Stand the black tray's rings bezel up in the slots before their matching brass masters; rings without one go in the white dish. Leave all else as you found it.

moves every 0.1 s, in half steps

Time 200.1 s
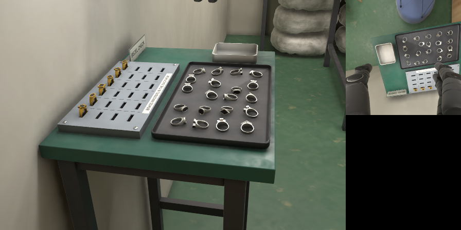C530 R525539452500600499456499410152t500408677i515590678m485590678e618425505

R501498497t500501500i500499500m500499500
R501500496500498500500t500509500i500491500m500491500
R501502496500496500500t500512500i500488500m500488500
R500504494500492500500t500511499i500489499m500489499
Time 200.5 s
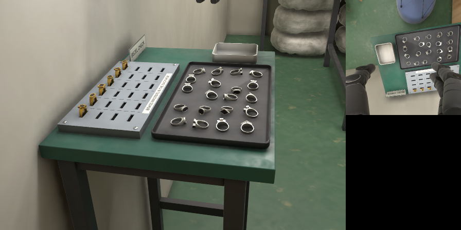C530 R525539452500600499458499409139t500418677i515580679m485580679e617426505

R499508492500490500500t500508499i500490499m500490499
R500512487500488500500t500507500i500489500m500489500
R500514487500486500500t500506500i500488500m500488500
R500516485501482502500t500506500i500488500m500488500
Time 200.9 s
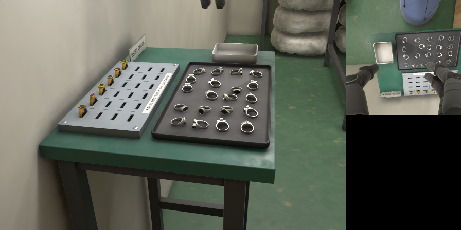C530 R525542450501600499467499405117t500427677i515566678m485566678e616426505

R498518486501480502500t500507500i500488500m500488500
R497520484502478499500t500508500i500488500m500488500
R498524482502476499500t500508500i500488500m500488500e481504492
R498526480500474500500t500509500i500488500m500488500e484506495
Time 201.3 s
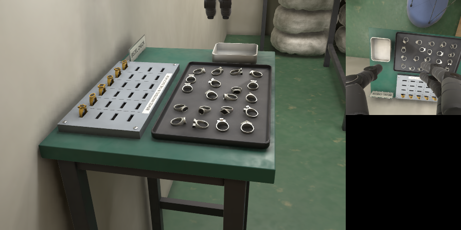C530 R524548447501600500484500401093t500436677i515552678m485552678e612427503

R498526482500472500500t500509500i500488500m500488500
R498526482500472500500t500510500i500488500m500488500
R498528480500472500500t500510500i500488500m500488500
R498528480500472500500t500510500i500488500m500488500
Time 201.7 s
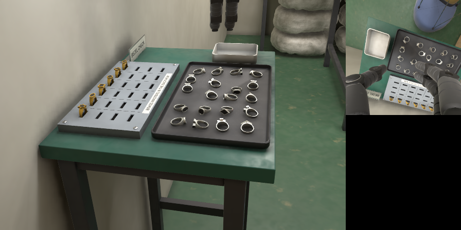C530 R523553443501600500503500400071t500446677i515540678m485540678e608429502

R498528480501472502500t500511500i500488500m500488500
R498526482501472502500t500512500i500488500m500488500e484508495
R498526482500472500500t500512500i500488500m500488500e481508493
R498526482500474500500t500512500i500495500m500495500e479512494
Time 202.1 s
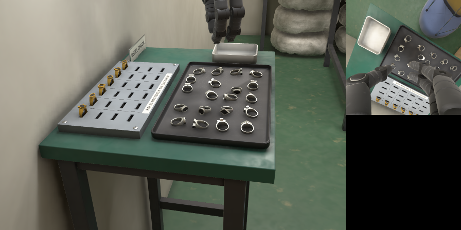C530 R523560439501600500526500403039t500462677i515524678m485524678e604430500

R496528480500474500500t500512500i500495500m500495500e478514497
R496526482500476500500t500513500e480514498
R500524485500480500500t500501500i500498500m500498500e485512499
R500522487501484502500t500503499i500496499m500496499e487512500
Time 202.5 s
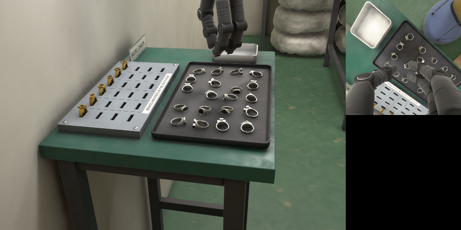C530 R522567437501600500542500409026t500472677i515521678m485521678e599432498

R499520490501486502500t500505500i500499500m500499500e487510500
R499518490500488500500t500505499i500498499m500498499
R501516491500490500500t500507498i500496499m500496499
R501516491500490500500t500500501i500501500m500501500
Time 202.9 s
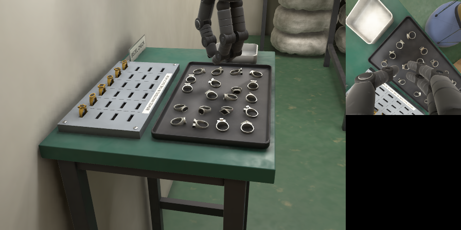C530 R522571435500600500549500413017t500478675i515518677m485518677e596434497

R500518494500492500500t500501501
R500516494
R501512496500498500500
R501508496
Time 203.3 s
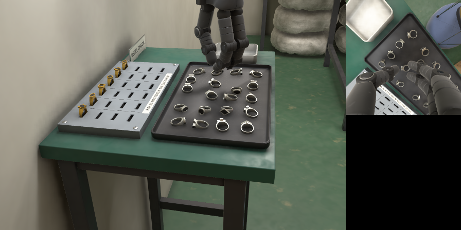C530 R522574434500600500552500415019t500478677i515520678m485520678e594436497

R501506497
hold
R501500497
hold
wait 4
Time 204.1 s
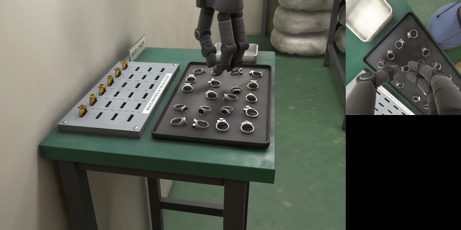C530 R522575434500600500552500415019t500478677i515520678m485520678e594437497

R501494496
hold
hold
hold
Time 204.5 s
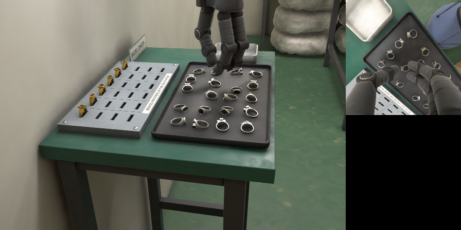C530 R522575434500600500552500415019t500478677i515520678m485520678e594437497

R498510494500498500500
R494520489500496500500
R492524488501494502500
R493520490e486510496
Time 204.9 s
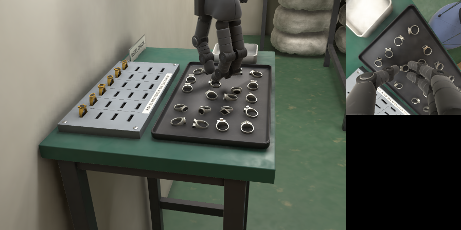C530 R520579433500600500554500416019t500478677i515520678m485520678e591439497

R498510494500498500500
hold
hold
R496508495500496500500
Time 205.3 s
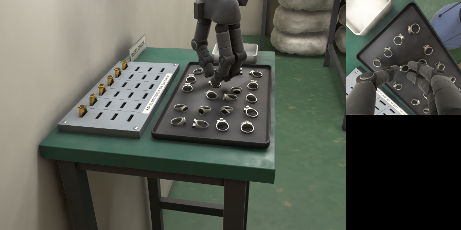C530 R520580432500600500555500417019t500478677i515520678m485520678e590439496

R491516492500494500500
R491520492
R496518495501498502500
Rt500499500
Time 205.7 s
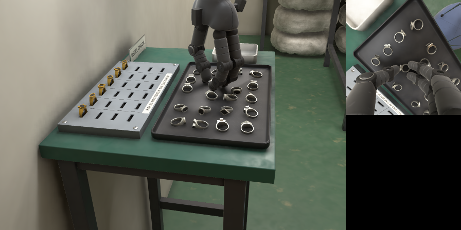C530 R519583431499600500557501418019t500479676i515520677m485520677e588441495

Ri500500501
Rt500499501m500501501
R499512498t500499501i500502501
Rt500502499i500499500m500499500
R499506496t500504499i500497500m500497500
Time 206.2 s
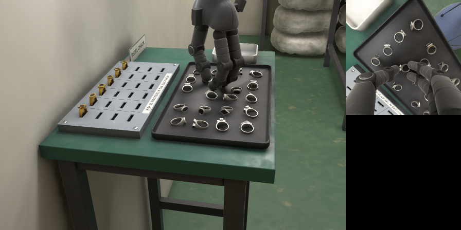C530 R519583431500600500557500418019t500479676i515520677m485520677e587441495

R499502496t500505498i500497499m500496499
Rt500504500i500498500m500498500
R501500497500500500500t500503499i500497499m500498499
Rt500504499m500498499
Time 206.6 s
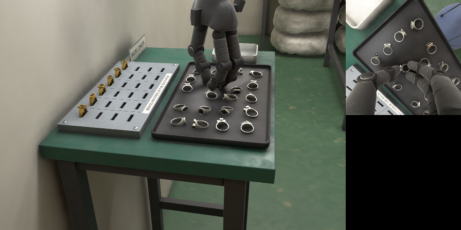C530 R518583431500600500558500418014t500481675i515519677m485518677e587441495

Rt500505498i500496499m500497499
Ri500495499
Rt500506498m500497500
Rt500504499i500496499
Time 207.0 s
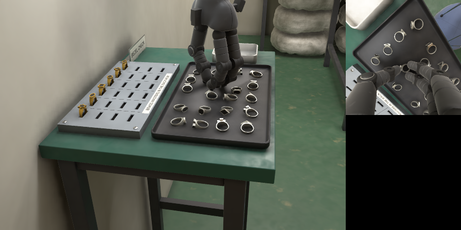C530 R518583431500600500558500418012t500482675i515519677m485516676e588441495

R501498497t500501500i500499500m500499500
R501496497t500499500i500501500m500501500
R502486499
R504476501500502500500
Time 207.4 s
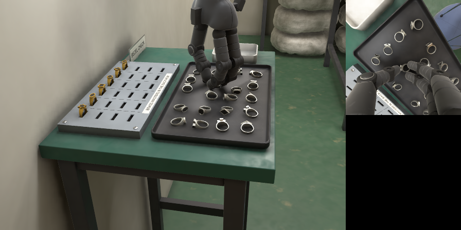C530 R518582431500600500558500418014t500481675i515519677m485516677e588441495

R511472503500506500500t500501500
R514478506500510500500t500499501m500502501
R510486505t500498501i500500501m500503501e512492505
R504494501t500497501i500501501m500503501e502496499
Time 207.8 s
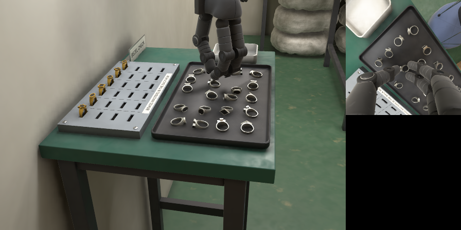C530 R521578433500600499554499416015t500481676i515519677m485518677e592438497

Rm500503501
hold
R499500498t500499500
R496508493500490500500
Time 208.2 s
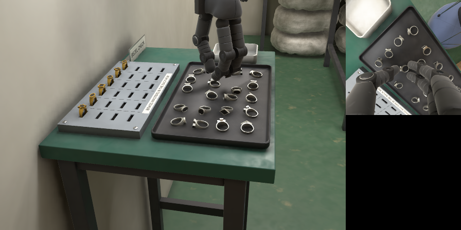C530 R521578433500600499554499416018t500479676i515520678m485520678e592438497

R491516490502482499500
R491520492503486501500
R496518495501492502500
R501512497
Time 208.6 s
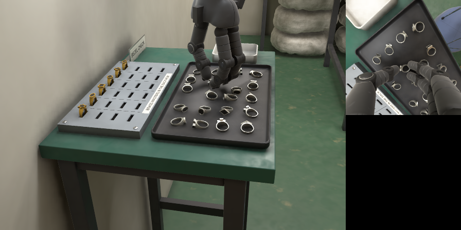C530 R519582432500600500561500421019t500478676i515520678m485520678e588440495

R501502497500500500500
hold
hold
hold
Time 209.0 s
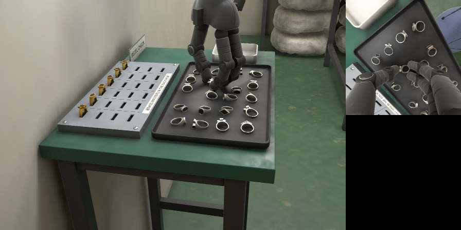C530 R519583432500600500562500421019t500478676i515520678m485520678e588440495

Rt500503500i500496500m500496500
Rt500504500m500495500
Ri500496500m500495500
Rt500499500i500495500m500495500
Rt500501500i500499500m500498500
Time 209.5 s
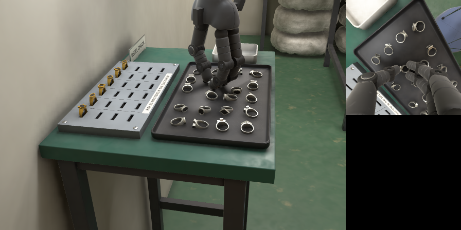C530 R519583432500600500562500421014t500480677i515516678m485517679e588440495

Rt500505498i500497499m500496498
Rt500509497i500495498m500494497
Rt500510496i500494497m500493497
Ri500494498
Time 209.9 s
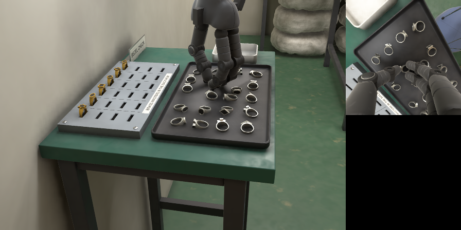C530 R519583432500600500562500421010t500482676i515515678m485516678e588440495

Rt500509497
hold
hold
R501486497
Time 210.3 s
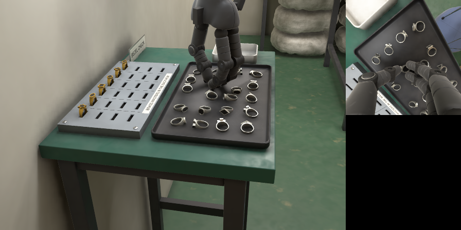C530 R519583432500600500562500421010t500483676i515516678m485516678e588440495

R496470495
R485450486503494503500e505468477
R467440475509488508500
R437448453518476515500
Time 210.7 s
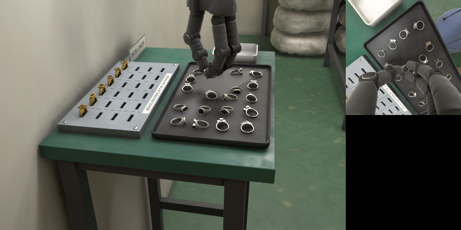C530 R515574429497600502565504424009t500485675i515516678m485516678e589434490

R408470435523466520500
R393486427523462526500e436480390
R390496426522460531500e442488399
R393498427521460533500e447500412
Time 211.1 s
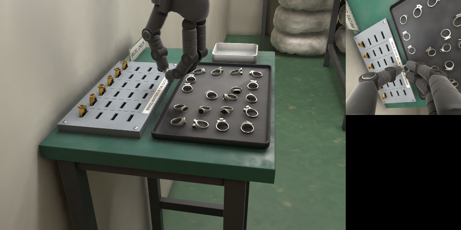C530 R493570416478596515580527446009t500485675i515516678m485516678e577428468

R393498427517460534500e451510425
R395500428515460535500e458516440
R399504434513462534500e460524454
R421510450509472527500e467528475
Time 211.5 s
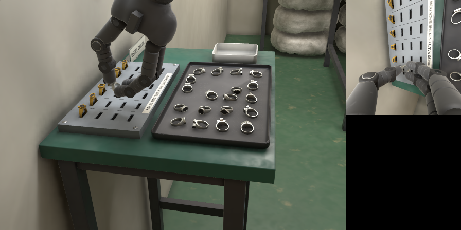C530 R470571401452586516582550474009t500485675i515516678m485516678e567431453

R445512471504482518500e476526491
R473508488501490510500
hold
hold
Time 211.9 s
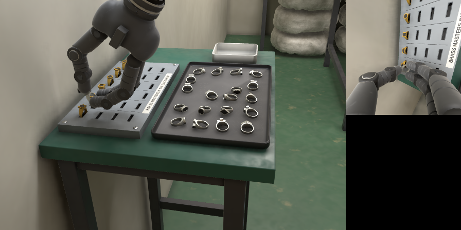C530 R462572397445582513580557482009t500485675i515516678m485516678e564434451

hold
R501514497
R501526497
R501520497
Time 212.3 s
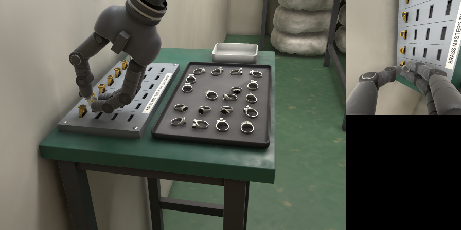C530 R463574397444582513580557482009t500485675i515516678m485516678e563436452

R501504497
hold
hold
R502502499500498500500
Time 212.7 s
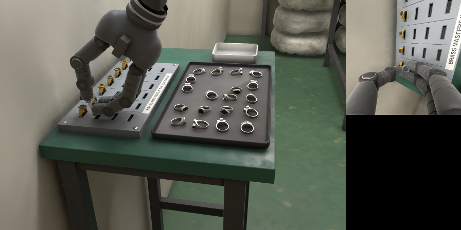C530 R463576397444582513580557482009t500485675i515516678m485516678e563436452

R502506499
R502508499
R503506497
R503504497
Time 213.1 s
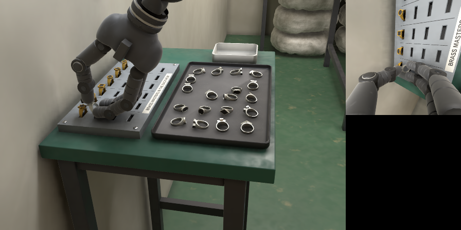C530 R463578398444582512580557482009t500485675i515516678m485516678e562437452

hold
hold
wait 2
R501500497
hold
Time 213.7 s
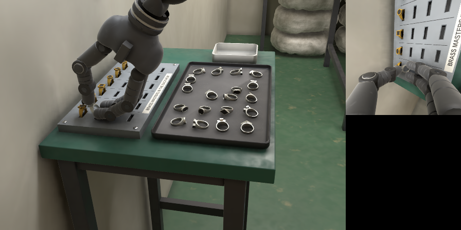C530 R463579397444582512580557482009t500485675i515516678m485516678e562438452

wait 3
R499500498
hold
Rt500505498i500493497
Rt500501500i500496498m500496498
hold
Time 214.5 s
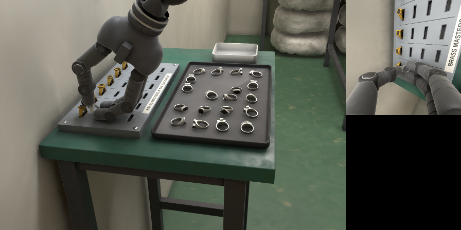C530 R463579397444582512580557482009t500484675i515516678m485516678e562438452

hold
R501500497
hold
R501500497t500505498m500496499
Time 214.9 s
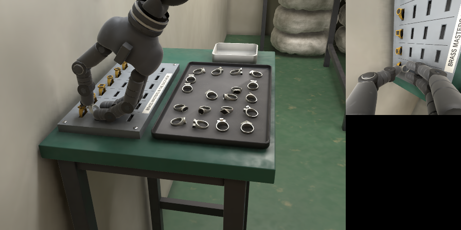C530 R463579397444582512580557482010t500482676i515516678m485515678e562438452

hold
Rt500507497i500495498m500494498
hold
hold
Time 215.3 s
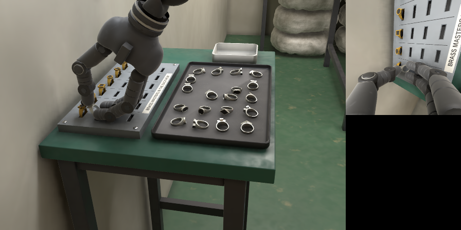C530 R463579397444582512580557482010t500483676i515516678m485515678e562438452

R506502498498500494500
R510504497496500489500t500507498i500494498
R510502497498500486500t500505499i500496499m500496499
R509502495498500488500t500503499i500501500m500501500e499502498
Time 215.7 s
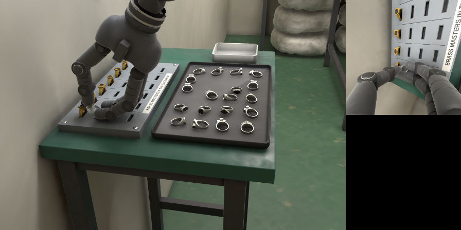C530 R464579397449585511583552481010t500480677i515513677m485513677e562438454

R511500494t500501500i500504501m500504501
R513500494501500504500i500500501m500502501
R510500497504500513500t500506498i500499500m500498500
R505500496504500520500t500510496i500495498m500494498
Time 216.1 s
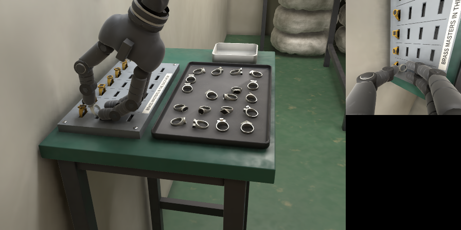C530 R465579397447584512582554482014t500478678i515514678m485515678e563437453

R503502497505500522500t500513495i500494497m500492497
R501504497505500522500t500509497i500496499m500495498
R501506497504500518500t500503499i500501500m500501500
R501506497504500513500e485524507
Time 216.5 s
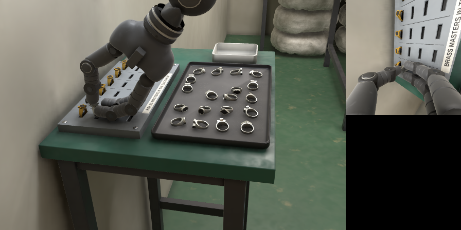C530 R465579397435575514573566483002t500485675i515510676m485509676e561438451

R501504497503500510500t500501500i500501501m500501501
R501502497501500502500
R505500496499500492500e500518525
R511498494496500482500t500501500e503518535
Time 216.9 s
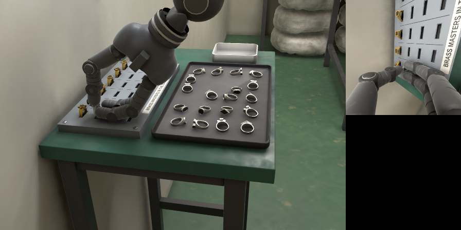C530 R466579397434574515572567484002t500486675i515510676m485510677e561440454

R513500496493500471500i500500499e505510530
R511500496493500464500t500498500
R507500496497500476500i500501500m500502500
R503502497499500490500i500502500
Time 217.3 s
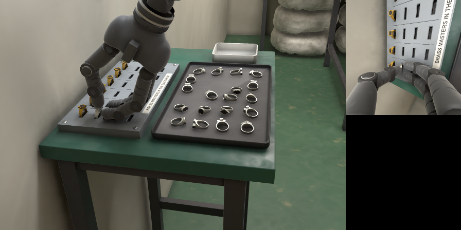C530 R468579397450586511584551481005t500482676i515510676m485510677e562441458

hold
hold
R503480497498500494500t500499499i500504500m500504499
R510460497498496488500
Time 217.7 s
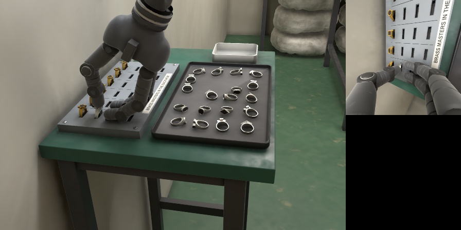C530 R468578396453587511585549481008t500482675i515512676m485512676e562441458

R530450501497478476500t500498500i500504501m500505500
R551456507496456461500t500498501i500504501m500505501e541474544
R567470514501438449500i500505502m500504502
R578486513506428446500t500498501
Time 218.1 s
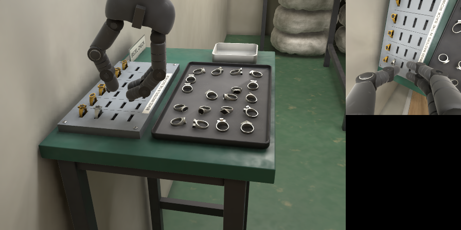C530 R479570398475597499597525507015t500480675i515517677m485518677e570434464

R587496510511420455500i500503501m500502501
R597500509512412467500t500499501e514458466
R602516511509410482500e523458480
R599530513504416492500
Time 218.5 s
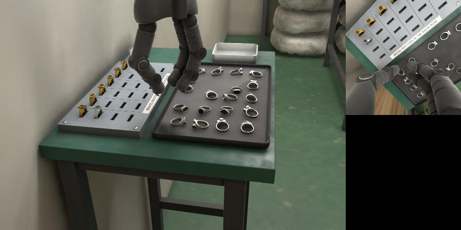C530 R499571400499600500577501564019t500478676i515520678m485520678e574426460

R575538512501438497500m500501500
R546534506501460497500
R521520500499480498500
hold
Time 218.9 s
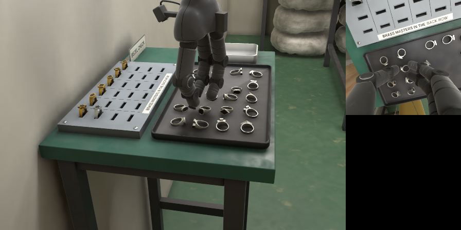C530 R510578402500600500551500586019t500478677i515520678m485520678e576425461

R501496497500500500500
hold
hold
hold
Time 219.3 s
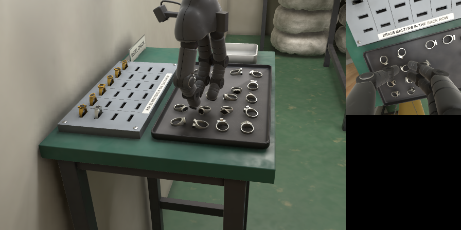C530 R510578402500600500551500586019t500478677i515520678m485521678e576425462

R505508496
R511518494
R511520494
R505518496e485524513
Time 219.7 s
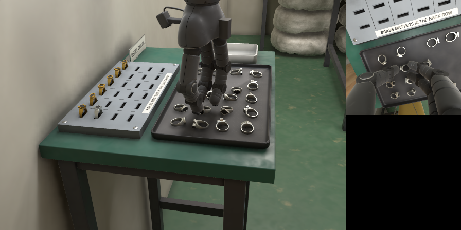C530 R512581401500600500551500586019t500478677i515520678m485521678e575426462

Re487522512
R501502497
hold
Rt500504500i500496500m500496500
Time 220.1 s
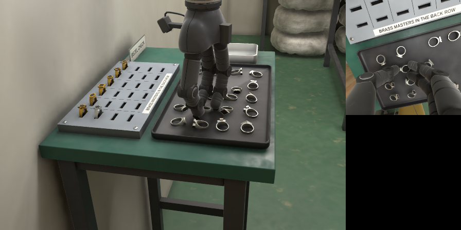C530 R512583401500600499551500586019t500478677i515520678m485521678e574429464

Rt500505500
Rt500505500i500496500m500496500
Rt500502500i500495500m500496500
Rt500500499m500495500
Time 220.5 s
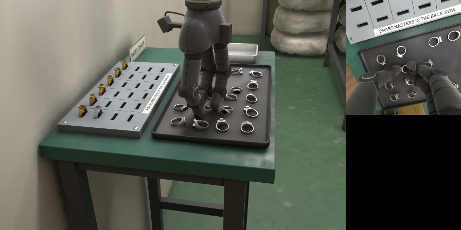C530 R512583401500600500551500586013t500482677i515517678m485517678e574428463

Rt500503499i500499500m500499500
Rt500507497i500497498m500497498
Rt500511496i500494497m500495497
Rt500511496i500493497m500494497
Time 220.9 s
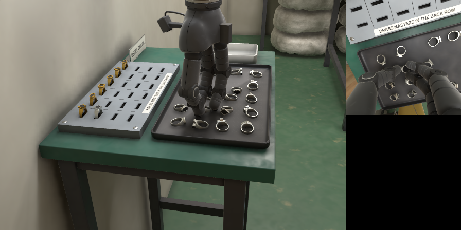C530 R512583401500600500551500586010t500483676i515517678m485516678e574428463

hold
hold
R500486500
R498472501500502500500
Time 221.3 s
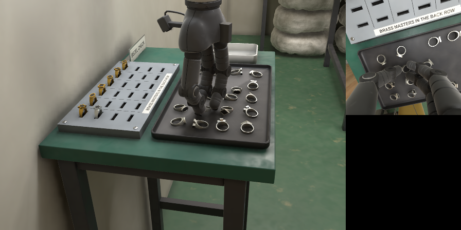C530 R512582401500600500551500586009t500485676i515517678m485517678e574428463

R489454506500510500500
R476446516500522500500
R445452539500546500500
R420466557499570503500e495524525
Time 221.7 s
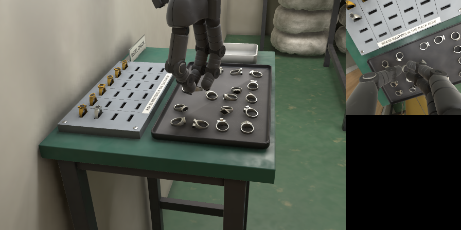C530 R506572406500600500566500575009t500486675i515517678m485517678e578426466

R406482568494584513500e500540552
R406492568488586527500e513550582
R418498566483580545500e533550603
R428500559486572561500
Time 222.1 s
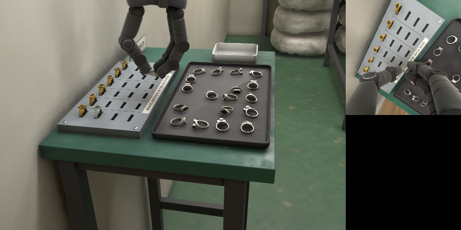C530 R486570421481598496595519523009t500486675i515517678m485517678e581434481

R434504550496566566500
R437514541501562563500
R453528523503542541500e468534493
R471536509504520518500
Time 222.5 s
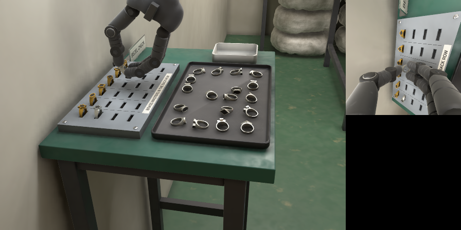C530 R472574430446584510582555484009t500486675i515517678m485517678e580442488

R488522502
R499506498501502504500
hold
hold
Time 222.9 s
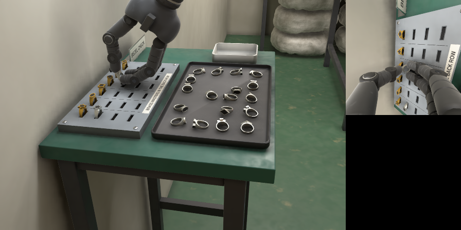C530 R470577431444582512580557481009t500486675i515517678m485517678e578443487

hold
R499498498
hold
R499498498
hold
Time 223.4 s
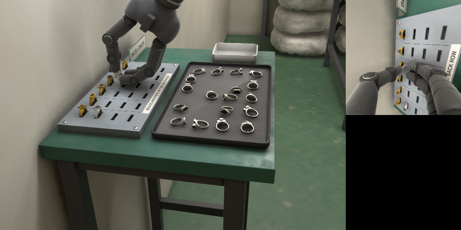C530 R470577431444582512580557482009t500486675i515517678m485517678e578444487

hold
hold
R501500497e497516511
R501504497e495528516
R502506499e497534522
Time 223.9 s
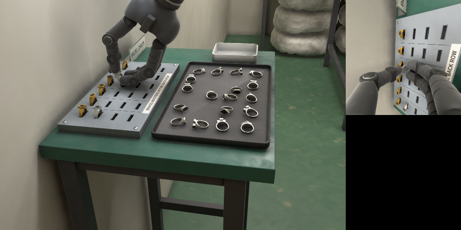C530 R470577431444582512580557482009t500486675i515517678m485517678e578446488

R504508499e497532522
Re499522515
hold
hold
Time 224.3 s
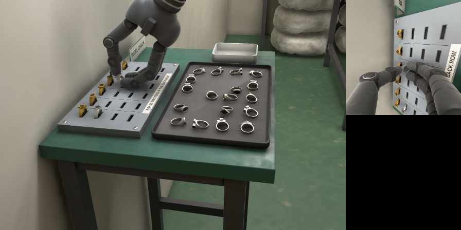C530 R470578431444582512580557482009t500486675i515517678m485517678e577449491

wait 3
R502498499
hold
hold
R501498497
hold
hold
R501500497
hold
hold
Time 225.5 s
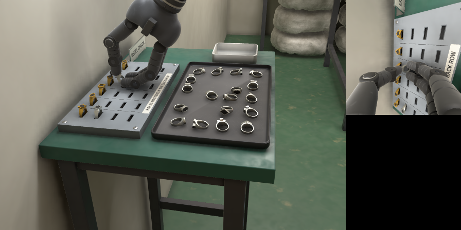C530 R471578431444582512580558482009t500486675i515517678m485517678e577449491

R507504496500500494500
R511506496498500488500
R511504496498500486500t500505498i500495498m500495498
R511502494496500487500t500502499i500500499m500500501
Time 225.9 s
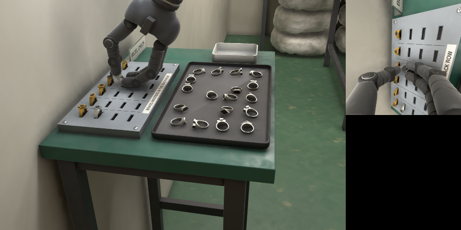C530 R471579431449585512583553481008t500482677i515513677m485513676e577449490

R511502494498500492500t500499500i500504501m500504502
R511504496501500502500i500500502m500500502
R509502495504500513500t500505499i500500501m500500499
R503498497504500520500t500510497i500496499m500496498
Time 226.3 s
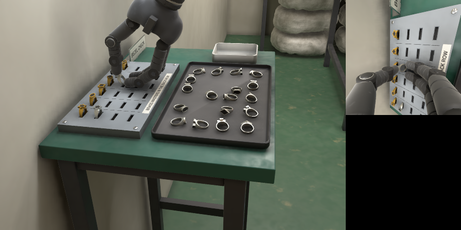C530 R473579431447584512582554481014t500477678i515514678m485514678e578449491

R501500497505500522500t500513495i500495497m500495497
R501504497505500522500t500512496i500495498
R501506497504500520500t500505498i500499499m500499500e496512506
R503506497503500516500t500502499i500502501m500502501
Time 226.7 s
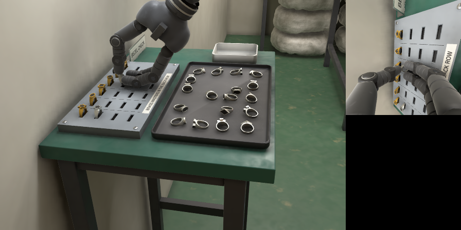C530 R472578431436576514574566483004t500483675i515510676m485510675e578450492

Rt500503499
hold
R506500498499500492500m500502501
R511498496496500480500
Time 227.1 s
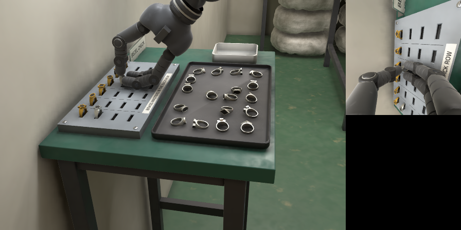C530 R473579431433573515571569484002t500485675i515510676m485510676e578450492

R513500496494500468500t500500501i500503501m500503501
R511500494493500464500t500498501i500505501m500505501
R507498496495500477500t500496502i500505502m500505502
Ri500504501
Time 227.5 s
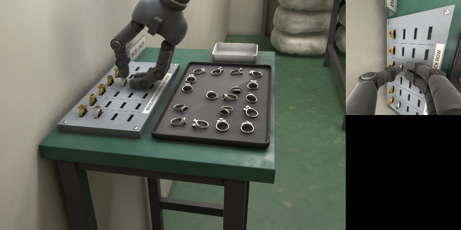C530 R476579430450586511584551481009t500482676i515514677m485514677e578449491

hold
R501502497i500503501m500503501
Ri500503501
R501494497501500497500t500497500i500508501m500508501
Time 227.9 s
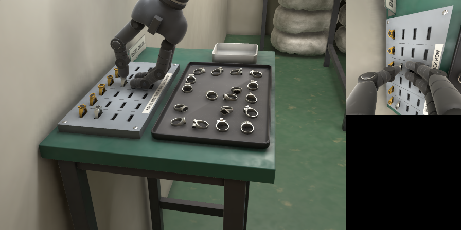C530 R476579430451586511584550481011t500481677i515515677m485515677e578449491

R505472496499500492500t500496499i500509501m500509501e506484494
R515454489496490482500t500496499i500509501m500508501e518472496
R541448472496466468500t500499500i500502500m500502500e526466502
R566460456499442452500i500498500m500499500e516468491
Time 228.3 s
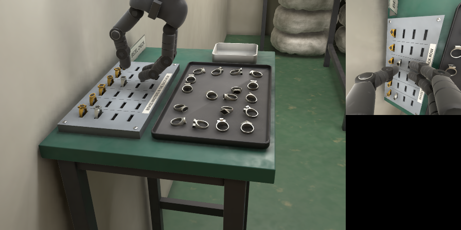C530 R480572428462592505592538490024t500477676i515524679m485523679e582443490

R579478445503426444500m500498499e489466457
R590492433508418447500
R600496426513410462500
R608506425512406477500m500499500
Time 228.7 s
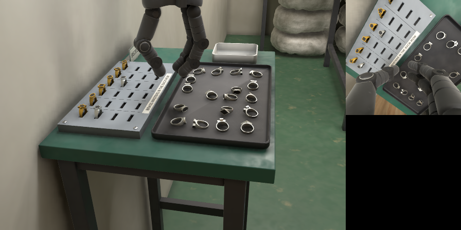C530 R500570414495600498589505546021t500478677i515521678m485521678e579434479

R608520430505408490500e499468458
R592534441501420496500
R566538458499442498500
R540530473499466498500
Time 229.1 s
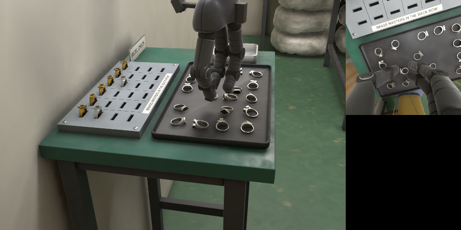C530 R519576403499600500550500587020t500478677i515521678m485521678e579429472

R519516486499486498500
hold
hold
R501498497500500500500
R503502497
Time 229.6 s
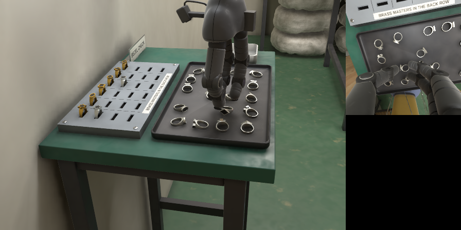C530 R521578401500600500544500590020t500478677i515521678m485520678e578430472

R506512494500498500500
R508518493500496500500
R506520494
R503516497
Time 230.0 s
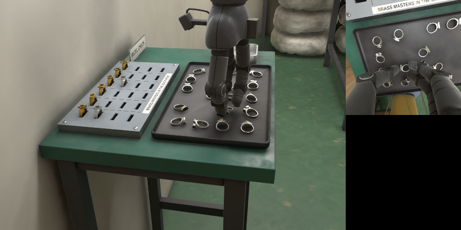C530 R522582400500600500543500591020t500478677i515521678m485520678e576432472

hold
hold
Rt500503500i500497500m500498500
Rt500506500i500494500m500496500
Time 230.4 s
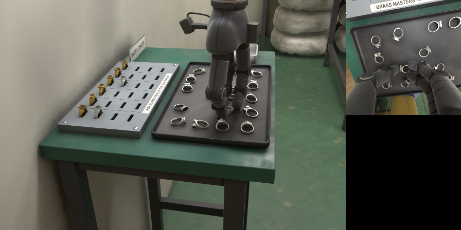C530 R522583400500600500543500590018t500479677i515520678m485520678e576433472

Rm500496500
Rt500506500i500494500m500496501
Rt500500499m500495500
Rt500503499i500498499m500499500
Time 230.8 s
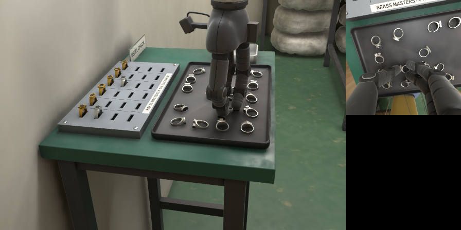C530 R522583400500600500543500590012t500481677i515515679m485516679e576433472

Rt500507497i500496498m500497498
Rt500511496i500493497m500495497
Rt500512496i500492497m500493497
Rt500511496
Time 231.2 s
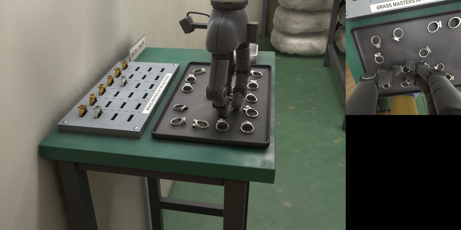C530 R522582400500600500543500590010t500484676i515515678m485517678e576433472

hold
hold
R501488497
R500472500500502500500
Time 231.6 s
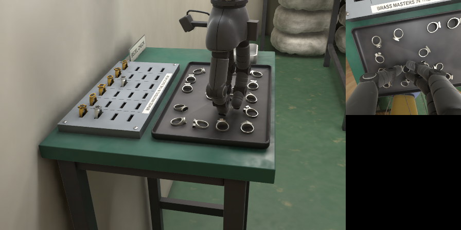C530 R522581400500600500543500590009t500485676i515516679m485517678e576432472

R490454509500508500500e523476507
R478444524500518500500e529476512
R455450550500538500500e525492526
R431466574500556500500e515512535
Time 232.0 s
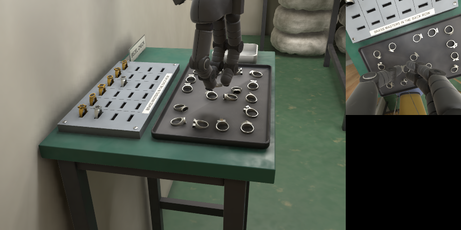C530 R517572406500600500556500583009t500485676i515516679m485517678e582428475

R420482591500566500500e503526537
R417494594499570503500e501536542
R419498595494570514500e514544563
R421498594490570528500e534550588
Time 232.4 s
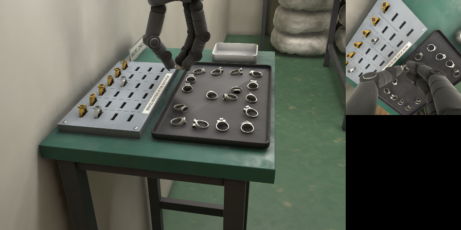C530 R497570429494600497592507540009t500485676i515516679m485517678e584434485

R429496592489568545500e557550606
R431500587490566560500e565554605
R433504580495562564500e550552583
R435512573501560563500e516550550
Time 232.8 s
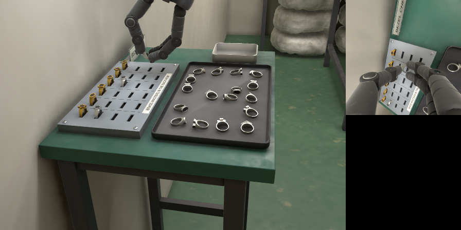C530 R483571446460592501592540499009t500485676i515516679m485517678e595444504

R451524549503542543500
R471534522504520520500t500504499i500494497m500495498
R487524504t500503499m500496498
R497508497
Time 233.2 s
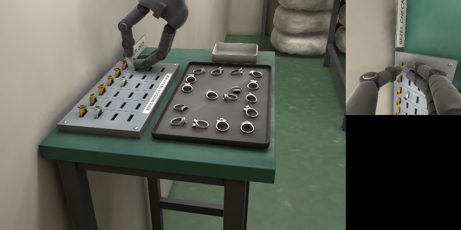C530 R475577454445583512580556482009t500485676i515516679m485517678e592451507

hold
R503496497501500502500
hold
Rt500505498m500494498
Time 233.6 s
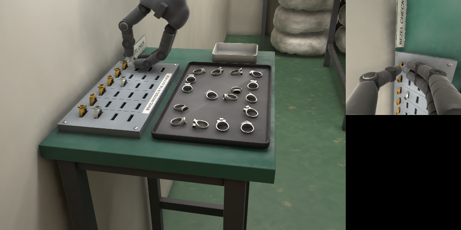C530 R475577454444582512580557482010t500485676i515516679m485517678e592451507

R500502494
R499508492t500507498i500492497m500493498
R499510492
R503508495e498528513
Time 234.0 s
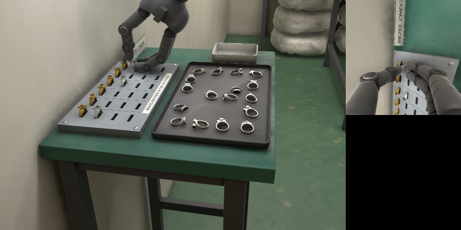C530 R475578453444582512580557482009t500485676i515516679m485517678e591452506

R507506496499500496500e499532517
R511506496499500490500t500505498i500493498m500495498e498528513
R510504497498500486500t500503499i500498500m500499500e492516502
R508502498498500486500t500502499i500503500m500503500
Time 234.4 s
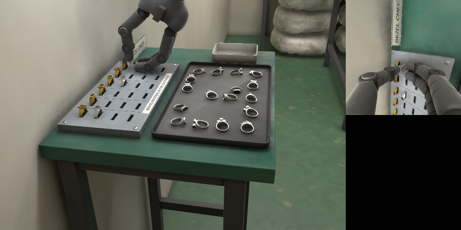C530 R476579453449586511583552481011t500481678i515513678m485515678e591456508

R510502497t500502499i500505501m500505501
R513502496501500502500i500499500m500497500
R511500496504500511500t500506498i500496499m500497500
R506500498504500518500t500511497i500493498m500495499
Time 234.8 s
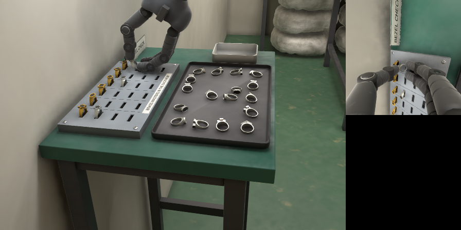C530 R477578453446583512581555482012t500479678i515513678m485514678e592456509

R501502497505500522500t500514495i500492497m500494498
R503504497505500523500t500513495
R503506497504500520500t500507497i500498499m500499499
R501506497503500516500t500502499i500501500m500502500
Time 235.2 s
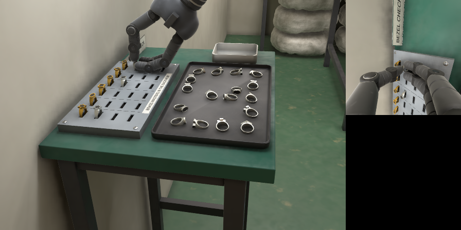C530 R478579452434574514572567483000t500487675i515510676m485510676e594460512

R497504499503500510500
R497502499
R502500499499500492500
R508500498496500482500m500502501e500486494
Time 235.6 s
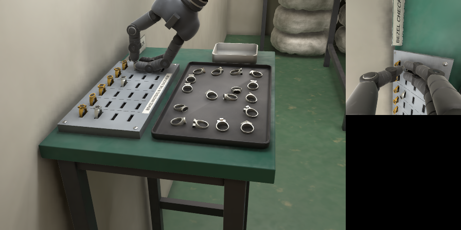C530 R478579452436575514573566483001t500487675i515510676m485510676e594460513

R511500496493500473500t500500501i500501501m500503501e493482485
R513500496493500466500t500497501i500505502m500505502e488482481
R509500495494500475500t500496501i500507502m500506502
R505500496498500488500
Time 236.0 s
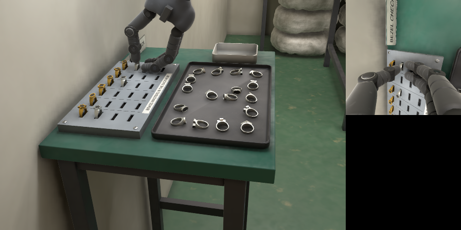C530 R480579452450586511584551481010t500481677i515514678m485514677e592456509

hold
R501502497i500504501m500503501
R501500497t500498500i500507501m500507501
R505482496498500494500i500509501m500509501
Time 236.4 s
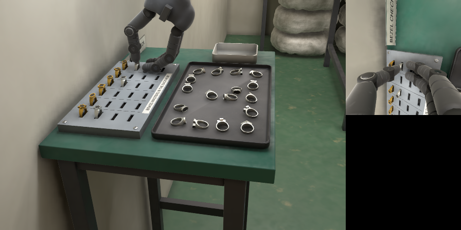C530 R481579452452587511585550481014t500479677i515516677m485516677e592455509

R511462494496502489500t500497500i500509501m500510501
R532450475492522475500t500499500i500505501m500505501
R560454451488544462500i500499500m500499500e465454442
R581470432481562454500e456470443
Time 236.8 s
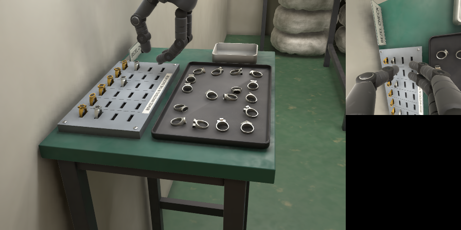C530 R488571447468594511587534465023t500478677i515523679m485523679e590448503

R595486428475574454500e464500467
R605498427473580462500e482522497
R607500426478580476500e500528519
R604498425486576488500e507524523
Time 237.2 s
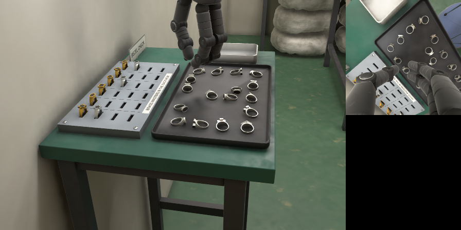C530 R512570430498600501553502415021t500478677i515521678m485521678e587450501

R600498426494570494500e505518517
R597510429497568497500e499520511
R595528430497568499500e490528507
R580538441499558498500e480534504
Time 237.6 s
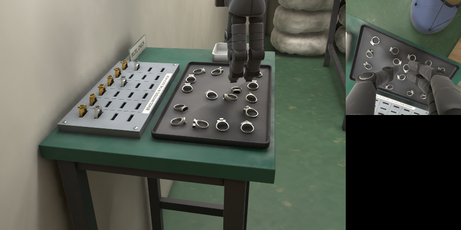C530 R532573416499600500507501400020t500478677i515521678m485521678e587453503

R556538459499540498500e480534502
R533526477499522498500e489522504
R513510489e497512505
Re502506506
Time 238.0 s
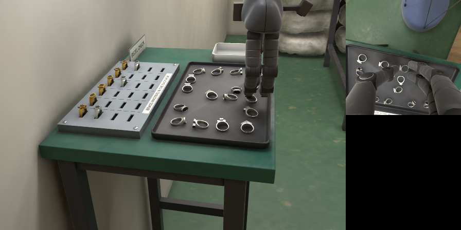C530 R538578412500600501492501400020t500478677i515521678m485521678e584457502

hold
hold
hold
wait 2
R494508500500502500500
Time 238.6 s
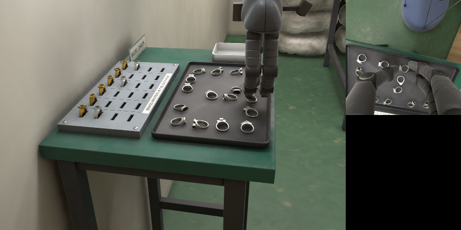C530 R538578412500600500493500400020t500478677i515521678m485521678e584457502

R488516502
R492520501500502500500
R497516499
R499508498
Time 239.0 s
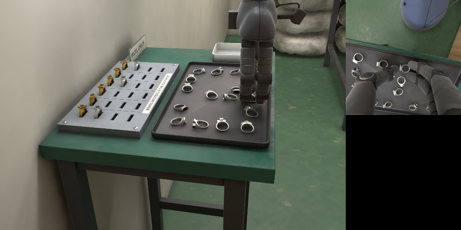C530 R536582413500600500491500400020t500478677i515521678m485521678e582460502

hold
hold
Rt500506500i500494500m500495500
hold
Rt500506500i500494500m500495500
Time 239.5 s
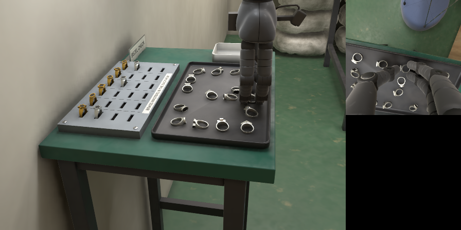C530 R536583413500600500491500400016t500480677i515518678m485519678e582460502

Rt500502499i500499499
Rt500505498i500497499m500497499
Rt500508496i500494497m500494497
Rt500511496i500492497m500492497
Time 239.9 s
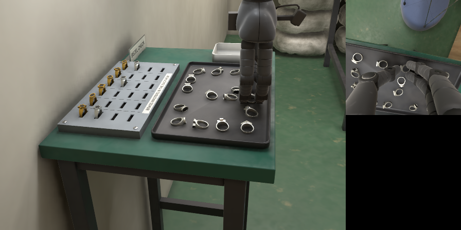C530 R536582413500600500491500400012t500482677i515516678m485517678e582460503

R501500497t500510496m500494497
Rm500493497
hold
Rm500493498
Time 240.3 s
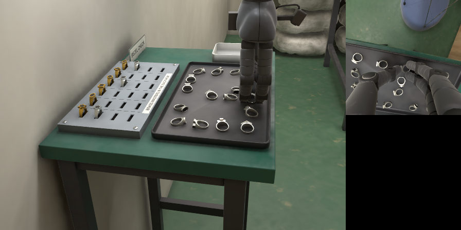C530 R536582413500600500491500400010t500484676i515516678m485516678e582460503

hold
hold
R501488497
R500472500500498500500
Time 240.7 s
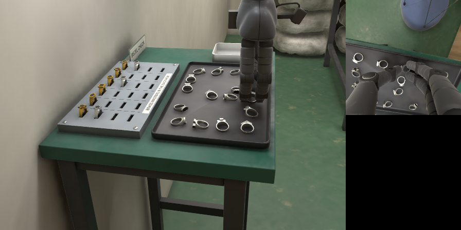C530 R536581413500600500491500400009t500485676i515517678m485516678e583460503

R499458511500490500500e523474507
R500448527500480500500e538466515
R499452555502460499500
R499462582502440499500
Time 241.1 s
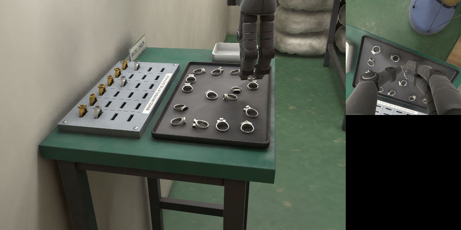C530 R536572422500600500514500401009t500485675i515517678m485516678e590453506

R497476597500430500500e577474545
R499488601500426500500e573478540
R498496599502426499500e565492540
R497498597502428499500e561502539
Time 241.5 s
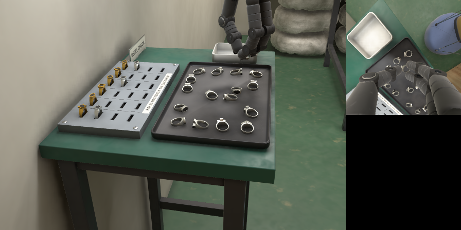C530 R535570441500600499557499418009t500485675i515517678m485516678e606449515

R497498595502430499500e558502536
R499504597503428501500e552506532
R499510597503428501500
R500514580503440501500
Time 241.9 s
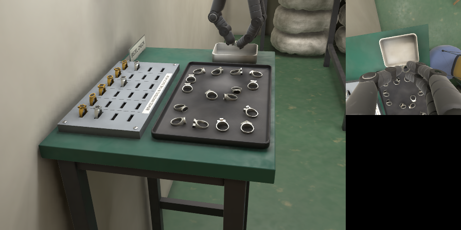C530 R535572464500600499593500463009t500485675i515517678m485516678e618450523

R499516555502458499500
R498512528502476499500
R499504509503490501500
hold
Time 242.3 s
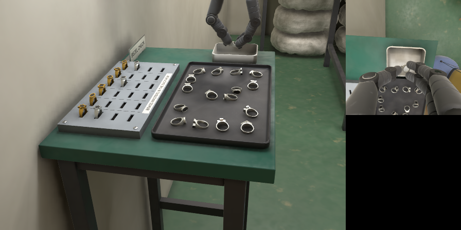C530 R535574470500600499598500478009t500485675i515517678m485516678e621452525

hold
hold
hold
R506502513
R513508527500498500500
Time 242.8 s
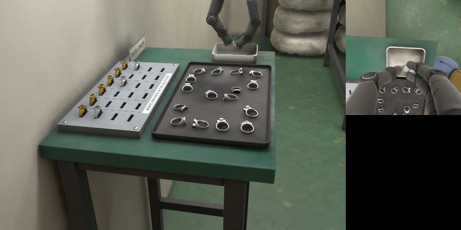C530 R535574470500600500598500478009t500485675i515517678m485516678e622453525

R513518527500496500500e517512513
R507524517
R502526506
R502526499t500505498i500493497m500494497
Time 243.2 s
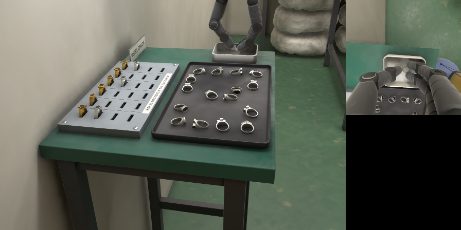C530 R537580476500600500598500480009t500485675i515517678m485516678e624455528

R501516497t500502499i500498499m500498499
R501504497t500499500i500501500m500501500
Rt500498500i500502500m500502500
Rt500499500
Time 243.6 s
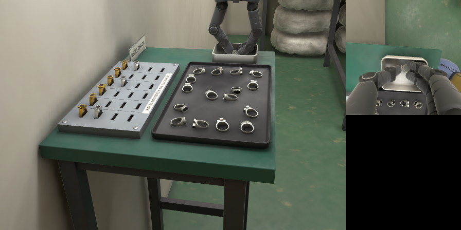C530 R537582476500600500598500480012t500483676i515518679m485518678e623457528

hold
hold
R501476497t500499500
R500452494500502500500t500496501i500502500m500502500
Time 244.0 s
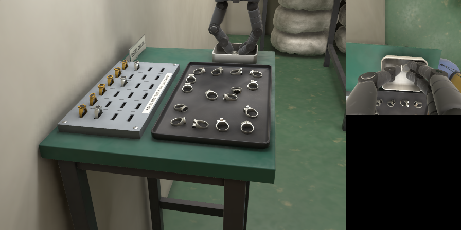C530 R537581476500600500598500480013t500483676i515519679m485519678e623456528

R495438472500510500500
R491442444500522500500t500496501e482468476
R484460411500536500500e453474465
R481484387500548500500e430490459
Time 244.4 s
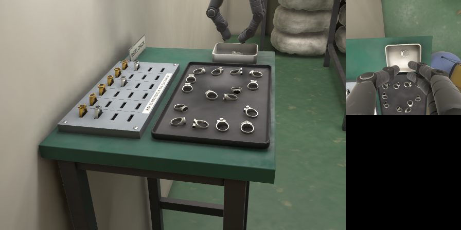C530 R535570465499600500594500465019t500479677i515521679m485520678e620449523

R479498374500554500500e416500453
R478500373500554500500e415500450
R478498373498554501500e416502447
R481498374498554501500e417506445
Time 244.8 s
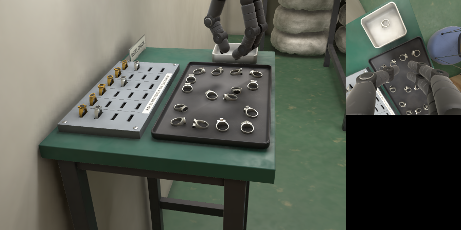C530 R530570439500600501572501431020t500478677i515521679m485520678e601448511

R481498374498554501500e418508440
R480498372498554501500e418508434
R478498373498554501500e419510429
R479500374498552501500e420516427
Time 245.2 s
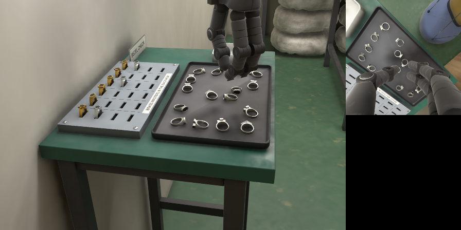C530 R526570415500600501544501410020t500478677i515521679m485520678e583448496

R481518382498550501500e422526428
R483534394498546501500e426534433
R487536420498534501500
R492532450498522501500
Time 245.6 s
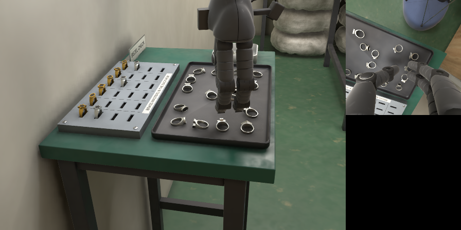C530 R521576390501600501508501400020t500478677i515521679m485520678e567453480

R497518478
hold
hold
R501498497
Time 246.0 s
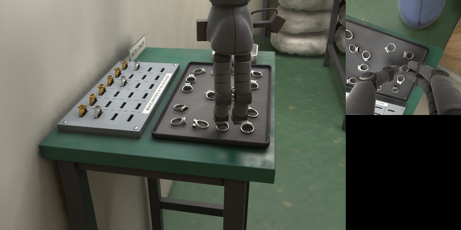C530 R521578387500600500504500400020t500478677i515521679m485520678e565456479

hold
R495508497500498500500
R489518499500494500500
R492522501
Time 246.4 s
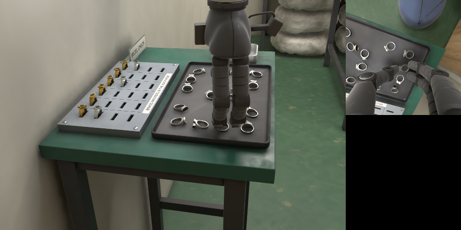C530 R520580387500600500506500400020t500478677i515521679m485520678e564457479

R497518499
R501510497
hold
hold
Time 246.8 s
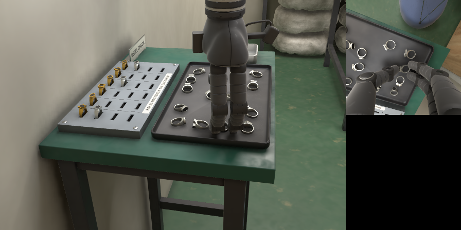C530 R519583387500600500507500400020t500478677i515521678m485520678e563459479

hold
R499498498t500504500i500495500m500496500
Rt500505500i500494500m500495500
Rt500505500m500495500
Rt500501500i500494500m500495500
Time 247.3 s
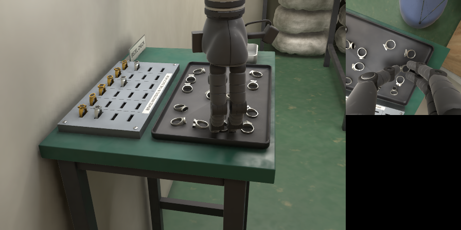C530 R519583388500600500507500400013t500481677i515517679m485517678e563459479

Rt500504499i500497499m500498499
R501500497t500507497i500495498m500495498
Rt500511495i500493496m500494496
Rm500494497
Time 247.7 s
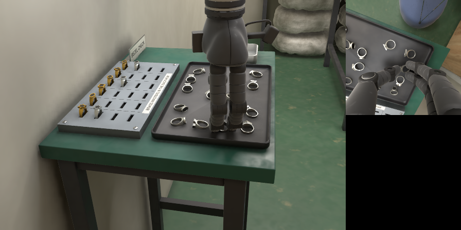C530 R519583388500600499507499400010t500483676i515515678m485516678e563459479

Rt500510496i500493497m500492497
Rm500492498
hold
R501498497
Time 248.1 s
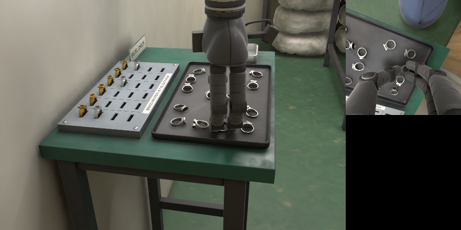C530 R519582388500600499507499400010t500483676i515516678m485516678e563459479

R501486497
R498472501503498501500
R490454509503492501500e518468503
R480446523500482500500t500506498e526462509
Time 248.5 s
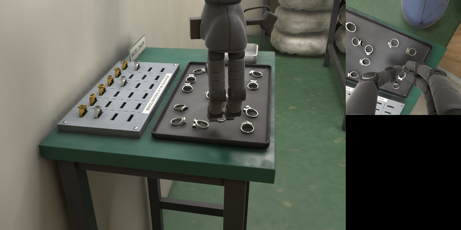C530 R518576389500600500511500401009t500485675i515516678m485516678e565455479

R458452551499464498500t500502500i500495498m500495498e531468519
R434466578502448499500e528476522
R420480593503438501500e526482521
R419492595505434503500t500504499e516484510
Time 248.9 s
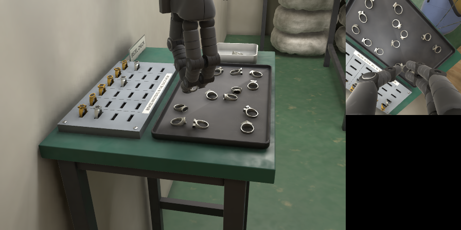C530 R504570406500600500548500412010t500483676i515516678m485516678e571449483

R420498593514434510500t500505498e511478496
R422496592524434522500e514470491
R425498593533434538500t500506498i500494498m500494498e525470505
R427498593537434551500e539478530
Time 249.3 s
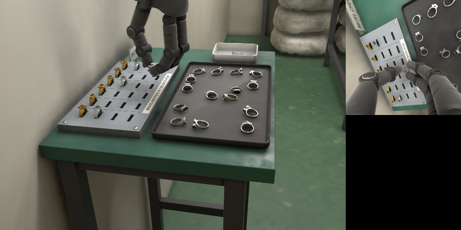C530 R486570427478597513581525447009t500484676i515516678m485516678e575443483

R432504589533438557500e552502565
R438512583524444555500e558530591
R457528556514462537500t500503499i500495498m500496498
R476536524505482517500
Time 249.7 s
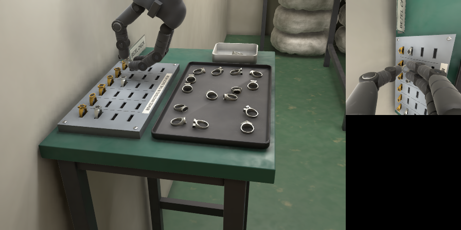C530 R474574442446583513581556481009t500484676i515516678m485516679e585446496

R488524502
hold
hold
hold
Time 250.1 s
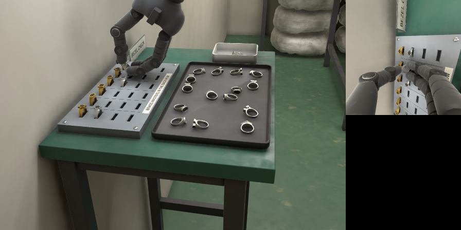C530 R473576442445582513580557482009t500484676i515516678m485517678e585449498

R501502497
R501508496
R501510496
R503508497
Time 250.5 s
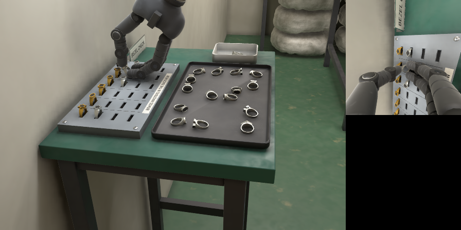C530 R473578442444582513580557482010t500484676i515516678m485517678e584450498

R507506496499500496500
R511504494497500490500
R511502494498500486500t500503499i500497499m500497499
R509500495498500486500t500502499i500501500m500501500
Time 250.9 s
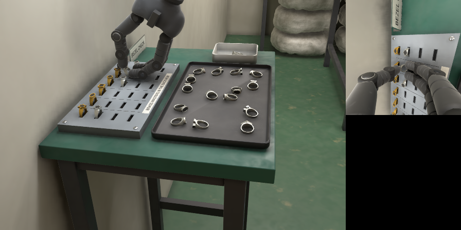C530 R474579442450586511584552481010t500480677i515513677m485513677e584450498

R510500497500500494500t500501500i500504501m500503501
R511500496501500504500i500500501m500499501
R509500495502500512500t500505498i500499500m500499500
R505498496504498518500t500508497i500496499m500497499e506510513
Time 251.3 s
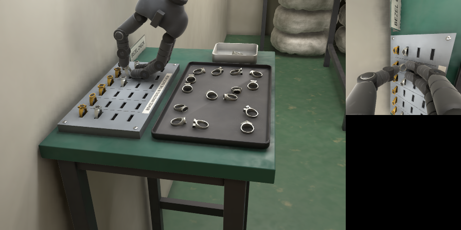C530 R475578442446583512581555481012t500479677i515514678m485514678e585450499

R502500499505500522500
R501504497505500523500
R501506497504500520500t500504499m500499500
R503506497505500515500t500504499e500532521
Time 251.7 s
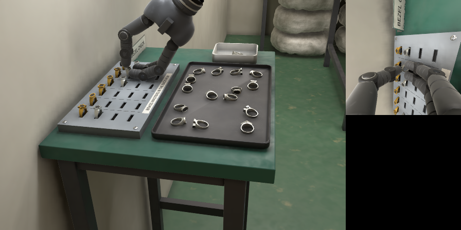C530 R475579442434574514572567483005t500484676i515512677m485512677e585452501

Ri500499500m500499500
R501502497501500502500
R505498496498500492500e505520515
R511498496496500482500e504514511
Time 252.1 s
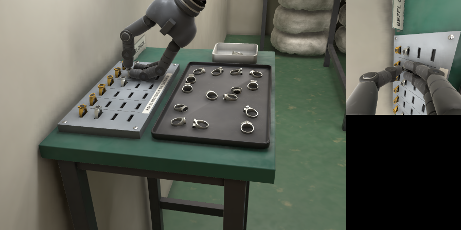C530 R476579441434574515572567483002t500486675i515510677m485511677e586456504

R514500498495500470500t500499500i500502500m500502500
R511498494493500464500t500497501i500504501m500504501
R506498494494500475500t500496501i500506501m500505501
hold
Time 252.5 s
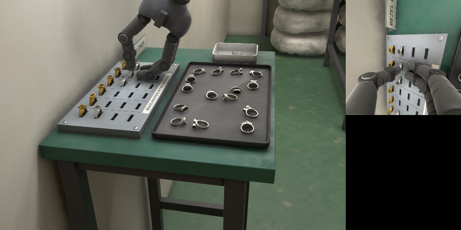C530 R478579441451587511584550481010t500482676i515514678m485515677e585454502

Rt500499501m500503501
hold
Ri500502501m500502501
Ri500503501m500503501
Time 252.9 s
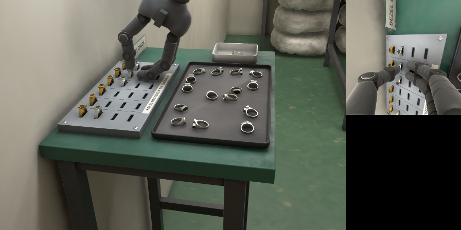C530 R478579441451587510585550481012t500481677i515515678m485515678e585454502

R501492497501500497500t500497500i500507501m500507501
R503474497500500494500t500496499i500508501m500508501
R514456485496508487500m500506500
R536450461492526475500t500499500i500501500m500501500e482460455
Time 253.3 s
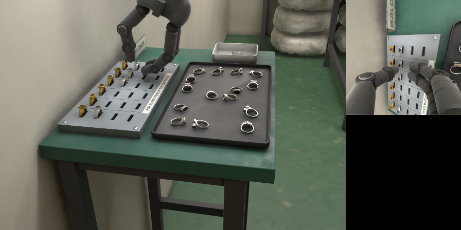C530 R481573439458590510587543476023t500477676i515523679m485522678e586451501

R555460436488544464500i500498500m500499500e460464435
R568478417482556455500t500501500e450488436
R575494411476564457500e455512458
R581500411476566466500e467526481
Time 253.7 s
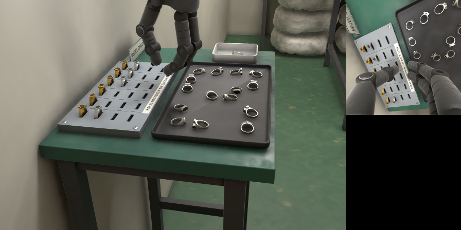C530 R496570423490599507577512437020t500478677i515520678m485521678e578447489

R585500410479566475500e478530497
R588500407485568486500e484528501
R587498405492568494500e484522497
R587498405497566497500e479518488
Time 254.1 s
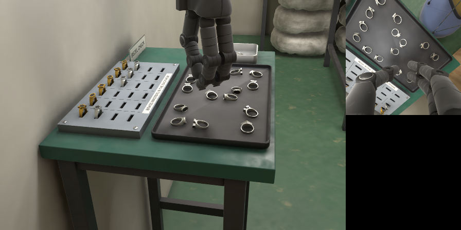C530 R514570403499600500538501408020t500478677i515520678m485521678e574451488

R584510408499564498500e479500473
R578526416499560498500e477490461
R565536429497550499500e475504466
R547536449497536499500
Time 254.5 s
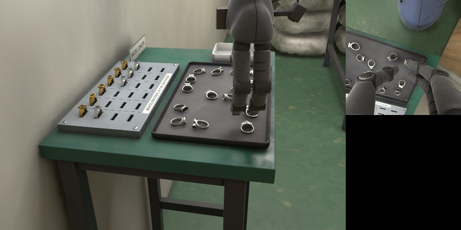C530 R529575387499600501499501400020t500478677i515520678m485521678e569450480

R528528470497520499500
hold
R504500494500502500500
hold
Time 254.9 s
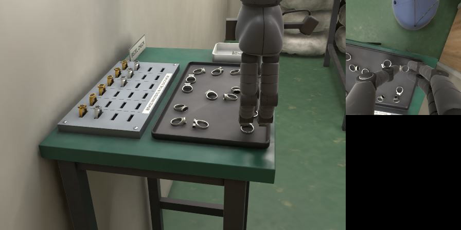C530 R532578385500600500493500400020t500478677i515520678m485521678e567453479

hold
R493510498
R487520500
R489522499
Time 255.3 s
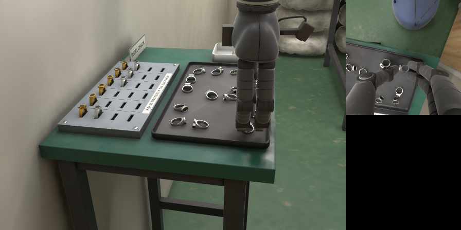C530 R530581385500600500493500400020t500478677i515520678m485521678e565455479

R496518499
hold
hold
Rt500504500i500495500m500495500
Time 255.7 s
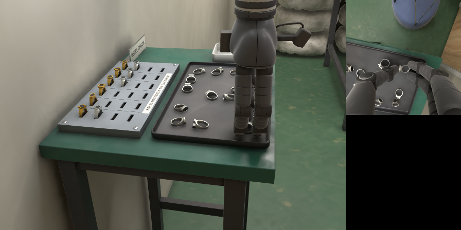C530 R530583385500600500493500400020t500478677i515520678m485521678e565457479

Rt500505500i500494500m500494500
Rt500505500m500494500
Rt500501499i500498499m500499499
Rt500504498i500497498m500497498
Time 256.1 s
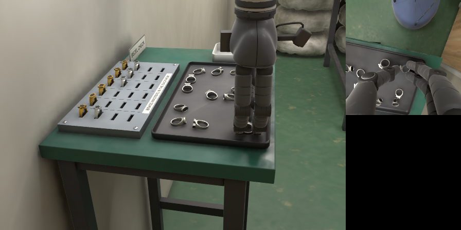C530 R530583385500600500493500400013t500481677i515516678m485517678e565457479

R501500497t500507497i500494497m500494497
Rt500509496i500493497m500493497
Rm500493498
Rt500508497
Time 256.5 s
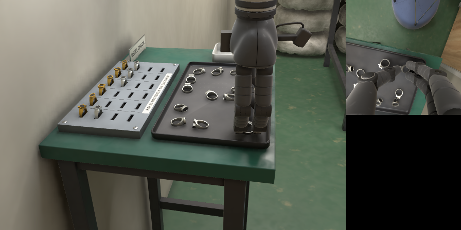C530 R530583385500600500493500400010t500483675i515516678m485516678e565457479

hold
hold
R500488500
R498472501
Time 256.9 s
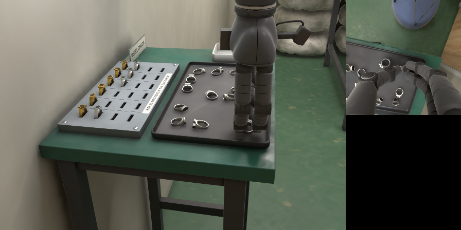C530 R530581386500600500493500400009t500484675i515516678m485516678e565456479

R494456508500494500500e519472508
R484448522500484500500e528466514
R465452549500468500500e536472526
R447462576502452499500e541476535
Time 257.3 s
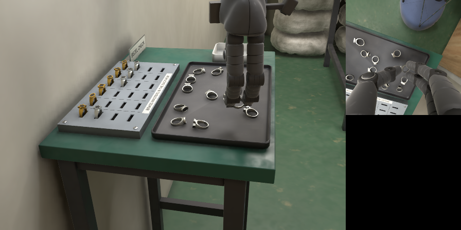C530 R524571393500600500510500400009t500484675i515516678m485516678e571449482

R433480593502444499500e537486537
R428492596502440499500e532490534
R429498598503436501500e524492524
R430496598508436504500e519488515
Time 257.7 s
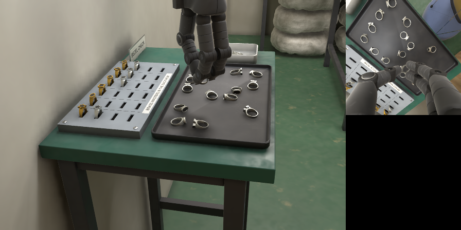C530 R509570415500600500552500415009t500484675i515516678m485516678e578447489

R432496597517436513500e518478503
R434498595527438525500e521472502
R436498596534438540500e535474518
R440498595535438552500e550488545
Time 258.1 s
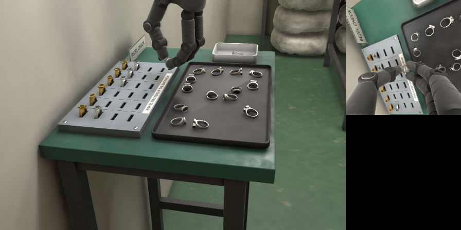C530 R494570436476596514582527449009t500484675i515516678m485516678e583441491

R444504594530440555500e565516578
R449514583521446552500e571546597
R463526556511466534500
R478532524505484517500
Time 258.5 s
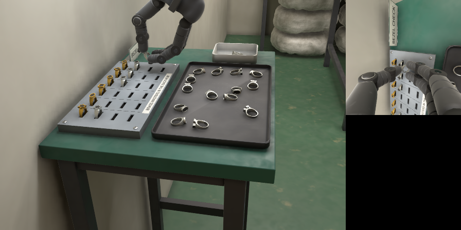C530 R483574452446583513581556481009t500484675i515516678m485516678e595447506

R489522499
hold
hold
hold
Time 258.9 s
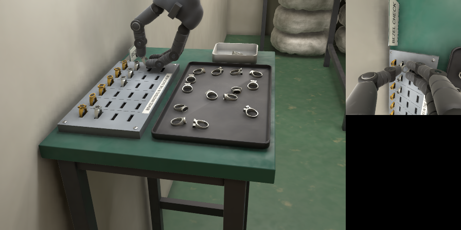C530 R483576452444582513580557482009t500484675i515516678m485516678e595450508

R501504497
R503510495
R503510497
R503508497
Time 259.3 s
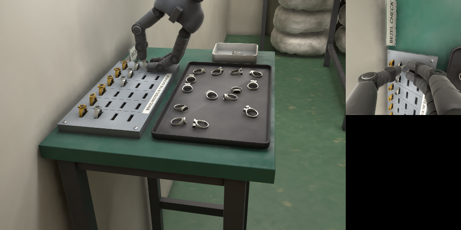C530 R483579452444582513580557482009t500484675i515516678m485516678e595451508

R507504496498500494500
R511502494496500489500
R511504496498500486500t500504499i500496499m500496498
R511502496498500486500t500501500i500501500m500501500
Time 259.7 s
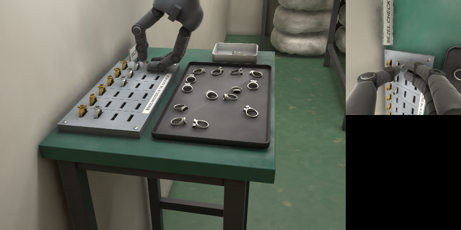C530 R484579451450586511584552481008t500480676i515511676m485511676e594451508

R511504496500500494500t500499501i500507502m500506502
R511502494501500504500i500501502m500501502
R509500495502500512500t500505498i500499500m500499500
R503498497504500518500t500509497i500496499m500496499e510530526
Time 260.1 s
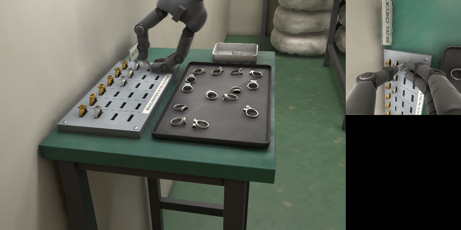C530 R486579451447584511582554481015t500477678i515515678m485514678e595451509

R501500497505500522500t500508497e509552535
R499504498505500523500
R499506498504500520500i500498500
R499502496505500515500t500503500m500499500
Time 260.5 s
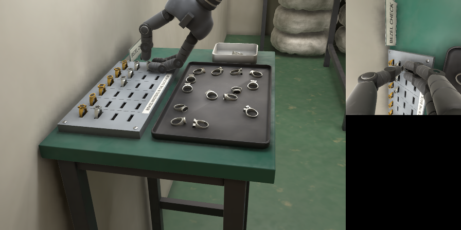C530 R485579451434574514572567483004t500484675i515512677m485511677e597458514

R499502496503500510500
R499502498501500504500t500501500
R503500497498500492500
R509500495496500482500
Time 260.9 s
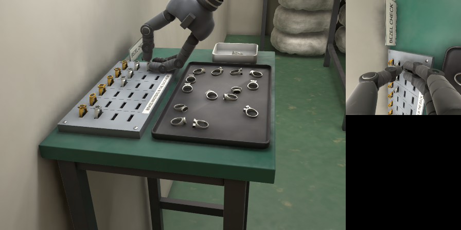C530 R486579451436576514574565483002t500486675i515510677m485510677e597458514

R513500494493500471500t500499500i500502500m500502500
R513500494493500466500t500497501i500505501m500505501
R507498496495500477500t500498501i500506501m500506501
Rt500500501i500505501m500505501
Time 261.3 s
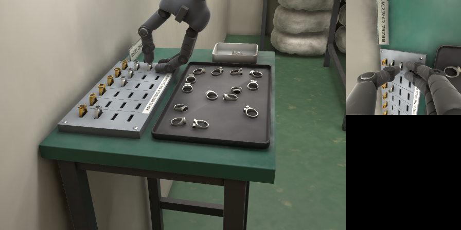C530 R488579450451586511584551481011t500481677i515514677m485514677e596455511

Rm500504501
Ri500504501m500504501
R502500499501500497500t500499500i500507501m500507501
R504484499500500494500t500497499i500509501m500509501
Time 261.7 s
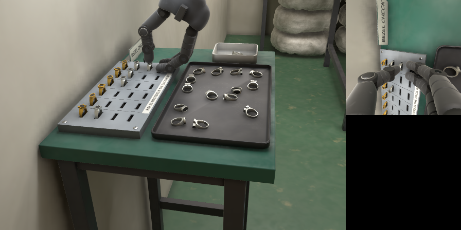C530 R488579450452587511585549481014t500480677i515517677m485517677e596455511

R509466495499500490500i500509501m500509501e508476493
R526452475496496482500i500504500m500504500e508464485
R547452451497490476500i500499500m500499500e507460481
R569466432495484472500e499466477
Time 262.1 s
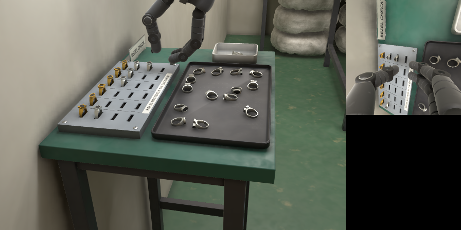C530 R496571444463593506591537484022t500478676i515522678m485522678e597448508

R581486419496482468500i500498500m500498500e487474473
R584496414495482466500e475482468
R586502414497482465500e469486464
R583516417499482469500e460494460
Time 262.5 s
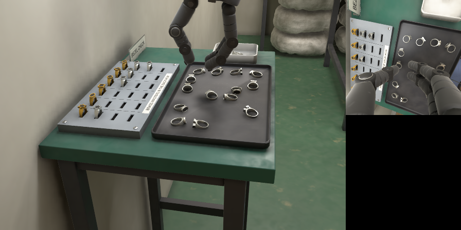C530 R514571427485599501599515496021t500478676i515521678m485521678e593442501

R574532424499482471500e452508461
R557538442499486477500
R536534461500492485500
R519520479499496492500
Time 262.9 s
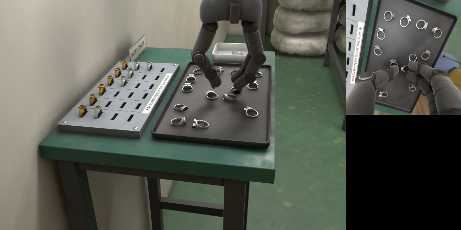C530 R525578416499600500600501504021t500478676i515521678m485521678e585444495

hold
hold
hold
hold
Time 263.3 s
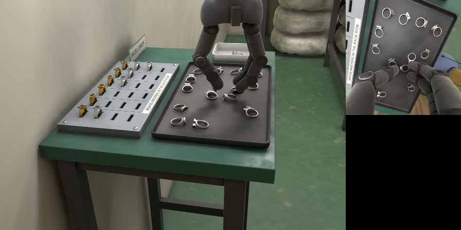C530 R525578416500600500600500505021t500478676i515521678m485521678e584444494

hold
hold
hold
R515496495502500487500
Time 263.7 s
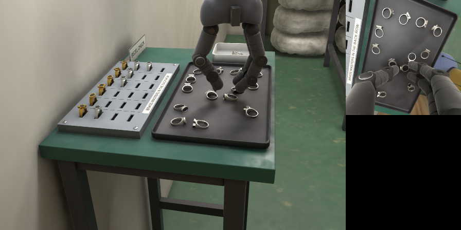C530 R526578416501600500600499505021t500478676i515521678m485521678e584444494

R529496493502502474500
R533500492502502472500
R529508493500502475500
R520514496501502483500
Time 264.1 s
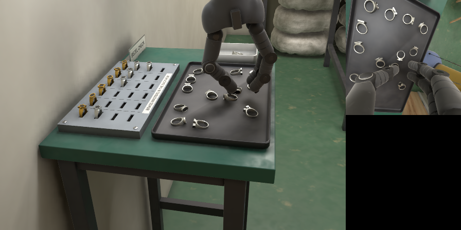C530 R532579415519598500598481503021t500478676i515521678m485521678e580445490

R509518495e484510488
R509512489e491504492
R515502482e495504497
R521498481t500501500
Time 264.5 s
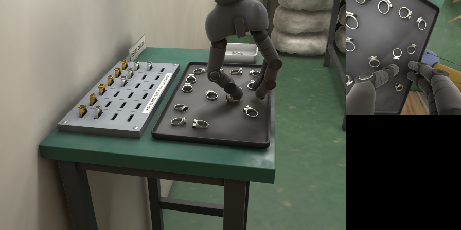C530 R534582413521598500598479503021t500477676i515521678m485521678e577446488

R520496483
R508486491t500501501
R496476499501502504500
R480480504501514516500
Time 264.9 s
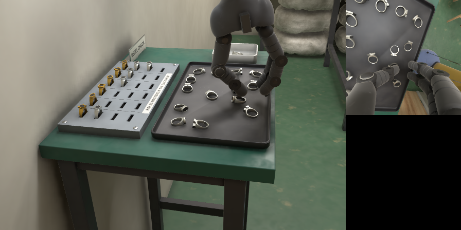C530 R536579411520598501598480502020t500478677i515521678m485521678e579445488

R469490508500524527500
R471496507500526527500
R478496505501520523500
R487498500502510512500
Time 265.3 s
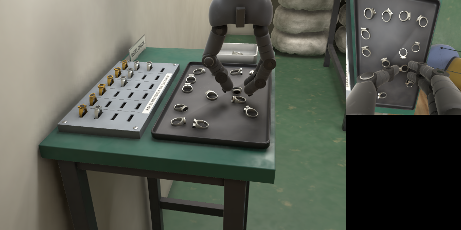C530 R529578413501600500599499485020t500478677i515521678m485521678e583446494

hold
hold
hold
R502506493501488502500
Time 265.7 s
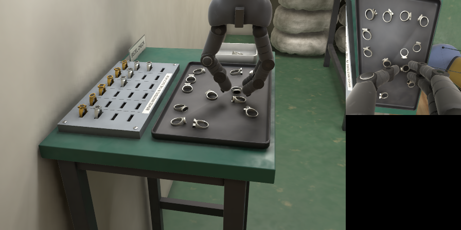C530 R529578413500600500599500485020t500478677i515521678m485521678e583446495

R502514487501478502500e489504491
R502520487500480500500e487508492
R501518491500490500500
R503512495500496500500
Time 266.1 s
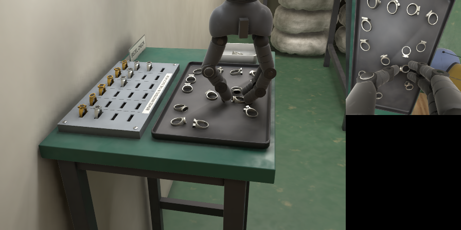C530 R529582412500600500600500497020t500478677i515521678m485521678e581447493

hold
Rt500499500
Rt500505499i500496500m500496500
Rt500506499i500495500m500495500
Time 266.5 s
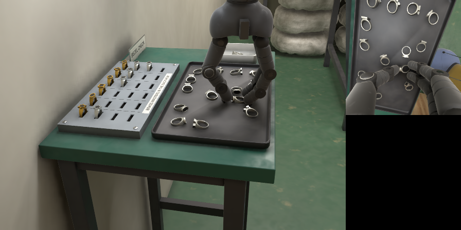C530 R529583411500600500600500498019t500478677i515520678m485520678e581447493

Ri500495500m500495500
Rt500500499i500495500m500495500
Rt500501499i500499499m500499499
Rt500505498i500497498m500496498
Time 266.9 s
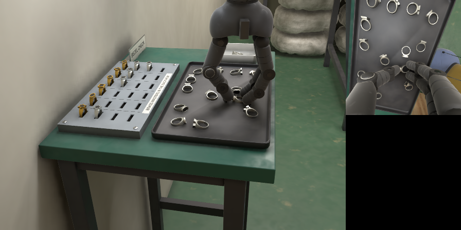C530 R529583411500600500600500498013t500481676i515516678m485517678e581447493

Rt500509497i500495497m500494497
Rt500511497i500493498m500493498
Rt500510497m500493498
Ri500493498
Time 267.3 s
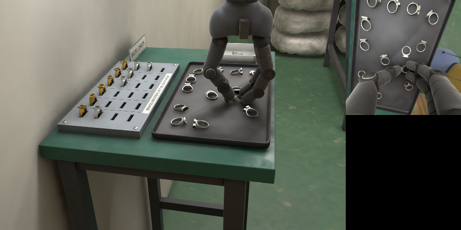C530 R529583411500600500600500498010t500484676i515516678m485517678e581447493

Rt500508497m500492497
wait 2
R499488498
R497472499
R488456502499502504500
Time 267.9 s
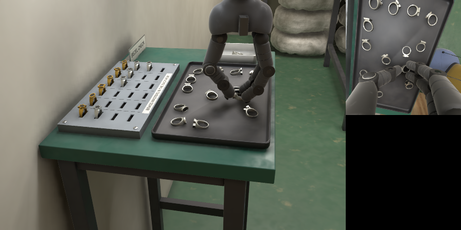C530 R529580412500600500600500498009t500485676i515516678m485517678e582446493

R475448508501504510500
R445452520502506520500e526478510
R417462529501510531500e523488514
R400478534503512537500e514504517
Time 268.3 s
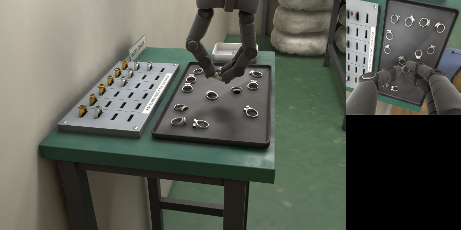C530 R520571415489599501599511494009t500485676i515516678m485517678e587441495

R393492538505512541500e500518513
R391500539505512542500e493524511
R392502537505512542500e486528509
R396508535506512540500e478534503
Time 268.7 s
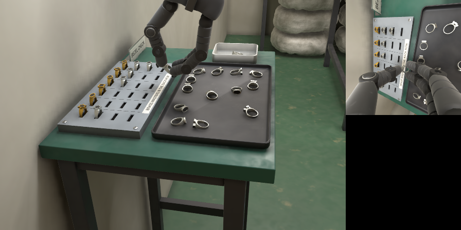C530 R496570423462593505591538486009t500485676i515516678m485517678e586444496

R405514530508512537500
R435526521506508525500
R467534508
R490522501502500506500
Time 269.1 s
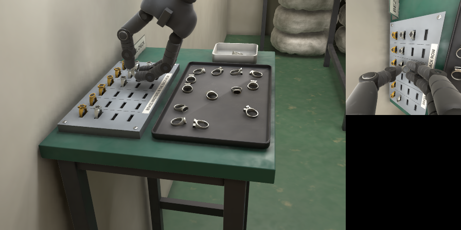C530 R479574430445583512581556482009t500485676i515516678m485517678e581451496

hold
R501498497
hold
hold
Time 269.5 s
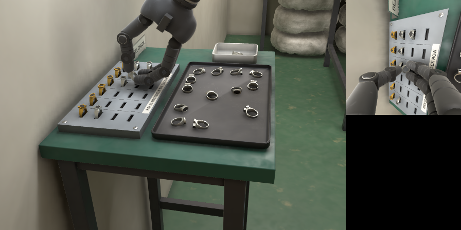C530 R478576430444582512580557482009t500485676i515516678m485517678e580452496

hold
R501502496
R498508494
R498510494
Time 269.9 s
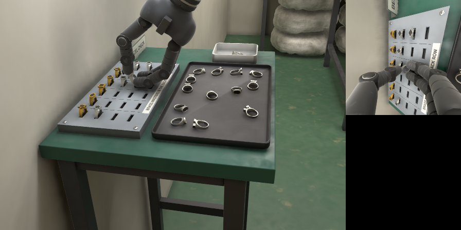C530 R477578429444582512580558482009t500485676i515516678m485517678e579453496

R503510495
R509506495498500494500
R511504496496500489500t500505498i500495498m500495498
R510504497498500486500t500502499i500499499m500499499e496498495
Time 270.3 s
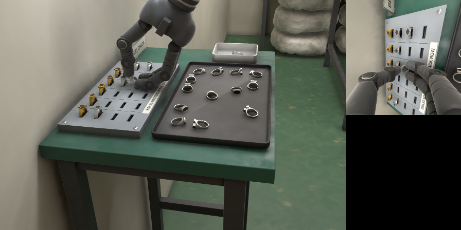C530 R478579429448584511582553481010t500482676i515514677m485515677e579454496

R510502497498500486500t500501499i500502500m500502500
R511500494500500494500i500504501m500503501
R511500494501500504500t500501500i500498501m500498501
R509498495504500511500t500503499i500499500m500499500
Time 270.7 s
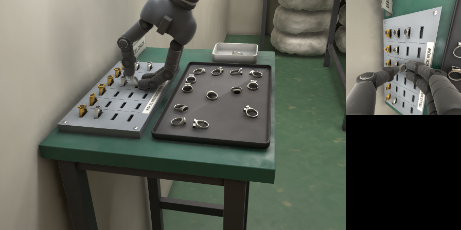C530 R480579429449585511583553481015t500478677i515515678m485516678e579453495

R506498498504500518500t500507498i500497499m500497499
R501500497505500522500t500511496i500496498m500496498
R501504497505500523500t500507498i500498499m500498499
R501506497504500520500t500503499i500500499m500500499
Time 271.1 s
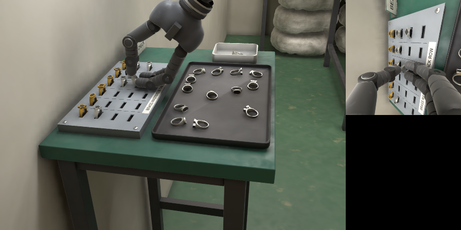C530 R480579429436576514574565483005t500484675i515512676m485513676e579454496

R501506497505500515500i500501500m500501500
Rt500501500i500500501m500501501
R501502497
R506500498498500492500e505496503
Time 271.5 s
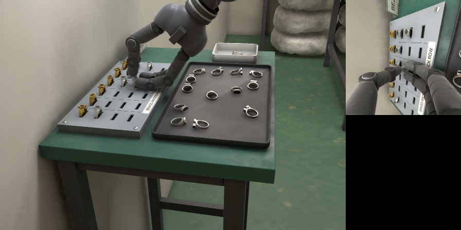C530 R480579429433573515571568484003t500484675i515510676m485510676e579455496

R511498496496500482500
R513500496495500470500i500503501m500503501
R511500494493500464500t500498501i500504501m500504501
R507500496495500477500t500497501i500505501m500505501
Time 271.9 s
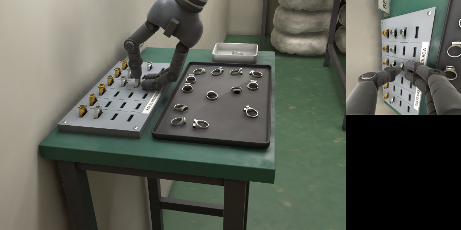C530 R482579428450586511583552481008t500482676i515513677m485514677e580453495

Rt500498501
R502500499499500498500m500503501
Ri500504501
Rm500503501
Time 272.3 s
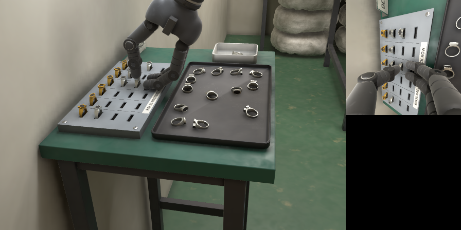C530 R483579428451586511584550481012t500480677i515515677m485515677e580452496

R501500497t500498500i500508501m500507502
R503482497500500494500t500497500i500509501m500508502
R509460495498504488500i500509501m500509501
R534450487493528479500i500504501m500504501e501460470
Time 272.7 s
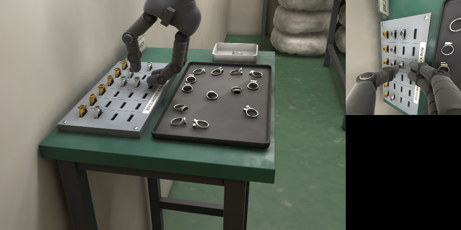C530 R485574428457589511586545477022t500478677i515523678m485523679e581450495

R564456477489556472500i500499500m500500499e487458452
R585472469483578468500m500498500e478478457
R595490470479590467500m500498499e482504483
R598512471474592471500t500501500e491534518
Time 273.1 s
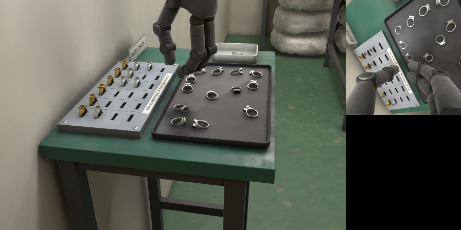C530 R503570422485598514566520427021t500477677i515522678m485521678e578444488

R596530473469588476500i500499500e505556549
R577538479474570483500
R552538485482546489500
R526524490489524493500
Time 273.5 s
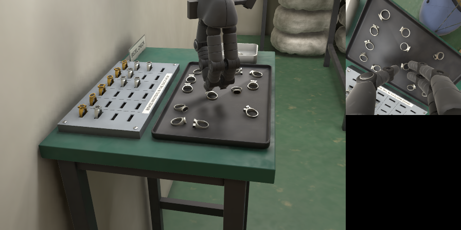C530 R518578419499600501529501404020t500478677i515521678m485521678e580455498

hold
R503498497499502498500
hold
hold
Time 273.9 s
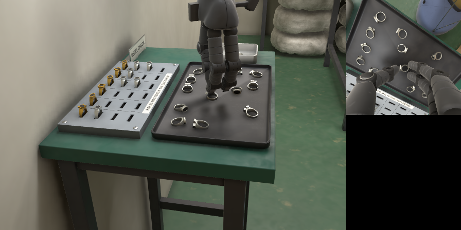C530 R518578418500600500527500404020t500478677i515521678m485521678e581457499

hold
hold
hold
R495508497
R491518497
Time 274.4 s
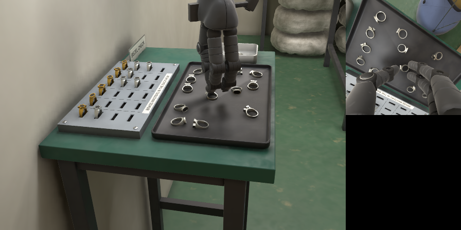C530 R518579418500600500527500404020t500478677i515521678m485521678e580457499

R493522498
R497518499
hold
hold
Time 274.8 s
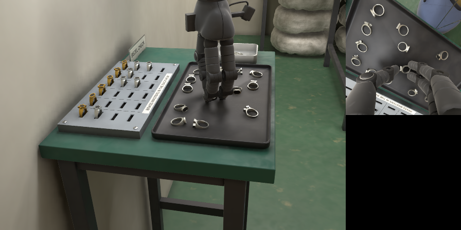C530 R517583418500600500527500404020t500478677i515521678m485521678e579460499

Rt500505500i500495500m500496500
Rt500506500
Ri500494500m500495501
R501500496t500501499i500495499m500495500
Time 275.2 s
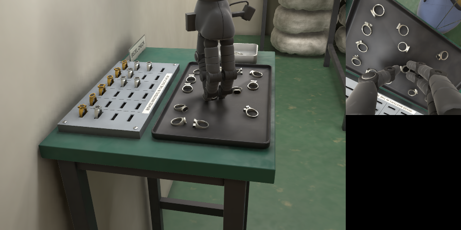C530 R517583418500600500527500404013t500482677i515517679m485518678e579460499

Rm500494499
Rt500506498m500497499
Rt500510497i500495498m500496498
Rt500513496i500493497m500493497
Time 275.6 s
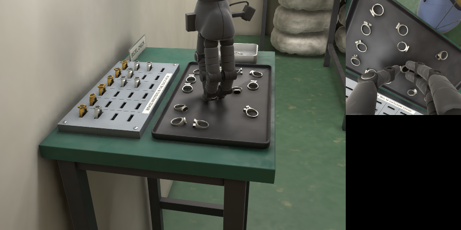C530 R517583418500600500527500404012t500481677i515515678m485516678e578460499

hold
Rm500491497
hold
Rm500491496
hold
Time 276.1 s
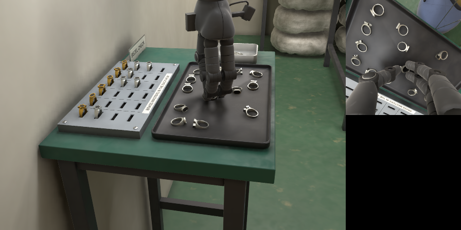C530 R517583418500600500527500404010t500483677i515514677m485517678e579460499

R501498497
R499486498
R498470501501496502500
R490450514501486502500t500505498i500496499m500491497e518466498
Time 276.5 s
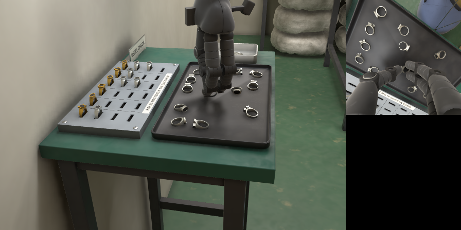C530 R517580418500600500528500404009t500485676i515514677m485518678e579459499

R478438528502472499500
R459450549507450502500
R445472566510432505500t500505498m500490496
R438488576522424516500e518470496
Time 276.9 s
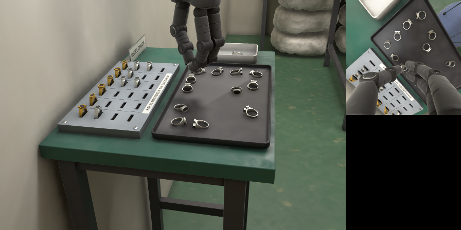C530 R507570431496600504564506423009t500485676i515514678m485518679e584450498

R442494575535424537500t500506498i500495498m500489496e531466505
R449498571540426552500t500507498i500494498e548482533
R454502567534432561500t500508497m500488495e569514570
R462514558523444553500e570544587
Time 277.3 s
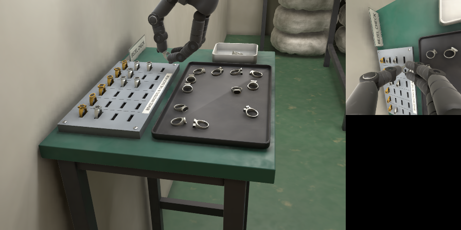C530 R494571447455588516583547470008t500485676i515513678m485518679e593447504

R472530538513464534500
R482534516505482515500
R492522501
hold
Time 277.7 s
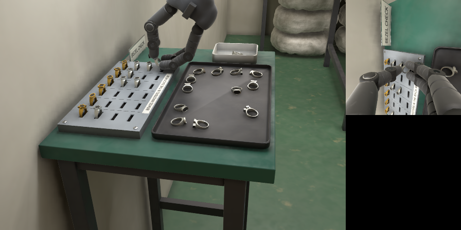C530 R490577450445582513580557482008t500485676i515513678m485518679e598455513

R503498495501500502500
hold
hold
R504476492499500498500
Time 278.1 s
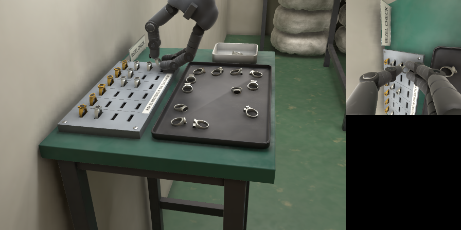C530 R491577450445582513580557482008t500485676i515513678m485518679e599455513

R512456479498500492500
R534458443495500477500e487458464
R553478410491500459500e460454441
R564492391490500449500e445464432
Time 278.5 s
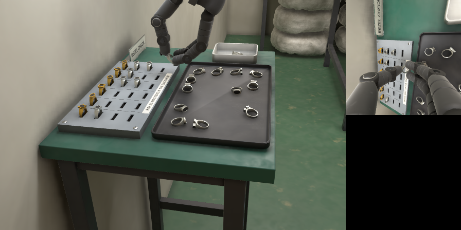C530 R499570437462592508590539480008t500485676i515513678m485518679e596447506

R567500388489500447500e438480432
R563524396489500451500e432506440
R556546411490500457500e429528449
R541554437492500469500e441540466
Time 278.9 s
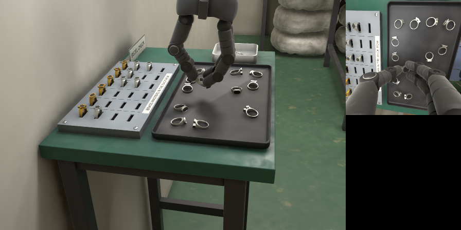C530 R512577417494600502597507478008t500485676i515513678m485518679e582446493

R523548461496500480500
R511528482497500490500
R504508492
hold
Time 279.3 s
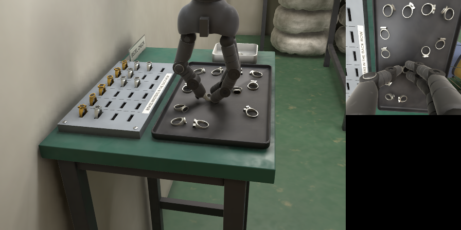C530 R515582414500600500598500478008t500485676i515513678m485518679e577450491

Rt500505499i500495498m500489496
R501498496t500503499i500497498m500493497
Rt500501500i500499500m500498499
Rt500500499i500501500m500501500
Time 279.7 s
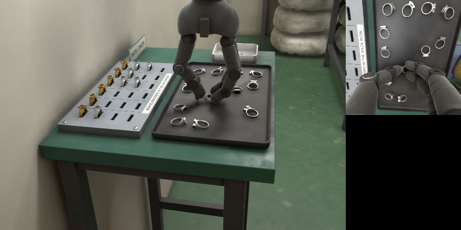C530 R515582414500600500598500478010t500484677i515514678m485519679e577450491

Rt500498499i500502500m500502500
Rt500497500i500504500m500504500
Rt500496500i500504500m500504500
Ri500505500m500502500
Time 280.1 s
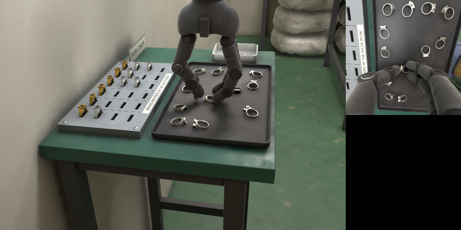C530 R515582414500600500598500478017t500481676i515517678m485522679e577450491

Rt500497500m500499499
R500496500
R502484506
R503474510m500499500
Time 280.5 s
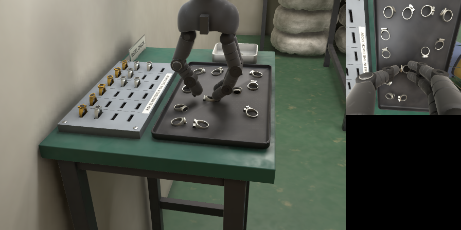C530 R515580415500600500598500478020t500479676i515520678m485521678e578450491

R504478507
R503490501
hold
hold
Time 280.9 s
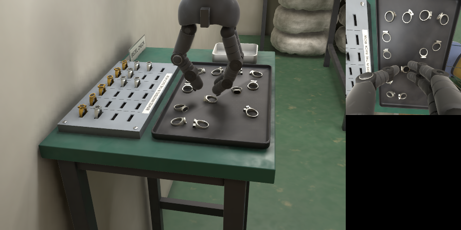C530 R515578415500600500598500478019t500478676i515520678m485521678e579448492

hold
hold
hold
R501508489500506500500
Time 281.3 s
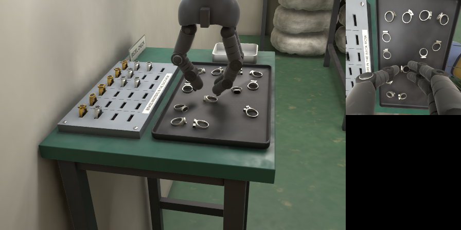C530 R515578415500600500598500478019t500478676i515520678m485521678e579448492

R501516483500512500500
R501520485502510499500
R500518494
R501510497
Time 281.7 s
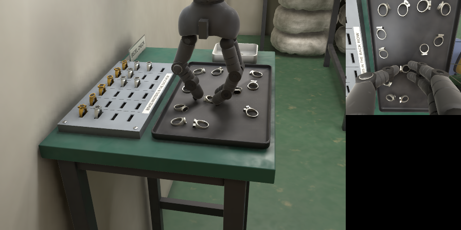C530 R515583413500600500596500472019t500478676i515520678m485521678e576451490

R501502497
hold
hold
hold
R501498497t500503500i500496500m500496500
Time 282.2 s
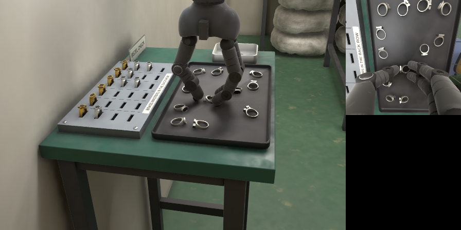C530 R515583413500600500596500473019t500479676i515520678m485520678e576452491

Rt500504500
Ri500495500m500495500
R499498498t500499500i500495500m500495500
Rm500495500
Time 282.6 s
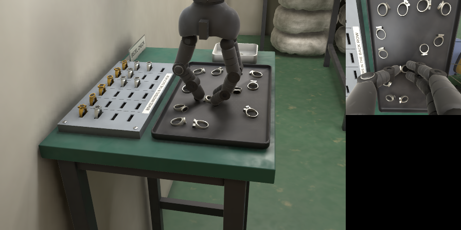C530 R515583413500600500596500473014t500481676i515516678m485517678e576452491

Rt500502499i500499499m500498499
Rt500507498i500497498m500497498
Rt500511496i500495497m500494497
Ri500494498
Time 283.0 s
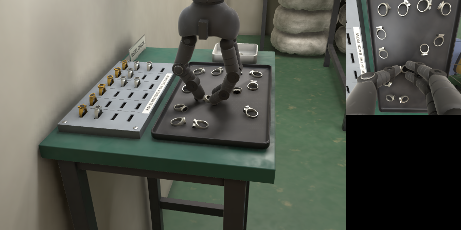C530 R515583413500600500596500473011t500482676i515515677m485516678e576452491

Rt500509497
hold
hold
R501486497t500507498
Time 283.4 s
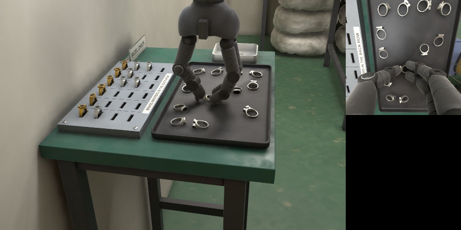C530 R515582413500600500596500473010t500483675i515515678m485516678e576452491

R500470500501500502500e513482502
R493454511502500506500i500493497m500492497e525470507
R485444526504500513500e534468514
R467452555507498527500e549474535
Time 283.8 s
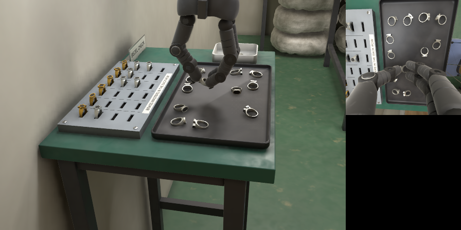C530 R512573418493600502596508473010t500484675i515515678m485516678e581446492

R451466583510496539500e561486552
R443482598513494546500e562504562
R438494602514494550500e560520569
R440506601511496549500e557536572
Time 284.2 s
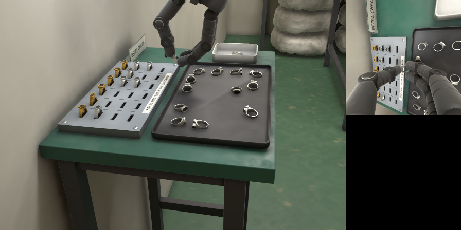C530 R499570439461591509589540478010t500484675i515515678m485516678e593445503

R445514591510496545500
R461526561508498531500
R477536526505498517500
R489526504
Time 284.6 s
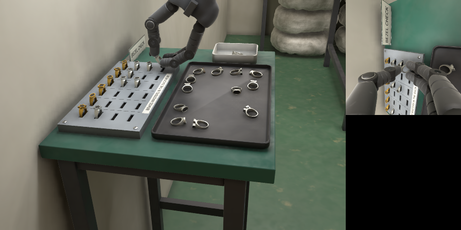C530 R491575450445583512581556482010t500484675i515515678m485516678e599454513

hold
hold
hold
R500504500
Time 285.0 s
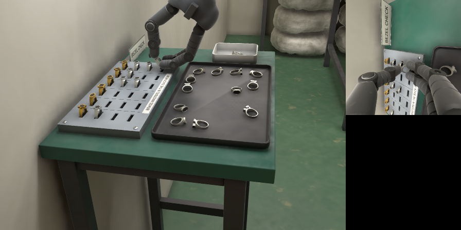C530 R491577450444582512580558482010t500484675i515515678m485516678e599455514

R500508500
R501510497
R503506497
R507504496498500494500
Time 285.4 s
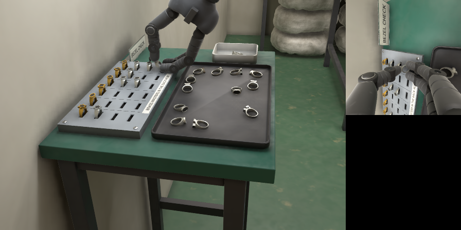C530 R491579450444582512580557482009t500483676i515515678m485516678e598457514

R509502495496500489500t500504499i500494498m500495498
R509502495498500486500t500502499i500498499m500499499
R509502495498500486500t500501499i500502500m500502500
R509500495500500494500t500502499i500504501m500503501
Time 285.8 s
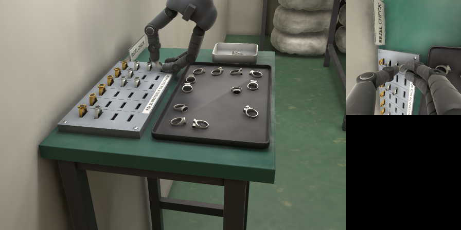C530 R492579450451587511584550481014t500478677i515514677m485515677e598456513

R511500494501500504500t500501500i500500501m500498501
R509498495502500514500t500504499i500499500m500499500e509504508
R503498497504500520500t500508498i500496499m500496499e510510512
R499498496505500522500t500512496i500495498m500495498
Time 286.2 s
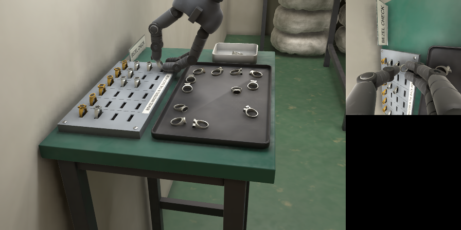C530 R493578450444582512580558482012t500479677i515513677m485514678e599456514

R501502497505500522500i500495498
R501504497504500520500t500509497i500495499m500495499
R501506497505500515500t500504499i500498500m500499500
Rt500500501i500500501m500501501
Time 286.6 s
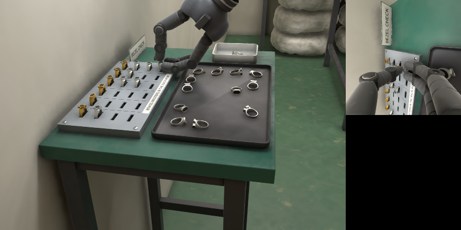C530 R493579450433572515571569484001t500486675i515510676m485510677e600459516

R499502496501500502500m500501500
R503498497498500492500
R509498495496500480500
R513500494493500471500t500499500i500502501m500501501e496480487
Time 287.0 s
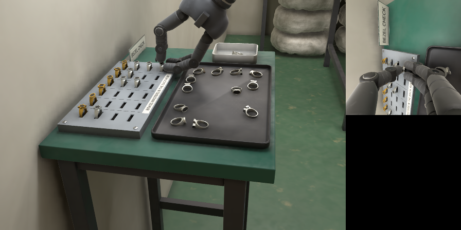C530 R494579449440579514577562483002t500486676i515510677m485511677e600458516

R511500494493500464500t500497501i500504501m500504501e491480484
R507498496494500475500t500497501i500506501m500505501e495488491
hold
hold
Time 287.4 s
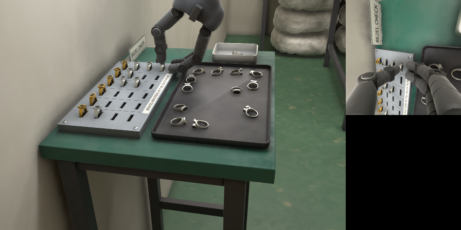C530 R496579449451587511584550481012t500480677i515515678m485515677e599454513

Ri500503501m500503501
Ri500503501
R501500497t500499499i500507501m500506501
R503482497501500496500t500498499i500508501m500508501
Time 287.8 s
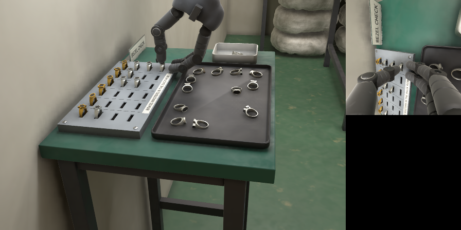C530 R496579449452587511585550481014t500480677i515517678m485517678e599454513

R507464496498498488500t500497499i500509501m500508501
R519452486497478476500t500498500i500504500m500504500
R529454474497456463500i500499500m500499500
R539470464501438451500e486464469
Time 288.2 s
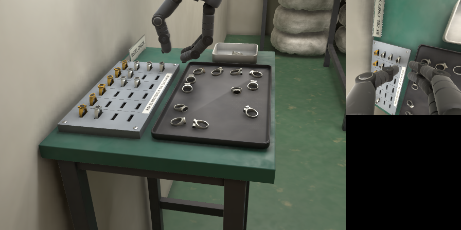C530 R500571446465594503593535494022t500478676i515523678m485522678e602449512

R543486457506426446500e453458437
R549494449512416452500
R556498446512410467500
R565498446509406482500e480462452
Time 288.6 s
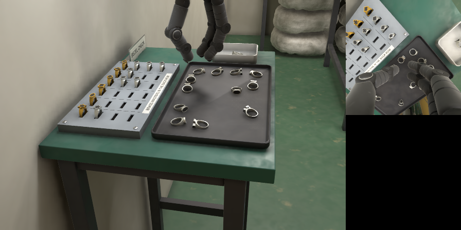C530 R512570435498600499581502558020t500478676i515521678m485521678e593439499

R567500447504404492500e499466469
R565512446501406497500e500478479
R561526447499412498500e493490485
R547536458499430498500
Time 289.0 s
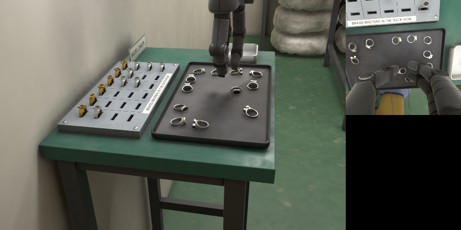C530 R526574425500600500528500596020t500478676i515521678m485521678e592433493

R533536471500452500500
R516524484500476500500
R506506494500492500500
hold
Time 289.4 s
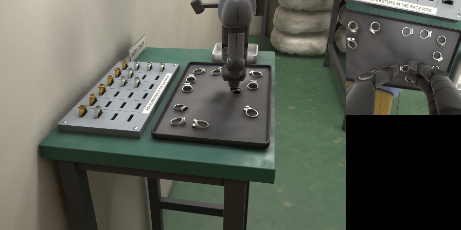C530 R529578422500600500512500599020t500478676i515521678m485521678e590434492

hold
hold
hold
R506506498500492500500
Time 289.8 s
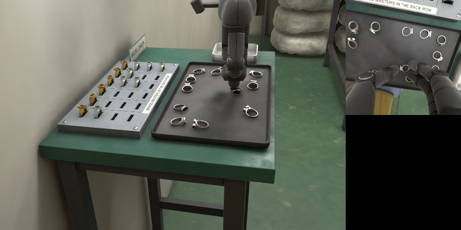C530 R529578422500600500512500599020t500478676i515521678m485521678e590434492

R511516496500484500500
R511520496500488500500
R507518496500494500500
hold
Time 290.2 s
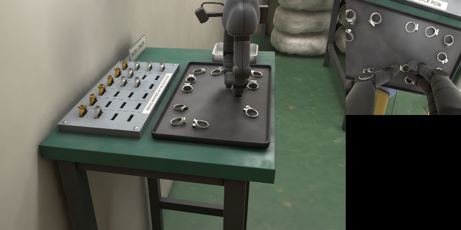C530 R531583422500600500504500600020t500478676i515521678m485521678e589436492

hold
hold
Rt500504500i500494500m500495500
R499498498
Rt500504501i500494500m500494500
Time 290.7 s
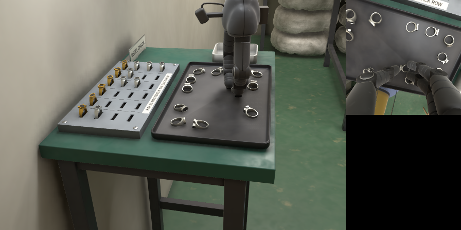C530 R530582422500600500504500600014t500480676i515517678m485518678e589437492

Rt500504501i500496500m500495500
R501498497t500501500i500498500m500499500
Rt500504498i500496498m500496498
Rt500507496i500493497m500493497
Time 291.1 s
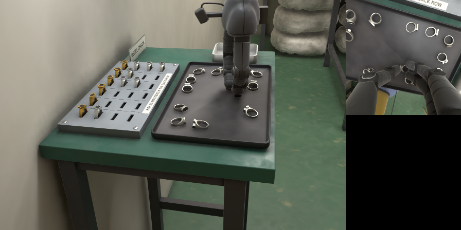C530 R530582422500600500504500600011t500482677i515515679m485516679e589437492

Rt500509495i500492496m500492496
Rt500509496
Rt500509497i500491497m500491497
Rm500491497
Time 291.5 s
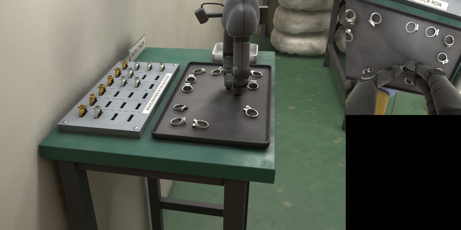C530 R530582422500600500504500600010t500483675i515515678m485516678e589437492

hold
hold
R499486498
R497470497500502500500
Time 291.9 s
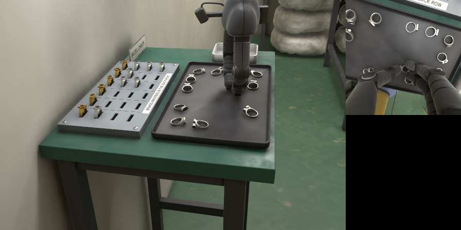C530 R530582422500600500504500600009t500483676i515515679m485516679e589436492

R486452494500514500500e512478492
R465442490500528500500e505478484
R427450483500556500500e479496473
R396470477500582500500e449520464
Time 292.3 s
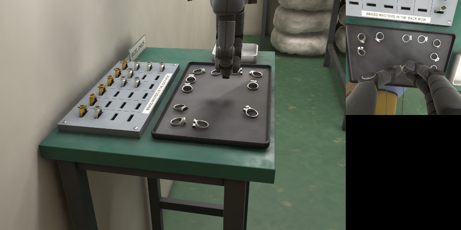C530 R522571420500600500526500596009t500484676i515515679m485516679e589432489

R378488472500594500500e429538455
R374494473499598503500e428548460
R378498474494598513500e445556484
R385498474487596525500e466558511
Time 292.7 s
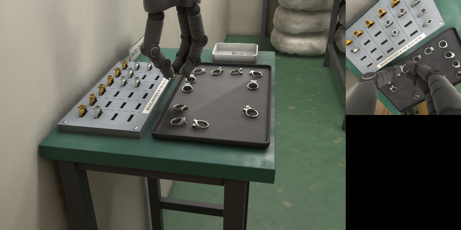C530 R496570415498600498583503556009t500484676i515515679m485516679e576441481

R400498477485586545500
R413500477487576563500
R419504476493570569500
R424512474498564566500
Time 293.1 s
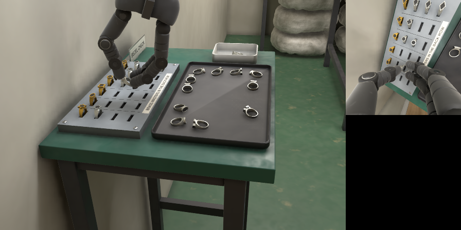C530 R477570411465594499594535506009t500484676i515515679m485516679e573450486

R443526478501544544500e451526453
R467536489502520520500
R487522500502506508500
R500506500501502504500
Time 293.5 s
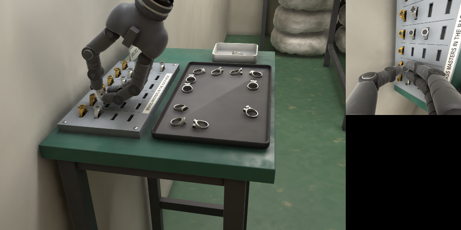C530 R465576409445582512580557482008t500484676i515514679m485516679e565455478

hold
hold
hold
hold
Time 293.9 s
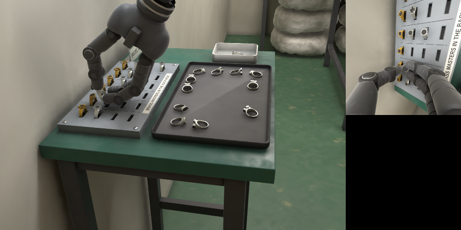C530 R465576409444582512580557482008t500484676i515514679m485516679e565455478

R499504498
R499510498
R501512497
R504510499
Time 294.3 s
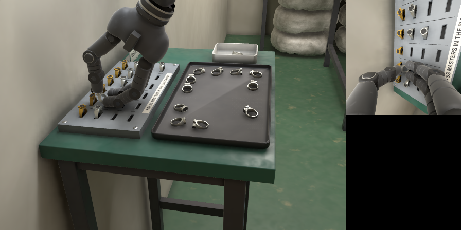C530 R465578409444582512580557482008t500484676i515514679m485517679e564456478

R506506498501500496500
R508504498498500488500
R505504496498500486500t500506498i500495497m500494497
R507502496498500486500t500503499i500501499m500499499
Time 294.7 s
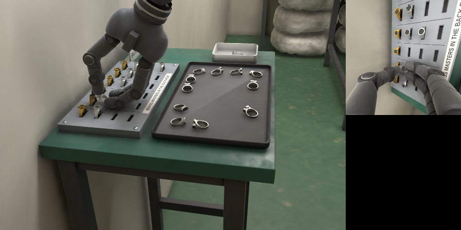C530 R466579409449585511583552481009t500481677i515512678m485514678e564457478

R509500495498500494500t500501500i500505500m500503500
R513498496501500504500t500502499i500501501m500501501
R510498497504500513500t500507498i500497500m500497500
R506498498506500519500i500495499m500496499
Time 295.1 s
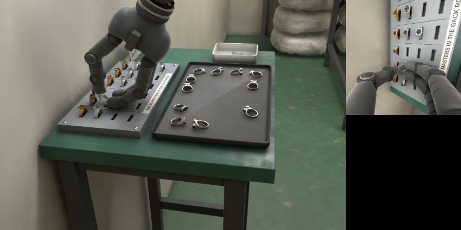C530 R467579409449585511583553481014t500478678i515514678m485515678e564456479

R503500497505500522500
R501504497505500522500t500506498e498506501
R501506497504500520500
R501504497505500515500
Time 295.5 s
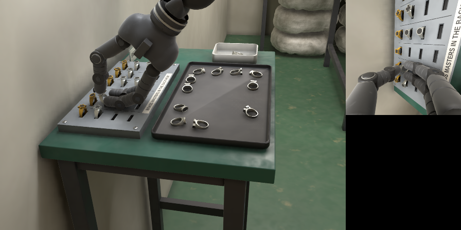C530 R467579409435575515573567483006t500482677i515510677m485511677e564457478

hold
R503502497i500499500
R508498498498500492500t500503499m500500501
R513498496496500480500
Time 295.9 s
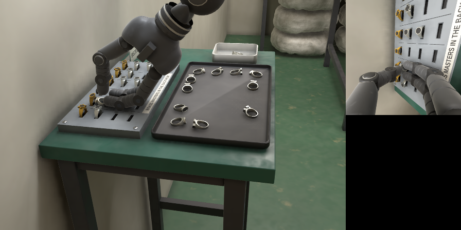C530 R467579408433573515571569484000t500486675i515508676m485509676e564457478

R515498495495500470500t500501500i500502501m500502501
R511500494493500466500t500497501i500505501m500505501
R507500496495500477500t500495502i500508502m500507501
Ri500507501
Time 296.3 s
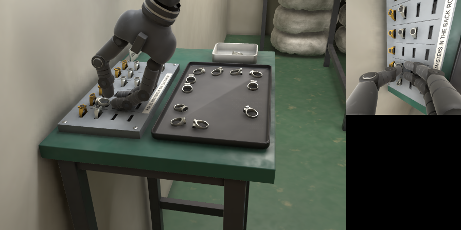C530 R470580408449585512583552481003t500486675i515511677m485511677e565456479

Ri500507501m500507501
hold
R502496499499500498500t500496500i500510502m500510502
R504478499499500492500i500511502m500511502e506486498
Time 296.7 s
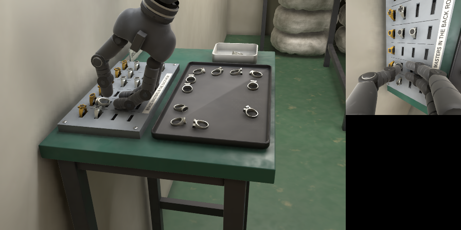C530 R470579408451587511584550480011t500482677i515515677m485516677e565456479

R502458499497500484500t500496500i500511502m500511502e508482498
R483454507493502466500t500498500i500504500m500504500e494504494
R464464520488506449500i500498500m500498500
R457480522486508444500m500496499
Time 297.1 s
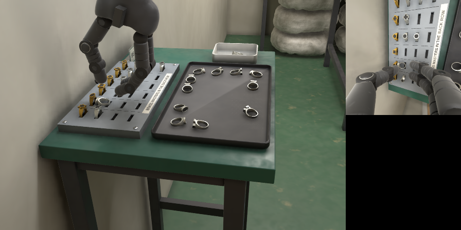C530 R468572410473596506593528477024t500478677i515524678m485524678e564455476

R462496518488508449500i500497500
R474504510492506463500m500498500
R489502504
hold
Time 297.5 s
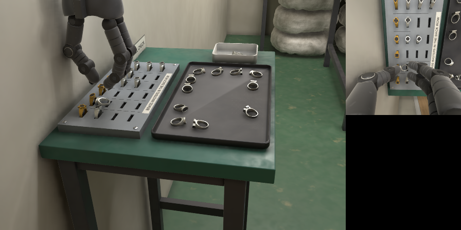C530 R463571412499600500596501472017t500482676i515521678m485521678e556459466

Rt500495501
R495500504499502496500t500494501
hold
Rt500493501
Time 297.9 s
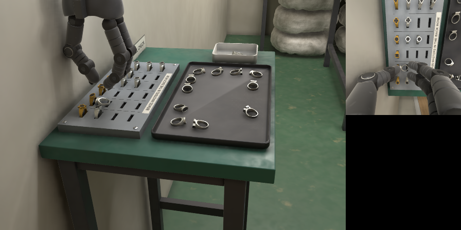C530 R463571412498600500596502472017t500482676i515521678m485521678e556459466

R494500502t500492501
hold
Rt500491501
Rt500491501
Rt500490501
hold
Rt500490501
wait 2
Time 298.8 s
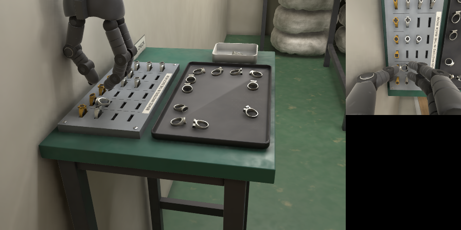C530 R464572412498600500596502472019t500479677i515521678m485521678e556459466

R495492504500488494500
R499486503499472492500t500490501
R504488499499448490500
R507496496501426489500t500491500e490474457
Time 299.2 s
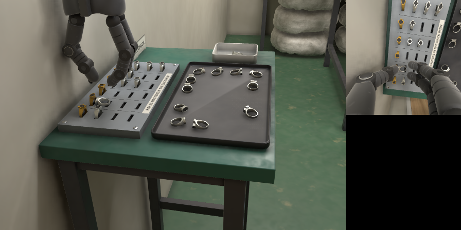C530 R465571413500600499600500491023t500475677i515521678m485521678e557457465

R513504494502418487500e489470445
R517504493505420488500t500500499
R515504495504436492500t500506500
R512500498503456495500t500508500
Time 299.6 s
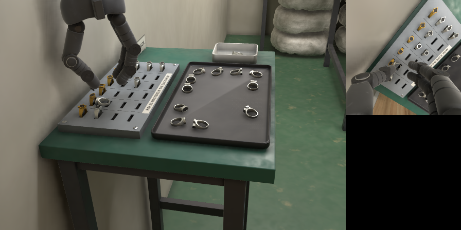C530 R467572412507600503589493545027t500471677i515521678m485521678e556450456

R508500499501478497500
R502498499
hold
Rt500501500
R501500497
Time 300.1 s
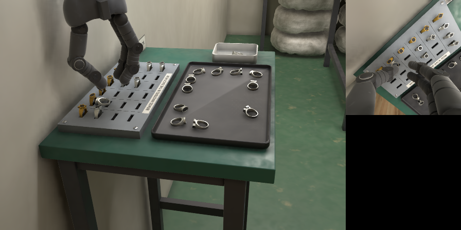C530 R468572412507600504584491553021t500478677i515521678m485521678e556449455

R501508497
R501518497
R501524497
R501522497
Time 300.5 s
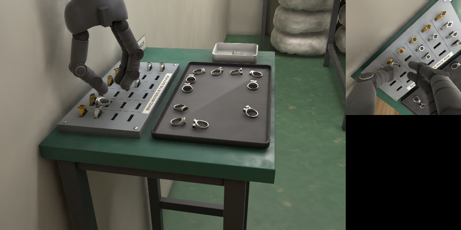C530 R468575412507600504584491553020t500478677i515521678m485521678e555451455

R501512497
hold
hold
R501498497
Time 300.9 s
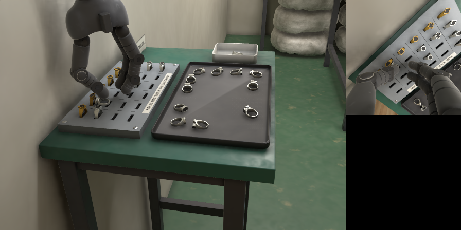C530 R468578412507600504584491553020t500478677i515521678m485521678e554453455

R501502497
R501504497
R500504500
R501504502
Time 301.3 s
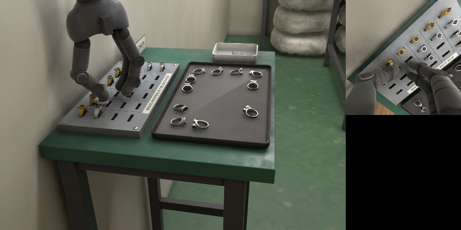C530 R468579413507600504584491553020t500478677i515521678m485521678e554453456

R503502503
R504498505
R502496508
R502498508
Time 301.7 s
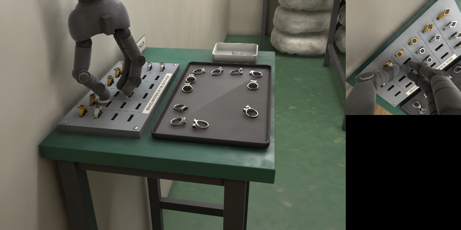C530 R468579414507600504584491553020t500478677i515521678m485521678e555453457

R504498507
R504498507
R502498508
R502498508
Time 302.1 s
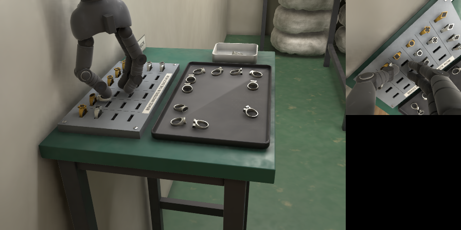C530 R469579416507600504584492553020t500478677i515521678m485521678e555453458

hold
hold
hold
R501488496
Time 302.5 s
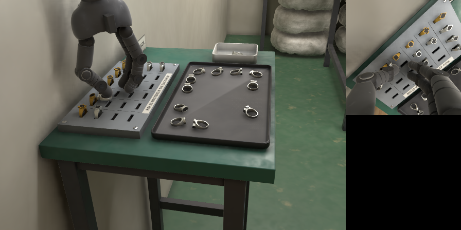C530 R469579417507600504584491553020t500478677i515521678m485521678e556453459

R501476496
R501464496500502500500
R497460497501508502500
R482472497497528505500
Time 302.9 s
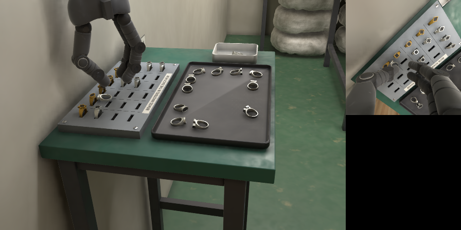C530 R468572416506600504587492549020t500478677i515521678m485521678e557450458

R470488499495548510500
R467498502495554512500
R475498500497546509500
R484496497500526506500
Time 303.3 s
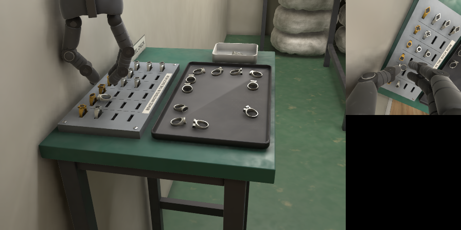C530 R463572415500600500598500518014t500484676i515521678m485521678e557455464

Rt500494501
Rt500492501
Rt500490501
R490494507497506497500t500489501
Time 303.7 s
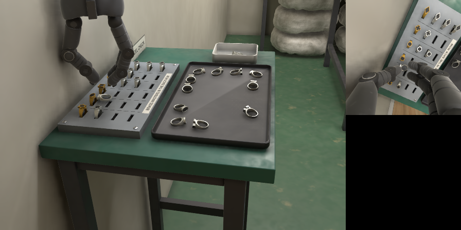C530 R463572416498600501598502518014t500484676i515521678m485521678e557455464

Rt500488502
Rt500487502
Rt500486502
Rt500486502
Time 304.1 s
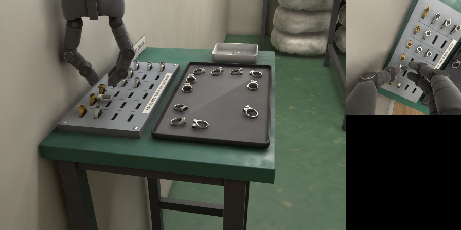C530 R463572416497600502598502518016t500482676i515521678m485521678e557455465

Rt500486501
Rt500486501
Rt500485501
hold
R487490506t500485501
Rt500485501
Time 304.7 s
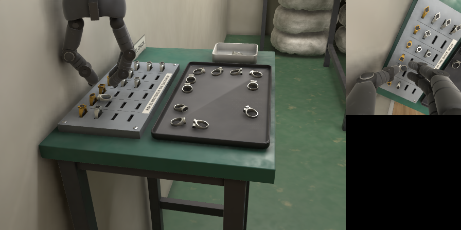C530 R463573416497600502598503518019t500479676i515521678m485521678e558455465

hold
Rt500485501
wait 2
R486482502496518493500
R491476499495532491500
R496478495496554489500e486512481
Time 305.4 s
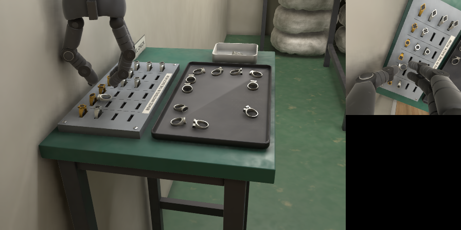C530 R464572415498600501599501510021t500478676i515521678m485521678e557456465

R501486491494572487500e488502476
R505494490494582487500e486512483
R508498491492580488500e491518497
R508502493493562490500t500495501e493512498
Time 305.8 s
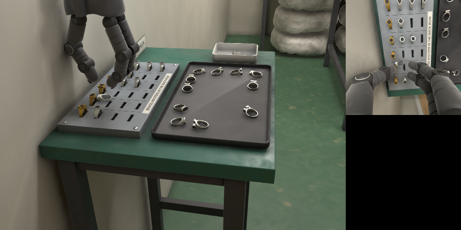C530 R466571412504600499591496459031t500468677i515521678m485521678e556456463

R510498493495542491500t500500501e495508497
R508496491496522495500t500507500e495508497
Rt500511499e495508497
Rt500510499
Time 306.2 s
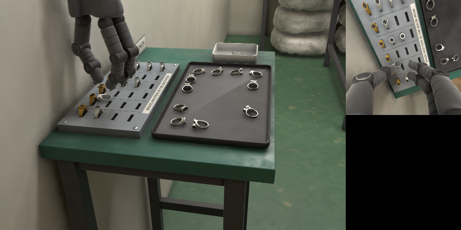C530 R467571411507600495581492443027t500472678i515521678m485521678e556456464

Rt500506499
hold
hold
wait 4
R501508497
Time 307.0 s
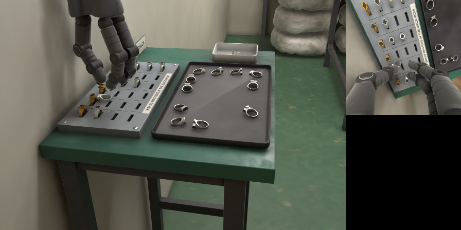C530 R467571411507600495582491443021t500477677i515521678m485521678e556456464

R501520497
R501524497
R501520497
R501512497
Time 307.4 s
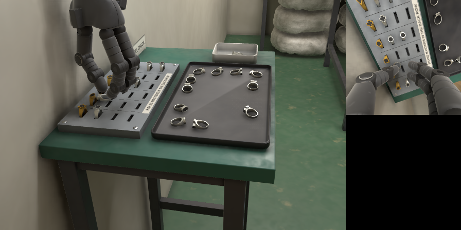C530 R467576411507600495582491443021t500477677i515521678m485521678e555459464

hold
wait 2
R501500497
R501504497
R504506499
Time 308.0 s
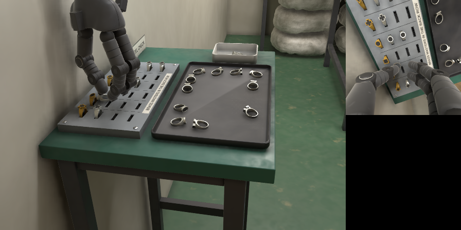C530 R467577411507600495582491443021t500478677i515521678m485521678e555460465

R506504498
R508504499
R510500499
R512498498
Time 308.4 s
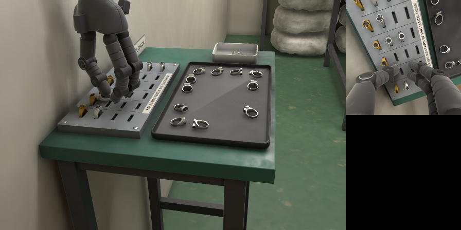C530 R468578411507600495582491443020t500478676i515521678m485521678e556460466

R514496498
R514496498
R512498498
R512498498
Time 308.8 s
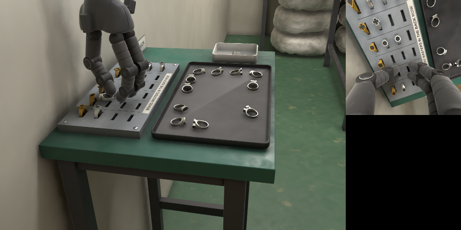C530 R471578411507600495582492443020t500478677i515521678m485521678e557460468

R512498498
R512498498
R512498498
R512498498
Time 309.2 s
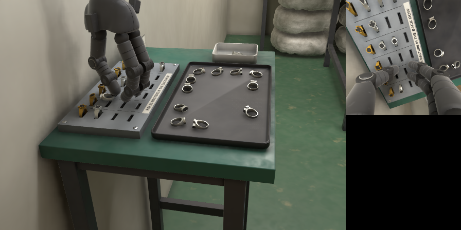C530 R473578411507600495582492443020t500478677i515521678m485521678e558460470

R512498498
R512498498
R512498498
R510498499
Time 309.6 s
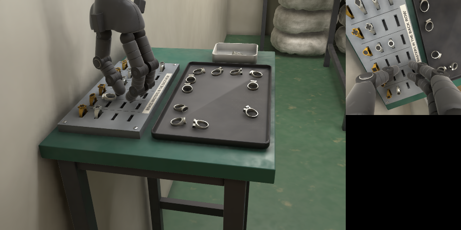C530 R476578412507600495582492443020t500478677i515521678m485521678e559459472

hold
hold
hold
R497494497
R493488498
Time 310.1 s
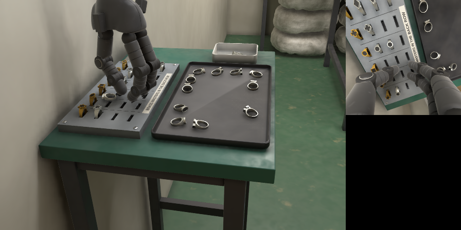C530 R476578412507600495582491443020t500478677i515521678m485521678e559459472

R495476497
R497466499
R497464503503488501500
R490472509503474503500
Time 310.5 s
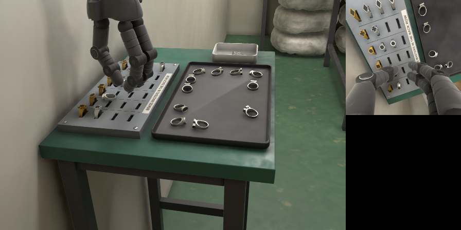C530 R475572412507600495583492445020t500478677i515521678m485521678e560456470

R482484516504454507500e501472477
R476494522505440509500e502474479
R476496522503444510500e501480485
R482498516502458508500
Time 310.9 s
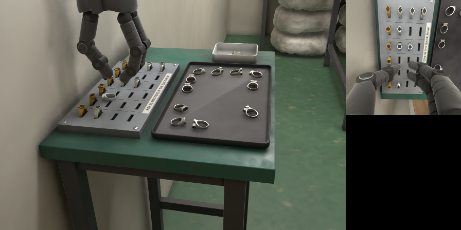C530 R470571416503600499597497476020t500478677i515521678m485521678e561450467

R492496509501476504500
R498496501501492502500
hold
R501498497
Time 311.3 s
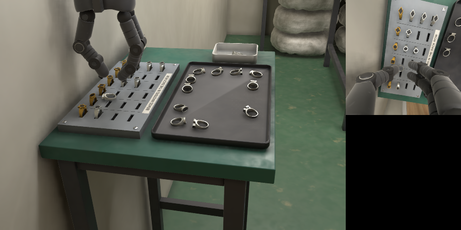C530 R468570418500600500600500490020t500478677i515521678m485521678e562448466

R503498497
R512502484500502494500
R519508473500504485500
R515518474500504487500
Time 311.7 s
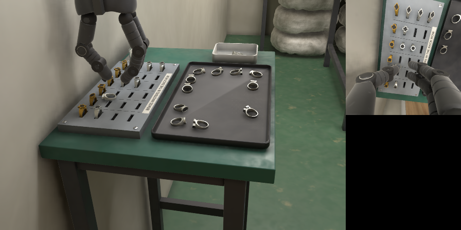C530 R471572415505600499599495489020t500478677i515521678m485521678e560449464

R509522482499502492500
R508524493499502496500
R505524496
R501514497
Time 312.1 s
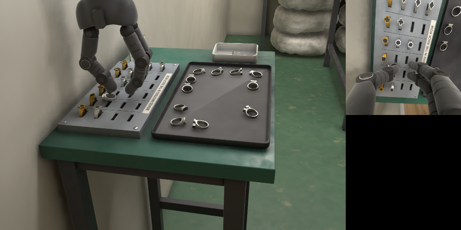C530 R472576414509600499599491487020t500478677i515521678m485521678e557453463

hold
hold
R501498497
hold
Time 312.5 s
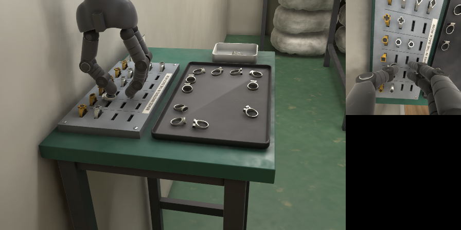C530 R472578413509600499599491487020t500478677i515521678m485521678e557454463

R502502499
R501504497
R503506497
R507504496
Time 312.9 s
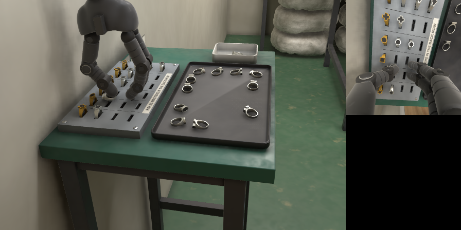C530 R472579413509600499599491487020t500478677i515521678m485521678e557454463

R510500497
R511498496
R513498496
R513498494
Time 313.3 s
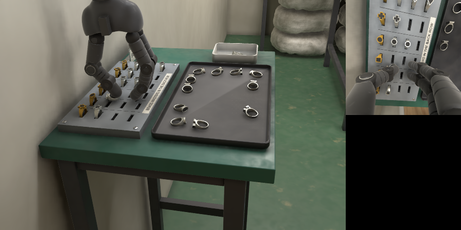C530 R475579413508600499599492487020t500478677i515521678m485521678e558454465

R513498494
R511498496
R511498496
R511498496
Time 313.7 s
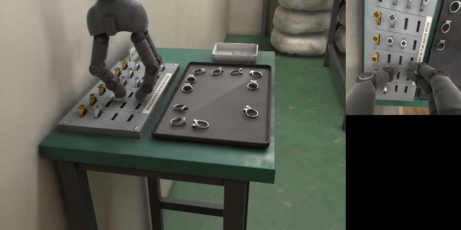C530 R477579412508600499599492487020t500478677i515521678m485521678e559454466

R513498494
R513498494
R513498496
R511498496
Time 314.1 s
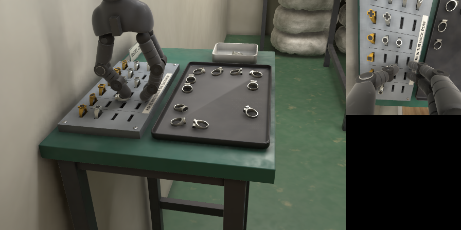C530 R479579412508600499599492487020t500478677i515521678m485521678e560453468

R511498496
R511498494t500501500
R509498495
hold
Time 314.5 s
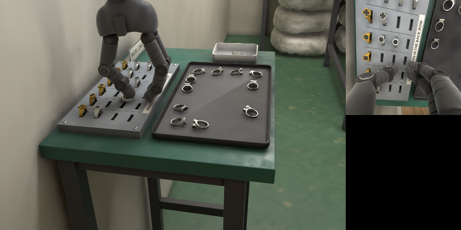C530 R481579411508600499599492487020t500479676i515521678m485521678e560453469

hold
hold
R496494499
R494490500t500499501
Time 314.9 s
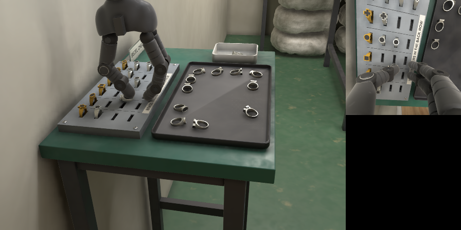C530 R481579412508600499599491487020t500479677i515521678m485521678e560453469

R496478499
R497466499t500499500e505482490
R489464504501496504500
R480472509502492508500
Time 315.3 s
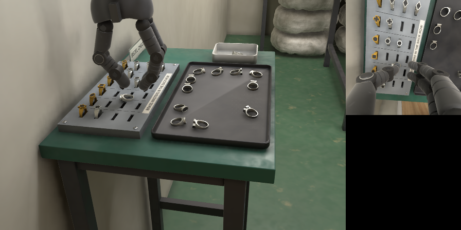C530 R478573413507600499599493489021t500478677i515521678m485521678e562449467

R469484514501490510500
R464492518500490513500
R475498512501492508500
hold
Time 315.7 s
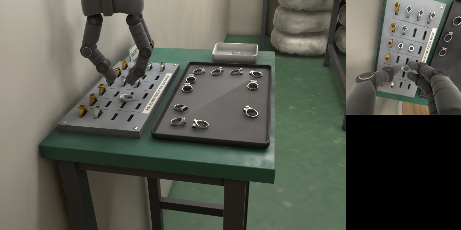C530 R472572416501600500600499496021t500478677i515521678m485521678e563448468

R501498496501500502500
hold
hold
R504508486
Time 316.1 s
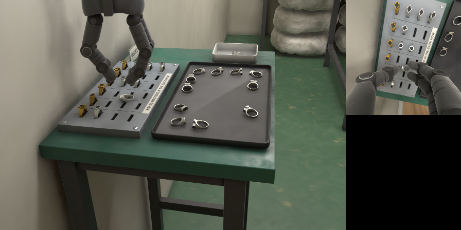C530 R473572416500600500600500495021t500478677i515521678m485521678e563448468

R507518477
R506524479
R503524489
R503524495
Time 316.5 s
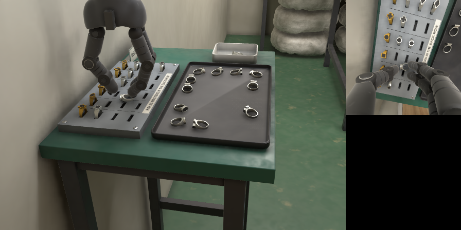C530 R473577412500600500600500495021t500478677i515521678m485521678e561451467

R502522499
R502512499
R501502497
hold
Ri500499500
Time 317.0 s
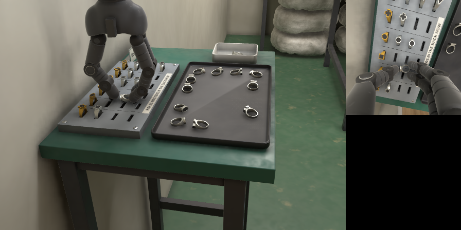C530 R473580412500600500600500495021t500478677i515521678m485521678e560453468

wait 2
Rt500505500i500495500m500495500
Ri500494500
Rt500505500m500495500
Rt500501500i500498500m500498500
Rt500504498i500497498m500497498
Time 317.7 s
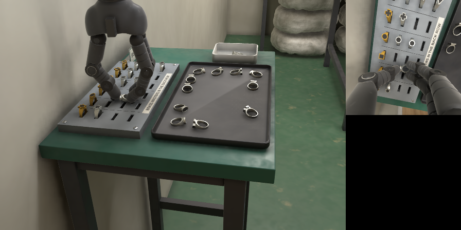C530 R473580412500600500600500495013t500481677i515516679m485517679e560453468

Rt500508497i500494498m500495498
Rt500510496i500493497m500493497
hold
Ri500492497m500492497
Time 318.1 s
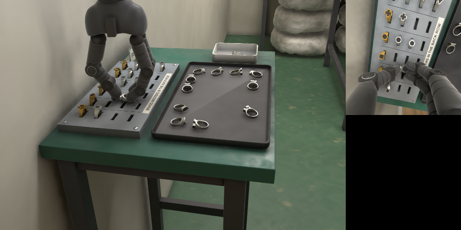C530 R473580412500600500600500495011t500483676i515516678m485516678e560453468

Rt500509497
hold
R501498497
R501486497
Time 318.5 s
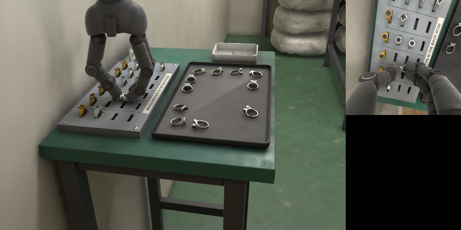C530 R473579412500600500600500495010t500483676i515516678m485516678e560453468

R501472497
R499464498501500502500t500505498i500495498m500495498
R499464496500500506500e511478501
R493468492502506527500e526480528
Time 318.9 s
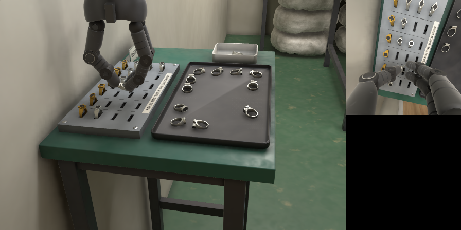C530 R473573412496600500600504495010t500484676i515516678m485517678e562449468

R486472488505514549500t500505498i500494498m500494498e538480547
R484488484507518561500t500506498e534478535
R481500481508518565500i500493497m500493497e518484511
R481512481508516558500t500507497i500492497m500492497e499496492
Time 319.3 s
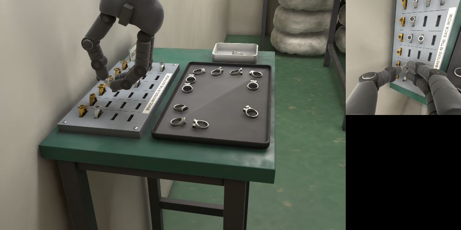C530 R468571410455589509588545484009t500484676i515516678m485517678e569443474

R483530487505512541500e482524495
R487534494502506520500e477536501
R496524499
hold
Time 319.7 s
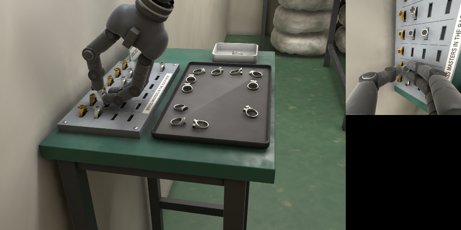C530 R465577409445582512580557481009t500485675i515516678m485517678e566447473

R501496497501500502500
hold
hold
hold
R499504498
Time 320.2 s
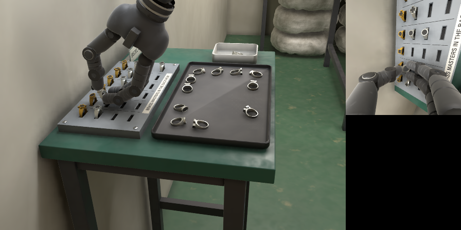C530 R465576409444582512580557482009t500485675i515516678m485517678e566447473

R499508498
R501510497
R503508497
R507506496500500494500
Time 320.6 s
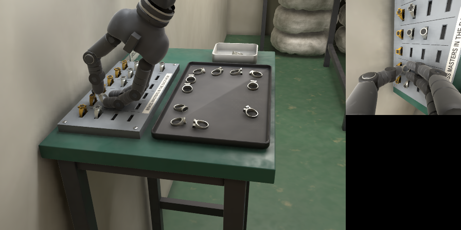C530 R465579409444582512580557482009t500485675i515516678m485517678e565449473

R510504497498500488500
R510502497498500486500t500505499i500495498m500495498
R511502496498500486500t500501500i500500499m500500499
R511500496498500494500t500499500i500504500m500503500
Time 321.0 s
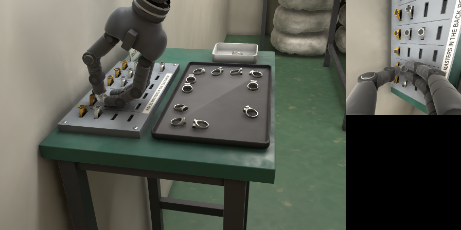C530 R467579409451586511584550481009t500481677i515512677m485512676e565449473

R511502494501500504500i500500501m500500501
R507500496504500513500t500505499i500499501m500500501
R503498497504500520500t500509497i500495499m500496499
R501500497505498522500t500512496i500494498m500494498e498502501
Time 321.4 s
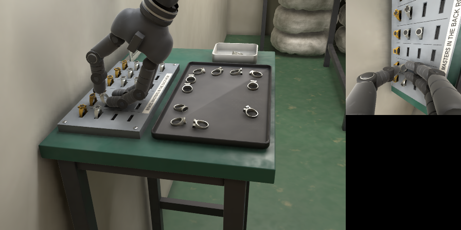C530 R467578408444582513580558482010t500481676i515513678m485514677e565449473

R504504499505500522500m500495498
R501504497504500520500t500504499i500499500m500499500
R499504498503500516500
R497502499503500510500
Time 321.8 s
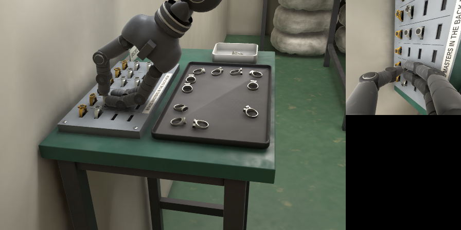C530 R468579408433573515571568483001t500487674i515511677m485511676e565449472

R497502499501500502500
R503500497499500492500
R510498497496500482500
R511500496493500471500t500499501i500501501m500502501
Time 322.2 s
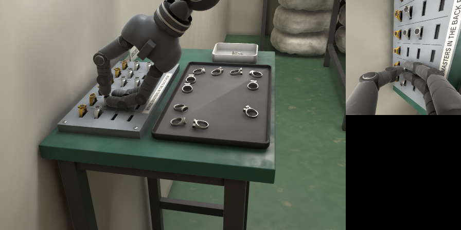C530 R468579408437577514575564483001t500487675i515510677m485510676e565449473

R511500496493500464500t500497502i500504501m500505502
R509500495495500477500t500496501i500506501m500506501e500500500
Rt500498501m500505501
R501502497499500498500
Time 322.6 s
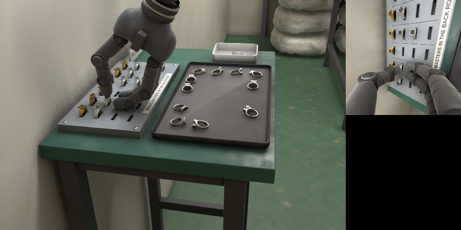C530 R470579408450586511584551481010t500481677i515514678m485514678e566448473

Ri500503501
Ri500503501m500503501
R501500497t500499499i500507501m500506501
R503484497500500494500t500497499i500508501m500508501
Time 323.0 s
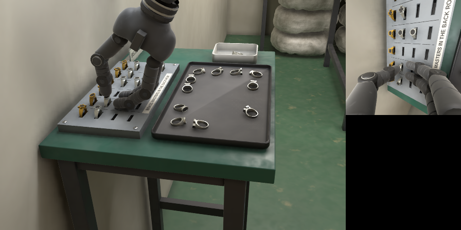C530 R470579408451586511584550480012t500480677i515515678m485515678e566448473

R508466498498502488500i500509501m500508501
R531454505494518481500i500504500m500504500
R559454513490536470500i500499500m500499500
R583468522483554459500e514490510
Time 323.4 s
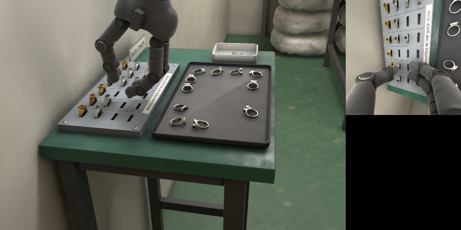C530 R477571409465593512587537468022t500477676i515523678m485522678e569443473

R597486528475566454500t500501500e515512533
R607496533473572460500
R613498533476576470500
R617500532484576482500
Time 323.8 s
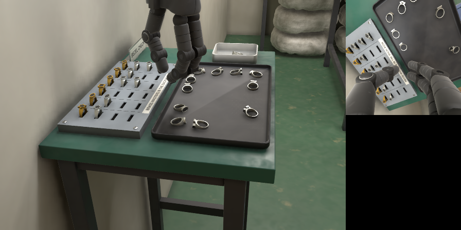C530 R500570416495600503564505424020t500478676i515521678m485521678e576447486

R617500530493576492500e555522581
R618500527496576495500e560516575
R618502527499576496500e563516572
R612518527499570498500e557526566
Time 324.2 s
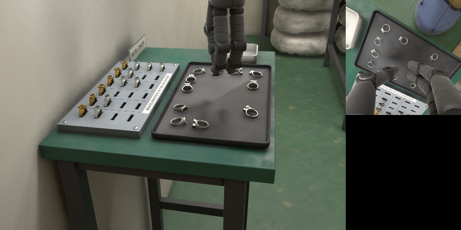C530 R525570422499600500515500401020t500478676i515521678m485521678e589450503

R598536525499564498500e546534559
R573538519499548498500
R549532509501532497500
R524518503501516497500
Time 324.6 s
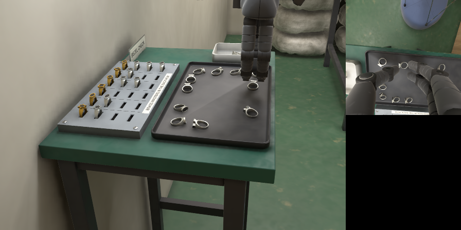C530 R541577427499600500479500402020t500478676i515521678m485521678e596456512

R510506499
hold
hold
R494506500500498500500
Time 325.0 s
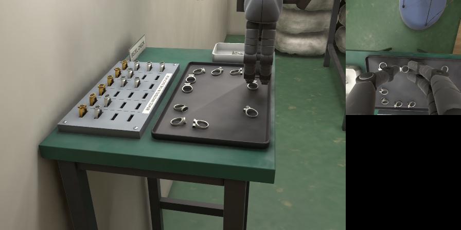C530 R542578427500600500476500403020t500478676i515521678m485521678e596457512

R488516502
R490520501
R496516499
R499508498
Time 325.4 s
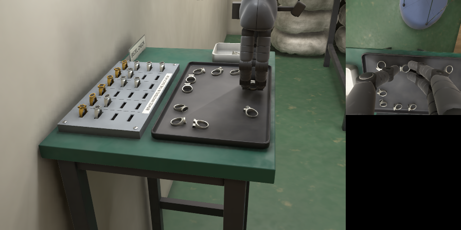C530 R540582428500600500477500403020t500478676i515521678m485521678e594459513

hold
hold
Rt500504501i500495500m500495500
Ri500494500m500494500
Rt500505500i500494500m500494500
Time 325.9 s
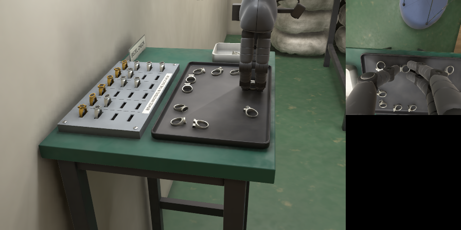C530 R540583428500600500477500403016t500480677i515519678m485519678e594460513

Rt500502499i500499499m500499499
Rt500505497i500497498m500497498
Rt500509496i500494497m500494497
Rt500510496i500493497m500493497
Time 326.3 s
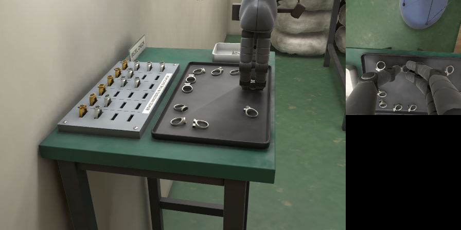C530 R540583428500600500477500403011t500482676i515516678m485516678e594460513

hold
Rt500508497
Rm500492497
Ri500492497
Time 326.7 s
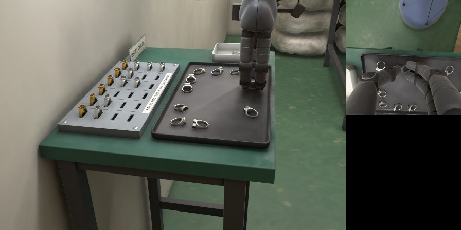C530 R540582428500600500477500403010t500484676i515516678m485516678e594460513

R501496497
R499486498
R497470497500496500500
R484452495500488500500
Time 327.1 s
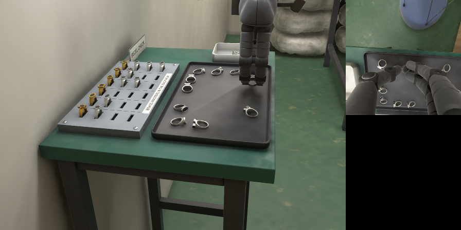C530 R539579428500600500479500402009t500484675i515516678m485516678e595458513

R462442493500476500500e502460479
R425450488502452499500
R390468485502432499500e453470444
R375486483502422499500e442472430
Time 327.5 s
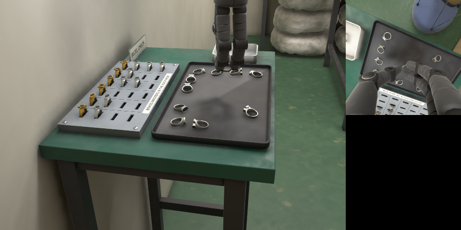C530 R521570425501600500518500402009t500484675i515516678m485516678e590450504

R374494486503420501500e441476427
R373496484509418508500e438478417
R374496481518418515500e440474410
R381498481531420532500e454468414
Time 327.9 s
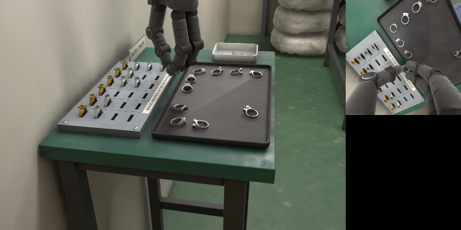C530 R494570423493600507570510429009t500484675i515516678m485516678e577444486

R389500481539424550500e470470434
R398502482537428562500e489486472
R405510486528434562500e499512511
R431526495516454543500t500506498
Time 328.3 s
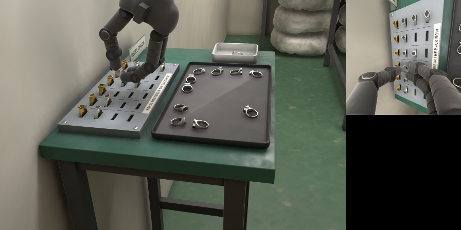C530 R471572420450585515582552476009t500484675i515516678m485516678e573441477

R461536498507478521500
R484526497501492508500
R496510495
hold
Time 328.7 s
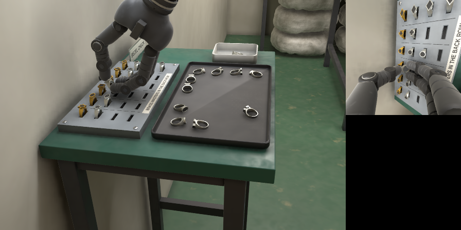C530 R467576420445582513580557482009t500484675i515516678m485516678e571446480

R504496499501500502500
hold
R499498498
R499504498
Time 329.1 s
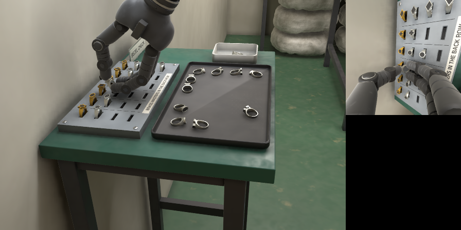C530 R467576420444582513580557482009t500484675i515516678m485516678e571446480

R501508497
R503510497
R503508497
R507506496499500496500
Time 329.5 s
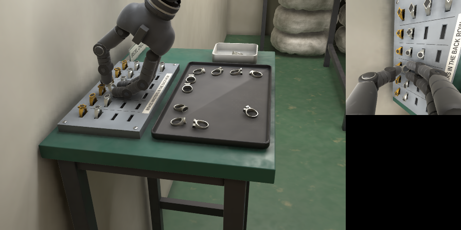C530 R468579420444582513580557482009t500484675i515516678m485516678e571447480

R511504494497500490500t500505499i500493498m500494498
R509502495498500486500t500502499i500498499m500498499
R510502497498500486500t500501499i500502500m500502500
R511500496t500502499m500504501
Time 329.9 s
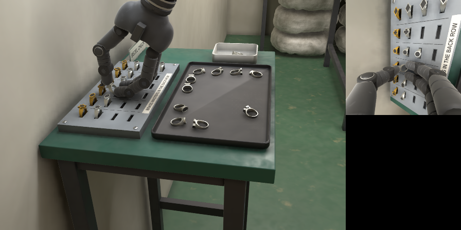C530 R469579420451586511584550481013t500479677i515515677m485515677e571447480

R513500496501500502500t500501500i500499501m500499501
R510498497504500511500t500504499i500499500m500499500e500500500
R503498497504500520500t500507498i500496499m500496499e501500502
R499500498505500522500t500511496i500495498m500495498
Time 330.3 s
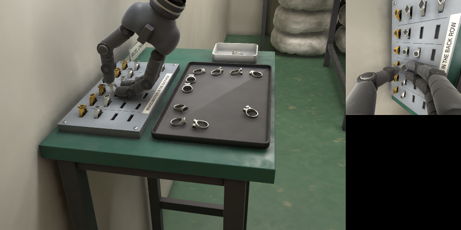C530 R470578419442581513579559482010t500481676i515514677m485514677e571446480

R501502497505500522500
R502504499504500520500t500503499i500501500m500500499
R502504499505500515500i500501500m500501500
R499504498503500510500t500502499
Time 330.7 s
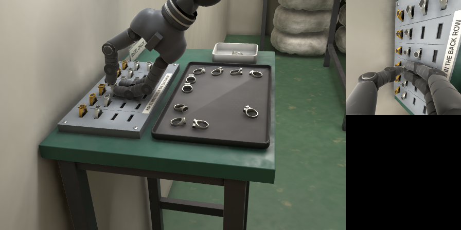C530 R470579420433573515571569484004t500485675i515512676m485512676e571448480

Rt500501500i500500501m500500501
R505500496498500494500t500501500
R511498494496500482500
R513500496495500470500t500500501i500502500m500502500
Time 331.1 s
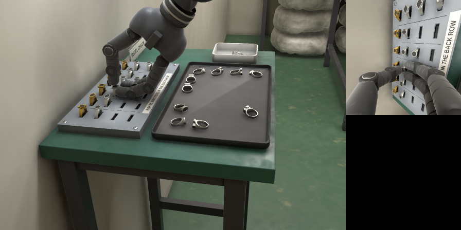C530 R471579419439578514576562482003t500486675i515511677m485511677e571447481

R513500496493500464500t500498501i500504501m500504501e504494499
R508498498494500475500t500496501i500505501m500505501
Rt500498501
hold
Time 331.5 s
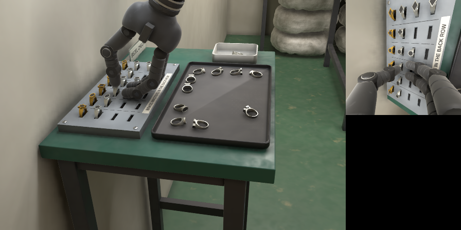C530 R473579419451586511584550481011t500481676i515515678m485515677e572446480

Ri500503501m500502501
hold
R501496497499500498500t500496500i500507501m500507501
R503480497500500494500i500508501m500508501
R510462493499500490500t500496500i500508501m500508501
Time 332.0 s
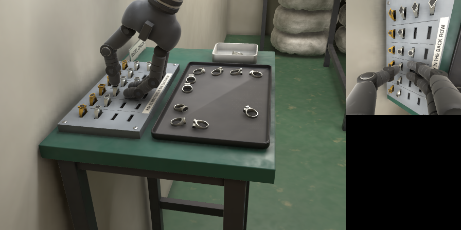C530 R473578419453588511585548481019t500478677i515520678m485520678e572445480

R530452476496500482500t500499500i500503500m500502500
R552456458494502475500i500499500m500499500e507470483
R569472440493502471500e498476473
R582490430493502466500m500498500e489488472
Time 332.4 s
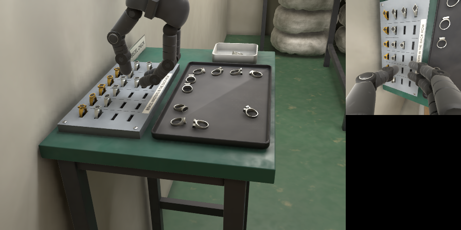C530 R483570411467594507592533478022t500477677i515522679m485522678e574438477

R588500426493502466500e483498472
R586506428493502466500e479506475
R580524435492502469500e472520479
R568538443493502473500e469530483
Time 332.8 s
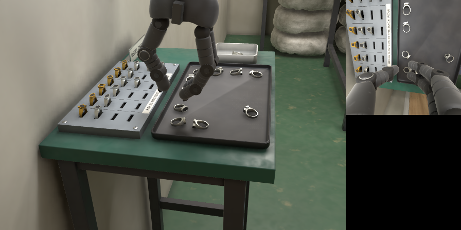C530 R500571398487599503596513476021t500477677i515521679m485521678e571439472

R549538457496502480500
R531528473496500487500
R515512487
R505502496499500498500
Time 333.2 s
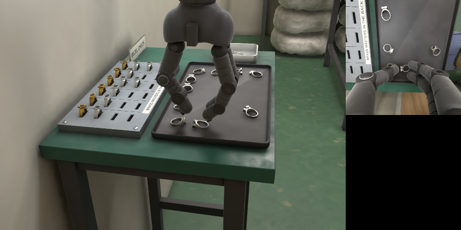C530 R509578391500600500597500475021t500477677i515521679m485521678e567443470

hold
hold
R516500491499492492500
R529500485498484486500
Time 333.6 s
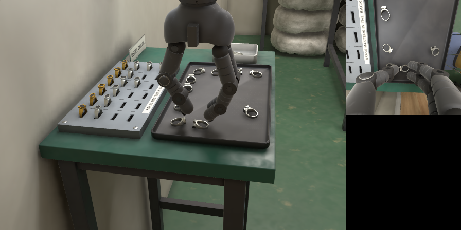C530 R510578390502600500597498477021t500477677i515521679m485521678e566443469

R532504483497480484500
R529510486497482484500
R520516490499490490500
R509518495
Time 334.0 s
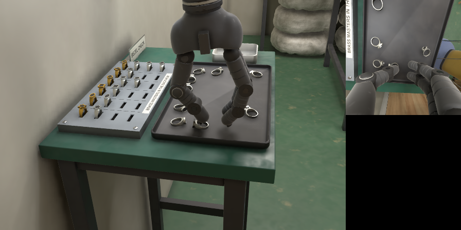C530 R516580387512599498599488489021t500477677i515521679m485521678e564445468

R511512496
R519504494
R525500492t500501500
R521498493e503496503
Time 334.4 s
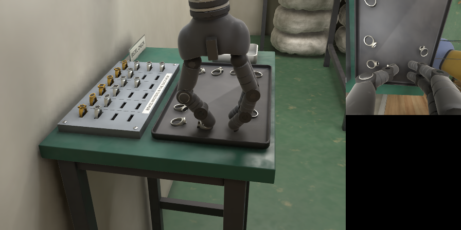C530 R519582387512599499599488489021t500477677i515521679m485521678e564446469

R504486499501500502500
R482474504500500506500t500502499
R463476510502502514500
R458488513502504520500t500500499
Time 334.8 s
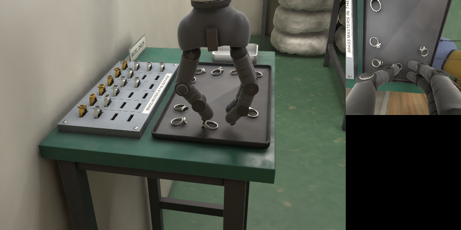C530 R518579387508600499599492489020t500478677i515521679m485521678e566443469

R473496509502502514500t500499500
R490498503
R499498496501500502500
hold
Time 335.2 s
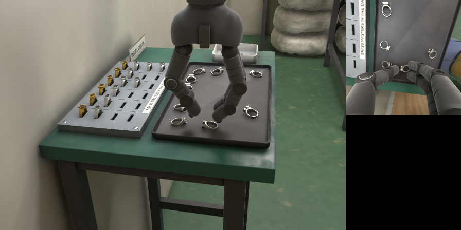C530 R513578389500600500599500487020t500478676i515521679m485521678e567442470

R501500497
R502508493500502500500
R502516487500504500500
R502520487500504500500
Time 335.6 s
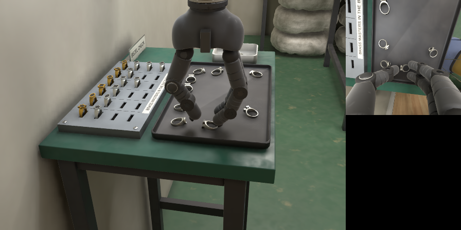C530 R513580388500600500599500486020t500478676i515521679m485521678e566444469

R502516493
R501508497
hold
Rt500503501i500495500m500495500
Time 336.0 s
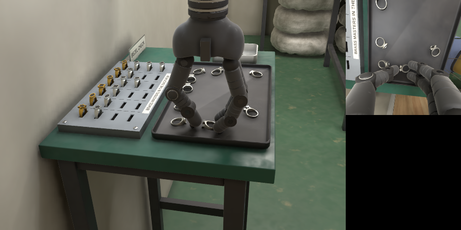C530 R513583388500600500599500485020t500478676i515521678m485520678e565446469

Rt500504501i500494500m500494500
Rt500505500m500494500
Ri500494499m500495499
R501500497t500504498i500496498m500497498
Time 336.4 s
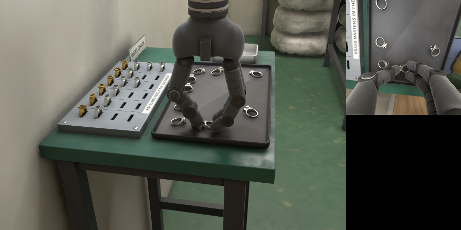C530 R513583387500600500599500485013t500481677i515517679m485516679e565446469

Rt500508496i500494497m500495497
Rt500511496i500493497m500494497
Rt500510496
Rt500509497i500492497
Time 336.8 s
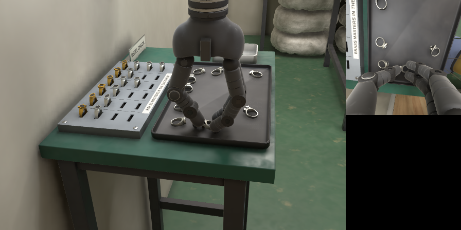C530 R513583387500600500599500485010t500483676i515516678m485515677e565446469

Rt500508497m500493498
hold
R501498497
R499488498
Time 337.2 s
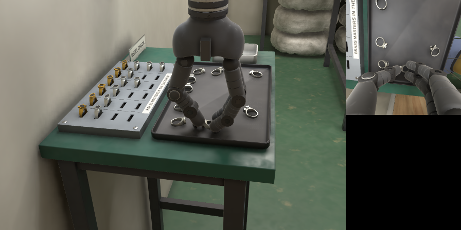C530 R513582387500600500599500485010t500483676i515516678m485514678e565446469

R497472499501500502500e511482496
R487454500502502508500e518470496
R472446503502502514500e520466498
R440452511504502526500
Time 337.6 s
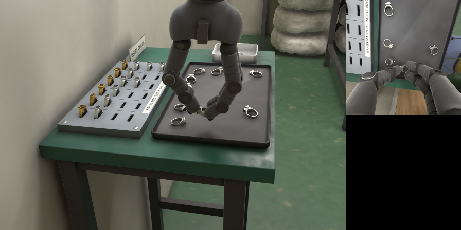C530 R510575388495600501599505484009t500483676i515516678m485514678e568440468

R409464517506504540500
R390482518509506548500
R386494518510506551500e488504481
R388506519510506551500e479512475
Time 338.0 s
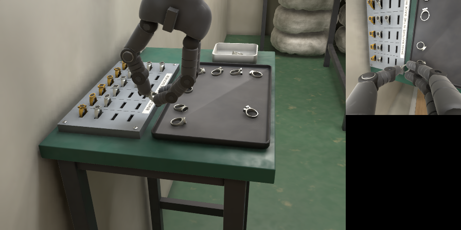C530 R487570392465593507592536482009t500483676i515516678m485514678e568438466

R398514516509504548500e471524476
R430526512508502533500
R464534505504502518500
R487524500
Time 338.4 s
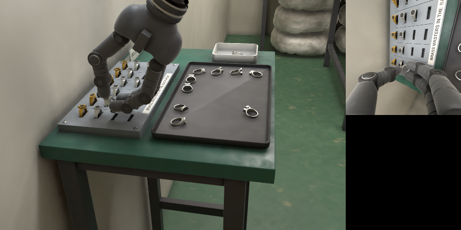C530 R471575396445583512581556482009t500484676i515516678m485515678e563442462

hold
hold
hold
R499506496
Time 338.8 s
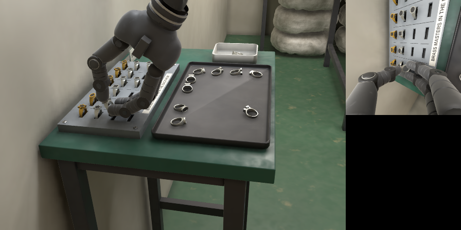C530 R470576396444582512580557481009t500484676i515516678m485515678e562443462

R499512496
R501512497t500506498m500492496
R504508499
R507506496500500494500
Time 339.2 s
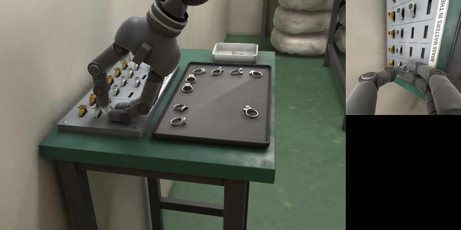C530 R470579396444582512580558482009t500483676i515516678m485514678e561445462

R509504495498500488500t500505499i500495498m500494498
R507504496498500486500t500503499i500499499m500499499
R508502498498500486500t500502499i500502500m500502501
R511500496498500494500t500503499i500503501m500503501
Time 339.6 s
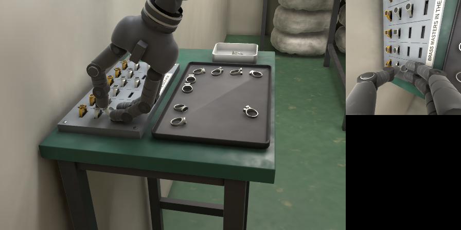C530 R471579395450586511584551481011t500479677i515514677m485512677e561445462

R513498496501500504500t500502499i500498501m500500501
R510498497504500513500t500505498i500499500m500499500
R505498496504500520500t500509497i500496499m500497499
R501500497505500522500t500512496i500495498m500495498e494502489
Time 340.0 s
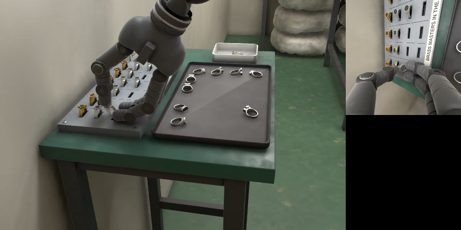C530 R473579395446583512581556481013t500478677i515514678m485513678e561445462

R501504497505500522500t500511496m500495498
R501506497506500519500t500506498i500499499m500498499
R501504497505500515500t500502499i500501500
R497502499t500500501m500500501
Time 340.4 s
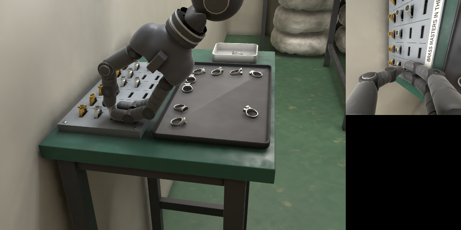C530 R473579395433573515571568484002t500486674i515511676m485511676e560445459

R497502499501500502500
R503500497498500492500
R510500497496500482500
R513500496495500472500t500499500i500503501m500502500e507500517
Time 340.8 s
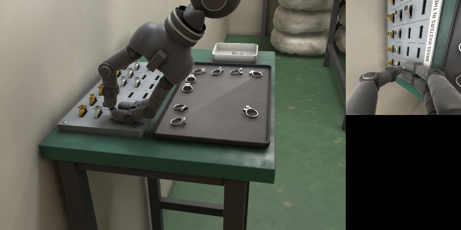C530 R473579395438577514575564483002t500486675i515510676m485510677e561445460

R513500494493500466500t500497501i500505502m500505501e507500515
R507500496495500477500t500498501i500506502m500506501e504504511
Rm500505501
R501502497499500496500t500501500
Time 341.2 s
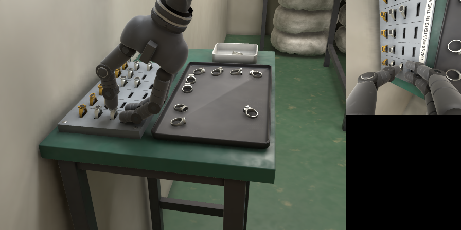C530 R475579394450586511584551481011t500481677i515514677m485514677e562444462

R501502497499500498500i500503501m500504501
Ri500504501
R503500497t500498499i500508501m500508501
R505482496498500494500i500509501m500509501
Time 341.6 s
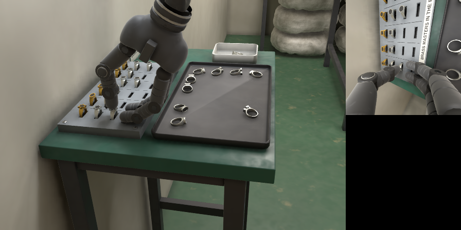C530 R475579394451587511584550481012t500480677i515515677m485515678e562444462

R507462496498504486500t500497499i500509501m500509501
R509452495491526473500i500504500m500504500
R513458494485552461500i500499500m500499500e486496469
R515472493477570455500t500500501m500497500
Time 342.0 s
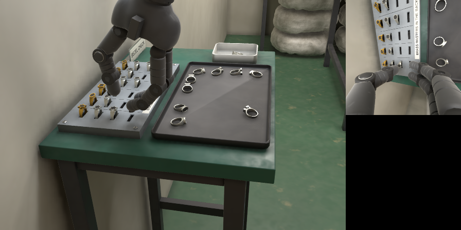C530 R477572394465593511587537468023t500478676i515523678m485523678e563441460

R517488495471580455500
R522500497473588467500i500498500
R526500496479594479500i500499500e488554535
R529498493489596491500e494544535
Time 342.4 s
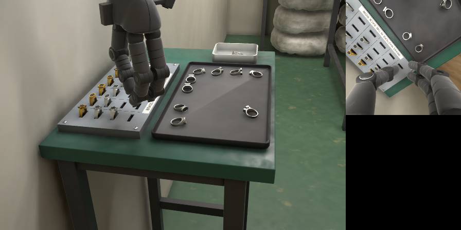C530 R483570393498600501550502413020t500478677i515521678m485521678e559451465

R531498492495596497500e496536528
R529498491500594500500
R529500493500594500500
R527500491500592500500
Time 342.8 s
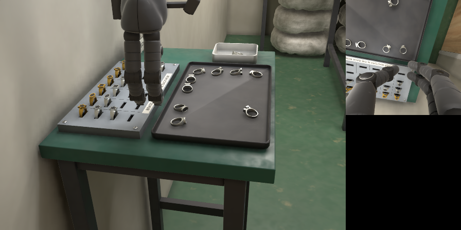C530 R489570392500600500482500402020t500478677i515521678m485521678e559458471

R527500493500592500500e498530520
R529498493500590500500e499524517
R529498493500592500500e499524517
R529504493500590500500e497530516
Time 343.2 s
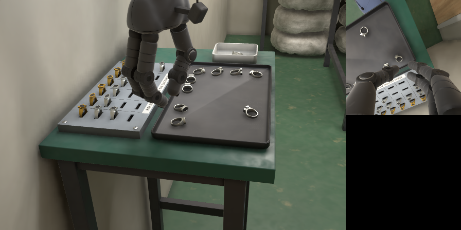C530 R495570391499600500425500434020t500478677i515521678m485521678e559463475

R525514492500586500500e501508508
R525526494499582498500e503496503
R519532494500566500500e503486497
R515534495498546501500e503482491
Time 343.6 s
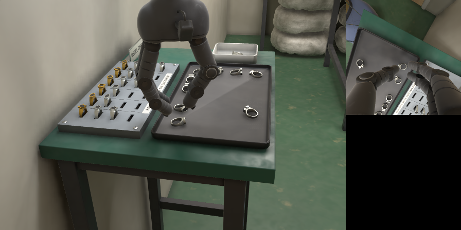C530 R500575390500600500401500487020t500478677i515521678m485521678e559463475

R508520498498526501500e504482494
R504506499
hold
hold
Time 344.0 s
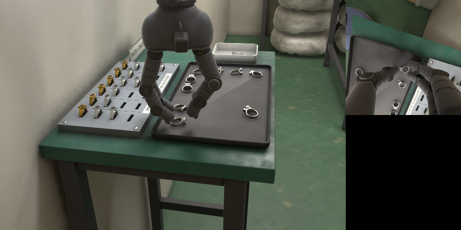C530 R501578390500600500400500498020t500478677i515521678m485521678e560460475

R501506504500508500500
R502516508500516500500
R502520508500514500500
R501518504
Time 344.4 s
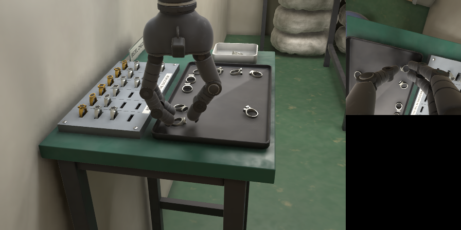C530 R501581391500600499400500506020t500478677i515521678m485521678e560463476

R502510499502502499500
hold
hold
Rt500504500i500495500m500495500
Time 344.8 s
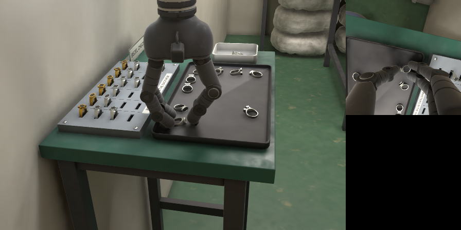C530 R501583392501600500400501507020t500478677i515521678m485521678e559464476

Rt500505500
Rt500506500i500494500m500494500
Rt500506500i500495500m500495500
Rt500504498i500498499m500498499
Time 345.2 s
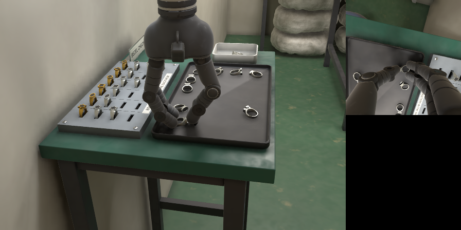C530 R502583392501600500400501507013t500480678i515516679m485516679e559464476

Rt500507497i500496498m500496498
Rt500510495i500494497m500493497
Rt500510496m500493497
Rt500510496i500493497m500493497
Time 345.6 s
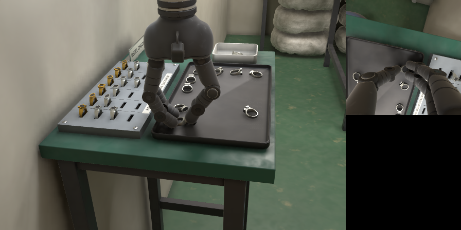C530 R501583392500600500400500507010t500482676i515516678m485515678e559464476

Ri500492497
hold
hold
R499486498
R499470498500496500500
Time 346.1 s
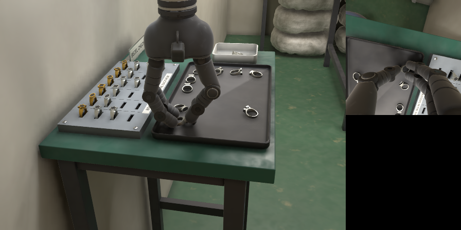C530 R501582392500600500400500507010t500483676i515516678m485515678e560463476

R497448503500482500500
R495436512500466500500e523452501
R490450522500442500500e524454503
R486472530500422500500e520466504
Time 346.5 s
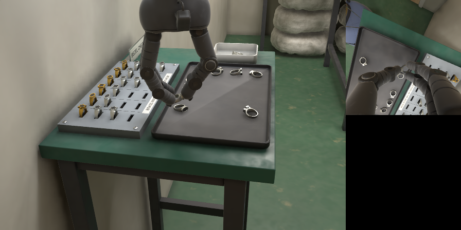C530 R500571395500600500402500482010t500483676i515516678m485515678e564455476

R486490534502414499500e516474503
R484496536502412499500e516476503
R484496536502410499500e515476501
R486496536500410500500e515478501
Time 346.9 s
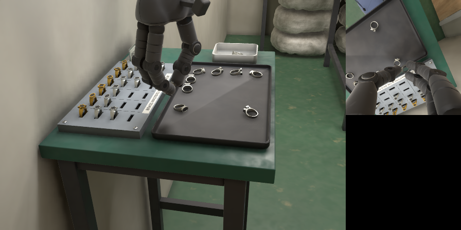C530 R497570403500600500433500426010t500483676i515516678m485515678e568449477

R486496536500408500500e515476500
R484498536502406499500e511476496
R484498536502408499500e511476494
R484496536502408499500e513476494
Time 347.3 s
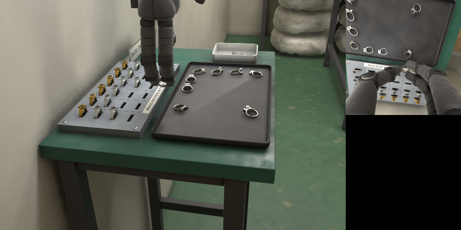C530 R493570411500600500495500400010t500483676i515516678m485515678e571443476

R484496536503408501500e512474492
R484496536508406506500e510466480
R486498536518404511500e513456469
R491498530531412524500e521448468
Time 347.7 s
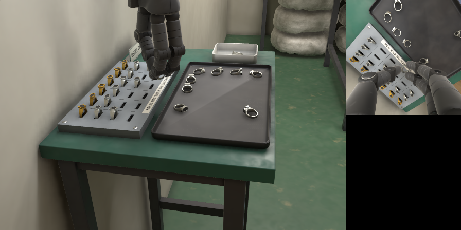C530 R490570419495600505560507420010t500483676i515516678m485515678e574434472

R496498527540424540500e528448476
R499500523537432551500e535460504
R499504523530436555500e540470521
R497514522519448546500e529502545
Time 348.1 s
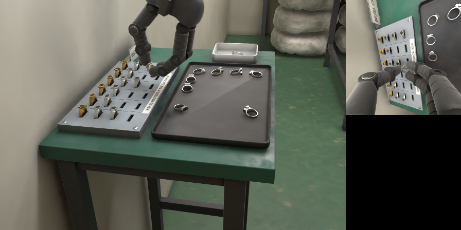C530 R487571426457588518582547466010t500483676i515516678m485515678e582425471

R494530513509466527500e507548569
R492536507503484510500e492564568
R496522501501494502500
R501502496
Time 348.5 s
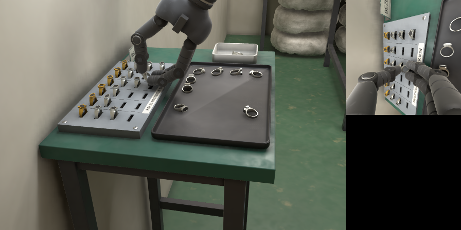C530 R485577428444582513580557482010t500483676i515516678m485515678e582433481

hold
hold
hold
hold
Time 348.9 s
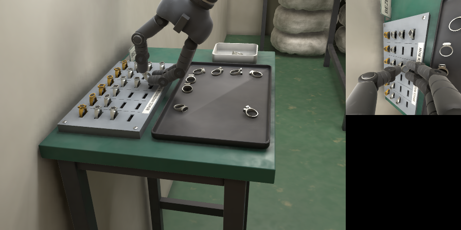C530 R486577428444582513580557482010t500483676i515516678m485515678e582433481

R499500498
R499498498
hold
hold
hold
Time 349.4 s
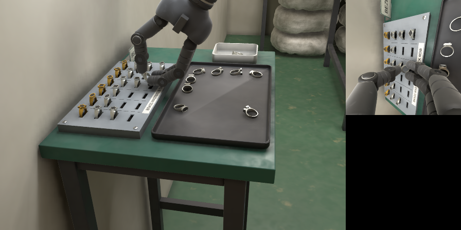C530 R485577428444582513580557482010t500483676i515516678m485515678e582433481

R501504496e497518516
R500508494e493532523
R501510496e491536526
R503508495e493532525
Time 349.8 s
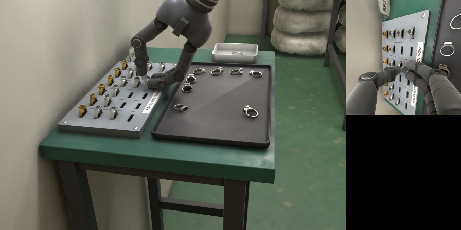C530 R485578427444582513580557482010t500483676i515516678m485515678e581437484

R507506496498500494500e498530526
R508504493496500489500t500506498i500494498m500494498e499526523
R509504495498500486500t500503499i500499499m500498499e499518517
R509502495498500488500t500501499i500502500m500502500e501510508
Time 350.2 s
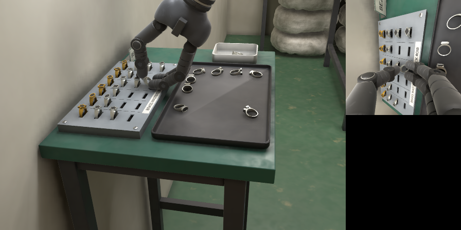C530 R486579427449585511583552481010t500480677i515514677m485513677e581441488

R511500494t500502499i500504501m500503501e501504504
R511500494501500504500t500501500i500499501m500499501e502504506
R509498495502498514500t500505499i500498500m500499500e502504506
R504500499504498520500t500509497i500495498m500496498
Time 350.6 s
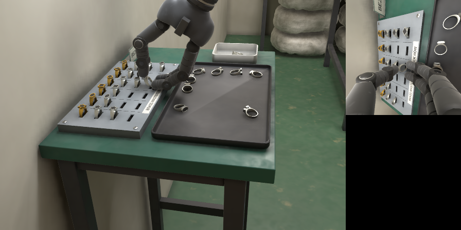C530 R488579427447584512582554481015t500477677i515515678m485514678e582441488

R501500497505500522500t500512495i500494497m500495497
R501502496505500522500t500511496m500495498e490532516
R501506496504500520500t500508497i500497499e490546526
R499506498505500515500t500502500i500501501m500501501e490546526
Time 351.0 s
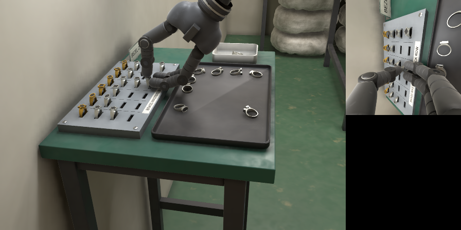C530 R487579427435575514573566483001t500486674i515510676m485510675e580446491

R499502498503500510500
R499502498501500502500
R503498497499500492500m500500501
R510498497496500482500t500501500i500500501
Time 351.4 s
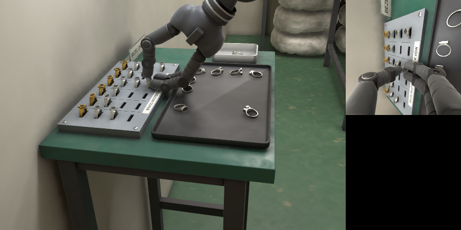C530 R488579427434574515572567484004t500484675i515511677m485511677e580448492

R513500496493500471500t500501500i500499500
R511500496493500464500t500499500i500502499m500502499
R507498496496500474500
Ri500502500
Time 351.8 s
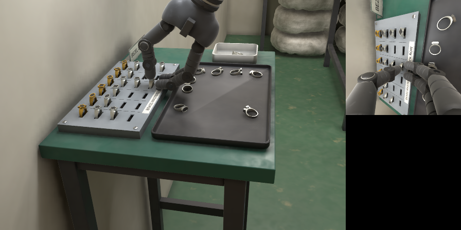C530 R490579426450586511584551481007t500482676i515512676m485512676e582446493

hold
Rt500503499
R503498497499500498500t500499499i500504500m500504501
R505480496498500494500
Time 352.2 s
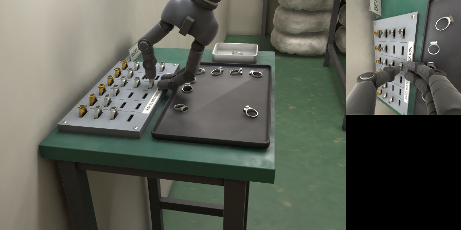C530 R491579426452587511585549481010t500481675i515514676m485514676e582446493

R508458498496506487500e515474493
R512450505491528471500i500503501m500503501e505466475
R519456513485554459500t500499501i500503501m500503501e488478468
R525474519477572453500t500498501i500503501m500504501e481508487
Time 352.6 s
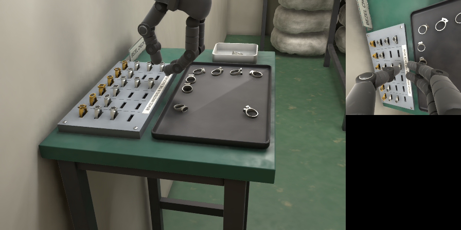C530 R495570428475596511585527455015t500480675i515518677m485518677e583440489

R529488526471582455500e486534515
R534498529473592467500t500499501i500502501e500546538
R539502531479598481500t500499501e516546551
R543512528489600493500e522546556
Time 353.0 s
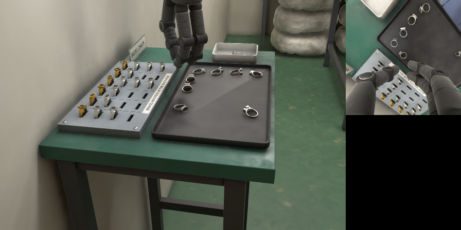C530 R503570435499600500539500408019t500478676i515520678m485520678e584447496

R542524526497596499500e521546552
R533534519500576500500e510544539
R523540512499552498500
R513524506499526498500
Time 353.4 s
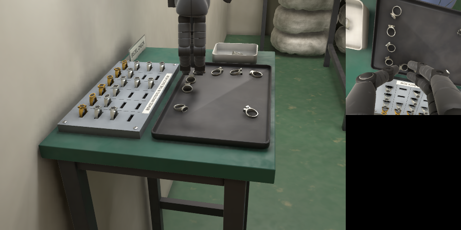C530 R509578438500600499490499400019t500478677i515520678m485520678e587456505

R504508501502508499500
hold
hold
R501498497500500500500
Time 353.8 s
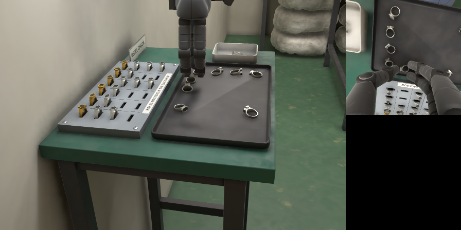C530 R509578439500600500489500401019t500478677i515520678m485520678e587456505

R500498500
R498496492492500501500
R494494481478500503500
R491496473466500505500
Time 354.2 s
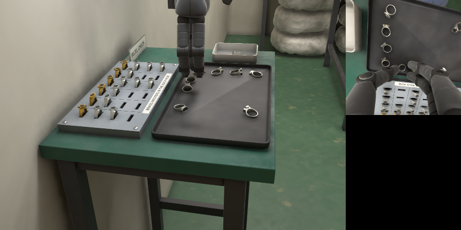C530 R508578436499599490489490401019t500478677i515520678m485520678e589459508

R489500472459500505500
R490508476465500503500
R496518487482500502500e515542527
R505518490e509520514
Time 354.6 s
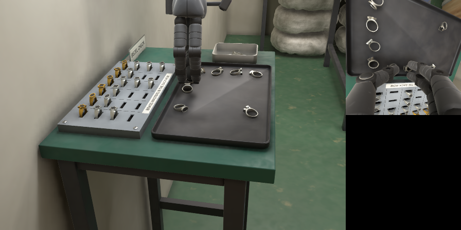C530 R506581432497596471489471405019t500478677i515520678m485520678e595470518

R515506487e509506510
R525500486
R529498486
R529498486
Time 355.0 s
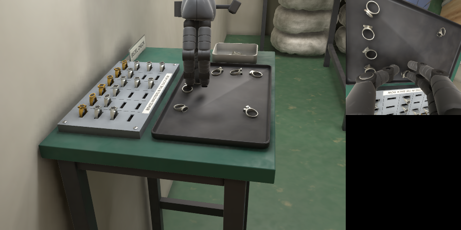C530 R511581430497596471489471405019t500478677i515520678m485520678e597470519

R527498485
R518490490502498499500
R506478498506492500500
R500474513516480499500
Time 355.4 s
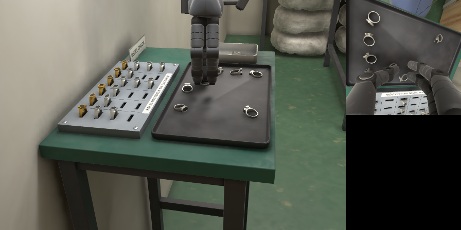C530 R514578429498597474494474404019t500478677i515520678m485520678e598469519

R503486524532464500500e464436446
R509496527538458500500e456432434
R509500522534462502500e463446443
R505500517524474503500
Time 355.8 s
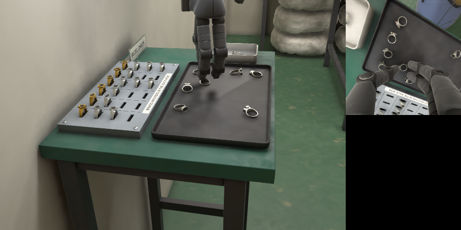C530 R516578435500600497520497402019t500478677i515520678m485520678e591456508

R502498508
hold
hold
hold
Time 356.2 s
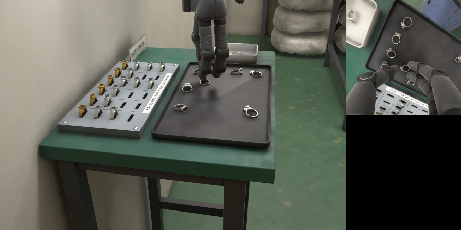C530 R516578436500600500523500403019t500478677i515520678m485520678e589454506

hold
hold
R503496497
hold
hold
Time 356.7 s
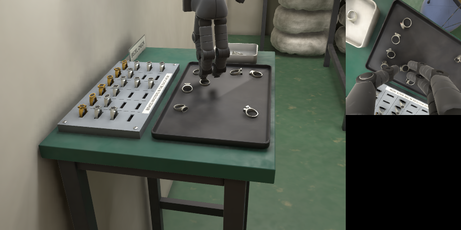C530 R516578436500600500523500403019t500478677i515520678m485520678e589454506

hold
R494508496
R489518493
R490522495
R495516497
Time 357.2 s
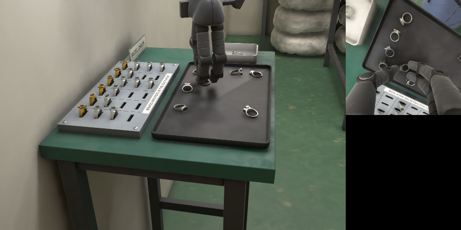C530 R514581435500600500523500403019t500478677i515520678m485520678e587456505

R499508498
hold
hold
Rt500504500i500496500m500496500
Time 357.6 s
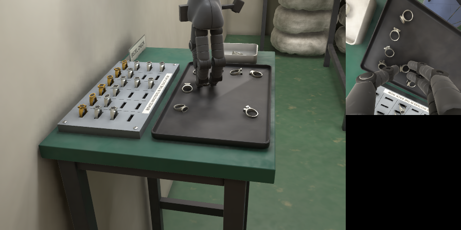C530 R514583435500600500523500403019t500478677i515520678m485520678e587457505

Rt500505500i500495500
Rt500505500i500495500m500496500
Rt500500499i500494500m500495500
Rt500502499i500498499m500499500
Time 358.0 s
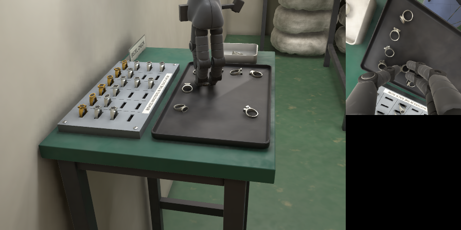C530 R514583435500600500523500403013t500480677i515516679m485516678e587457505

Rt500506498i500496498m500497499
Rt500510497i500494497m500495498
Rt500511496i500493497m500494497
Ri500492497
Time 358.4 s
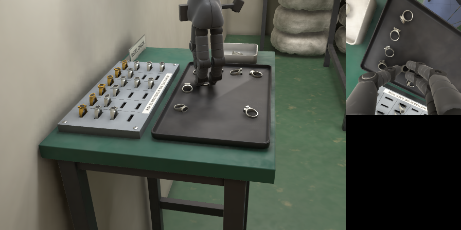C530 R514583435500600499523499403010t500483676i515516678m485516678e587457505

hold
hold
R501488497m500493498
R499474496502498499500
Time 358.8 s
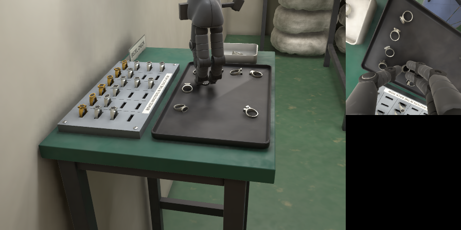C530 R514581435500600500523499403009t500485675i515517678m485516678e587457505

R492458494502492499500e505474488
R479450488500482500500e500468479
R452452473500458500500e478468459
R423458464505436503500e456466434
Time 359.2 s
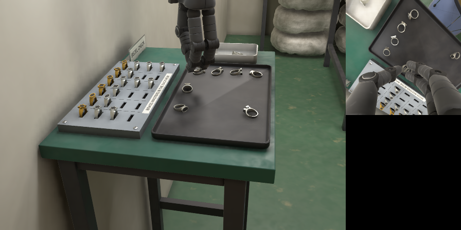C530 R509573433500600499538500408009t500485675i515517678m485516678e586450500

R412476455516426512500e445464415
R413488452529424524500e451460411
R423496455536428539500e467464429
R430498459535434550500e484474455
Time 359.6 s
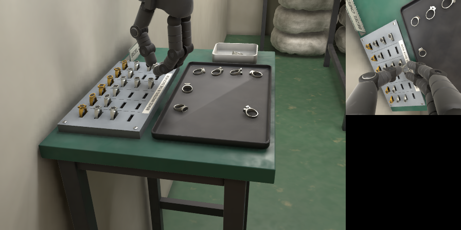C530 R488570423477596515581528448009t500485675i515517678m485516678e576441482

R436506464528438556500e494496487
R442518468521444552500e496520514
R458528482511464534500e493534523
R477534493503482516500e490536520
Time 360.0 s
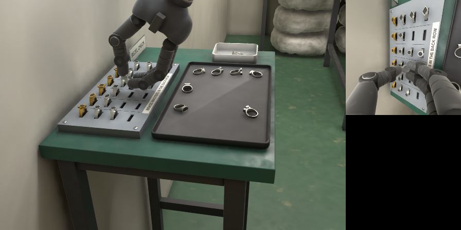C530 R476574418446583514581556481009t500485675i515517678m485516678e574443480

R491522497e494526514
Re499514511
hold
hold
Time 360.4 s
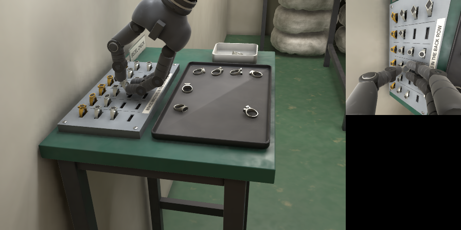C530 R475576418444582512580557482009t500485675i515517678m485516678e573445482

R499504498
R499508498
R501510497
R503508497
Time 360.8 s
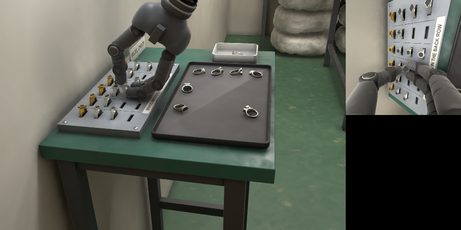C530 R475578418444582512580557482009t500485675i515517678m485516678e573446482

R508506498499500496500
R511504496498500488500t500505499i500494498m500495498
R511502496498500486500t500502499i500498499m500499499
R509502495498500486500t500501499i500503500m500502500
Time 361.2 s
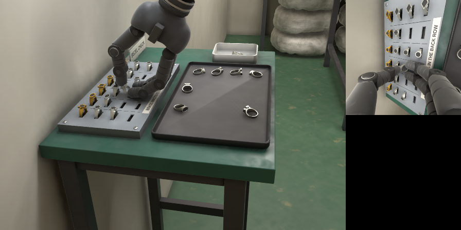C530 R476579418450586511584552481010t500481677i515514677m485514677e573446482

R511502496498500494500i500504501m500504501
R511500496501500504500t500501500i500498501m500498501
R510498497504500513500t500504499i500498500m500498500
R505498496504500518500t500507498i500496499m500496499
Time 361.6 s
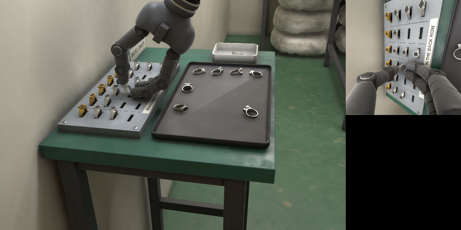C530 R478578418445583512581556482012t500479677i515514678m485514678e573446482

R501500497505500522500
R501504497505500522500t500506498i500498499m500498499e490508495
R501504496504500520500i500498499
R501502497505500515500t500504499
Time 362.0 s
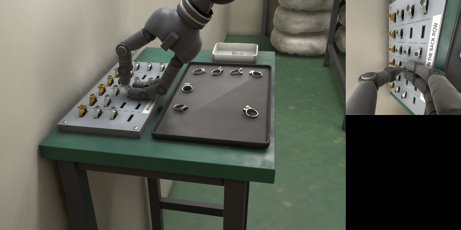C530 R477579418435575514573567483006t500484675i515512677m485512677e572447482

R502502499m500499500
hold
R506500498498500492500
R511498496496500482500t500502499
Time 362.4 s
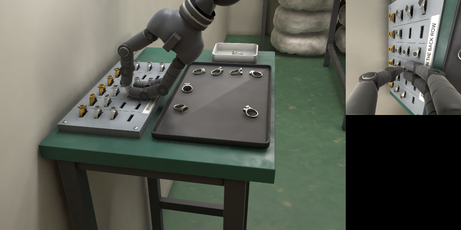C530 R478579417434574514572567483003t500485675i515510676m485511677e572447482

R513500496495500470500t500501500i500502501m500502500
R511500494493500464500t500498501i500504501m500504501
R507498496495500477500t500496501i500505501m500505501
Rt500497501i500505501
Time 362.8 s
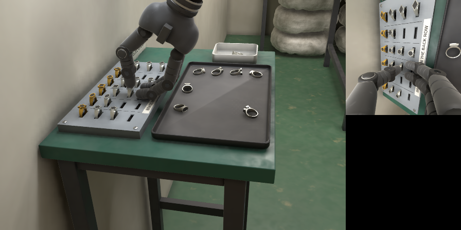C530 R480579417450586511584551481010t500482676i515514677m485514677e573446483

Rm500503501
R501500497499500498500i500503501m500503501
Rm500504501
Ri500503501
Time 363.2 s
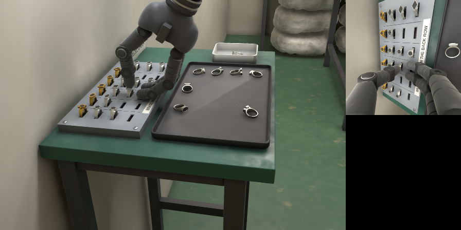C530 R480579417451587510584550481011t500481677i515515677m485515677e573446483

R501498497t500497500i500508501m500508501
R503480497500500494500t500496500m500509501e507486496
R508460498498504486500t500496500i500509501m500509501e512474492
R520450502491526473500t500499500i500503501m500503500e505474484
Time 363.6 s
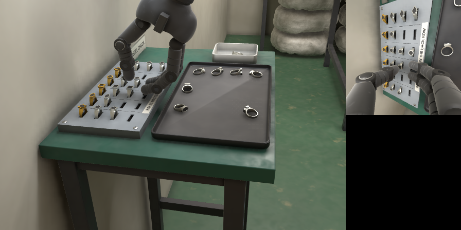C530 R482574417458590510587543477023t500477677i515523678m485523678e575443482

R530456509486550463500i500499500m500499500e493486479
R538476515479568454500m500497500e487510492
R545490521472578452500e488536516
R550498526472588465500e504546545
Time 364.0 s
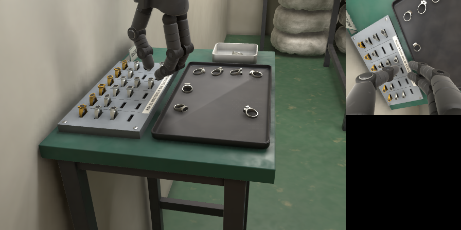C530 R491570421493600506572509431021t500478677i515522678m485521678e574443481

R557500526479596479500i500499500e518546563
R562514524489596491500e523546566
R561526520497592497500e521546560
R547538515500572500500e513546546
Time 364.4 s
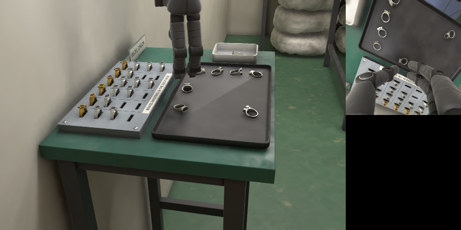C530 R504574426499600500512500401020t500478677i515521678m485521678e579452495

R531538511500550500500e505538530
R516524505499526498500
hold
hold
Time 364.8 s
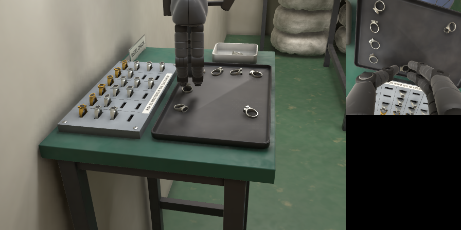C530 R507578427500600500496500400020t500478677i515521678m485521678e580457499

hold
R495506497500490500500
R489516497500480500500
R489520499502484499500
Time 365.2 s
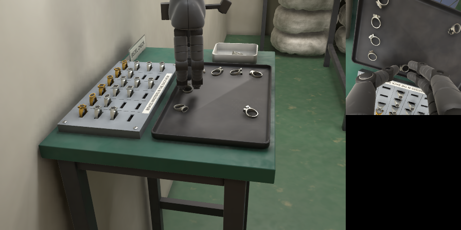C530 R505581427500600500504500400020t500478677i515521678m485521678e579458498

R495518497503492501500
R499510498
hold
R500498500500500500500
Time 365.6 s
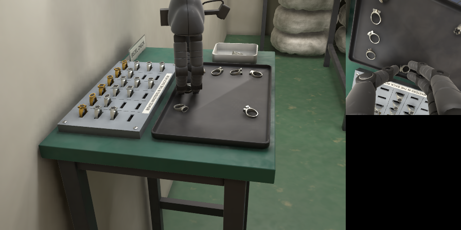C530 R505583427500600500506500400020t500478677i515521678m485521678e578459498

Rt500504500i500496500m500495500
Rt500505500i500495500
Rt500505500i500495500m500494500
Rt500501500i500495500m500497500
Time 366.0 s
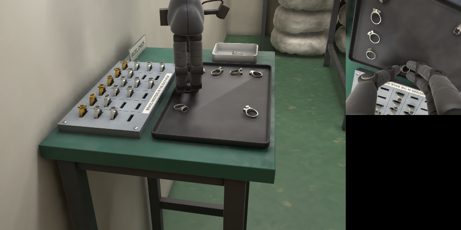C530 R505583427500600500507500400014t500481677i515517678m485518679e578459498

Rt500503499i500498499m500497499
R501500497t500506497i500496498m500494497
Rt500510496i500494497m500492497
hold
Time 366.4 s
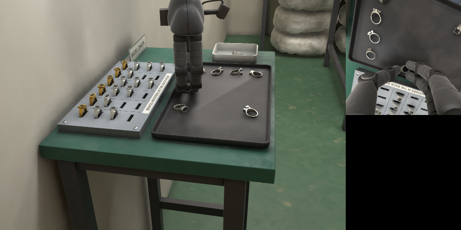C530 R505583427500600500506500400011t500483676i515515678m485517678e578459498

Rt500509497i500494498m500492498
Rm500492497
hold
hold
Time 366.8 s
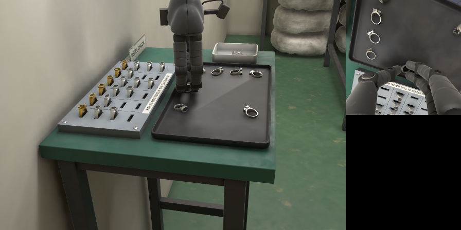C530 R505583427500600500506500400010t500483676i515515678m485517678e578459498

R501486497
R499472496500498500500
R494454494500488500500
R486444490500474500500e505464482
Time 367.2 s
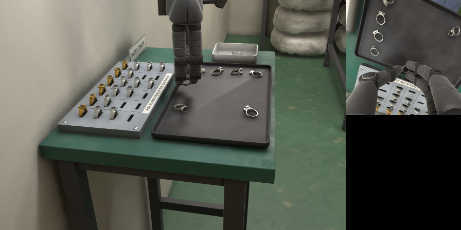C530 R504576427500600500513500401009t500484676i515515678m485517678e579456497

R471450482502448499500e493460464
R456464474504424501500e479462448
R450482470513412506500e471462436
R452492469524412517500e475456435
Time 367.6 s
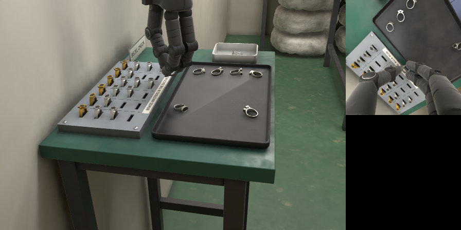C530 R494570422496600505563506422009t500484676i515516678m485517678e576447487

R462498472534422535500e489456447
R469498474537430549500e504460467
R474504477533434557500e511480496
R475512481523438553500e512508525
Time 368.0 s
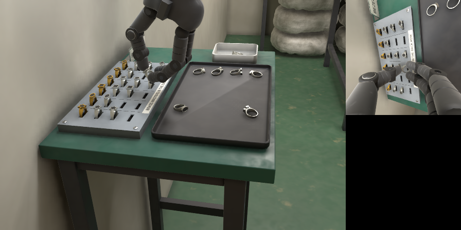C530 R486571418457589517583546468009t500484676i515516678m485517678e575439478

R479526488513458536500e505528534
R486536496504480518500e493538525
R492526494
hold
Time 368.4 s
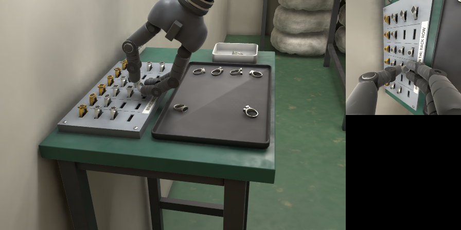C530 R482577417445582513580557482009t500484676i515516678m485517678e575443482

R503496497
hold
hold
hold
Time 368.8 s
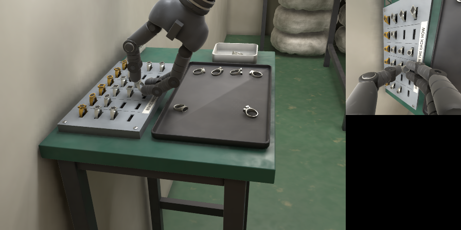C530 R483576417444582512580557482009t500484676i515516678m485517678e575443483

R499500498
hold
hold
hold
R501502497
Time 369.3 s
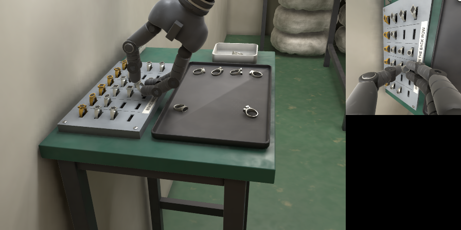C530 R483577417444582512580557482009t500484676i515516678m485517678e575444483

R499506498
R501508497
R503508497
R507506496499500496500
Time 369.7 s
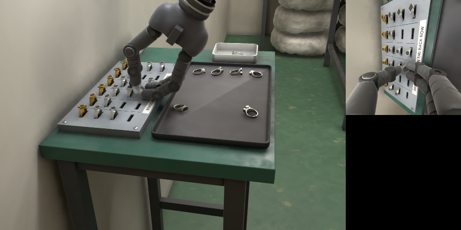C530 R483579417445582512580557481009t500484676i515515678m485517678e574445483

R511504494499500490500m500492497
R510504497498500486500t500505498i500496498m500494498
R510502497498500486500t500502499i500501500m500499499
R511500496498500494500t500500499i500504501m500503500
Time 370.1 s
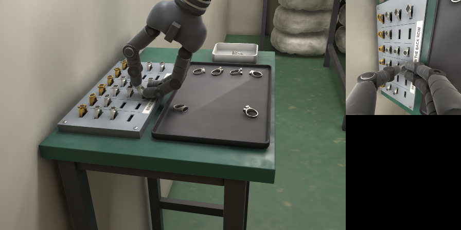C530 R484579416451586511584551480010t500480677i515512677m485513677e574445483

R511500494501498504500t500501500i500500501m500500501
R507500496504498511500t500504498i500500501m500499500
R503498497504500518500t500509497i500496499m500496499
R501500496505500522500t500512496i500495498m500494498e492506494
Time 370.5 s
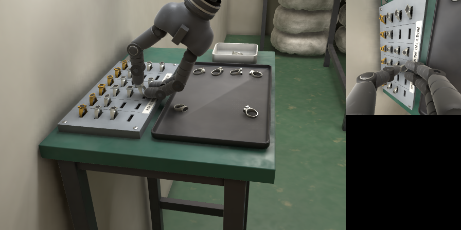C530 R485578416444582512580557482011t500480676i515514678m485513677e575445483

R501502497505500523500i500495498
R501504497504500520500t500503499i500500499m500499500
R501506497505500515500t500502500m500502501
R499502498t500500501i500501501m500501501
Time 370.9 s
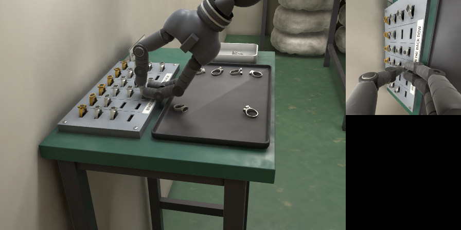C530 R485579416433573515571568484002t500486675i515511676m485510676e573446482

hold
R506498498498500492500t500501500
R511498496496500480500m500499500
R511498496495502470500
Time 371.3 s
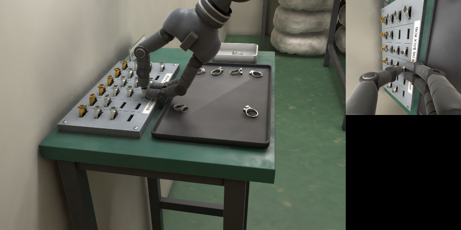C530 R487579416439578514576562483003t500486675i515512677m485511677e573445482

R509498495493500464500t500498500i500502500m500503500e509494508
R507500496494500475500e506498506
Ri500502500
hold
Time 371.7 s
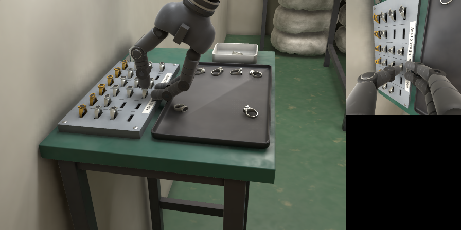C530 R488579416451587511584550481009t500482676i515513677m485514677e575444483

hold
R503480497498500494500t500498500i500504500m500504500
R511460494496502489500
R533450485495516483500i500504500m500504500
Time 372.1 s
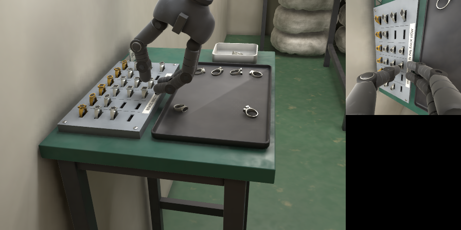C530 R489576415455589510586546480013t500481676i515516677m485516677e577442483

R562456476495532477500t500498501i500503501m500503501e505462469
R587470464491546471500i500503501e497468463
R602488459486554471500t500498501m500502501e492486475
R611498458483560472500t500499500e495504497
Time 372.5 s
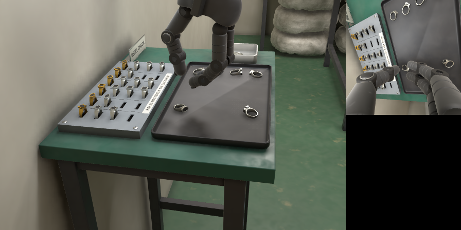C530 R509570408478597513580525446018t500479677i515519678m485519678e577435478

R609504461481560473500i500501500e499518517
R606520464479556475500i500501500m500501500e499536536
R594534466479550479500e496552547
R569538474483536487500e495552544
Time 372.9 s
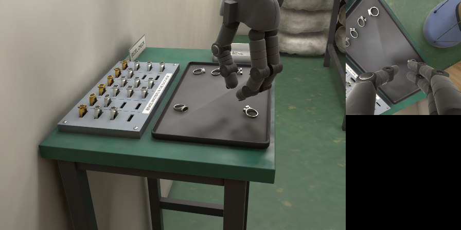C530 R531574401497600503556505417019t500478676i515520678m485520678e578441484

R545532484489524491500e498540532
R524518490494512494500e497526518
R509506495e499514509
Re499508504
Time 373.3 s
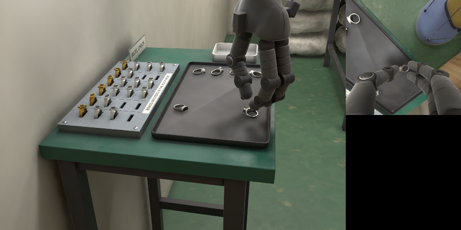C530 R535578399500600500550500413019t500478676i515520678m485520678e577445487

hold
R501498497
R503496489487498492500
R504494480469496483500
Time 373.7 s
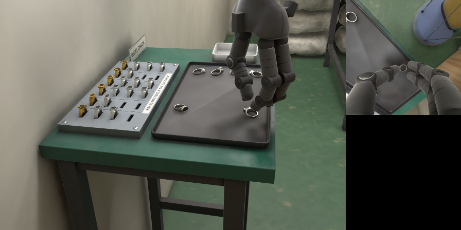C530 R535578398502600496550496414019t500478676i515520678m485520678e578447490

R507496475459494475500
R506500473455492472500
R504512480469494481500
R501522489487498492500e501538523
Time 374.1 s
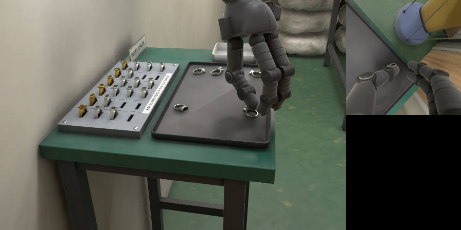C530 R536578393519593470551464421019t500478676i515520678m485521678e581462503

R494518496
R485504499
R489488504503504503500t500498501
R494476506508508506500
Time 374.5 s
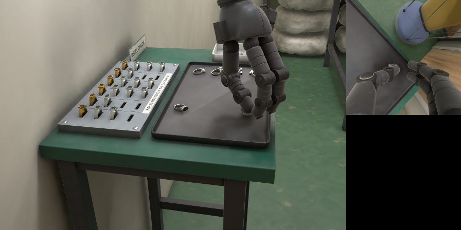C530 R534579394518594470549465420019t500479676i515520678m485521678e581463503

R498478513526518515500
R498492520541526523500e487432447
R498500520543526522500
R497500516536522516500
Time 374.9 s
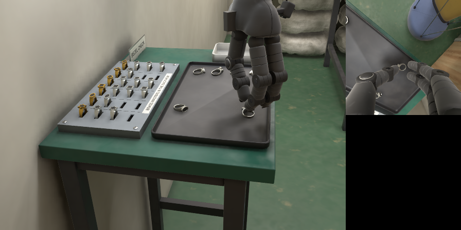C530 R533578398504599490539490409020t500478677i515520678m485521678e579451494

R499500509521514508500
R499498503
hold
hold
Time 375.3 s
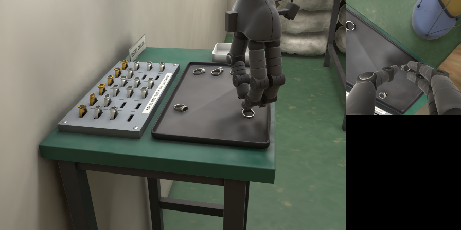C530 R533578400500600499534499406020t500478677i515520678m485521678e577448489

hold
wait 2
R501498497
hold
hold
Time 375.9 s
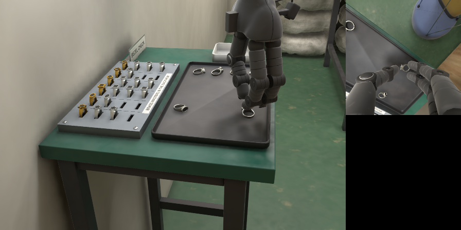C530 R533578400500600499534499406020t500478677i515520678m485521678e576448488

R498506494502514499500
R498514492502526499500
R498520492500522500500
R498520494501512502500
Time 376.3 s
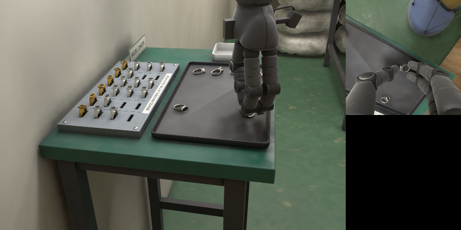C530 R532582399500600500520500402020t500478677i515520678m485521678e574450488

hold
R501502497
R501498497
Rt500506500i500495500m500495500
hold
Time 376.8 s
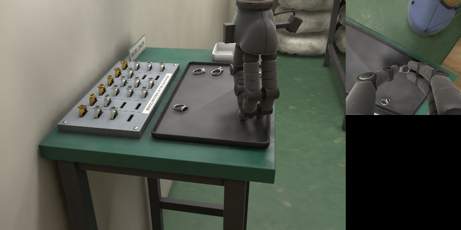C530 R532583399500600500519500402018t500479677i515520678m485520678e573452487

Rt500506500m500495500
Rt500501499i500495500m500495500
Rt500505498i500498499m500497499
Rt500509496i500496498m500495498
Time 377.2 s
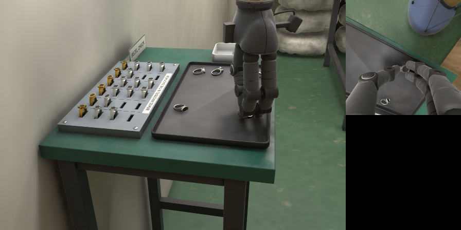C530 R532583399500600500520500402012t500481677i515516678m485516679e573451487

Rt500512495i500494497m500494497
Rm500493497
Rt500510497i500494498m500492497
Rt500509497
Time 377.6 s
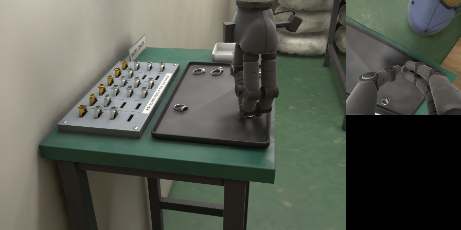C530 R532582399500600500520500402010t500484676i515515678m485517678e573451487

hold
hold
R499488498500500500500
R497474499e511486503
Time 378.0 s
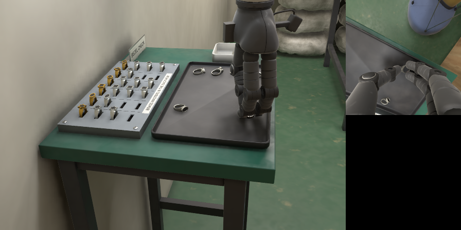C530 R532582399500600500520500402009t500484676i515515678m485517678e574451488

R491458505500494500500e520472504
R480448515500486500500e527466506
R453450538500470500500
R430462556502454499500
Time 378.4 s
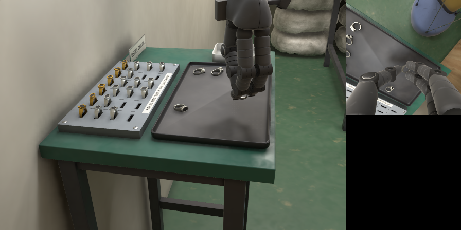C530 R527573403500600500531500405009t500484676i515516678m485517679e579445489

R413478570504444501500
R410492573508440504500e503486491
R408496573518438515500e500476479
R411496570527438527500e501472477
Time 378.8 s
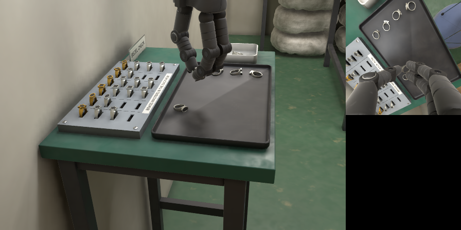C530 R507570419495600504568506427009t500484676i515516678m485517679e580441487

R415498569534440540500e512476492
R416500571533440552500e525490519
R420506572528442556500e537514555
R428514565520448550500e539540578
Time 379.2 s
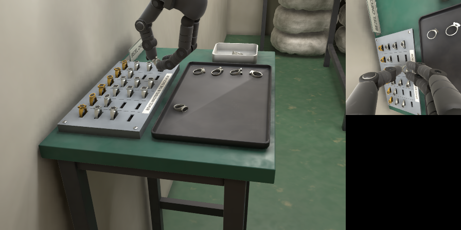C530 R488571435459590516584544467009t500485676i515516678m485517679e585438490

R452526540510468532500
R474532517505486515500t500507498i500492497
R489522499
hold
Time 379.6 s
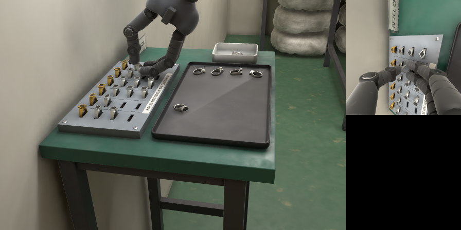C530 R480577440445583513581556482009t500484676i515516678m485517679e587445498

R503496497499500503500
Ri500493497m500490496
R502500499
R499504498
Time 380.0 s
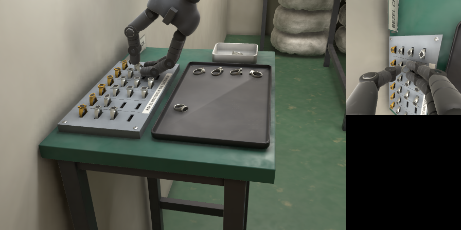C530 R480576441444582512580557482009t500484676i515516678m485517679e587446499

R501508497
R503508497
R503508497
R507506496499500496500
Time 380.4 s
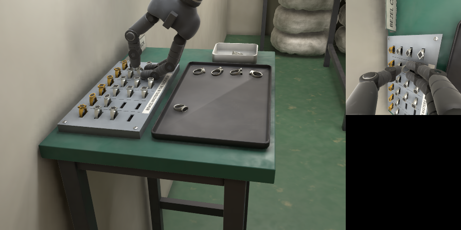C530 R480579441444582512580557482009t500484676i515516678m485517678e587447499

R511504496499500490500t500505498i500495498m500493497
R510502497498500486500t500502499i500498499m500498499
R507502496498500486500t500501500i500502501m500502501e496516508
R510500497t500502499i500504501m500504501e500528519
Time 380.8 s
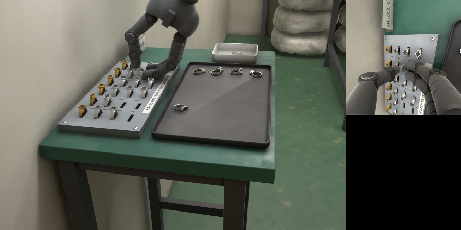C530 R482579440450586511583552481011t500480677i515513677m485515677e586448499

R511500496501500502500t500502499i500502501m500498500e505530523
R510500497504500513500t500507498i500498500e507522521
R505498496504500520500t500512496i500495498m500493498
R503500497505500522500t500514495i500493497m500493497
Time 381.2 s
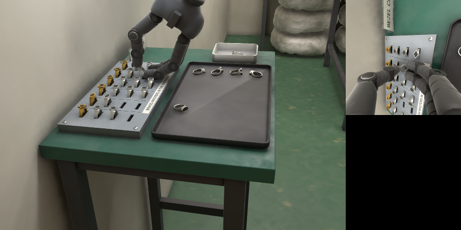C530 R483578440444582512580557482010t500481677i515514677m485513678e588451503

R501504497505500522500t500510496i500496498m500496498
R501508497506500519500t500503499i500501501m500501500
R499508498505500515500t500503499
hold
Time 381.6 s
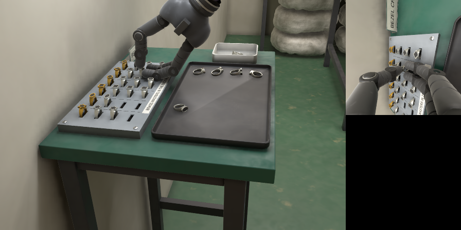C530 R483579440433573515571568484003t500486675i515511676m485511676e587454504

R501500497t500502500i500501501m500500501
R505500496498500492500
R511498496496500482500i500501500
R513498496495500470500t500499500i500502501m500502501e501482489
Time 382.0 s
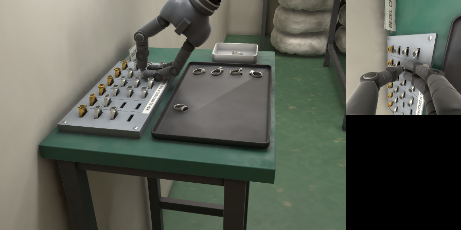C530 R484579440437577514575564483001t500487675i515511677m485511677e588454504

R511498494493500464500t500497501i500504501m500504501e496482487
R507500496495500477500t500496501i500505501m500506501e495494491
R503500497497500490500
Rt500499500
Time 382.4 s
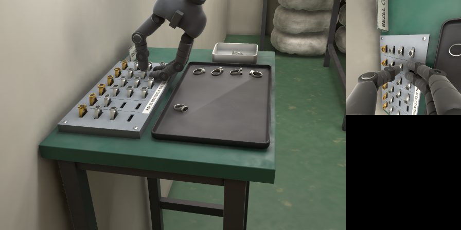C530 R486579439451586511584550481011t500481677i515515677m485514678e588450502

Ri500503501
R501498497t500496500i500507501m500507501
R503482497501500496500i500508501m500508501
R510464497499502490500t500496500i500508501m500508501
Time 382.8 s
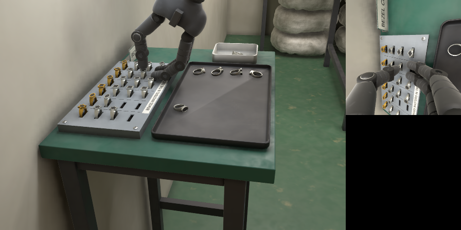C530 R486578439452587511585549481018t500478677i515519678m485519678e588450502

R534452500497508484500t500499499i500503500m500504500
R561454501494516481500i500499500m500499500
R587470504493522477500t500501500e529470505
R605488506492528475500e530478509
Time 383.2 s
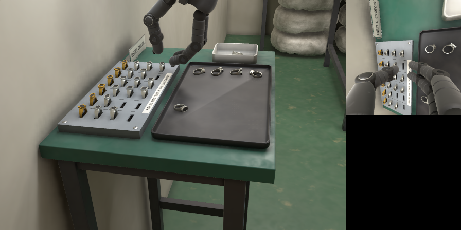C530 R498570440465593511588537470021t500477676i515521678m485521678e594443502

R614496510491532473500e533488517
R614498510490532474500e538496528
R614500510488530475500e543502535
R614504508486530475500e547510542
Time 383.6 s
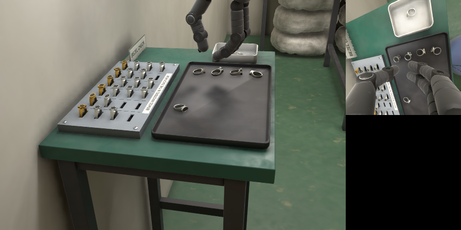C530 R520570442482598510585521451020t500478677i515521678m485521678e602440507

R606520508486530477500e542524545
R593534508488526481500e535536545
R569538505489518487500e527536540
R545530502493512490500
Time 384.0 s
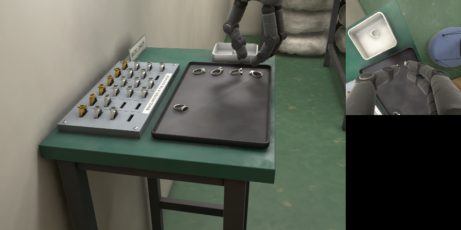C530 R542576444497600501574503433020t500478677i515521678m485521678e611446516

R523516499
hold
hold
hold
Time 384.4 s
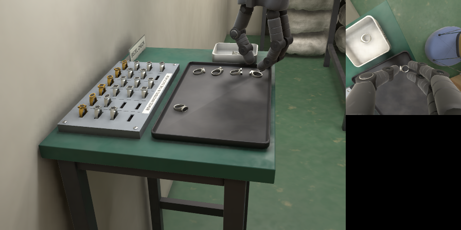C530 R545578444500600500573500431020t500478677i515521678m485521678e611447517

hold
hold
R500498500
hold
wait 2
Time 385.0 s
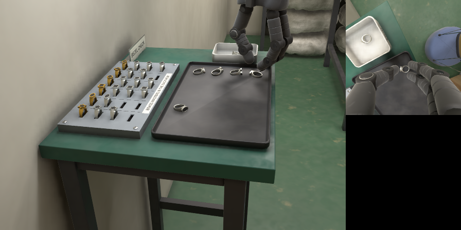C530 R545578445500600500573500431020t500478677i515521678m485521678e611447517

R505494488488498487500
R510494478474496472500
R513496475467496462500
R514500472466496460500e477538507
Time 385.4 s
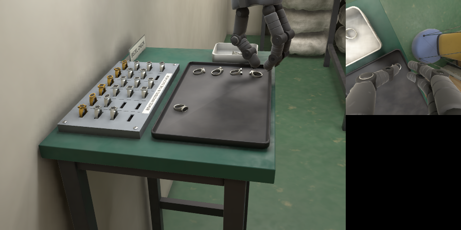C530 R547578441517597485572478435020t500478677i515521678m485521678e610452519

R508510481477496474500
R503520489
R497516484
R492504475
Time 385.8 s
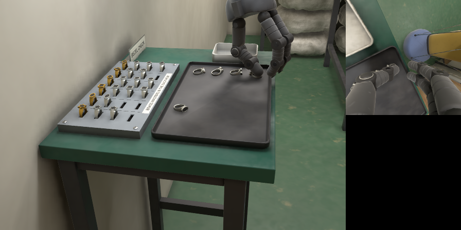C530 R548581437528593476570463439020t500478677i515521678m485521678e606457519

R488498468
R485498465
R485498465
R486496471500502500500
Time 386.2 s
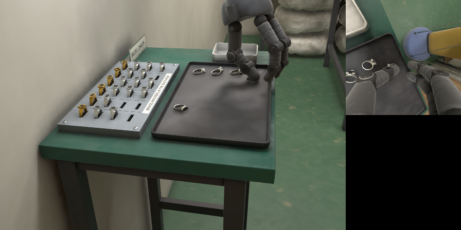C530 R545581430528593476570463439020t500478677i515521678m485521678e600458516

R492484488504506505500e504490499
R497474505510514512500e528478510
R499478517522530522500e538476513
R496492520534542529500e527476504
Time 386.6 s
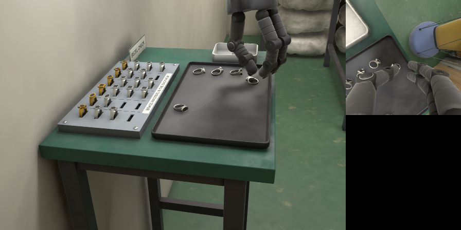C530 R543578432514598484562478425020t500478677i515521678m485521678e604454516

R491500518536542528500e505474488
R491500511530534522500e490476480
R494498506516520512500e489486485
R498498501
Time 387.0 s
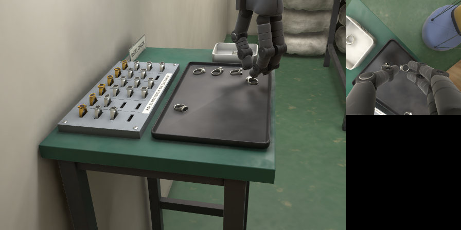C530 R541578435500600499546500411020t500478677i515521678m485521678e603448513

hold
hold
R498508492502500499500
R494516489
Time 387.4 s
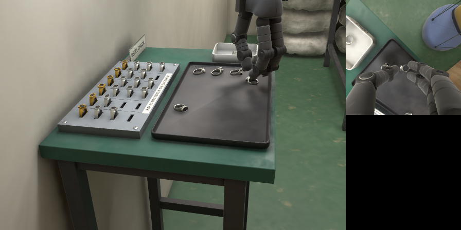C530 R541580435500600500547500411020t500478677i515521678m485521678e602449512

R495520491
R499518496500502500500
hold
hold
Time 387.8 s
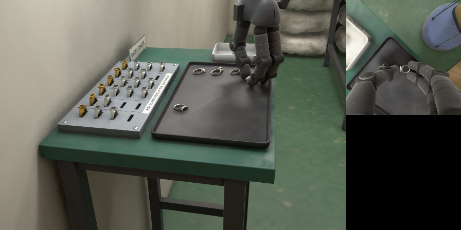C530 R540583434500600500546500411020t500478677i515521678m485521678e599451512

hold
R501498496t500505500i500495500m500494500
hold
Rt500505500i500494500m500494500
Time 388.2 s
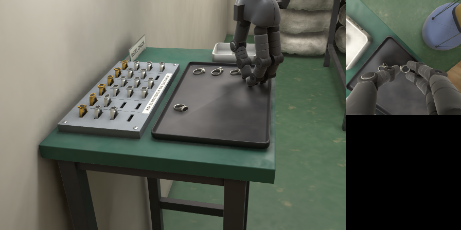C530 R540583434500600500546500411014t500481677i515518678m485517679e599451512

Rt500501499i500499499m500498499
Rt500504498i500497498m500497498
Rt500508497i500495498m500494498
Rt500509497i500495498m500494498
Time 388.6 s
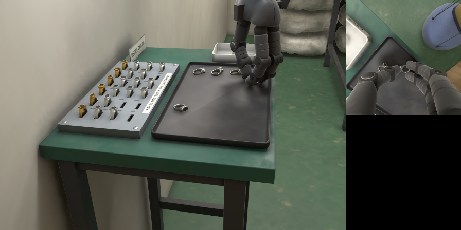C530 R540583434500600500546500411011t500482676i515516678m485516678e599451512

Rt500506498i500496499m500495498
Rt500507497i500495498m500494497
Rm500493497
Rt500508497i500494498m500492497
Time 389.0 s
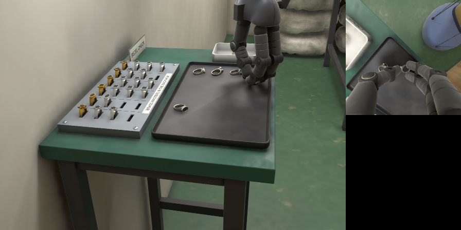C530 R540583434500600500546500411010t500483676i515516678m485516678e599451512

hold
hold
R499486498
R497470497501498502500
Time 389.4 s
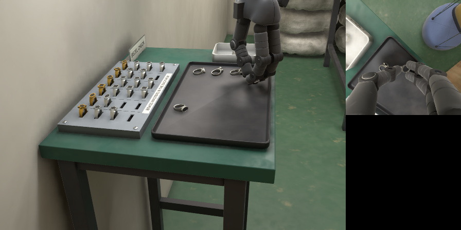C530 R540582434500600500546500411010t500484676i515516678m485516678e600451512

R487452492503494503500
R471444482508488504500e491456465
R437452468516476510500
R406466455523464514500
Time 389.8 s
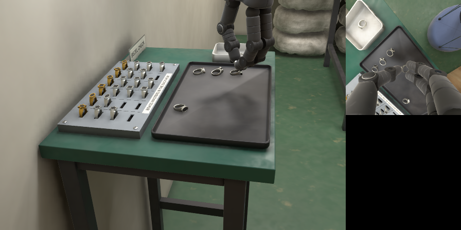C530 R530571430494600507557509418010t500484675i515516678m485517678e597442504

R389482447524458517500e418468400
R386494446524456522500e426478406
R387498448523454526500e436490418
R387498448519454527500e445502432
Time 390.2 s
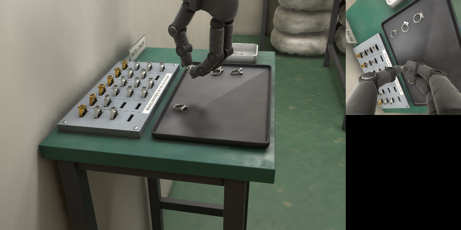C530 R505570420475595519577531444010t500484675i515516678m485517678e581437484

R385498449517454528500e454508448
R386502450514456531500e460518460
R391506453512456532500e466528477
R401512458510460530500e468538493
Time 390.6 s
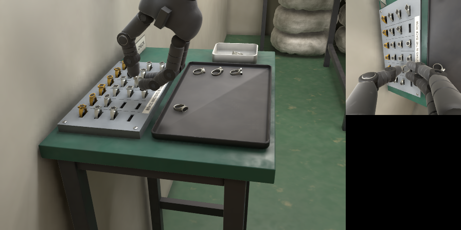C530 R480571409451586516582551474009t500484675i515516678m485516678e572439473

R433524473505474522500e474542504
R465534488501488510500e480540509
R486524496e488528510
R497508499499498504500e496514508
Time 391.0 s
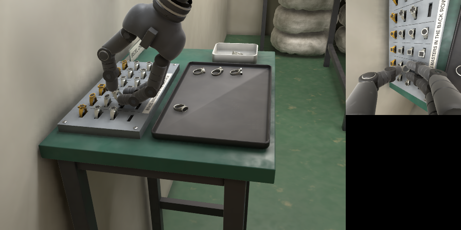C530 R473576407445582513580557482009t500485675i515516678m485517678e567445472

hold
hold
R499504498
R499510498
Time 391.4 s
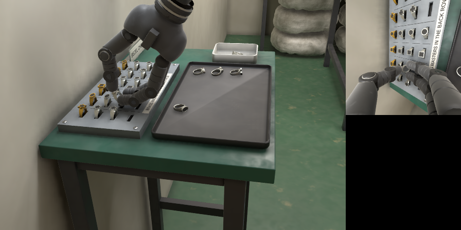C530 R473577407444582513580558482009t500485675i515516678m485517678e567446473

R499512498
R503508497499500498500
R507506496498500494500
R511504496499500490500m500492497
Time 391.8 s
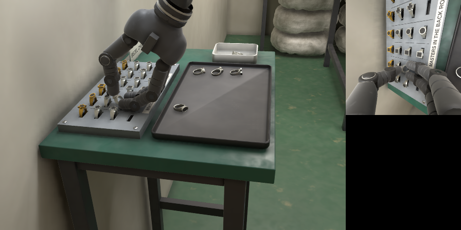C530 R473579407446583512581556481009t500484676i515515678m485515678e566447473

R510504497498500486500t500504498i500496498m500495498
R510502497498500486500t500501500i500501500m500500499
R511502496500500494500t500499500i500504501m500504500
R511502496501500504500i500499501m500500501
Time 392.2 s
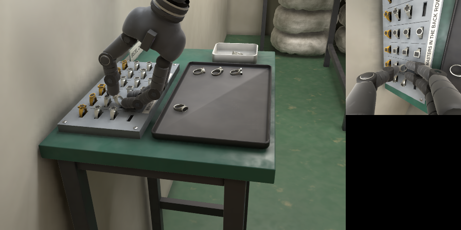C530 R475579406450586511584551481015t500478677i515516678m485515677e567447474

R507500496504500511500t500504498i500500501m500500501
R503498497504500518500t500509497i500496499m500496499
R501500497505500522500t500512496i500495498m500494498
R502502499505500523500e491506492
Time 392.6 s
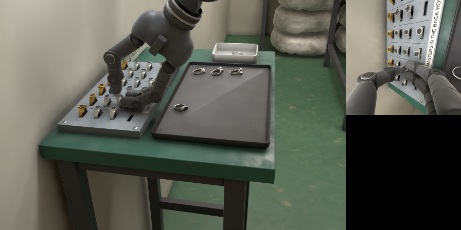C530 R475578407439578513576562482005t500483675i515512677m485511676e566447473

R501504497504500520500t500508497i500496498
R501504497505500515500t500504499i500499500m500499500
R499504498t500500501i500501501m500500501
R499502498501500502500
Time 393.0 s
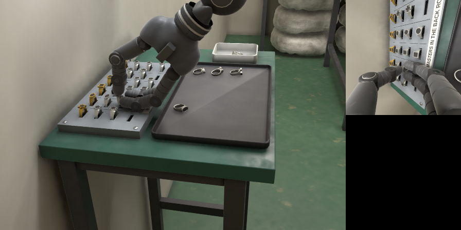C530 R475579407433572515571569484002t500486675i515510676m485510676e565447471

R505500496498500492500
R509500495496500482500i500501500m500501500
R511500496495500470500t500499500i500502500m500502500
R511500494493500464500t500497501i500504501m500504501
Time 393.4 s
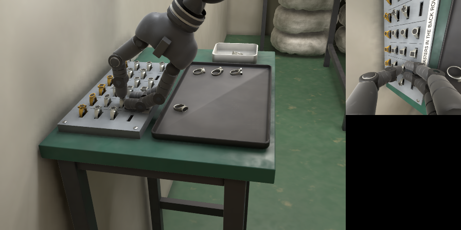C530 R477579406445582512580557482004t500484675i515512677m485511677e566447473

R507498496494500475500t500497501i500505501m500506501e504500507
Rt500498501i500504501m500505501
Ri500503501
Ri500503501m500503501
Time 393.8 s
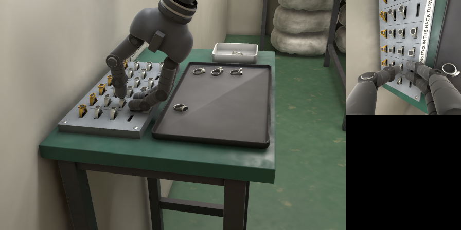C530 R478579406451587511584550481011t500481677i515515677m485515677e567446474

R502502499t500501500
Rt500499500i500505501m500505501
R504486499501500496500t500497500i500508501m500508501
R508464498498502488500t500497500i500509501m500509501
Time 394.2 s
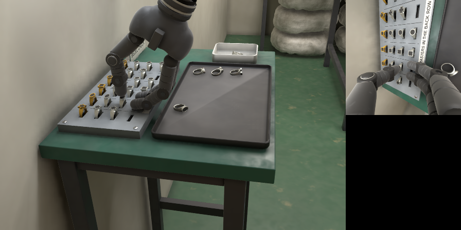C530 R478578406453588511586548481018t500479677i515519678m485520678e568445474

R516450505493520477500i500506501m500506501
R528454516487546464500i500501500m500501500
R538472528479568454500i500498500m500498500e496506501
R545488536472580450500e495532525
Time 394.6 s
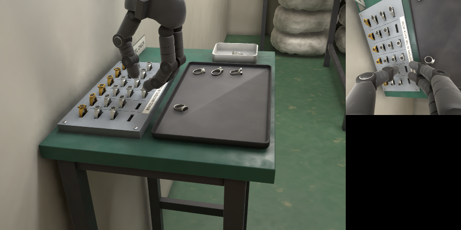C530 R486570410482598510581520445022t500478677i515522678m485522678e569443474

R553496542471590463500e507546556
R560500544476598478500e522550577
R565498544486600490500e534542579
R566498542494600496500e538534572
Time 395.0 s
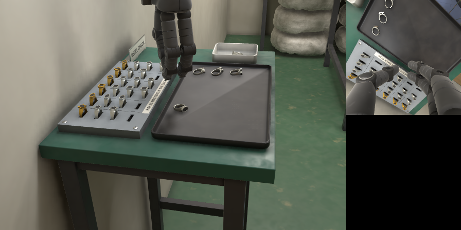C530 R499570420499600500527500404021t500477677i515521678m485521678e575451488

R565498540499598498500e540528565
R565500540500598500500e540528561
R563498541500598500500e544526559
R564498543499598498500e546526559
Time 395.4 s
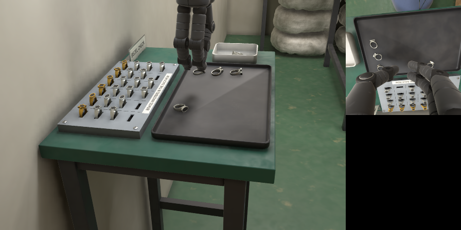C530 R512570429499600500456500410021t500477677i515521678m485521678e584456502

R564498543499598498500e547524556
R565500540499600498500e551522553
R563504539499598498500e551518549
R560514537500592500500e554496537
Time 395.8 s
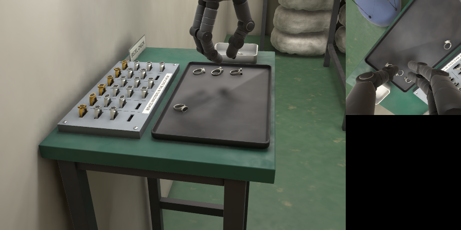C530 R526571438500600500407500462021t500477677i515521678m485521678e596460514

R556524537500586500500e550492530
R545534528499568498500e535488518
R529534520499548498500e523496514
R515520508502524499500e509504508
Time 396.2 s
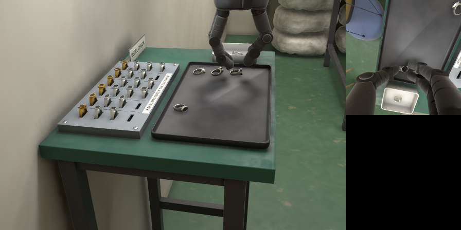C530 R534578444500600500400500506021t500477677i515521678m485521678e604457518

Re504506505
R501498497500500500500
hold
R502498499500502500500
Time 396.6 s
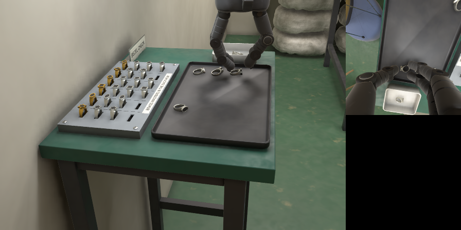C530 R535578444500600500400500507021t500477677i515521678m485521678e604458519

R501504502500512500500
R502512506500520500500
R502520506500516500500
R501520502500510500500
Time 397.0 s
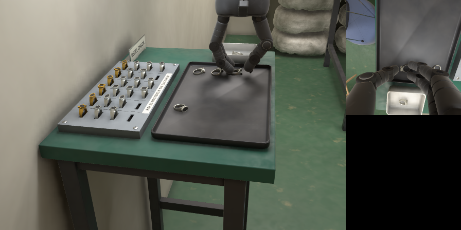C530 R535582446500600500402500518021t500477677i515521678m485521678e604460520

hold
hold
R501498497t500502500i500498500m500498500
Rt500506500i500494500m500494500
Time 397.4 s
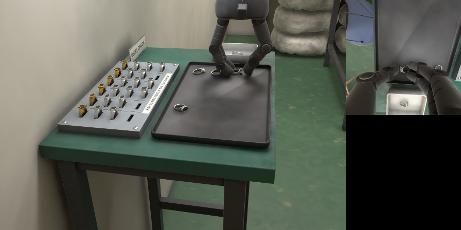C530 R535583446500600500402500520019t500478677i515520678m485520678e604462520

hold
Rt500506500i500494500m500494500
Rt500503499i500498499m500498499
Rt500506497i500496498m500496498
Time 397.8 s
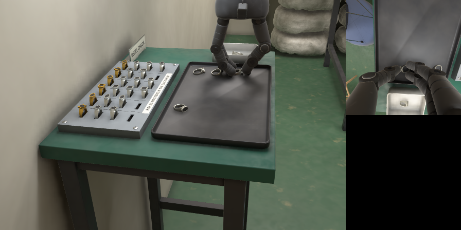C530 R535583446500600500402500519012t500482677i515516678m485516679e604461520

Rt500510496i500494497m500493497
Rt500510496i500494497m500493497
Rt500510496i500493497m500492497
hold
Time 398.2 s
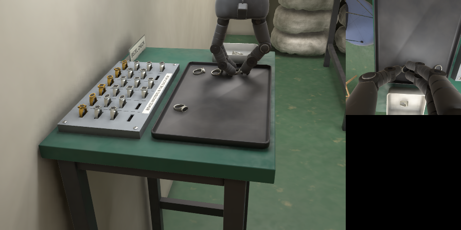C530 R535583446500600500402500519010t500483676i515515678m485516678e604462520

Rm500491497
hold
R501492497
R499478498e505486496
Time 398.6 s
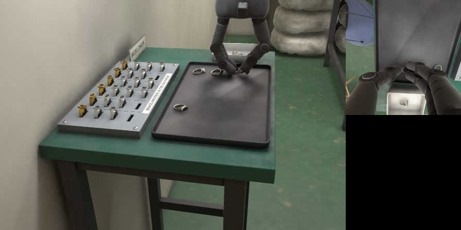C530 R535582446500600500402500519009t500484676i515515678m485517679e604461520

R496460493500492500500
R489444487500480500500
R474448472502456499500
R454460456502428499500e460464454
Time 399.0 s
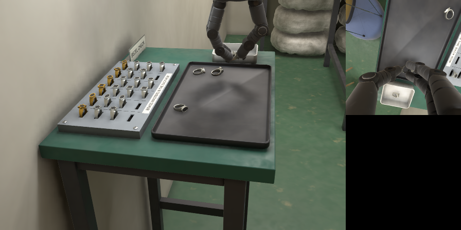C530 R531572442500600500400500496009t500484676i515515678m485517679e604455517

R442476443502410499500t500507498i500492497m500490496e446466444
R441488441500406500500e442478443
R442496443500404500500e445484446
R443498445500404500500e444486442
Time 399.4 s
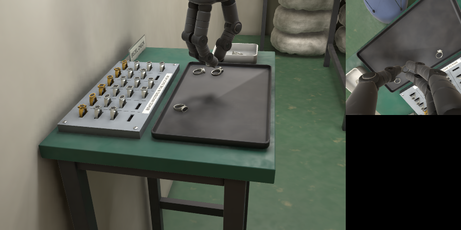C530 R518570430501600500427500432009t500484676i515515678m485517679e591448504

R442498443500404500500e447486439
R441496441500404500500e448484437
R442498443501404502500e452484434
R440498444501404502500e455482430
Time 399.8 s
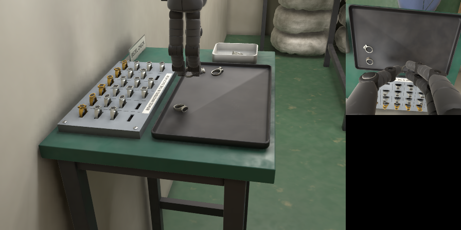C530 R505570418501600500489500401009t500484676i515515678m485517679e580444489

R442498443501402502500e456484428
R442496443501402502500e457482425
R444496442508406506500e460474414
R446496444519410515500e466464400
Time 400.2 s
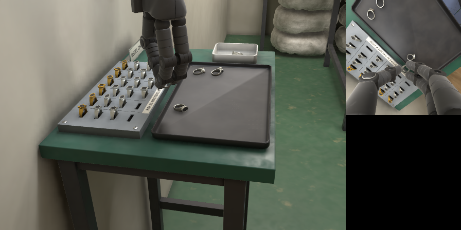C530 R492570406497600503556504417009t500484676i515515678m485517679e571439471

R453498446532416528500e480454399
R461496451539424544500e494450409
R470502457537432555500e501462437
R471508461527434559500e501482470
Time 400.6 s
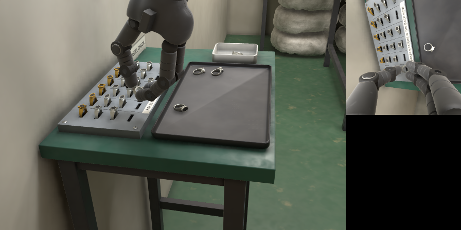C530 R482571397460590518582544463009t500484676i515515678m485516679e568429452

R474520471516448545500
R481532485507472523500
R488532495501488508500
hold
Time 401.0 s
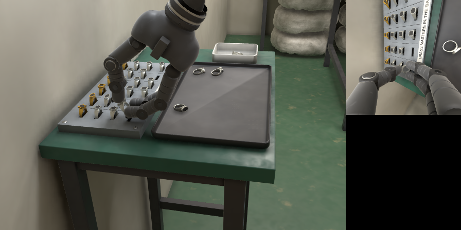C530 R477577394444582513580557482009t500484676i515515678m485517679e566432451

hold
hold
hold
R499506496
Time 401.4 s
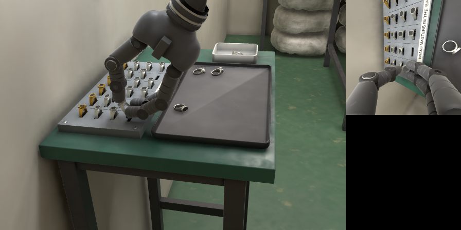C530 R478576394444582512580558482009t500484676i515515678m485517679e566432452

R499512496
R501512496
R503510497
R507506496498500494500
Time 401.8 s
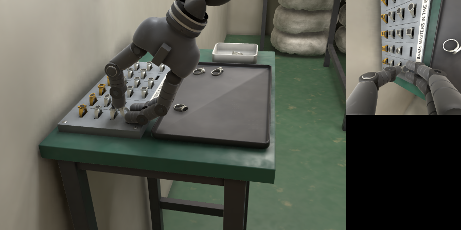C530 R478579394444582512580557482009t500483676i515515678m485515678e564434452

R510504497498500488500t500505498i500494498m500493497
R508504498498500486500t500503499i500499499m500498499e499502504
R508502498498500486500t500501499i500502500m500502500
R511500496500500494500i500504501m500504501
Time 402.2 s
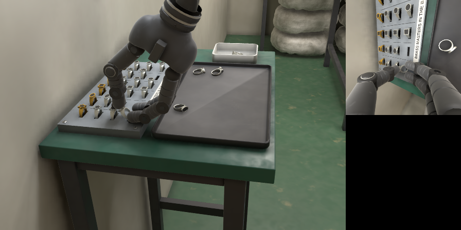C530 R479579394451587511584550480013t500479677i515514677m485515678e565433453

R513500496501500504500t500502499i500499501m500498500
R509498495504500513500t500507498i500499500m500497499
R503498497504500520500t500511496i500495498m500494498
R501502496505500522500t500513496i500494498m500494498
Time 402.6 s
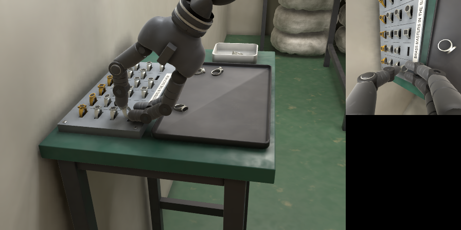C530 R480578394442581513578559482007t500482676i515512677m485512677e565433452

R501504497505500522500t500511496i500495498
R503506497506500519500t500506498i500498500m500498500
R501504497505500515500t500501500i500501501m500500501
R497504499503500510500
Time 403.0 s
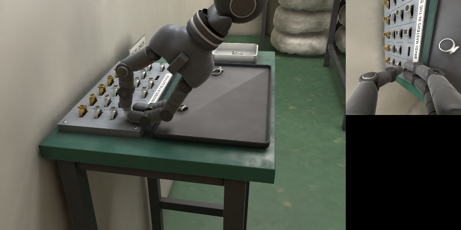C530 R480579393433573515571569484002t500486675i515511677m485511677e563434447

R498500501501500502500e497504497
R502498499498500492500e506500511
R508498498496500482500e511498522
R511500496495500470500t500499500i500501500m500501500e512500532
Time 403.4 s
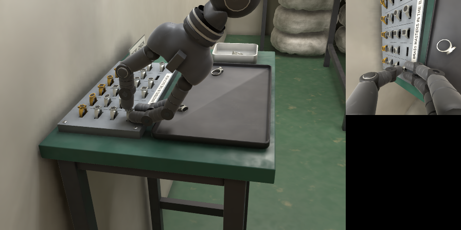C530 R481579393439578514576562483002t500486675i515511677m485511677e564433449

R513500494493500464500t500497501i500504501m500504501e510502532
R509500495494500475500t500497501i500505501m500506501
hold
Ri500504501
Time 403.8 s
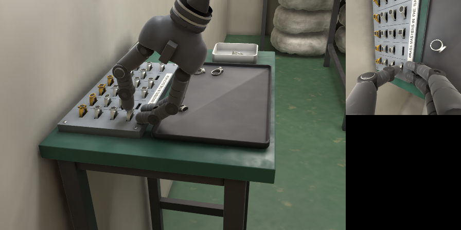C530 R483579393451586511584550481011t500480677i515514677m485514677e566432453

Ri500504501m500504501
R501500497t500498500i500508501m500509501
R503482497498500494500i500510501m500510501
R508464499496504489500t500498500i500510501m500510501
R517452513493522477500i500504500m500504500
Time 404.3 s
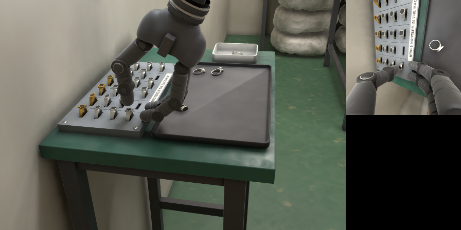C530 R484576393455589510586546480021t500478677i515522678m485523678e568431454

R527454531489544466500i500499500m500499500e517486513
R532470548480562456500i500497500m500497500e508510533
R537488557473572454500
R545498568471582463500
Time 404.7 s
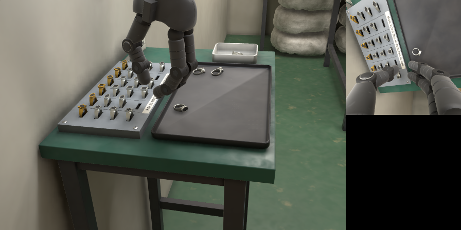C530 R491570402486599508579517441021t500478677i515521678m485521678e571432463

R551500574477588474500e522548602
R557498574486592488500e536538600
R562498575494594496500e545532595
R561498573499594498500e549528587
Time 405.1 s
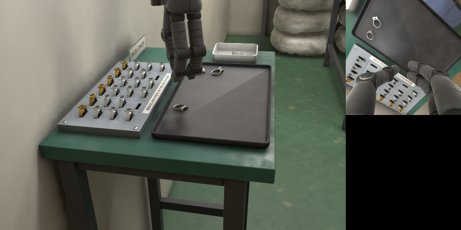C530 R503570418499600500526500403020t500478677i515521678m485521678e579439484

R557498574499596498500e551528582
R557500574499596498500e554526577
R557504574500594500500e557526574
R558516570502590499500e554534571
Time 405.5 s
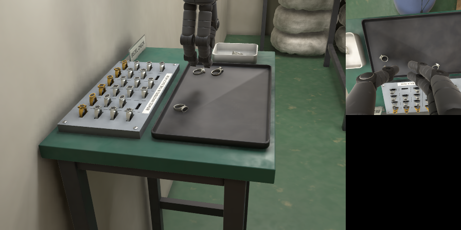C530 R515570434499600499457499410020t500478677i515521678m485521678e592444502

R554530565502584499500e546542565
R539536550501564497500e530540549
R524532530499542498500e516530531
R512520511500520500500e507520515
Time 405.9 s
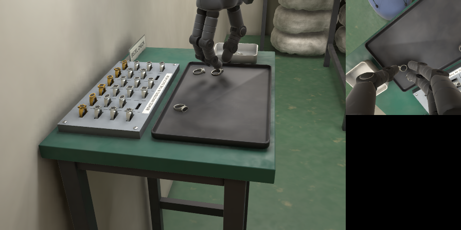C530 R524578446500600499420500440020t500478677i515521678m485521678e599452512

R504504501e502508506
R501496497502500499500e499504503
hold
hold
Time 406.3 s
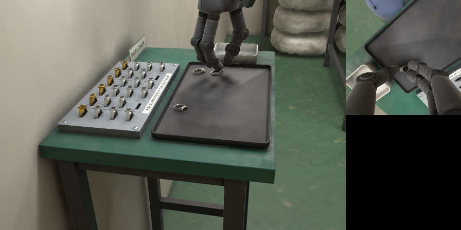C530 R525578446500600500418500442020t500478677i515521678m485521678e600452513

R485496492496498506500
R472496486492496513500
R468502485490496514500
R472508486491496511500
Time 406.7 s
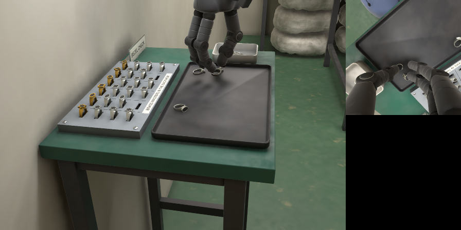C530 R520578444494600495420492441020t500478677i515521678m485521678e601455515

R482514489494498508500
R496518493
R510512491
R517502486e503500501
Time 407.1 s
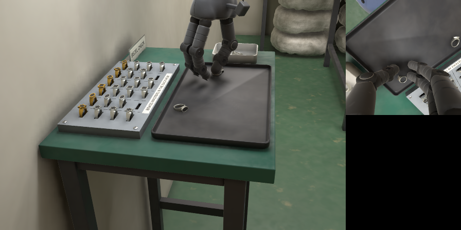C530 R518582442490599493421488440020t500478677i515521678m485521678e601459517

R513484489
R508474498501496497500
R516478510506480492500
R531488517511466488500
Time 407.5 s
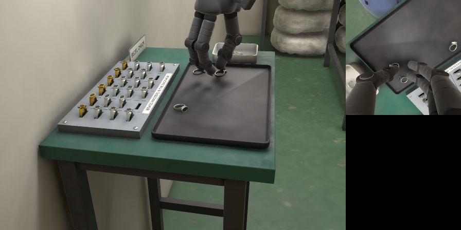C530 R521579442493600494424491435020t500478677i515521678m485521678e602455516

R532494515513466488500
R524496509512474490500
R514496504e494486487
R506498500502496499500
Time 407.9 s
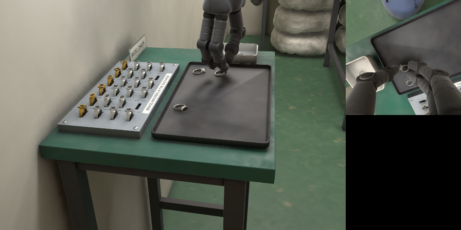C530 R526578445500600500437500422020t500478677i515521678m485521678e601451512

hold
R499498498
R499498498502502499500
R497498499502514499500
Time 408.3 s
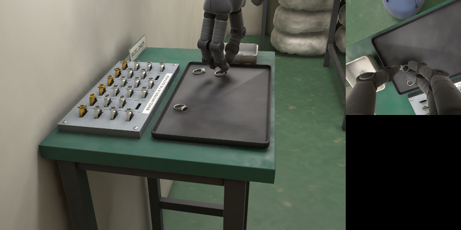C530 R526578445500600500437500422020t500478677i515521678m485521678e600450512

R496500501500524500500
R496506501500526500500
R498512501500524500500
R499516498500514500500
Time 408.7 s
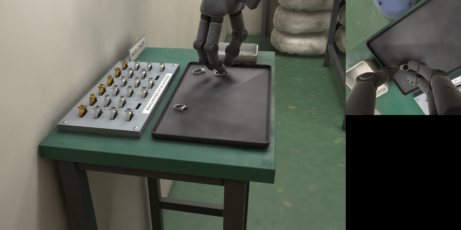C530 R525580446500600500425500434020t500478677i515521678m485521678e599453513

R499516498
R501512497
hold
hold
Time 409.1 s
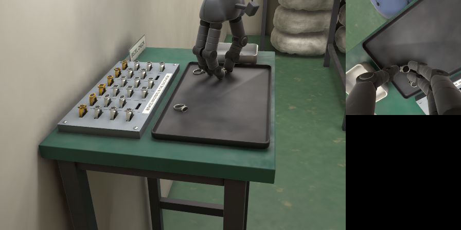C530 R525583446500600500423500436020t500478677i515521678m485521678e599455513

Rt500505500i500495500m500495500
hold
Rt500506500i500494500m500494500
Rt500501500i500498500m500498500
Rt500504498i500497499m500497499
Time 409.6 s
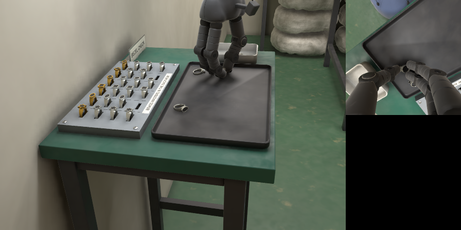C530 R525583446500600500423500436013t500481678i515517679m485517679e599455513

Rt500508496i500495497m500495497
Rt500511496i500493497m500493497
Rt500510496
Ri500493498m500493498
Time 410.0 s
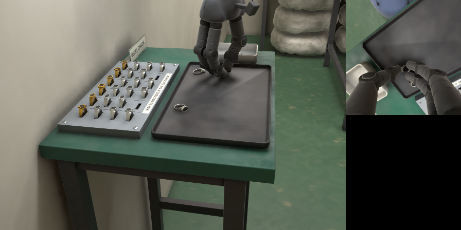C530 R525583446500600500423500436010t500484676i515516678m485516678e599455513

Rm500492497
Rt500508497i500492497
R501496497
R499486498e503490497
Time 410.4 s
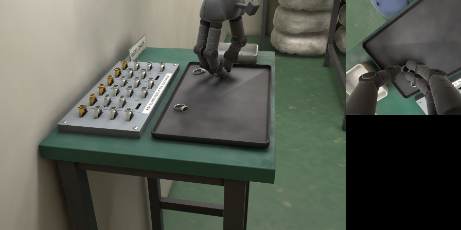C530 R525582446500600500423500436009t500484676i515516678m485516678e599455513

R499470496500496500500
R492448494500484500500
R481436493500466500500
R466450492502442499500e491464471
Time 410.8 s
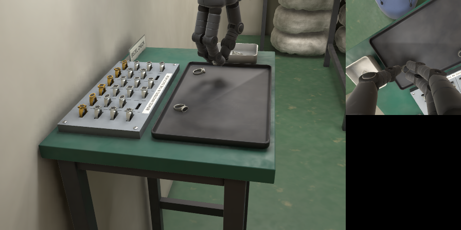C530 R523573446500600500432500427009t500484676i515516678m485516678e601449511

R453472490502420499500e475470462
R448488487502410499500e466478460
R448494487500408500500e464484461
R450496487500408500500e466484460
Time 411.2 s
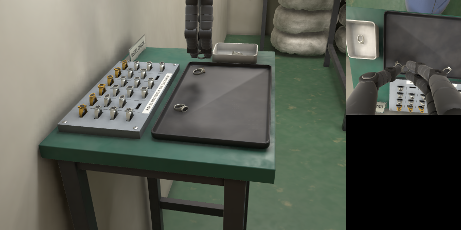C530 R513570444500600500488500401009t500484676i515516678m485516678e594443502

R448496487500408500500e466486458
R448496487505406503500e466480452
R447498485513404508500e467472443
R453498484526408521500e478464444
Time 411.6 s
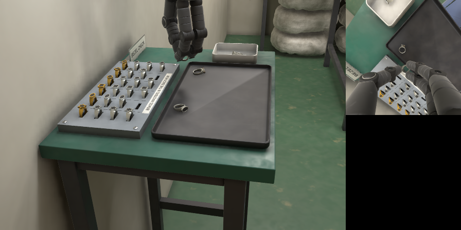C530 R501570441498600503555504416009t500484676i515516678m485516678e587437491

R459496484537416538500e497460457
R469498487540426552500e514470485
R474502490533432557500e525492519
R477512493523442552500e524524549
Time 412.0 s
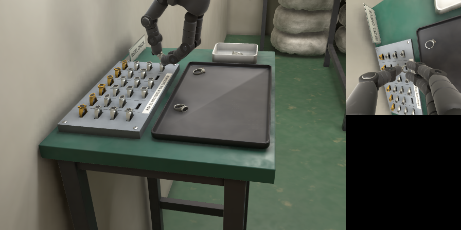C530 R492570439460590517582543464009t500484676i515516678m485516678e589431487

R479528494511462534500e509562567
R485536499503480516500e498578566
R491524499e496552541
R499504496501498502500e499522517
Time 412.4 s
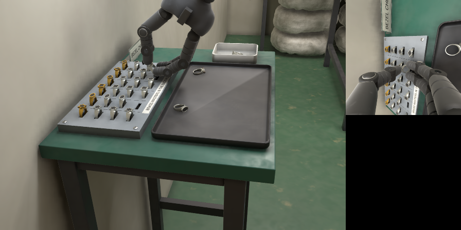C530 R488576439444582513580557482009t500484676i515516678m485516678e589441497

Re502508508
hold
hold
R500506500e496522514
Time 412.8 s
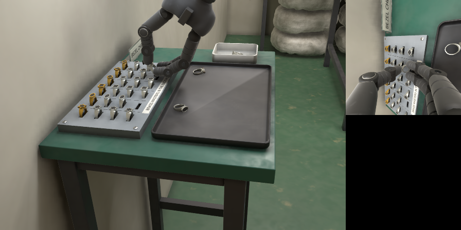C530 R488576439444582513580557482009t500484676i515516678m485516678e590442497

R499512498e495534523
R501514497e495538525
R503510495e497534522
R507506496498500494500
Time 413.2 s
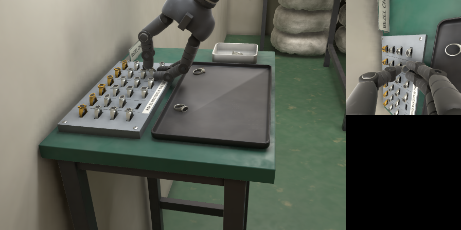C530 R488579439444582513580557482009t500484676i515516678m485516678e589448501

R511504494496500489500t500508497i500493497m500493497
R509504495498500486500t500506498i500496498m500496498
R509502495498500486500t500502499i500500499m500501500
R511502496500500494500t500499500i500503501m500503501
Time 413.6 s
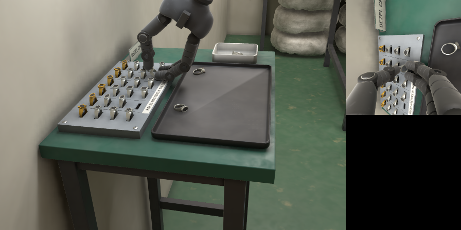C530 R489579439451586511584550481011t500480677i515514677m485514677e588448501

R513500496501500504500t500501500i500499501m500499501
R510500497502500514500t500505498i500500501m500499500
R503498497504500520500t500511497i500496499m500496499
R501500497505500522500t500513495i500494497m500495497
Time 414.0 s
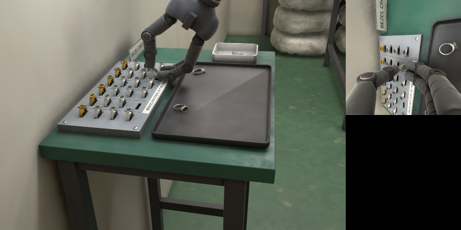C530 R490579438444582513580558482011t500480677i515514678m485514677e589448502

R501504497505500522500t500511496m500496498e498516507
R503506497504500520500t500508497i500497499
R501504497505500515500t500502500i500501501m500501501
hold
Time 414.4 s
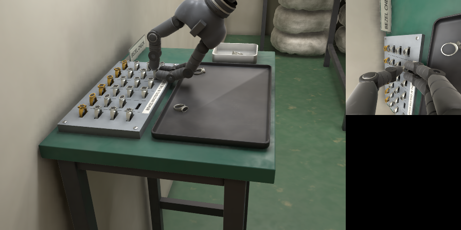C530 R490579438434574515572568483002t500487674i515511676m485511676e589450503

R497500499501500502500
R504500499498500492500
R510498497496500482500
R511498496495500470500t500499500i500502501m500502501
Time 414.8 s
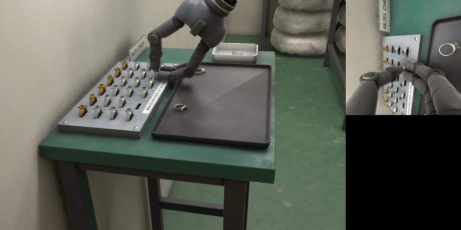C530 R491579438437577514575564483002t500486675i515511676m485511676e589450503

R511500494493500464500t500497501i500504501m500504501
R509500495495500477500t500497501i500505501m500505501e499492496
R505502496497500490500m500504501
R501502497i500503501m500503501
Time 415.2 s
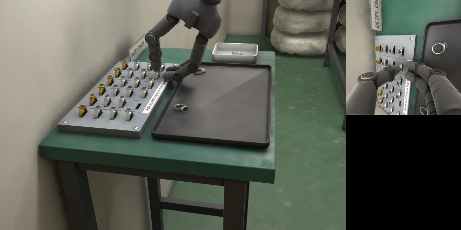C530 R493579438451586511584551481011t500480677i515514677m485514677e590447501

Ri500504501m500503501
R501500497t500498500i500508502m500508502
R503482497500500494500i500509502m500509502
R505464496498504486500i500510502m500509502
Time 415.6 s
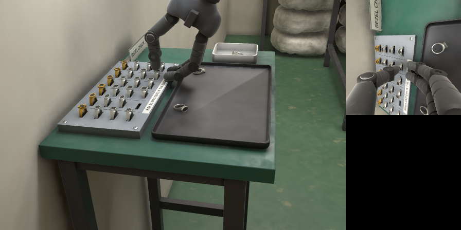C530 R493579438451587511585550481014t500479677i515516677m485516677e590446501

R508452499493524477500i500505500m500504500
R511454503487546464500i500499499m500499499e483470459
R512470505480562456500e469492462
R513486506473574454500e465522482
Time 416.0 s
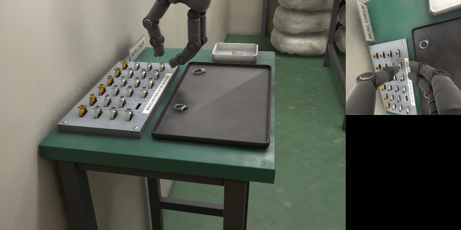C530 R496570438477597511584525452021t500478677i515522678m485522678e588441495

R516496512472584465500m500499500e475540508
R519498515478590478500i500499500e491544526
R525500511486594490500e505542534
R526498509494594496500e510534532
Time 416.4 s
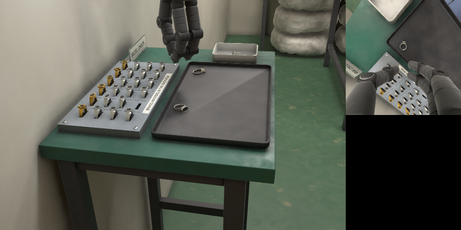C530 R501570441499600500539501408020t500478677i515521678m485521678e586448499

R524498509499596498500e512528530
R524498509500596500500e512528530
R524500509500596500500e514528531
R525498511500596500500e515528529
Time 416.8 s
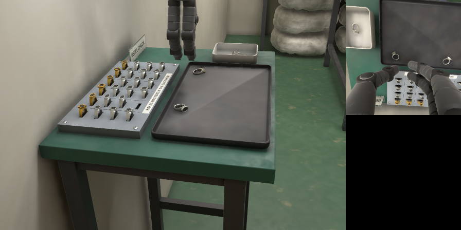C530 R506570444500600500470500405020t500478677i515521678m485521678e589453505

R525496511500596500500e515526527
R526500509500596500500e516520524
R524514509500594500500e514500512
R523530507500586500500e510506512
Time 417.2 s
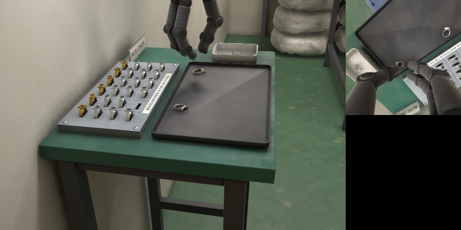C530 R510571446500600500420500440020t500478677i515521678m485521678e593456510

R518534505500568500500e503524516
R512536505500546500500e499534517
R507520502500524500500
hold
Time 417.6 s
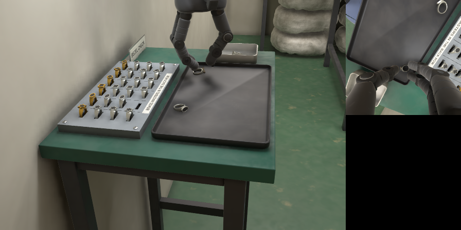C530 R514579448500600500402500481020t500478677i515521678m485521678e593460512

hold
R501498497
R499498498499498503500
R491496497495492518500
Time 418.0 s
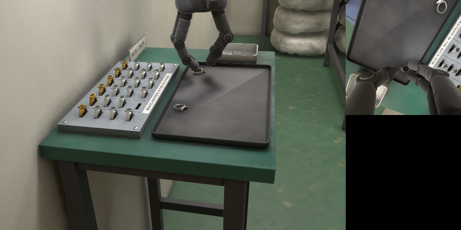C530 R513578448500600500402500481020t500478677i515521678m485521678e594460513

R482494497493482536500
R476492497487478546500
R475494495484476549500
R482508497488484535500e566552555
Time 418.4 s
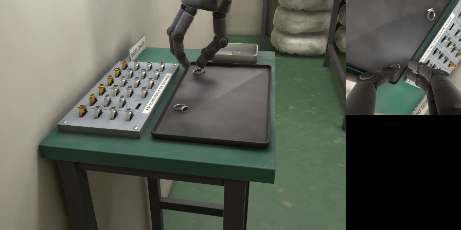C530 R509578447475597492408474471020t500478677i515521678m485521678e609468526

R495522497
R507516489499498504500
R521502487
R521484493501496496500
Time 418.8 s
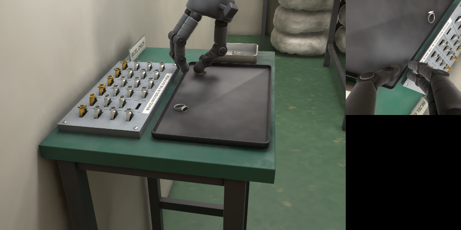C530 R509580446465593487413463467018t500480676i515521678m485521678e613471529

R515474500505488488500
R515480501514474472500
R524494503523464459500e424440432
R525500500525464459500
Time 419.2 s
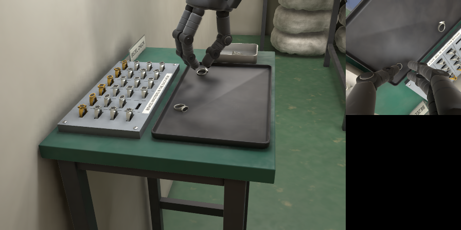C530 R513578447484598491415482450020t500478677i515521678m485521678e605463522

R521498500521472468500
R513498502513484481500
R506498500
hold
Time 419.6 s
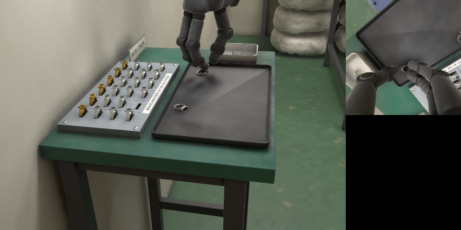C530 R517578447500600499422500438020t500478677i515521678m485521678e596457513

R501498497502500499500
R499498498502498499500
R496498499502488499500
R490502503500478500500
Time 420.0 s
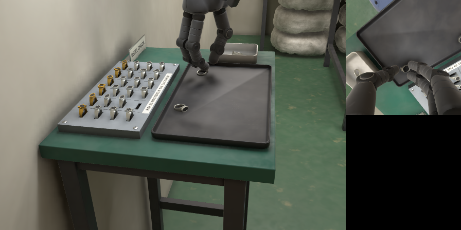C530 R516578447500600500424500435020t500478677i515521678m485521678e595457512

R491506505500478500500
R493512504500482500500
R496516501
R499518498e497508503
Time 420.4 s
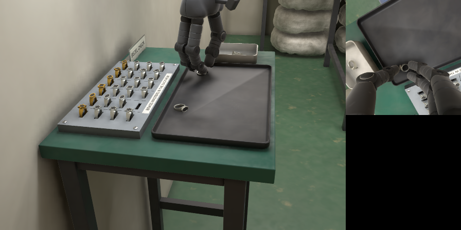C530 R515581449501600500433500426020t500478677i515521678m485521678e594458512

R501510497501500502500
hold
hold
Rt500505500i500496500m500496500
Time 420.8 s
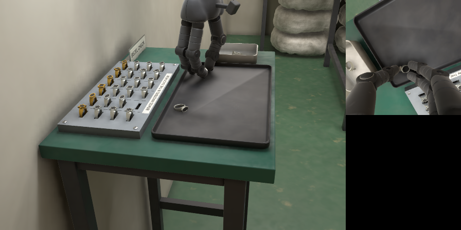C530 R515583449500600500433500426020t500478677i515521678m485521678e594458512

Ri500495500m500495500
Rt500506500m500495500
Rt500501500i500495500m500495500
Rt500503499i500499500m500499500
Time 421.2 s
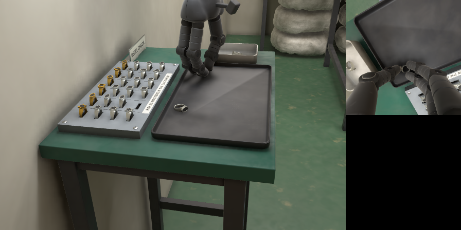C530 R515583449500600500433500426012t500481677i515516678m485516678e594458512

Rt500507497i500497498m500497498
Rt500511495i500494497m500494497
Rm500493497
Ri500493498
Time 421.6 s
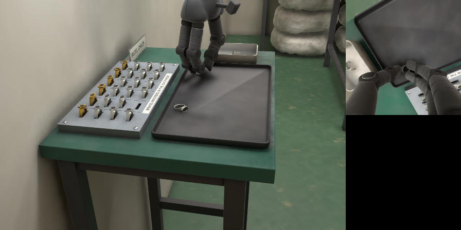C530 R515583449500600500433500426010t500484676i515516678m485517678e594458512

hold
hold
R501486497
R502470499502496499500
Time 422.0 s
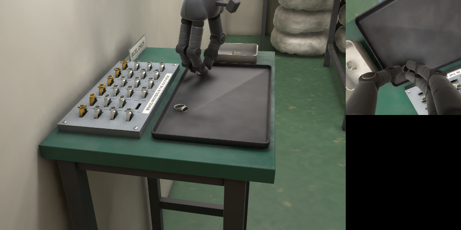C530 R515581449500600500433500426009t500485675i515516678m485517678e594458512

R508450504502484499500
R513440508500468500500
R523448518500442500500e538464507
R531468526501420497500e538468509
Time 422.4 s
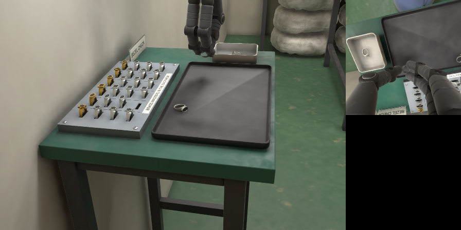C530 R517571451499600500453500412009t500485675i515516678m485517678e600451512

R534486529501410497500e538478513
R533494531499406498500e538484515
R535498531499404498500e539486517
R535496531502406499500e538488515
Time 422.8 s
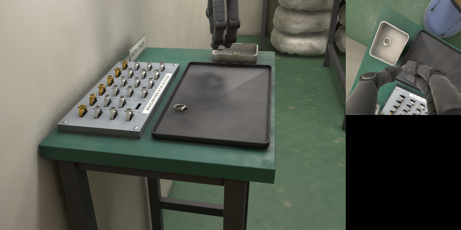C530 R525570458500600500520499402009t500485675i515516678m485517678e609446515

R534496529502406499500e538488515
R534498529502406499500e538488513
R534500529500406500500e538490515
R534506529499406498500e536494516
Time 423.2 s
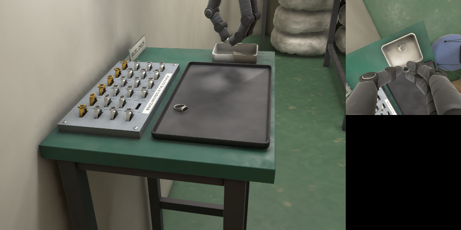C530 R533570465500600500583500445009t500485675i515516678m485517678e618443518

R529512524501420497500e529516526
R523520518502442499500e517542532
R513518508502466499500e508536525
Re504516511
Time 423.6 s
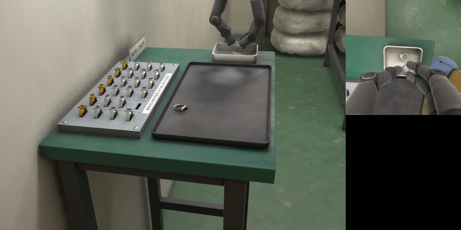C530 R537574469500600500598500479009t500485675i515516678m485517678e622448523

R501498496500498500500
R501496496500500500500
hold
hold
R501508497
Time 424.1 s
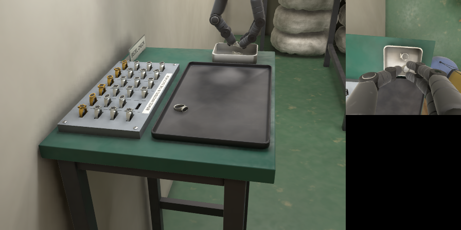C530 R537574469500600500598500479009t500485675i515516678m485517678e622448523

R501520497500504500500
R502528499
R502528499
R501520497t500506498i500494497m500494497
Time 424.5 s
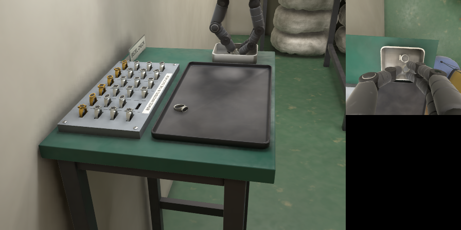C530 R537580469500600500597500478009t500485675i515516678m485517678e620451524

R501508497t500501500i500497499m500497499
Rt500497502i500501500m500500499
Rt500495501i500501500m500501500
Rt500496501i500502500
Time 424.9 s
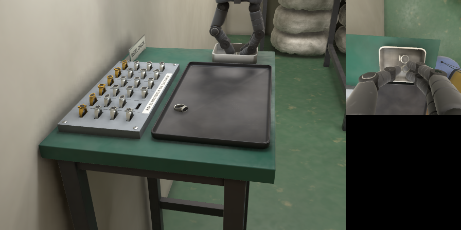C530 R537581469500600500597500478012t500482677i515517678m485518678e620452524

Rt500497500
Rt500499500i500501500
R501496497t500498500i500502500m500503500
R501478497t500498500i500502500e505488496
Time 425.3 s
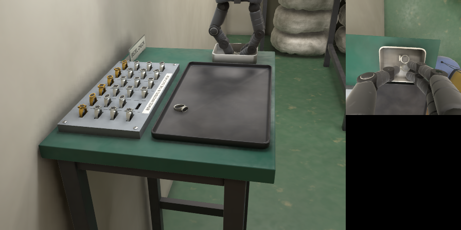C530 R537581469500600500597500478016t500480677i515518678m485518678e620452524

R501458496500498500500e513476494
R490446476500478500500
R477446453500452500500
R461464431502426499500
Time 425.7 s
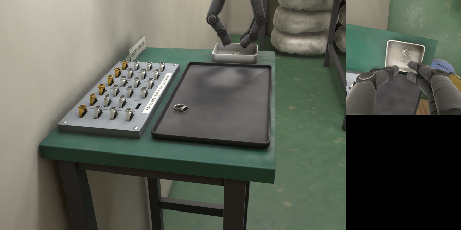C530 R535572465500600500600500495020t500478677i515520678m485521678e619445520

R455486418502410499500e432470444
R452496410500404500500e426474438
R452496410500404500500e430478438
R454496410500402500500e431482436
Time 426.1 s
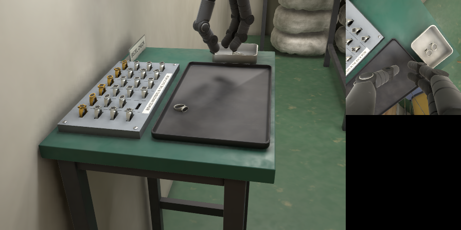C530 R524570447500600500581500559020t500478677i515520678m485521678e604438506

R454498408500400500500e432482431
R452498408498400501500e435482428
R452498408498402501500e438482425
R452496410500402500500
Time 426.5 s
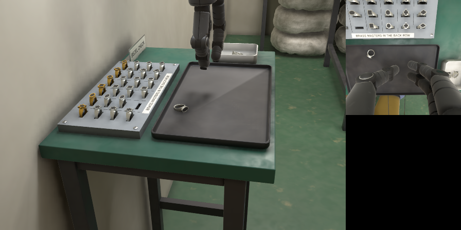C530 R514570428500600500520500598020t500478677i515520678m485521678e589433490

R452498410500402500500
R453510412498404501500
R456528415498408501500e443502420
R466536433500426500500
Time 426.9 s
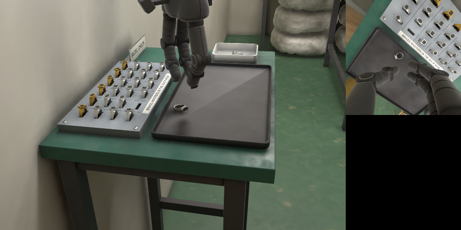C530 R504573409501600500451500587020t500478677i515520678m485521678e576431471

R477534455501450502500
R489522478499474503500
R498508492
hold
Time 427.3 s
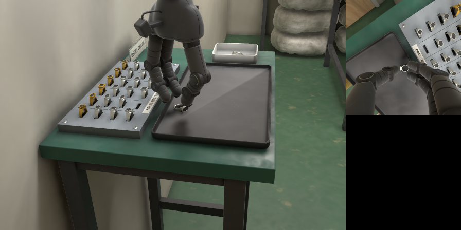C530 R500578404500600500432500573020t500478677i515520678m485521678e571433465

hold
R496496506514498512500
R490494516527498527500
R489492518536498535500
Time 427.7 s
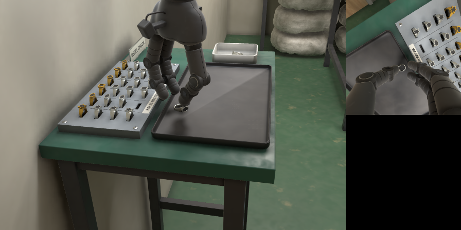C530 R499578406491599509432487572020t500478677i515520678m485521678e571429460

R489494518537498537500
R492508513527498525500
R499520504
R509518501
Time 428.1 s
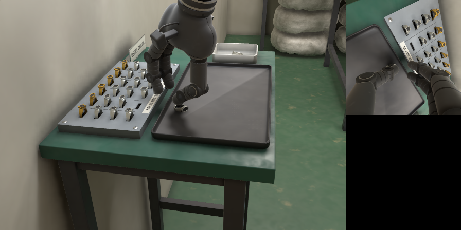C530 R497579409475593526435463567020t500478677i515520678m485521678e569426448

R517504501
R520498498
R518494496
R511484496500502500500
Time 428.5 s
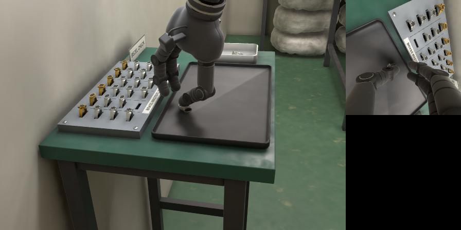C530 R501581409474593527435463567019t500478676i515520678m485521678e570426449

R505474496497506497500e511488507
R501480489486518488500e506504525
R503492482475532481500e498526547
R505502482467540477500
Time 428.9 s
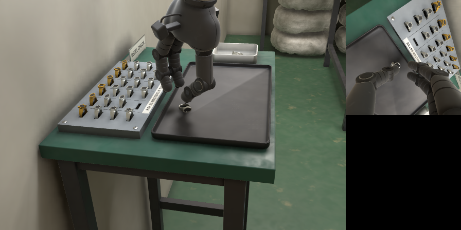C530 R502577407485597520443475578020t500478676i515520678m485521678e571426454

R507502481466540479500
R508502485472532484500
R506502487480524490500
R503500491490514495500
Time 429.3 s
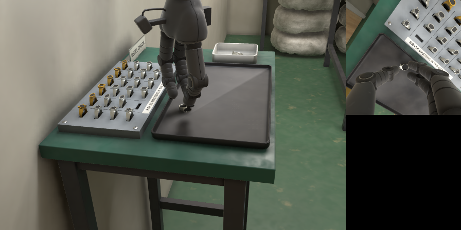C530 R503578404499600502462498592020t500478676i515520678m485521678e572434468

R501498496495504497500
hold
R501498497
hold
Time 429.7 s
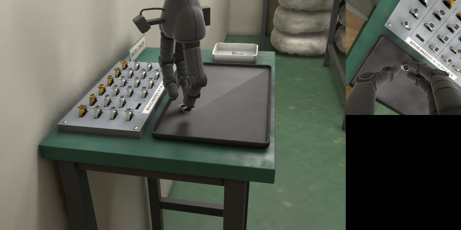C530 R503578404500600499463501593020t500478676i515520678m485521678e572436469

hold
R502508499500504500500
R504518501500508500500
R504520501
R503516501
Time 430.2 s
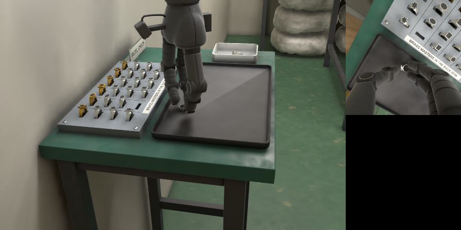C530 R504581404500600499467501594020t500478676i515520678m485521678e571438470

R502508499
R501502497
hold
Rt500504500i500495500m500496500
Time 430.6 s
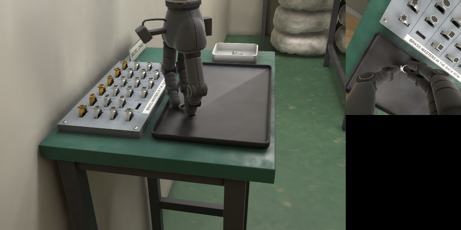C530 R504583404500600499467501594020t500478676i515521678m485521678e570439471

Rt500505500m500495500
Rt500505500i500494500
Rt500502500i500494499m500495500
Ri500498499m500499500
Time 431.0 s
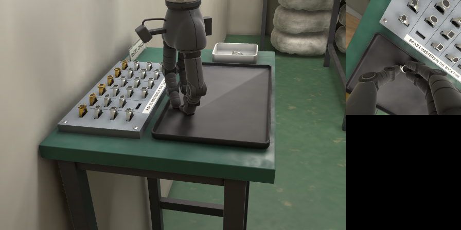C530 R504583404500600499467501594012t500482677i515517679m485517678e570439471

Rt500505498i500496498m500497499
Rt500509496i500493497m500495497
Rt500510496i500492497m500493497
hold
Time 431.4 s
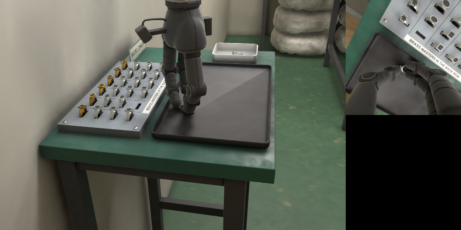C530 R504583404500600499467501594011t500483676i515516678m485516678e570439471

R501500497500502500500i500491497
hold
Ri500492497
hold
R499498498
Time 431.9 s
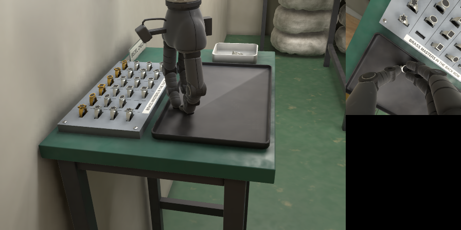C530 R504583404500600499468501595010t500483676i515516678m485516678e570439471

R499486498
R499470498500502500500
R496450499500514500500
R491440499500532500500e516478497
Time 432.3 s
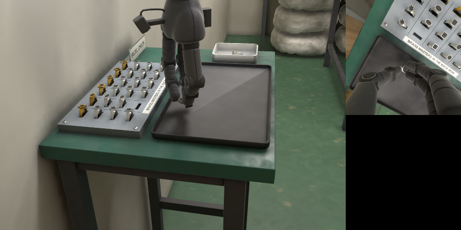C530 R503577404500600499471501596010t500484676i515517678m485516678e572436471

R479450498500560500500
R468468498500584500500
R462488500500596500500
R464496499502598499500
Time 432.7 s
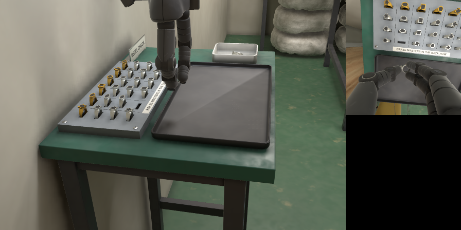C530 R497570404500600499526501597010t500484676i515517678m485516678e572438472

R466498498500598500500e473538502
R466498498499598503500
R468498500494596513500i500491496m500492497
R470500499488592523500
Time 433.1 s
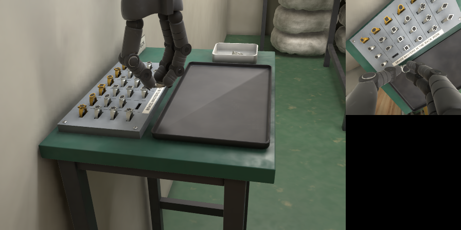C530 R490570405497600498583504555010t500484676i515517678m485516678e568446476

R477498501484582541500e531540576
R483500499485572557500
R486502494493566563500
R485508492499562561500
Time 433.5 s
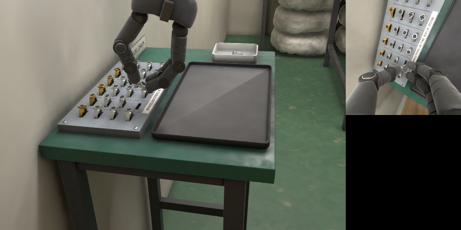C530 R484570405461592500592539502010t500484676i515516678m485516678e573452488

R484520490502546546500
R487534494503526522500e464518465
R491530499e476516478
R497514499501502502500e489510493
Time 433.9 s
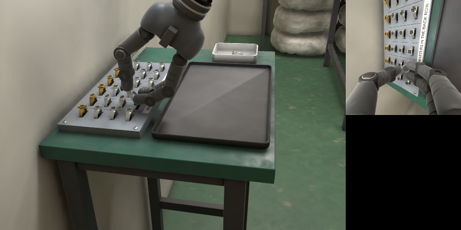C530 R480576405444582512580557482010t500484676i515516678m485516678e567455481

hold
hold
hold
hold
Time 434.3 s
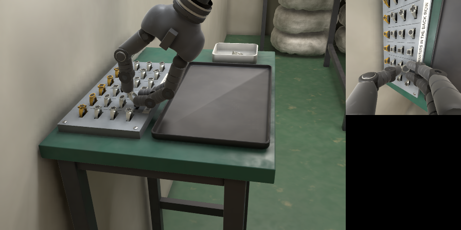C530 R480576405444582512580557482010t500484676i515516678m485516678e567455481

R499504498
R499510498
R501510497
R503508497t500507498i500490496
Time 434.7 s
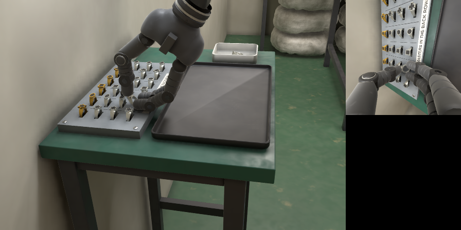C530 R480578405444582512580557482010t500484676i515516678m485516678e566456481

R507504496501500496500
R510504497498500488500t500505498i500494498m500494498
R508504498498500486500t500503499i500499500m500499500
R510502497498500486500t500502499i500503501m500503501
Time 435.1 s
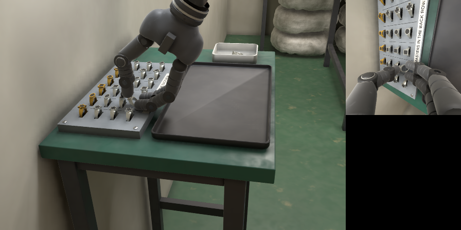C530 R481579405449585511583552481011t500480677i515514677m485513677e566457482

R511500496498500494500t500503499i500504501m500504501
R511500496501500504500t500502499i500498500m500498500
R509500495502500514500t500506498i500497499m500498499
R505498496504500520500t500508497i500496499m500496499
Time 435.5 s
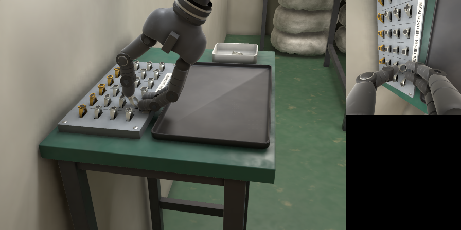C530 R482579405447584512582554482014t500477677i515514678m485514678e566457482

R501500497505500522500
R499502498505500522500e492504488
R501504497504500520500
R501504497505500515500t500504499
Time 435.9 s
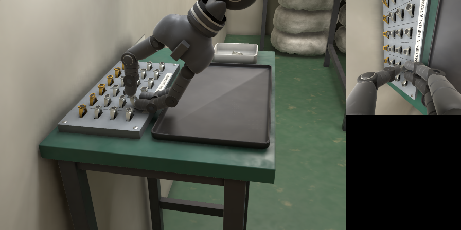C530 R482579405435574514573567484007t500482676i515512677m485512677e565456480

hold
R499502498i500499500
R506500498498500492500
R511498496496500480500
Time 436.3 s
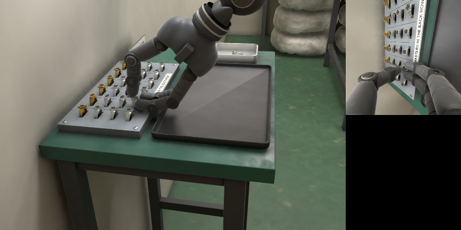C530 R483579405434574515572568484005t500484675i515511677m485511677e565456479

R511500496495502470500i500501500m500501500
R511502494493502464500t500499501i500504501m500503501
R507500496495500477500t500497501i500506501m500505501
Rt500499501
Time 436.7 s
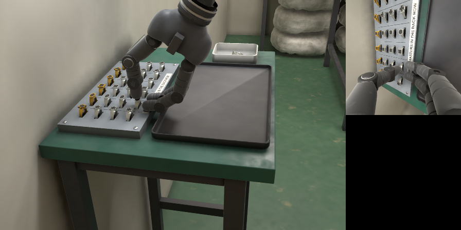C530 R485579404450586512584551481010t500481676i515514677m485514677e566456481

R503502497
R503502497499500498500i500503501m500503501
Ri500504501m500504501
R501502497
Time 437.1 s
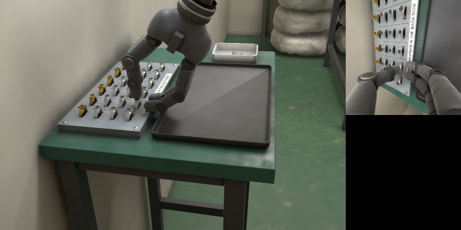C530 R485579404451586511584550481012t500480677i515515677m485515677e567456482

R501498497499500498500t500499500i500508502m500508502
R505480496498500492500i500509502m500509502
R512456498498500486500t500497499i500510501m500510501e519474507
R537434511496500474500t500489499i500513500m500513500e538456521
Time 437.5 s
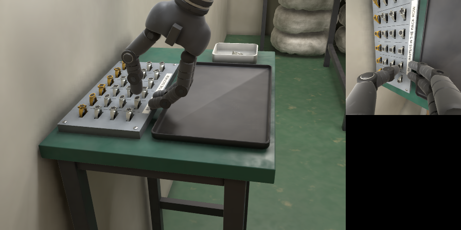C530 R486575404456589510587545480021t500479677i515523679m485523679e569453482

R569426524492500463500t500481499i500516499m500516499
R593438535489500453500t500476500i500521499m500521499
R602458543489500447500t500474501i500524500m500524500
R586476533490500455500t500481500i500519500m500518500e531494530
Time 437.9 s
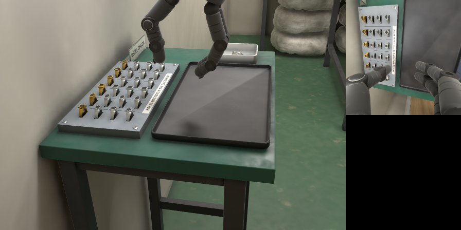C530 R505563411485599503596516478068t500454677i515544678m485544678e580446491

R559486521494500468500i500511500m500511500e522482510
R533492511498500482500e512482498
R513494500499500492500e501494497
R502498499e497502499
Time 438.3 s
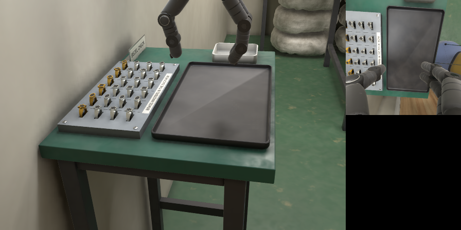C530 R514561414499600500598501478089t500443676i515555678m485555678e583443492

hold
hold
hold
hold
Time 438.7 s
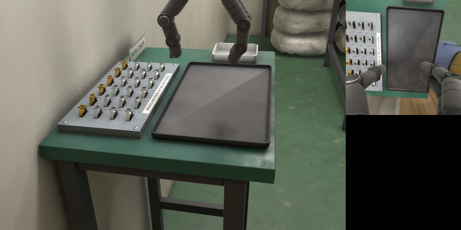C530 R514561414500600500598500478089t500443676i515555678m485555678e583443492

hold
hold
hold
hold
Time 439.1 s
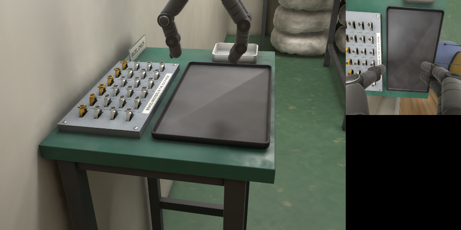C530 R514561414500600500598500478089t500443676i515555678m485555678e583443492

hold
hold
hold
hold
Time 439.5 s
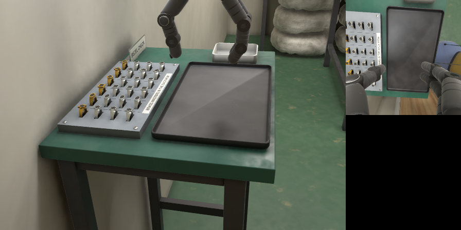C530 R514561414500600500598500478089t500443676i515555678m485555678e583443492

done
